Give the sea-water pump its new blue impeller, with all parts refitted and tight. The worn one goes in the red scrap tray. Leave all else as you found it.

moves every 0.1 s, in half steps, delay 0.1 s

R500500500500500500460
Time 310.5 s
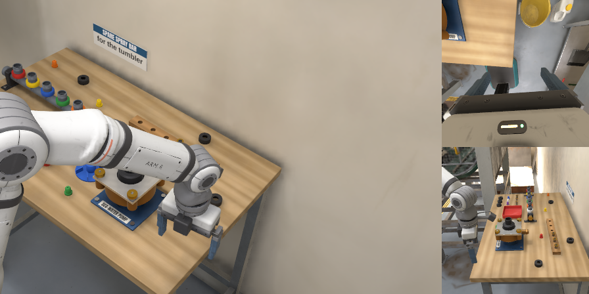C542 R513724416500600500590500457110e447615373

R496494502500516500460
R492486508500540500460
R479478525500566500460
R464474546500586500460
R445474570500598500460
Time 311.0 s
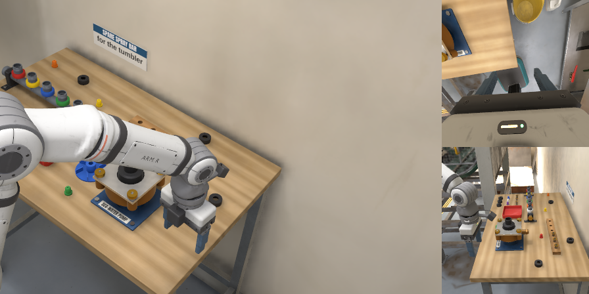C542 R510720419500600500571500429076e446615373

R428478589500604500465
R420484601500604500500
R416488604500604500500
R416492606502604500500
R416494604502604500500
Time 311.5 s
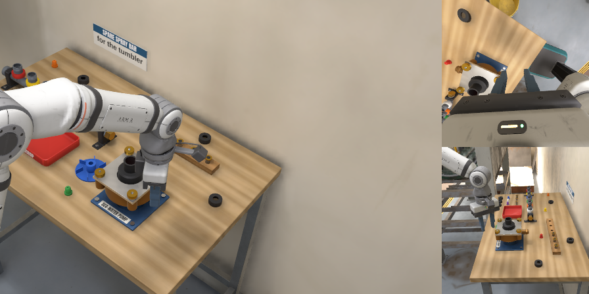C542 R492716443501600499488499401037e440614378

R422496595502604502500
R433498583502604502500
R453500562502594500500
R468500539500578500500
R483500519500552500500
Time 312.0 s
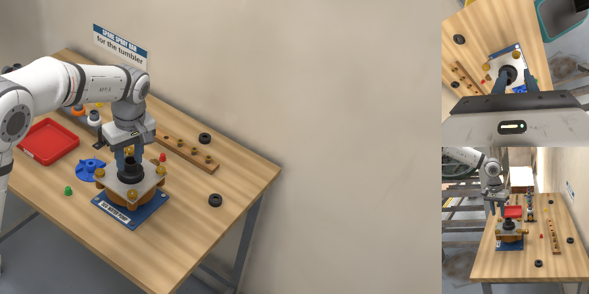C542 R476715464501600500416500445037e438617388

R494500506502524500500
R500500502502506500500
hold
hold
R502504496500504500500
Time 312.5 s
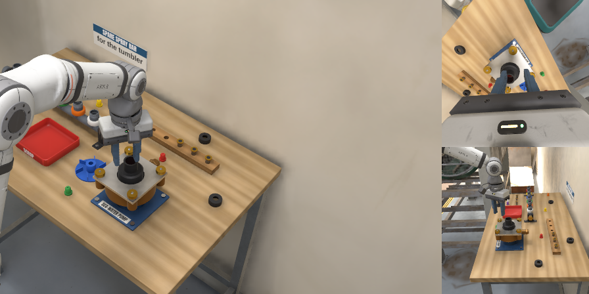C542 R474715466500600500408501460037e437617390

R507512488500512500500
R513530477500520500500
R521550465500526502500
R521564465500530502500
R517568475500530500500
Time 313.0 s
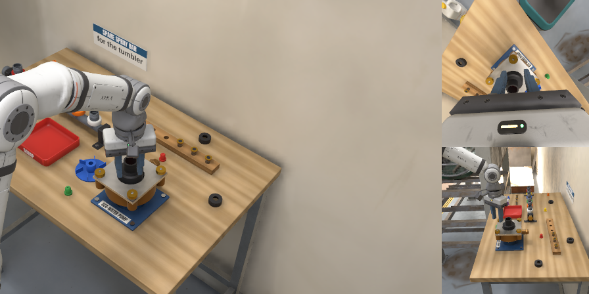C542 R477723461500600500403500475037e439618390

R507560488500530498500
R502546494500530500500
R500532498500528500500
R500522500500522500500
R500514502500514500500
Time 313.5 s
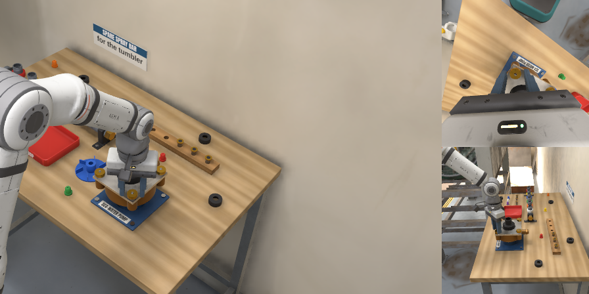C542 R479735458500600500400500501037e442620394

R500508500500506500500
R500504500
hold
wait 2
R500500498500502500479
R500500500500496500500
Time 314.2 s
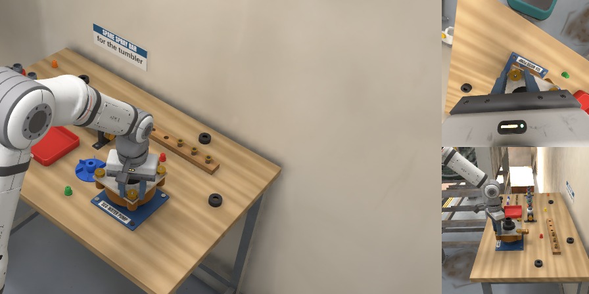C542 R479737458500600500400500505037e443621395

R500500500500454500500
R500500500500406500500
R500500500500378500500
R500500500500372500500
R500500500500372500500
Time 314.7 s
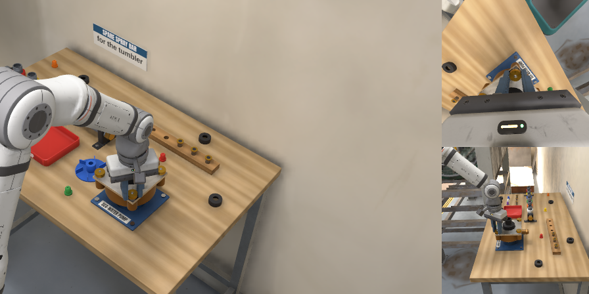C542 R479737458500600500412500453024e443621395

R500500500500374500500
R500500500500374500500
R500500500500372502500
R500500500500372502500
R500500500500374500500
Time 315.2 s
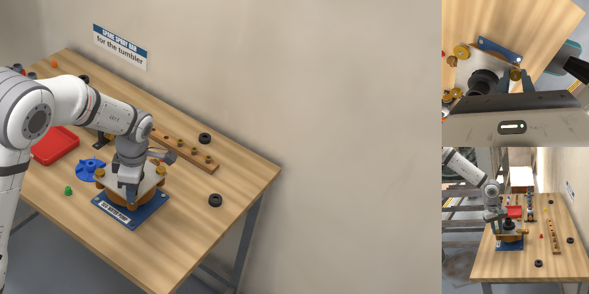C542 R479737458500600500504500400024e443621395

R500500500500374500500
R500500500500372500500
R500500500500372500500
R500500500500374500500
R500500500500374500500
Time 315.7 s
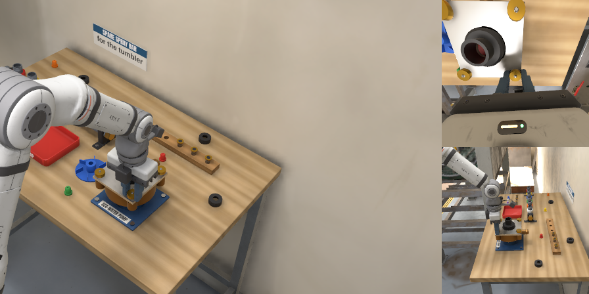C542 R479737458500600500592500461024e443621395

R500500500500372500500
R500500500500372502500
R500500500500374502500
R500500500500374500500
R500500500500372500500
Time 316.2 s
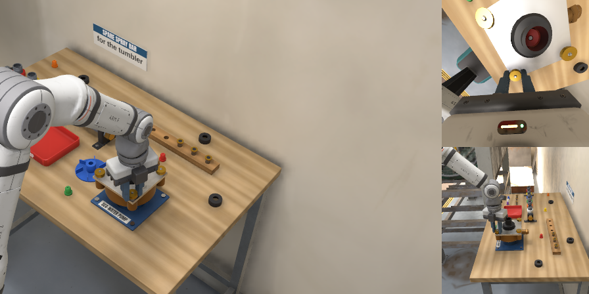C542 R479737458500600500576500566024e443621395

R500500500500372500500
R500500500500372500500
R500500500500374500500
R500500500500382500510
R500500500500420500508
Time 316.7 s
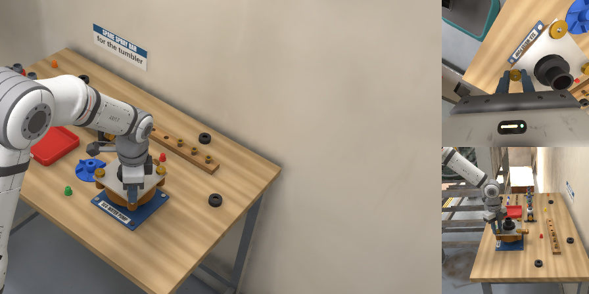C542 R479737458500600500473500596024e443621395

R500500500500472500500
R500500500500542500500
R500500498500596500500
R500500500500622500500
R500498500500626500500
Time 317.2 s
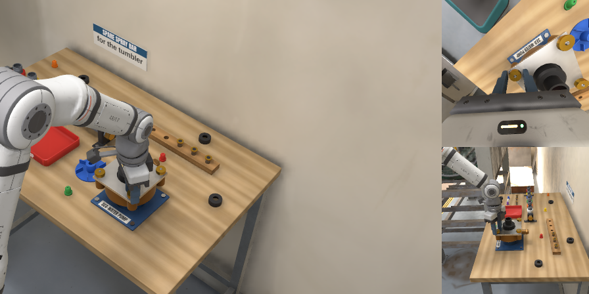C542 R479737458500600500471500596032e443621395

R500498500500626500500
R500500500500628500500
R500500500500628500500
R500500500498626500500
R500500498498626500500
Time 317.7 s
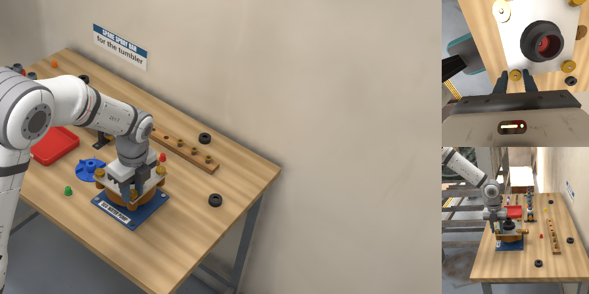C542 R479737458500600501574500568032e443621395

R500500500500626500500
R500500500500628498500
R500498500500628500500
R500500500500626500500
R500500500500626500500
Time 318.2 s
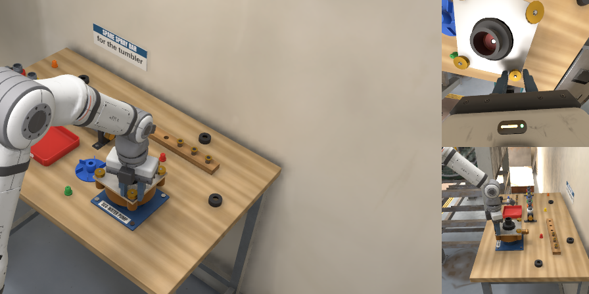C542 R479737458500600500593500463032e443621395

R500500500500626500500
R500498500500628500500
R500498500500628500500
R500500500500628500500
R500500500500626500500
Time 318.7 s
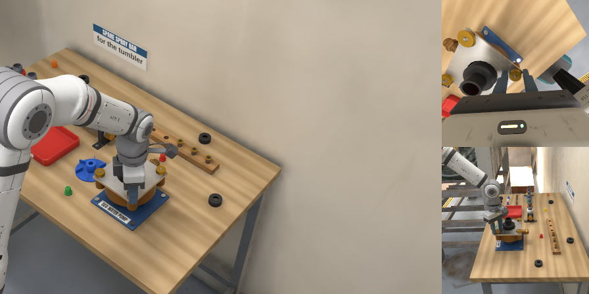C542 R479737458500600500507500400032e443621395

R500500498500626500500
R500500498500626500500
R500500500500628498500
R500500500500628498500
R500500500500618500483
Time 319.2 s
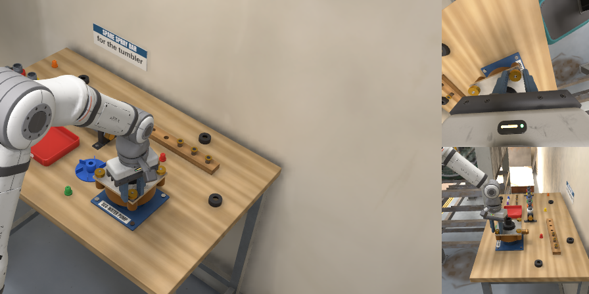C542 R479737458500600500413500451032e443621395

R500498500500578500500
R500498500500526500500
R500500500500458500500
R500500500500406500500
R500500500500378500500
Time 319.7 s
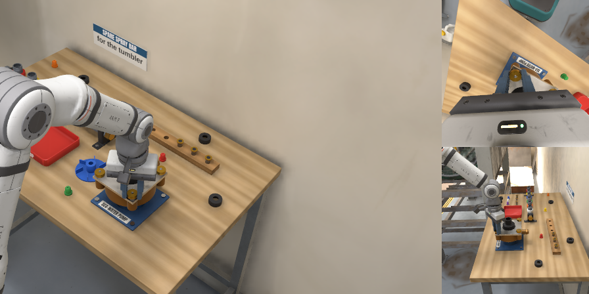C542 R479737458500600500400500494025e443621395

R500500500500374500500
R500500500500374500500
R500500500500372502500
R498500500500372502500
R498500500500372500500
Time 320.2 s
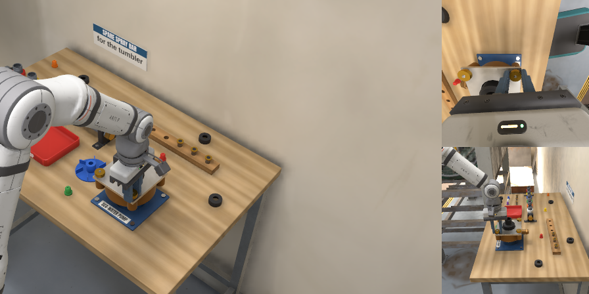C542 R479737458500600500460500408025e443621395

R498500500500374500500
R498500498500374500500
R498500498498374500500
R498500498498372500500
R500500498498372500500
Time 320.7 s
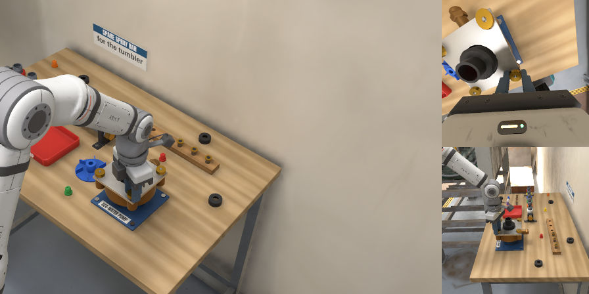C542 R479737458500600500565500424025e443621395

R500500498498372500500
R500500498498374500500
R500500498498374500500
R500500498500374500500
R500500498500372500500
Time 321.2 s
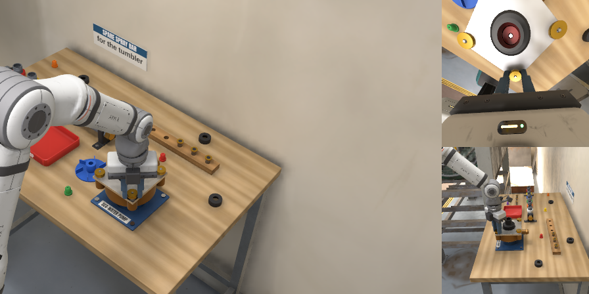C542 R479737459500600500597500526025e443621395

R502500498500372500500
R502500498500372500500
R502500498500374500500
R502500498500374500500
R502500500500374500500
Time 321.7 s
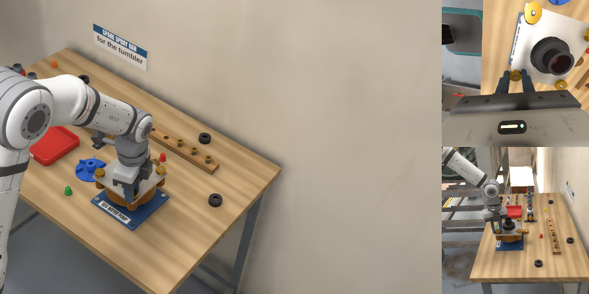C542 R479737458500600500518499598025e443621395

R502500500500380500510
R502500500500420500508
R502500500500466500500
R500500500500492500500
R500498500
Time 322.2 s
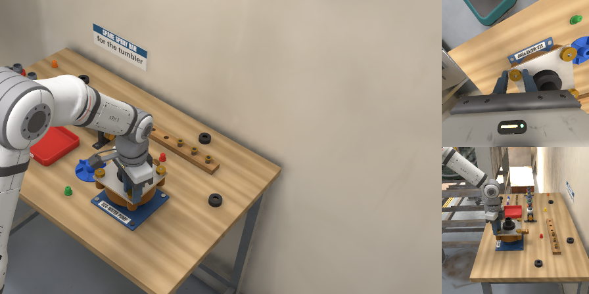C542 R479737458500600501441500581033e443621394

hold
hold
hold
hold
R500500500500550500500
R500500500500600500500
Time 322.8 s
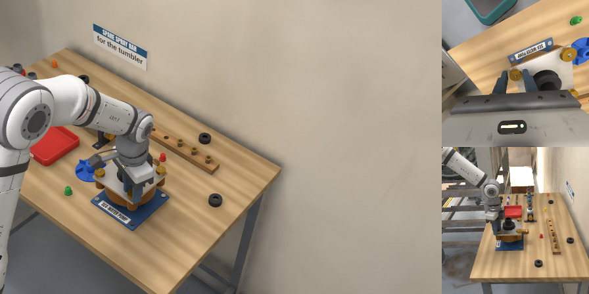C542 R479737458500600501441500581033e443620394

R500500500498626500500
R498500498498626500500
R500500500500626500500
R500500500500626498500
R500500500500628500500
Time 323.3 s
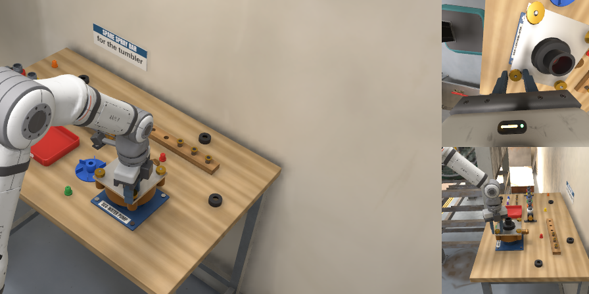C542 R479737458500600500536500593033e443621395

R500500500500628500500
R500498500500628500500
R500498500500626500500
R500500500500626500500
R500500498500626500500
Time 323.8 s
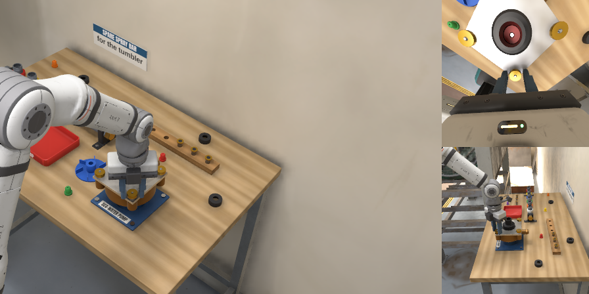C542 R479737458500600500600500507033e443621395

R500500498500628500500
R500500500500628500500
R500500500498626500500
R500500500498626500500
R500498500500626500500
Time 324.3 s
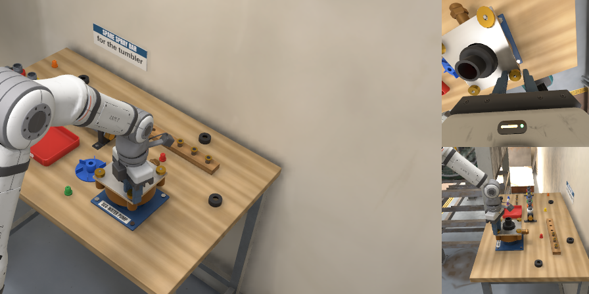C542 R479737458500600500550500413033e443621395

R498498500500628498500
R500500500500628498500
R500500500500626500500
R500500500500626500500
R500498500500628500500
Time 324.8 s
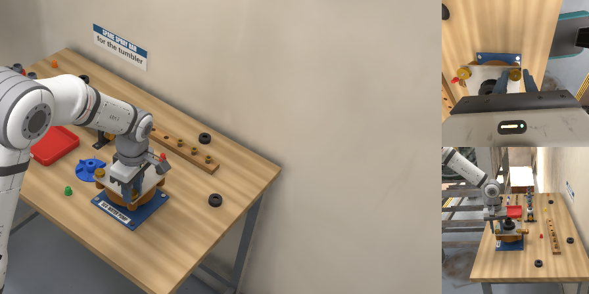C542 R479737458500600500443500418033e443621395

R500500500500628498500
R500500500500618498482
R500500500500578500500
R500500500500526500500
R500500500500458500500
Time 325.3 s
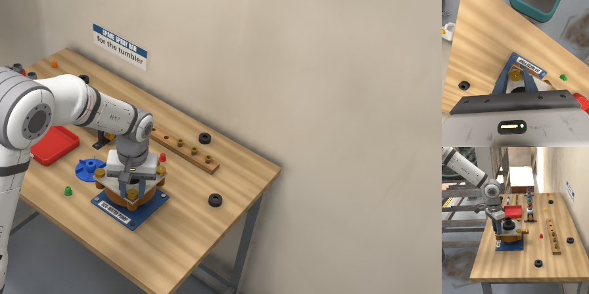C542 R479737458500600500400500503032e443621395

R500500498500406500500
R500500500500380500500
R500500500500374500500
R500500500500372502500
R500500500500372502500
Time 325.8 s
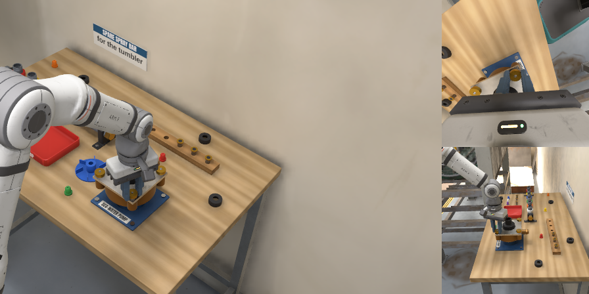C542 R479737458500600500424500435023e443621395

R500500500500372502500
R500500498500374502500
R500500498500374502500
R500500498500374502500
R500500498500372502500
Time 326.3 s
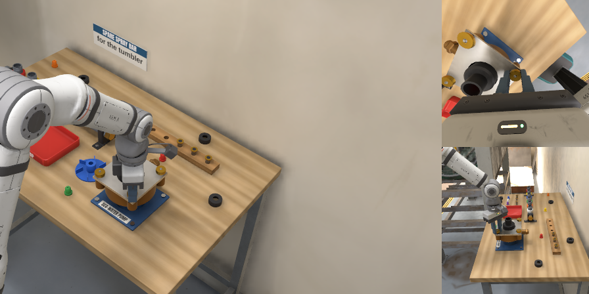C542 R479737458500600500526500403023e443620395

R500500498498372502500
R500500498498372500500
R500500498500374500500
R500500498500374500500
R500500498500372500500
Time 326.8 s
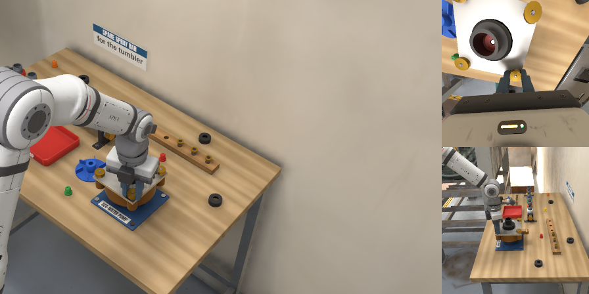C542 R479737458500600500598500482023e443620394

R500500498500372500500
R500500498500374500500
R500500498500374500500
R500500498500372500500
R500500498498372500500
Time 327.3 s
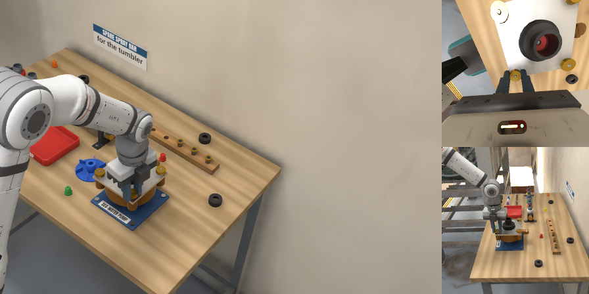C542 R479737458500600501559499581023e443620394

R500500498498372500500
R500500498500374500500
R500500498500382500510
R500500500498420500500
R500500500498472500500
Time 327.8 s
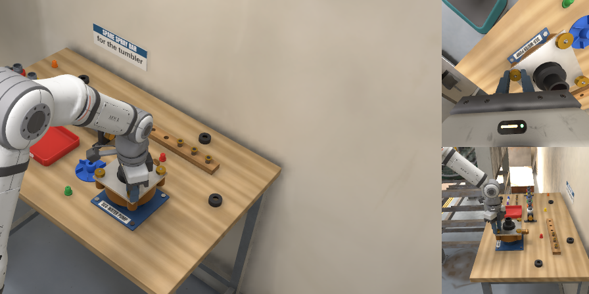C542 R479737458500600501455499589023e443620394

R500498500500538500500
R500498500500588500500
R500498500500614500500
R500500500500618500500
R500500500500618498500
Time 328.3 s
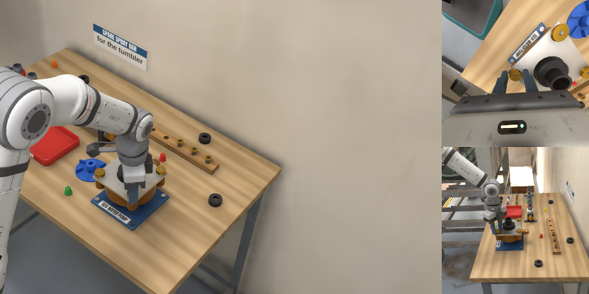C542 R479737458500600500489500599033e443621395

R500500498500618498500
R500500500500618500500
R500500500500618500500
R500500500500618500500
R500500500500618500500
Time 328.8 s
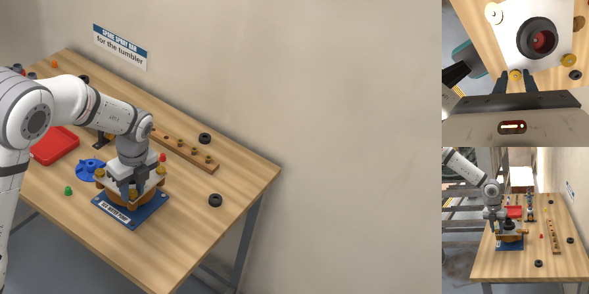C542 R479737458500600500580500559033e443621395

R500498500500618500500
R500500500500618500500
R500500500500618500500
R500500500500618500500
R500498500500618500500
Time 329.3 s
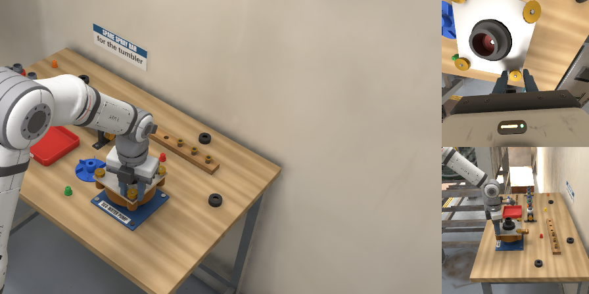C542 R479737458500600500592500460033e443621395

R500500500500618500500
R500500500500618500500
R500500500500618500500
R500498500500618500500
R500498498500612500482
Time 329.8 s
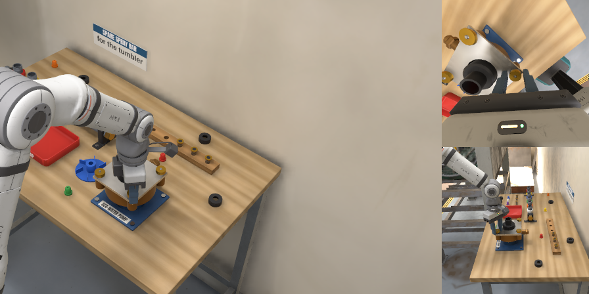C542 R479737458500600500512500401033e443621395

R500500498500574500500
R500500500500532500500
R498500500500508500500
hold
hold
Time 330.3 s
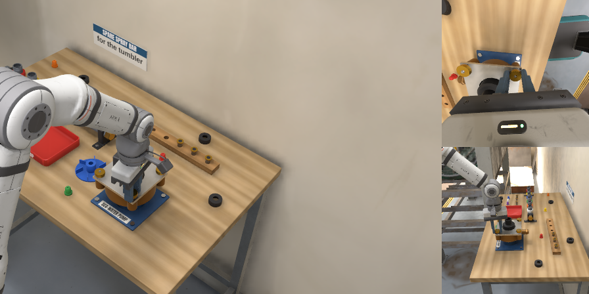C542 R479737458500600500458500409024e443620394

hold
hold
R498500500500452500500
R498500500500406500500
R498500500500382500500
R498500498500380500500
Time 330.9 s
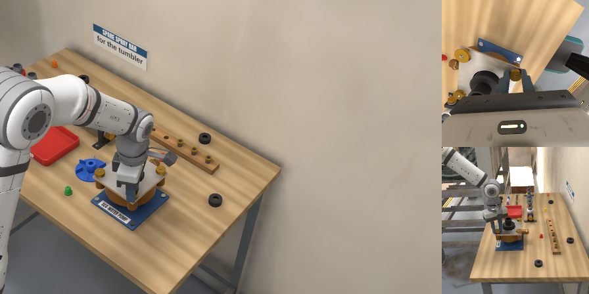C542 R479737458500600500497500400024e443621394

R498500498500380500500
R498500498500380500500
R498500498500380500500
R498500498498380500500
R500500498498380500500
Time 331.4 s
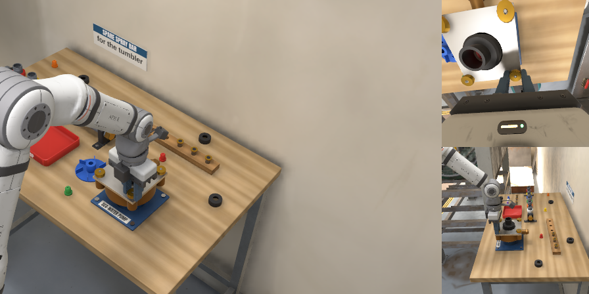C542 R479736459500600500585500447024e443620394

R500500498500378500500
R500500498500380500500
R500500498498380500500
R500500498498380500500
R500500498500380500500
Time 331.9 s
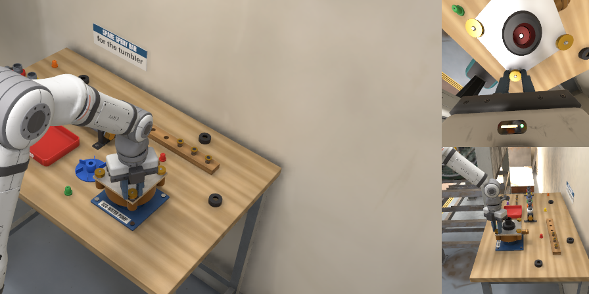C542 R479736459500600500588500548024e443620394

R500500498500382500500
R500500498500382500500
R502500498500382500500
R502500498500382500500
R500500500498382500500
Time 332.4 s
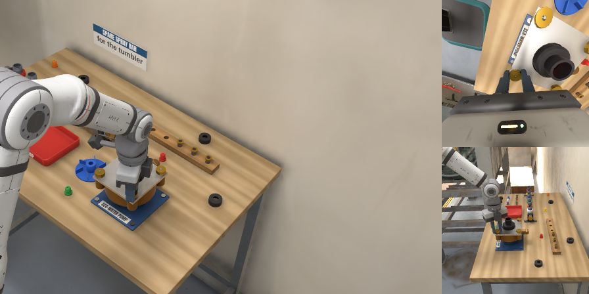C542 R479736458500600501502499600024e443620394

R500500500500390500500
R500498500500428500500
R500496500500470500500
R500494500
hold
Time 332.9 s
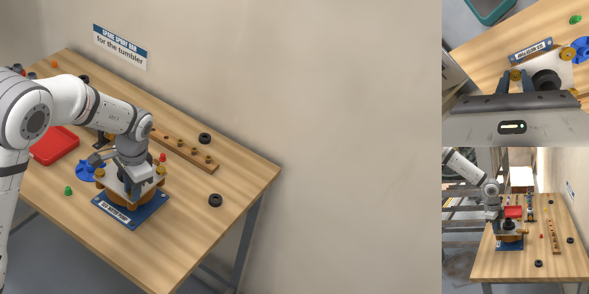C542 R479736458500600500442500582024e443620394

hold
R500500500
hold
R500494500
R500486500
R500474500
R500464500500504500500
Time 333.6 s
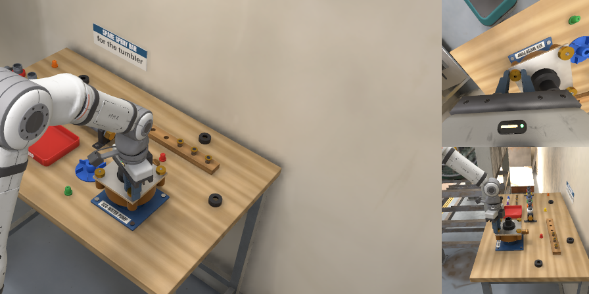C542 R479735458500600500442500582024e442620393

R502452508500526500500
R507448518500554500500
R516454541500580500500
R527466563500598500500
R536486587500608500500
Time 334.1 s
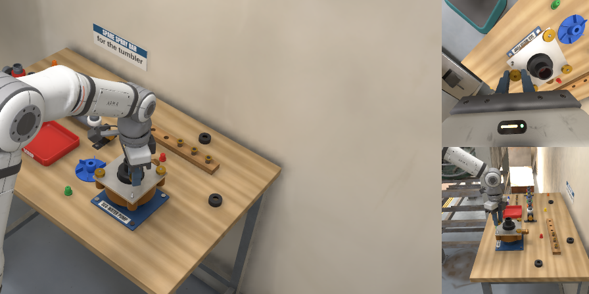C542 R480723462500600500473500596024e441619392

R540506600500610500500
R542526606500610500500
R540542604500610500500
R538556596502610498500
R536566591502608498500
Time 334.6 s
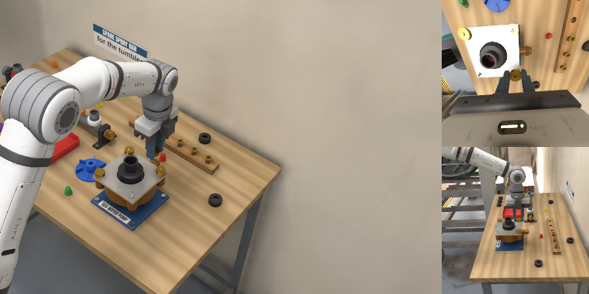C542 R491726487500600499563501577024e450632411

R531580579502608498500
R527590567500610500500
R518592545500610500500
R509586526502606498500
R502574508502592498500
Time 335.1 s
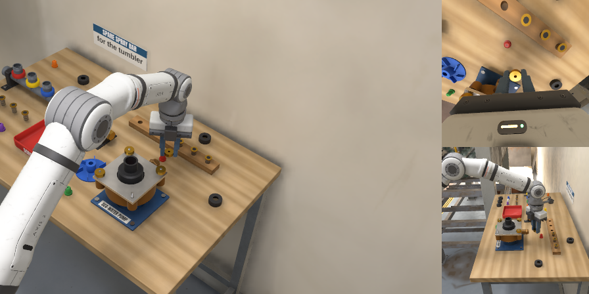C542 R499746505499600499600501491024e459654429

R500562500502572500500
R500546500500542500500
R500532500500516500500
R500518500
R500512498
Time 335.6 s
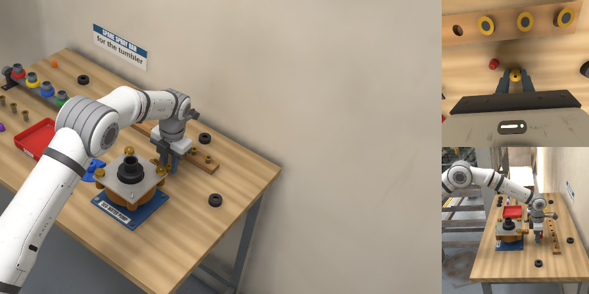C542 R499761507500600500582500442024e461661433

R500506498500500500500
hold
hold
R500500500
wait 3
R500500500500500500512
hold
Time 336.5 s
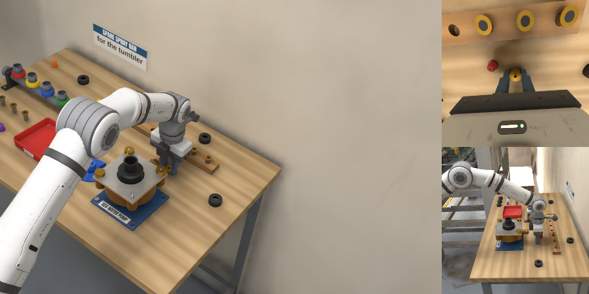C542 R499763506500600500582500442024e461661433

hold
hold
hold
hold
R500496500500508500500
R500490500500526500500
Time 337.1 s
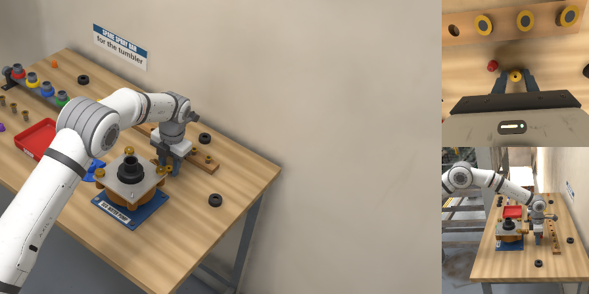C542 R499763507500600500581500442036e461661433

R498478498500546500500
R498462498500564500500
R500446500500576500500
R500428500500582498500
R496416496500584498500
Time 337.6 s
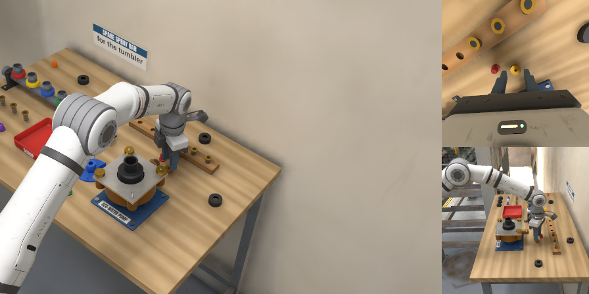C542 R499754506500600500543500410036e460658432

R480410491500584500500
R459414484500582500500
R431422471500582500500
R410434462500582500500
R406454460500582500500
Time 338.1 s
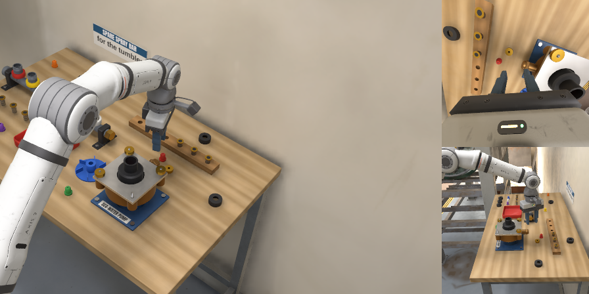C542 R489733502500600500471500404036e453645424

R418482465500584500500
R441510474500584502500
R463526486500584502500
R484532493498582500500
R496532498498578500500
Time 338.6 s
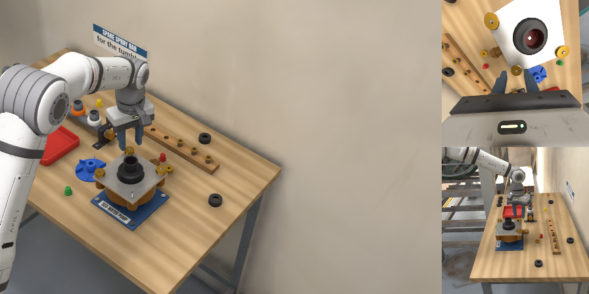C542 R473732496500600501414500449036e443634416

R500526500500566500500
R502518500500548500500
R500510500500524500500
R500506500
hold
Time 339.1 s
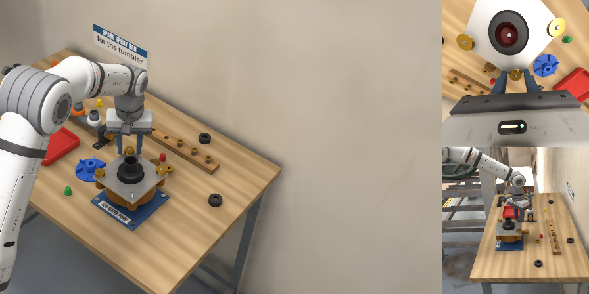C542 R472737496500600500401500489036e444636418

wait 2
R500500500500502500479
R500500500500496500500
R500498500500454500500
R500498498500406500500
R500498498500378500500
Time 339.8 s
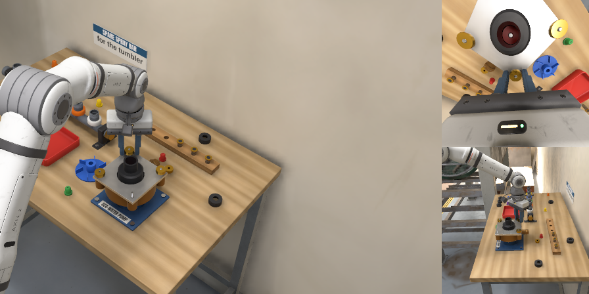C542 R472737496500600500402500478026e444636419

R500498498500372500500
R500498498500372502500
R500498498500374502500
R500498498500374502500
R500498498500374500500
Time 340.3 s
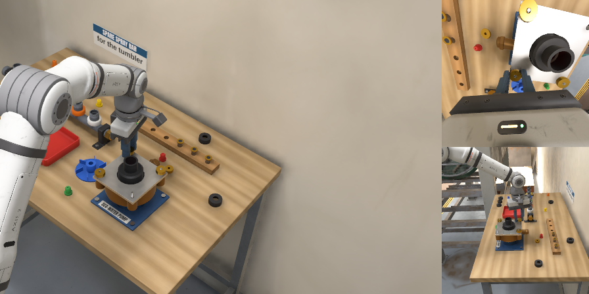C542 R472737496500600500475500403025e444636418

R500498498500372500500
R500498498500372500500
R500498498500372500500
R500498498500374500500
R500498498500374500500
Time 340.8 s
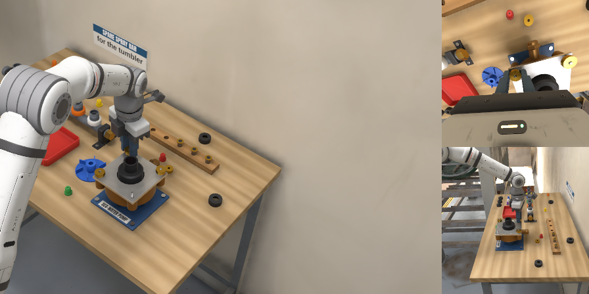C542 R472737496500600500577500436025e444635418

R500498498498374500500
R500498498498372500500
R500498498500372500500
R500498500500372500500
R500498498500374500500
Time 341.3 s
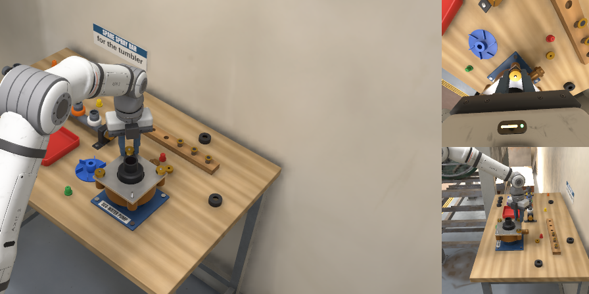C542 R472737496500600500591500542025e444635418

R500498498500374500500
R500498498498372500500
R500498498498372500500
R500498498498374500500
R500498498498374500500
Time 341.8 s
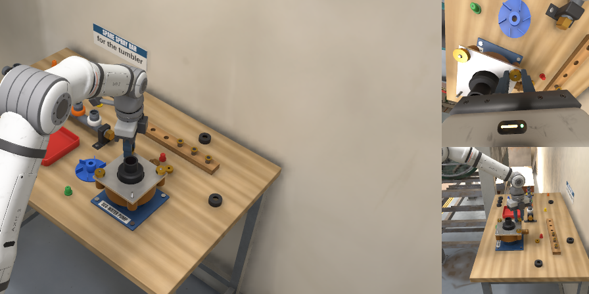C542 R472737496500600501502499600025e444635418

R500498498498380500510
R500498498498420500508
R500498498498474500500
R500498498498542500500
R500500500500594500500
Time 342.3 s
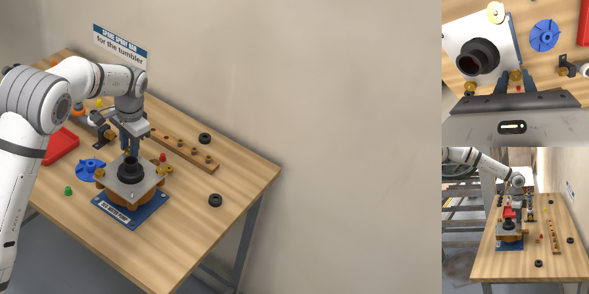C542 R472737496500600500431500572034e444635418

R500500500500622500500
R500500500500626500500
R500500500500626500500
R500500500500626498500
R500500500500628498500
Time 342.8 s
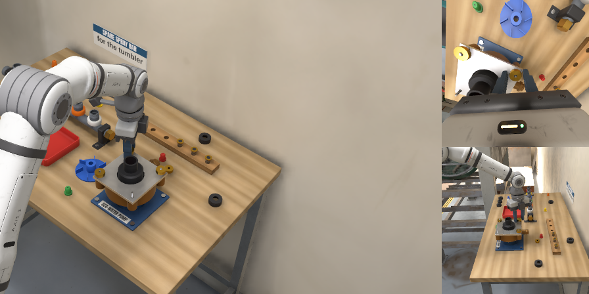C542 R472737496500600500521500598033e444635418

R500498500500628500500
R500500500500628500500
R500500500500626500500
R498500500500626500500
R500498498500626500500
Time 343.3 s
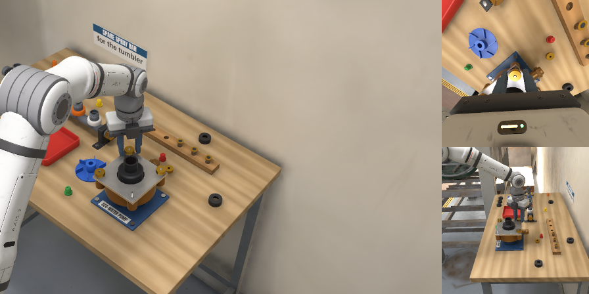C542 R472737496500600500597500523033e444636418

R500500498500628500500
R500500500500628500500
R500500500500626500500
R500498500500626500500
R500500498500628500500
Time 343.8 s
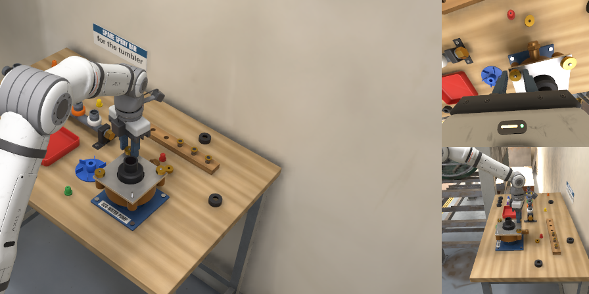C542 R472737496500600500563500422033e444636418

R500500500500628500500
R500500500500626500500
R500498500500626500500
R500498498500626498500
R500500500500628498500
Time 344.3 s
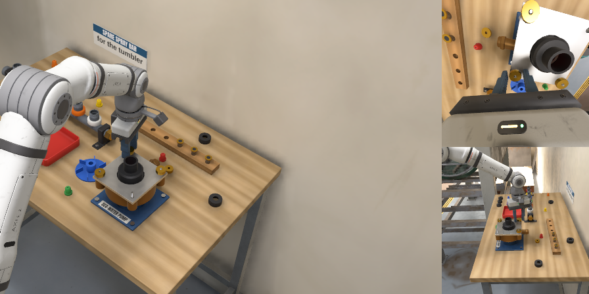C542 R472737496500600500457500410033e444636418

R498500500500628500500
R500500500500618500482
R500500500500578500500
R500500500500526500500
R500500500500458500500
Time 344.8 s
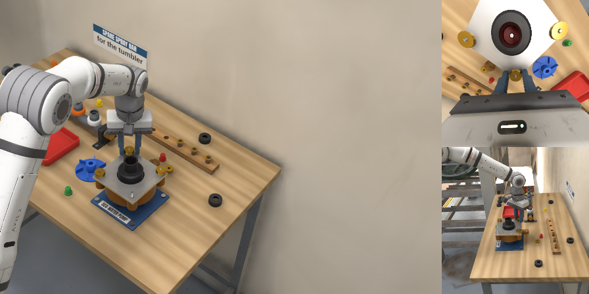C542 R472737496500600500401500487025e444636418

R500500500500406500500
R500500500500378500500
R500500500500374500500
R500500500500374500500
R500500500500374502500
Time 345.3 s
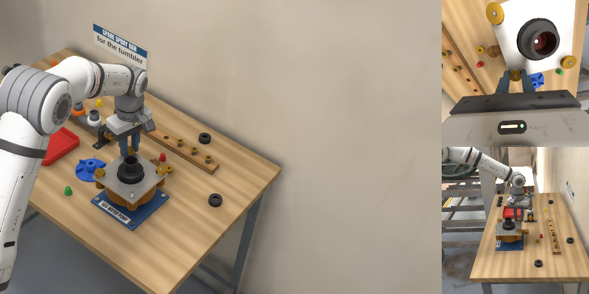C542 R472737496500600500436500423024e444636418

R500500500500372502500
R500500498500372502500
R500500498500372500500
R500500498500374500500
R500500498500374500500
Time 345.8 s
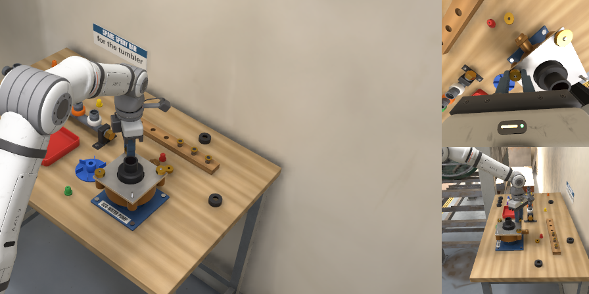C542 R472737496500600500542500409024e444636418

R500500498500374500500
R500500498500372500500
R500500498500372500500
R500500498500372500500
R500500498498374500500
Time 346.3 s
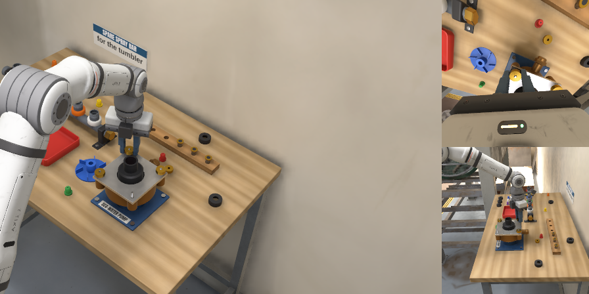C542 R472737496500600500600500498024e444635418

R500500498498374500500
R500500498500372500500
R500500498500372502500
R502500498500374500500
R502500498500374500500
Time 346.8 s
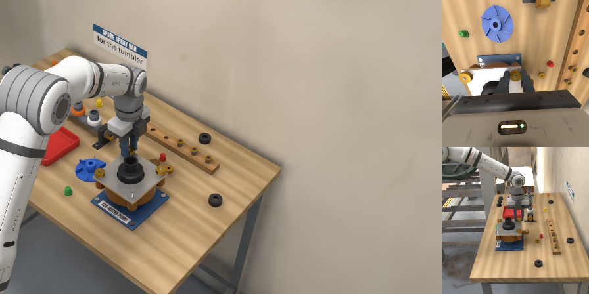C542 R472737496500600500545500589024e444635418

R502500498500372500500
R502500498500372500500
R502500498500382500510
R502500500500422500508
R502500500500466500500
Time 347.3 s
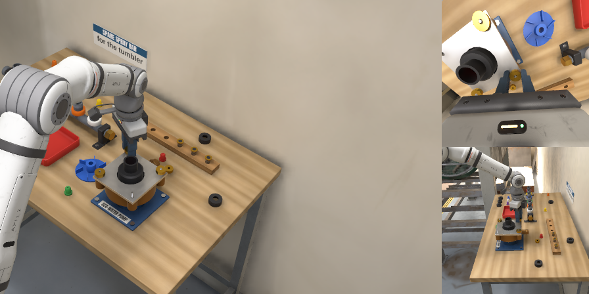C542 R472737496500600500441500580024e444635418

R500498500500492500500
hold
R498498500500500500500
R500500500
hold
hold
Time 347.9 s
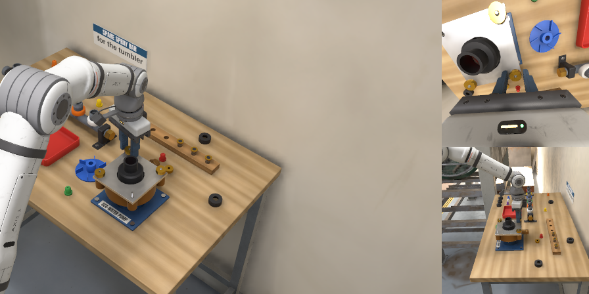C542 R472737496500600500429500570032e444635418

hold
R500500500500550500500
R500500500500600500500
R500500500500624500500
R500498500500626500500
R500498500500628500500
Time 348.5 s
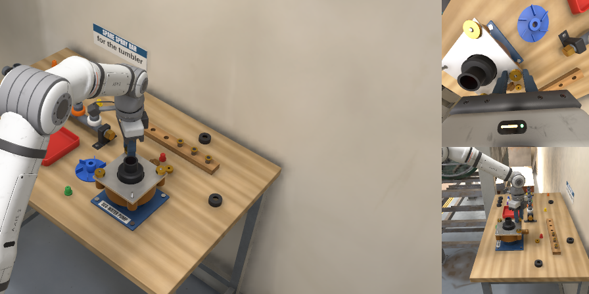C542 R472737496500600500476500597032e444635418

R500498500500628498500
R500500500498626498500
R498500500500626500500
R500500500500626500500
R500500498500628500500
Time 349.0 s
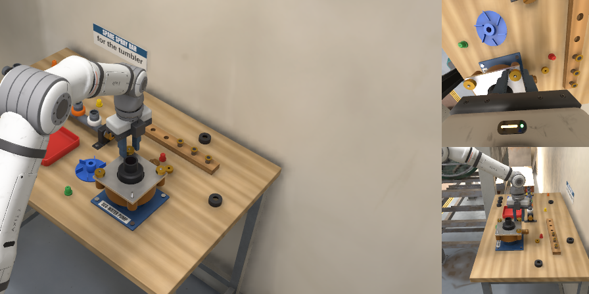C542 R472737496500600500577500563032e444636418

R500500500500628500500
R500500500500626500500
R500498500500626500500
R500500498500626500500
R500500498500628500500
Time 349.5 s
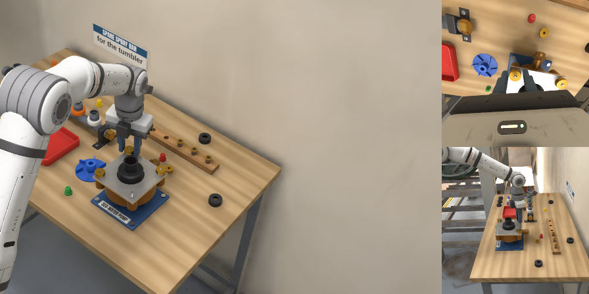C542 R472737496500600500591500458032e444636418

R500500500500628500500
R500498500500626500500
R500500500500626500500
R500500498500628500500
R500500500500628500500
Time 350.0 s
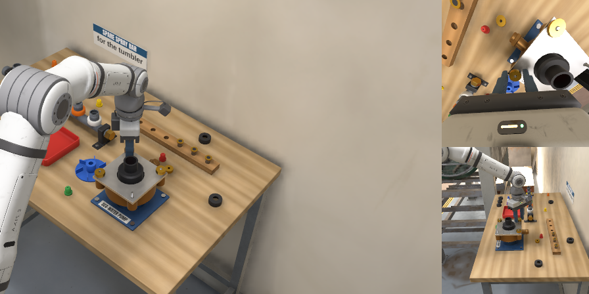C542 R472737496500600500501500400032e444636418

R500500500500626498500
R500500500500626498500
R498500500500626500500
R500498500500620500483
R500498500500580500500
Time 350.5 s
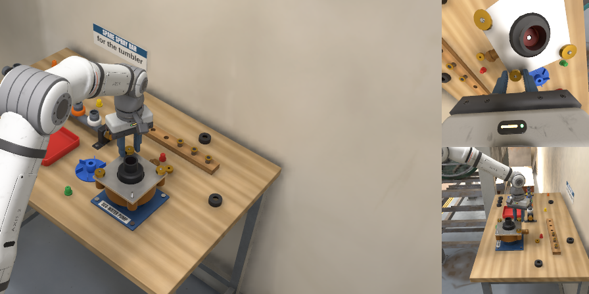C542 R472737496500600500410500456032e444636418

R500500500500526500500
R500500500500458500500
R500500500500406500500
R500500500500378500500
R500500500500372500500
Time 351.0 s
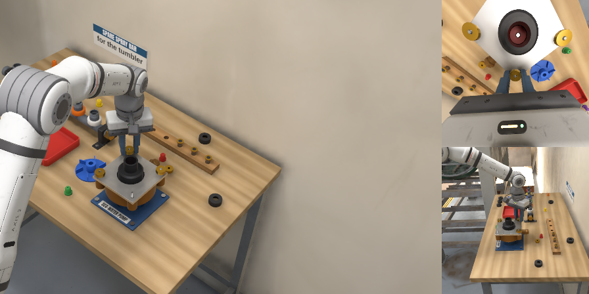C542 R472737496500600500409500459023e444636418

R500500500500372500500
R500500500500374502500
R500500500500374502500
R500500500500374500500
R500500500500372500500
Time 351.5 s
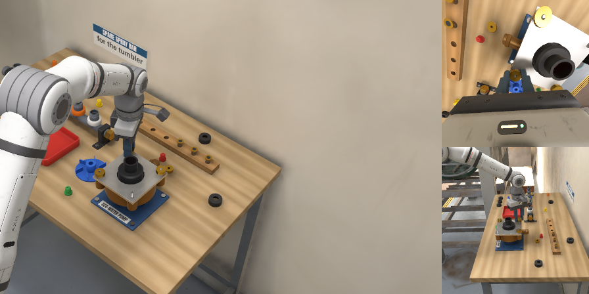C542 R472737496500600500497500400023e444636418

R500500500500372500500
R500500500500372500500
R500500498500374500500
R500500498500374500500
R500500498498372500500
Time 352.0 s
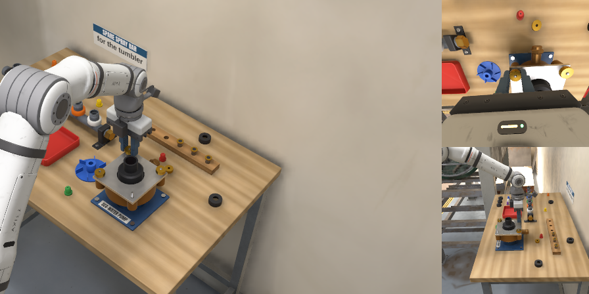C542 R472737496500600500589500455023e444635418

R500500498498372500500
R500500498498374500500
R500500498498374500500
R500500498498372500500
R500500500498372500500
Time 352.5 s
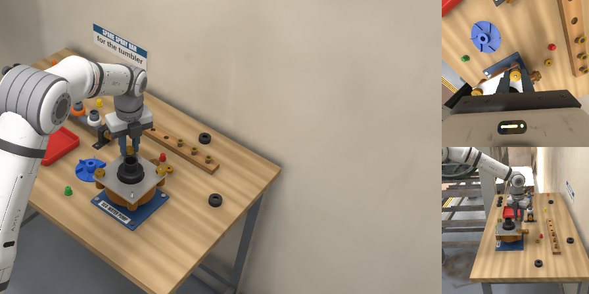C542 R472737496500600500580499561023e444635418

R500500500498374500500
R500500500498374500500
R500500500498372500500
R500500500498372500500
R500500500500380500510
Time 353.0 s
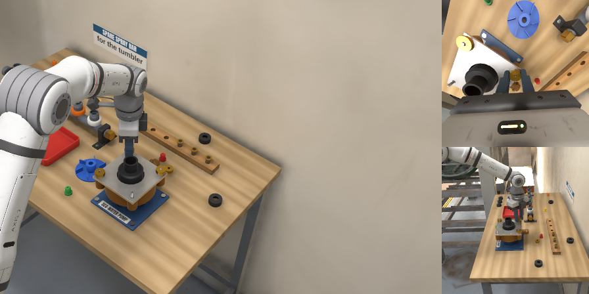C542 R472737496500600500480500598023e444635418

R500500500500422500509
R500500500498474500500
R500498500498538500500
R500498500500588500500
R500500498500612500500
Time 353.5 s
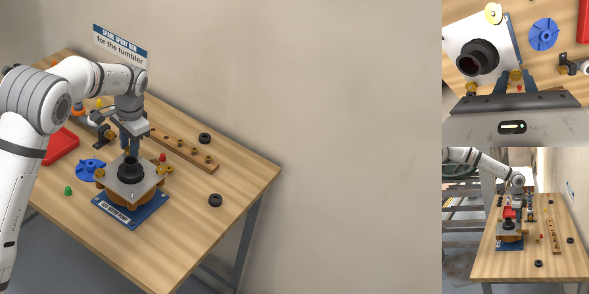C542 R472737496500600500438500578032e444636418

R500500498500618500500
R500500500500618500500
R500500500500618498500
R500500500500618500500
R500500500500618500500
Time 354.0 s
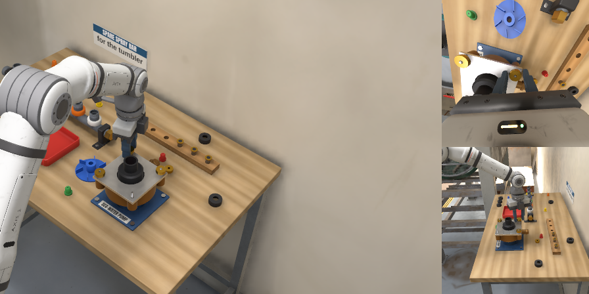C542 R472737496500600500534500594032e444635418

R500498498500618500500
R500498498500618500500
R500500500500618500500
R500500500500618500500
R500500500500618500500
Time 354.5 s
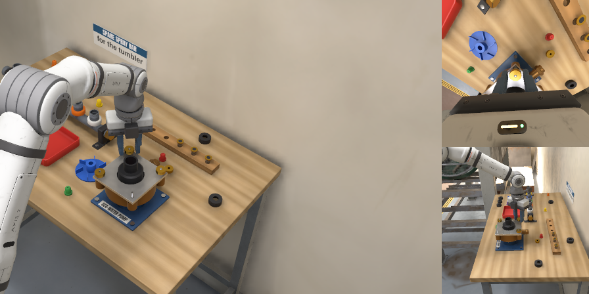C542 R472737496500600500599500517032e444635418

R498498500500618500500
R500500500500620500500
R500500500500620500500
R500500500500618500500
R500498500500618500500
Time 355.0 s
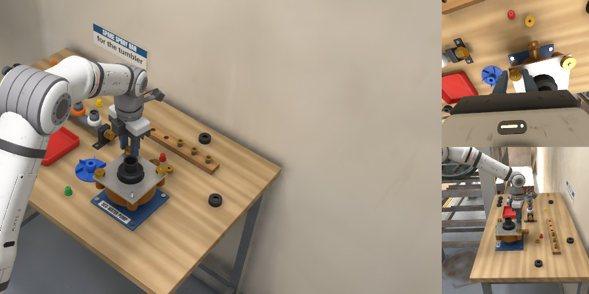C542 R472737496500600500564500423032e444635418

R500500500500618500500
R500500498500610500483
R500500498500574500500
R500498500500532500500
R500500500500508500500
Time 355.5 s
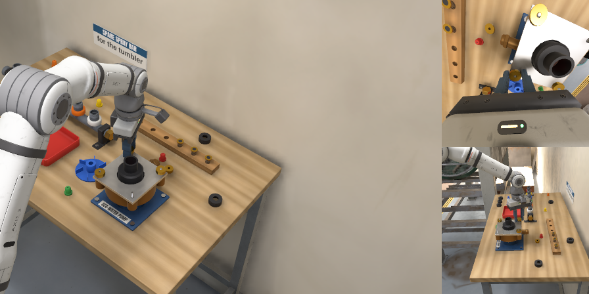C542 R472737496500600500476500403024e444635418

hold
hold
R500500500500500500490
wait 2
R500498500500452500500
R500498500500406500500
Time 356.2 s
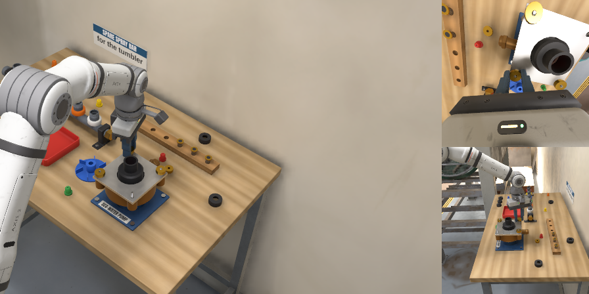C542 R472737496500600500475500403023e444635418

R500498500500384500500
R500498500500382500500
R500498498500382500500
R500498498500382500500
R500498498500382500500
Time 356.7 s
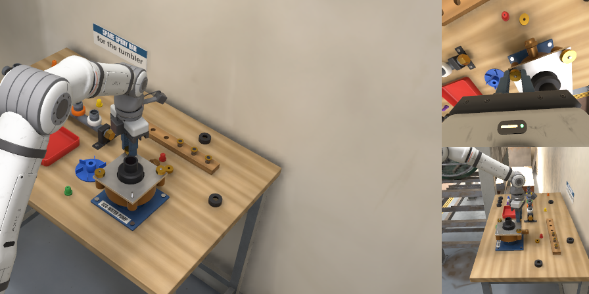C542 R472737496500600500569500428023e444635418

R500498498500382500500
R500498498498382500500
R500498498498382500500
R500498498500382500500
R500498498500380500500
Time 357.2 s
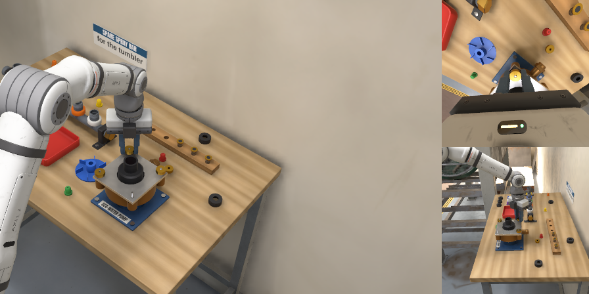C542 R472737496500600500597500524023e444635418

R500498498498380500500
R500498498498382500500
R500498498500382500500
R500498498500382500500
R500498500498382500500
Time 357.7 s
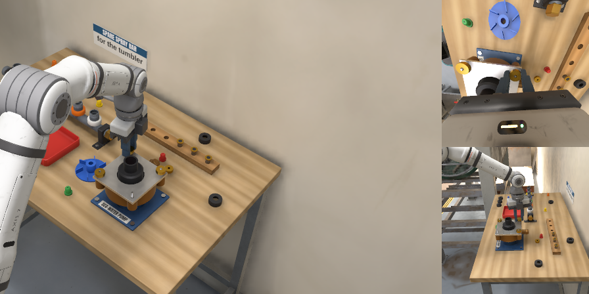C542 R472737496500600501527499596023e444635418

R500498500498382500500
R500500500500382500500
R500500498500390502500
R500496498500428502500
R500496500500470500500
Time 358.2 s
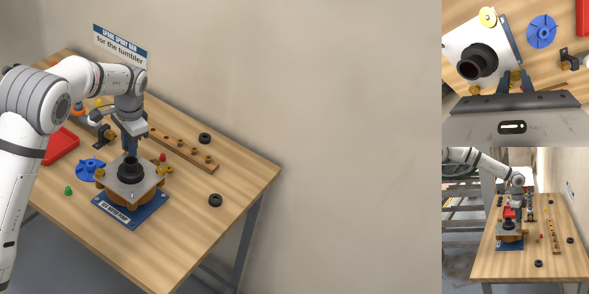C542 R472736496500600500434500575023e444635418

R500496500
hold
hold
hold
R500494500
R500486500
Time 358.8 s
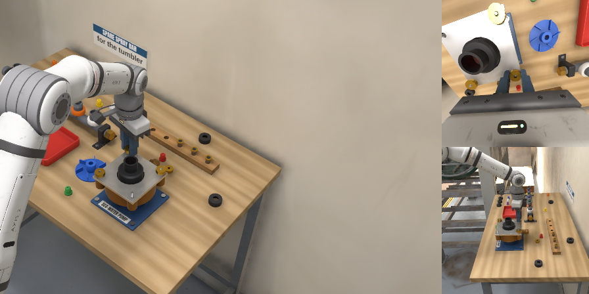C542 R472736496500600500430500571023e444635418

R500474500
R500466500500504500500
R508464500500528500500
R518470501500556500500
R532482503500584500500
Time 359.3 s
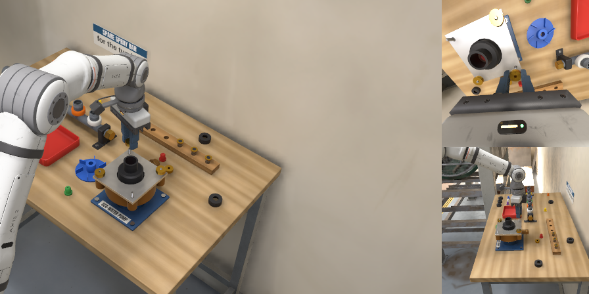C542 R473729496500600500440500580023e443633416

R544494504500604500500
R560506507500614500500
R570516507500616500500
R576528507500616498500
R576538507500616498500
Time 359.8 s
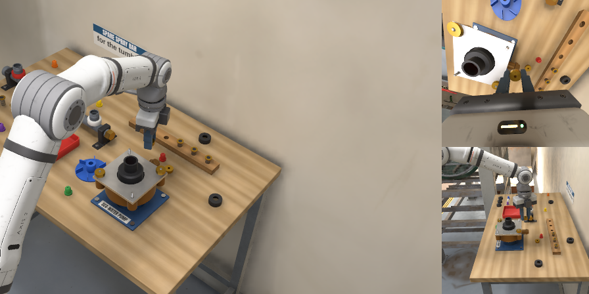C542 R487729497500600500529500596023e449637418

R572548507500616498500
R566556507500616500500
R554564506500614500500
R546570504500614498500
R532568503500616498500
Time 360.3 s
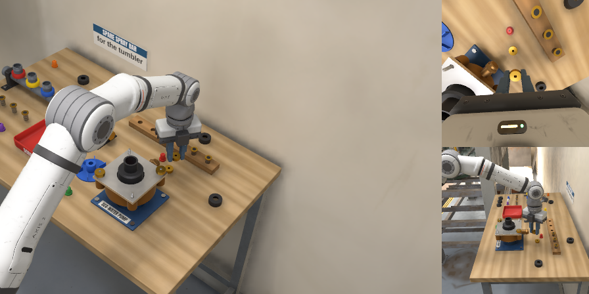C542 R504744498500600500597501525023e460648424

R522562503500614498500
R510554502502598500500
R504546500502576500500
R500538498500544500500
R500532498
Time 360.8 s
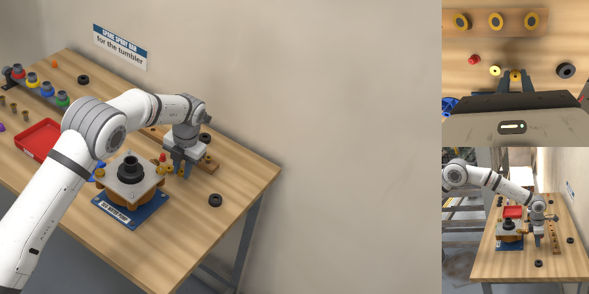C542 R508758499500600500583500445023e465657428

R500526500
R500516500
R500506500
hold
R500502500500500500500
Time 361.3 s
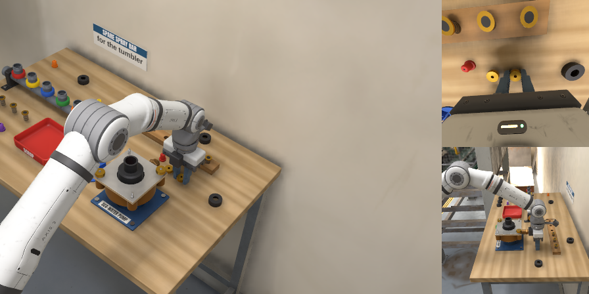C542 R509763499500600500582500442023e466660429

hold
R500502500500500500513
hold
hold
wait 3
R498498500500504500500
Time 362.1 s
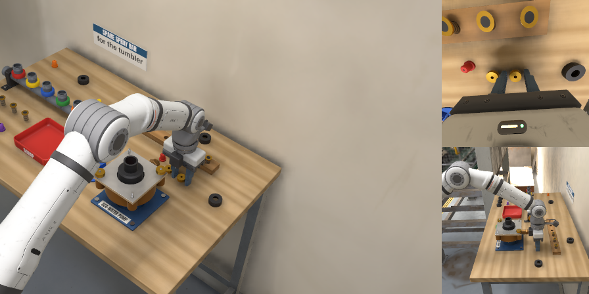C542 R509763499500600500582500442036e466660429

R498494500500522500500
R500486498500542500500
R500474498500564500500
R500464500500580500500
R498450500500588500500
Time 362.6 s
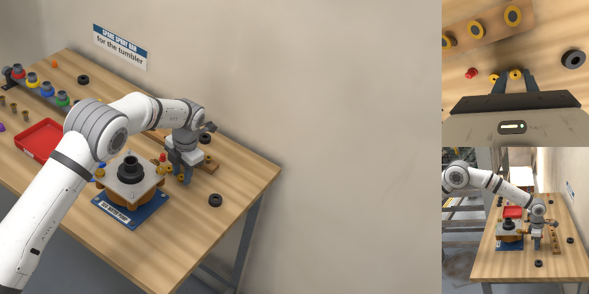C542 R508761499500600500563500423036e466658429

R496436494500590500500
R491416486500590500500
R481402473500588500500
R470400457500588500500
R460408444500588500500
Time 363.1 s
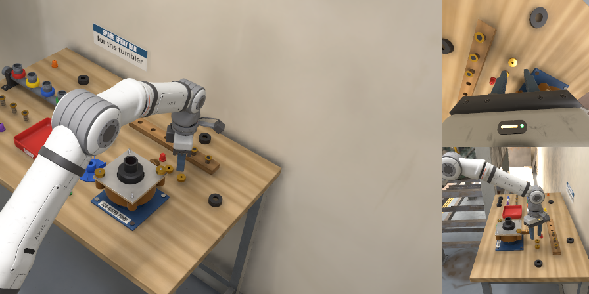C542 R506743496500600500490500401036e462648423

R453436438498590500500
R455464440498590500500
R466498453498590500500
R479520467500588500500
R489534484500588500500
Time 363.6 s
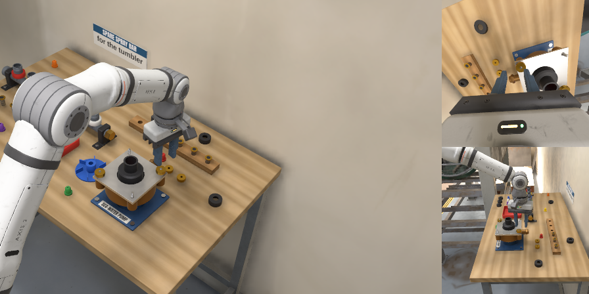C542 R496729482500600500422500437036e453632409

R496534494500586500500
R500528500500576500500
R500520500500560500500
R500512500500534500500
R500506500
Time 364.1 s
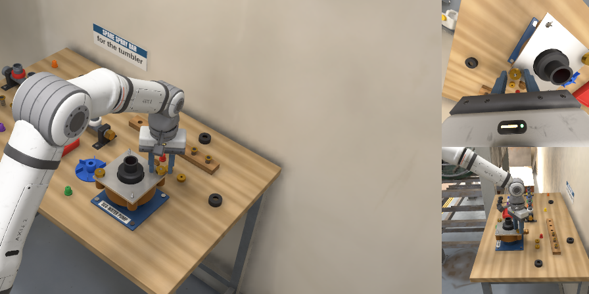C542 R494736480500600500400500502036e453632410

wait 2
R500500500
hold
R500500500500500500479
R500500500500502500500
R500500498500496500500
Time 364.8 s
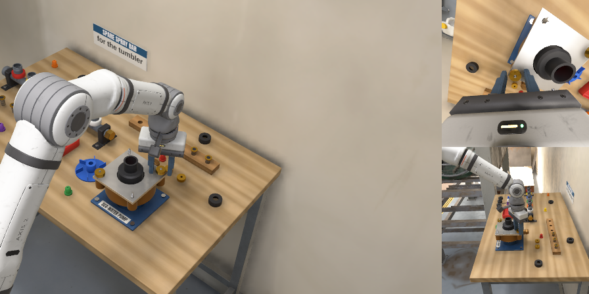C542 R494737480500600500400500507036e453633410

R500500498500454500500
R500498500500406500500
R500498500500378500500
R500498500500372500500
R500498500500372500500
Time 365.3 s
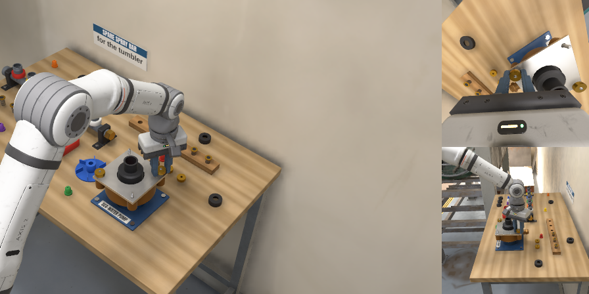C542 R494737480500600500416500445024e453633410

R500498500500374500500
R500498498500374500500
R500498498500372500500
R500498498500372500500
R500498498500374500500
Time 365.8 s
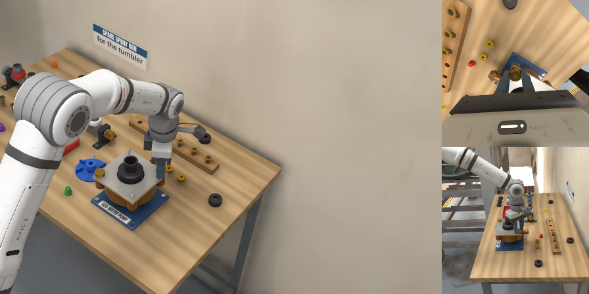C542 R494737480500600500513500401024e453633410

R500498498500374500500
R500498498500372500500
R500498498498372500500
R500498498498372500500
R500498498500374500500
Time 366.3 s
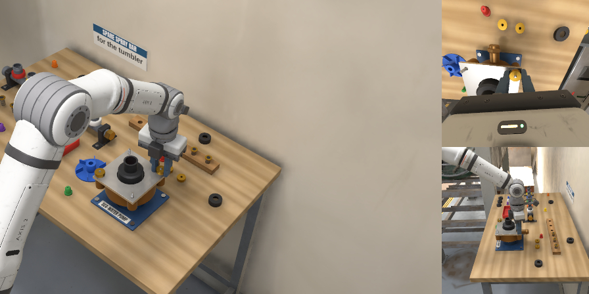C542 R494737480500600500595500469024e453633410

R500498498500374500500
R500498498500374500500
R500498498500372500500
R500498498500372500500
R500498498500372500500
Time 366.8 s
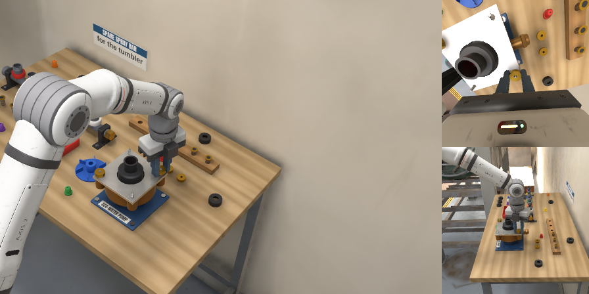C542 R494737480500600500569499572024e453633410

R500498498498374500500
R500498498498374500500
R500498498500372500500
R500498498500380500510
R500498500500422500508
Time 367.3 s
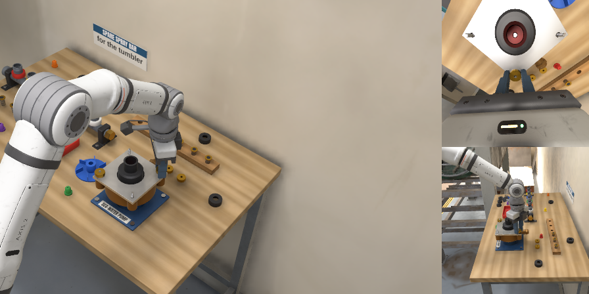C542 R494737480500600500465500594024e453633410

R500498500500474500500
R500500500500542500500
R500500500500594500500
R500500500500620500500
R500500500500626500500
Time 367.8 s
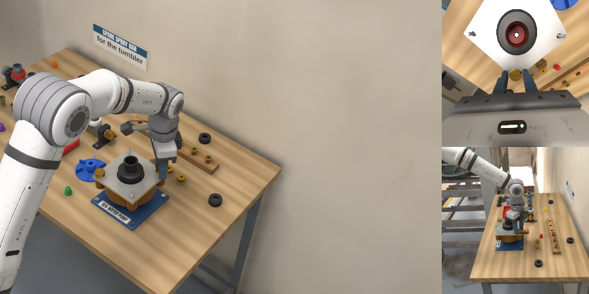C542 R494737480500600500483500599032e453633410

R500500500500628500500
R500500500500628500500
R500500500500626500500
R500500500500626500500
R500498500500628500500
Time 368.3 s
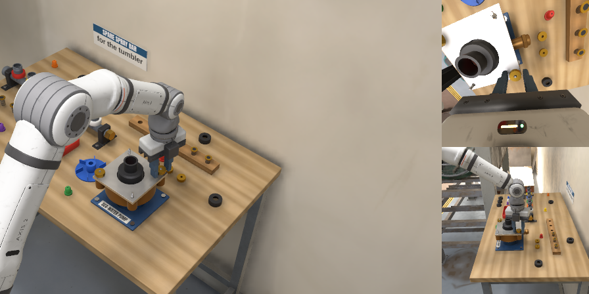C542 R494737480500600500581500558032e453633410

R500498498500628500500
R500498498500626500500
R500500500500626500500
R500500500500628500500
R500500500500628500500
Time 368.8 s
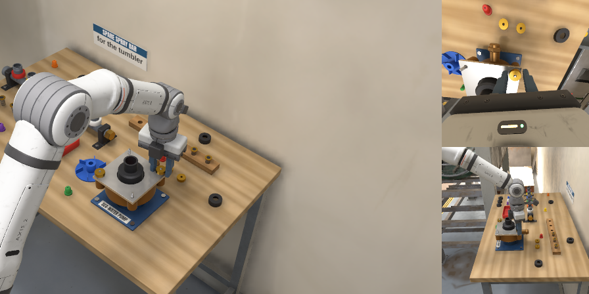C542 R495737480500600500587500451032e453633410

R500500500500626500500
R500500500500626500500
R500500500500626500500
R500498500500628500500
R500498500500628500500
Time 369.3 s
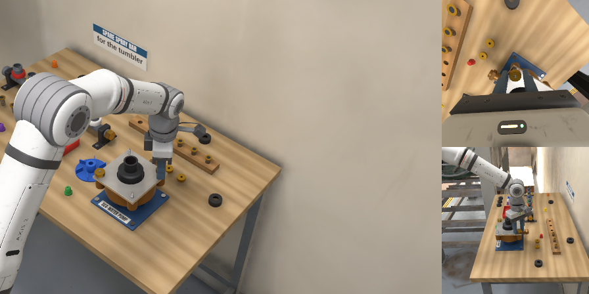C542 R495737480500600500494500400032e453633410

R500500500500626500500
R500500500500626500500
R500500498500626500500
R500500498500628500500
R498500500500620500483
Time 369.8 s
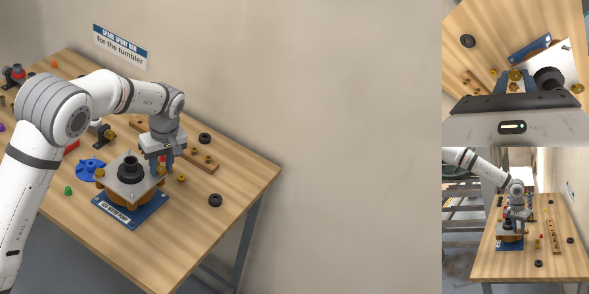C542 R495737480500600500407500462032e453633410

R498498500500580498500
R500498500500526498500
R500498500500458500500
R500498500500404500500
R500498500500378500500
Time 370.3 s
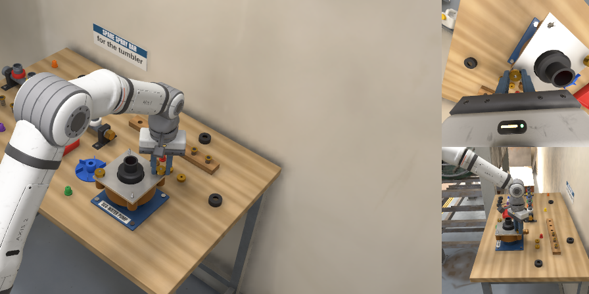C542 R494737480500600500401500487025e453633410

R500498500500374500500
R500498500500374502500
R500498500500372502500
R500498500500372500500
R500498500500374500500
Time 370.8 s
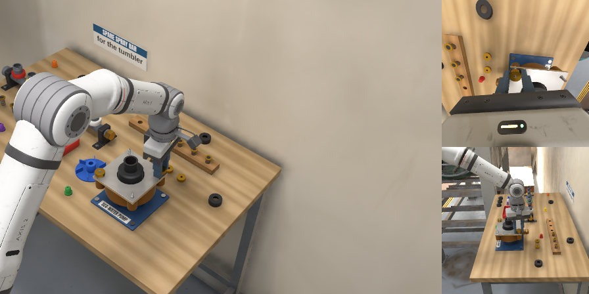C542 R494737480500600500469500405025e453633410

R500498498500374500500
R500498498500372500500
R500498498500372500500
R500498498500374500500
R500498498498374500500
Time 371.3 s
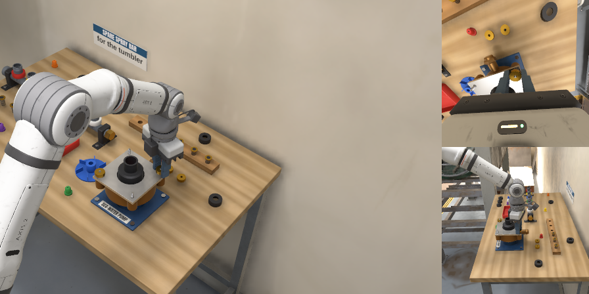C542 R494737480500600500572500431025e453633410

R500498498498372500500
R500498498500372500500
R500498498500372500500
R500498498500374500500
R500498498500374500500
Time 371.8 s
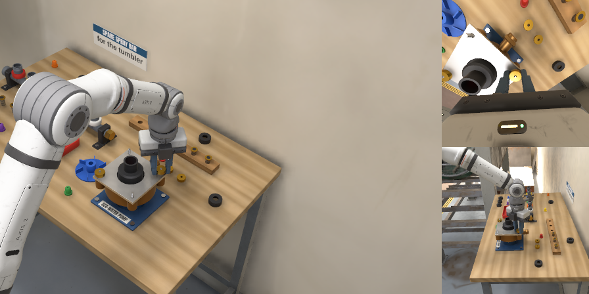C542 R494737480500600500594500535025e453633410

R500498498500372500500
R500498498500372500500
R500498498500374500500
R500498498498374500500
R500498498498372500500
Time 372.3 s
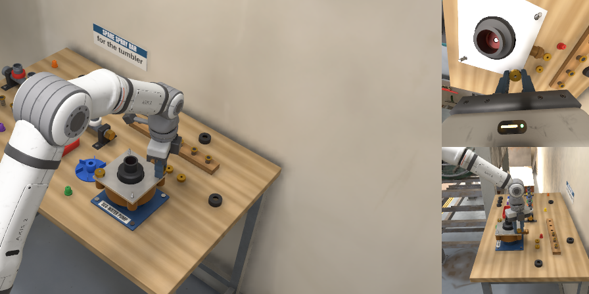C542 R494737480500600501509499600025e453633410

R500498498500380500510
R500498500500420500508
R500498500498466500500
R500500500498492500500
hold
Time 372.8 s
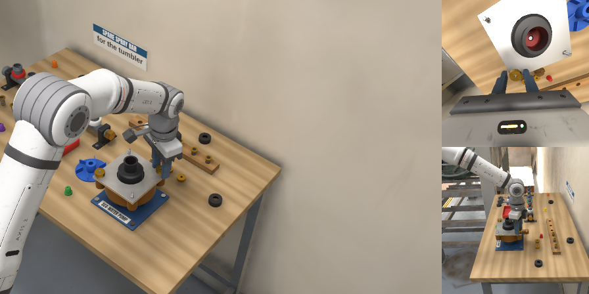C542 R494737480500600500443500582035e453633410

hold
hold
hold
hold
R500498500500550500500
R500500500500600500500
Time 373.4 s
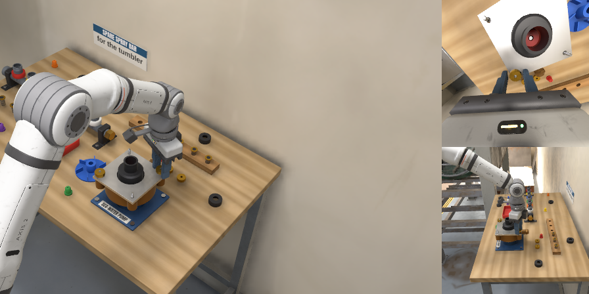C542 R494737480500600500444500583033e453633410

R500500500500626500500
R500500500500626500500
R500498500500626498500
R500498500500626498500
R498500498500628500500
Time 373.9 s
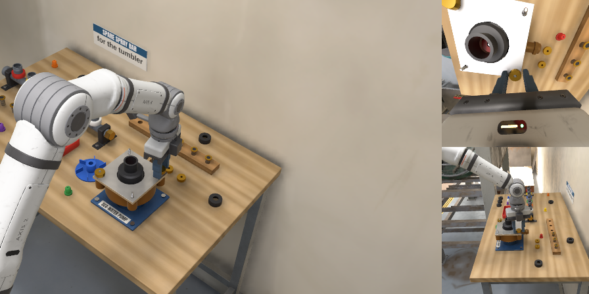C542 R494737480500600500548500588033e453633410

R500500498500628500500
R500500500500628500500
R500500500500626500500
R500500500500626500500
R500498500500626500500
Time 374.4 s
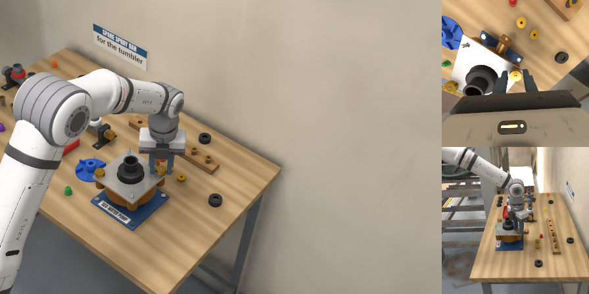C542 R494737480500600500600500494033e453633410

R500498500500628500500
R500500500500628500500
R500500500500626500500
R500500500500626500500
R500500500500626500500
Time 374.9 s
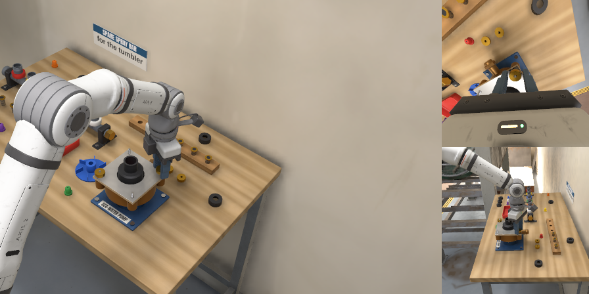C542 R494737480500600500538500408033e453633410

R500500500500628500500
R500500500500628500500
R500498500500626500500
R500498498500626500500
R500498498500628500500
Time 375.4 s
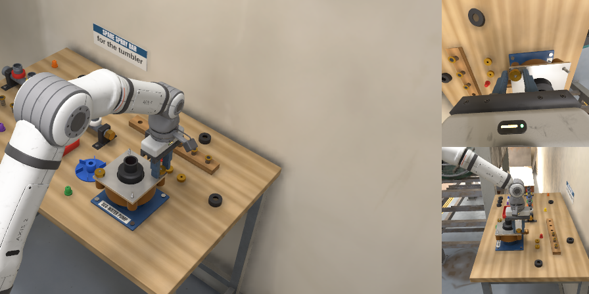C542 R494737480500600500433500426033e453633410

R500500500500628500500
R500500500500618500482
R500500500500578500500
R500500500500526500500
R500500500500458500500
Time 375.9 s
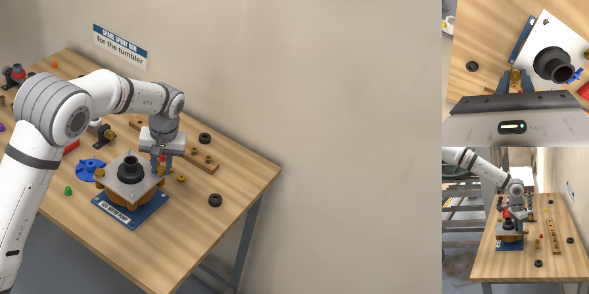C542 R494737480500600500400500507024e453633410

R500500500500406500500
R500500500500378500500
R500500500500374500500
R500500500500374500500
R500500500500372500500
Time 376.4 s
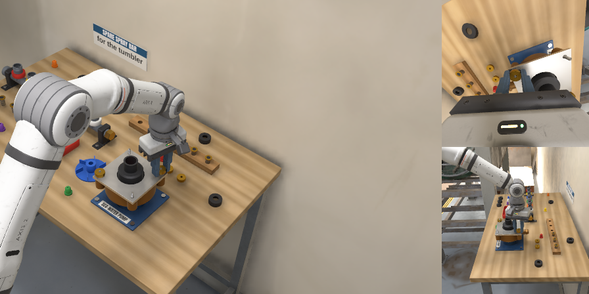C542 R494737480500600500430500428023e453633410

R500500500500372500500
R500500500500374500500
R500500500500374500500
R500498500500372500500
R500500500500372500500
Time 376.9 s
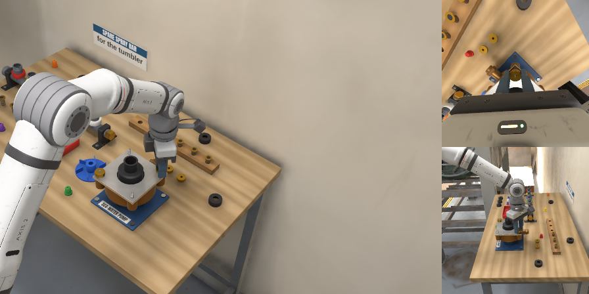C542 R494737480500600500535500406023e453633410

R500500498500374500500
R500500498500374502500
R500500498500372502500
R500500498500372500500
R500500498500374500500
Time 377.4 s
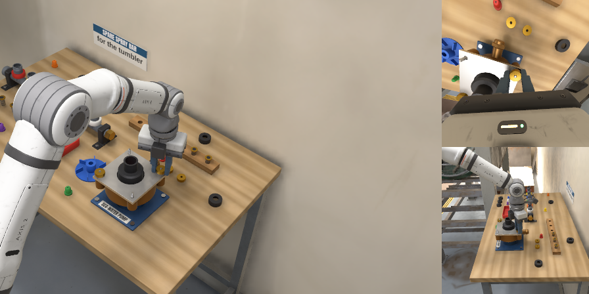C542 R494737480500600500600500491023e453633410

R500500498500374500500
R500500498500372500500
R500500498498372500500
R500500498498374500500
R500500498500374500500
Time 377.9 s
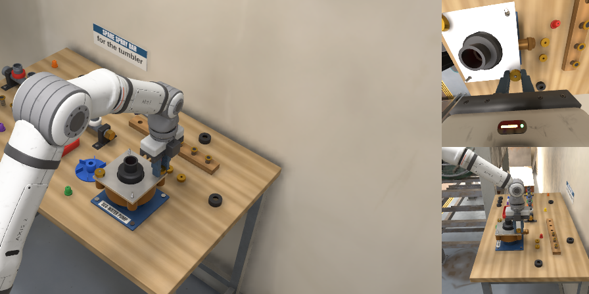C542 R494737480500600500551500586023e453633410

R500500500500372502500
R500500500498372500500
R500498500500380500510
R500500500500422500500
R500500500500474500500
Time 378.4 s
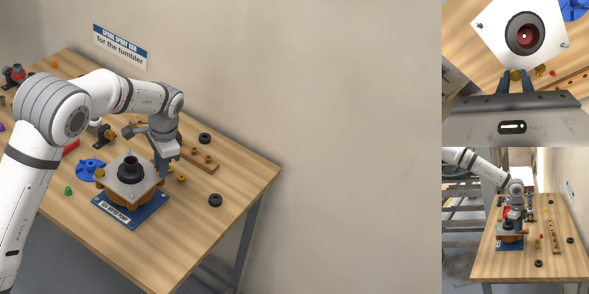C542 R494737480500600501449500586025e453633410

R500500500498538500500
R500498500500588500500
R500498500500612500500
R500498498500618500500
R500500500500618500500
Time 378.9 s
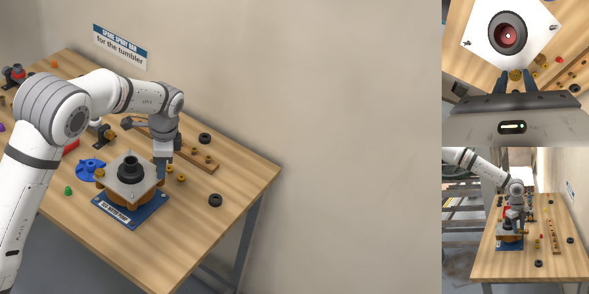C542 R494736480500600500501500600033e453633410

R500500500500618500500
R500500500500618500500
R500500498500618500500
R500500500500618500500
R500498500500618500500
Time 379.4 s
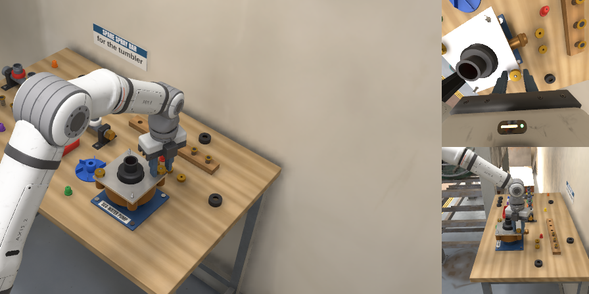C542 R494737480500600500587500549033e453633410

R500498500498618500500
R500500500498618500500
R500500500500620500500
R500500500500620500500
R500498498500618500500
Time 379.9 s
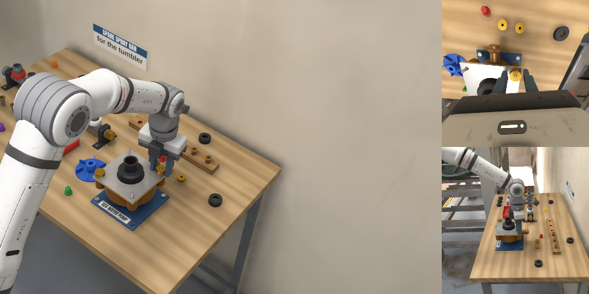C542 R494737480500600500586500449033e453633410

R500500500500618500500
R500500500500618498500
R500500500500618498500
R498500500500618500500
R500500498500610500482
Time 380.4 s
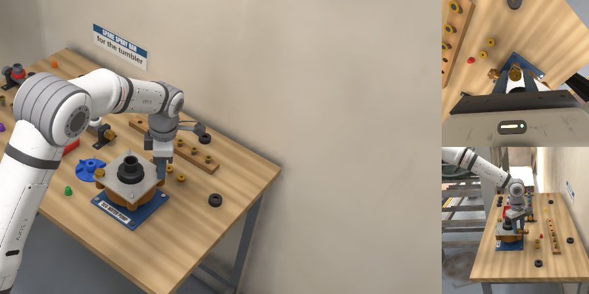C542 R494737480500600500499500400033e453633410

R500498498500574500500
R500498500500532500500
R500500500500508500500
hold
hold
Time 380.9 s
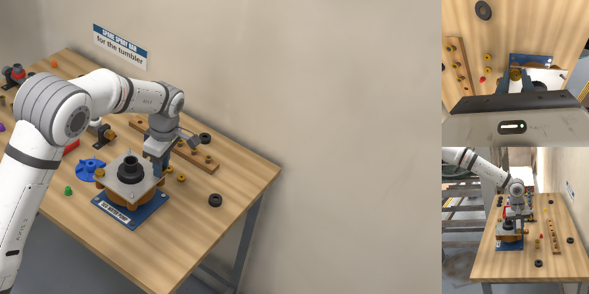C542 R494737480500600500456500410024e453633410

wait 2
R500500500500454500500
R500500500500406500500
R500500500500382500500
R500500500500382500500
R500500500500382502500
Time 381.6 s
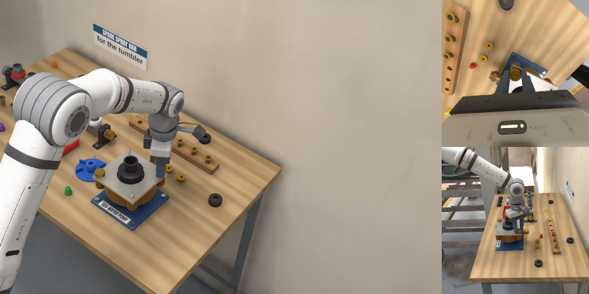C542 R494736480500600500507500400024e453633410

R500500500500382502500
R500500500500382500500
R500500500500382500500
R500500500500382500500
R500500500500382500500
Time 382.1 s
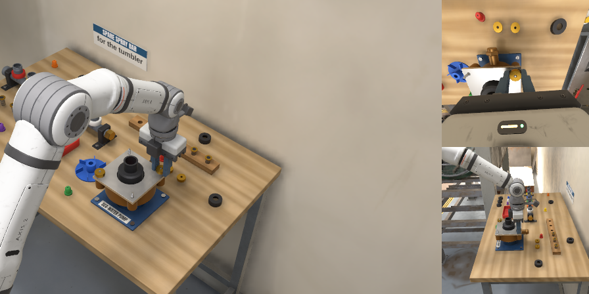C542 R494736480500600500590500456024e453633410

R500500500500382500500
R500500500500382500500
R500500500500382502500
R500500500500382502500
R500500500500380500500
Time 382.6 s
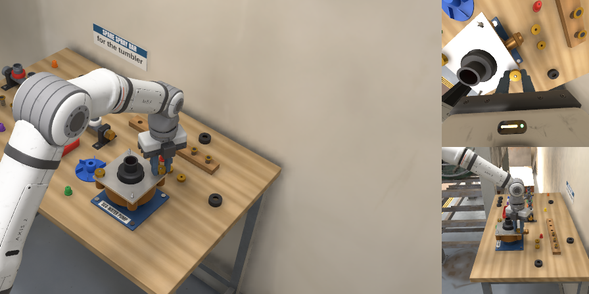C542 R494736480500600500583500555024e453633410

R500500500500380500500
R500500500500382500500
R500500500500382500500
R500500498500382502500
R500500500500390502500
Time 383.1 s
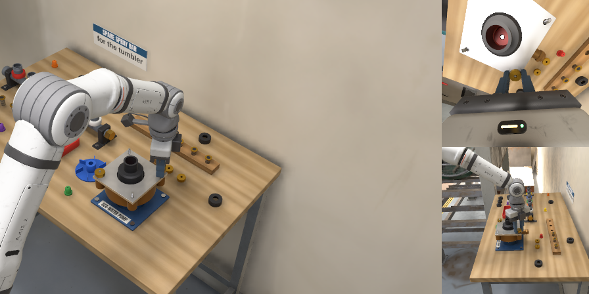C542 R494736480500600500493500600024e453633410

R500498500500428500500
R500496500
hold
R500496500500500500500
hold
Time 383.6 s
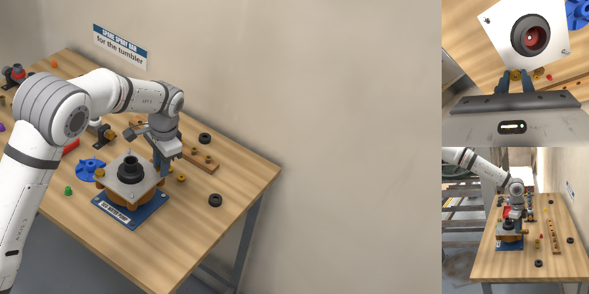C542 R494736480500600500444500583024e453632410

hold
R500494498
R500486498
R500474500
R500466500500504500500
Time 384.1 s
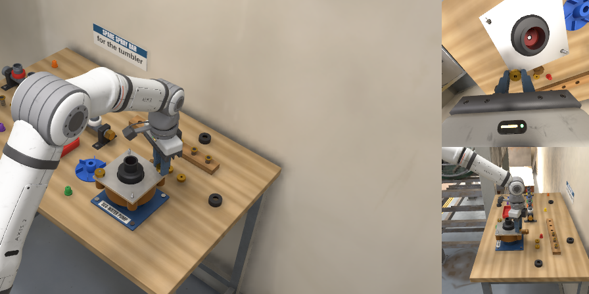C542 R494734480500600500444500583024e453632410

R504468502500526500500
R512474505500552500500
R522488511500580500500
R529500515500598500500
R535514519500606500500
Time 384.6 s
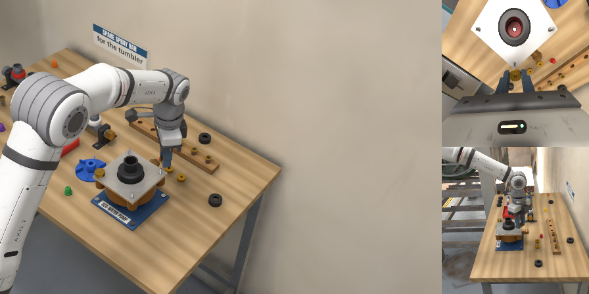C542 R498728482500600500483500599024e453631409

R541524520500608500500
R547536522500608500500
R549544524500608498500
R545552522500608498500
R543558520500610498500
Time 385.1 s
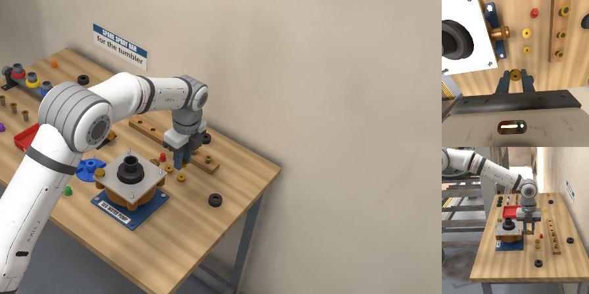C542 R509736487500600500571500571024e460640415

R539562518500610500500
R531562515500608500500
R520558511500608498500
R514552507502606498500
R508544504502592500500
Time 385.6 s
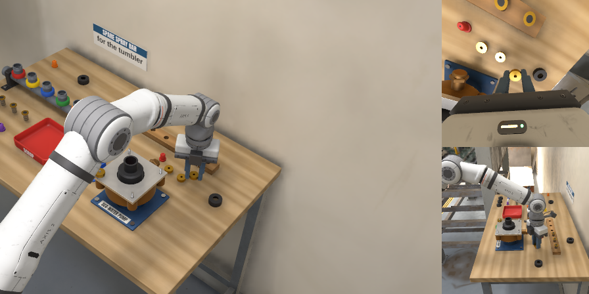C542 R517752491500600499598500482024e468652422

R504538502500572500500
R500534500500542500500
R500532500
R500524500
R500516498
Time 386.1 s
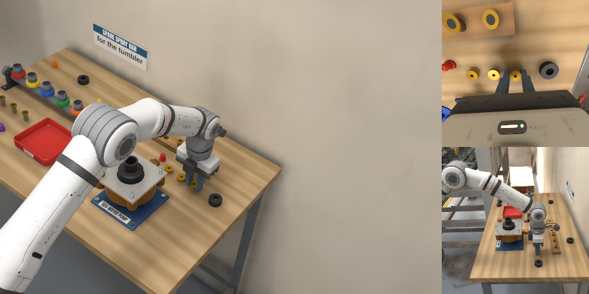C542 R518762491500600500582500442024e470658425

hold
hold
R500502500500500500512
hold
hold
hold
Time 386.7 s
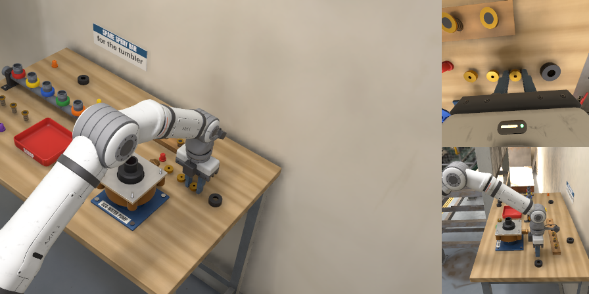C542 R518763491500600500582500442032e471658425

R500498498500502500500
R500494498500516500500
R500486500500532500500
R500474500500548500500
R498462500500558500500
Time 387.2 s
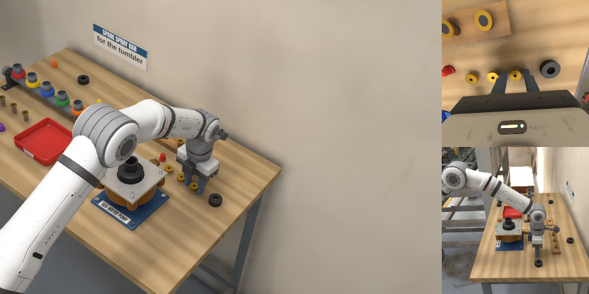C542 R518762491500600500575500434036e471658425

R496444498500564500500
R488426497500564500500
R470406489500564500500
R447392484500564500500
R423394477500564500500
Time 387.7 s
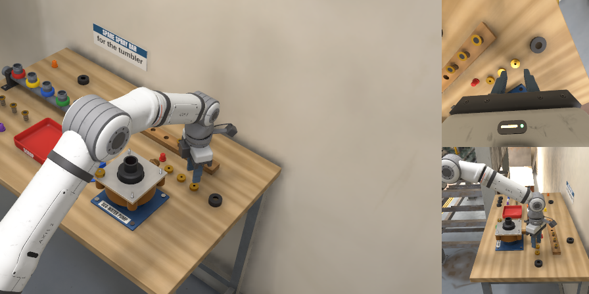C542 R515746491500600500529500404036e466649421

R405408470498564500500
R388428465498566500500
R380442463500566500500
R374458461500564500500
R372472459500564502500
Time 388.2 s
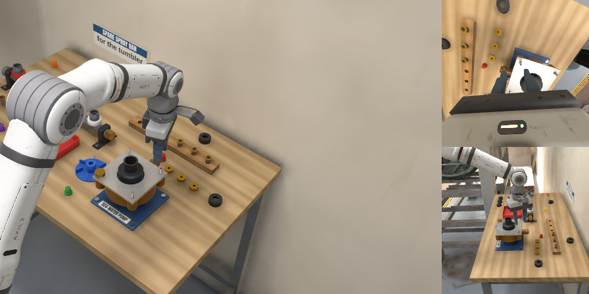C542 R490724484501600500472500404036e449630408

R374492461500566502500
R384508463500566502500
R411528472498564500500
R441542482498564500500
R474554493500566502500
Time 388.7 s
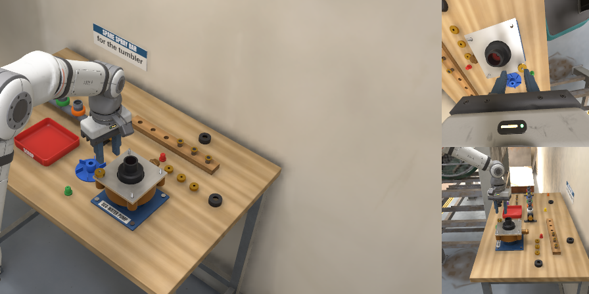C542 R460723475501600500425501434036e435620397

R492556498500564502500
R500548498500554500500
R500534500500542500500
R500520500500524500500
R500510500
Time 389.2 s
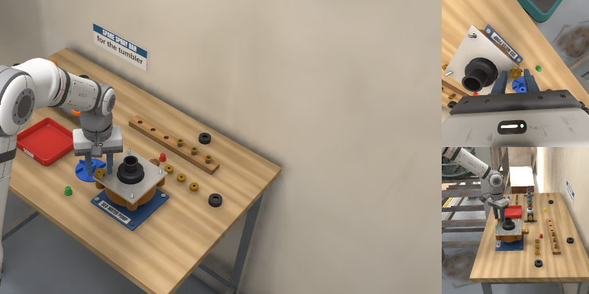C542 R457736474500600500402500479036e435622402

R500506500
hold
hold
hold
R500498500500502500479
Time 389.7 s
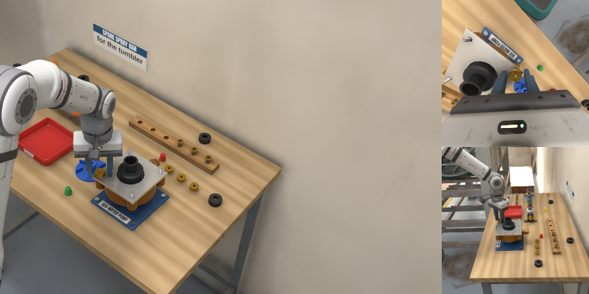C542 R457737474500600500401500483036e435623403

R500498500500496500500
R500498500500454500500
R500500500500406500500
R500500500500380500500
R500500500500374502500
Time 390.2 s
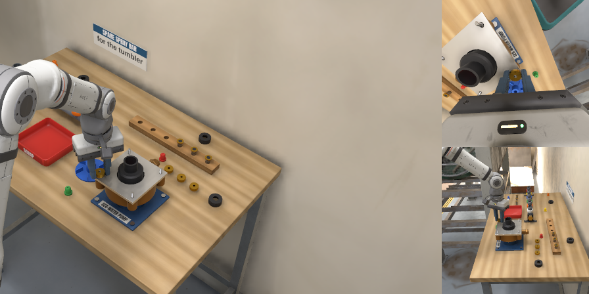C542 R457737474500600500417500444025e435623403

R500500500500372502500
R500500500500372502500
R500500500500372502500
R500500500500374502500
R500500500500374500500
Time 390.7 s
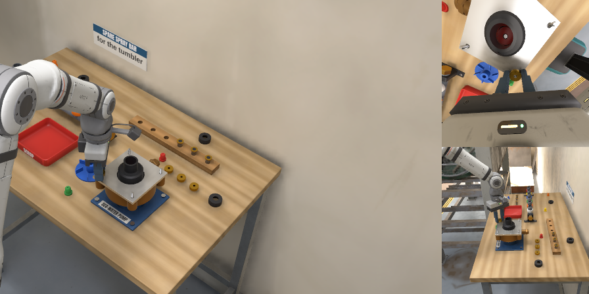C542 R457737474500600500515500401025e435623403

R500500500500374500500
R500500498500372500500
R500500498500372500500
R500500498500372500500
R500500498500374500500
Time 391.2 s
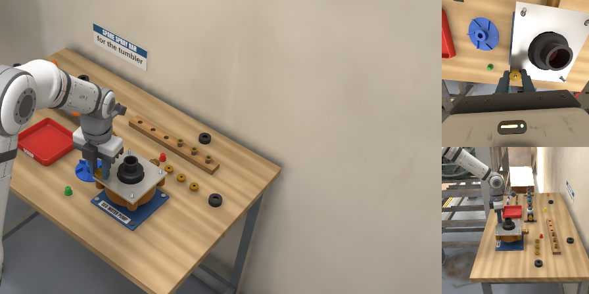C542 R457737474500600500596500470025e435623402

R500500498498374500500
R500500498498372500500
R500500498500372500500
R500500498500372500500
R500500498498374500500
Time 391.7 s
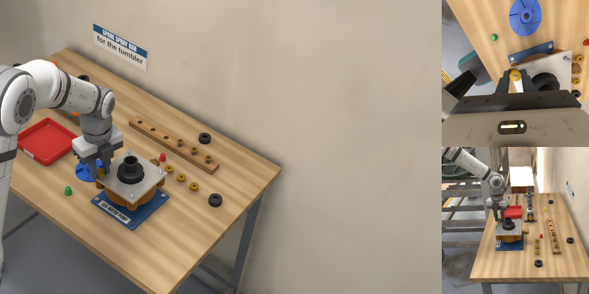C542 R457737474500600500568499573025e435623402

R502500500498374500500
R502500500498374500500
R502500500498372500500
R502500500498372500500
R502500500498380500510
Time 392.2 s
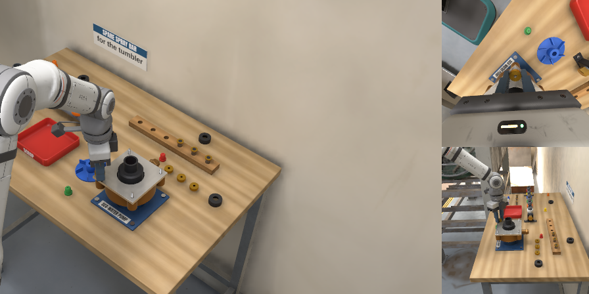C542 R457737474500600501463500593025e435623402

R500500500500422500508
R500500500500474500500
R500500500498542500500
R500498500498594500500
R500500500500620500500
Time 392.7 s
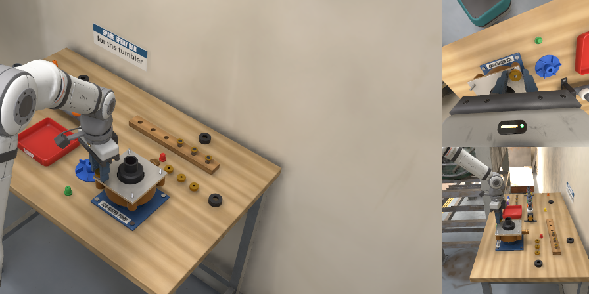C542 R457737474500600500442500581033e435623402

R500500500500626500500
R500500500500628500500
R500498500500628498500
R500500498500626498500
R500500498500626500500
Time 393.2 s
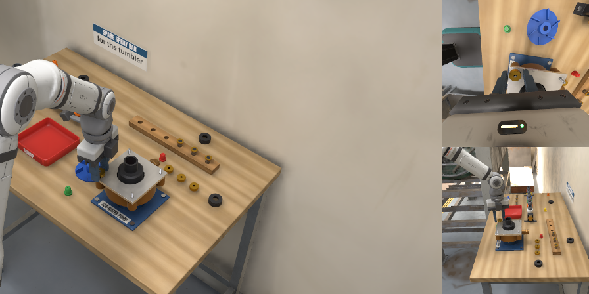C542 R457737474500600500547500588033e435623402

R500500500500628500500
R500498500500628500500
R500498500500626500500
R500500500500626500500
R500500500500626500500
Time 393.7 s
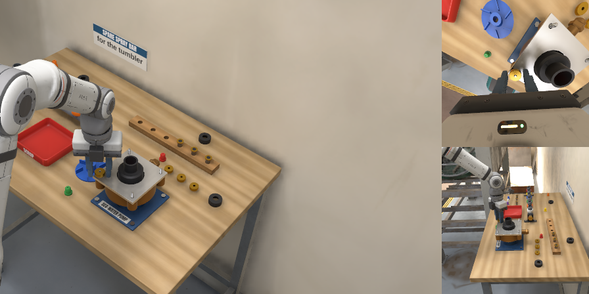C542 R457737474500600500600500496033e435623402

R500500500500628500500
R500500500500628500500
R500500500500626500500
R500500500500626500500
R500500500500628500500
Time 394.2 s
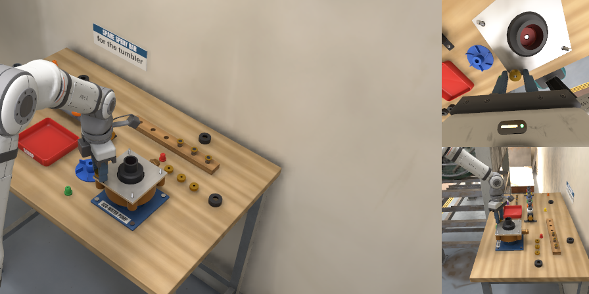C542 R457737474500600500539500408033e435623403

R500500500500628500500
R500500500500626500500
R500498498500626498500
R500498498500626498500
R500500500500628500500
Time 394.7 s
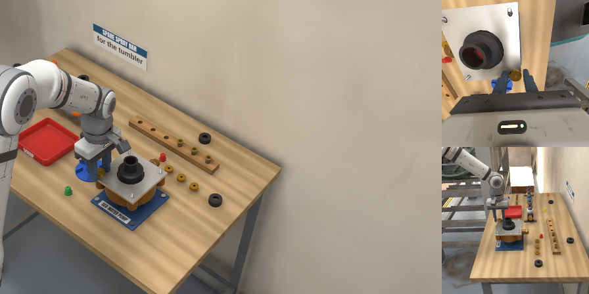C542 R457737474500600500434500425033e435623403

R500500500500620500482
R500500500500580500500
R498500500500526500500
R500500500500458500500
R500500500500404500500
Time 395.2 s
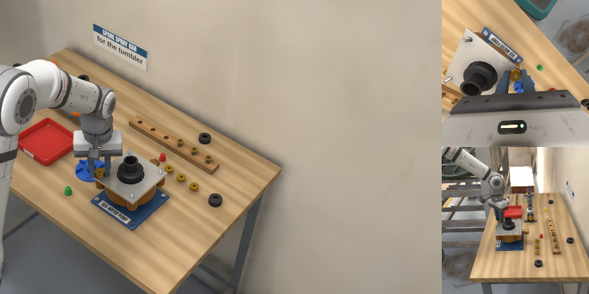C542 R457737474500600500402500480025e435623403

R500500500500378500500
R500500500500374500500
R500500500500372500500
R500500500500372502500
R500500500500374502500
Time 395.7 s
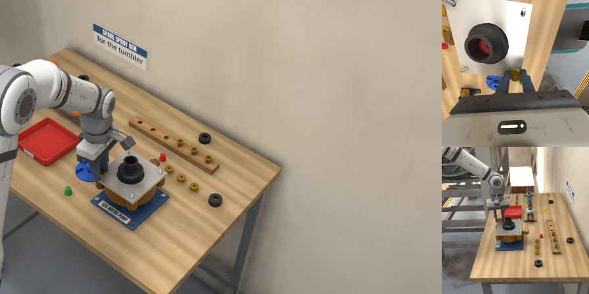C542 R457737474500600500470500404025e435623403

R500500500500374500500
R500500500500372500500
R500500498500372500500
R500500498500374500500
R500500498500374500500
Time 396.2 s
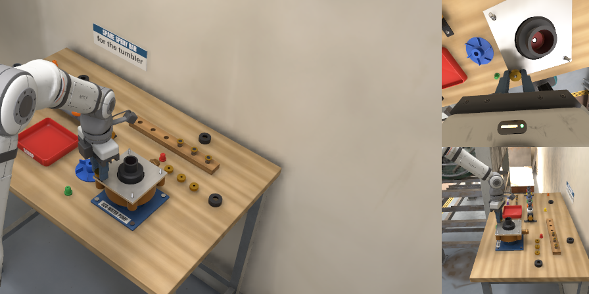C542 R457737474500600500573500432025e435623402

R500500498500372500500
R500500498498372500500
R500500498498374500500
R500500498500374500500
R500500498500372500500
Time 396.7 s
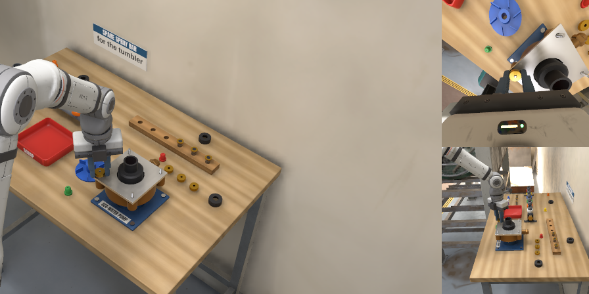C542 R457737474500600500593500536025e435623402

R502500498500372500500
R502500498498372500500
R502500498498374500500
R502500500500374500500
R502500500500374500500
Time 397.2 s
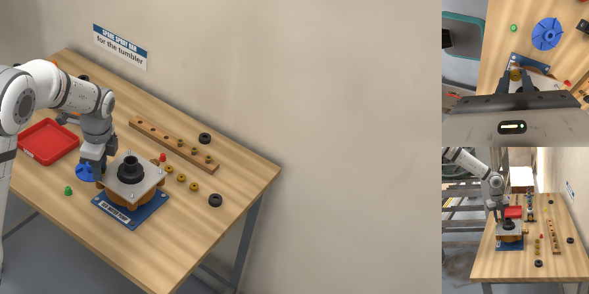C542 R457737474500600500508500600024e435623402

R502500500500372500500
R502500500500380500510
R502500500500420500508
R502500500500466500500
R502500500500492500500
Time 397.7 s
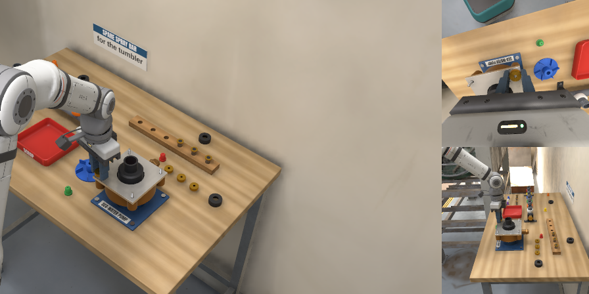C542 R457737474500600501426500567024e435623402

hold
hold
hold
hold
hold
R498498500500550500500
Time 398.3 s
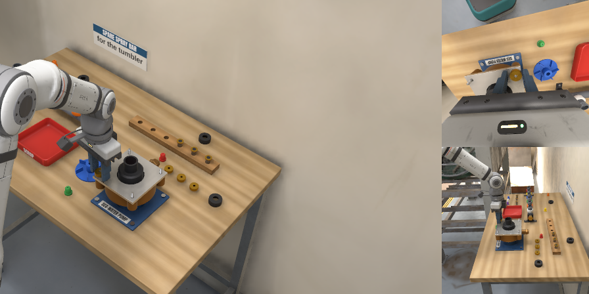C542 R457737474500600500425500566032e435623402

R498498500500600500500
R500500500500626500500
R500500500500626500500
R500500500500626500500
R500498500500626500500
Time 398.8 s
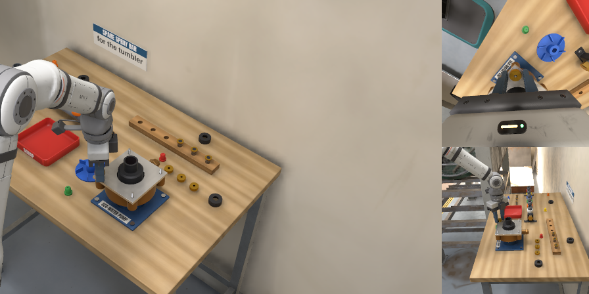C542 R457737474500600500493500600032e435623402

R500500500500628500500
R500500500500628500500
R500500500500628500500
R500500498500626500500
R500500498500626500500
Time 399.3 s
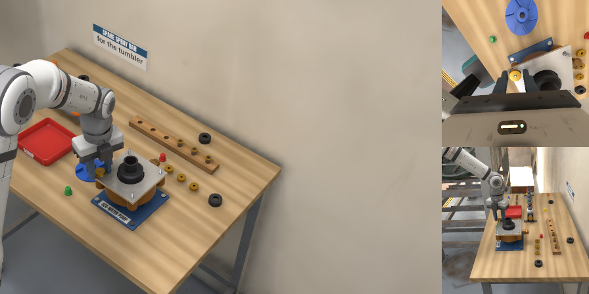C542 R457737474500600500587500549032e435623402

R500500500500626500500
R500498500500628500500
R500498500500628500500
R500500500500626500500
R500500500500626500500
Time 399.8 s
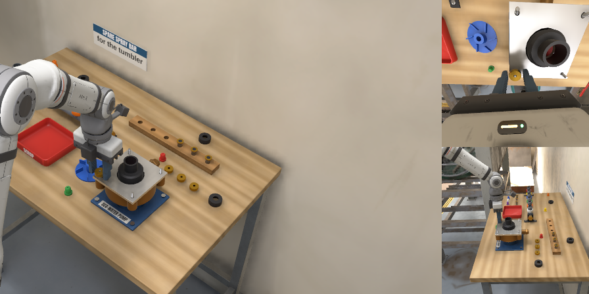C542 R457737474500600500582500443032e435623402

R500500500500626500500
R500500500500628500500
R500500500500628500500
R500500500500628500500
R500500498500626500500
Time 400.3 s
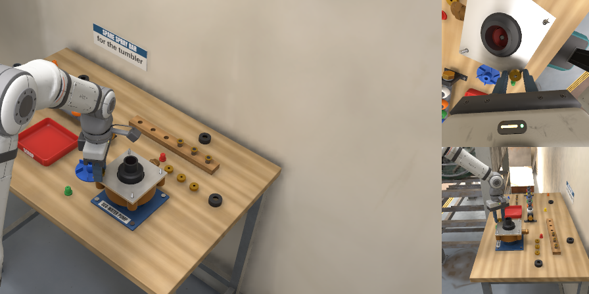C542 R457737474500600500484500401032e435623402

R500500498500626500500
R500500500500626500500
R500498500500620498483
R500498500500580498500
R498500500500526500500
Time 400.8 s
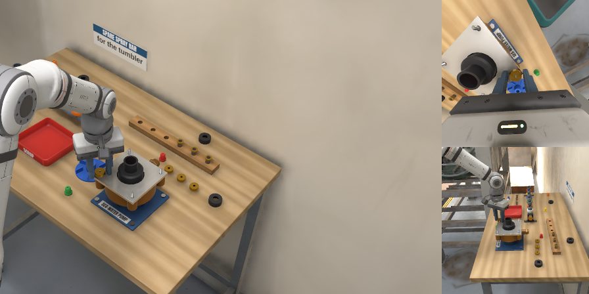C542 R457737474500600500405500470032e435623402

R500500500500458500500
R500500500500406500500
R500500500500378500500
R500500500500372502490
R500500500500372502500
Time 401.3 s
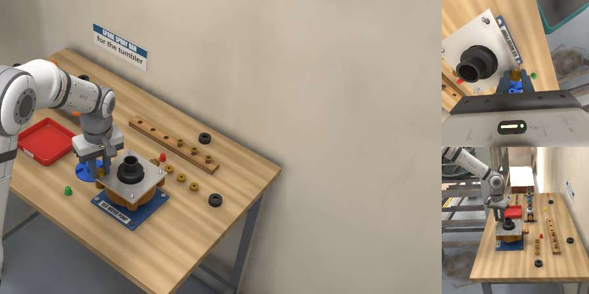C542 R457737474500600500424500435023e435623402

R500500500500374502500
R498500500500374502500
R498500500500374502500
R498500498500372500500
R500500498498372500500
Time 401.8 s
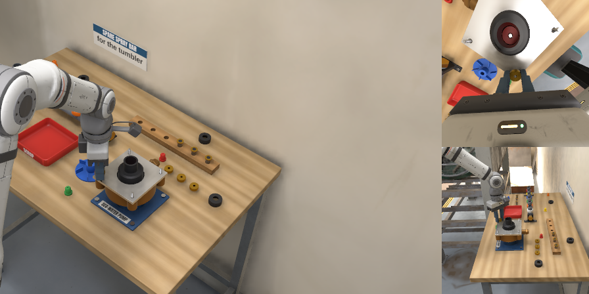C542 R457737474500600500525500403023e435623402

R500500498498372500500
R500500498498374500500
R500500498498374500500
R500500498498372500500
R500500498498372500500
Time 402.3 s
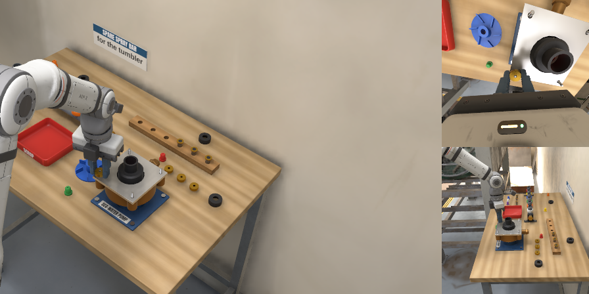C542 R457737474500600500598500481023e435623402

R500500498498374500500
R500500498498374500500
R500500498500372500500
R500500498500372500500
R502500498500374500500
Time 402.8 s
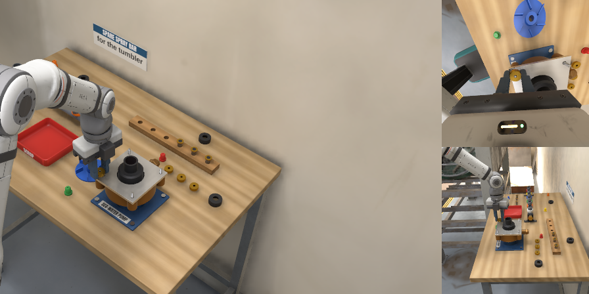C542 R457737474500600501559500580023e435623402

R502500498500374500500
R502500498500372500500
R502500500500372500500
R502500500500380500510
R502500500500422500500
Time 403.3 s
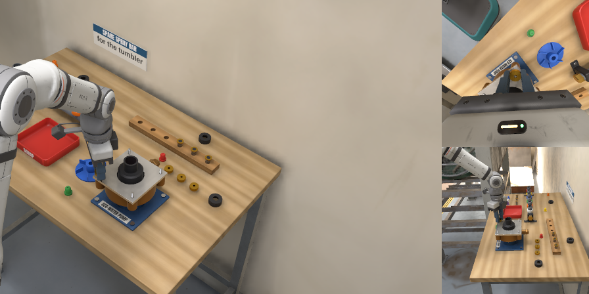C542 R457737474500600500453500588023e435623402

R500500500500474500500
R500500500500538500500
R500498500500588500500
R500498500500614500500
R500500500500618500500
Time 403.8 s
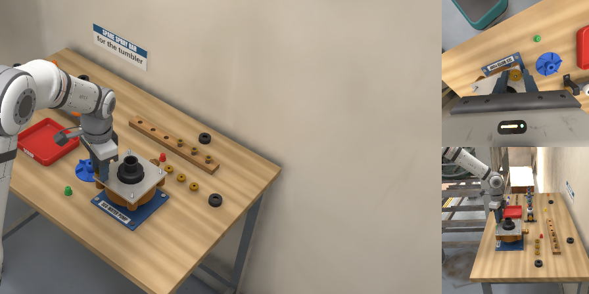C542 R457737474500600500449500586033e435623402

R500500500500618498500
R500500500498618500500
R500500500500618500500
R500500500500618500500
R500500500500618500500
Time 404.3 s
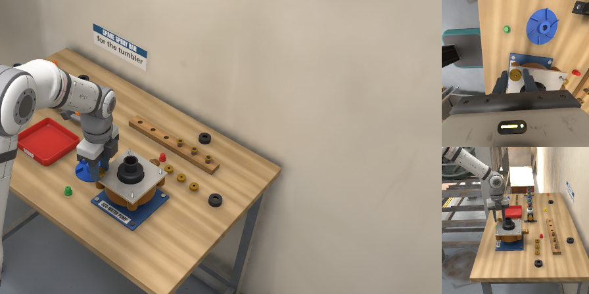C542 R457737474500600500549500587033e435623402

R500498500500618500500
R500500500500618500500
R500500498500618500500
R500500500500618500500
R500498500500618500500
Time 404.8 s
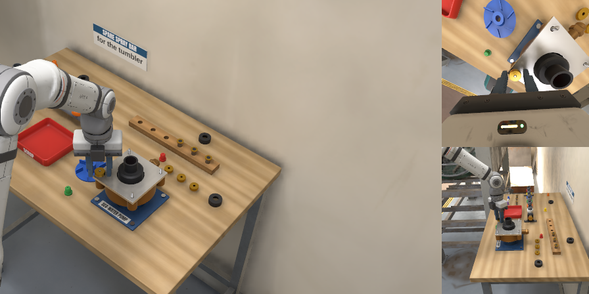C542 R457737474500600500600500502033e435623402

R500498500500618500500
R498500498500618500500
R500500500500618500500
R500500500500618500500
R500500500500618500500
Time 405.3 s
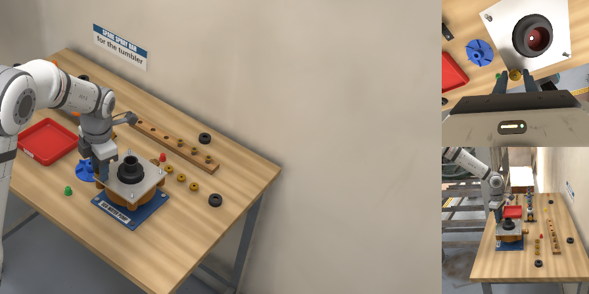C542 R457737474500600500552500414033e435623402

R500500500500612500482
R500500500500574500500
R500500500500532500500
hold
hold
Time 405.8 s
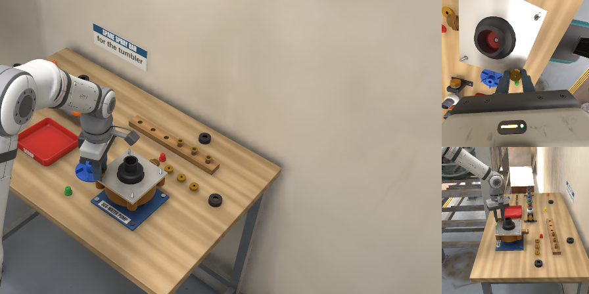C542 R457737474500600500479500402024e435623402

R500500500500500500500
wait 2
R500500500500454500500
R500500500500408500500
R500500500500384500500
R500500498500382500500
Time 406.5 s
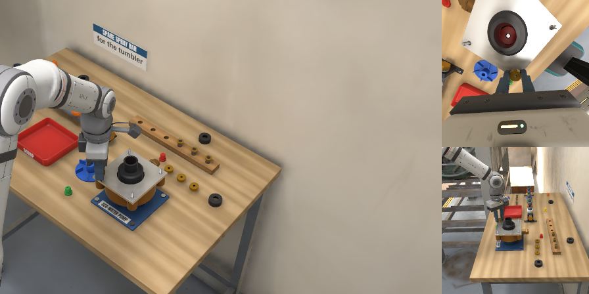C542 R457737474500600500519500402024e435623402

R500500498500382500500
R500500498500382500500
R500500498498382500500
R500500498498380500500
R500500498500380500500
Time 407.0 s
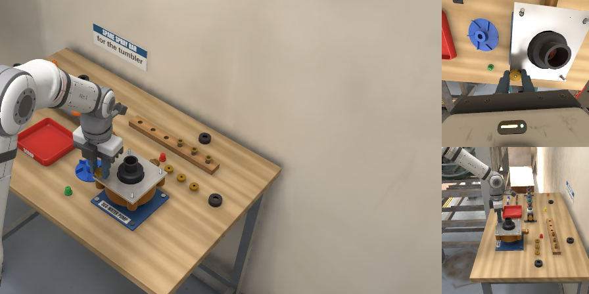C542 R457736474500600500595500468024e435623402

R500500498500382500500
R500500498500382500500
R500500500500382500500
R500500500500382500500
R500500500498382500500
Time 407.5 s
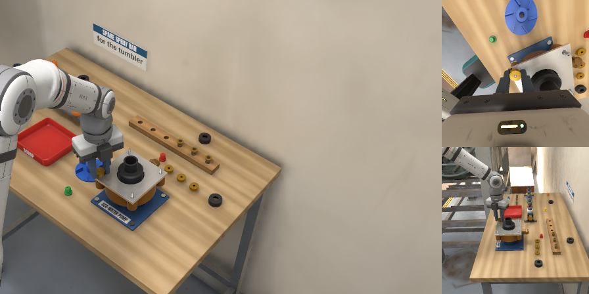C542 R457736474500600500575500566023e435622402

R500500500498382500500
R498500500500382500500
R498500500500382502500
R500500500500382500500
R500500500500382500500
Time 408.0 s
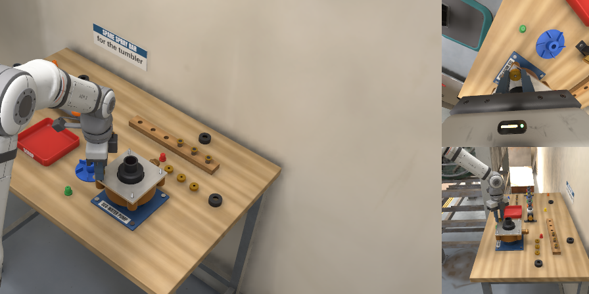C542 R457736474500600500481500598023e435623402

R500498500500388500500
R500496500500428500500
R500494498500470500500
hold
hold
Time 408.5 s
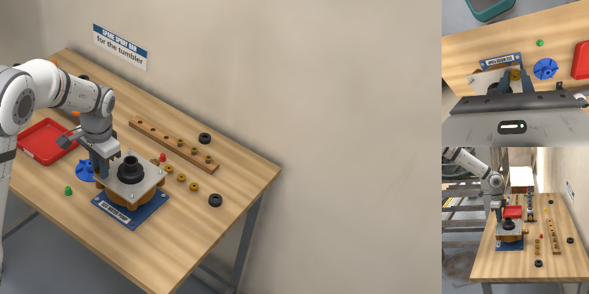C542 R457736474500600500426500567023e435622402

hold
R500494500
R500486500
R500474500
R500464500500506500500
R510452502500528500500
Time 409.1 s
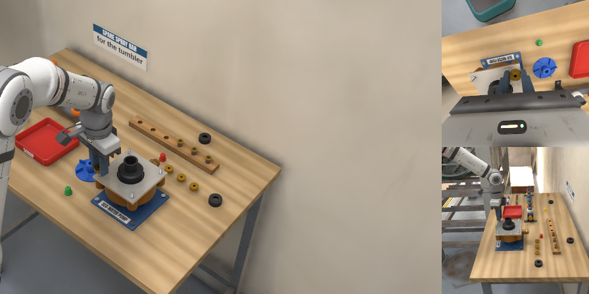C542 R457732474500600500426500567023e434622400

R526444503500556500500
R556448506500586500500
R584462508500606500500
R609482511500616500500
R621500513500618500500
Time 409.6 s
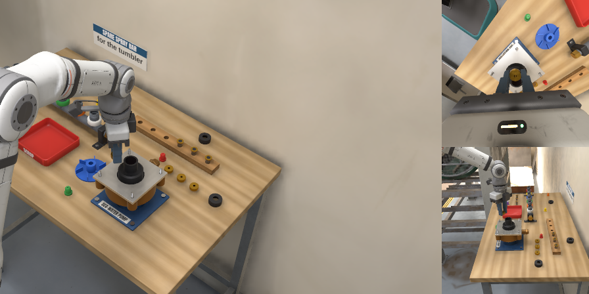C542 R470721475500600500483500599023e437621397

R625516515500618500500
R623530513500618500500
R617546513500618498500
R611558511498618498500
R601574512500618498500
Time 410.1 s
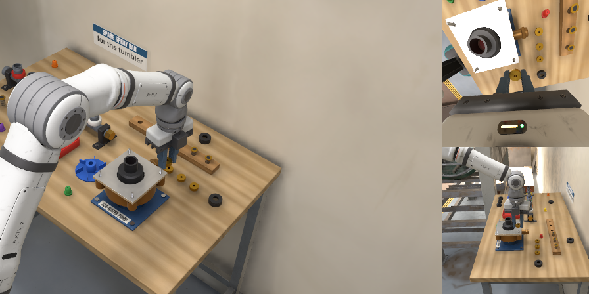C542 R501728478500600500577500563023e453630406

R591586510500618498500
R572596507500618498500
R552598506500614498500
R530588505500598498500
R514572501502578498500
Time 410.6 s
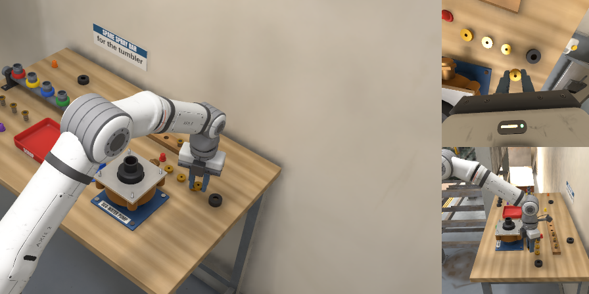C542 R520751479500600499594500467023e469646416

R504554500502546500500
R500540498
R500526500500502500500
R500516500
hold
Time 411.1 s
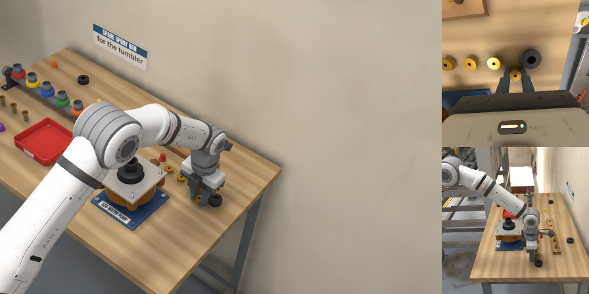C542 R522762480500600500581500442023e472652419

hold
R498500500500500500513
hold
hold
hold
hold
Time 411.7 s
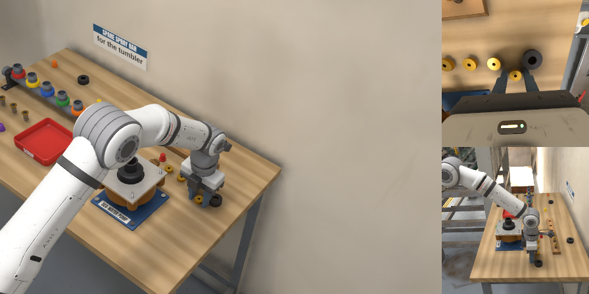C542 R521763480500600500581500442036e472653419

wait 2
R500494500
R500488500
R500476500
R500464498500500500516
R496446498
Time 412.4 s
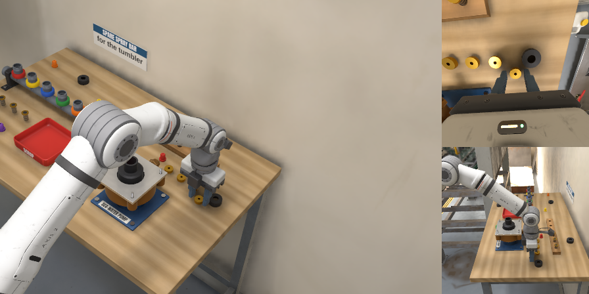C542 R521760480500600500581500442036e472652419

R488428499
R466408497
R444394496
R422392493
R406400492
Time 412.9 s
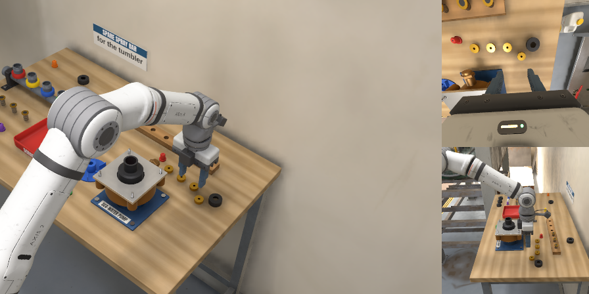C542 R513738479500600500581500442052e464640413

R390416493
R382430491
R384452491
R396474490
R422504493
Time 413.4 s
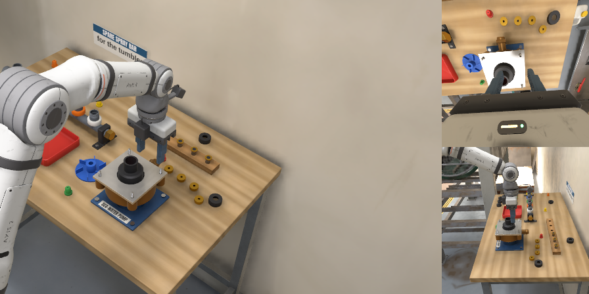C542 R485720478501600500581500442052e446625402

R450528496
R476542499
R492544500
R500536500
R500526500
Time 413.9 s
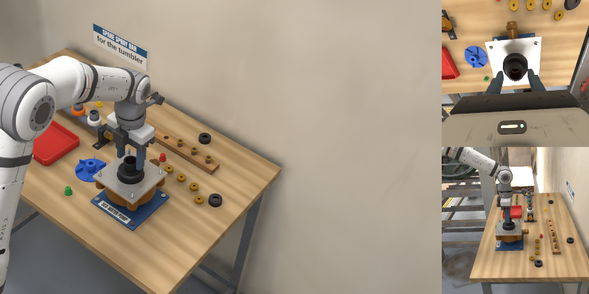C542 R475728477500600500581500442052e442624402

R500516500
R500508500
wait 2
R500500500
hold
R500500500500500500460
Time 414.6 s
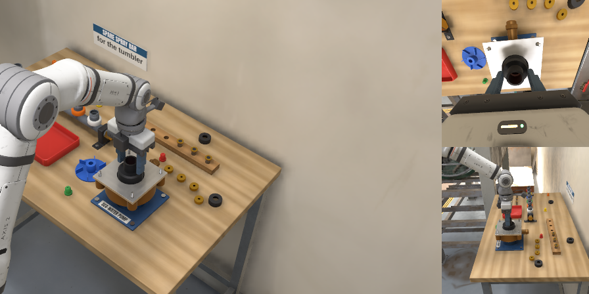C542 R476731477500600500581500442052e443625404

R500500500500500500460
R500500498500500500460
R500500500500500500460
R500498500500500500463
hold
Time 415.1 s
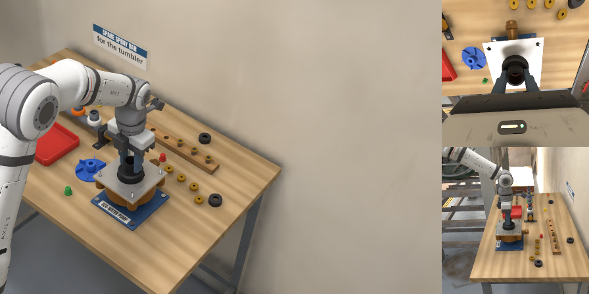C542 R476731477500600500581500442036e443625404

hold
R500494500
R500486500
R500474500
R500464498
R500450498
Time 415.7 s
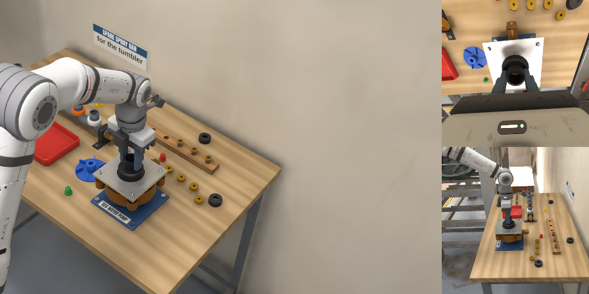C542 R476728477500600500581500442035e442625403

R502440498
R511442488
R525456473
R548472454
R563484437
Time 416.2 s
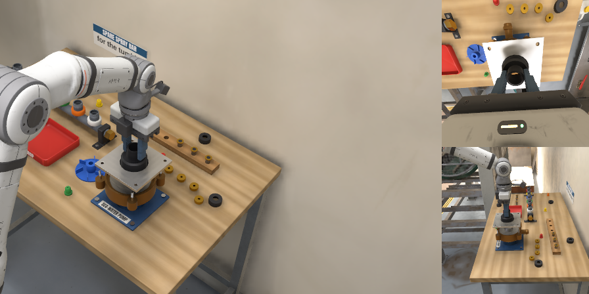C542 R479716474500600500581500442035e441621397

R571498427
R573510425
R571524427
R565536433
R550550448
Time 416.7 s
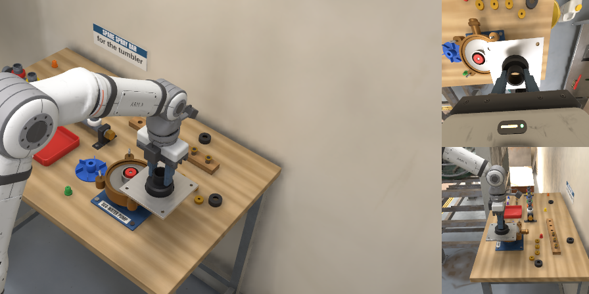C542 R497719455500600500581500442035e446619389

R535564465
R517582481
R506596494
R500594498
R498578500
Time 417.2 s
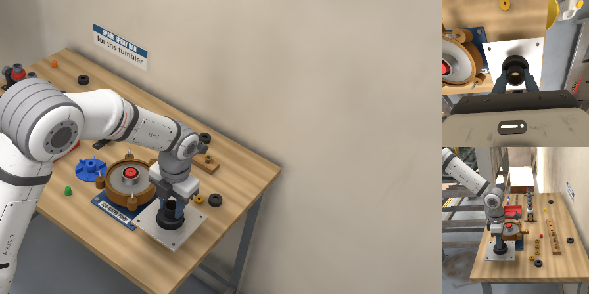C542 R503739449500600500581500442035e453623392

R498556500
R498538498
R500522498
R500512500
hold
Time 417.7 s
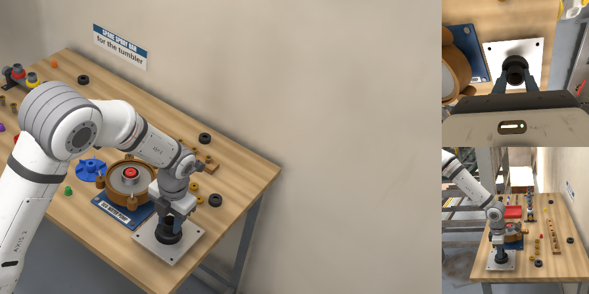C542 R503752448500600500581500442035e459628398

hold
hold
R500500498500500500517
hold
hold
hold
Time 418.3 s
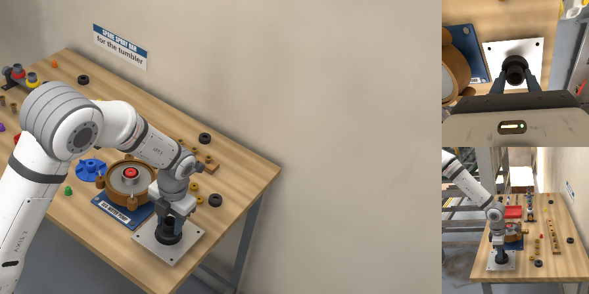C542 R503752448500600500581500442046e459628399

R500498500
R500494500
R500486500
R500474500
R500462500
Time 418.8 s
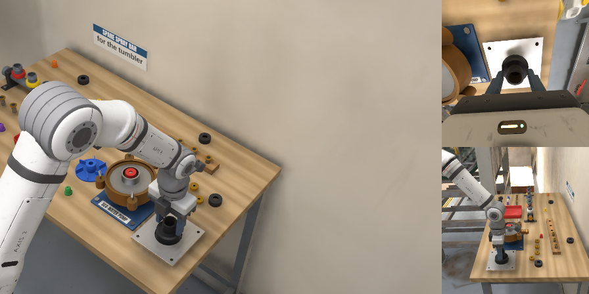C542 R503751448500600500581500442052e459628398

R500448500
R498440502500500500512
R488442510
R477450521
R458458542
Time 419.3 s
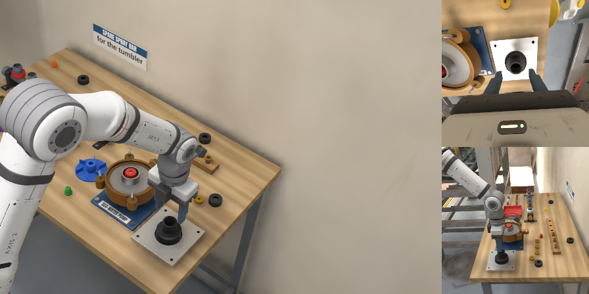C542 R502739449500600500581500442062e454623393

R440464561
R425470575
R419478579
R423492577
R433504569
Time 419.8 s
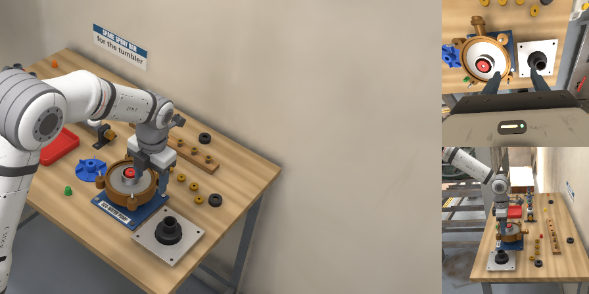C542 R487730465500600500581500442064e446623397

R448518552
R465526533
R483536515
R496540504
R500534500
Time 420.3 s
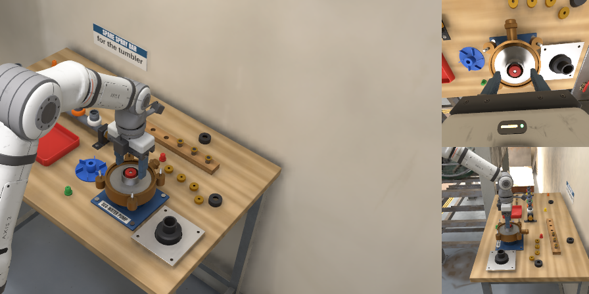C542 R476735477500600500581500442064e443626405

R500524500
R500514500
R500508500
R500504500
hold
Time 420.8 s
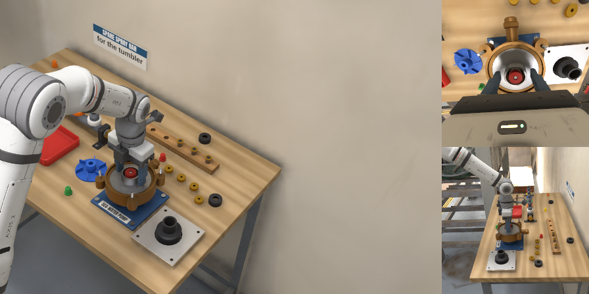C542 R476741477500600500581500442064e444628408

hold
hold
R500500500500500500460
R500500500500500500460
R500500500500500500460
R500498500500500500460
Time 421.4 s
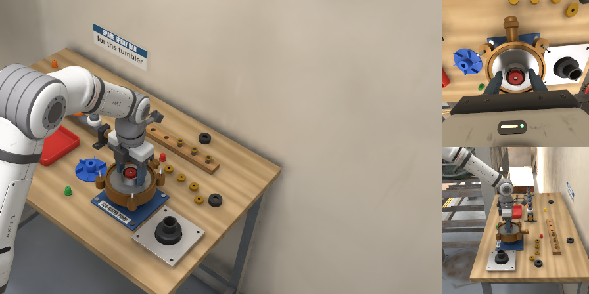C542 R476741477500600500581500442053e444628408

R500498498500500500460
R500498498500500500490
R500494500500500500490
R500484500500500500490
R500462500
R500440500
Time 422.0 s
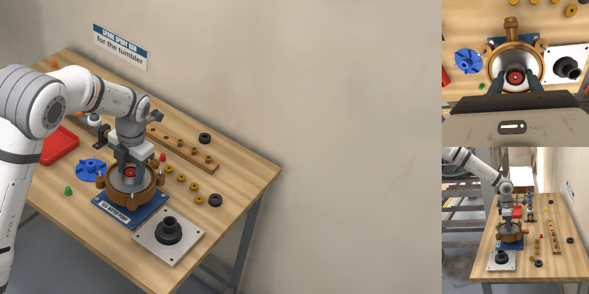C542 R476739477500600500581500442048e444628408

R498424506
R497422520
R490436546
R483460579
R478488607
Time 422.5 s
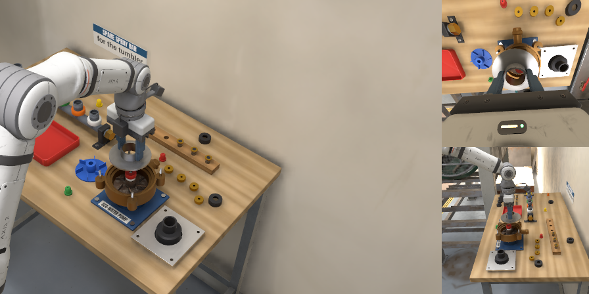C542 R474723484500600500581500442048e442625404

R475512623
R475532623
R475548619
R480556599
R485558571
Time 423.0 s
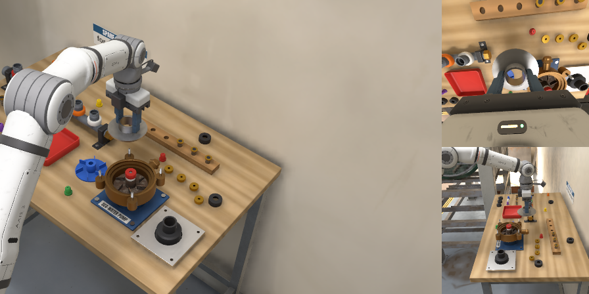C542 R469729514500600499581500442048e443643426

R492566540
R497586516
R500598502
R502590498
R500570496500500500490
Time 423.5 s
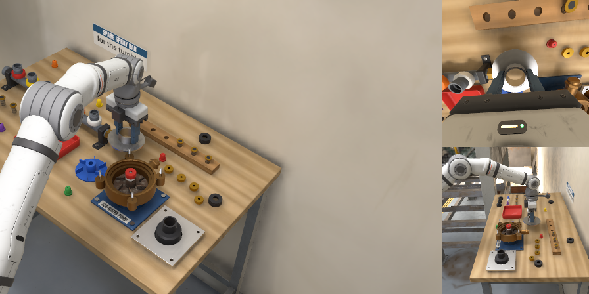C542 R468748522499600501581502442049e444657438

R500578494494500496490
R500586494490498492490
R500590494
R500506510496500496500
R500502508494502494500
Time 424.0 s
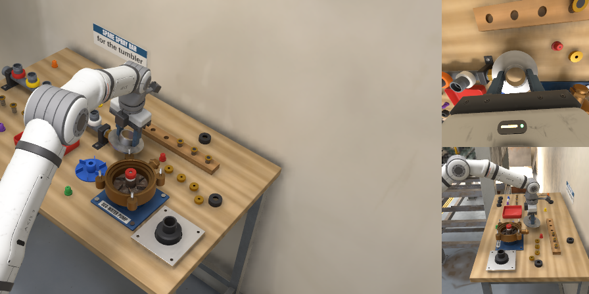C542 R468750522491599508581512443049e447658437

hold
R496504492
hold
R502504496
R512500494498496498500
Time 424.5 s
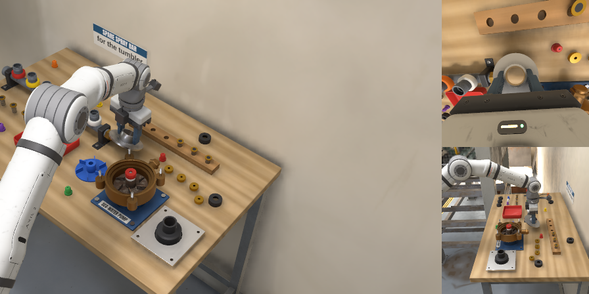C542 R468750524493600506581509442047e446658437

R524502495494496494500
R536508497487498487500
R536512502489500486500
R526514507494500492500
R516514505
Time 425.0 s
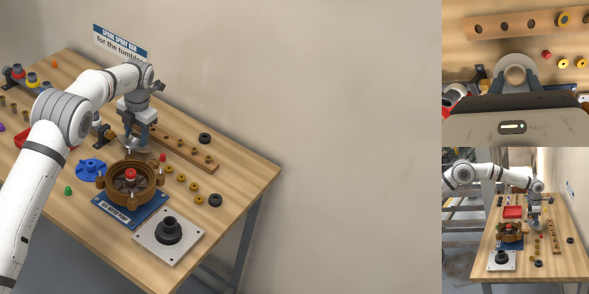C542 R475752524500600499582499443047e447663440

R508512504
R502506502
hold
hold
hold
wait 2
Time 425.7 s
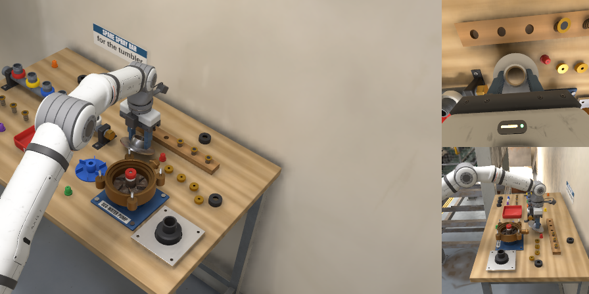C542 R476755525501600499582499443047e449666441

R500496498
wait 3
R498500496
R496504494
R494506490
R494510490
R494512490
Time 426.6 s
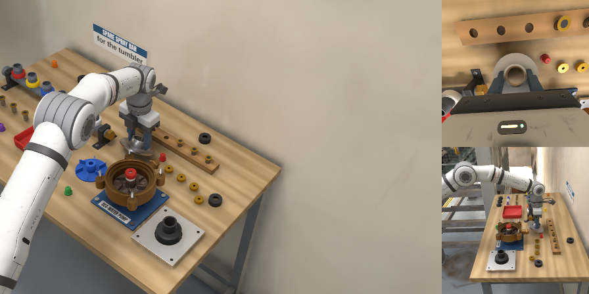C542 R476755524501600500582499443047e448665441

R496512492
R496514492
R496514494
R496516494
R496514494
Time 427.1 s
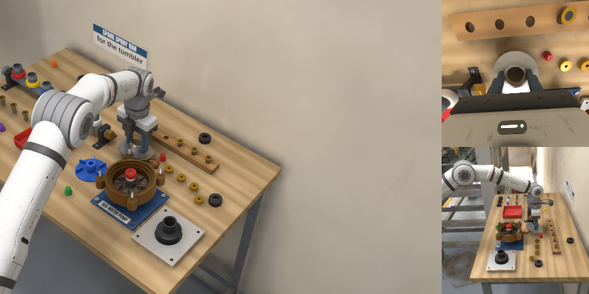C542 R475757522501600500582499443047e448664440

R498514496
R498512496
R498514496
hold
hold
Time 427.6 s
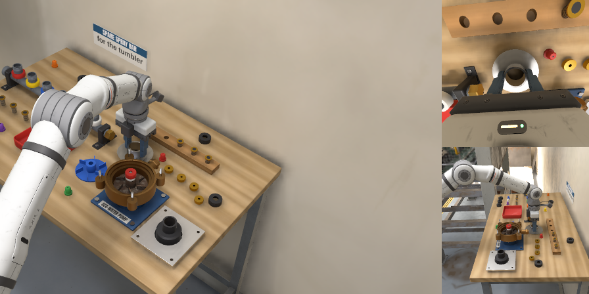C542 R474760521501600500582499443047e447664440

hold
R500498500500500500500
hold
hold
hold
hold
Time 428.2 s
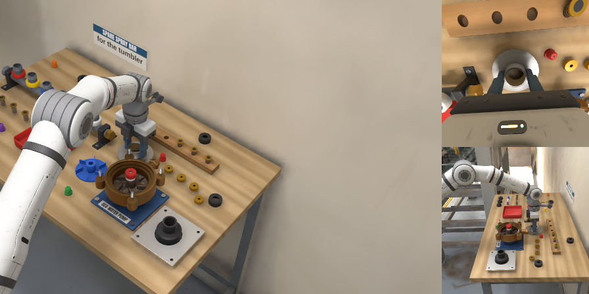C542 R474761521501600500582499443047e448664440

hold
hold
hold
R500500500500500500517
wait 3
R500498498500504500500
R500494498498520500500
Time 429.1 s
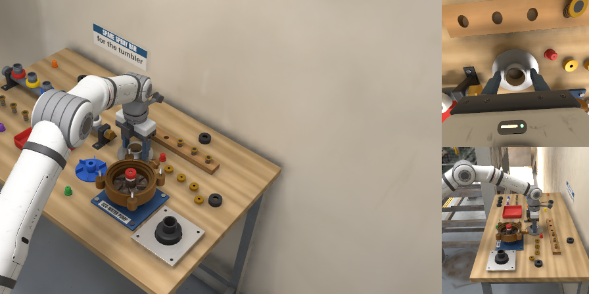C542 R474761521501600500582499443064e448664440

R500486500498540500500
R500472502500562500500
R500456500502578500476
R500436496502584500500
R502422490500584500500
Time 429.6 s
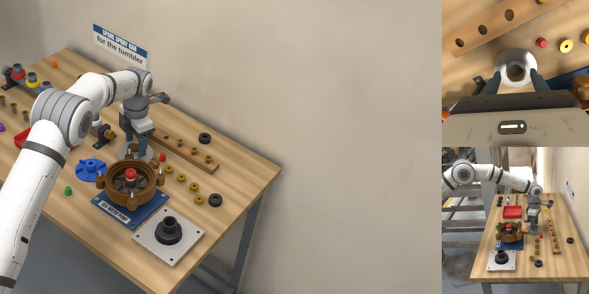C542 R474755521500600500552499415064e447662439

R501408474500584500500
R502400454500586500500
R503408428500586500500
R506426408500586500500
R505452392498584500500
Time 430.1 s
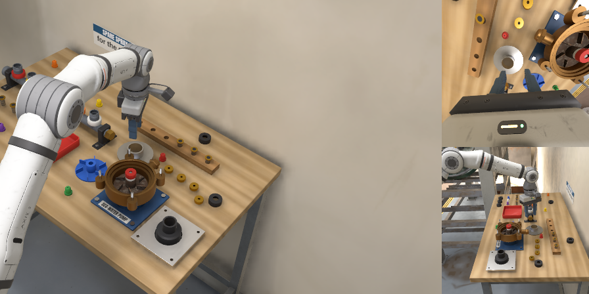C542 R474733512500600500480500402040e445646428

R507474382498584500500
R507500384500586500500
R506518394500586500500
R503532420498584500500
R502540448498582500500
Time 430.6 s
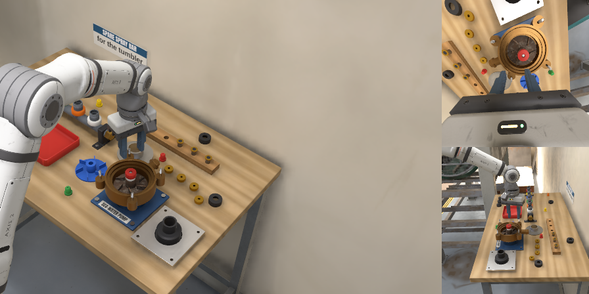C542 R475728484500600500418500443040e443627407

R503542476500572500500
R502536492500556500500
R500526500500532500500
R498518502
hold
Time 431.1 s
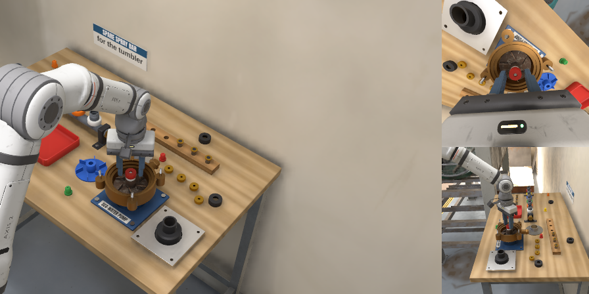C542 R476737477499600500400499495040e444627406

hold
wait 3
R502500500
hold
hold
hold
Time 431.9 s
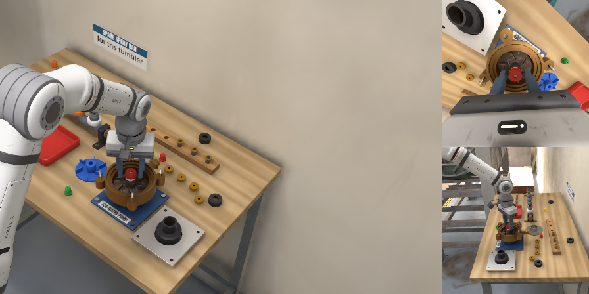C542 R476739477499600500400500495040e444627407

R500498500500502500475
R500500500500496500500
R500500500500454500500
R500500498500406500500
R500498500500380500500
R500498498500374500500
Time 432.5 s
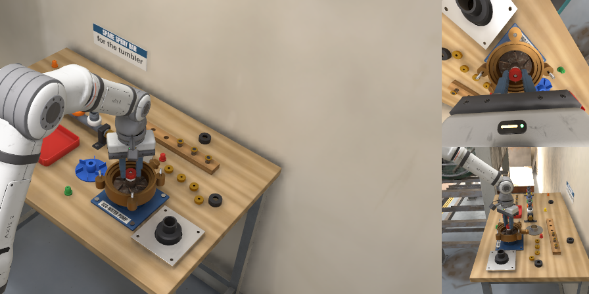C542 R476739477500600500406500465027e444627407

R500498498500372500500
R500498498498372500500
R500498498498372500500
R500498498500374500500
R500498500498374500500
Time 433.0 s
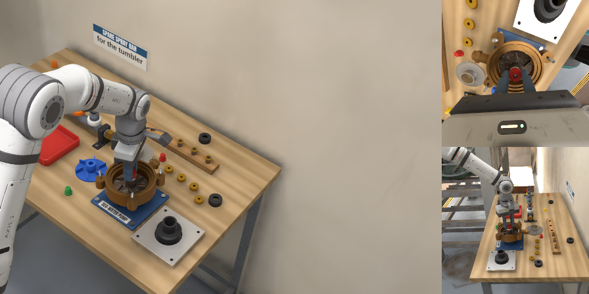C542 R476738477500600500491500400027e444627407

R500498500498372500500
R500498500498372500500
R500498500498372500500
R500498500498374500500
R500498500500374500500
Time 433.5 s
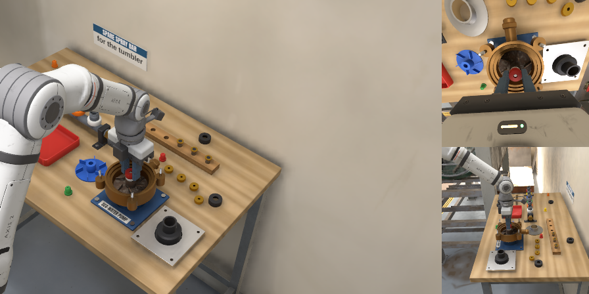C542 R476738477500600500586500449027e444627407

R500498500500372500500
R500498500500372500500
R500498500500374500500
R500498500500374500500
R500498500500372500500
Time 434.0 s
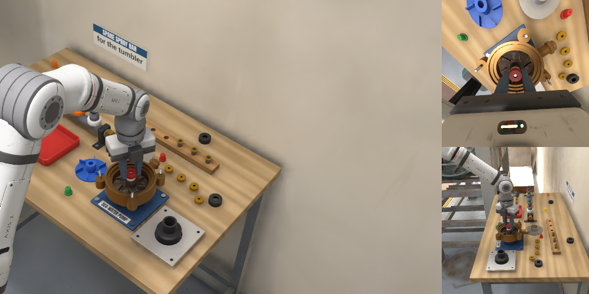C542 R476738477501600500583499555027e444627407

R500498500500372500500
R500498500500374500500
R500498500500374500500
R500498500500372500500
R500498500500380500510
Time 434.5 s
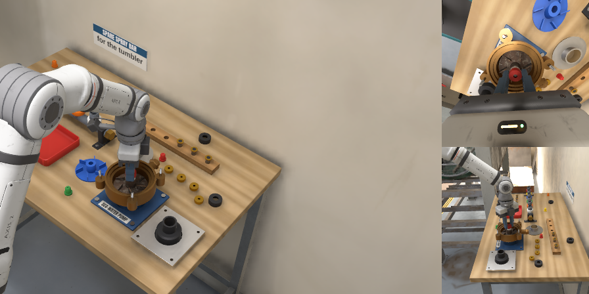C542 R476738477500600501487499599027e444627407

R500498500500420500508
R500498500500474500500
R500500498500542500500
R500500498500596500500
R500500500500622500500
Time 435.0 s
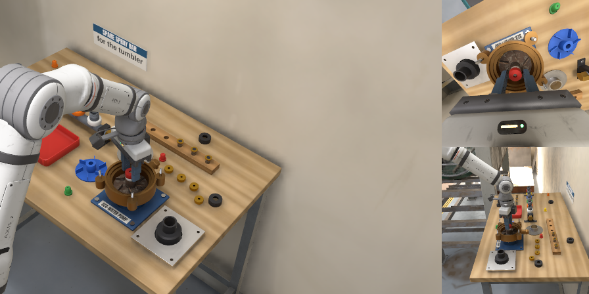C542 R476738477500600501444499583035e444627407

R500500500500626500500
R500500500500626500500
R500500500500626500500
R500500500500628500500
R500500500500628500500
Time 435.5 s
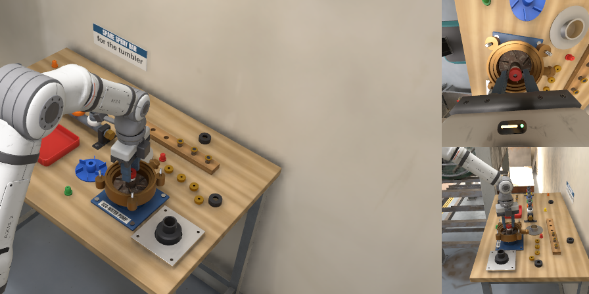C542 R476738477501600501548499588035e444627407

R500500498500626500500
R500500498500626500500
R500500500500628500500
R500498500500628500500
R498498500500626500500
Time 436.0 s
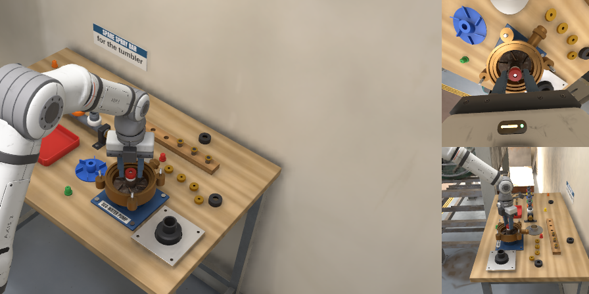C542 R476738477501600500600499494035e444627407

R498500500500626500500
R500500500500626500500
R500500500500628500500
R500498498500628500500
R500500498500626500500
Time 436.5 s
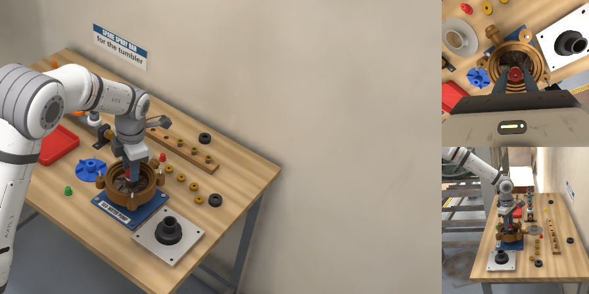C542 R476738477500600500538499407035e444627407

R500500500500626500500
R500500500500628500500
R500500500500628500500
R500500500500626500500
R500500500500626500500
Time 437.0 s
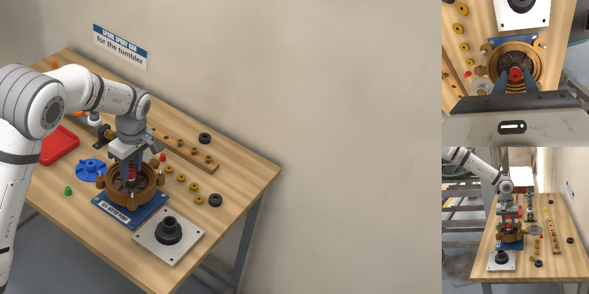C542 R476738477499600499433499426035e444627407

R500498500500618500480
R500498500500580498500
R500500500500526498500
R500500500500458500500
R500500500500406500500
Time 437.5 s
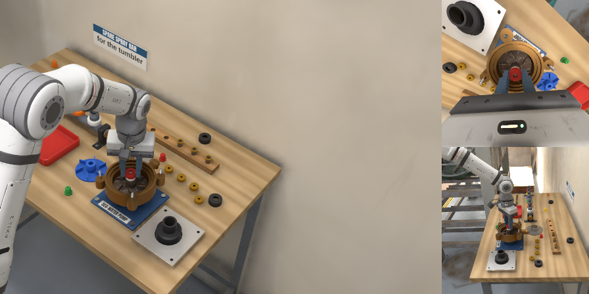C542 R476738477499600500400499495026e444627407

R500500498500378500500
R500500498500374502500
R500500498500374502500
R500500498500372502500
R500500500500372500500
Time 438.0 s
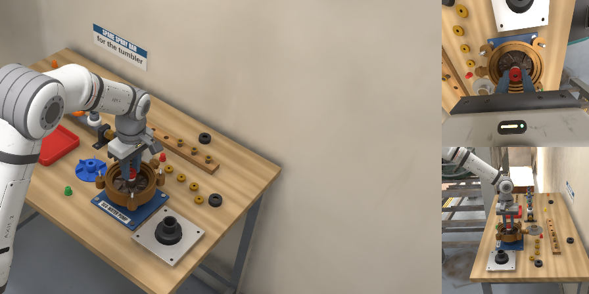C542 R476738477500600500448500414026e444627407

R500500500498374500500
R500500500498374500500
R500500498500372500500
R500500498500372500500
R500500498498372500500
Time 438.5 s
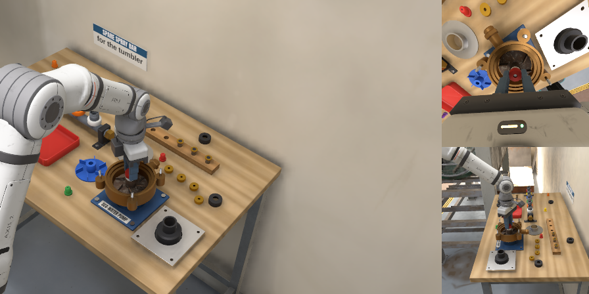C542 R476738477500600500555500416025e444627407

R500500498498374500500
R500500498500374500500
R500500498500372500500
R500500498500372500500
R500500498500372500500
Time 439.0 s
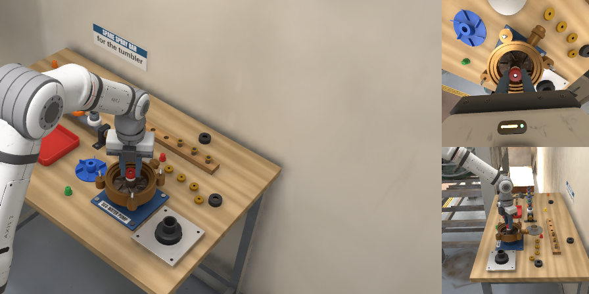C542 R476738477501600500599499513025e444627407

R500500500500374500500
R500500500500374500500
R500500500500372500500
R500500500500372500500
R500500500500374500500
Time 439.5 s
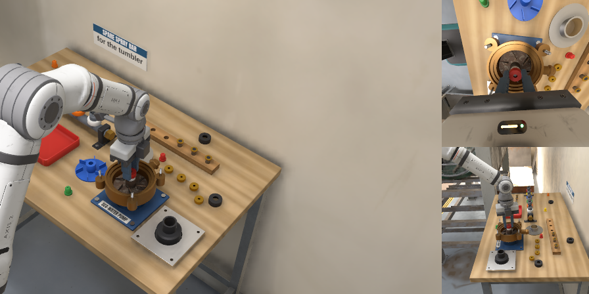C542 R476738477500600501531499595025e444627407

R500500500500374500500
R500500500500380500510
R500500500500420500500
R500500500500466500500
R500500500500492500500
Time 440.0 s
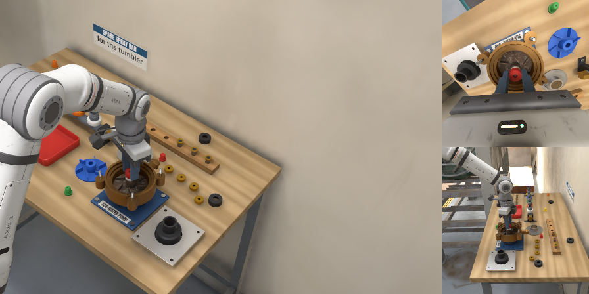C542 R476738477500600501437499577031e444627406

hold
hold
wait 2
R500500500500550500500
R500500500500600500500
R500500500500624500500
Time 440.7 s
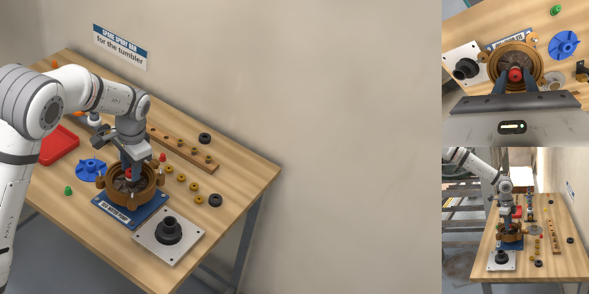C542 R476738477500600501443499582035e444627407

R500498500500626500500
R500498500500628500500
R500500500500628500500
R500500500500626500500
R500500498498626500500
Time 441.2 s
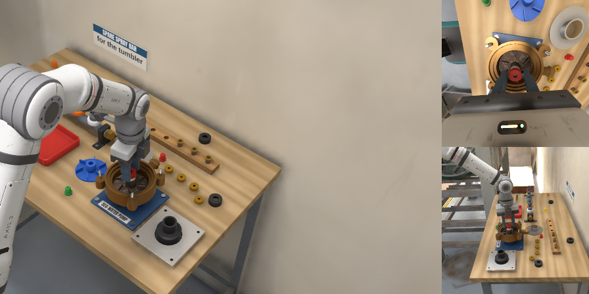C542 R476738477500600501549499587035e444627406

R500500498498626500500
R500500500500628500500
R500500500500628500500
R498498500500626500500
R500500498500626500500
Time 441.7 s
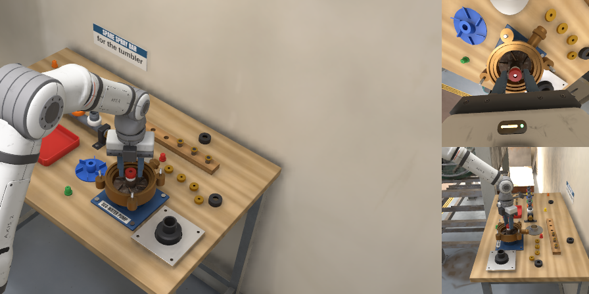C542 R476738477500600500600500494035e444627407

R500500500500626498500
R500500498500628500500
R498498500500628500500
R500498500500628500500
R500500500500626500500
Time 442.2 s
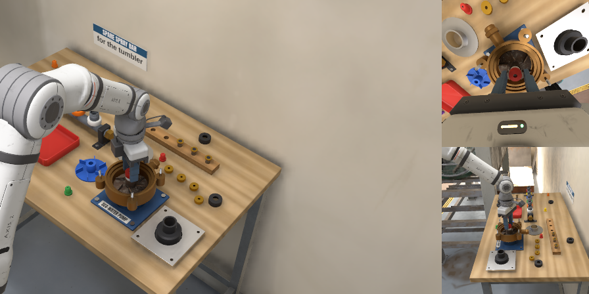C542 R475738477500600499538499407035e444627407

R500500500500626500500
R500500500500626500500
R500500500500628500500
R500500500500628500500
R500500500500626498500
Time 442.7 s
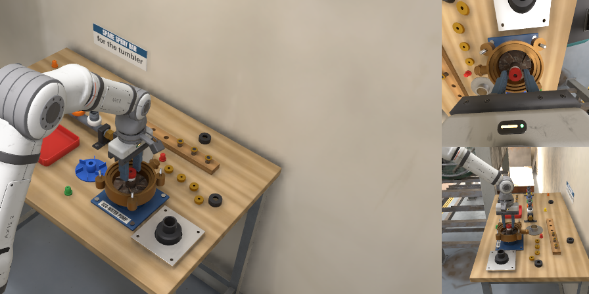C542 R475738477499600500433499426035e444627407

R500498500500618498480
R498500500500578500500
R500500498500526500500
R500500498500458500500
R498500498500406500500
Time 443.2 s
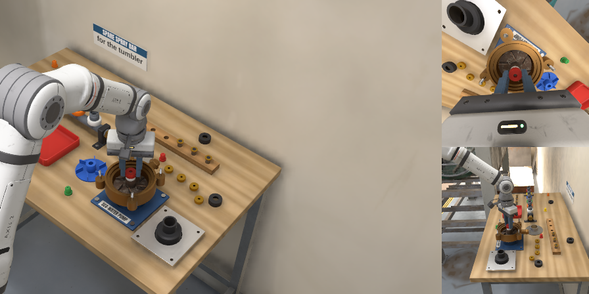C542 R476738477499600500400499495026e444627407

R500500498500378500500
R500500498500372500500
R500500498500372500500
R500500498500372500500
R500500498500372500500
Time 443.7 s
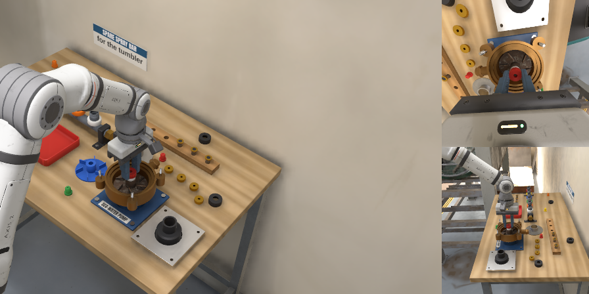C542 R475738477500600500448500414026e444627407

R500500498500372500500
R500500500498374500500
R500500500498374500500
R500500500500372500500
R500500500500372500500
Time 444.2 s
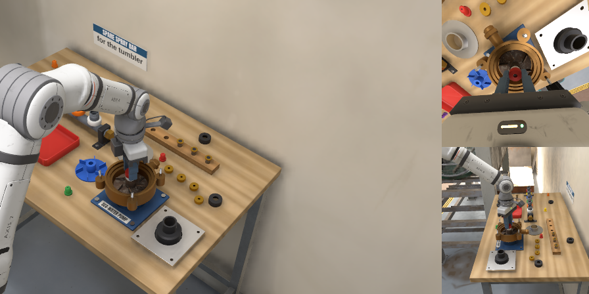C542 R475738477500600500555499416026e444627407

R500500500500372500500
R500500500500374500500
R500500500498374500500
R500500500498372500500
R500500500500372500500
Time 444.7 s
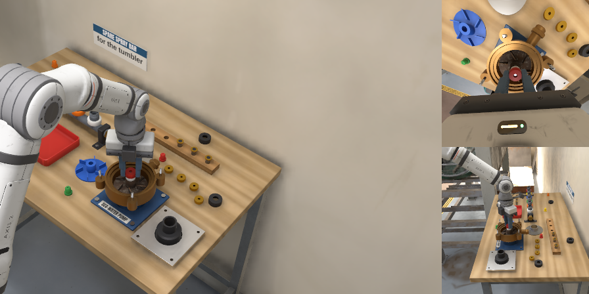C542 R476738477501600500599499513026e444627407

R498500500500374502500
R498500500500374502500
R498500500500372500500
R498500500500372500500
R498500500500372502500
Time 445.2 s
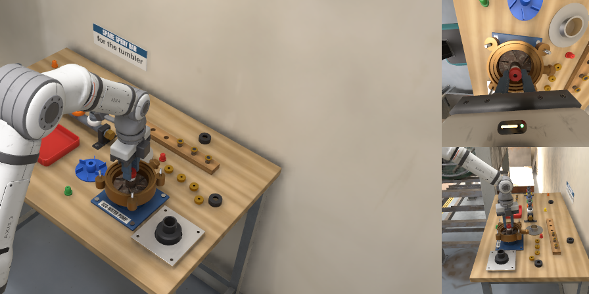C542 R476738477501600501531499595026e444627406

R498500500498374502500
R498500500500382500510
R498500500500422500509
R498500498500472500500
R500500500500538500500
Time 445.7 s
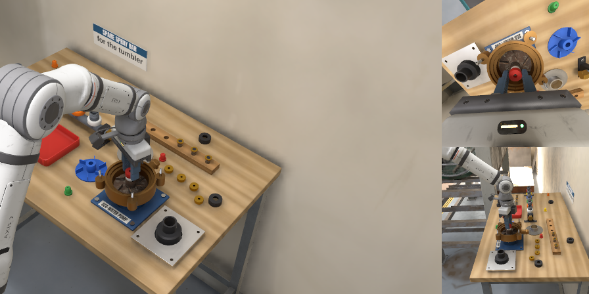C542 R475738477500600501437499577033e444627406

R500498500500588500500
R500498500500614500500
R500500500500618500500
R500500500500618500500
R500500500500618500500
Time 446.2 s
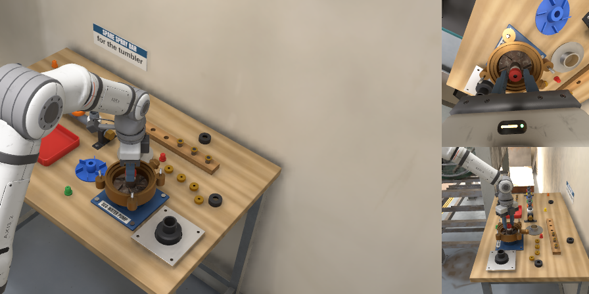C542 R475738477500600501500499600035e444627406

R500500500500618500500
R500500498500618500500
R500498500500618500500
R500498500500618500500
R500500500500618500500
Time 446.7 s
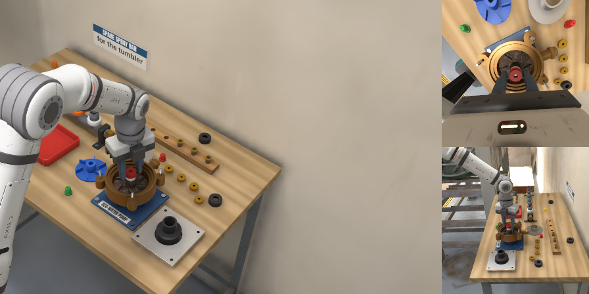C542 R475738477500600501587499550035e444627406

R500500498498618500500
R500500500498618500500
R500500500500618500500
R500500500500618500500
R500498498500618500500
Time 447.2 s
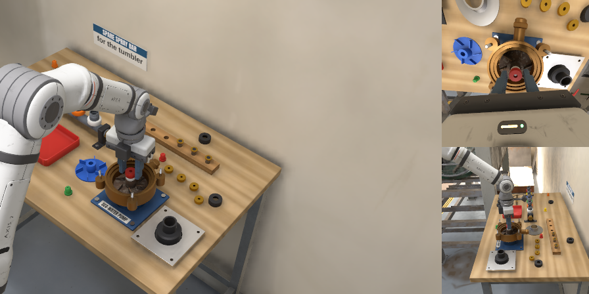C542 R475738477500600499587499450035e444627407

R500500500500618498500
R500500500500618498500
R500500500500618500500
R500498500500612500480
R500500500500574500500
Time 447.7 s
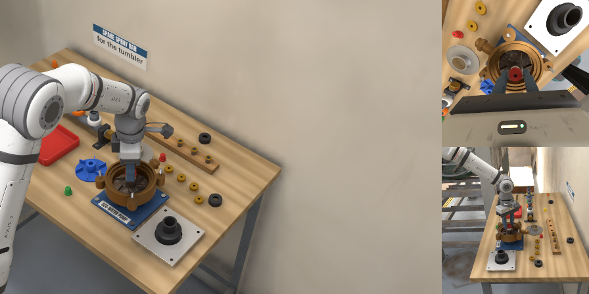C542 R475738477500600499500499400035e444627407

R498500500500532500500
R500500498500508500500
hold
hold
hold
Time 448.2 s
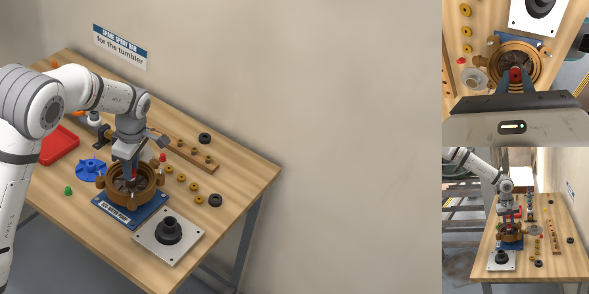C542 R475738477500600499466499406025e444627407

hold
R500500498500454500500
R500498498500406500500
R500498498500382500500
R500498500500382500500
R500498500500382500500
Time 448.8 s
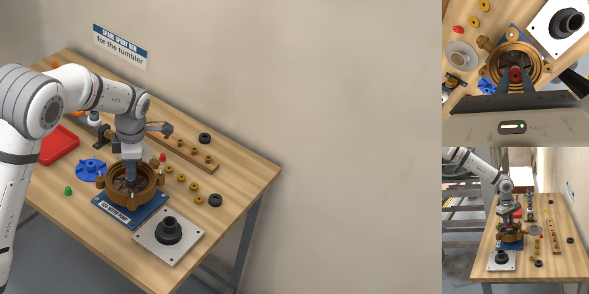C542 R475738477500600499528499404025e444627407

R500500500500382500500
R500500500500382500500
R500500500500382502500
R500498500500382502500
R500498500500382500500
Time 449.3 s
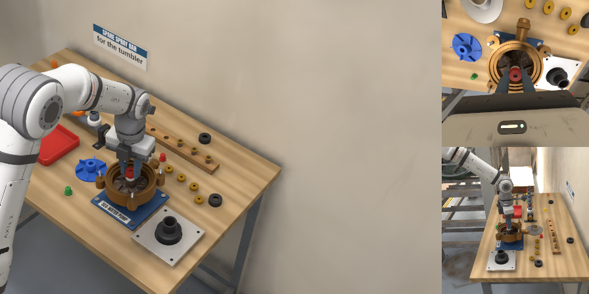C542 R476738477501600500597499476025e444627407

R500498500500380500500
R500498500500380502500
R498498500500382502500
R498498500500382500500
R498498500500382502500
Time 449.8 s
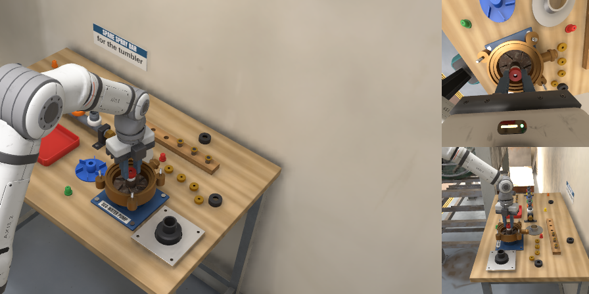C542 R476738477501600500569499572025e444627406

R498498500500382502500
R498498500500382500500
R498498500500382500500
R498500500500382500500
R498500500500390502500
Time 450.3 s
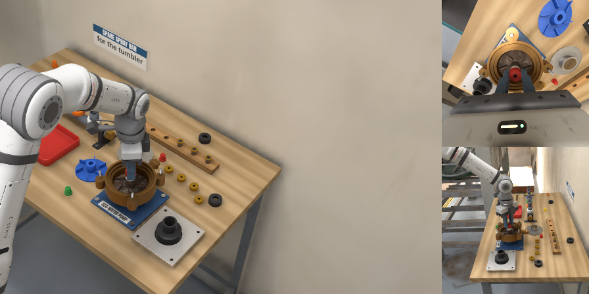C542 R476737477500600501472499596025e444627406

R498498500500428502500
R498496500500470500500
hold
hold
R500498498
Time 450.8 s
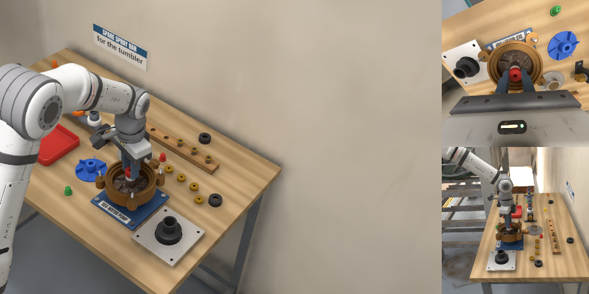C542 R476737477500600501435499576025e444627406

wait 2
R500496500
R500490500
R500480500
R500472500500504500500
R506466498500528500500
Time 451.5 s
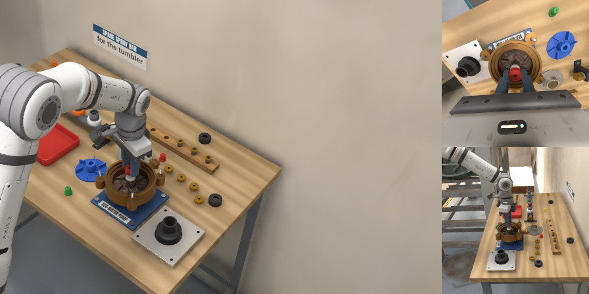C542 R476734477500600501435499576025e443626405

R516464495500554500500
R536468495500582500500
R554478490498602500500
R574494487498612500500
R587508484500612500500
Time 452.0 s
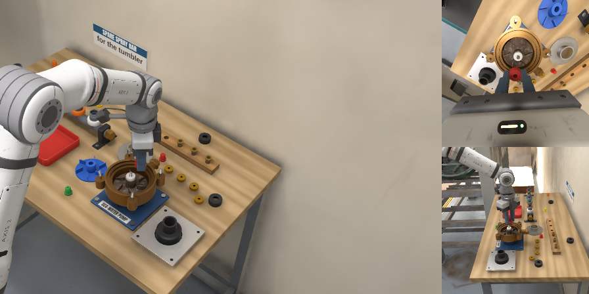C542 R484727475500600500493500600025e445625402

R593522482500612500500
R593532482500612498500
R589542482500614498500
R585552482500614498500
R577562485500612498500
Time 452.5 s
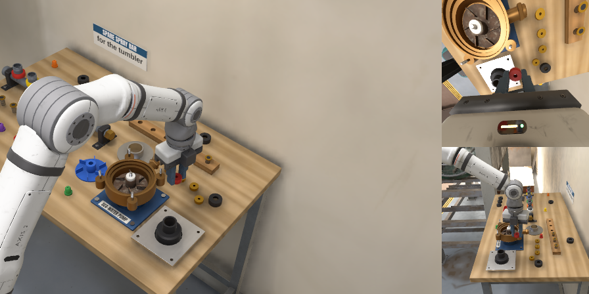C542 R507734471500600500581500559025e456630405

R568572487500612498500
R552576490500612500500
R538574492500610500500
R522564495500596498500
R510552498500574498500
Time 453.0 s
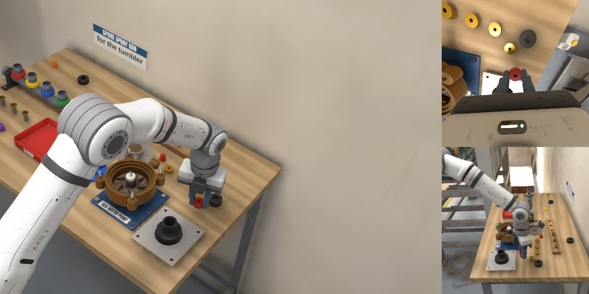C542 R521753468500600500594500466025e469641410

R502542498500542500500
R500536500500516500500
R498526500
R498516500
hold
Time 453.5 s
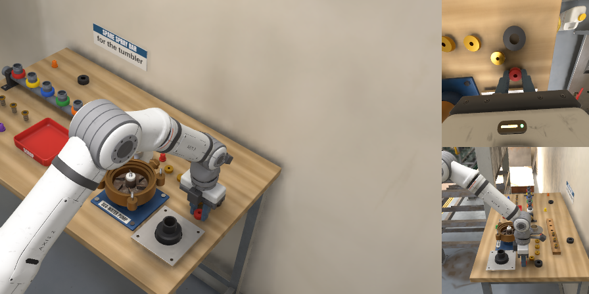C542 R522762467501600499582499442025e472646413

R500502500
hold
hold
R500502500500500500515
hold
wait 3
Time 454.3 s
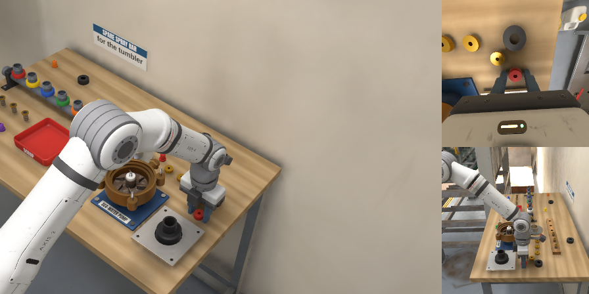C542 R522763467500600499582499443040e473647413

hold
R500496500
R500490500
R500482500
R500470500
R498456500500500500496
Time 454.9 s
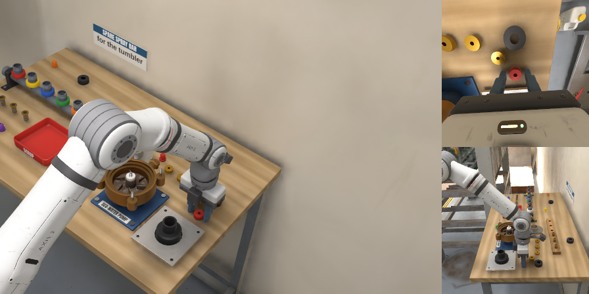C542 R522761467501600499582499443040e472646413

R494440500
R478424503
R456410508
R430406513
R409412518
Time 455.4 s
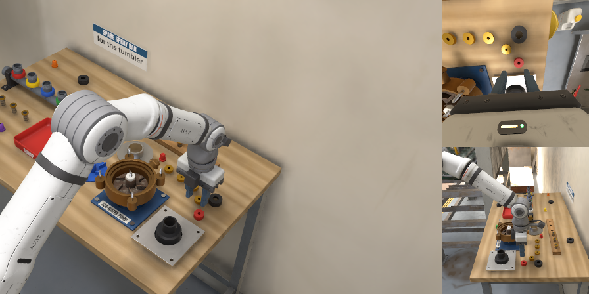C542 R517745468501600500582499443036e466638408

R393430520
R383446523
R381468521
R385488521
R407512518
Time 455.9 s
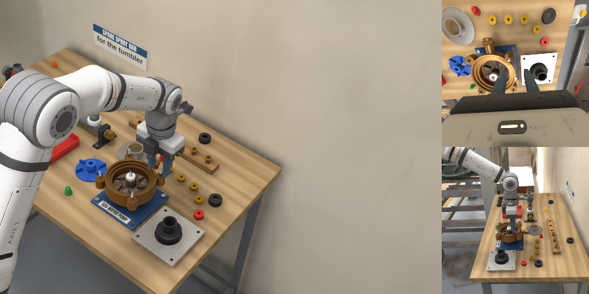C542 R490728474501600500582499443036e448626403

R436532513
R466544505
R486546503
R496538500
R500530500
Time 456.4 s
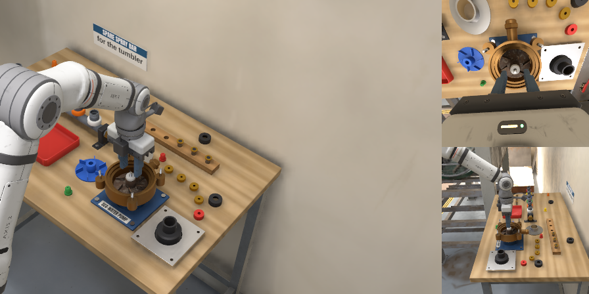C542 R476736477501600499582499443036e443627406

R502520500
R500512500
R500506500
hold
hold
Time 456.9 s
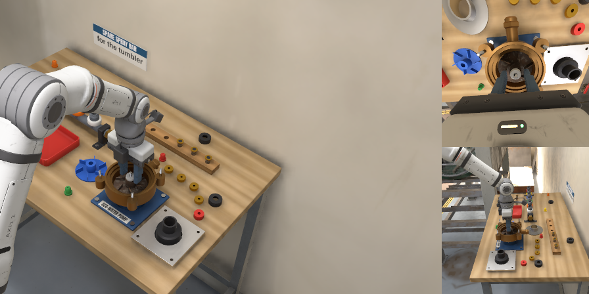C542 R476741477500600499582499443036e444628408

hold
R500500498500500500476
hold
hold
hold
hold
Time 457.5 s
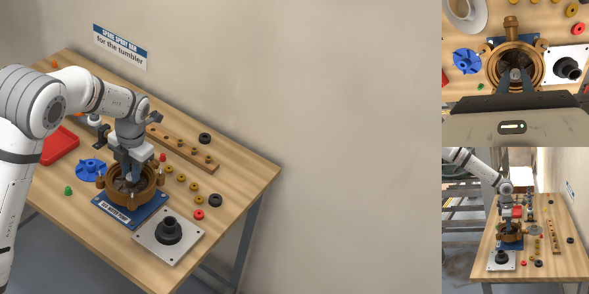C542 R476741477500600499582499443023e444628408

hold
R500494500
R500486500
R500472500
R500456500
R508444504
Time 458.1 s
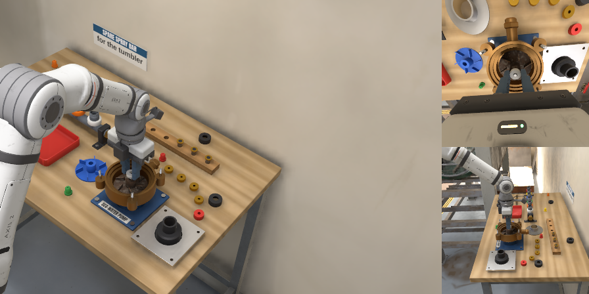C542 R476737477500600499582499443023e444627407

R520440509
R547456518
R577482531
R604514540
R620540547
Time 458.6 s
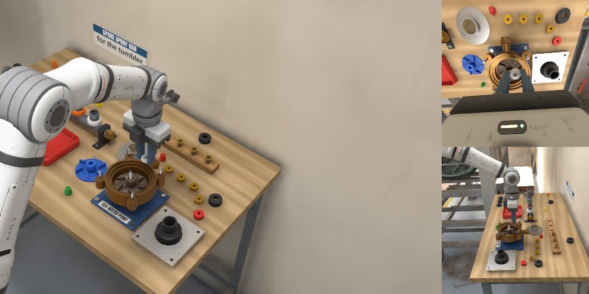C542 R487727482500600499582500443023e447628406

R622558549
R620570547
R612580543
R604588540
R585588532
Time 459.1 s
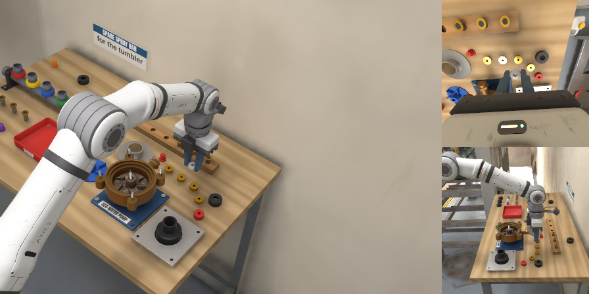C542 R518744492500600499582500443023e466649421

R559582524
R531566513
R510550506
R502534502
R500520500
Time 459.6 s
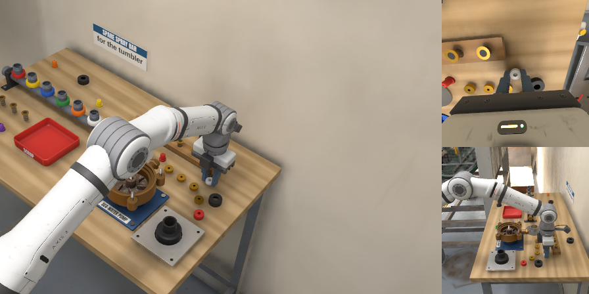C542 R529761497500600499582499443023e476668428

R500510500
hold
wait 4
R498502498
hold
hold
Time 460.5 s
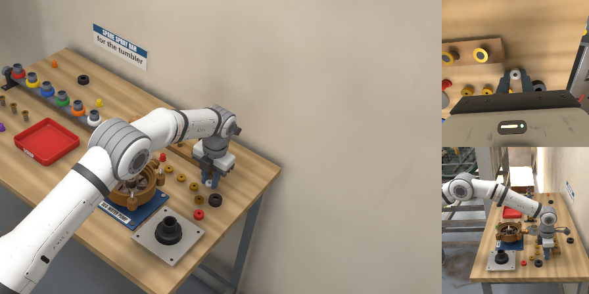C542 R529763497501600499582499443023e476669428

hold
R500502500500500500513
hold
hold
hold
hold
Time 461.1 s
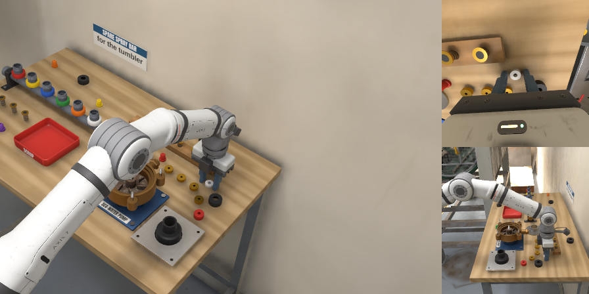C542 R528763496500600499582499443036e476669428

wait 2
R500496500
R500490500
R500480500
R498472498500500500506
R492460496
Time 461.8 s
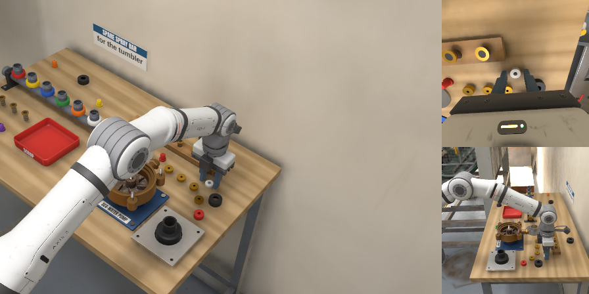C542 R529761497501600499582499443036e476668428

R482450493
R461436486
R439426477
R419420467
R408424462
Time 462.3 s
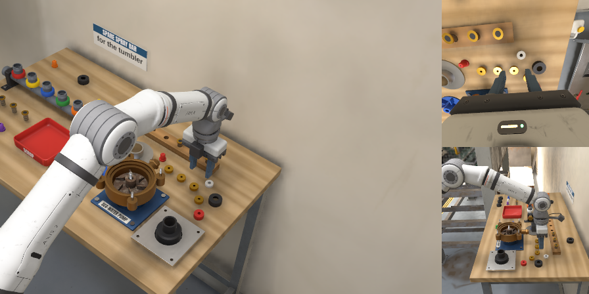C542 R519746493501600500582499443042e470655424

R400432460
R396438460
R392446458
R392458456
R400478460
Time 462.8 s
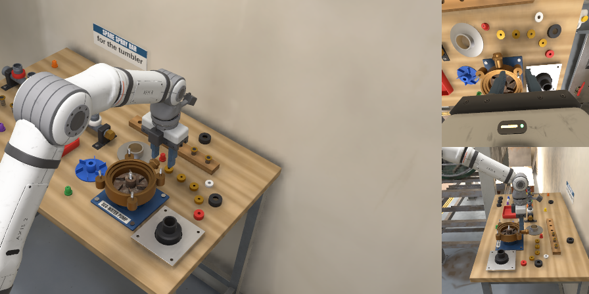C542 R493730483501600500582499443042e453633411

R414496466
R439522477
R463542486
R484556495
R494558498
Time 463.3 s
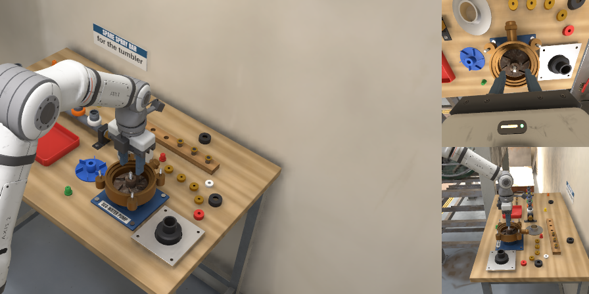C542 R476734477501600499582499442042e443626405

R500548500
R500534500
R500522500
R500514500
hold
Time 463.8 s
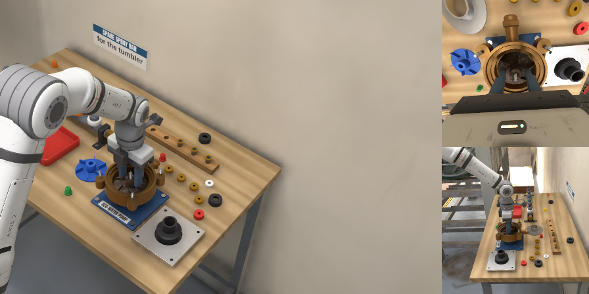C542 R475744477500600499582499443042e445629409

hold
hold
hold
R500500500500500500470
hold
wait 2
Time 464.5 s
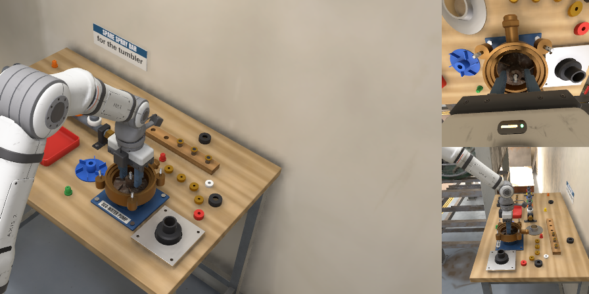C542 R476744477500600499582499443034e445629410

hold
hold
R500498498
R500492498
R500482500
R500468500
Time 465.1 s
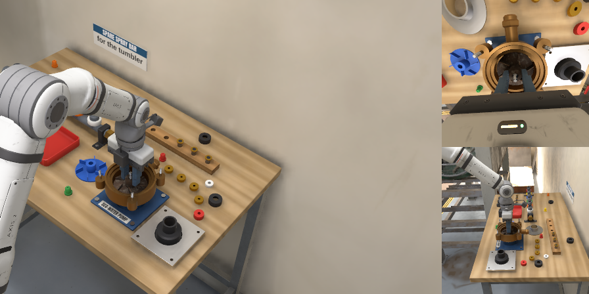C542 R476743477500600499582499443027e445629409

R500454500
R500436500
R496426502
R482438511
R463462524
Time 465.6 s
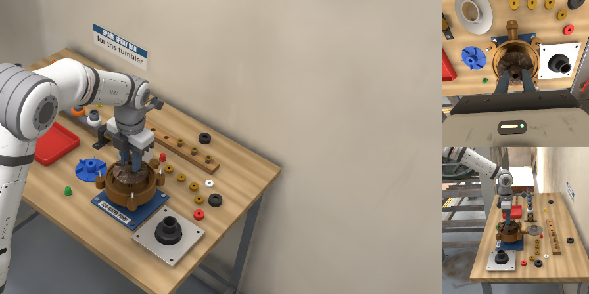C542 R475729477500600500582499443027e442625404

R438484543
R418494557
R405504568
R397510572
R395514574
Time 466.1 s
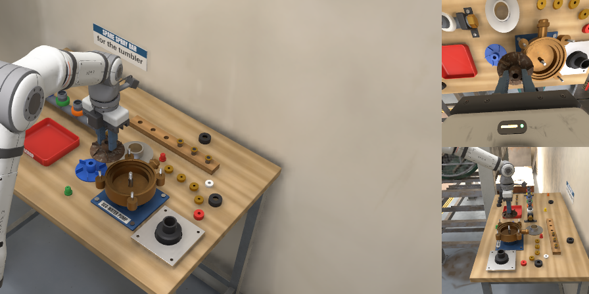C542 R457726491501600499582499443027e436627409

R395518572
R395522572
R397526572
R397530572
R399536570
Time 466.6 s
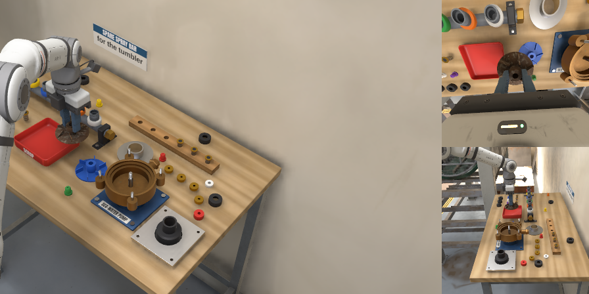C542 R430731510501600499582499443027e426637423

R409542564
R420546555
R446546538
R467542523
R486534511
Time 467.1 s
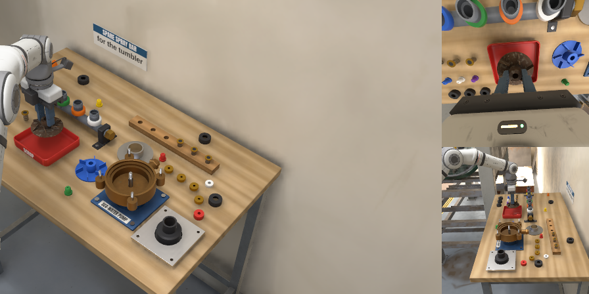C542 R410743525501600499582499443027e416652437

R496526502
R500516498
R502510498
hold
hold
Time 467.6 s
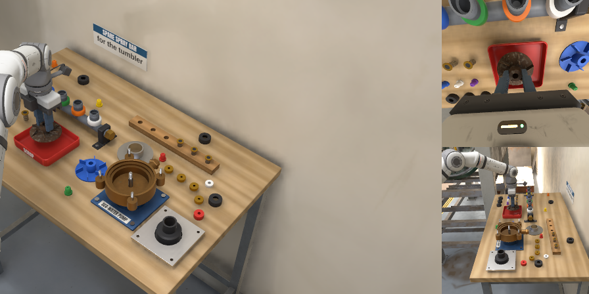C542 R409748525500600499582499443027e415655439

hold
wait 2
R500508500
R500518500
R500530500
R500532500
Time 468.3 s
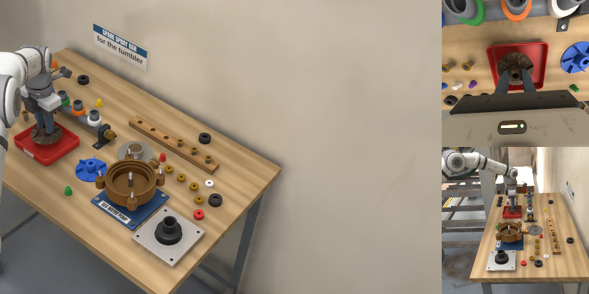C542 R409751525500600499582499443027e415656440

R500530500
R500524498
R500518498
R500512500
R500506500
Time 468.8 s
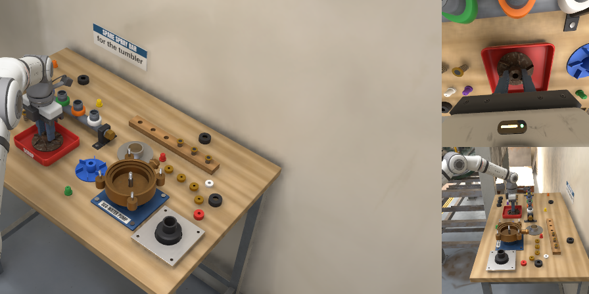C542 R409757525500600499582499443027e415659442

hold
hold
R500502500500500500515
hold
hold
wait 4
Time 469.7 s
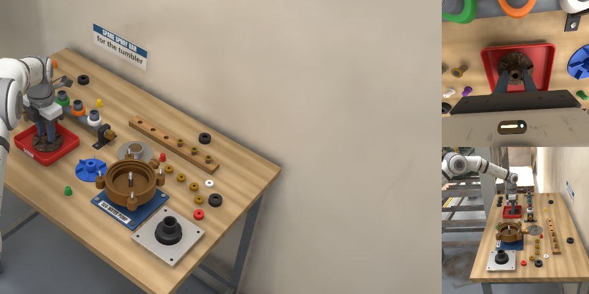C542 R409758525500600499582499443035e415660442

hold
R500494500
R500488500
R500474500
R500458500
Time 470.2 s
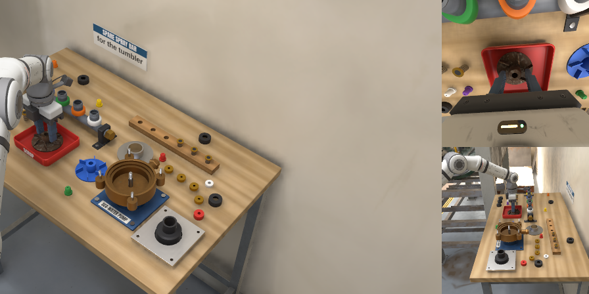C542 R409756525500600499582499443042e415659442

R508450496500500500503
R519454485
R543462472
R568470457
R590480446
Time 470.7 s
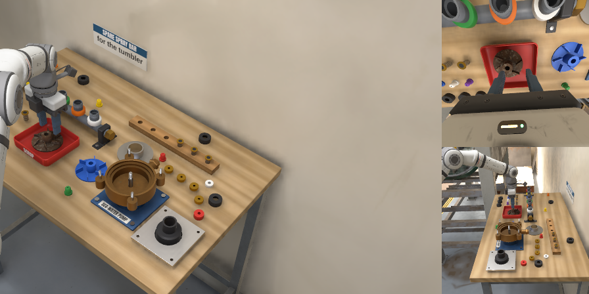C542 R415746522500600499582499443045e417652437

R602490440
R601502438
R596514440
R578524451
R555532466
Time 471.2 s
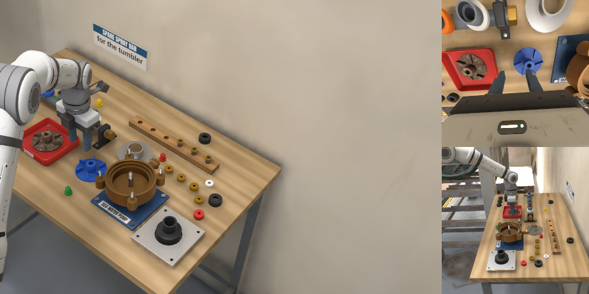C542 R440746506500600500582500443045e429641427

R531534481
R512534494
R502528498
R498520500
R500508500
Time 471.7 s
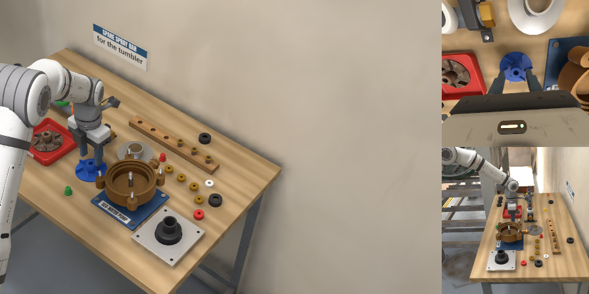C542 R445754502500600499582499443045e433641428

R500502500
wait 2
R500500498
R498502494
R498504492
R498508494
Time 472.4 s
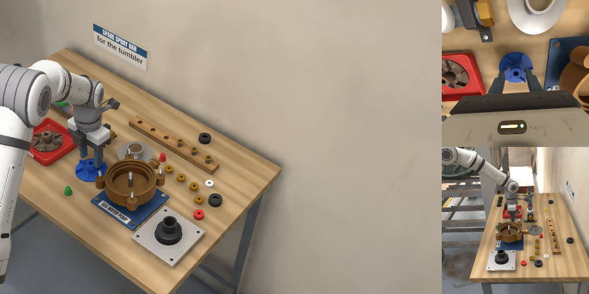C542 R445755502500600499582499443045e433642428

R500510498
R500512500
R500512500
R500512500
hold
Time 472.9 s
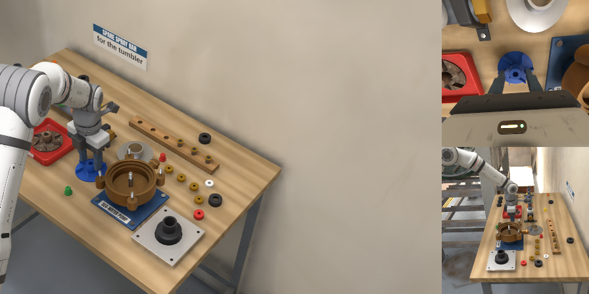C542 R445757501500600499582499443045e433643429

R500502500
hold
hold
R500500500500500500467
hold
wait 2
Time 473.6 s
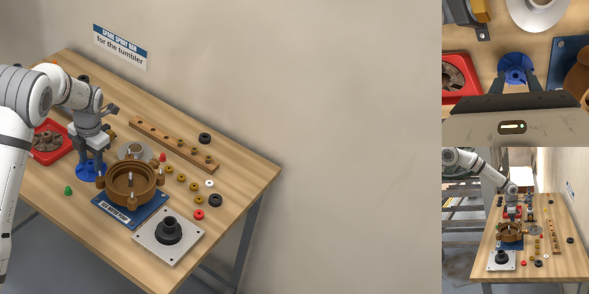C542 R445758501500600499582499443042e433643429

hold
hold
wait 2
R500496498
R500490500
R500478500502500500500
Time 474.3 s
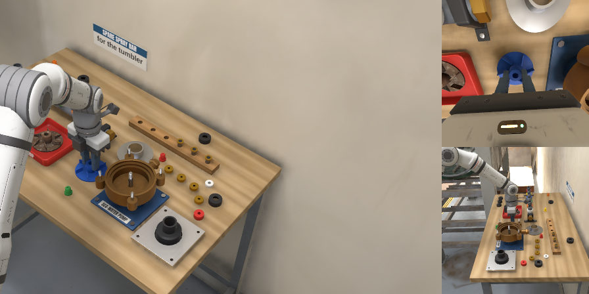C542 R445758501500600499582499443026e433643429

R500464500
R500448498
R500432500
R500422500
R500414500
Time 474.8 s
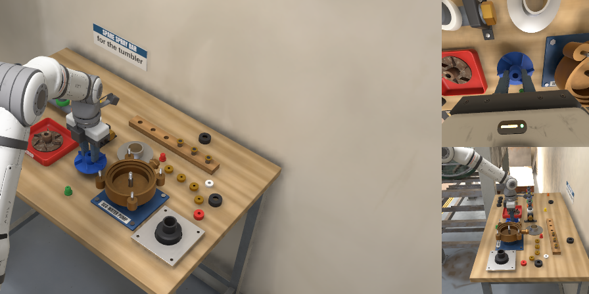C542 R445748501500600500582500443026e432638424

R506418494
R517434487
R539450470
R560456453
R578462439
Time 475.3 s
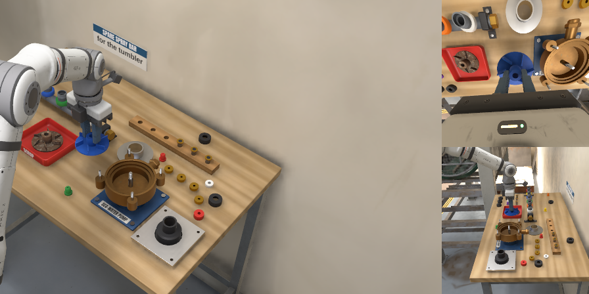C542 R449730499500600500582500443026e432631416

R589470430
R589484432
R582496439
R564508451
R543520466
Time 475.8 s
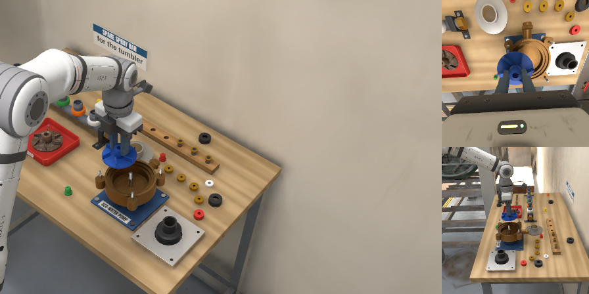C542 R470724482500600500582500443026e439624404

R523526481
R508524494
R500518500
R498512500
R500508500
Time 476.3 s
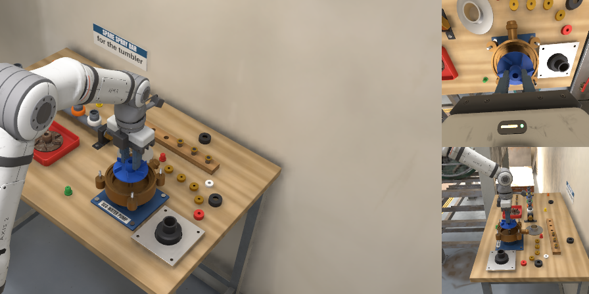C542 R475729477500600500582500443026e442625403

hold
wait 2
R500500500
R500502500
R500506500
R500510500
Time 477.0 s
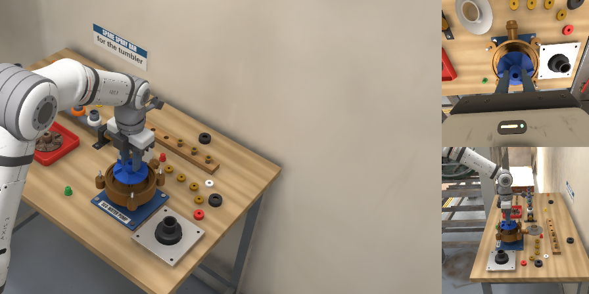C542 R476730477500600500582500443026e442625404

R500512500
R500510500
R500510498
R500510498
R500512500
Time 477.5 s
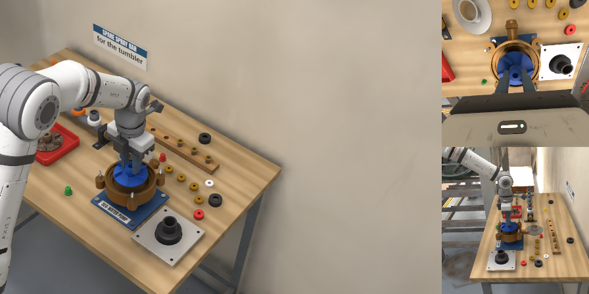C542 R476733477500600500582500443026e443626405

R498512500
R498512500
R500510500
R500512500
R500512498
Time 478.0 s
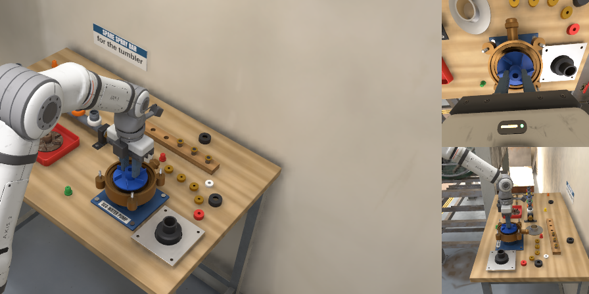C542 R475736477500600500582500443026e443627406

R500512498
R500510500
R500510500
R500510500
R500512500
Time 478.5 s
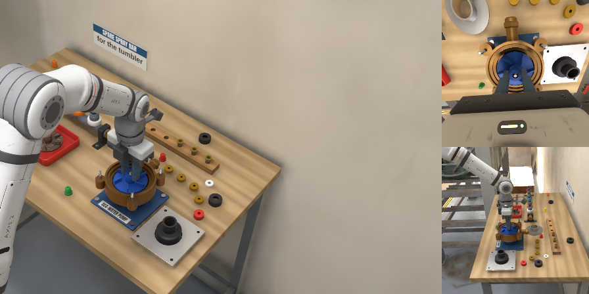C542 R475739477500600500582500443026e444628407

R500512500
R500512500
R500510500
R500512498
R500512500
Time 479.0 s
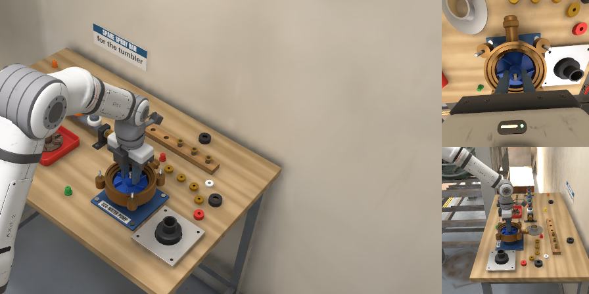C542 R476743477500600500582500443026e445629409

R500508500
hold
hold
R500500500
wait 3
R500500500500500500518
hold
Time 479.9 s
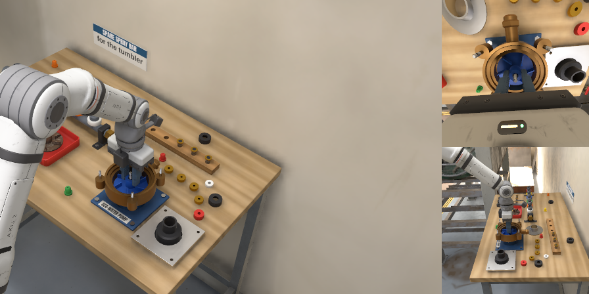C542 R476744477500600500582500443026e445629409

hold
hold
hold
R500496500
R500490498
R500480498
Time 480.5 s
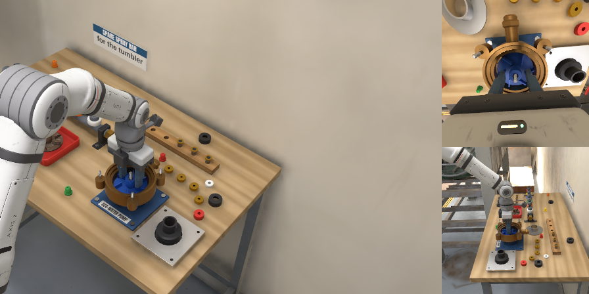C542 R476744477500600500582500443044e445629409

R500468500
R500456500
R500450500500500500492
R512450505
R528458511
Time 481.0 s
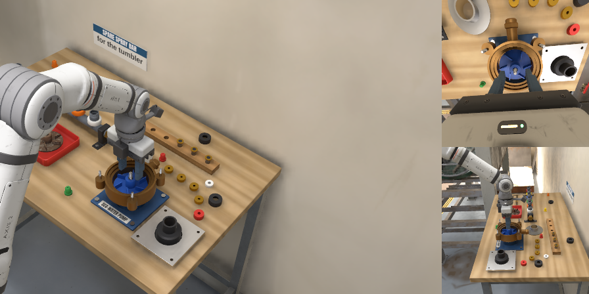C542 R476735477501600500582500443044e443626405

R557474522
R581492531
R600512540
R610526545
R612540545
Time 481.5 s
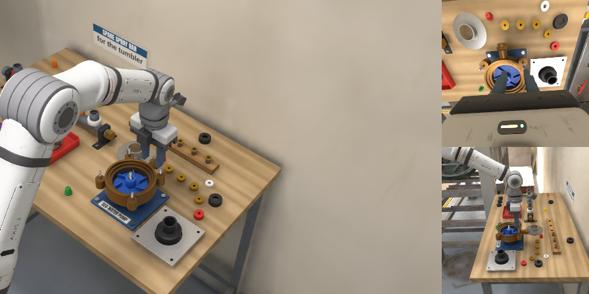C542 R491730483500600500582500443036e451631409

R610548543
R604560540
R598568538
R581574531
R563576525
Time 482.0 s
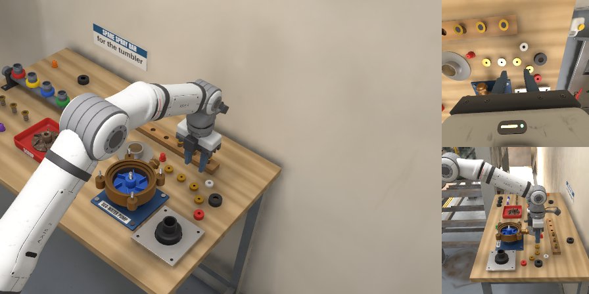C542 R519743493500600500582500443036e468652422

R537566514
R518552507
R506534504
R502522502
R500512500500502500500
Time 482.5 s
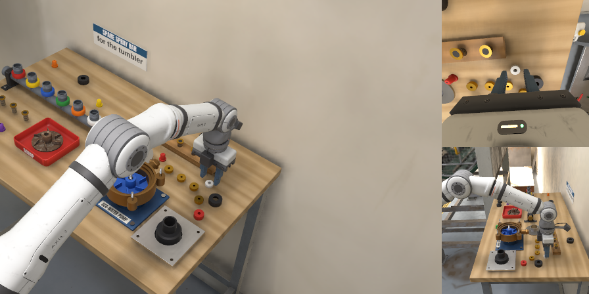C542 R529758497500600500582500443036e476667427

hold
R498498498500500500500
hold
R500500500
R500504500
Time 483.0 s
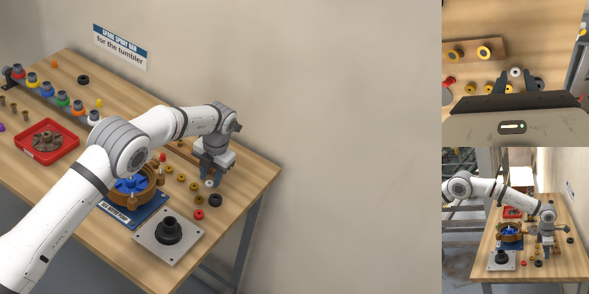C542 R528760496500600500582500442036e476667428

R500510500
R500512500
R500512500
R500510500
R500508500
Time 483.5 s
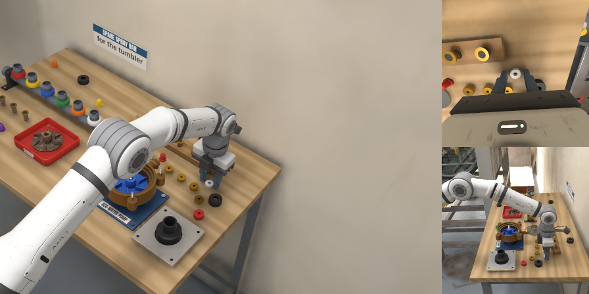C542 R529762497500600500582500442036e476668428

hold
hold
hold
R500500498500500500476
hold
hold
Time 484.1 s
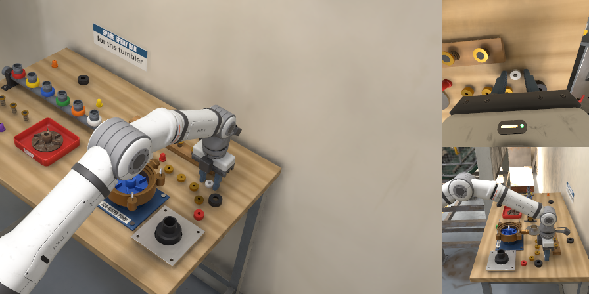C542 R529763497500600500582500442034e476669428

R500498500
hold
hold
R500496500
R500488500
R498474500
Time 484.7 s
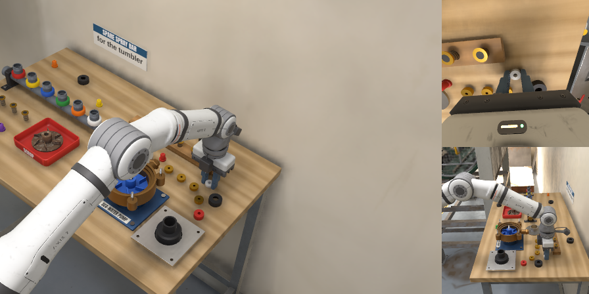C542 R529763497500600500582500442023e476669428

R496458498
R486440495
R469420487
R447408478
R423408469
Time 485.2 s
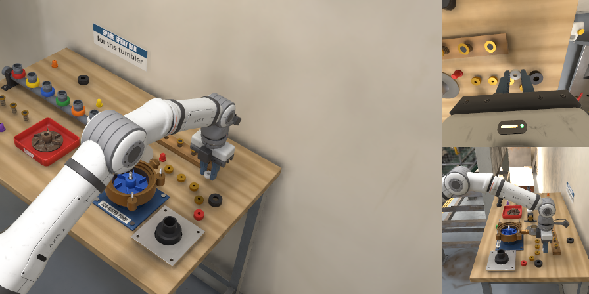C542 R526751496500600500582500442023e473661425

R406416462
R396428458
R388440457
R382456455
R382470453
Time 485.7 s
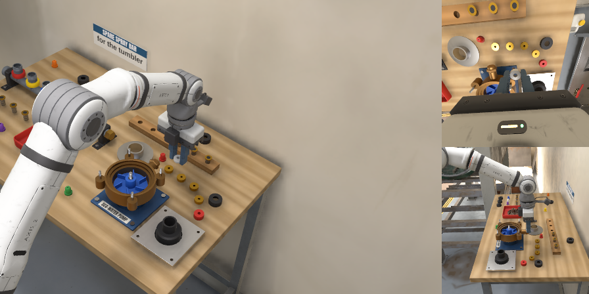C542 R502731487501600500582499442023e456636413

R392488456
R410506464
R441526476
R467534487
R488530497
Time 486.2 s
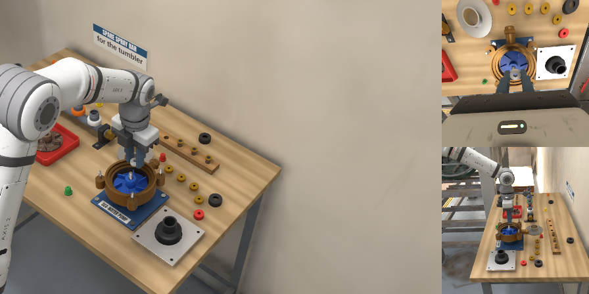C542 R477729478501600500582499442023e443625404

R496522500
R500514500
R500508500
hold
hold
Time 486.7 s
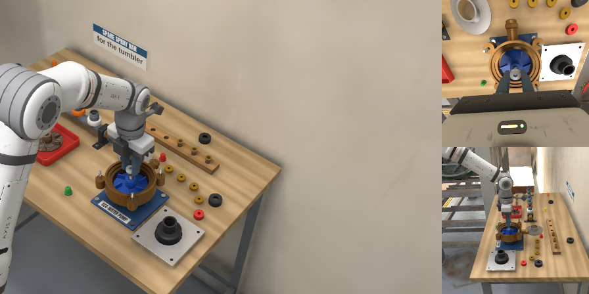C542 R476735477500600500582500442023e443626405

hold
hold
R500504498
R500506498500498500500
R500510498
R500510500
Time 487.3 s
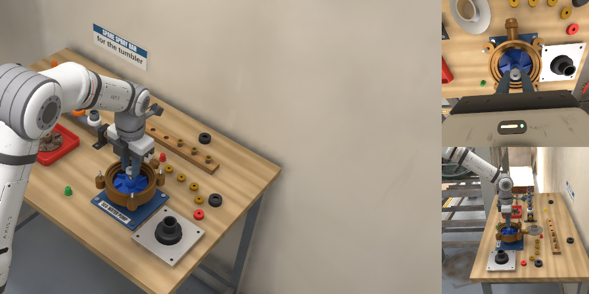C542 R475735477500600500582500443023e443626406

R500512500
R500512500
R500512500
R498510500
R498512498
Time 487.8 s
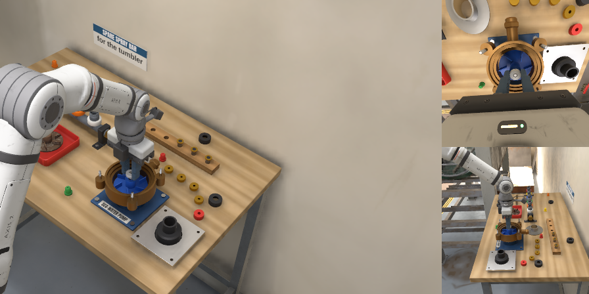C542 R475739477500600500582500443023e444627407

R500512498
R500512498
R500508500
hold
hold
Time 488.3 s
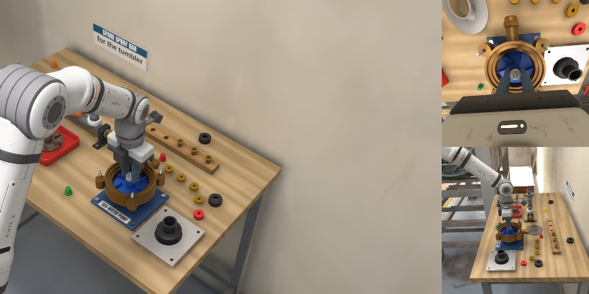C542 R475741477500600500582500443023e444628408

R500500500500500500513
hold
hold
hold
hold
R500494500
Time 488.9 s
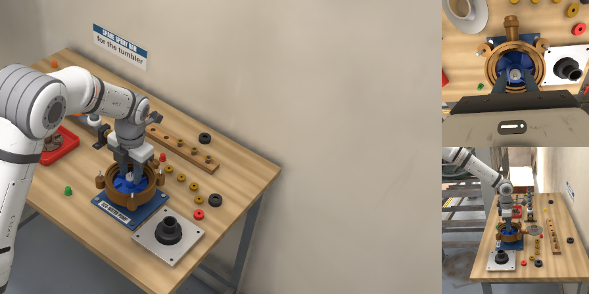C542 R475741477500600500582500443036e444628408

R500486500
R500470500
R500454500500500500504
R510446498
R528448493
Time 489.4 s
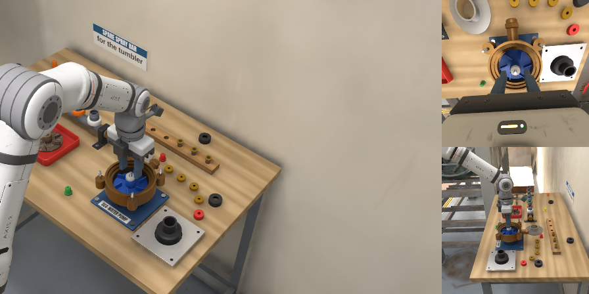C542 R476734477500600500582500443040e443627406

R562462487
R593480482500502500500
R615506479
R625528479
R621552479
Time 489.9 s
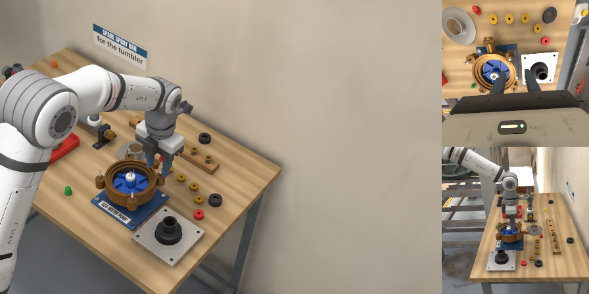C542 R496729473500600500582500442040e450627403

R613570479
R593586482
R572594487
R544586492
R520570495
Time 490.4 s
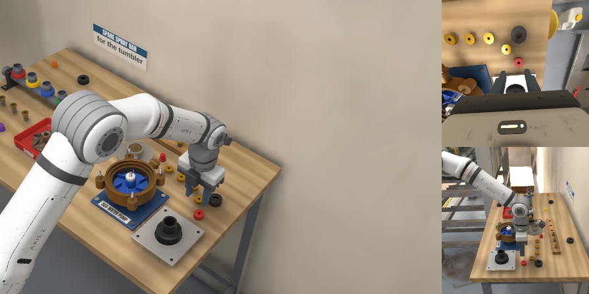C542 R520749468500600500582500442040e467639409

R504546498
R500530500
R500514500
hold
R498500500
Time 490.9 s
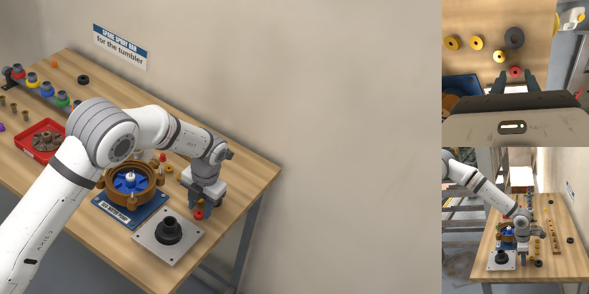C542 R522758467500600500582500442040e472645412

hold
hold
R500502500
R500506498
R500512500
R500512500
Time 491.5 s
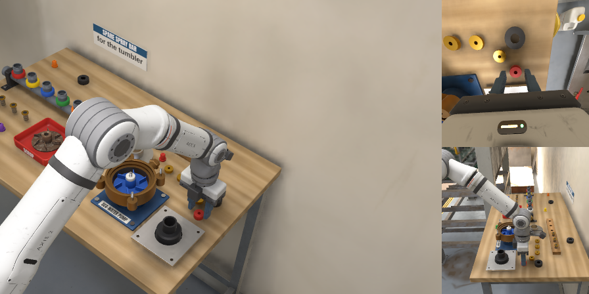C542 R522759467500600500582500442040e472645412

R500512500
R500512500
R500512498
R500508500
hold
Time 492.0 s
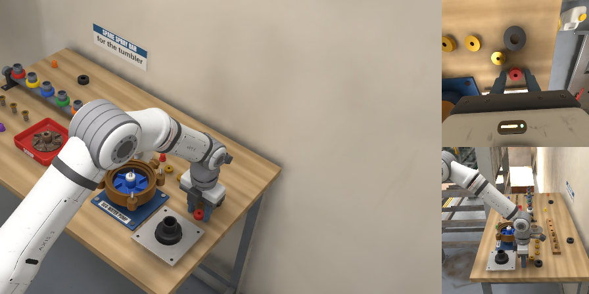C542 R522762467500600500582500442040e473646413

hold
R500498500500500500475
hold
hold
hold
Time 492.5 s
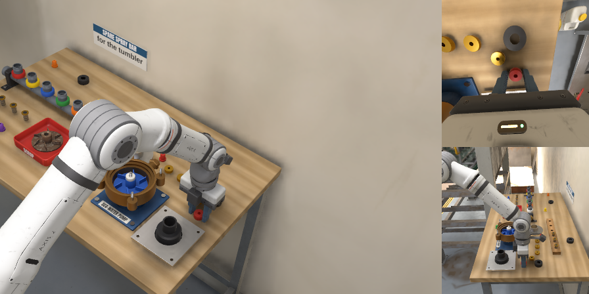C542 R522763467500600500582500442029e473647413

hold
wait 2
R500494500
R500484500
R498466500500484500500
R494448500500460500500
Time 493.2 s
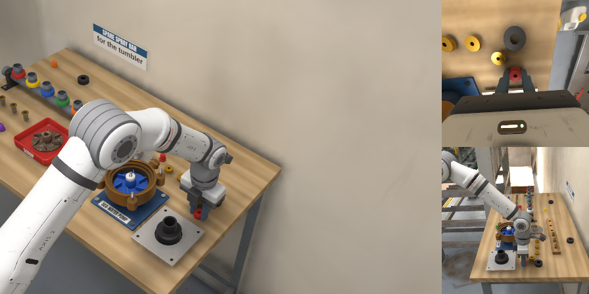C542 R522762468500600500582500442025e472646413

R476426503500436500500
R456404508500418500500
R428396513500408500500
R407402518500404502500
R387418521498404502500
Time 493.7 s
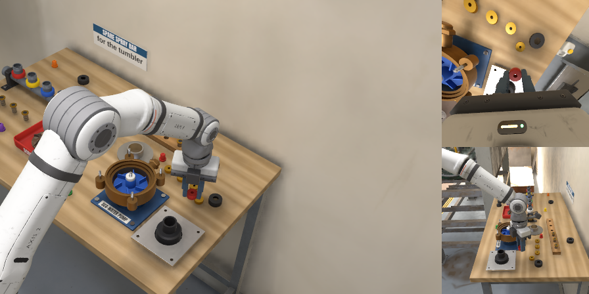C542 R513742469501600500600499496025e463635407

R375432523498404500500
R375456523500404500500
R383482521500402502500
R413510516500404502500
R444528510500404502500
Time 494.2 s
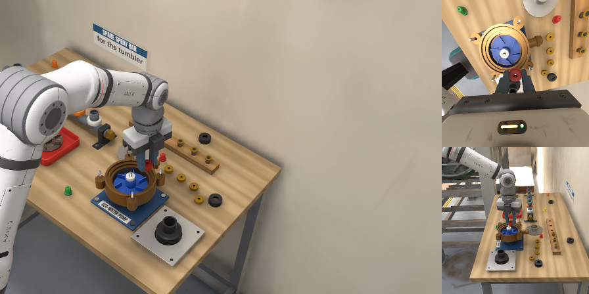C542 R483727475501600500568499573025e445625402

R474534505500404502500
R492530502500404502500
R498520500500414500500
R500510500500430500500
R500504500500456500500
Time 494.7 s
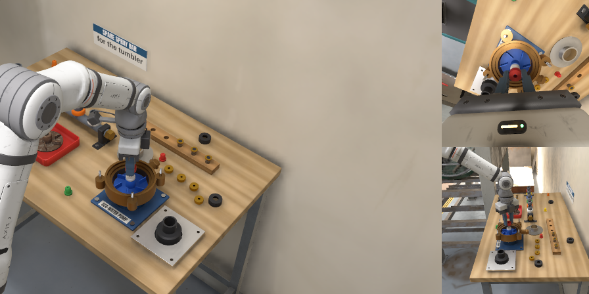C542 R476734477500600500491500600025e443626405

hold
R500500498500496500500
R500500498
hold
R500502500
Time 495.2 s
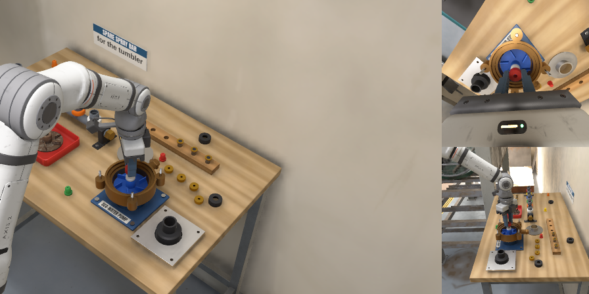C542 R476735477500600500472500596025e443626405

R500504500
R500506500500484500500
R500508500500460500500
R500508500500446500500
R500508500500442500500
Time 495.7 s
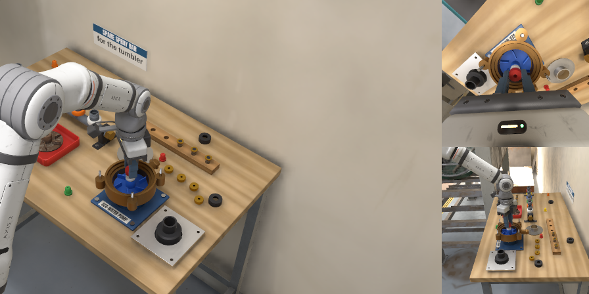C542 R476736477500600500455500589025e444627406

R500508500502458500500
R500510500502480500500
R500508498
hold
hold
R500504498500550500500
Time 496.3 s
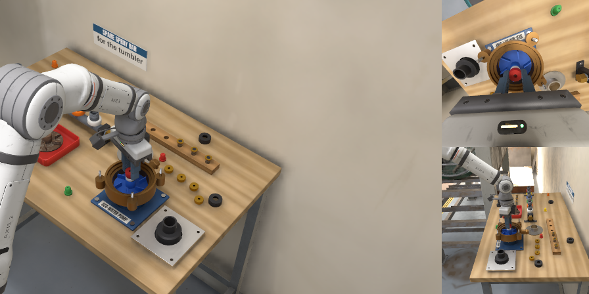C542 R476738477500600501435500576025e444627407

R500504498500600500500
R500504500500626500500
R500504500500630500500
R500504500500630500500
R500504500500630500500
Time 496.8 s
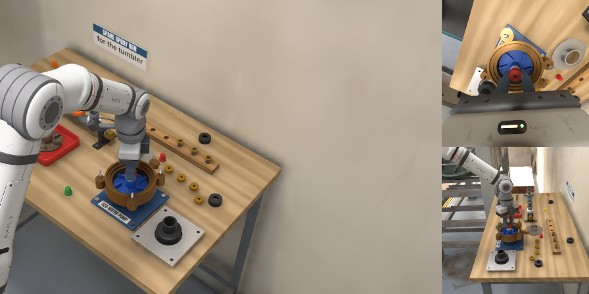C542 R476738477500600500506500600025e444627407

R500504500500630500500
R500504500500630500500
R500504500500628500500
R500504500500628500500
R500504500500630500500
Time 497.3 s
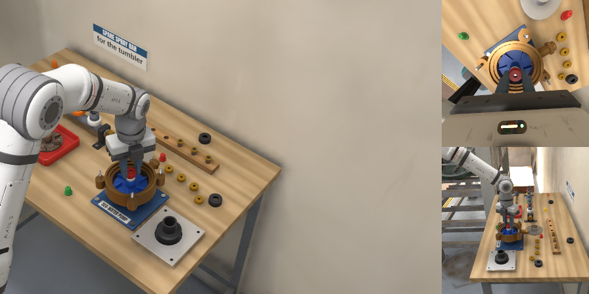C542 R476738477500600500593500537025e444627407

R500504500500630500500
R500504500500630500500
R500504500500630500500
R500504500500630500500
R500504500500628500500
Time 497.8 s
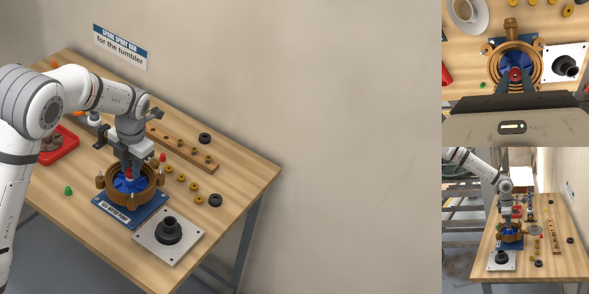C542 R476738477500600500574500432025e444627407

R500504498500628500500
R500504498500630500500
R500504498500630500500
R500504498500630500500
R500504498498630500500
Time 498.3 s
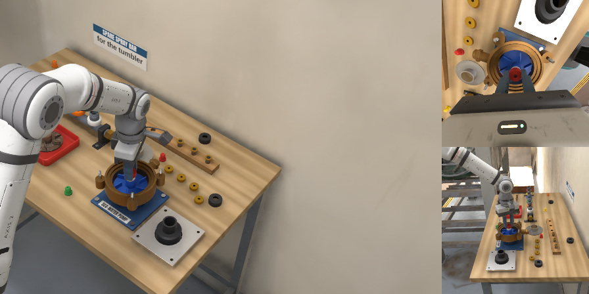C542 R476738477500600500471500404025e444627407

R500504498498630500500
R500504498500630500500
R500504498500622500510
R500504498498580500500
R500504498498528500500
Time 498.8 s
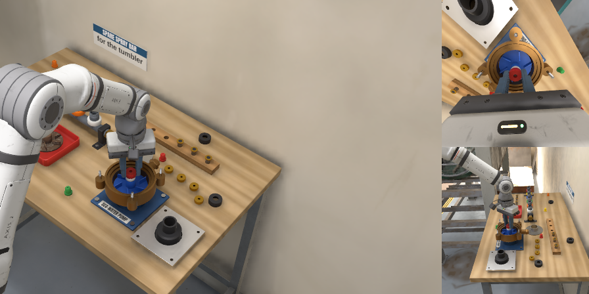C542 R476738477500600501401500483025e444627407

R500502500500460500500
R498500500500408500500
R498498500500380500500
R500498500500374500500
R500498500500372502500
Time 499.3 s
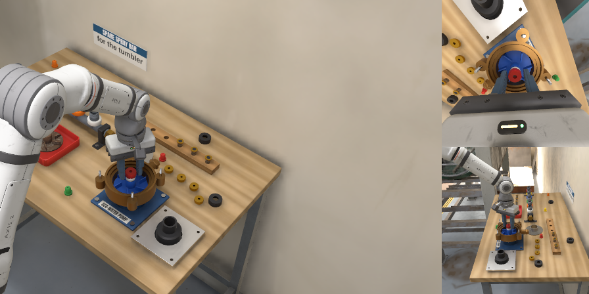C542 R475738477500600500415500447035e444627407

R500500500500372502500
R500500500500374500500
R500500500500374500500
R500498498500374500500
R502500500500372502500
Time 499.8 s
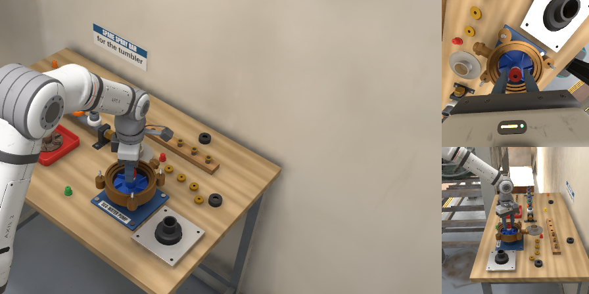C542 R475738477500600500511500401035e444627407

R500500500500372500500
R500500500500374500500
R500500500500374500500
R500498500500374500500
R500500500500372500500
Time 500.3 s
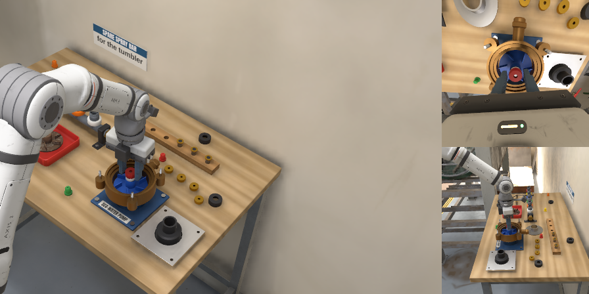C542 R475738477500600500594500467035e444627407

R500500500500372500500
R500500500500374500500
R500498500500374500500
R500498500500372500500
R500500500500372500500
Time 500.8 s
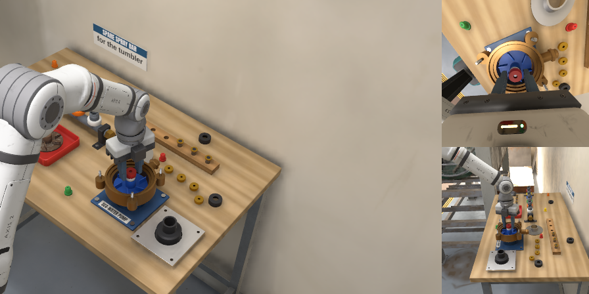C542 R476738477500600500571499571035e444627407

R500500500500374500500
R500500498500374500500
R500498498500374500500
R500500500500380500480
R500500500500420500500
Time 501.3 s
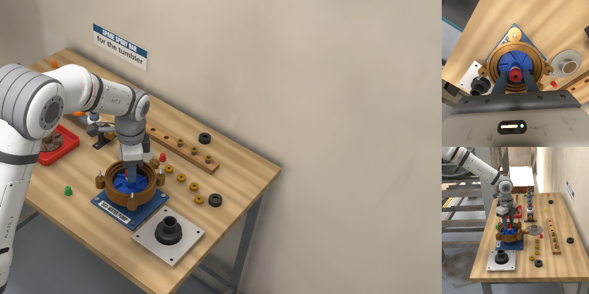C542 R476738477500600500467500594035e444627407

R500500500500474500500
R500498500500542500500
R500498500500594500500
R500498500500622500500
R500498500500628500500
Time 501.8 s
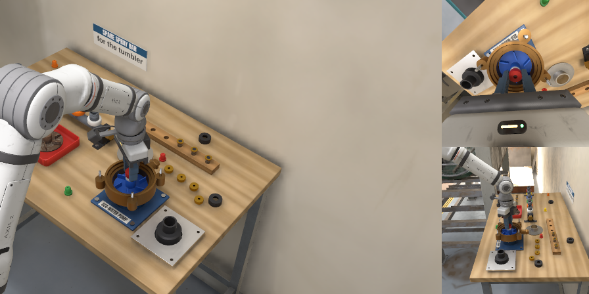C542 R475738477500600500463500593026e444627407

R500498500500628500500
R500498500500626500500
R500498498500626500500
R500498498500628500500
R500498498500628500500
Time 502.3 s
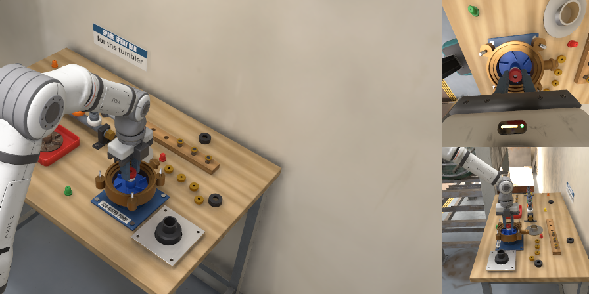C542 R475738477500600500568500573026e444627407

R500498498500626500500
R500498498500626500500
R500498498500628500500
R500498498498628500500
R500498498498626500500
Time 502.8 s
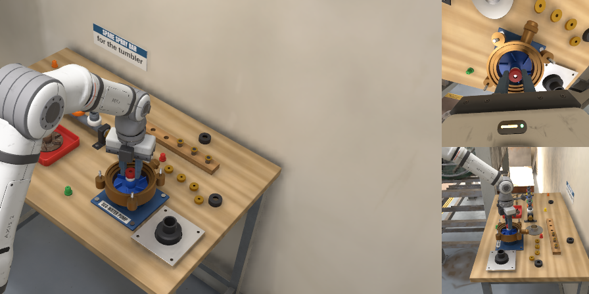C542 R476738477500600500595500470026e444627407

R498498498498626500500
R498498498498628498500
R498498498498628500500
R498498498498626500500
R498498498498626500500
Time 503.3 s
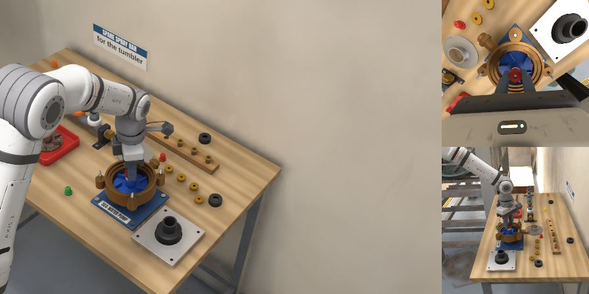C542 R476739477500600500514500401026e444627407

R498498498498628500500
R498498500498628500500
R498498500500628500500
R498498500500626500500
R498498500500618500510
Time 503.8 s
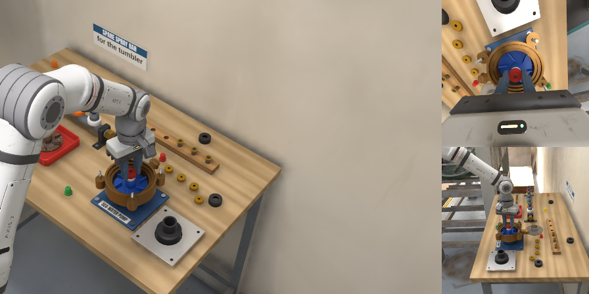C542 R476739477500600500417500444026e444627407

R498498500500580500508
R498498500500536500500
hold
hold
hold
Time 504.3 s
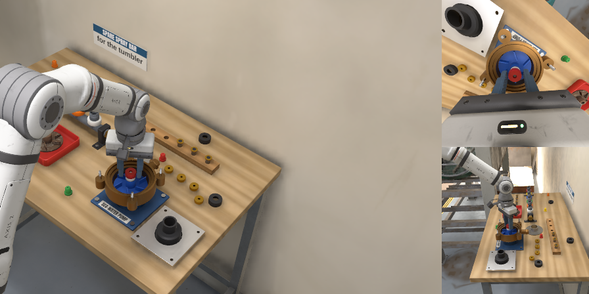C542 R475738477500600500400500500034e444627407

hold
hold
R500500500500450500500
R500500500500400500500
R500500500500376500500
R500500500500374500500
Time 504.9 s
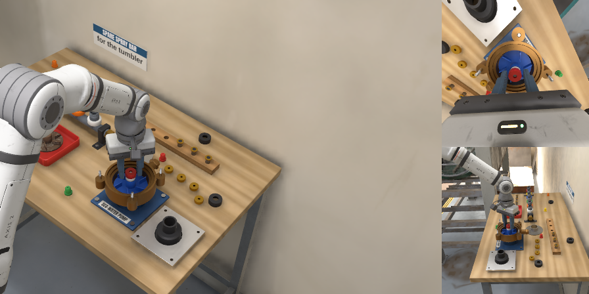C542 R475738477500600500410500456034e444627407

R500498500500372500500
R500498498500372500500
R500498498500374500500
R500500500498374500500
R502500500498374500500
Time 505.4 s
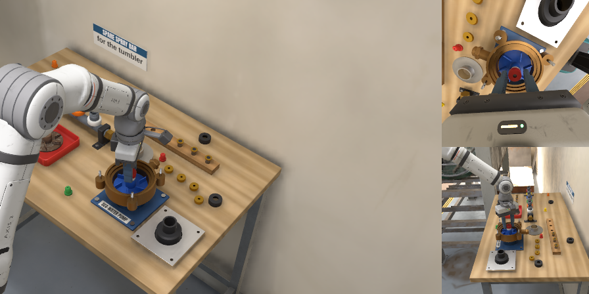C542 R475738477500600500500500400034e444627407

R500500500500372502500
R500500498500372502500
R500498500500374500500
R500500500500374500500
R500500500500374500500
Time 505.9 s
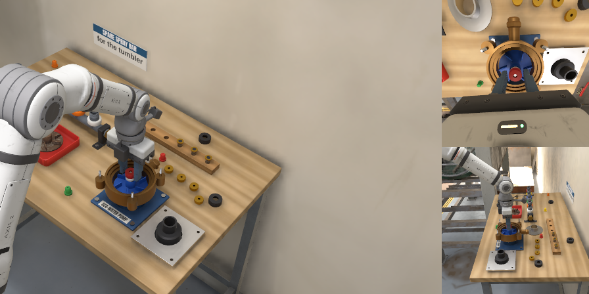C542 R475738477500600500590500457034e444627407

R500500500500372500500
R500498500500372500500
R500498500500374500500
R500498500500374500500
R500500500500374500500
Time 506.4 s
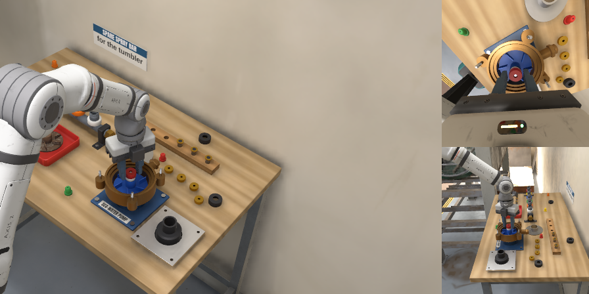C542 R476738477500600500578500563034e444627407

R500500500500372500500
R500500500500372500500
R500498500500374500500
R500498500500374500500
R500500500500380500481
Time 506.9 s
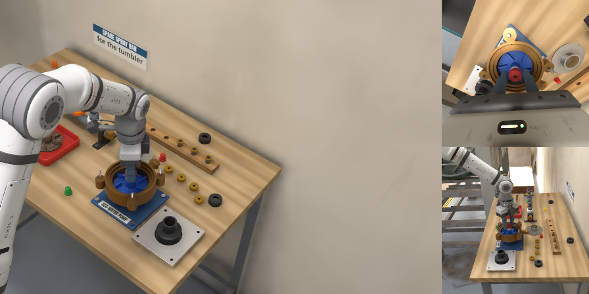C542 R476738477500600500477500597034e444627407

R500500500500420500500
R500500500500474500500
R500500498500542500500
R500500498500594500500
R500500498500622500500
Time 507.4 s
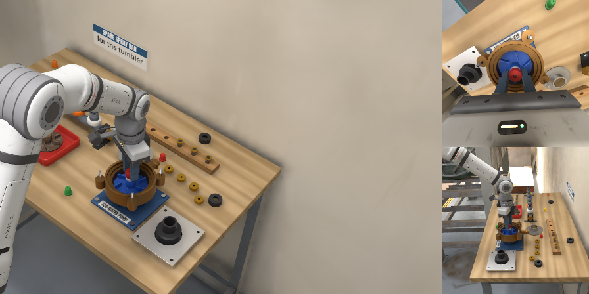C542 R476738477500600500454500589027e444627407

R500500500500628500500
R500500500500628500500
R500500500500626500500
R500500500500626500500
R500500500500628500500
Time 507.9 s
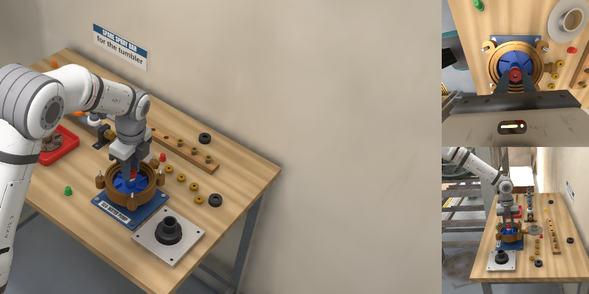C542 R476738477500600500559500581027e444627407

R500500498500628498500
R500500498500626498500
R500500498500626498500
R500500498500628498500
R500500498500628498500
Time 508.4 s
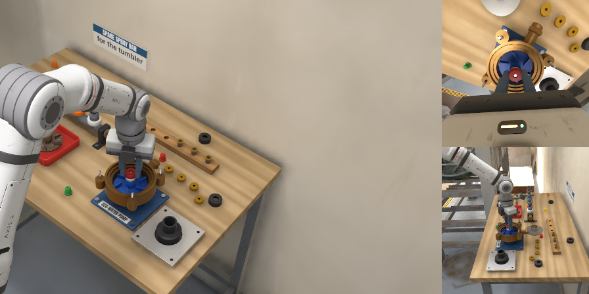C542 R476738477500600500598500481027e444627407

R500500498498626498500
R500500498498626498500
R500500498498628498500
R500500498498628500500
R500500498498626500500
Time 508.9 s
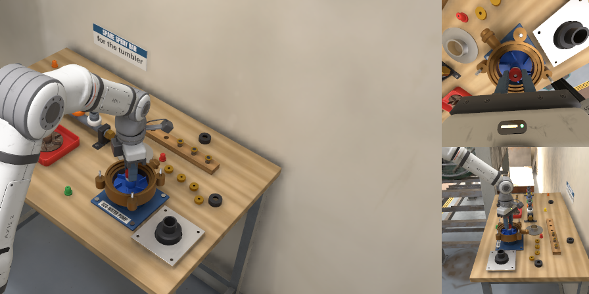C542 R476738477500600500525500403027e444627407

R500500498498626500500
R500500498498628500500
R500500498498628500500
R500500498498626500500
R500500498498626500500
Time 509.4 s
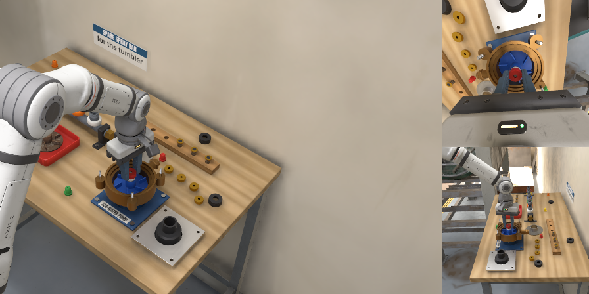C542 R476739477500600501424500435027e444627407

R500500498498620500510
R500500498498580500508
R498500498498526502500
R498498498498458502500
R500498500500406500500
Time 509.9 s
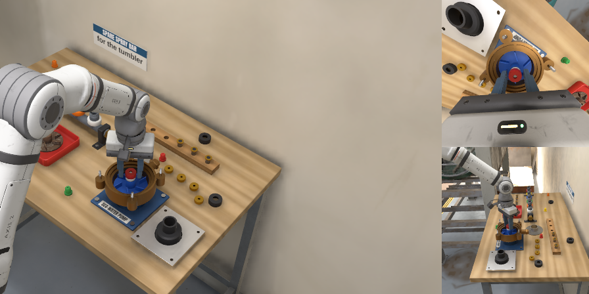C542 R475739477500600500400500494035e444627407

R500500500500378500500
R500500500500374500500
R500498502500374500500
R500498500500374500500
R500498500500372502500
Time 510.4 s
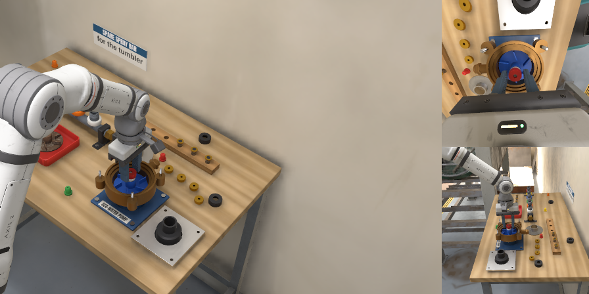C542 R475738477500600500456500410035e444627407

R500500500500372502500
R500500500500374500500
R500500498500374500500
R500498500500372500500
R500500500500372500500
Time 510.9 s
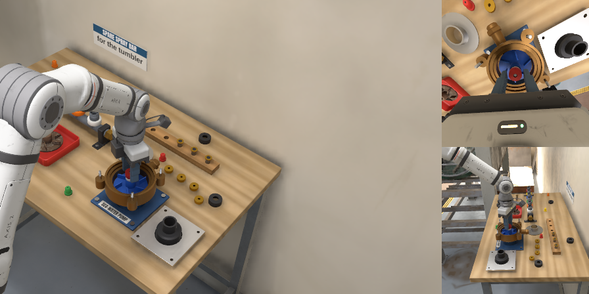C542 R475738477500600500562500422035e444627407

R500500500500374500500
R500500500500374500500
R500498500500374500500
R500500500500374500500
R500498500500372500500
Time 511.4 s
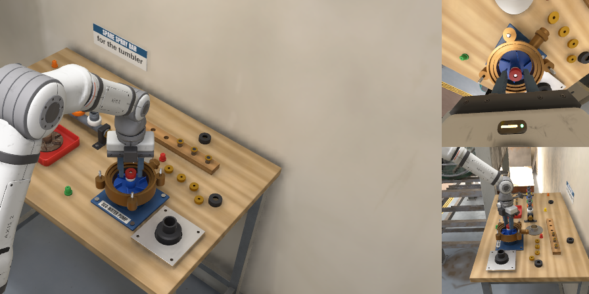C542 R475738477500600500598500522035e444627407

R500500500500372500500
R500500500500374500500
R500500498500374500500
R500498500500374500500
R500498500500380500480
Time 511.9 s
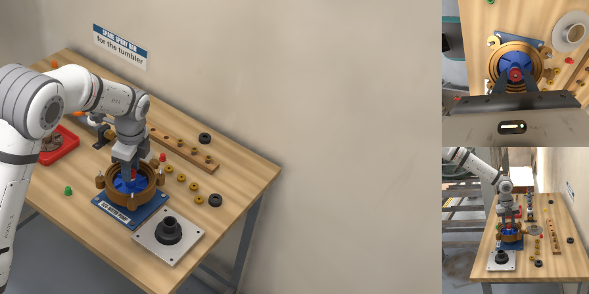C542 R476738477500600500522500598035e444627407

R500500500500420500500
R500500500500466500500
hold
hold
R500500500500500500500
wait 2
R500500500500546500500
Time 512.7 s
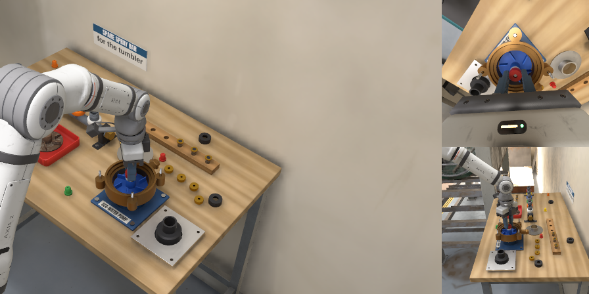C542 R475738477500600500475500597026e444627407

R500500500500592500500
R500500500500614500500
R500500500500614500500
R500500498500616500500
R500500498500616500500
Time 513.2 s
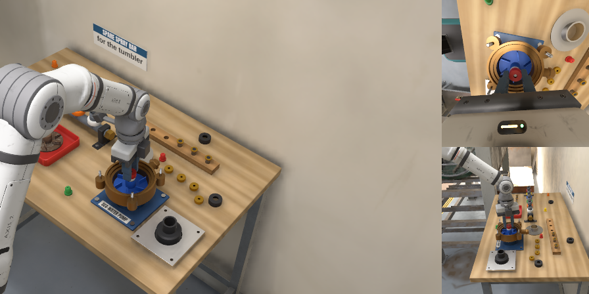C542 R475738477500600500544500590026e444627407

R500500498500616500500
R500500498500616498500
R500500498500616498500
R500500498500616498500
R500500498500616498500
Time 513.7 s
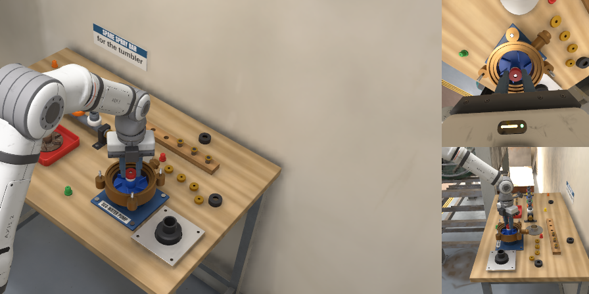C542 R476738477500600500600500508026e444627407

R500500498498616498500
R500500498498616498500
R498500498498616498500
R498500498498616500500
R498500498498614500500
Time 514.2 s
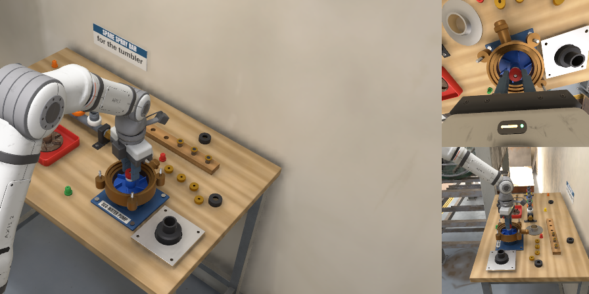C542 R476738477500600500559500420026e444627407

R502500502502460500500
hold
hold
hold
hold
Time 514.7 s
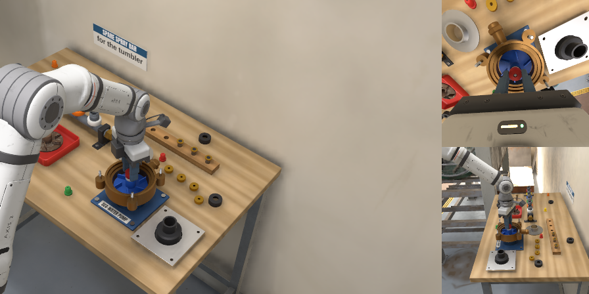C542 R475738477500600500557500418026e444627407

R502500502500538500500
R502500502500574500500
R504500502500586498500
R502500500500576498514
R500500500500548500500
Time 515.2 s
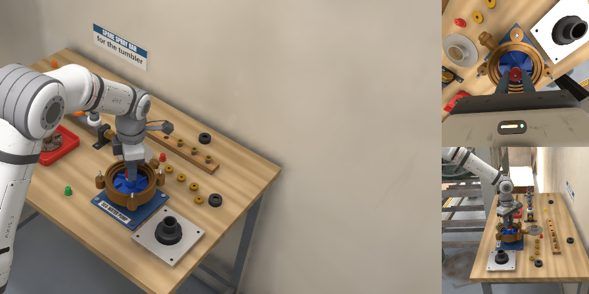C542 R476738477500600500522500402025e444627407

R500500500500520500500
hold
hold
R500496500500492500500
R500488500500484500500
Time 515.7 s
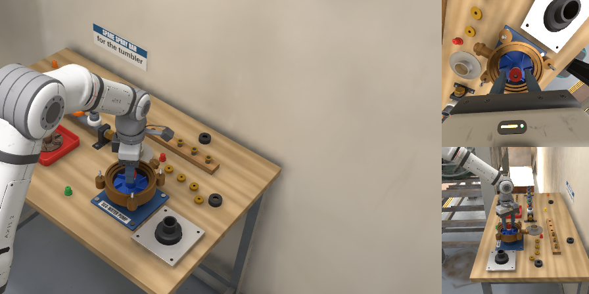C542 R476738477500600500501500400040e444627407

R500478500500476500500
R500468502500470500524
R499458512500468500500
R497454530500468500500
R495462562500466500500
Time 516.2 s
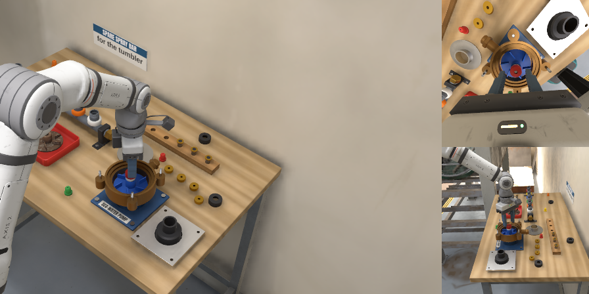C542 R476732478500600500522500402048e443626405

R494478592500466500500
R493504614500468500500
R493526622500468500500
R493552618500468500500
R493570608502468500500
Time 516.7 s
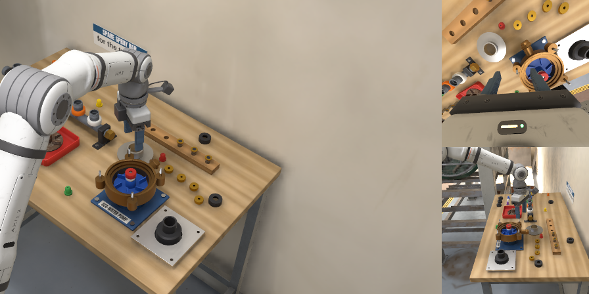C542 R475729501500600500549499413064e444637420

R495586582502468500500
R496588558502468500500
R497578530502468500500
R499560514502468500500
R500538502500472500500
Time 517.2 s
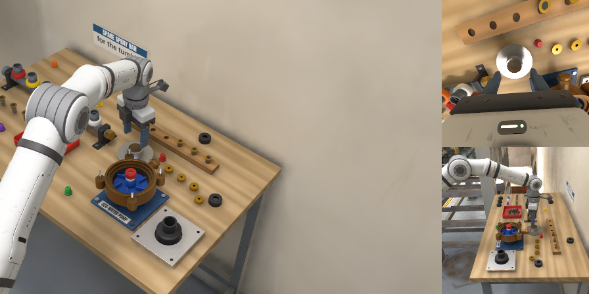C542 R474749521500600500572500431064e447658437

R502524500500478500500
R500512500
hold
hold
hold
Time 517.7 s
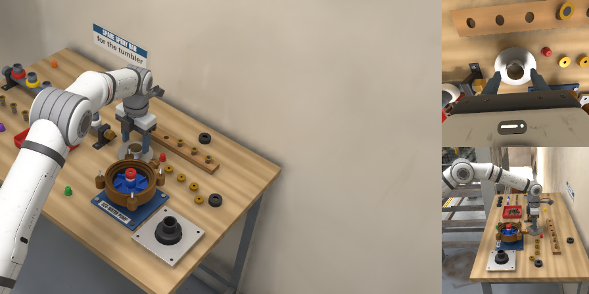C542 R474755521500600500582500443064e447661439

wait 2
R500504500
R500508500
R500512500
R500512498
R500512498
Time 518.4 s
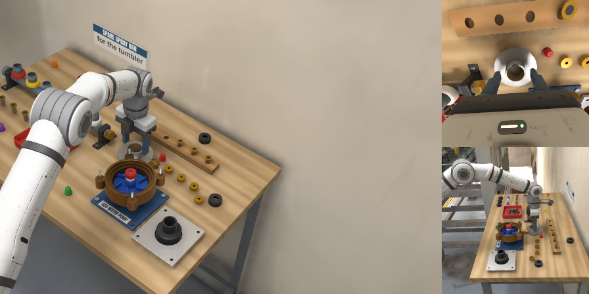C542 R474757521500600500582500442064e447662439

R502512500
R500512500
R500512500
R500512498
hold
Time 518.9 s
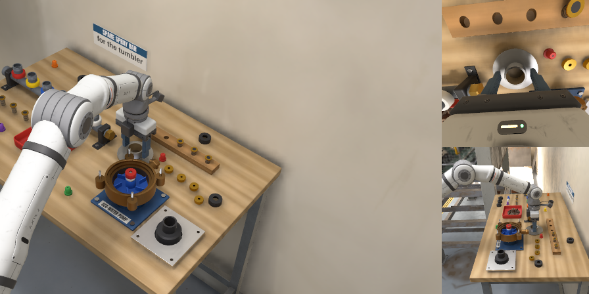C542 R474760521500600500582500442064e448663440

R500504500
R500500500
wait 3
R500500500500500500460
R500500500500500500460
R500498500500500500460
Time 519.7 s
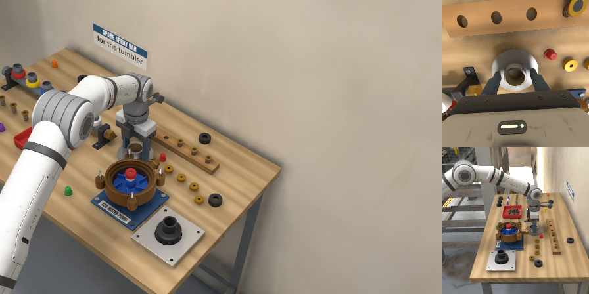C542 R474761521500600500582500442064e448664440

R500498500500500500460
R500498500500500500460
R500498500500500500490
R500498500500500500490
R500492498500500500490
R500482498
R500466500
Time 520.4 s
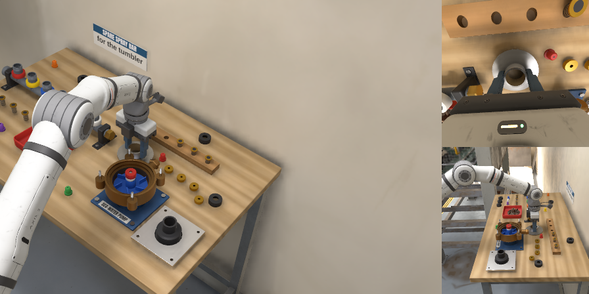C542 R474761521500600500582500442047e448664440

R500452500
R500434500
R500420500
R500410500
R500410496
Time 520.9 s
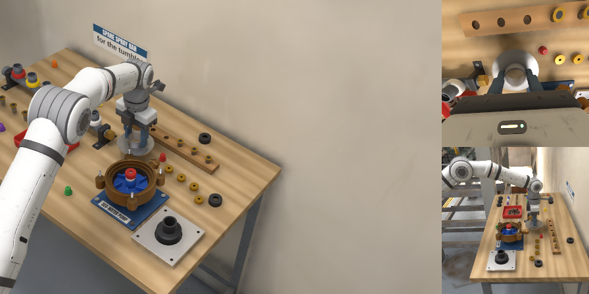C542 R474748521500600500582500442047e447659437

R501420480
R502432456
R505438424
R506440398
R507448378
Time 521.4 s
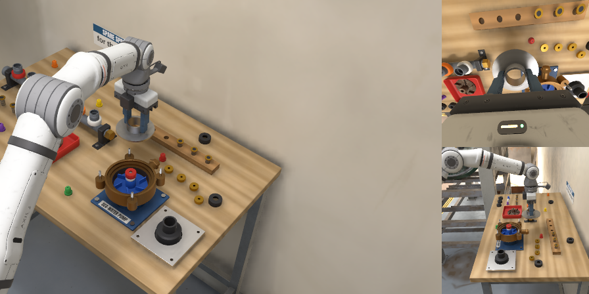C542 R474729513500600500582500442047e445645428

R509462372
R509486380
R508512396
R503540428
R502556458
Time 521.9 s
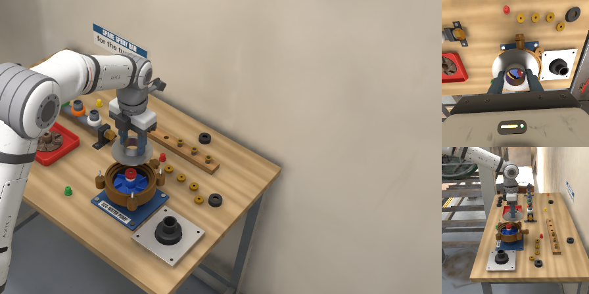C542 R476723483500600500582500443047e442626405

R501558482
R500550494
R500534498
R500520500
R500508500
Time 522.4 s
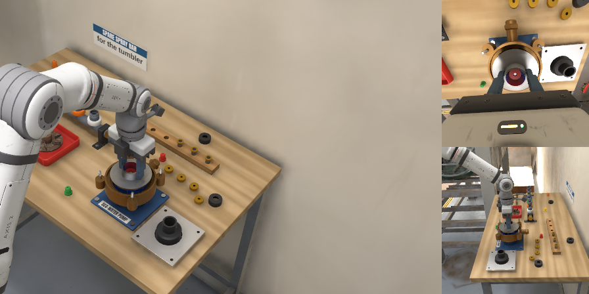C542 R476737477500600500582500442047e444627406

hold
hold
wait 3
R500494500
hold
hold
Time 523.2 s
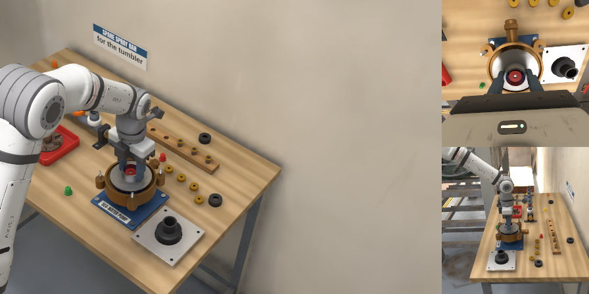C542 R476738478500600500582500442047e444627407

hold
R500498498
R500500498
R498502498
R498506500
R498508500
R500508500
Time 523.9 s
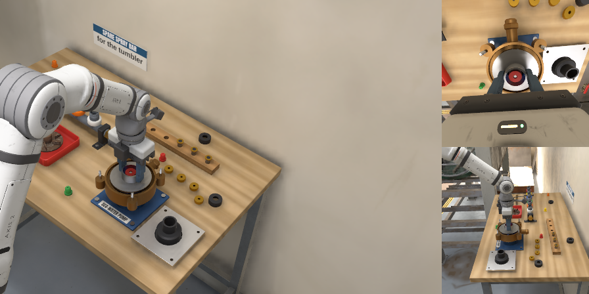C542 R476739477500600500582500442047e444628407

R500508498
hold
hold
hold
R500500500500500500517
hold
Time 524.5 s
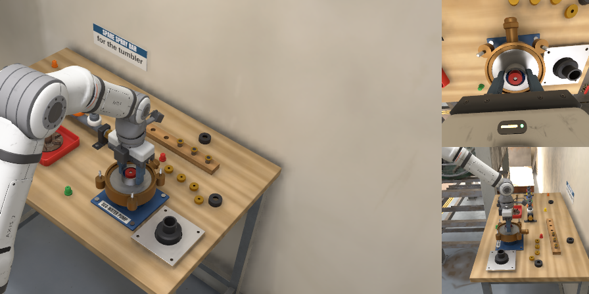C542 R476741477500600500582500442047e445628408

hold
hold
hold
hold
R500498500
R500492500
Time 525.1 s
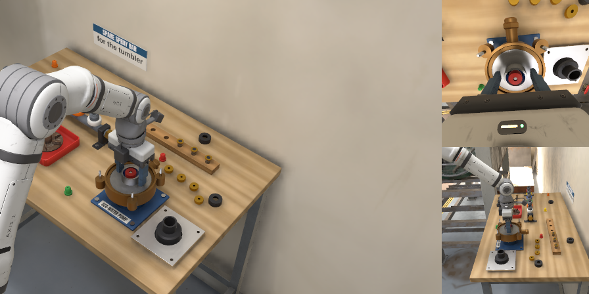C542 R476741477500600500582500442064e445628408

R500482500
R500464500
R502454496502500500488
R511454488
R525464475
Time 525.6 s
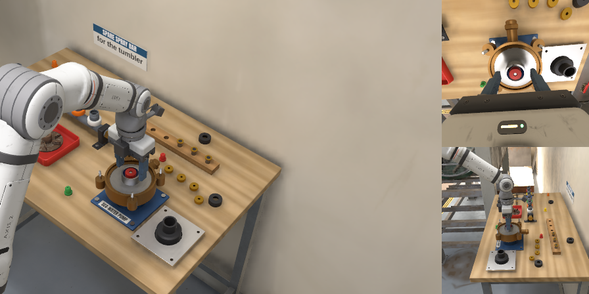C542 R476735477500600500582500442064e443626405

R544478456
R560490439
R573502425
R581514421
R579528423
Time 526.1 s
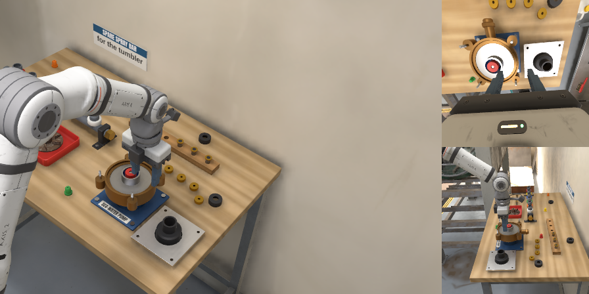C542 R488730465500600501582500442052e446622397

R567534431498500500500
R548540448
R531542469
R515544485
R506540496
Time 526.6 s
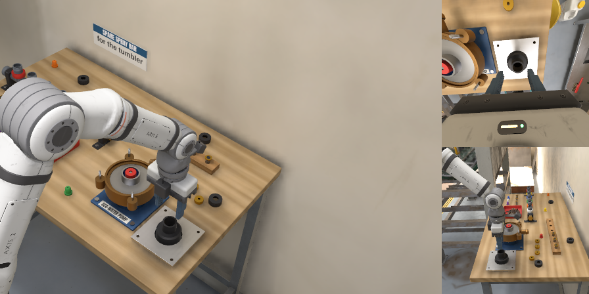C542 R503739449500600500582500443052e454624394

R500530500
R498518500
R500508500
hold
hold
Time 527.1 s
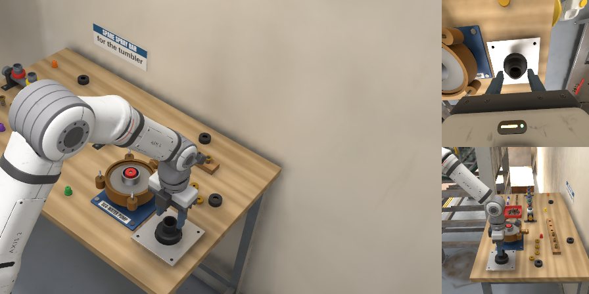C542 R503746449500600500582500442052e457626396

hold
R498502500
R500506500
R500510500
R500512498
R500512498
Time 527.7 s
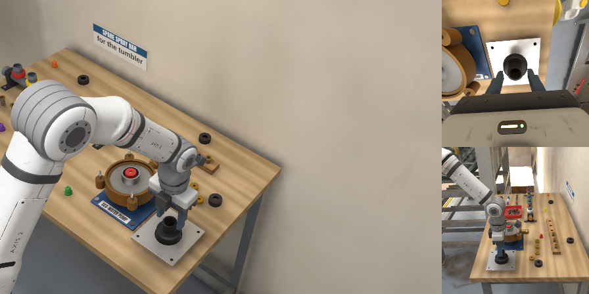C542 R503747449500600500582500442052e457626397

R500512500
R500512500
R500512500
R500510500
R500512500
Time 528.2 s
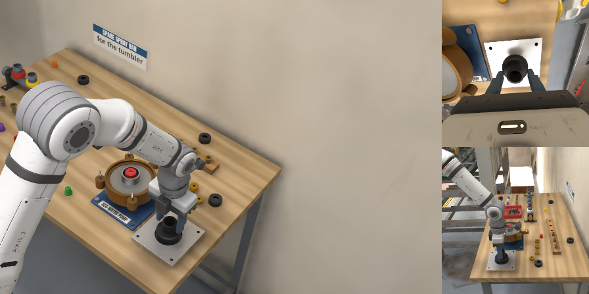C542 R503750449500600500582500442052e458628398

R500512500
R500508500
R500504500
hold
hold
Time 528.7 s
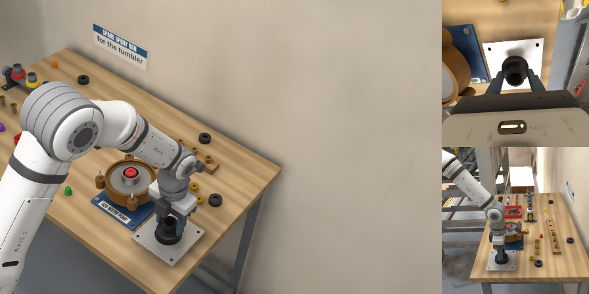C542 R503752449500600500582500442052e459628399

R500498500500500500460
R500498500500500500460
R500498500500500500460
R500500498500500500460
R500500498500500500464
hold
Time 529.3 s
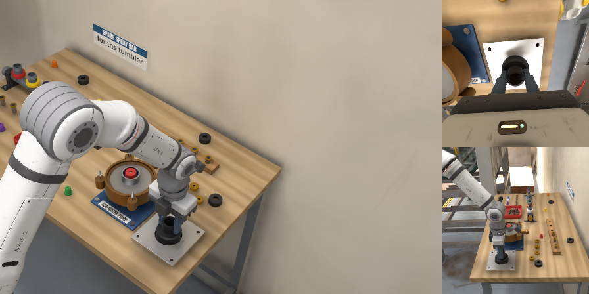C542 R503752449500600500582500442036e459628399

hold
R500496500
R500490500
R500476500
R500458500
R500442500
R500426500
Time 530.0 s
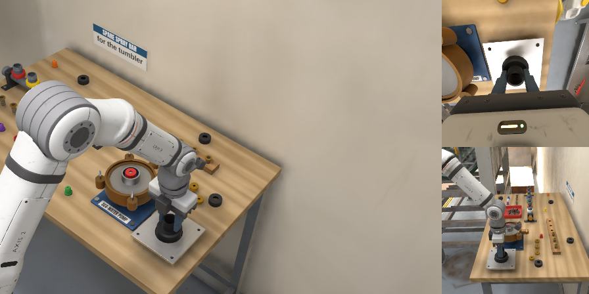C542 R503748449500600500582500442035e458627397

R500414500
R500406500
R492410508
R481420519
R462434538
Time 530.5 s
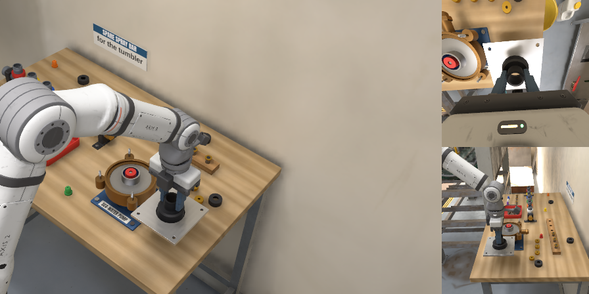C542 R503728449500600500582500442035e450621389

R444446556
R433460569
R427472573
R427486571
R427498571
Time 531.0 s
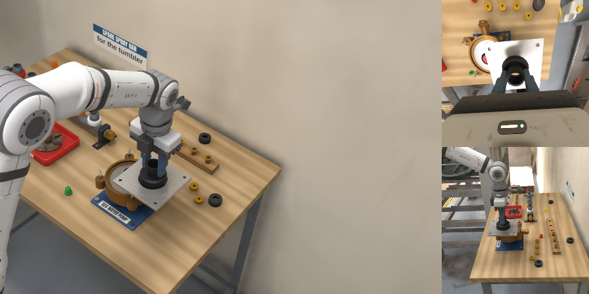C542 R489715463500600500582500442035e444619392

R438512559
R456524542
R477528523
R492526508
R500518502
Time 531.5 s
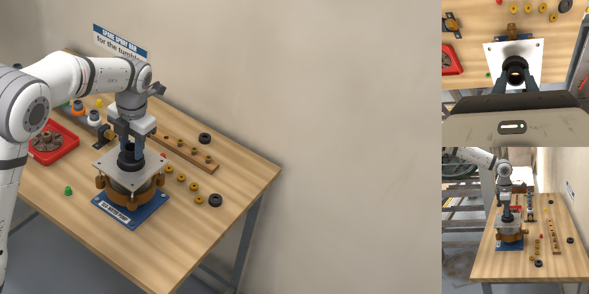C542 R476719477500600500582500442035e441622400

R500512498
hold
R500500498
hold
hold
hold
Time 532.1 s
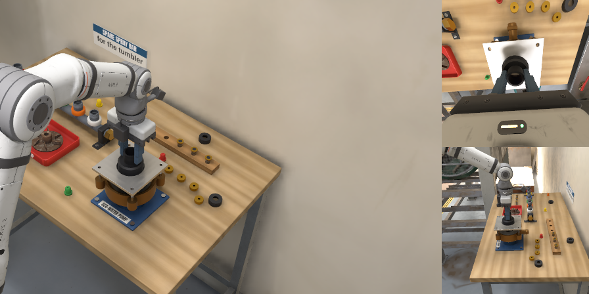C542 R476723477500600500582500442035e441623401

R500500500
R500502500
R500506500
R500506500
R500508500
R500508500
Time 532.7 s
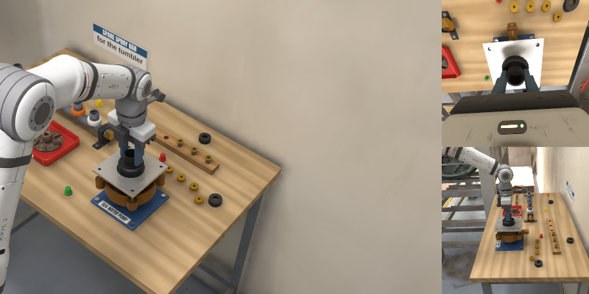C542 R476725477500600500582500442035e442624402

R498508498
R498506496
hold
R500500498
R500502500
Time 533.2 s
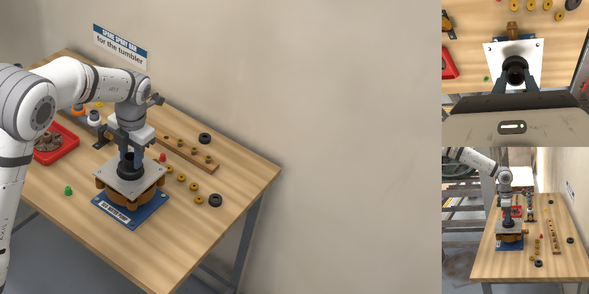C542 R476727477500600500582500442035e442624402

R500504500
R500504500
R500506500
hold
hold
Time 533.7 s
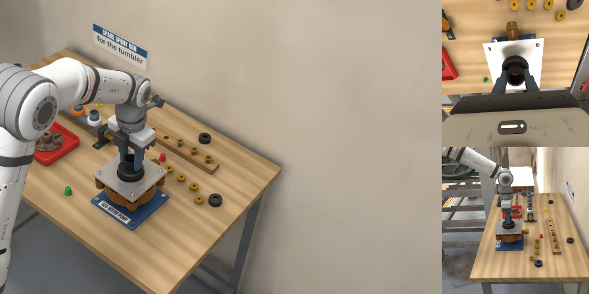C542 R476729477500600500582500442035e442625403

hold
R500500498
R500504498
R500506498
R500504500500500500517
R498502500
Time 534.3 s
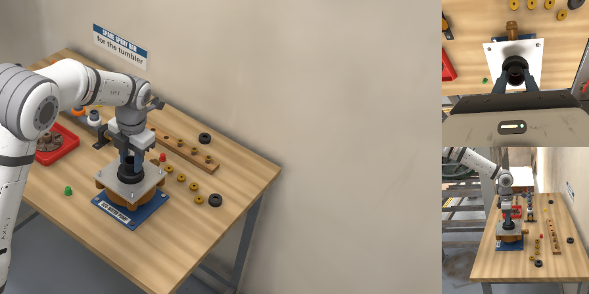C542 R476731477500600500582500442035e443625404

hold
hold
R500498498
R500492498
R500482500
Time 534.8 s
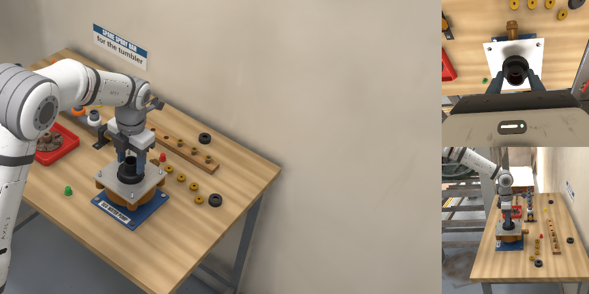C542 R476731477500600500582500442052e443625404

R500466500
R502456502500500500484
R510460512
R523476529
R538504548
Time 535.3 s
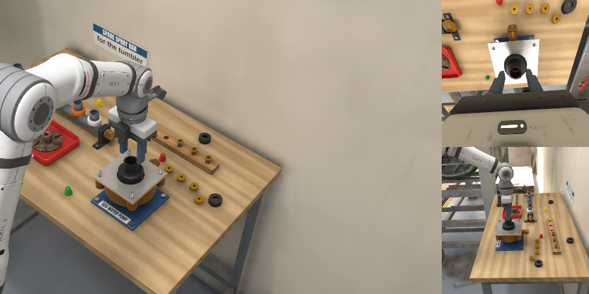C542 R477722479500600500582500443041e442624402

R549528564
R559550576
R563564581
R561576580
R555584572
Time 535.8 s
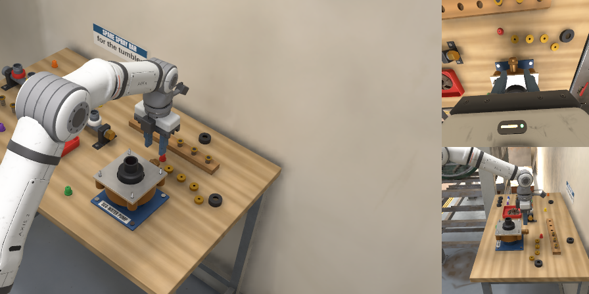C542 R491732496500600499582500443036e451637417

R542586554
R527584535
R513572517
R504560506
R500544500
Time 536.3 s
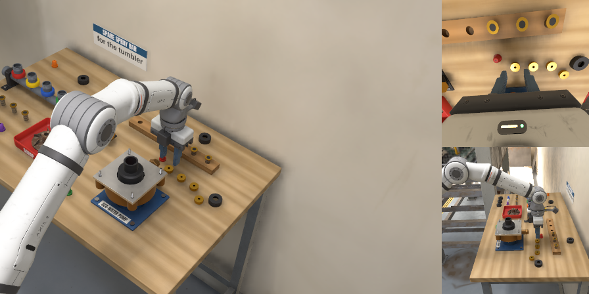C542 R499753506500600500582500442036e460656431

R500528498
R500512500
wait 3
R498500500
R498506500
R500510500
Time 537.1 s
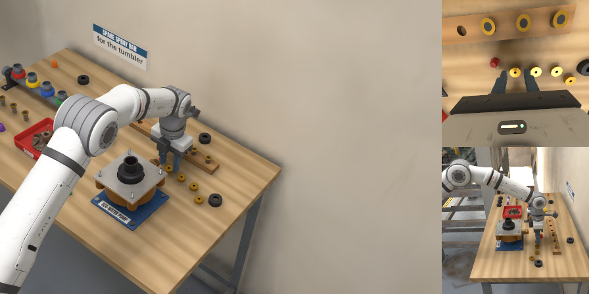C542 R499758506500600500582500442036e461659432

R500512498
R500512498
R500512500
R500512500
R500510500
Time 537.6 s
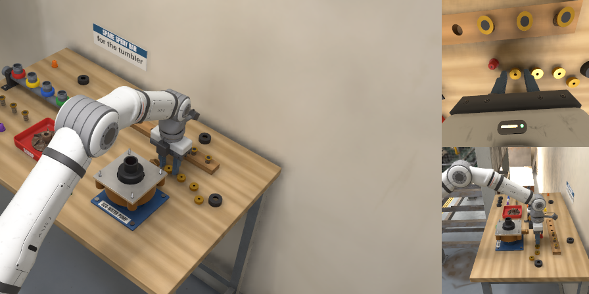C542 R499761506500600500582500442036e461660433

hold
R500502500
hold
hold
R500498500500500500479
hold
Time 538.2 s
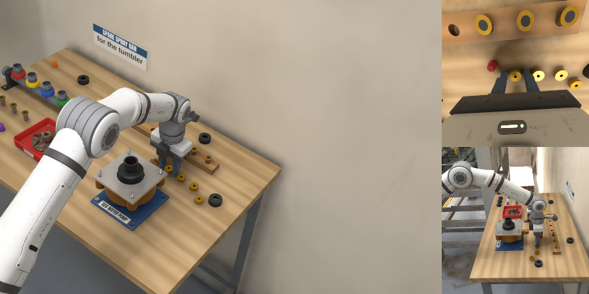C542 R499763506500600500582500442036e461661433

hold
hold
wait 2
R500498498
R500490498
R500478500
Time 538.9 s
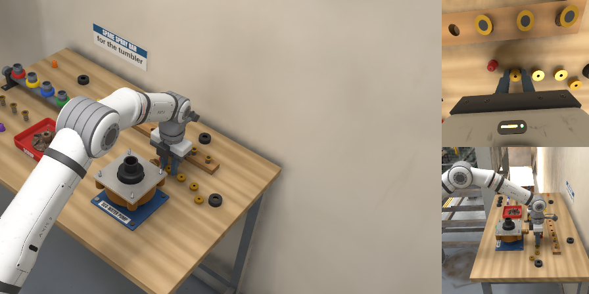C542 R499762506500600500582500442024e461661433

R500462500
R498444498500494500500
R498420494502474500500
R493402480500450500500
R484388459500428500500
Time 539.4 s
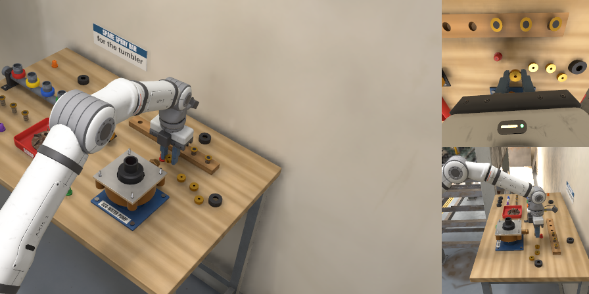C542 R499749506500600501588500453024e460655430

R473386433500414500500
R462396409500408500500
R455418390498408500500
R451444378498408500500
R451468372498406502500
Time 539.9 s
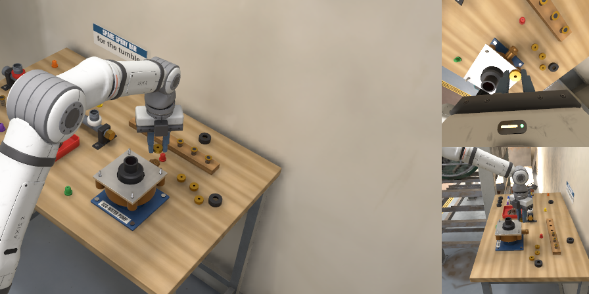C542 R490724485500600501596499527024e450632411

R451496374498406502500
R457520390498408500500
R471536425498408500500
R484542459498406500500
R493538484498406500500
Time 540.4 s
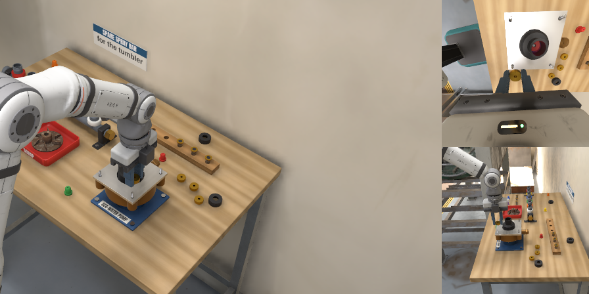C542 R479726459500600500545500589024e441618391

R498526494500412500500
R500514500500424500500
R500508500500444500500
R500504502500470500500
hold
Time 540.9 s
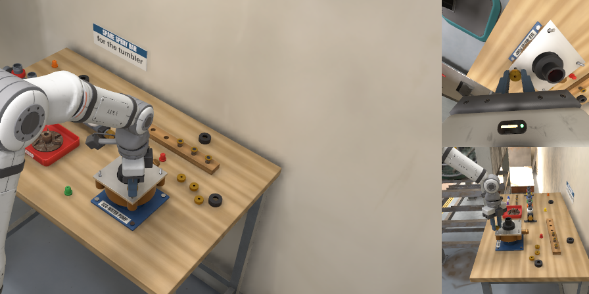C542 R479731458500600499482501598024e441619392

hold
hold
R500500500
R500502498
R500506498500484500500
R500508498500460500500
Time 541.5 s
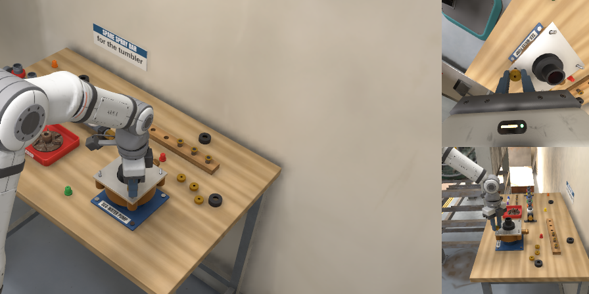C542 R479732458500600500480500598024e441619392

R500508500500444500500
R500508500500442500500
R500510500500458500500
R500512500
R500510500500496500500
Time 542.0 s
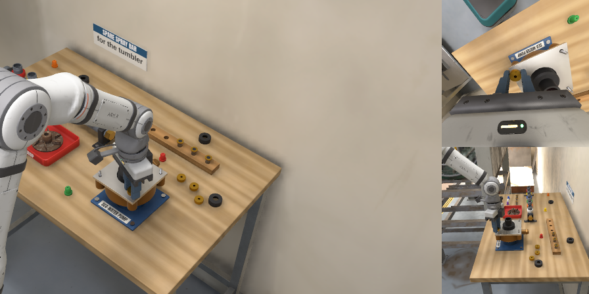C542 R479734458500600500442500582024e442620393

R500512498
R500510500
R500506500
hold
hold
R500502498500550500500
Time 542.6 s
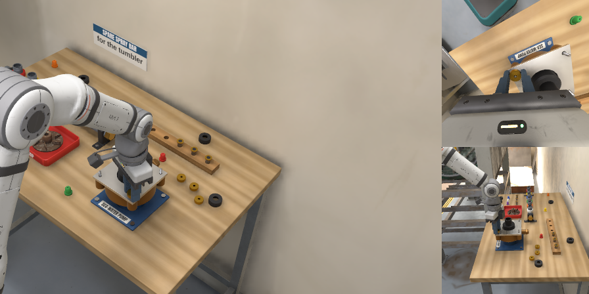C542 R479736458500600500442500582024e443620394

R500502498500600500500
R500502498500626500500
R502502498500628500500
R502502498500628500500
R502502498500628500500
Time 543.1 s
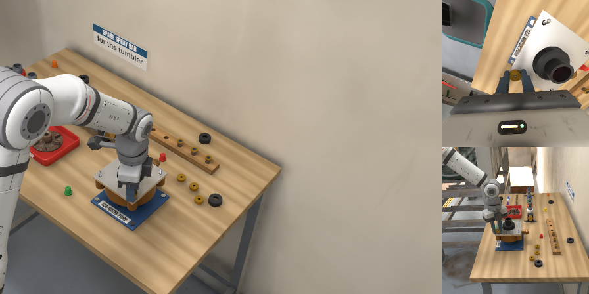C542 R479736458500600500516500599024e443620394

R502502498500628500500
R500502498498628500500
R500502496498628500500
R500502496500628500500
R500502496500628500500
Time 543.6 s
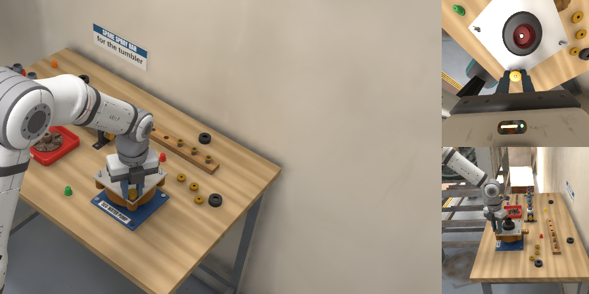C542 R479736459500600500596500528024e443620394

R500502496498628500500
R500502496498628500500
R500502496500628500500
R500502498500628500500
R498502498498628500500
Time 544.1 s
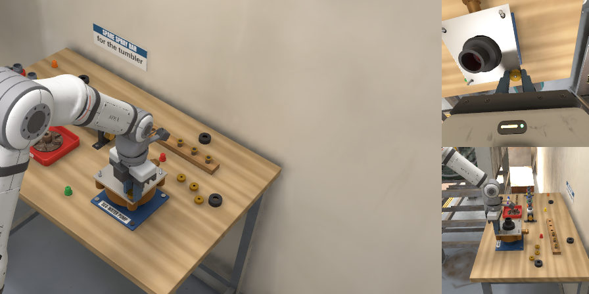C542 R479737458500600501567500426024e443620394

R498502498500628500500
R498502498500628500500
R498502498500628500500
R498502498500626500500
R498502500500626500500
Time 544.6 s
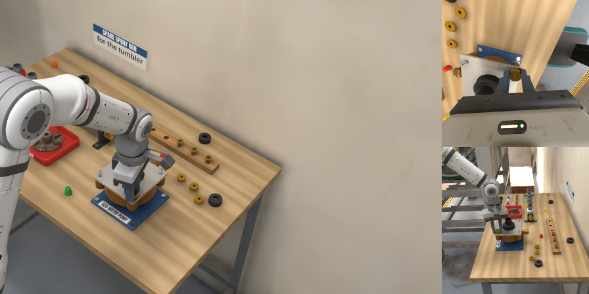C542 R479737458501600500462500408024e443620394

R500502500500628500500
R500502500500628500500
R500502500500620500510
R500502500500580500509
R500502500500528500500
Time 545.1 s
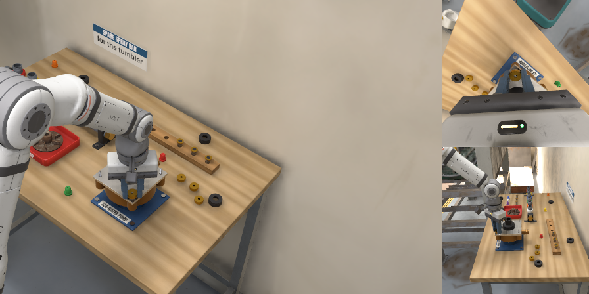C542 R479737458500600500400500492024e443621395

R500500500500458500500
R500498500500406500500
R500498500500378500500
R500498500500374500500
R500500500500372500500
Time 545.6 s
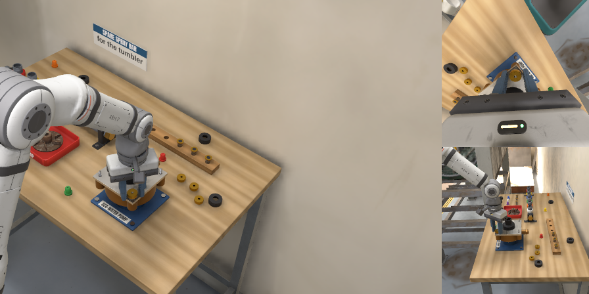C542 R479737458500600500411500455033e443621395

R500500500500372502500
R500500500500374502500
R500500500500374502500
R500500500500374500500
R500500500500372500500
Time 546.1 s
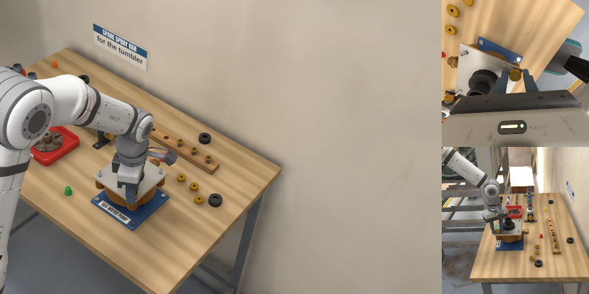C542 R479737458500600500502500400033e443621395

R500498500500372500500
R500498500500374502500
R500500500500374502500
R500500500500374500500
R500500500500372500500
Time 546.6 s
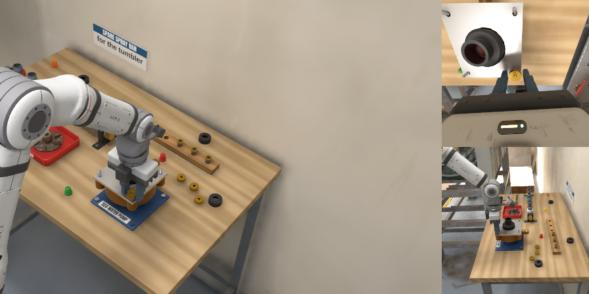C542 R479737458499600500591501459033e443621395

R498500498500372500500
R500500500500374500500
R500500500500374500500
R500498500500372500500
R500500500500372502500
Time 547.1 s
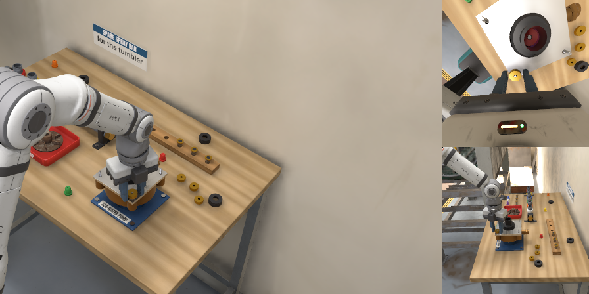C542 R479737458500600500577500564033e443621395

R500500500500374502500
R500500500500374500500
R500498498500372500500
R500498498500380500482
R500500500500422500500
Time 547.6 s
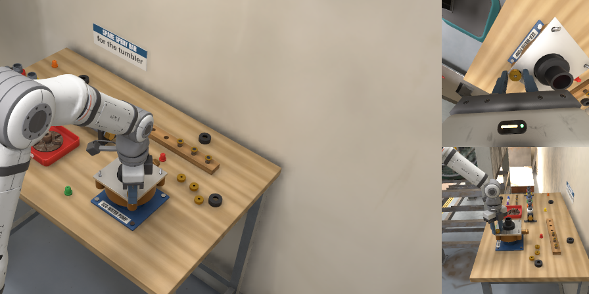C542 R479737458500600499475501597033e443621395

R500500500500474500500
R500500500500542500500
R500500498500594500500
R500500498500622500500
R500500498500628500500
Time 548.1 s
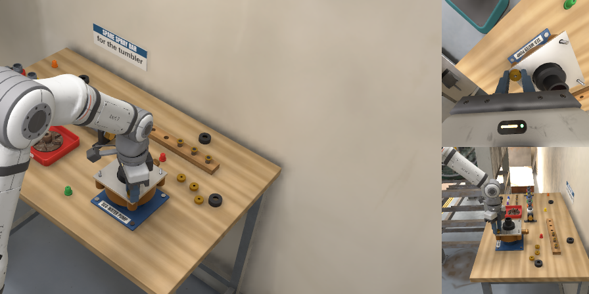C542 R479737458500600499472501596025e443621395

R500500498500628500500
R500500498500626500500
R500500498500626498500
R500500498500628498500
R500500498500628498500
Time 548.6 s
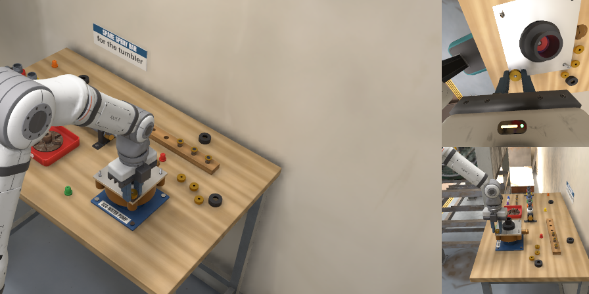C542 R479737458499600500574501567025e443621395

R500500498500628500500
R500500498500626498500
R500500498500626498500
R500500498500626500500
R500500498500628500500
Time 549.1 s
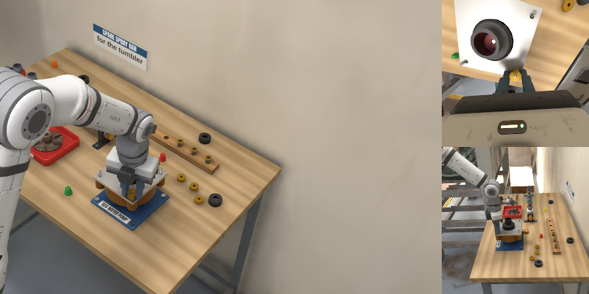C542 R479737458500600501593501462025e443621394

R500500498498628500500
R500500498498626500500
R500500498498626500500
R500500498498628498500
R500500498498628498500
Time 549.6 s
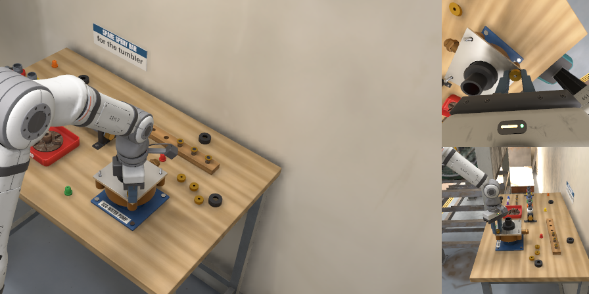C542 R479737458500600501506501400025e443620394

R500500498498626500500
R500500498500626500500
R500500498500628500500
R500500498500628500500
R500500498500618500510
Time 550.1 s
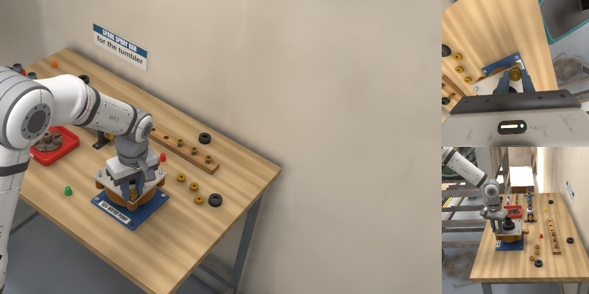C542 R479737458500600500412500452025e443620395

R500500498500578500508
R500500498500536500500
hold
hold
hold
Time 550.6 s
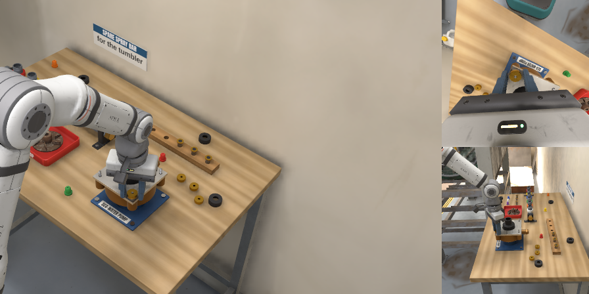C542 R479737458500600500400500509033e443621395

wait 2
R500500500500450500500
R500500500500400500500
R500500500500374500500
R500500500500374500500
R500498500500374500500
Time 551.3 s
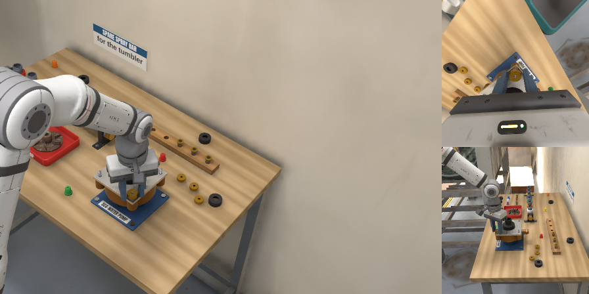C542 R479737458500600500411500454033e443621395

R500498500500374500500
R500500500500372500500
R500500500500372500500
R500500500498374500500
R500498500498374500500
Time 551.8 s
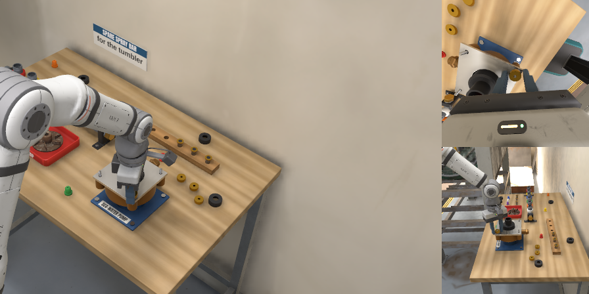C542 R479737458500600501503501400033e443620394

R500500500500372502500
R500500500500372502500
R500500500500374500500
R500498500500374500500
R500498500500372500500
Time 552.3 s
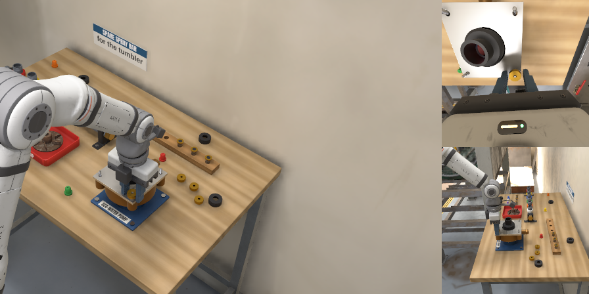C542 R479737458500600500591500459033e443621395

R500500500500372500500
R500500500500374500500
R500500498500374500500
R500498498500374500500
R500498500500372500500
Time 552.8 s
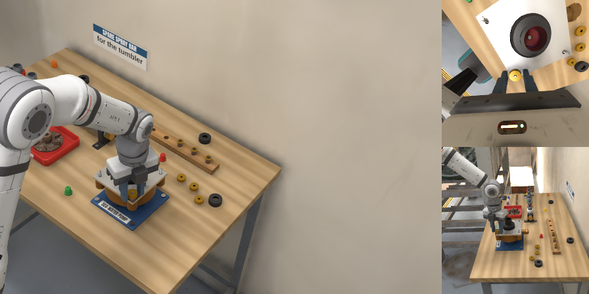C542 R479737458500600500576500564033e443621395

R500500500500372502500
R500500500500374502500
R500500500500374500500
R500498500500380500482
R500500500500420500500
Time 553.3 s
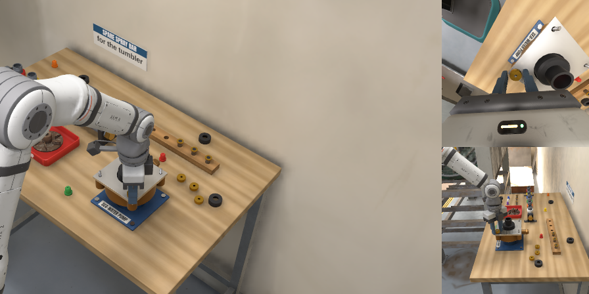C542 R479737458500600500475500597033e443621395

R500500500500474500500
R500500500500542500500
R500500498500596500500
R500500498500622500500
R500500498500626500500
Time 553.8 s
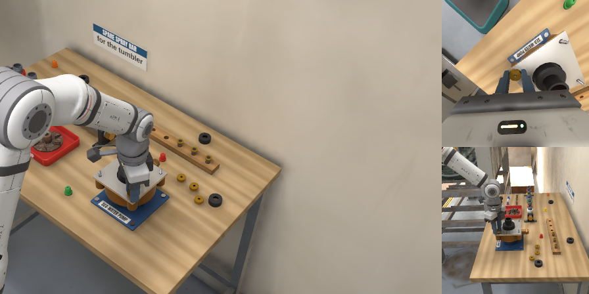C542 R479737458500600500472500596025e443621395

R500500498500626500500
R500500498500628498500
R500500498500628498500
R500500500500626500500
R500500500500626500500
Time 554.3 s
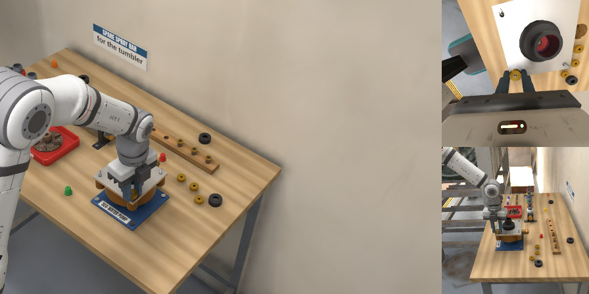C542 R479737458500600500574500567025e443621395

R500500500500628500500
R500500500500628500500
R500500500500626500500
R500500500500626500500
R500500500500628500500
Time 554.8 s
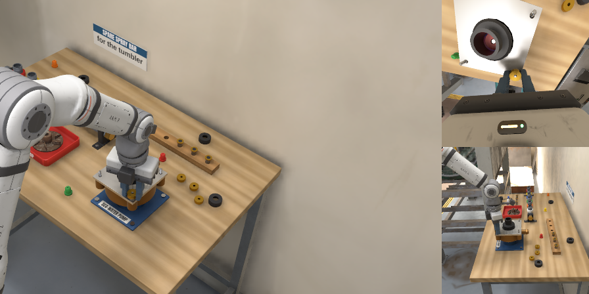C542 R479737458500600501593500462025e443621394

R500500500500628500500
R500500500500626500500
R502500500498626500500
R502500498498628500500
R502500498500628498500
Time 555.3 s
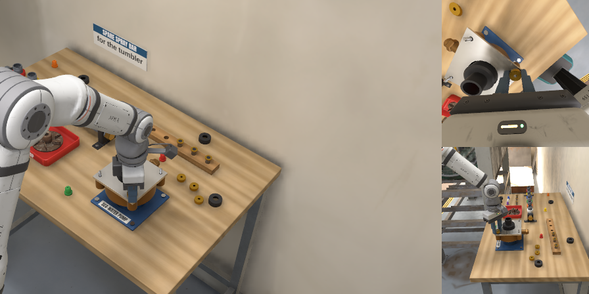C542 R479737458500600501506501400025e443621395

R502500498500628498500
R502500498498626500500
R502500498500626500500
R500500498500628500500
R500500498500620500500
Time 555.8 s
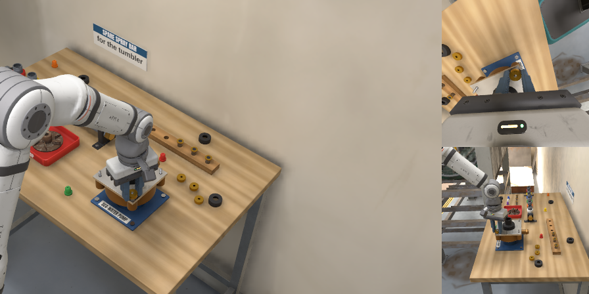C542 R479737458500600500413500451025e443621395

R500500498498578500500
hold
hold
R500500498500500500500
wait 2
R500500498500500500512
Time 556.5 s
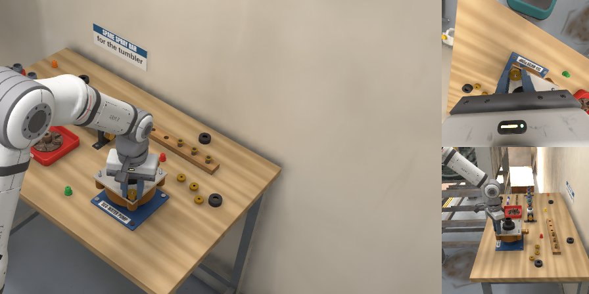C542 R479737458500600500400500507025e443621395

hold
hold
hold
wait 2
R500498500500496500500
R500494500500476500500
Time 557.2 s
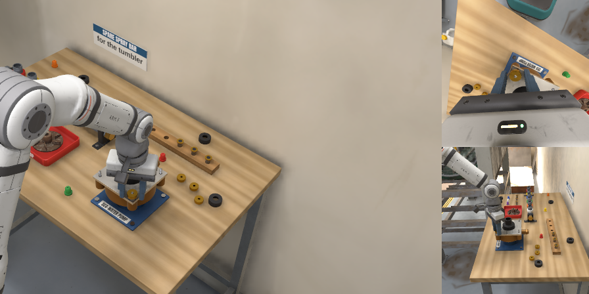C542 R479737458500600500400500507037e443621395

R500486500500450500500
R500474500500426500500
R502464502500408500500
R513458517500400500500
R528458539500398500500
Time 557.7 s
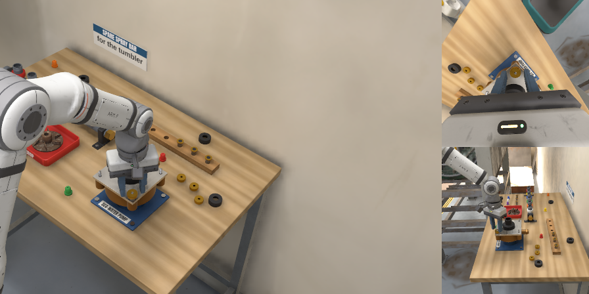C542 R479732458500600500409500459037e442619392

R549470570500400500500
R566484595500400500500
R577508611498398500500
R579530613500398500500
R574558605500398500500
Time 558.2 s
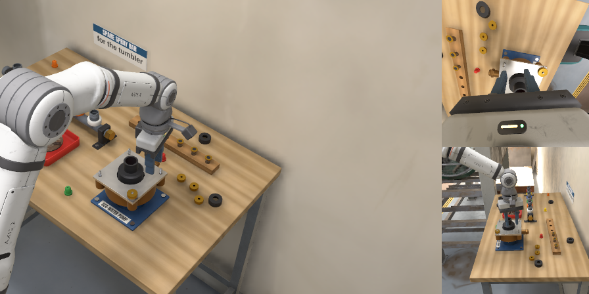C542 R492726477500600500475500403037e450628404

R566580593502398500500
R551600572502398500500
R534608549502402500500
R517592525500416500500
R506570510500434500500
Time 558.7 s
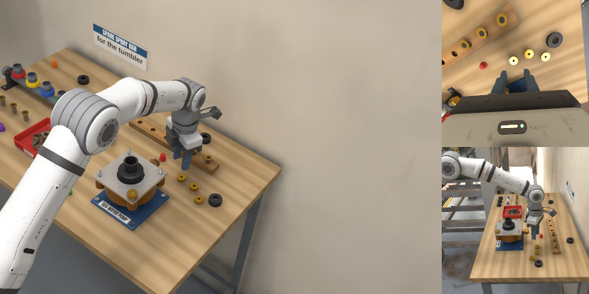C542 R508747498500600500560500420037e463651425

R500544502502460500500
R500526498
R500510500
hold
hold
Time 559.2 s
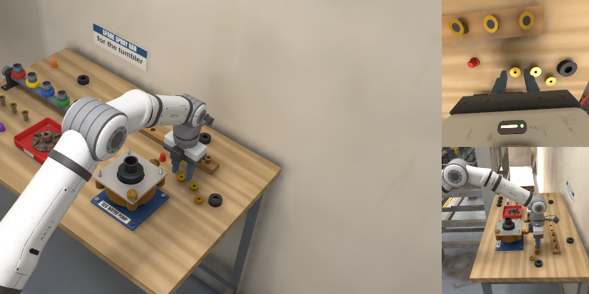C542 R509758499500600500582501443037e465657428

hold
R500502500
R500508500
R500512500
R500512498
R500512498
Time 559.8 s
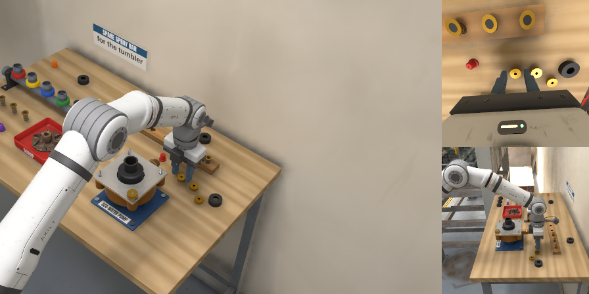C542 R509760499500600500582500442037e466658428

R500512500
R500512500
R500508500
R500504500
hold
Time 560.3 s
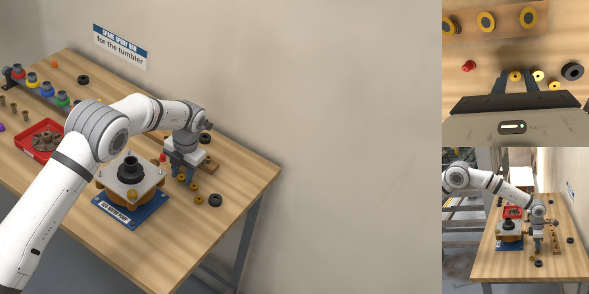C542 R509763499500600500582500442037e466659429

hold
hold
R500500498500500500478
hold
hold
R500498500
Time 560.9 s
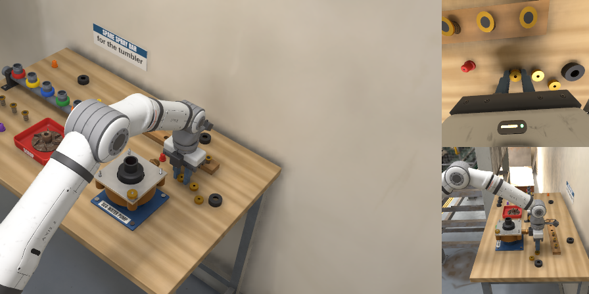C542 R509763499500600500582500442024e466659429

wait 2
R500496500
R500486500
R498474500500494500500
R496460498500472500500
R492446498500446500500
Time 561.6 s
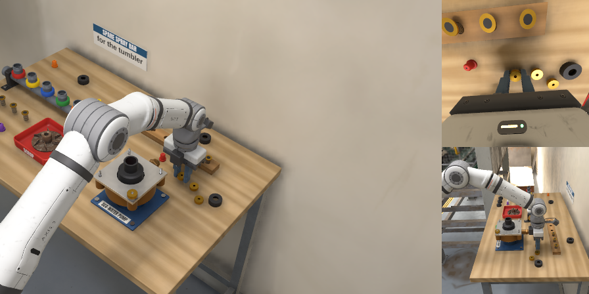C542 R509760499500600500583500444023e466658429

R480424497500424500500
R462408496500410500500
R440400493500402500500
R422406491500400500500
R405418490500400500500
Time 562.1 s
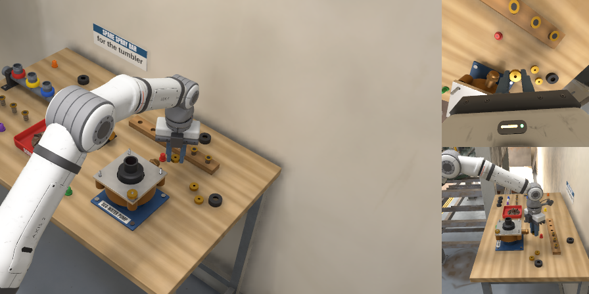C542 R501741498500600500600500507023e459647423

R399434488498400500500
R401456488498402500500
R414478492498402502500
R438502495500400502500
R464518496500400502500
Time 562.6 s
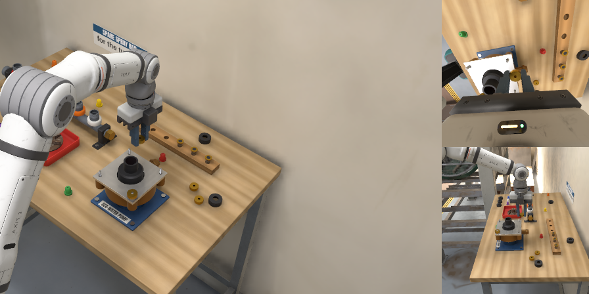C542 R477726496500600500558500581023e445634416

R484524497500402502500
R496520500500406500500
R500514500500420500500
R500508500500440500500
R500504500500468500500
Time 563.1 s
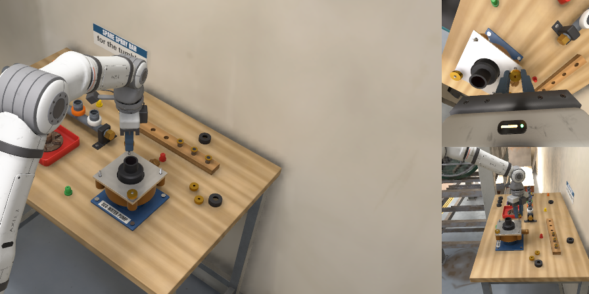C542 R472731496500600499479501598023e443634416

hold
hold
hold
hold
R502502500
R502504500500492500500
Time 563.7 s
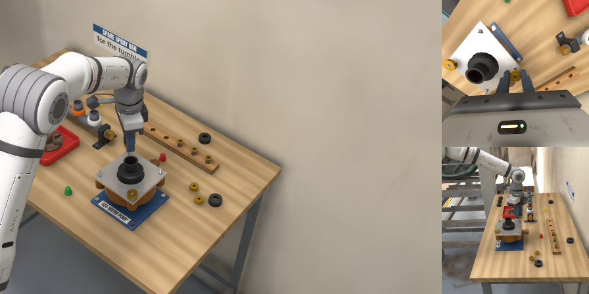C542 R472732496500600499465501594023e443634417

R502506500500472500500
R500508498500452500500
R500508498500442500500
R500508500500448502500
R500510500500470500500
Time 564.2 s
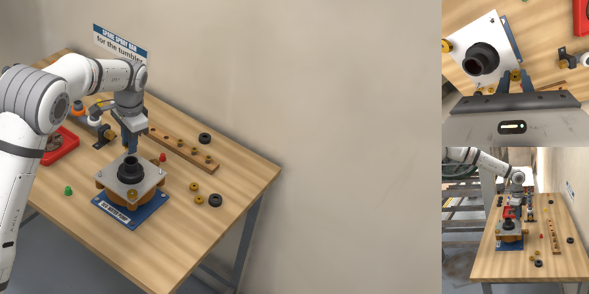C542 R472733496500600499436501577023e443634417

R500510500
R500510500
R500512500
R500510500
R500504498
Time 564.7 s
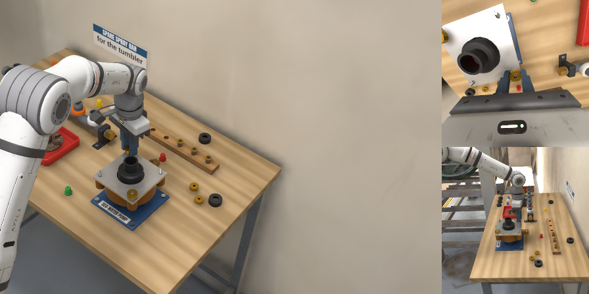C542 R472737496500600500430501572023e444635418

hold
hold
R502500500500548500500
R502500500500598500500
R502500500500626500500
R502500500500628500500
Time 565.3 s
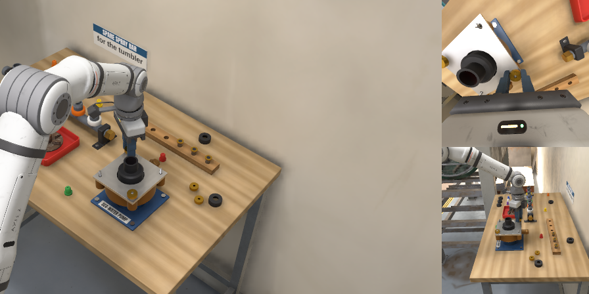C542 R472737496500600500467500594023e444636418

R502500498500628500500
R502500498500628500500
R502500498500628498500
R502500498500628498500
R502500498500628500500
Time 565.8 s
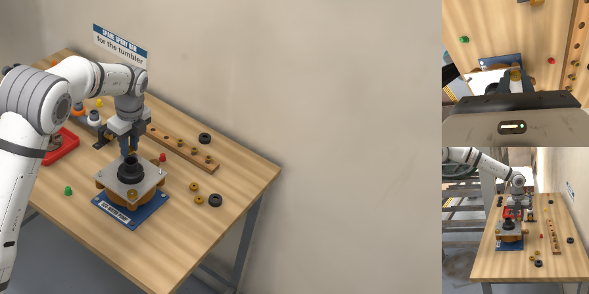C542 R472737496500600500571500571023e444636418

R502500498500628500500
R500500498500628498500
R500500498500628498500
R500500498500628500500
R500500498500628500500
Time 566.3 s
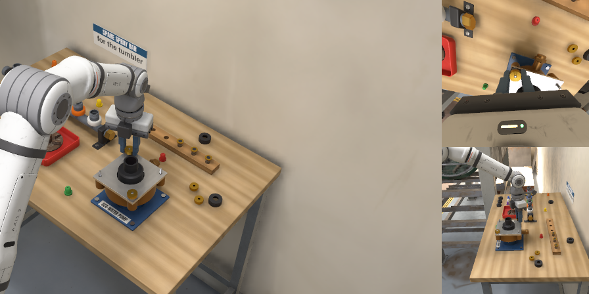C542 R472737496500600501594501467023e444635418

R500500498498628500500
R500500498498628500500
R500500498500628500500
R500500498500626500500
R500500498498626500500
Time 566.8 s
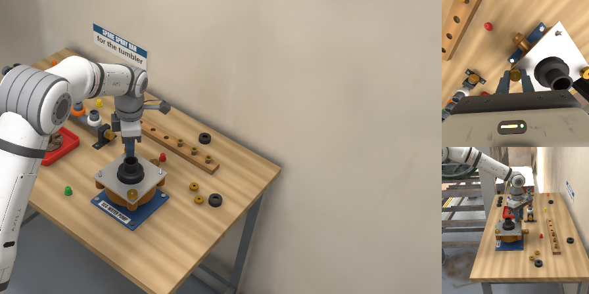C542 R472737496500600501510501401023e444635418

R500500498498626500500
R500500500500628500500
R500500500498628500500
R500500500498628500500
R500500500500618500510
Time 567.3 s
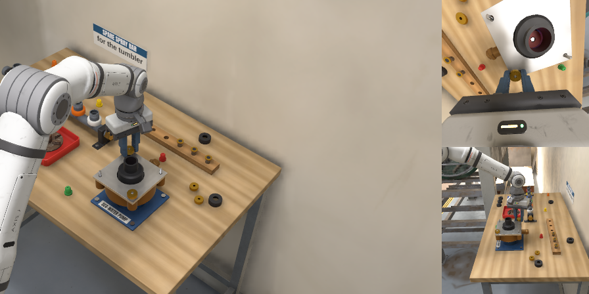C542 R472737496500600500415500448023e444635418

R500500500500578500500
R500500500500526500500
R500500500500460500500
R500500500500406500500
R500500500500378500500
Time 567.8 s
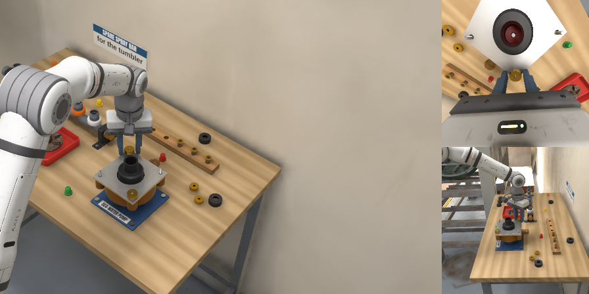C542 R472737496500600500404500470033e444635418

R500500500500374500500
R500500498500374500500
R500498498500372500500
R500498500500372500500
R500498500500374500500
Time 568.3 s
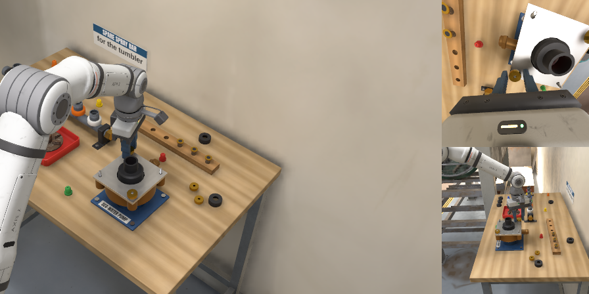C542 R472737496500600500485500401033e444635418

R500500500500374500500
R500500500500372500500
R500500500498372500500
R500500500498374500500
R498500500500374500500
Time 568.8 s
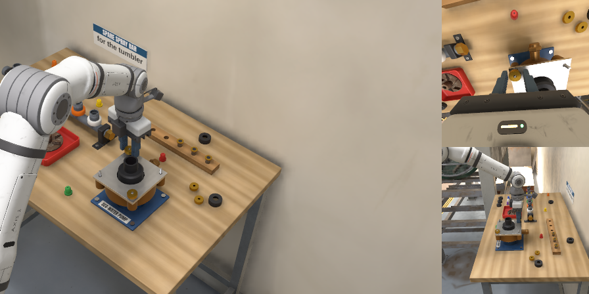C542 R472737496500600500583500444033e444635418

R500498500500374502500
R500498500500372502500
R500500500500372500500
R500500498500374500500
R500500498500374500500
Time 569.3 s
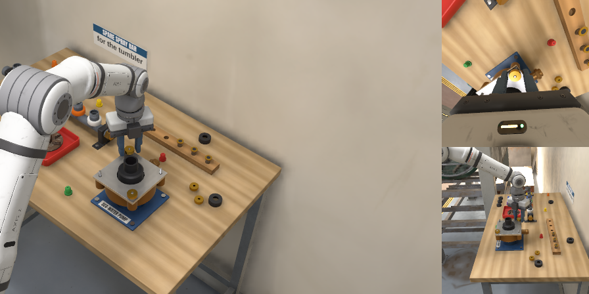C542 R472737496500600500586500550033e444636418

R500500500500374500500
R500500500500372500500
R498498500500372500500
R500500498500374500500
R500500498500374500500
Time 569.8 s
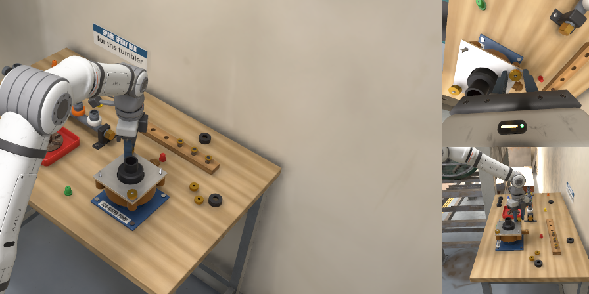C542 R472737496500600500492500600033e444636418

R500500500500380500482
R500498500500420500500
R500498500500474500500
R500500500500542500500
R500500500500594500500
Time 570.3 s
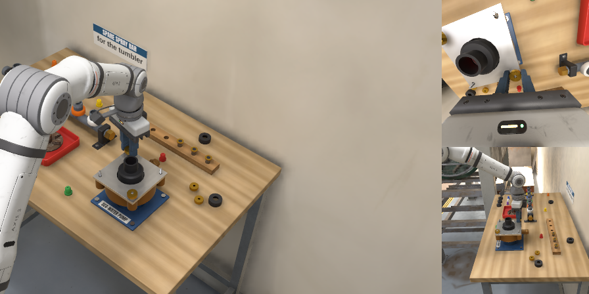C542 R472737496500600500434501575024e444636418

R500500500500622500500
R500500500500628500500
R500500500500628500500
R500500498500626500500
R500500498500626500500
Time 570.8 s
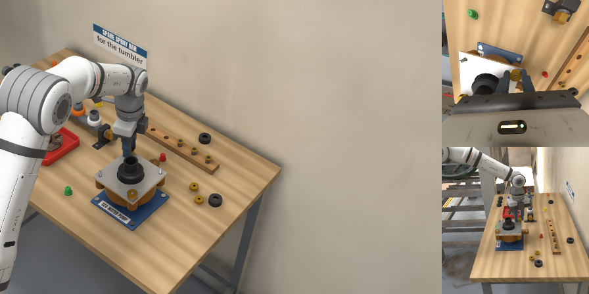C542 R472737496500600500533500594024e444636419

R500500498500628498500
R500500498500628498500
R500500498500626498500
R500500498500626500500
R500500498500626500500
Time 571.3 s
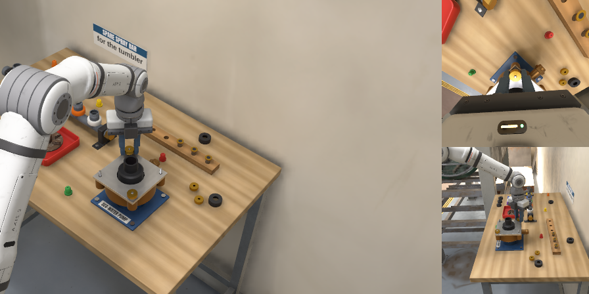C542 R472737496500600500599500511024e444636418

R500500498500628500500
R500500498500628500500
R500500498500628500500
R500500498500626498500
R500500498498626498500
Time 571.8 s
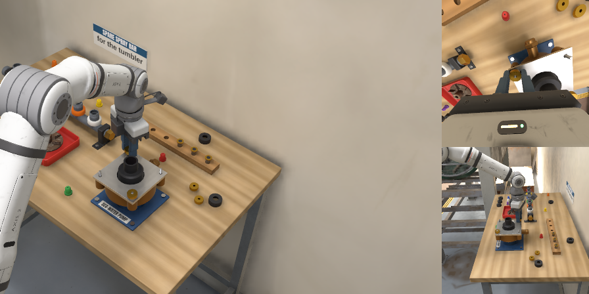C542 R472737496500600501552501415024e444635418

R500500498500626500500
R500500498500628500500
R500500498500628500500
R500500500500626500500
R500500500500626500500
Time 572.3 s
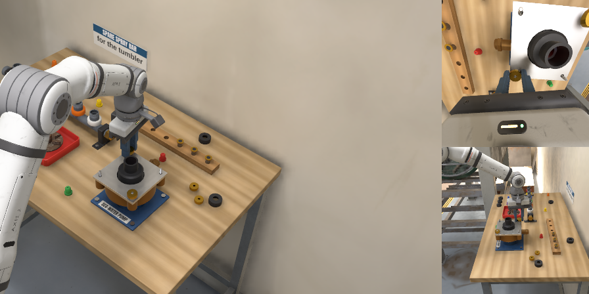C542 R472737496500600500446500416024e444635418

R500500500500628500500
R500500500500620500510
R500500500500580500508
R500500500500534500500
R500500500500508500500
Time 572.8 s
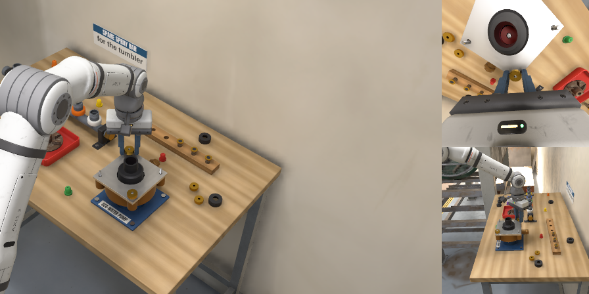C542 R472737496500600500400500491031e444636418

hold
R500498498
hold
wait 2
R500500500500450500500
R500500500500400500500
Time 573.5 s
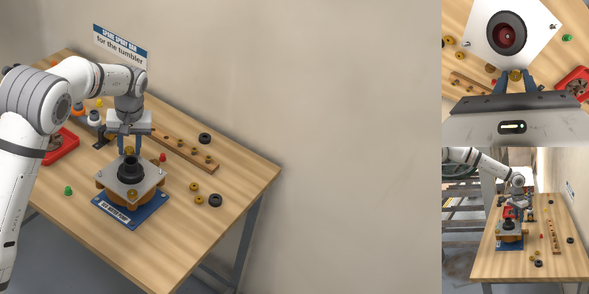C542 R472737496500600500401500490032e444635418

R500500500500374500500
R500500500500374500500
R500498500500374500500
R500498500500374500500
R500498500500372500500
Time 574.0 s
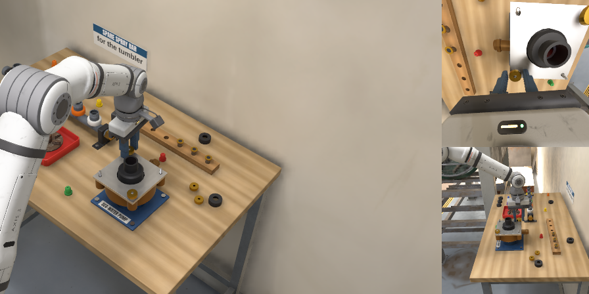C542 R472737496500600500463500407032e444635418

R500500500500372500500
R500500500500374500500
R500500500498374500500
R500498500498372500500
R500498500500372502500
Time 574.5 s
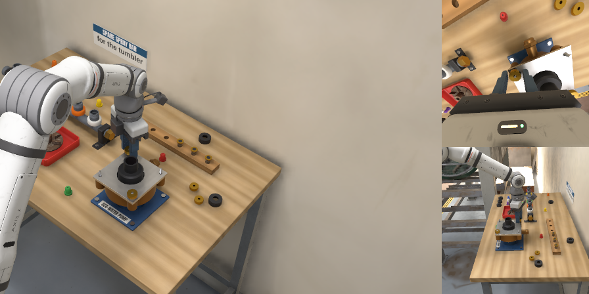C542 R472737496500600500568500427032e444635418

R500500498500374502500
R500500498500374500500
R498500500500372500500
R498498500500372500500
R500500500500374500500
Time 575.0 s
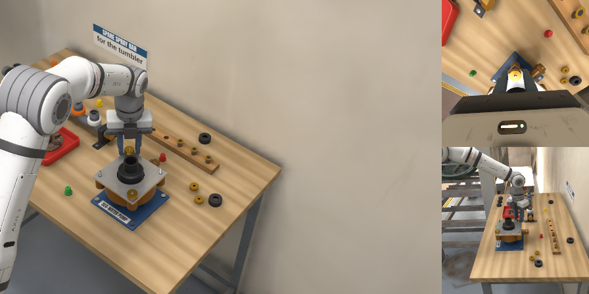C542 R472737496500600500595500530032e444635418

R500500500500374500500
R500500500500374500500
R500498498500372500500
R500500498500372500500
R500500500500374500500
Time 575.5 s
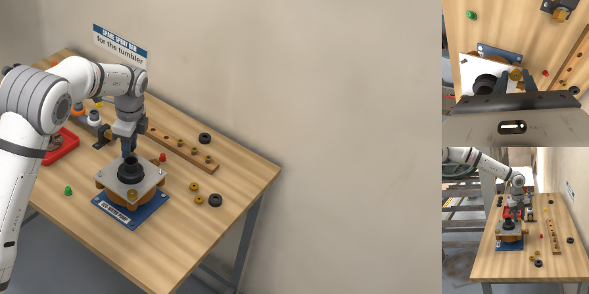C542 R472737496500600500514500599032e444636418

R500500500500374500500
R500498500500380500483
R500498498500420500500
R500500500500474500500
R500500500500542500500
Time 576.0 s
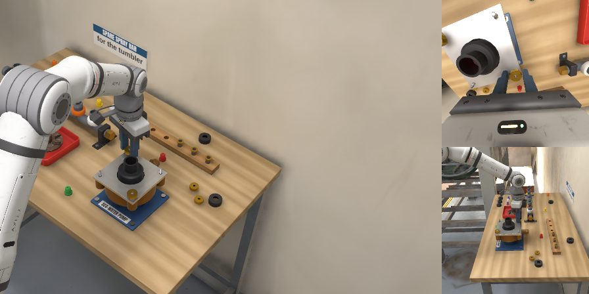C542 R472737496500600500431500572027e444635418

R502500500500596500500
R502500500500622500500
R502500500500626500500
R502500498500628500500
R502500498500628500500
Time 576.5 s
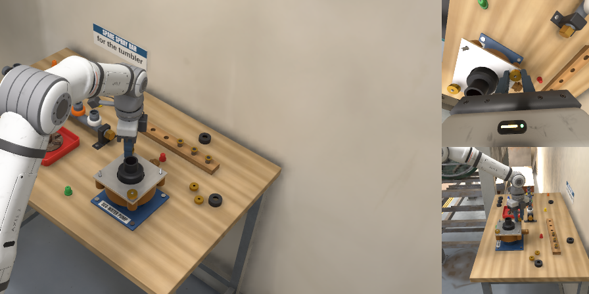C542 R472737496500600500511500599025e444636418

R502500498500628500500
R502500498500628500500
R502500498500628500500
R502500498500628500500
R502500498500626500500
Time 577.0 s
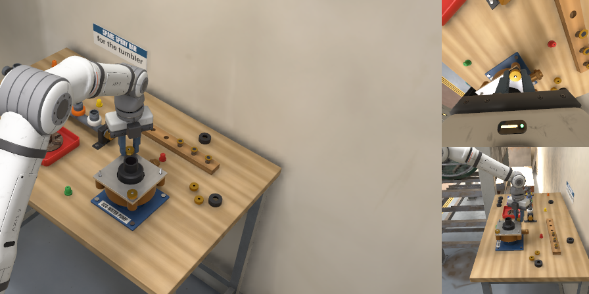C542 R472737496499600500595500533025e444636418

R500500498500626498500
R500500498500628498500
R500500498500628500500
R500500498500628500500
R500500498498628500500
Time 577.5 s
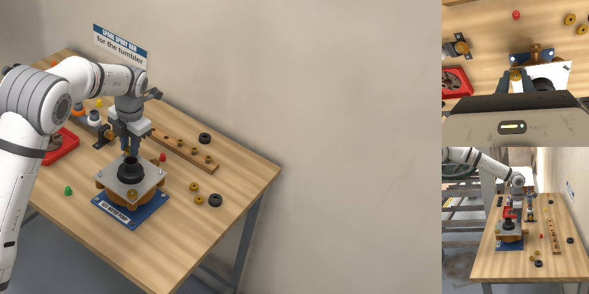C542 R472737496500600501570501429025e444635418

R500500498498626500500
R500500498500626500500
R500500498500628500500
R498500498500628500500
R498500498500626500500
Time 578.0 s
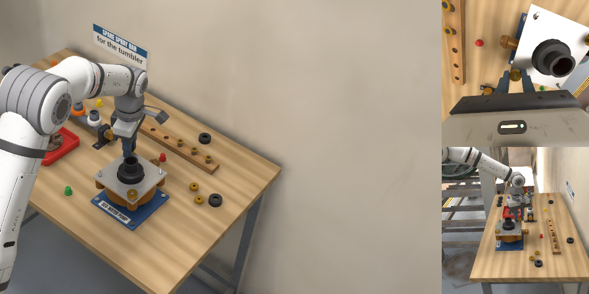C542 R472737496500600501466501406025e444635418

R500500500500626500500
R500500500498628500500
R500500500498620500510
R500500500500580500508
R500500500500526500500
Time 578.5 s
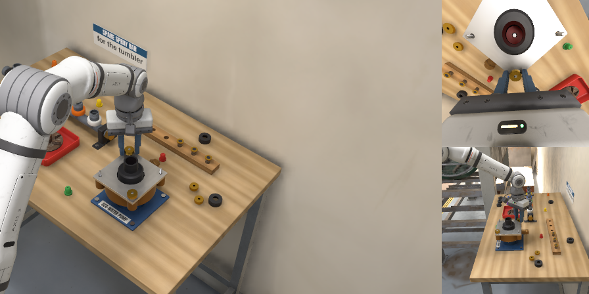C542 R472737496500600500401500485033e444636418

R500498498500458500500
R500498500500406500500
R500500500500378500500
R500500500500372500500
R500500500500372500500
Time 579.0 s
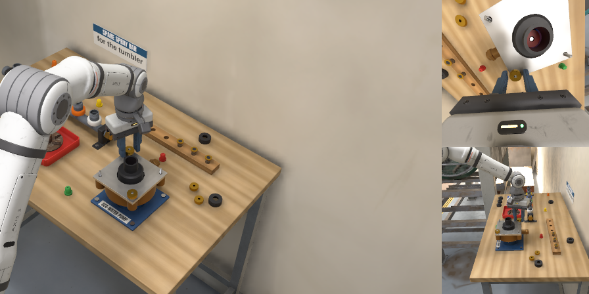C542 R472737496500600500427500432033e444635418

R500498500500374500500
R500498500500374500500
R500500500500374500500
R500500500500372502500
R500500500498372500500
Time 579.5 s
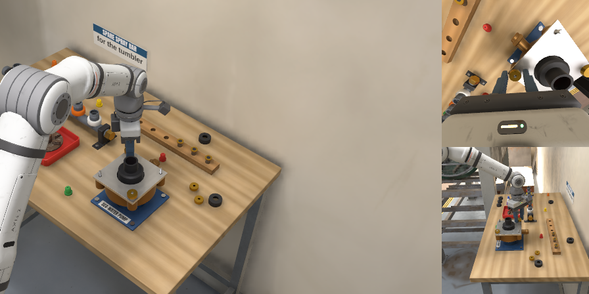C542 R472737496500600501529501404033e444635418

R500498500500374500500
R498500500500374500500
R500500498500374500500
R500500498500372500500
R500498500500372500500
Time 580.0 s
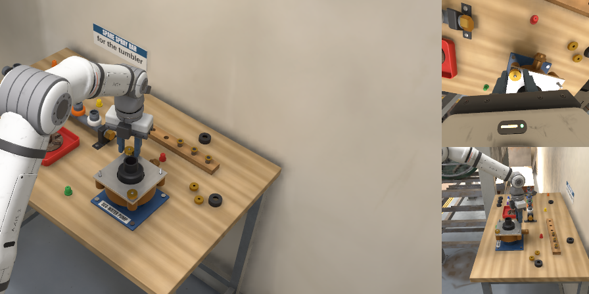C542 R472737496500600500599500485033e444635418

R500498500500374500500
R500500500500374500500
R500500500500374500500
R500500500500372500500
R500498500500372500500
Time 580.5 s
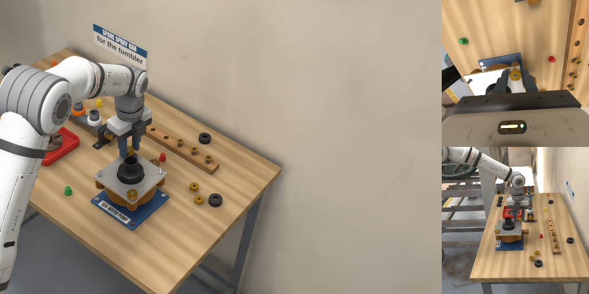C542 R472737496500600500556500583033e444635418

R500500498500374500500
R500500498500374500500
R500500498500372500500
R500498500500380500482
R500498500500422500500
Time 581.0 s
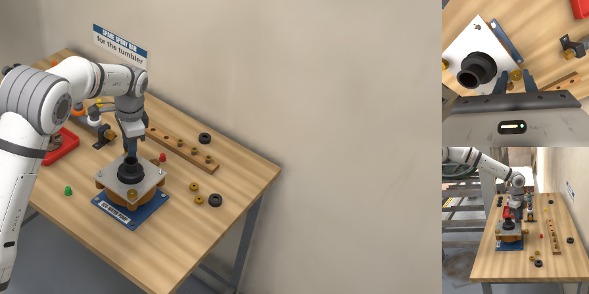C542 R472737496500600500450500586033e444635418

R500498500500466500500
hold
hold
R500500500500500500500
hold
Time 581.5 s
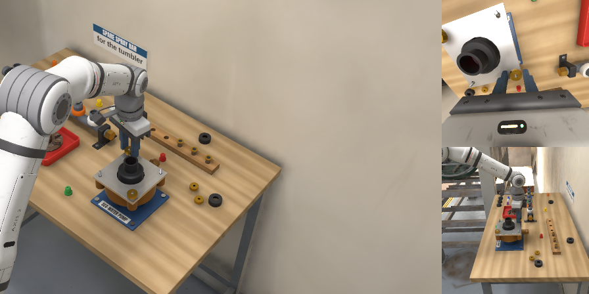C542 R472737496500600500430500571033e444635418

hold
R500500498
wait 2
R500500498500546500500
R500500498500592500500
R500500498500616500500
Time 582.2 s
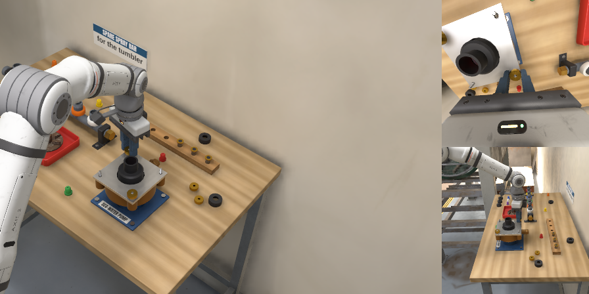C542 R472737496500600500438500578024e444635418

R500500498500618500500
R500500498500618500500
R500500498500616500500
R500500498500616500500
R500500498500618500500
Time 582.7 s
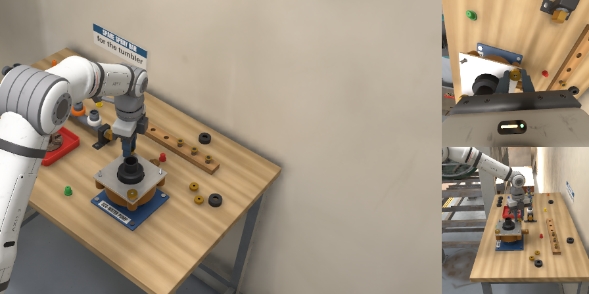C542 R472737496500600500535500594024e444635418

R500500498500618500500
R500500498500618500500
R500500498500618500500
R500500498500618500500
R500500498500618500500
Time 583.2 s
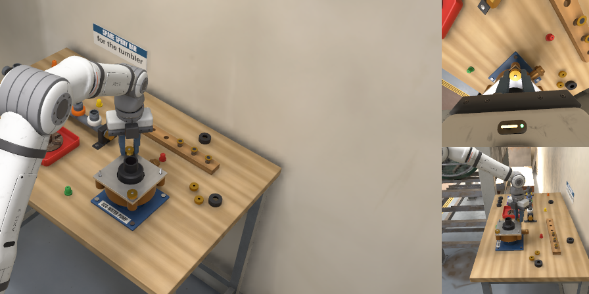C542 R472737496500600500598500518024e444635418

R500500498500618500500
R500500498500618500500
R500500500500616500500
R502500500500616500500
R502500500500618500500
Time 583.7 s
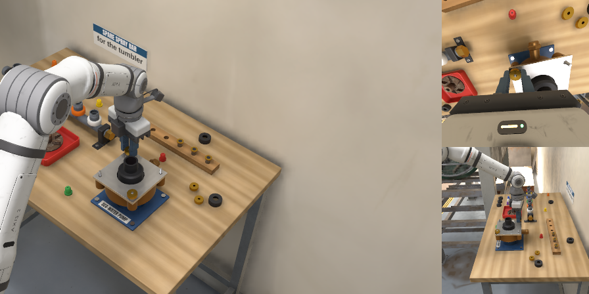C542 R472737496500600501565501424023e444635418

R502500500500618500500
R502500500500618500500
R502500498500618500500
R502500498500612500500
R502500498500588500500
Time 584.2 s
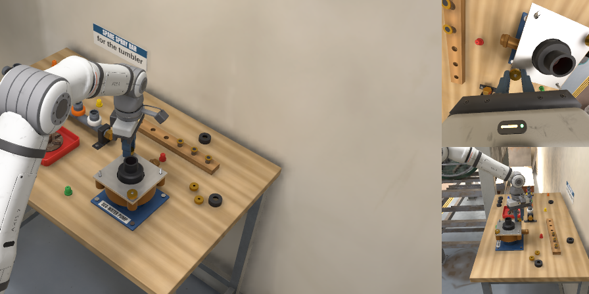C542 R472737496500600500469501405023e444635418

R502500498500560500500
R502500498500544500500
R500500500500498500500
hold
hold
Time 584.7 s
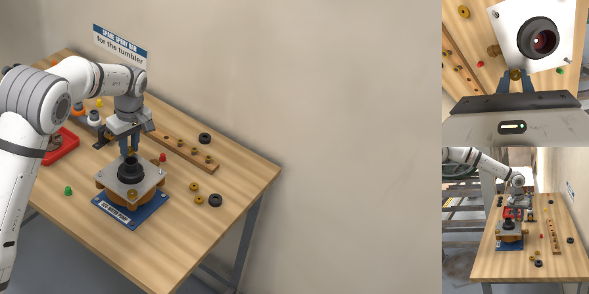C542 R472737496500600500430500429023e444635418

hold
hold
R500500498500538500500
R500502498500576500500
R500502498500588500500
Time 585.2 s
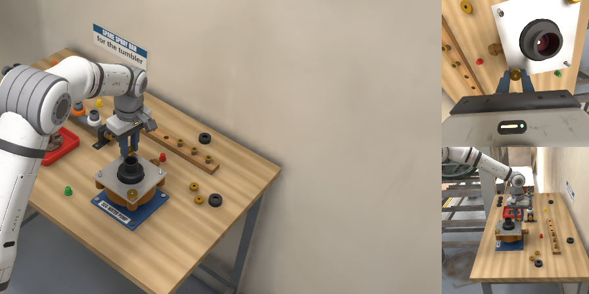C542 R472737496500600500428500431023e444635418

R500502498500576500513
R500502498500548500500
R500502498498522500500
hold
R500498500500498500500
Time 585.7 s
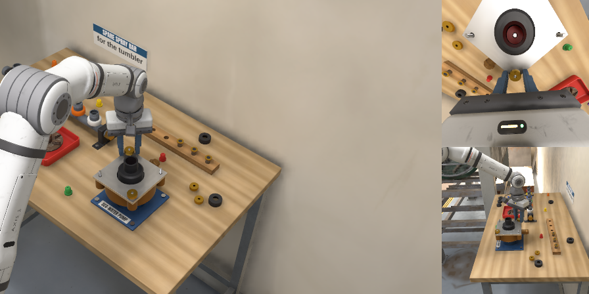C542 R472737496500600500403500476036e444636418

R500492500500482500500
R500486500500462500500
R500474500500442500500
R502464498500430500500
R512458498500424500500
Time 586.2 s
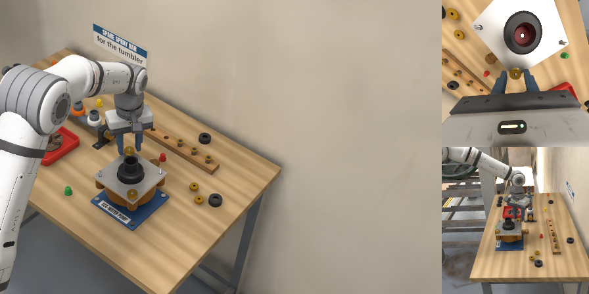C542 R472735496500600500411500454036e443635418

R530464497500422502500
R558484498500422502500
R584506495500422500500
R604532494500420500500
R614548491500420500500
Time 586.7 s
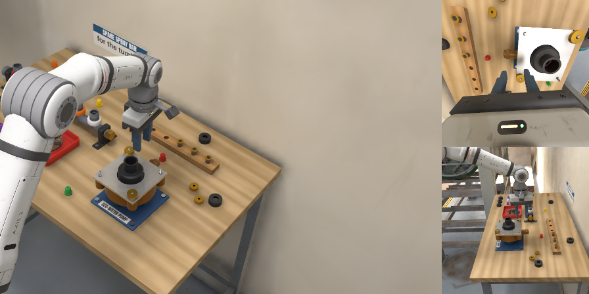C542 R483729495500600500461500408036e448635416

R614564491500422500500
R608572492500422500500
R594578492500420500500
R576578493500420500500
R550568496502422500500
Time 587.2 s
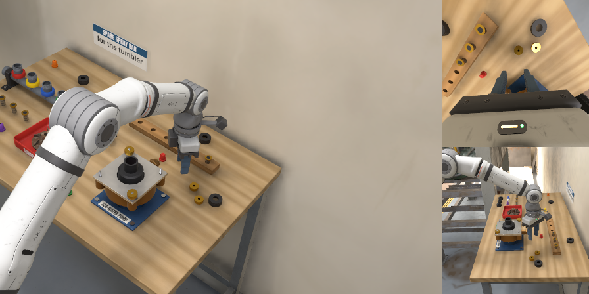C542 R511745492499600500529500404036e464648421

R526554499502424498500
R510536500500434498500
R502522500500448500500
R500510498500470500500
hold
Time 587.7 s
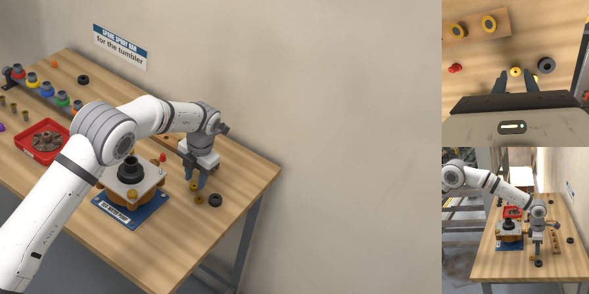C542 R518758492500600500579500438036e470656424

hold
hold
R500500500500500500500
R500504500
R500510500
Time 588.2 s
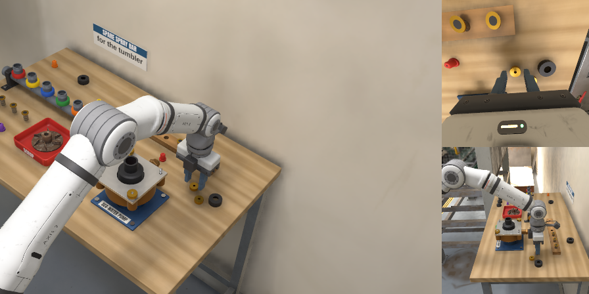C542 R518758491500600500582500443036e470656424

R500512500
R500512500
R500512500
R500512500
R500512500
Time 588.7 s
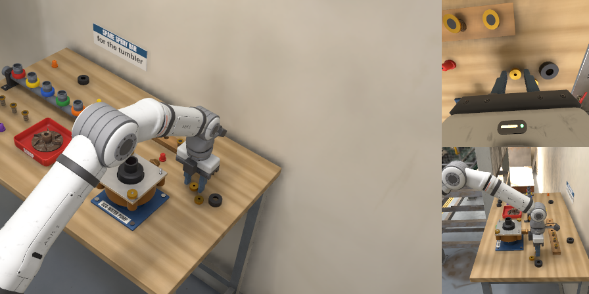C542 R518761492500600500582500443036e470658425

R498508498
hold
hold
hold
R500500500500500500479
hold
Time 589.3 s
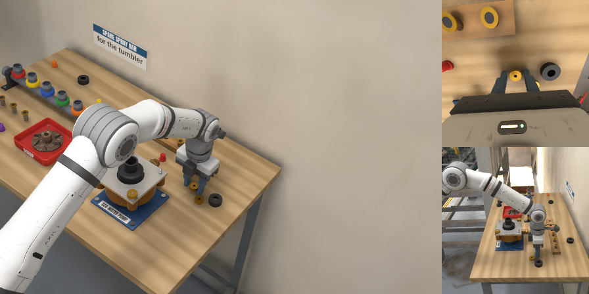C542 R518763491500600500582500443036e471658425

hold
hold
hold
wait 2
R500492500
R500484500
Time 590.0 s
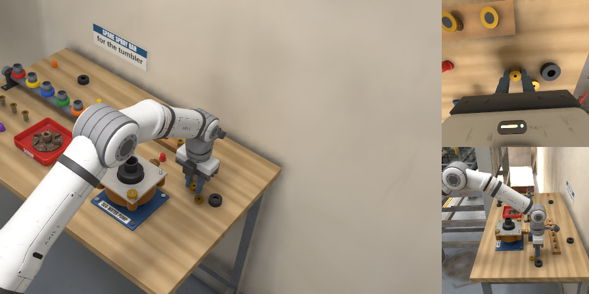C542 R518763491500600500582500443024e471658425

R498466498500482500500
R496452496500456500500
R486428493500428500500
R471410485500408500500
R451396476500398500500
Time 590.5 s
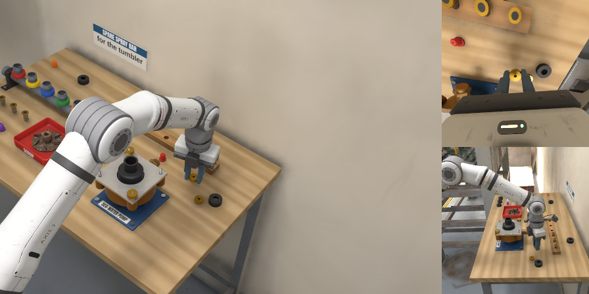C542 R516751490500600500597500475024e468653423

R435392467500394502500
R426406463498392502500
R428428463498392500500
R439462469500392500500
R455492478500394502500
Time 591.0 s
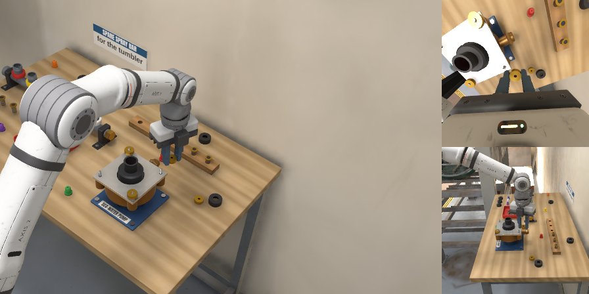C542 R499728483501600500577500564024e455634411

R475514487498394502500
R492522496500394500500
R498518500500404500500
R500510500500422500500
R500506500500450500500
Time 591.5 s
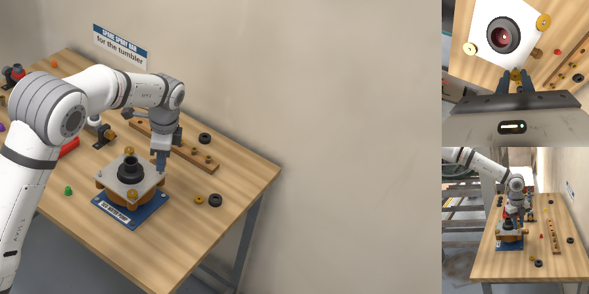C542 R494731480500600500498500600024e452631409

hold
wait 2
R500498500500500500500
R500500500
R500502500
R500506500500484500500
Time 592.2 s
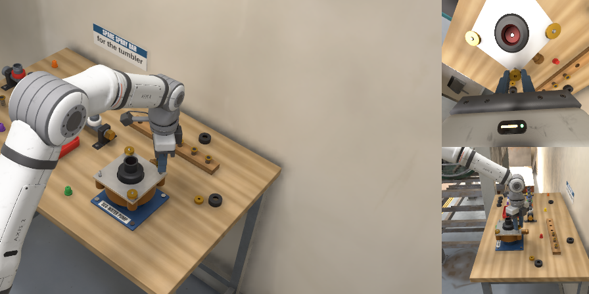C542 R494732480500600500482500598024e452631409

R500508498500460500500
R500508498500446500500
R500508500500442500500
R500508500500458500500
R500510500500480500500
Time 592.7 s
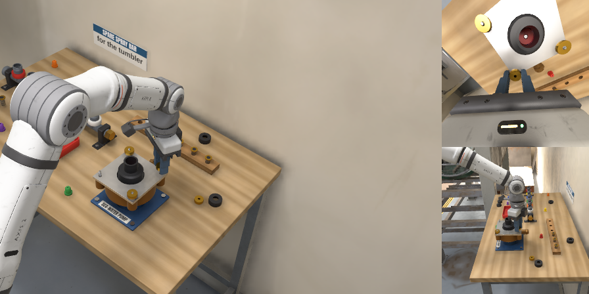C542 R494734480500600500447500585024e452632409

R500512500
R500512500
R500510500
hold
R500502500
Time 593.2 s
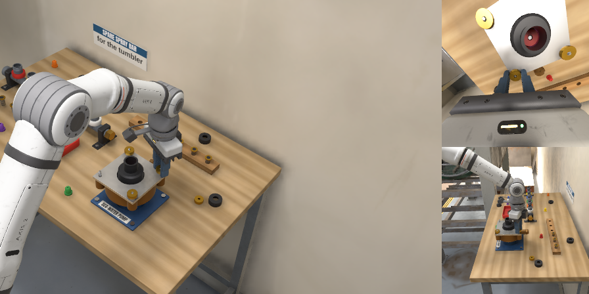C542 R494736480500600500444500583024e453633410

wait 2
R500502500500550500500
R500504500500600500500
R500504500500626500500
R500502500500628500500
R500502500500628500500
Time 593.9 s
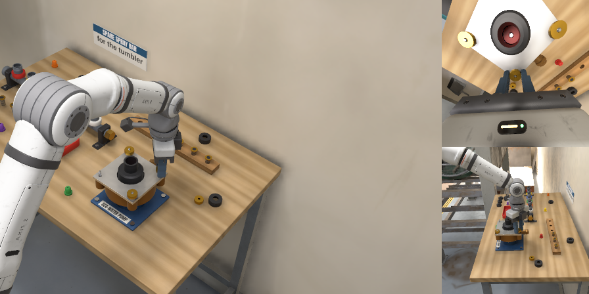C542 R494736480500600500495500600024e453633410

R500504500500628500500
R500504500500630500500
R500504500500630498500
R500504500500628498500
R500504500500628500500
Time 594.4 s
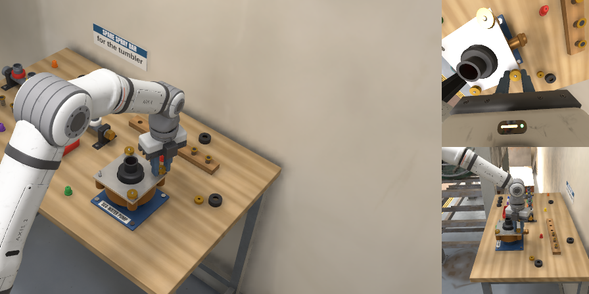C542 R494736480500600500588500547024e453633410

R500502500500630500500
R500502500500630500500
R500502500500628500500
R500502500500628500500
R500502500500628500500
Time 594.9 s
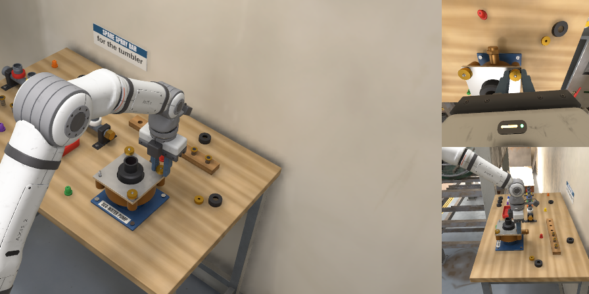C542 R494737480500600500581500441024e453633410

R500502500500630500500
R500502500500630500500
R500502500500628500500
R500502500498628500500
R500502500498628500500
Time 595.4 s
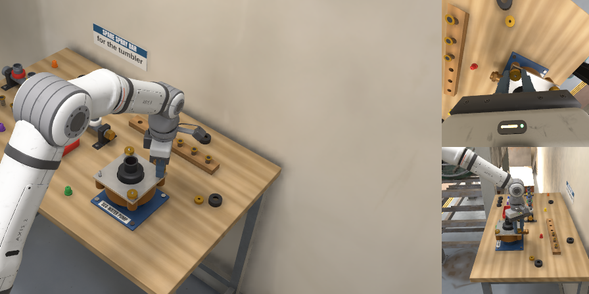C542 R494737480500600501482501402024e453633410

R500502500500628500500
R500502500500628500500
R500502500500630500500
R500504500498622500510
R500504500498580500508
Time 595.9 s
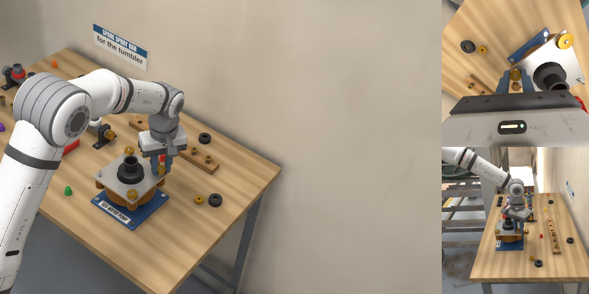C542 R494737480500600500404500474024e453633410

R500502500500528500500
R500498500500460500500
R500498498500406500500
R500500500500378500500
R500500500502374500500
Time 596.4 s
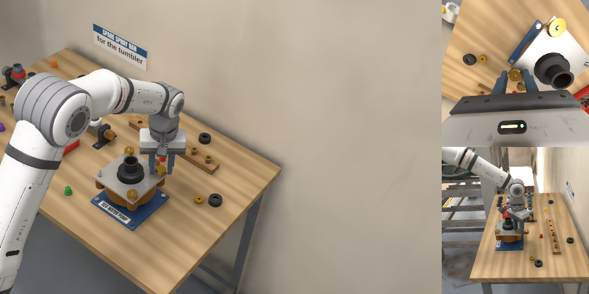C542 R494737480500600500403500477033e453633411

R500498500500372500500
R500498500500372500500
R500500500500374502500
R500500498500374502500
R500500498500374500500
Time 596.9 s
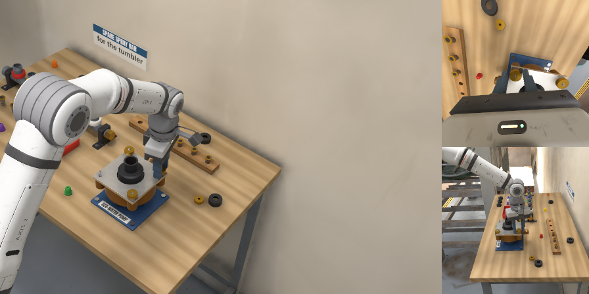C542 R494737480500600500478500402032e453633410

R498500500500372500500
R498498500500372500500
R500498500500374500500
R502500500500374500500
R500500500500372500500
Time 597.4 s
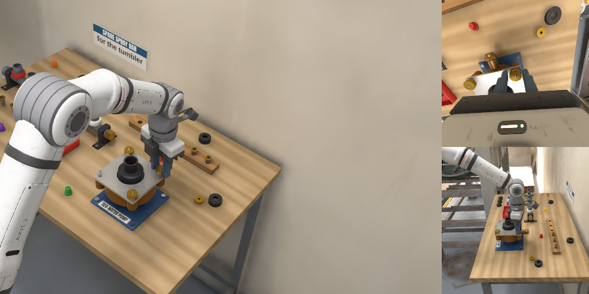C542 R494737480500600500579500438032e453633410

R500500500500372500500
R500498500500374500500
R500500500500374500500
R500500500500374500500
R500500498500372500500
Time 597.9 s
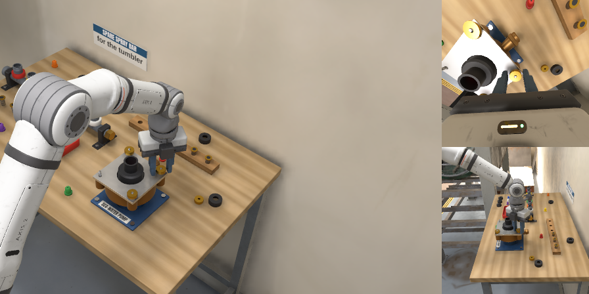C542 R494737480500600500590500544032e453633410

R500498498500372500500
R500498500500374500500
R500500500500374500500
R500500500500374500500
R500500500500380500483
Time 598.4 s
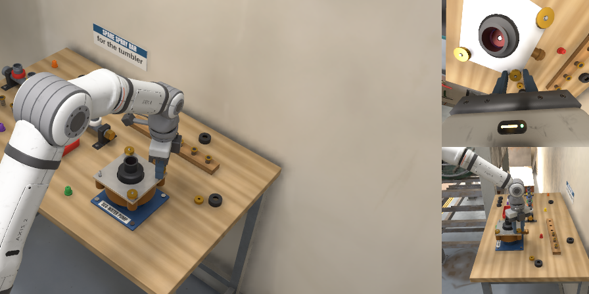C542 R494737480500600500499500600032e453633410

R500498500500420500500
R500500500500474500500
R500500500500542500500
R500500500500594500500
R500500500500622500500
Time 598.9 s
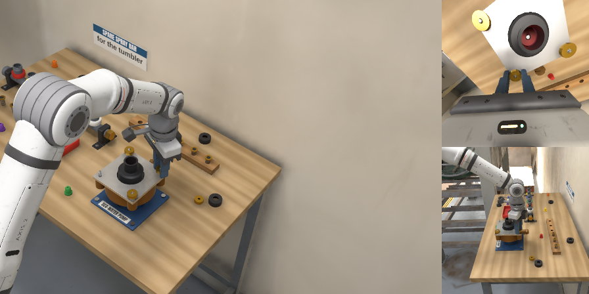C542 R494737480500600500455500589025e453633410

R500500500500628500500
R500500500500628500500
R500500500500626500500
R500500500500626500500
R500500500500626500500
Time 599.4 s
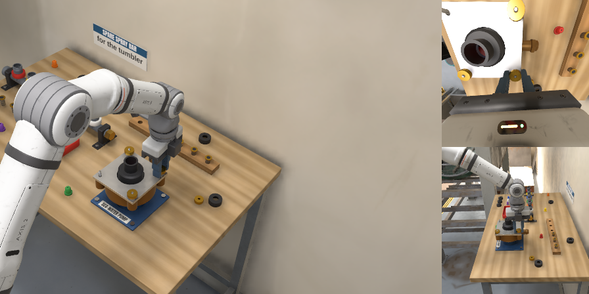C542 R494737480500600500559500581025e453633410

R500500500500628500500
R500500500500628500500
R500500500500628500500
R500500500500626500500
R500500500498626500500
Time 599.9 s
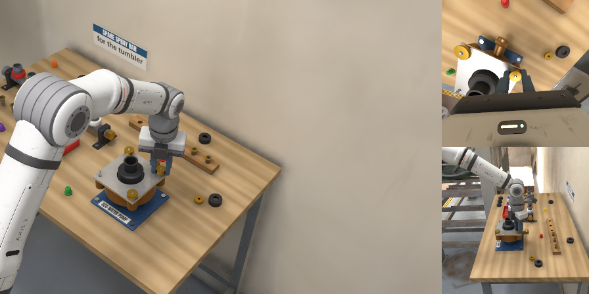C542 R494737480500600500598500481025e453633410

R500500500498626500500
R500500500500628500500
R500500500500628498500
R500500500500628498500
R500500500500626498500
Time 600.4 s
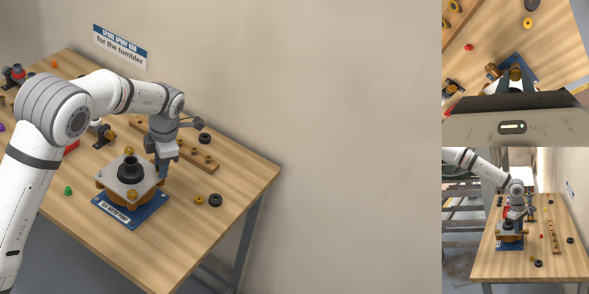C542 R494737480500600500526500403025e453633410

R500500500500626500500
R500500500500626500500
R500500500500628500500
R500500500500628500500
R500500500500628500500
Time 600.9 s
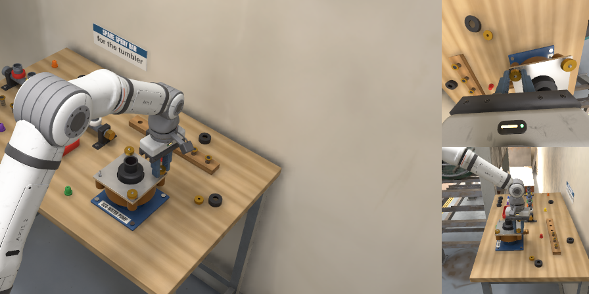C542 R494737480500600500424500435025e453633410

R500500500500618500510
R500500500500578500508
R500500500500534500500
R500500500500510500500
hold
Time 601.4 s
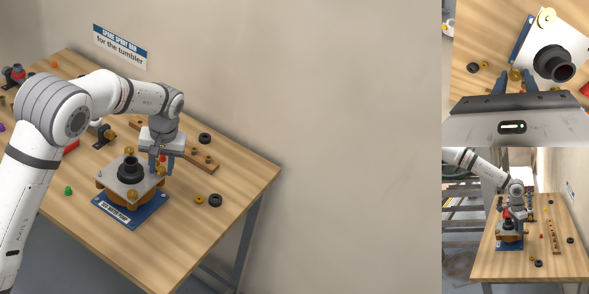C542 R494737480500600500400500509034e453633410

hold
hold
hold
R500498500500450500500
R500498500500400500500
R500498500500374500500
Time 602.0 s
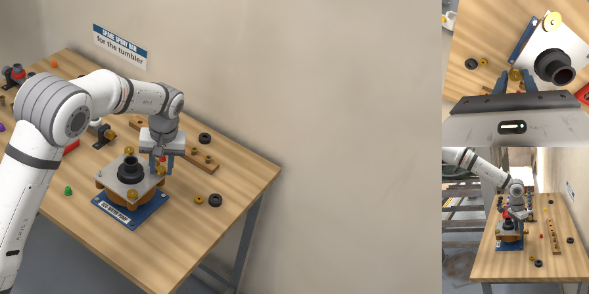C542 R494737480500600500401500488033e453633410

R500500498500372500500
R500500498500372500500
R500500500500374500500
R500500500500374500500
R498500500500374500500
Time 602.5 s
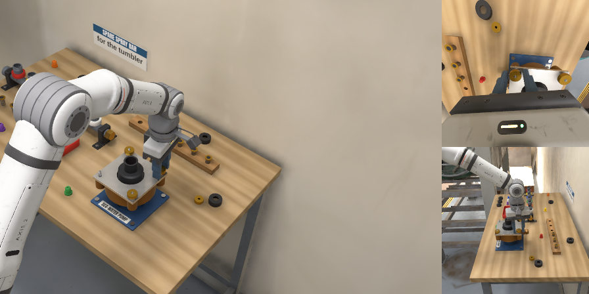C542 R494737480500600500467500405033e453633410

R498498500500372500500
R500498500500372500500
R500500500498374500500
R500500498498374500500
R500500500500372500500
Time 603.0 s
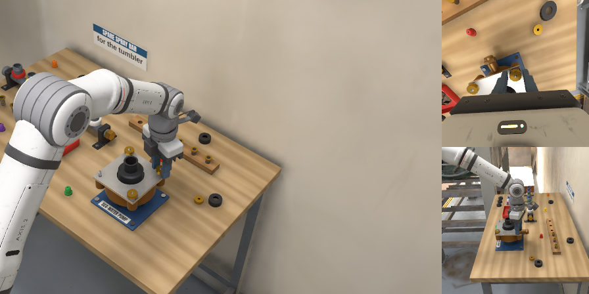C542 R494737480500600500571500430033e453633410

R500498500500372502500
R500498500500374502500
R500500500500374500500
R500500498500374500500
R500500498500372500500
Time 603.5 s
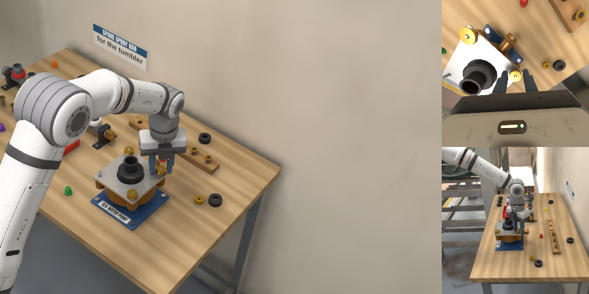C542 R494737480500600500594500534033e453633411

R500500500500372500500
R500500500500374500500
R500498500500374500500
R500498500500374500500
R500498500500372500500
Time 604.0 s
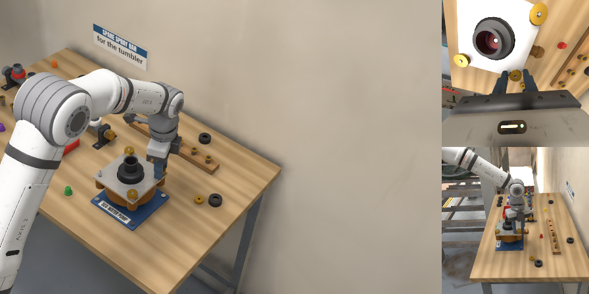C542 R494737480500600500510500599033e453633411

R500500500500380502482
R500500500500420502500
R500500500500474500500
R500498500500542500500
R500500500500596500500
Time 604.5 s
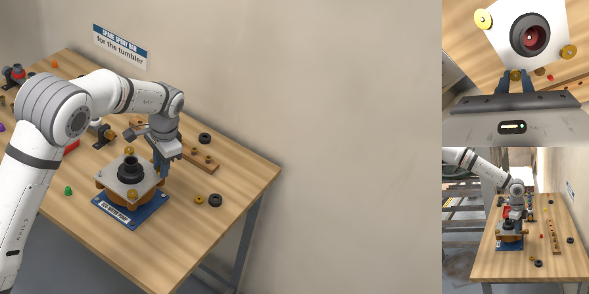C542 R494737480500600500448500585023e453633411

R500500500500622498500
R500500500500626498500
R500500500500626498500
R500500500500628498500
R500500500500628498500
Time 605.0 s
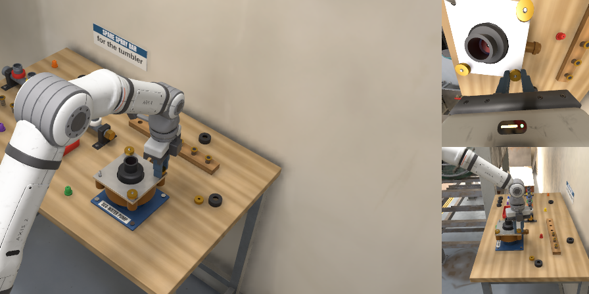C542 R494737480500600500549500587023e453633411

R500500500500628500500
R500500500500626500500
R500500500500626500500
R500500500500628500500
R500500500500628500500
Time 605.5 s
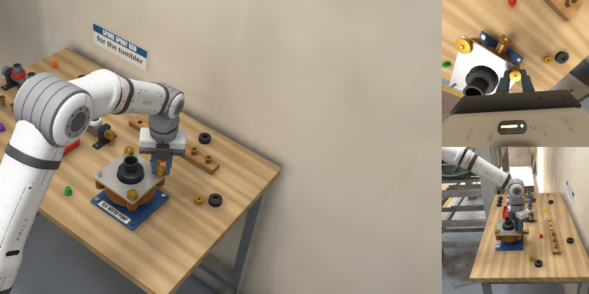C542 R494737480500600500600500493023e453633410

R500500500498626500500
R500500500498626500500
R500500500500628500500
R500500500500628498500
R500500500500628498500
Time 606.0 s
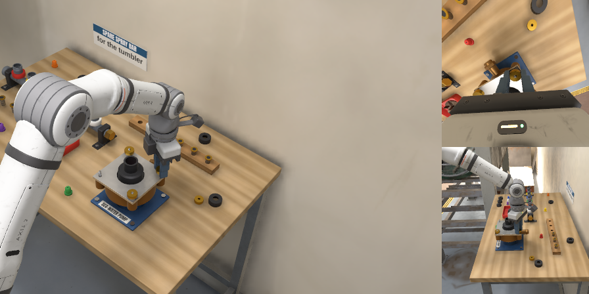C542 R494737480500600500536500407023e453633410

R500500500500626500500
R500500500500626500500
R500500500500626500500
R500500500500628500500
R500500500498628500500
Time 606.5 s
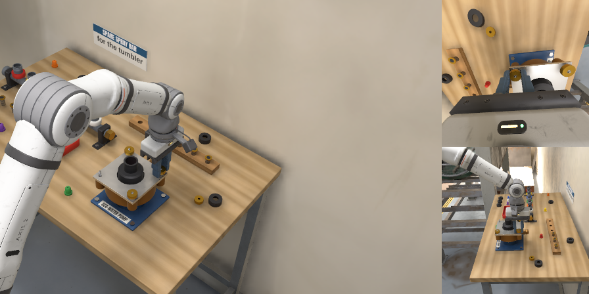C542 R494737480500600501432500426023e453633410

R500500500498628500500
R500500500500618500510
R500500500500578500500
R500498498498526500500
R500498498498460500500
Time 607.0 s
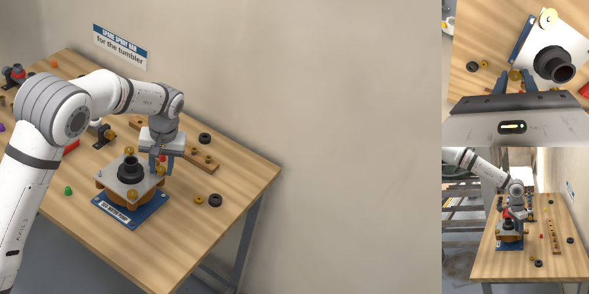C542 R494737480500600500400500508033e453633410

R500500500500406500500
R500500500500378500500
R500500500500374500500
R500498500500374502500
R500498500500372502500
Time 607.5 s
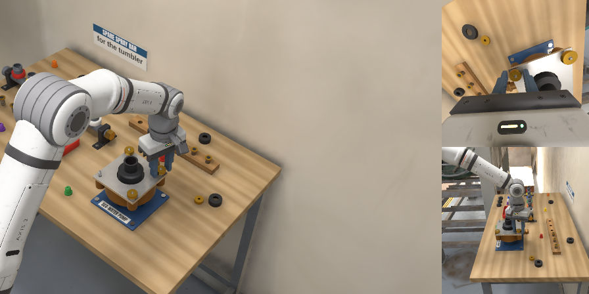C542 R494737480500600500429500429033e453633411

R500500500500372500500
R498500500500374500500
R498500500500374500500
R500498500500372502500
R500500498500372502500
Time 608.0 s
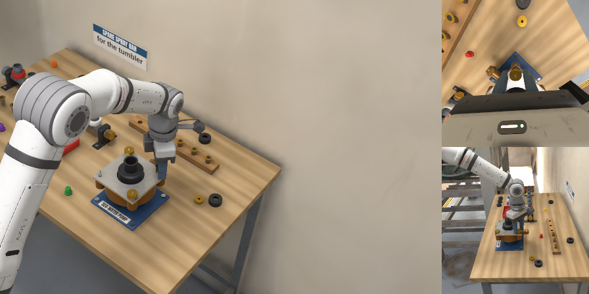C542 R494737480500600500534500406033e453633411

R500500498500374500500
R500500500500374500500
R500498500500374500500
R500500500500372500500
R500498500500372500500
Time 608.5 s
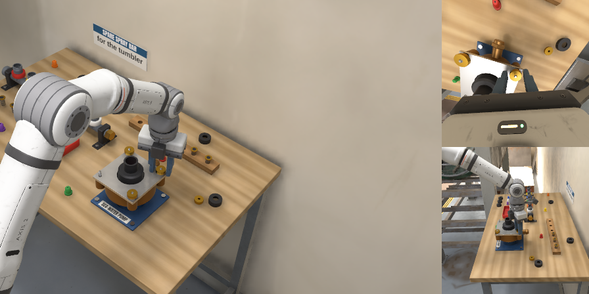C542 R494737480500600500599500489033e453633411

R500498500500374500500
R500500500500374500500
R500500498500374500500
R500500500500372500500
R500498500500372500500
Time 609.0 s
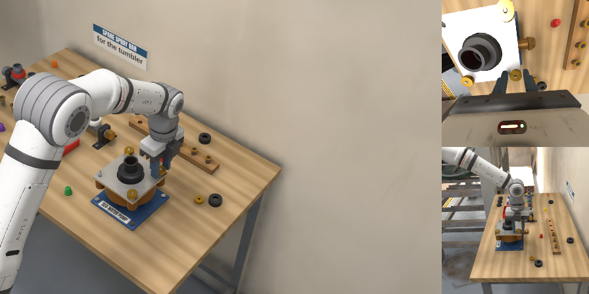C542 R494737480500600500553500585033e453633410

R500500500500374502500
R500498500500374502500
R500500500500380500482
R500500500500420500500
R500500498500466500500
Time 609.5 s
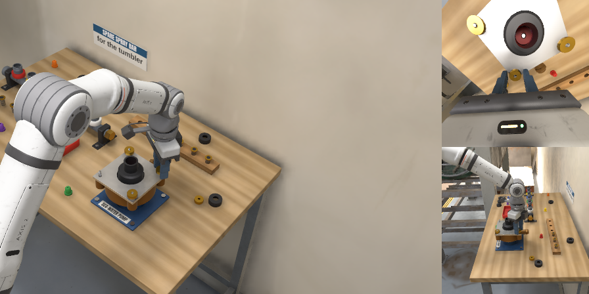C542 R494737480500600500450500586033e453633411

hold
hold
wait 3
R500500500500546500500
R500500500500592500500
R500500500500614498500
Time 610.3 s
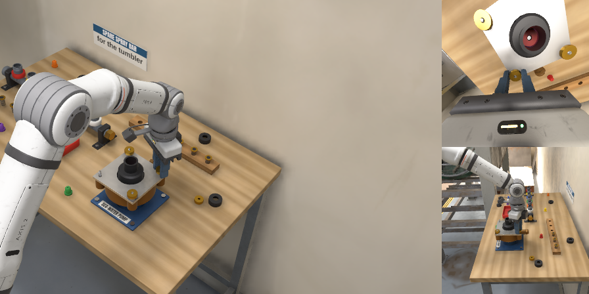C542 R494737480500600500453500588025e453633411

R500500500500616498500
R500500500500616498500
R500500500500618500500
R500500498500618500500
R500500498500618500500
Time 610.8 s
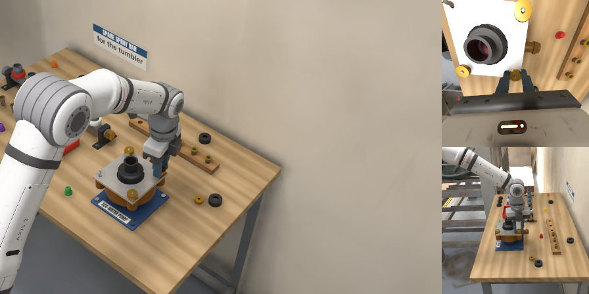C542 R494737480500600500551500586025e453633411

R500500498500616500500
R500500498500616498500
R500500498500616498500
R500500498500618500500
R500500498500618500500
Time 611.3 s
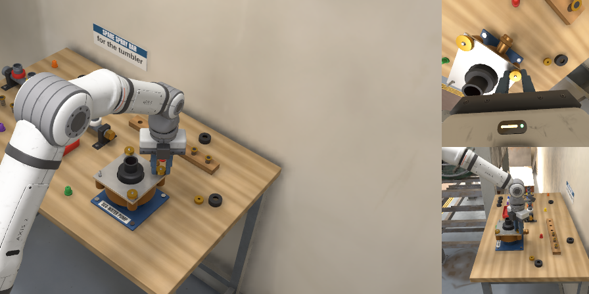C542 R494737481500600500600500500025e453633410

R500500498500618500500
R500500498500616500500
R498500498500616500500
R498500498500618500500
R498500498498618500500
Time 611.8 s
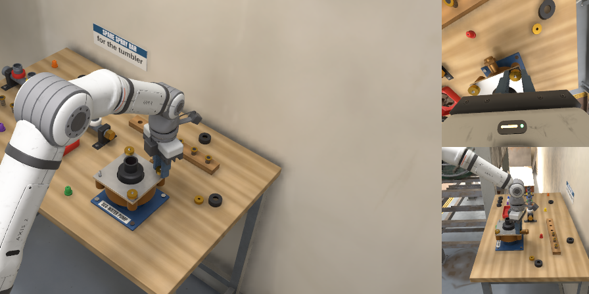C542 R495737480500600500551500414025e453633410

R498500498498618500500
R498500498500614500500
R498500500500588500500
R498500500500560500500
R498500500500544500500
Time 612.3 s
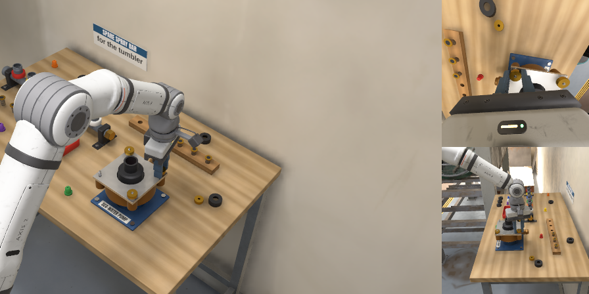C542 R495737480500600500460500408025e453633410

R498500500500542500500
R498500500500542500500
R500500500500488500500
hold
hold
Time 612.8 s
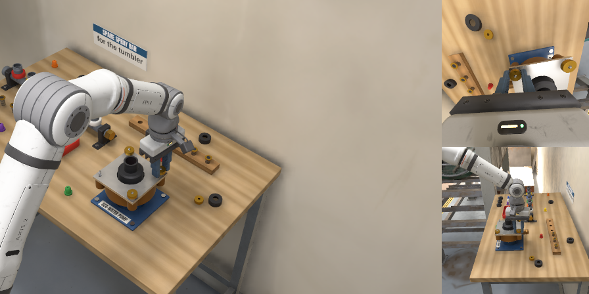C542 R494737480500600500438500422025e453633410

hold
hold
R502500498500538500500
R502500498500576500500
R500500498500588500500
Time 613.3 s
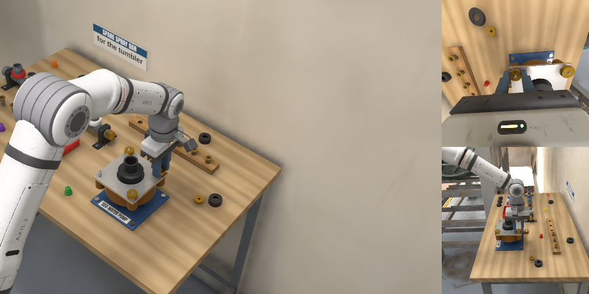C542 R495737480500600500438500422025e453633410

R498500500500576500511
R498500500500546500500
hold
R500500500500504500500
hold
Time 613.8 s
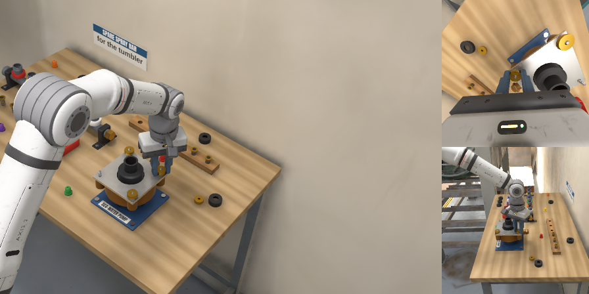C542 R495737480500600500407500463023e453633410

hold
hold
hold
R500498500500498500500
R500492500500480500500
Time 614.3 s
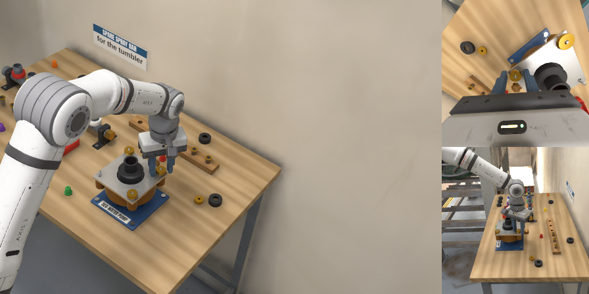C542 R495737480500600500407500463036e453633410

R500486500500460500500
R500474500500438500500
R502466500500424500500
R514468499500418500500
R532480499500416500500
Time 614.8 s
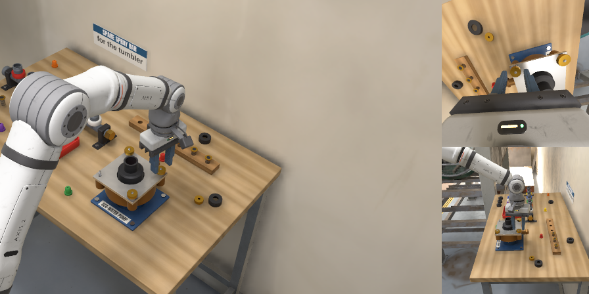C542 R495732480500600500434500425036e452631409

R554506500498416500500
R570532501498416500500
R582562501500416500500
R586578500500414500500
R574584499500414500500
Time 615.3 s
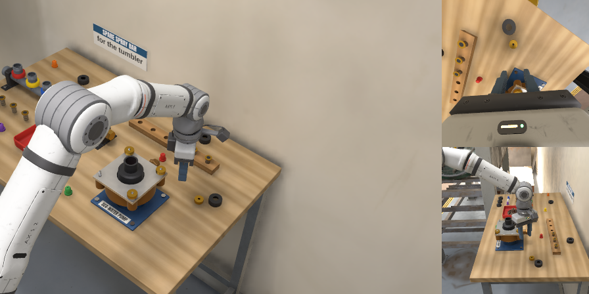C542 R511739480500600500502500400036e460637412

R556582500500416500500
R534568501500416500500
R518552499500418500500
R506534500502428500500
R500522500502444500500
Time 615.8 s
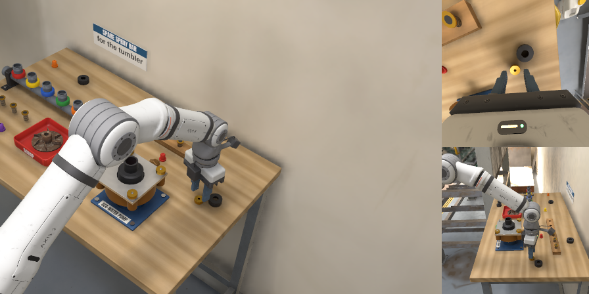C542 R522756480500600500569500428036e471650418

R498510500500468500500
hold
hold
hold
R500502498
R500508500
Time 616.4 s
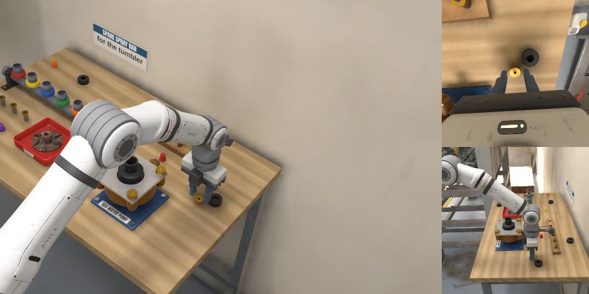C542 R522758480500600500582500443036e472651418

R500510500
R500512500
R500512498
R500512498
R500512500
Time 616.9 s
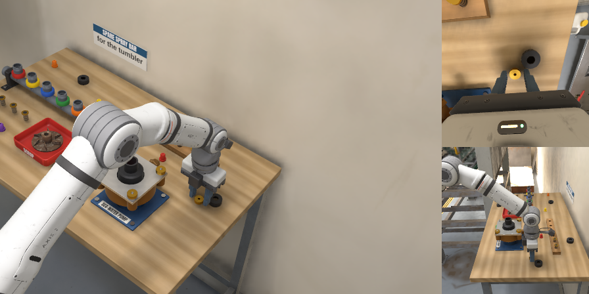C542 R522761480500600500582500443036e472652419

R498510500
hold
hold
hold
R500500500500500500479
hold
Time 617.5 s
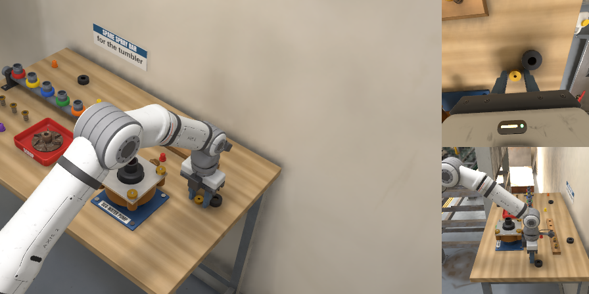C542 R522763480500600500582500443036e473653419

hold
hold
hold
hold
R500496500
R500486500
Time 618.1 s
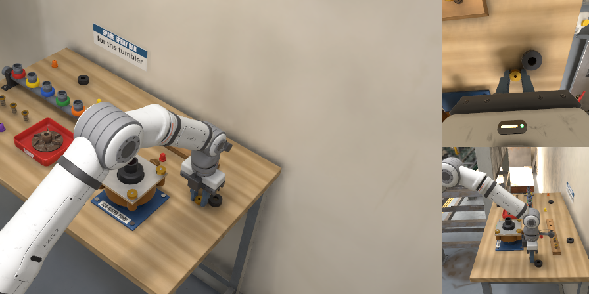C542 R522763480500600500582500443023e473653420

R500472500500494500500
R498456498500476500500
R490438498500456500500
R474414497500438500500
R454400494500426500500
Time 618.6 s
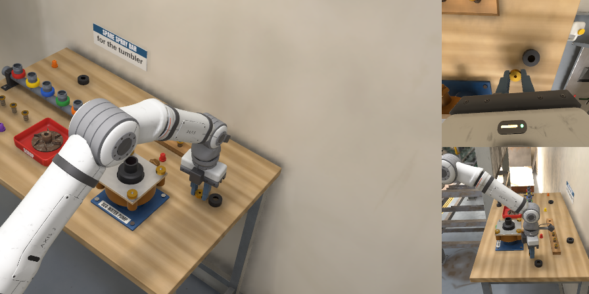C542 R521754480500600500590500456023e470649417

R432394493500420500500
R413402490500420500500
R397414488500422502500
R387428487500422502500
R379442485498420500500
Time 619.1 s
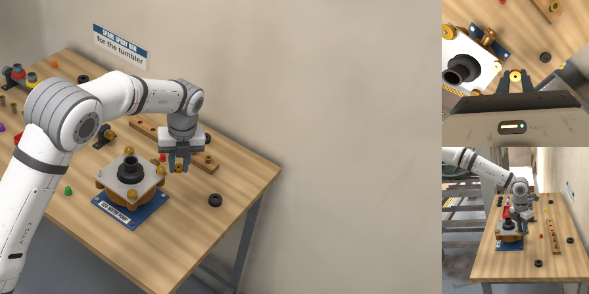C542 R503730478500600501597499523023e456632408

R373456485498420500500
R369472483500422502500
R373490485500422502500
R385514487500422502500
R409532490500420500500
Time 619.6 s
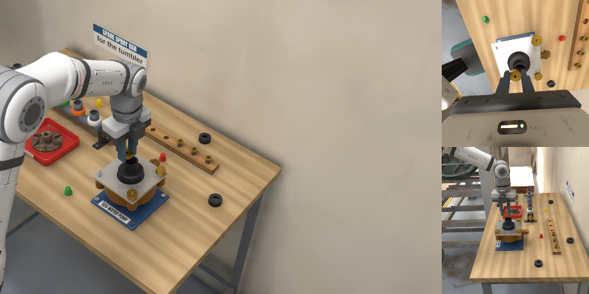C542 R470720475500600500559499581023e438621397

R446544494500420502500
R474544497500422502500
R492536498500422502500
R498524500500426500500
R500512500500436500500
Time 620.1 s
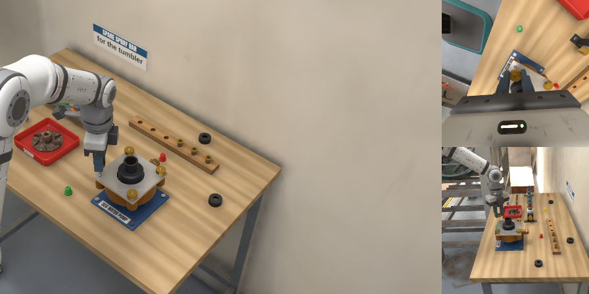C542 R457730474499600500493500600023e434621399

R500506500500454500500
R500502500500476500500
hold
hold
R500500500
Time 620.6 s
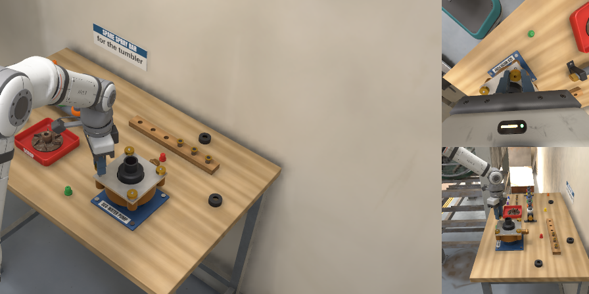C542 R457732474500600500460500591023e434621400

R500502500
R500504500
R500506500500482500500
R500508498500458500500
R500508498500444500500
R500508500500444500500
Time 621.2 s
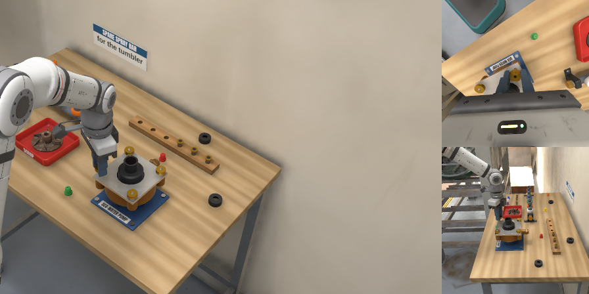C542 R457733474500600500443500582023e435622400

R500510500500460500500
R500512500
R500510498
R500512498
R500510500
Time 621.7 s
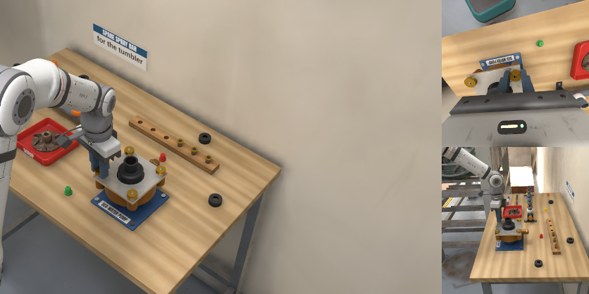C542 R457736474500600500426500567023e435622402

R500506500
hold
hold
R502502498500550500500
R502502498500600500500
R502502498498626500500
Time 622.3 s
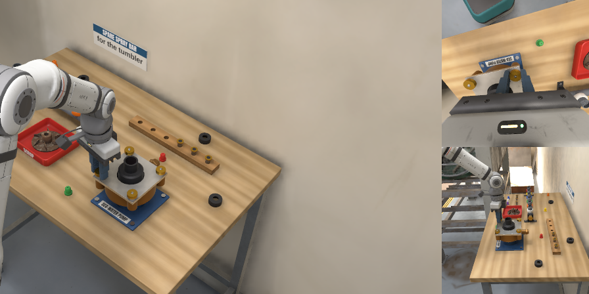C542 R457737474500600500434499575023e435623402

R502502498498628500500
R502502498500628500500
R502502498500628500500
R502502498498628500500
R502502498498630500500
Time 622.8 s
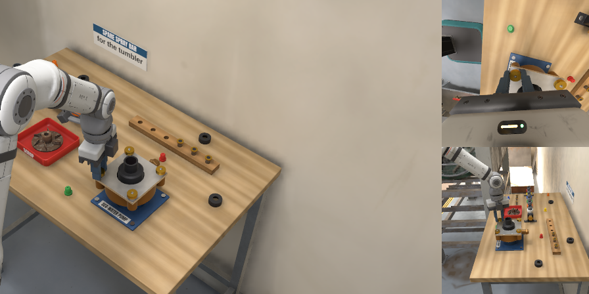C542 R457737474500600501538499593023e435623402

R502502498500630500500
R502502498498628500500
R502502498498628500500
R502502498500628500500
R500502498500630500500
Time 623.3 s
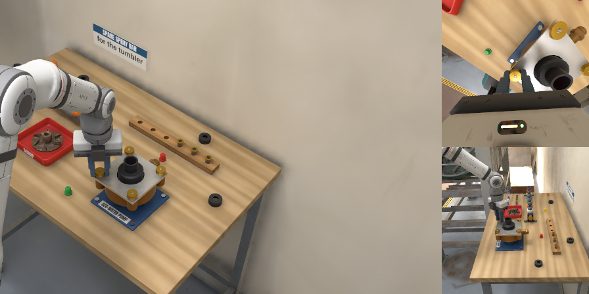C542 R457737474500600500600500506023e435623402

R500502498498630500500
R500502498500628500500
R500502498500628500500
R500502498500628500500
R500502498500628500500
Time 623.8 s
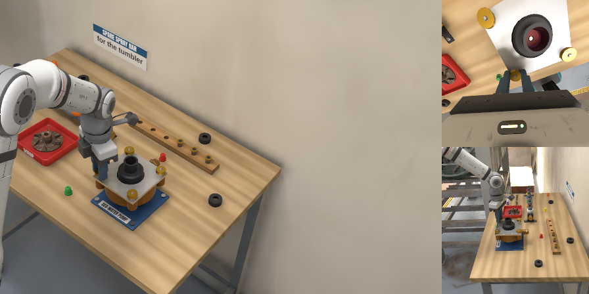C542 R457737474500600500548500413023e435623402

R500502498498628500500
R500502498500630500500
R500502498500630500500
R500502498500628500500
R500502498500628500500
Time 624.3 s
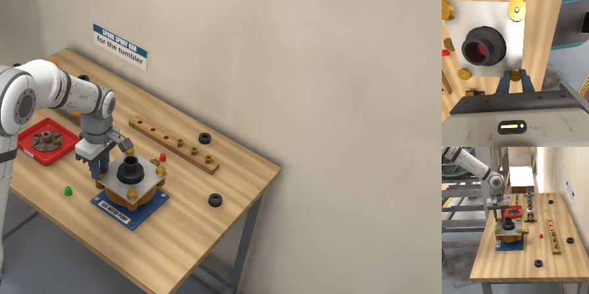C542 R457737474500600500442500419023e435623402

R500502498500620500510
R500502498500580500500
R500502498500528500500
R500502500500460500500
R500500502500406500500
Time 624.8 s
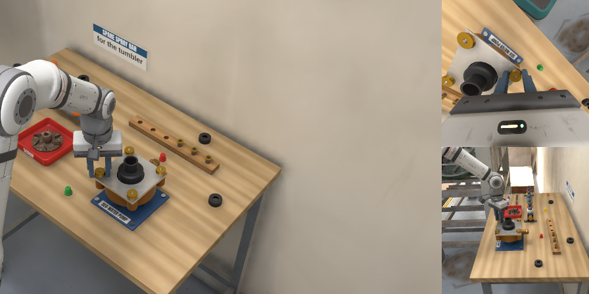C542 R457737474500600500401500484033e435623402

R500498500500380500500
R500498500500374500500
R500498500500372500500
R500500500500372500500
R500500500500374500500
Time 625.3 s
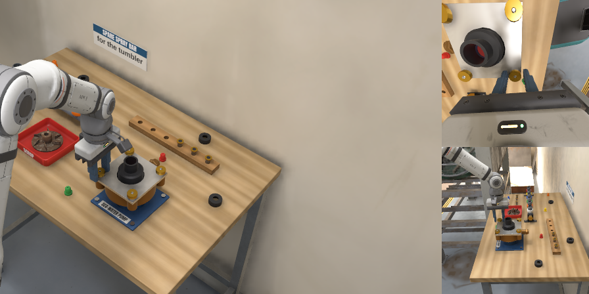C542 R457737474500600500458500409033e435623402

R500500500500374500500
R500500500500374500500
R500500500498372500500
R500498500498372500500
R500498500500372500500
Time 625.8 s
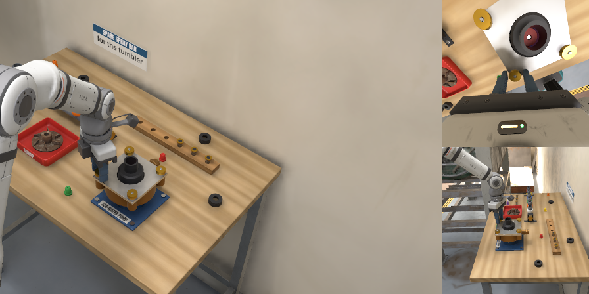C542 R457737474500600500564500423033e435623402

R500500498500374502500
R500500498500374502500
R500500500500374500500
R500500500500374500500
R500500500500372500500
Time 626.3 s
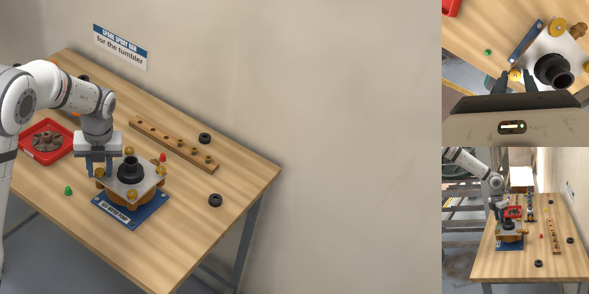C542 R457737474500600500597500524033e435623402

R500500500500372500500
R500500500500374500500
R500498500500374500500
R500498500500372500500
R500500500500372500500
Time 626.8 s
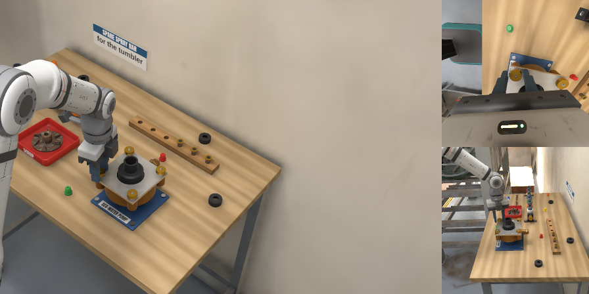C542 R457737474500600500520500598033e435623402

R500500500500374500500
R500500500500382502482
R500500500500420502500
R500500498500474500500
R500500498500542498500
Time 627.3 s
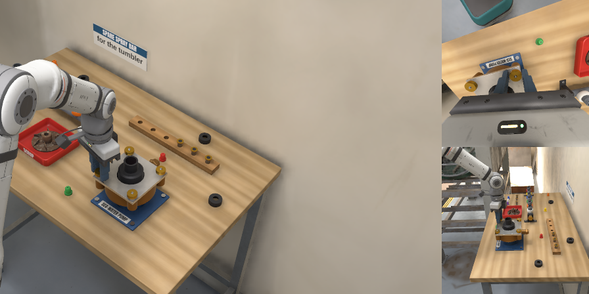C542 R457737474499600500428500570025e435623403

R500500498500594500500
R500500498500622500500
R500500498500628500500
R500500498500628500500
R500500498500628500500
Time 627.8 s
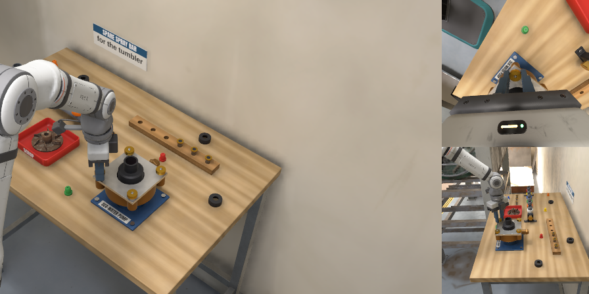C542 R457737474500600500495500600024e435623402

R500500498500628500500
R500500498500626500500
R500500498500626500500
R500500498498628500500
R500500498498628500500
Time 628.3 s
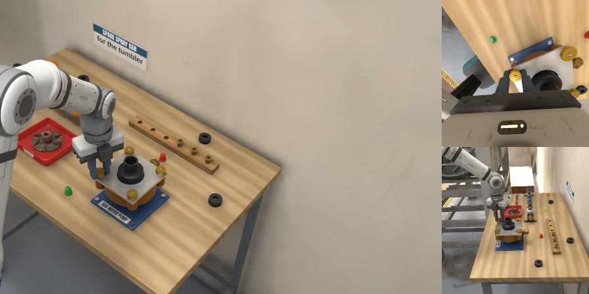C542 R457737474500600501588500548024e435623402

R500500498500626500500
R500500498500626498500
R500500498500628500500
R500500498498628500500
R500500498498626500500
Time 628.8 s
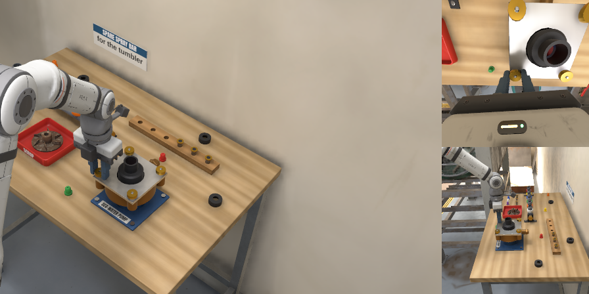C542 R457737474500600501581500442024e435623402

R502500498500626500500
R502500498500628500500
R502500498500628500500
R502500498500626500500
R502500498500626498500
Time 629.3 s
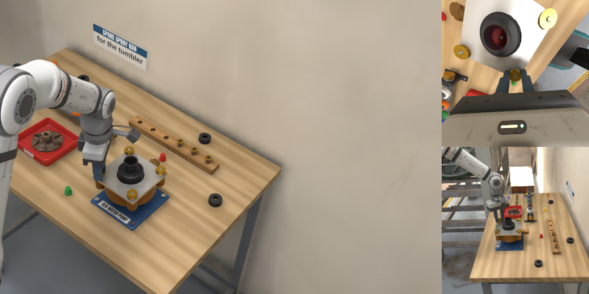C542 R457737474500600500482500402024e435623402

R502500498498628500500
R502500498498628500500
R500500498500620500510
R500500498500578498508
R500500498500534500500
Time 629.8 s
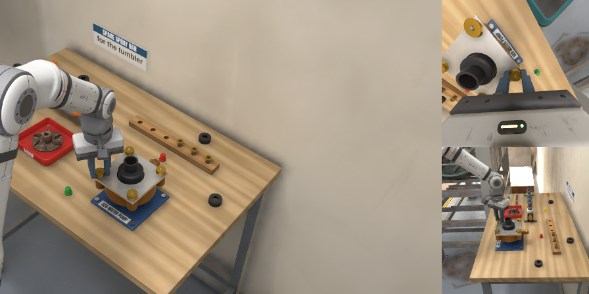C542 R457737474500600500404500472024e435623402

R500498500500508500500
hold
hold
R500500500
hold
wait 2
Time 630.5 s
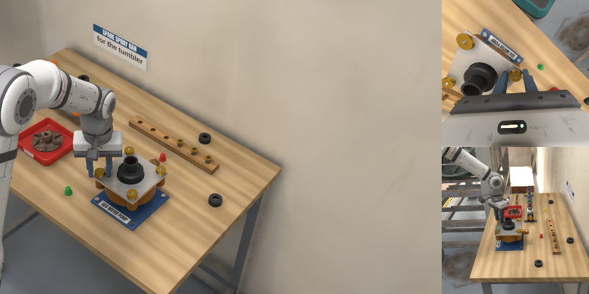C542 R457737474500600500401500487032e435623402

R500500500500450500500
R500500500500400500500
R500500500500376500500
R500498500500374500500
R500498500500372500500
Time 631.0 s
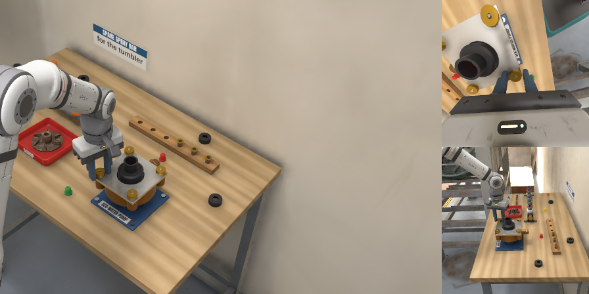C542 R457737474500600500430500428032e435623402

R500500500500372500500
R500500500500374500500
R500500500498374500500
R500498500498374500500
R500500500500372500500
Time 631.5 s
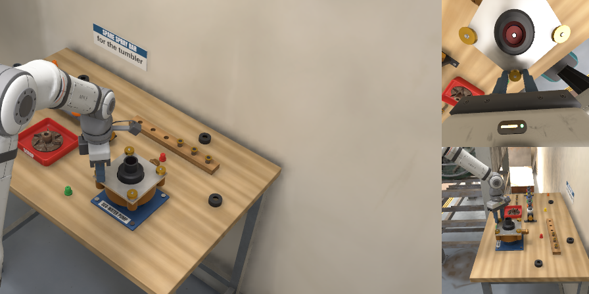C542 R457737474500600500535500406032e435623402

R500500498500372502500
R500500498500374502500
R500498500500374500500
R500498500500372500500
R500498500500372500500
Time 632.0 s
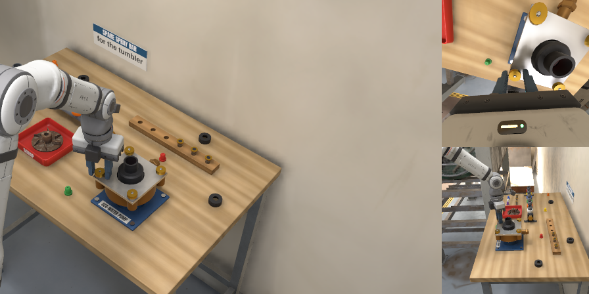C542 R457737474500600500600500491032e435623402

R500500500500374500500
R500500500500374500500
R500500500500374500500
R500500500500372500500
R500500500500372500500
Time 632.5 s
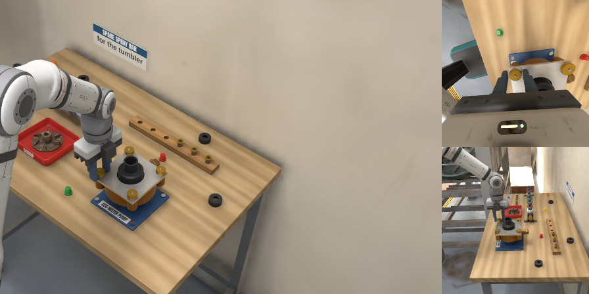C542 R457737474500600500552500586032e435623402

R500500500500374500500
R500498500500374500500
R500498500500374500500
R500500500500380500483
R500500500500420500500
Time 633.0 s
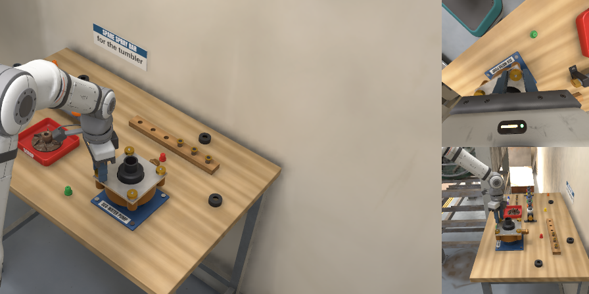C542 R457737474500600500445500584032e435623402

R500500500500474500500
R500500498500542500500
R500500498500594500500
R500500498500622500500
R500500498500628500500
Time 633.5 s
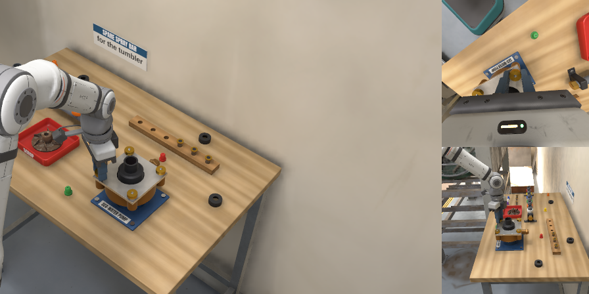C542 R457737474500600500461500592025e435623402

R500500498500628500500
R500500498500628500500
R500500498500628500500
R500500498500626500500
R500500500500626500500
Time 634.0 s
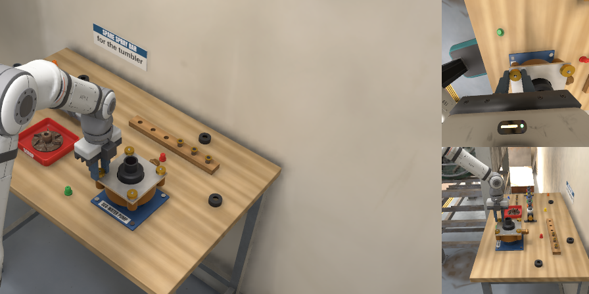C542 R457737474500600500567500574025e435623402

R500500500500628498500
R500500500500628498500
R500500500500626498500
R502500500500626498500
R502500500500628498500
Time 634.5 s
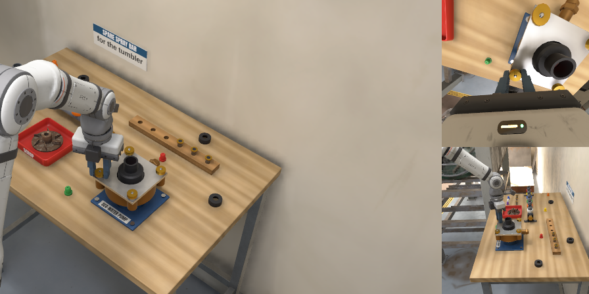C542 R457737474500600500596500472025e435623402

R502500500500628498500
R502500500500626498500
R502500500498626498500
R502500498498628498500
R502500498498628498500
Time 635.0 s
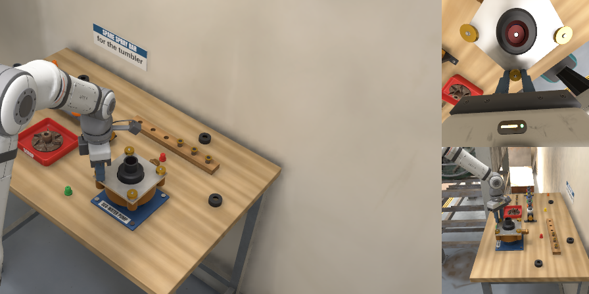C542 R457737474500600500516500401025e435623402

R502500498500626500500
R502500498500626500500
R502500498498628500500
R502500498498628500500
R502500498498618500510
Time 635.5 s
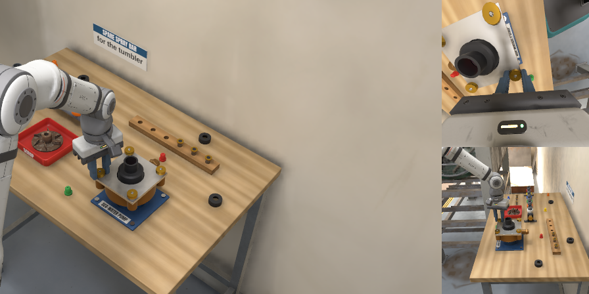C542 R457737474500600500418500443025e435623402

R502500498498578500508
R502500498498526500500
R500498500500458500500
R498498500500406500500
R498500498500380500500
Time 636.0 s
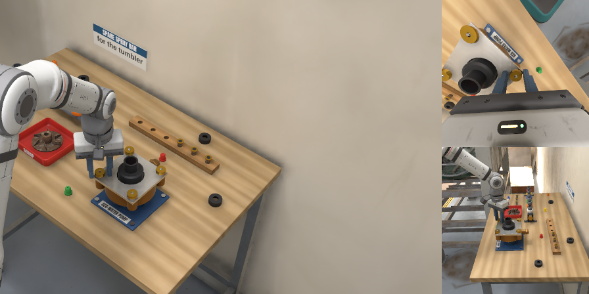C542 R457737474500600500406500465033e435623403

R500500500500374500500
R500500500500372500500
R500498500500372500500
R500500500500372500500
R500500500500374502500
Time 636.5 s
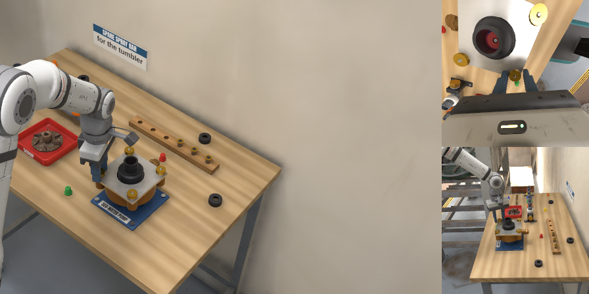C542 R457737474500600500491500400033e435623402

R500500500500374502500
R500498500500374500500
R500498500500372500500
R500500500500372500500
R500500500500374500500
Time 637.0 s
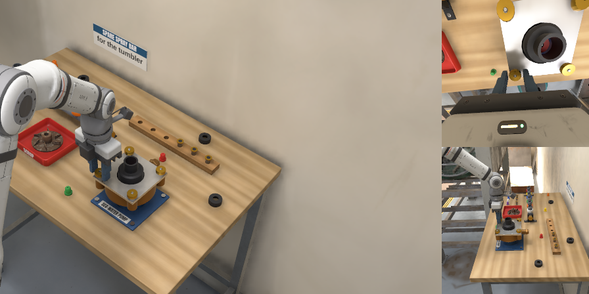C542 R457737474500600500586500449033e435623402

R500500500500374500500
R500498500500374500500
R500500500500372500500
R500500498500372500500
R500500498500372500500
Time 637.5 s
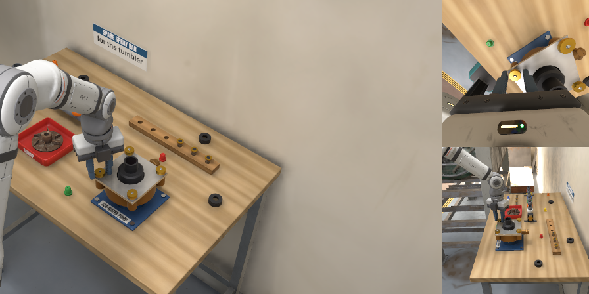C542 R457737474500600500583500555033e435623402

R500498500500374500500
R500498500500374500500
R500500500500374500500
R500500500500374500500
R500500500500372500500
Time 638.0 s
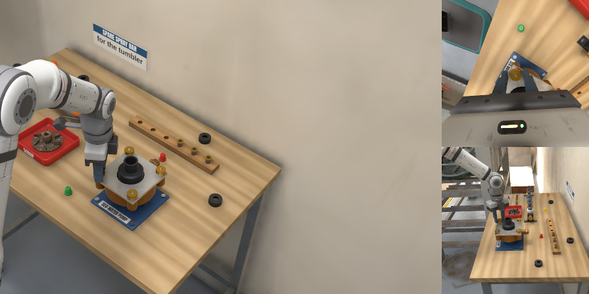C542 R457737474500600500487500599033e435623402

R500498500500380500482
R500500500500420500500
R500500500500466500500
hold
hold
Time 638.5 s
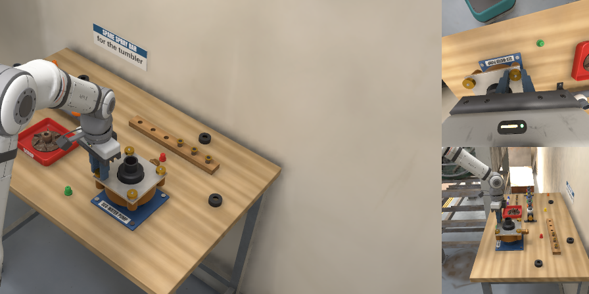C542 R457737474500600500426500567024e435623402

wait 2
R500500498500546500500
R500500498500592500500
R500500498500616500500
R500500498500616500500
R500500498500618500500
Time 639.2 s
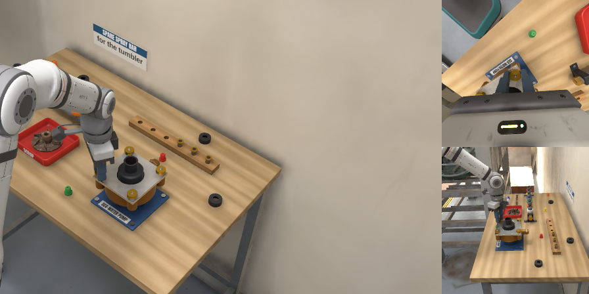C542 R457737474500600500468500595024e435623402

R500500498500618500500
R500500498500618500500
R500500498500618500500
R500500498500618500500
R500500498500618500500
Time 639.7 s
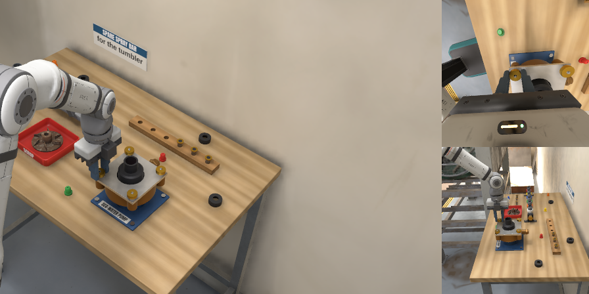C542 R457737474500600500565500576024e435623402

R500500498500618500500
R500500500500618500500
R500500500500618500500
R500500500500616500500
R502500500500616500500
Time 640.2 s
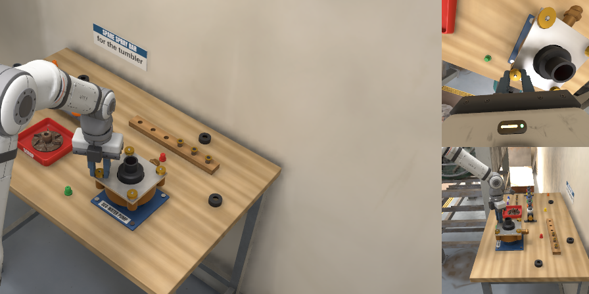C542 R457737474500600500598500482023e435623402

R502500500500618500500
R502500500500618498500
R502500500500614498500
R502500500500588500500
R502500498500560500500
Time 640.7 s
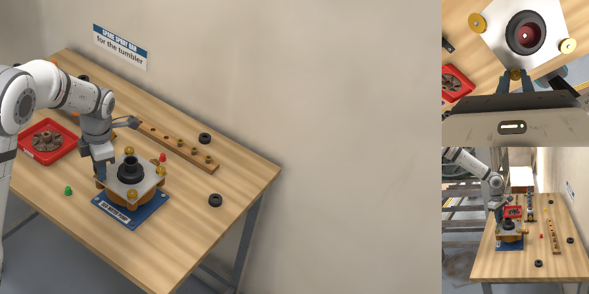C542 R457737474500600500537500407023e435623402

R500500500500496500500
hold
hold
hold
hold
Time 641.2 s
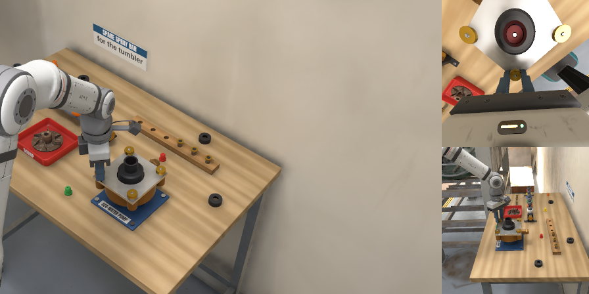C542 R457737474500600500524500403023e435623402

R500500500500536500500
R502500500500574500500
R502500500500588500500
R502500498500578500513
R502500498500550500500
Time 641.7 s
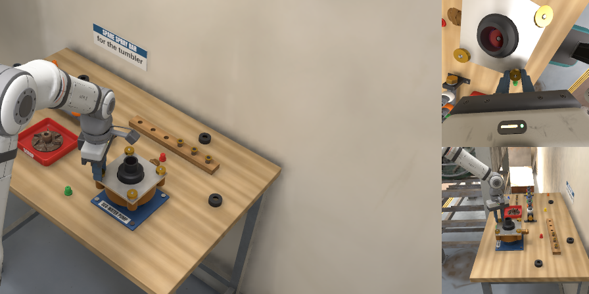C542 R457737474500600500480500402023e435623403

hold
hold
R498498500500496500500
R500492500500474500500
R500484500500446500500
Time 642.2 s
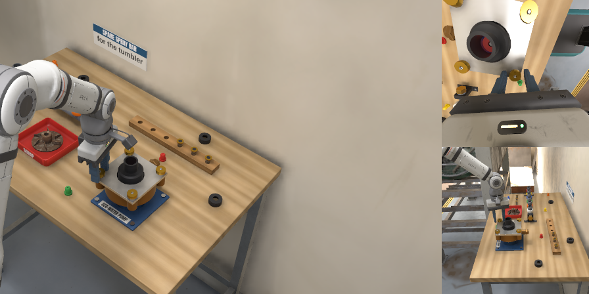C542 R457737474500600500468500405036e435623402

R500470500500416500500
R500458500500398500500
R502458498500390500500
R508468494500388500500
R518476489500386500500
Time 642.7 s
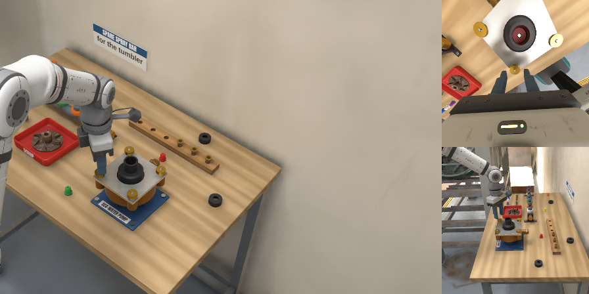C542 R457729474500600500546500411036e434621399

R525478483500386500500
R535482477500386500500
R541488472500386500500
R549496466498386500500
R553502464498386500500
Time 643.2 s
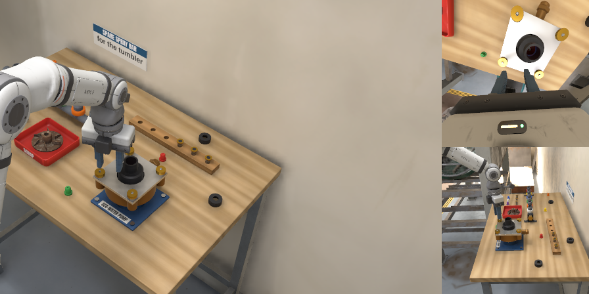C542 R465724468500600501600500492036e435619393

R551508464500386500500
R547512468500386500500
R539518474500386500500
R529522481500386500500
R519524487500388500500
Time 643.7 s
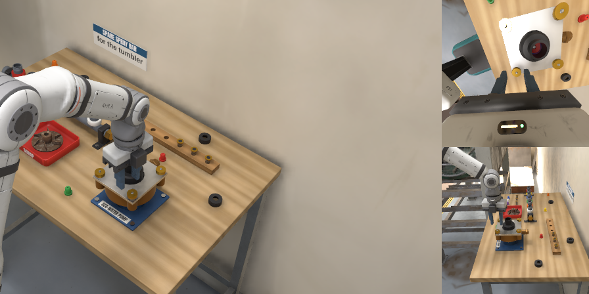C542 R477727460499600500560500580036e440618391

R512524492500388500500
R504530496500386500500
R500532498500388500500
R500526500502404500500
R500518500500426500500
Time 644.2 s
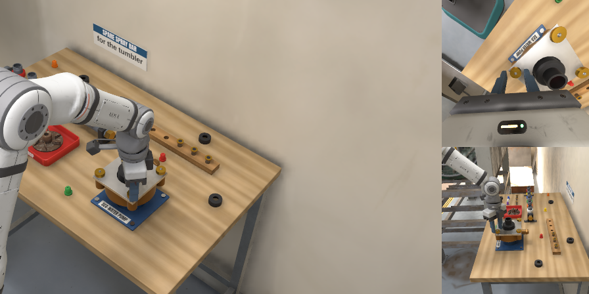C542 R479735458500600499466500594036e442620393

R500512500500458500500
R500506500500482500479
R500502500
R500500500500498500500
R500500500500498500500
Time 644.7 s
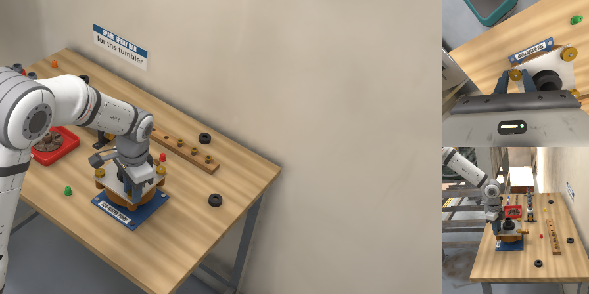C542 R479737458500600500442500582026e443621395

hold
hold
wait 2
R500500498500546500500
R500500498500592500500
R500500498500616498500
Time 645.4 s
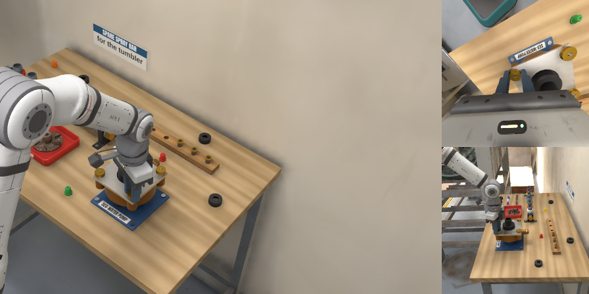C542 R479737458500600500450500587024e443621395

R500500498500618498500
R500500498500618500500
R500500498500618500500
R500500498500618500500
R500500498498618500500
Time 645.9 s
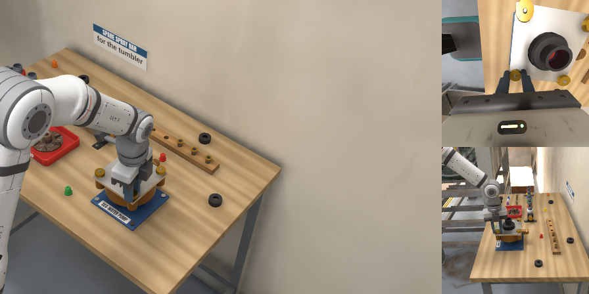C542 R479737458500600500549500587024e443621395

R500500498498618500500
R500500498500616500500
R500500498500616500500
R500500498500616500500
R500500498500618500500
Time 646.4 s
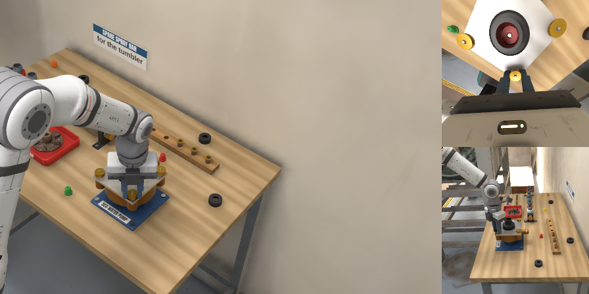C542 R479737458500600501600500503023e443621394

R500500498500618500490
R500500498500618500500
R500500498500616500500
R500500498500616500500
R500500498500614500500
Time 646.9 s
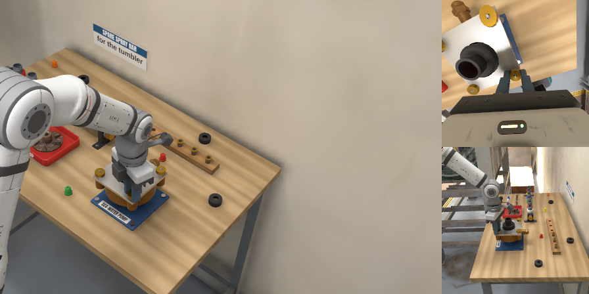C542 R479737458500600501553500416023e443621395

R500500498500590500500
R500500500500500500500
hold
hold
hold
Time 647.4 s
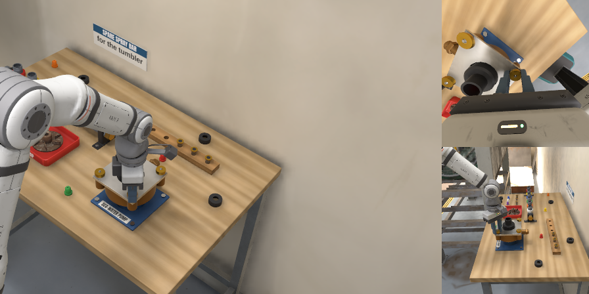C542 R479737458500600501515501401023e443621395

hold
R500500500500504500500
R500500500500536500500
R500500498500572500500
R500500498500588500500
R500500498500580500513
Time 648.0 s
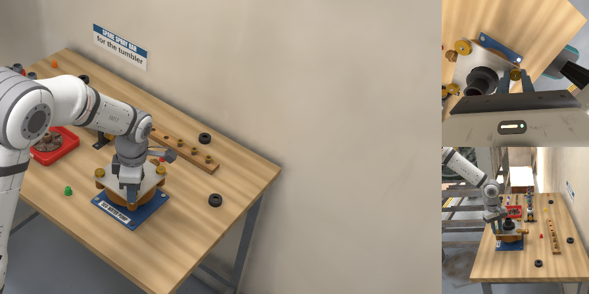C542 R479737458501600500493500400023e443621395

R502500498500550500500
hold
R500500500500506500500
R500498500
R500492500
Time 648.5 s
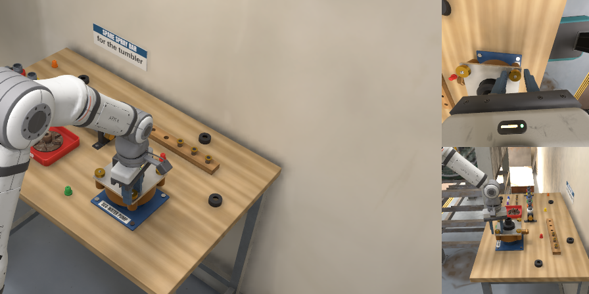C542 R479737458501600500458500409036e443621395

R500486500
R500474500
R498462500500498500524
R496446494500488500500
R491436482500474500500
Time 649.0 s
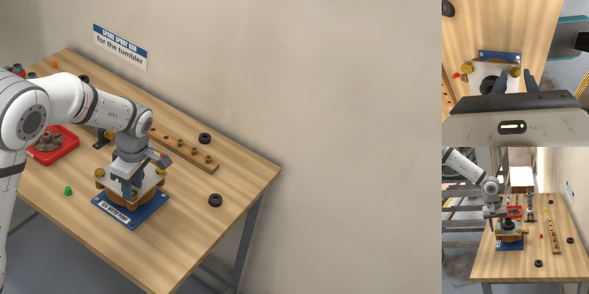C542 R479732458501600500458500409038e442619392

R480430461500460500500
R468430441498452502500
R463440433498448502500
R465458437500448500500
R476478453500454500500
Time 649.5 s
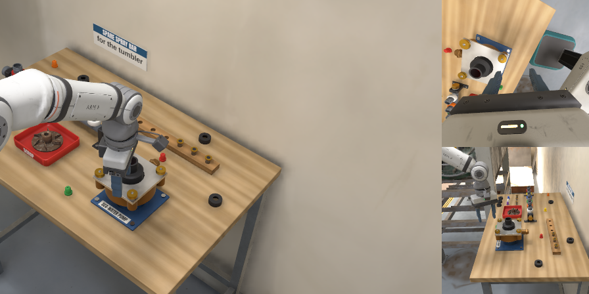C542 R473715448500600500491500400060e433613376

R485488471498464500500
R494496488498480500500
hold
hold
hold
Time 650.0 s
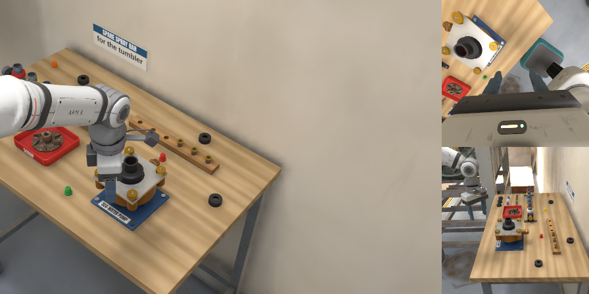C542 R469712441500600500517500401060e428611369

hold
hold
hold
hold
hold
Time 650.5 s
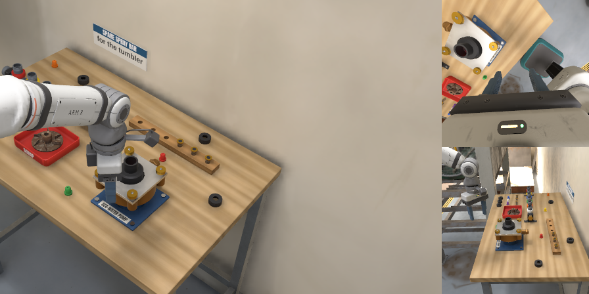C542 R469712441500600500517500401060e428611369

hold
hold
hold
hold
hold
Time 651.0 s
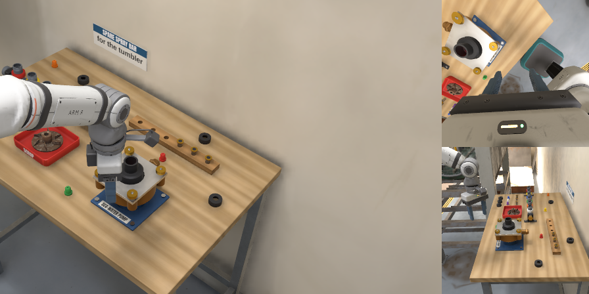C542 R469712441500600500517500401060e428611369

done
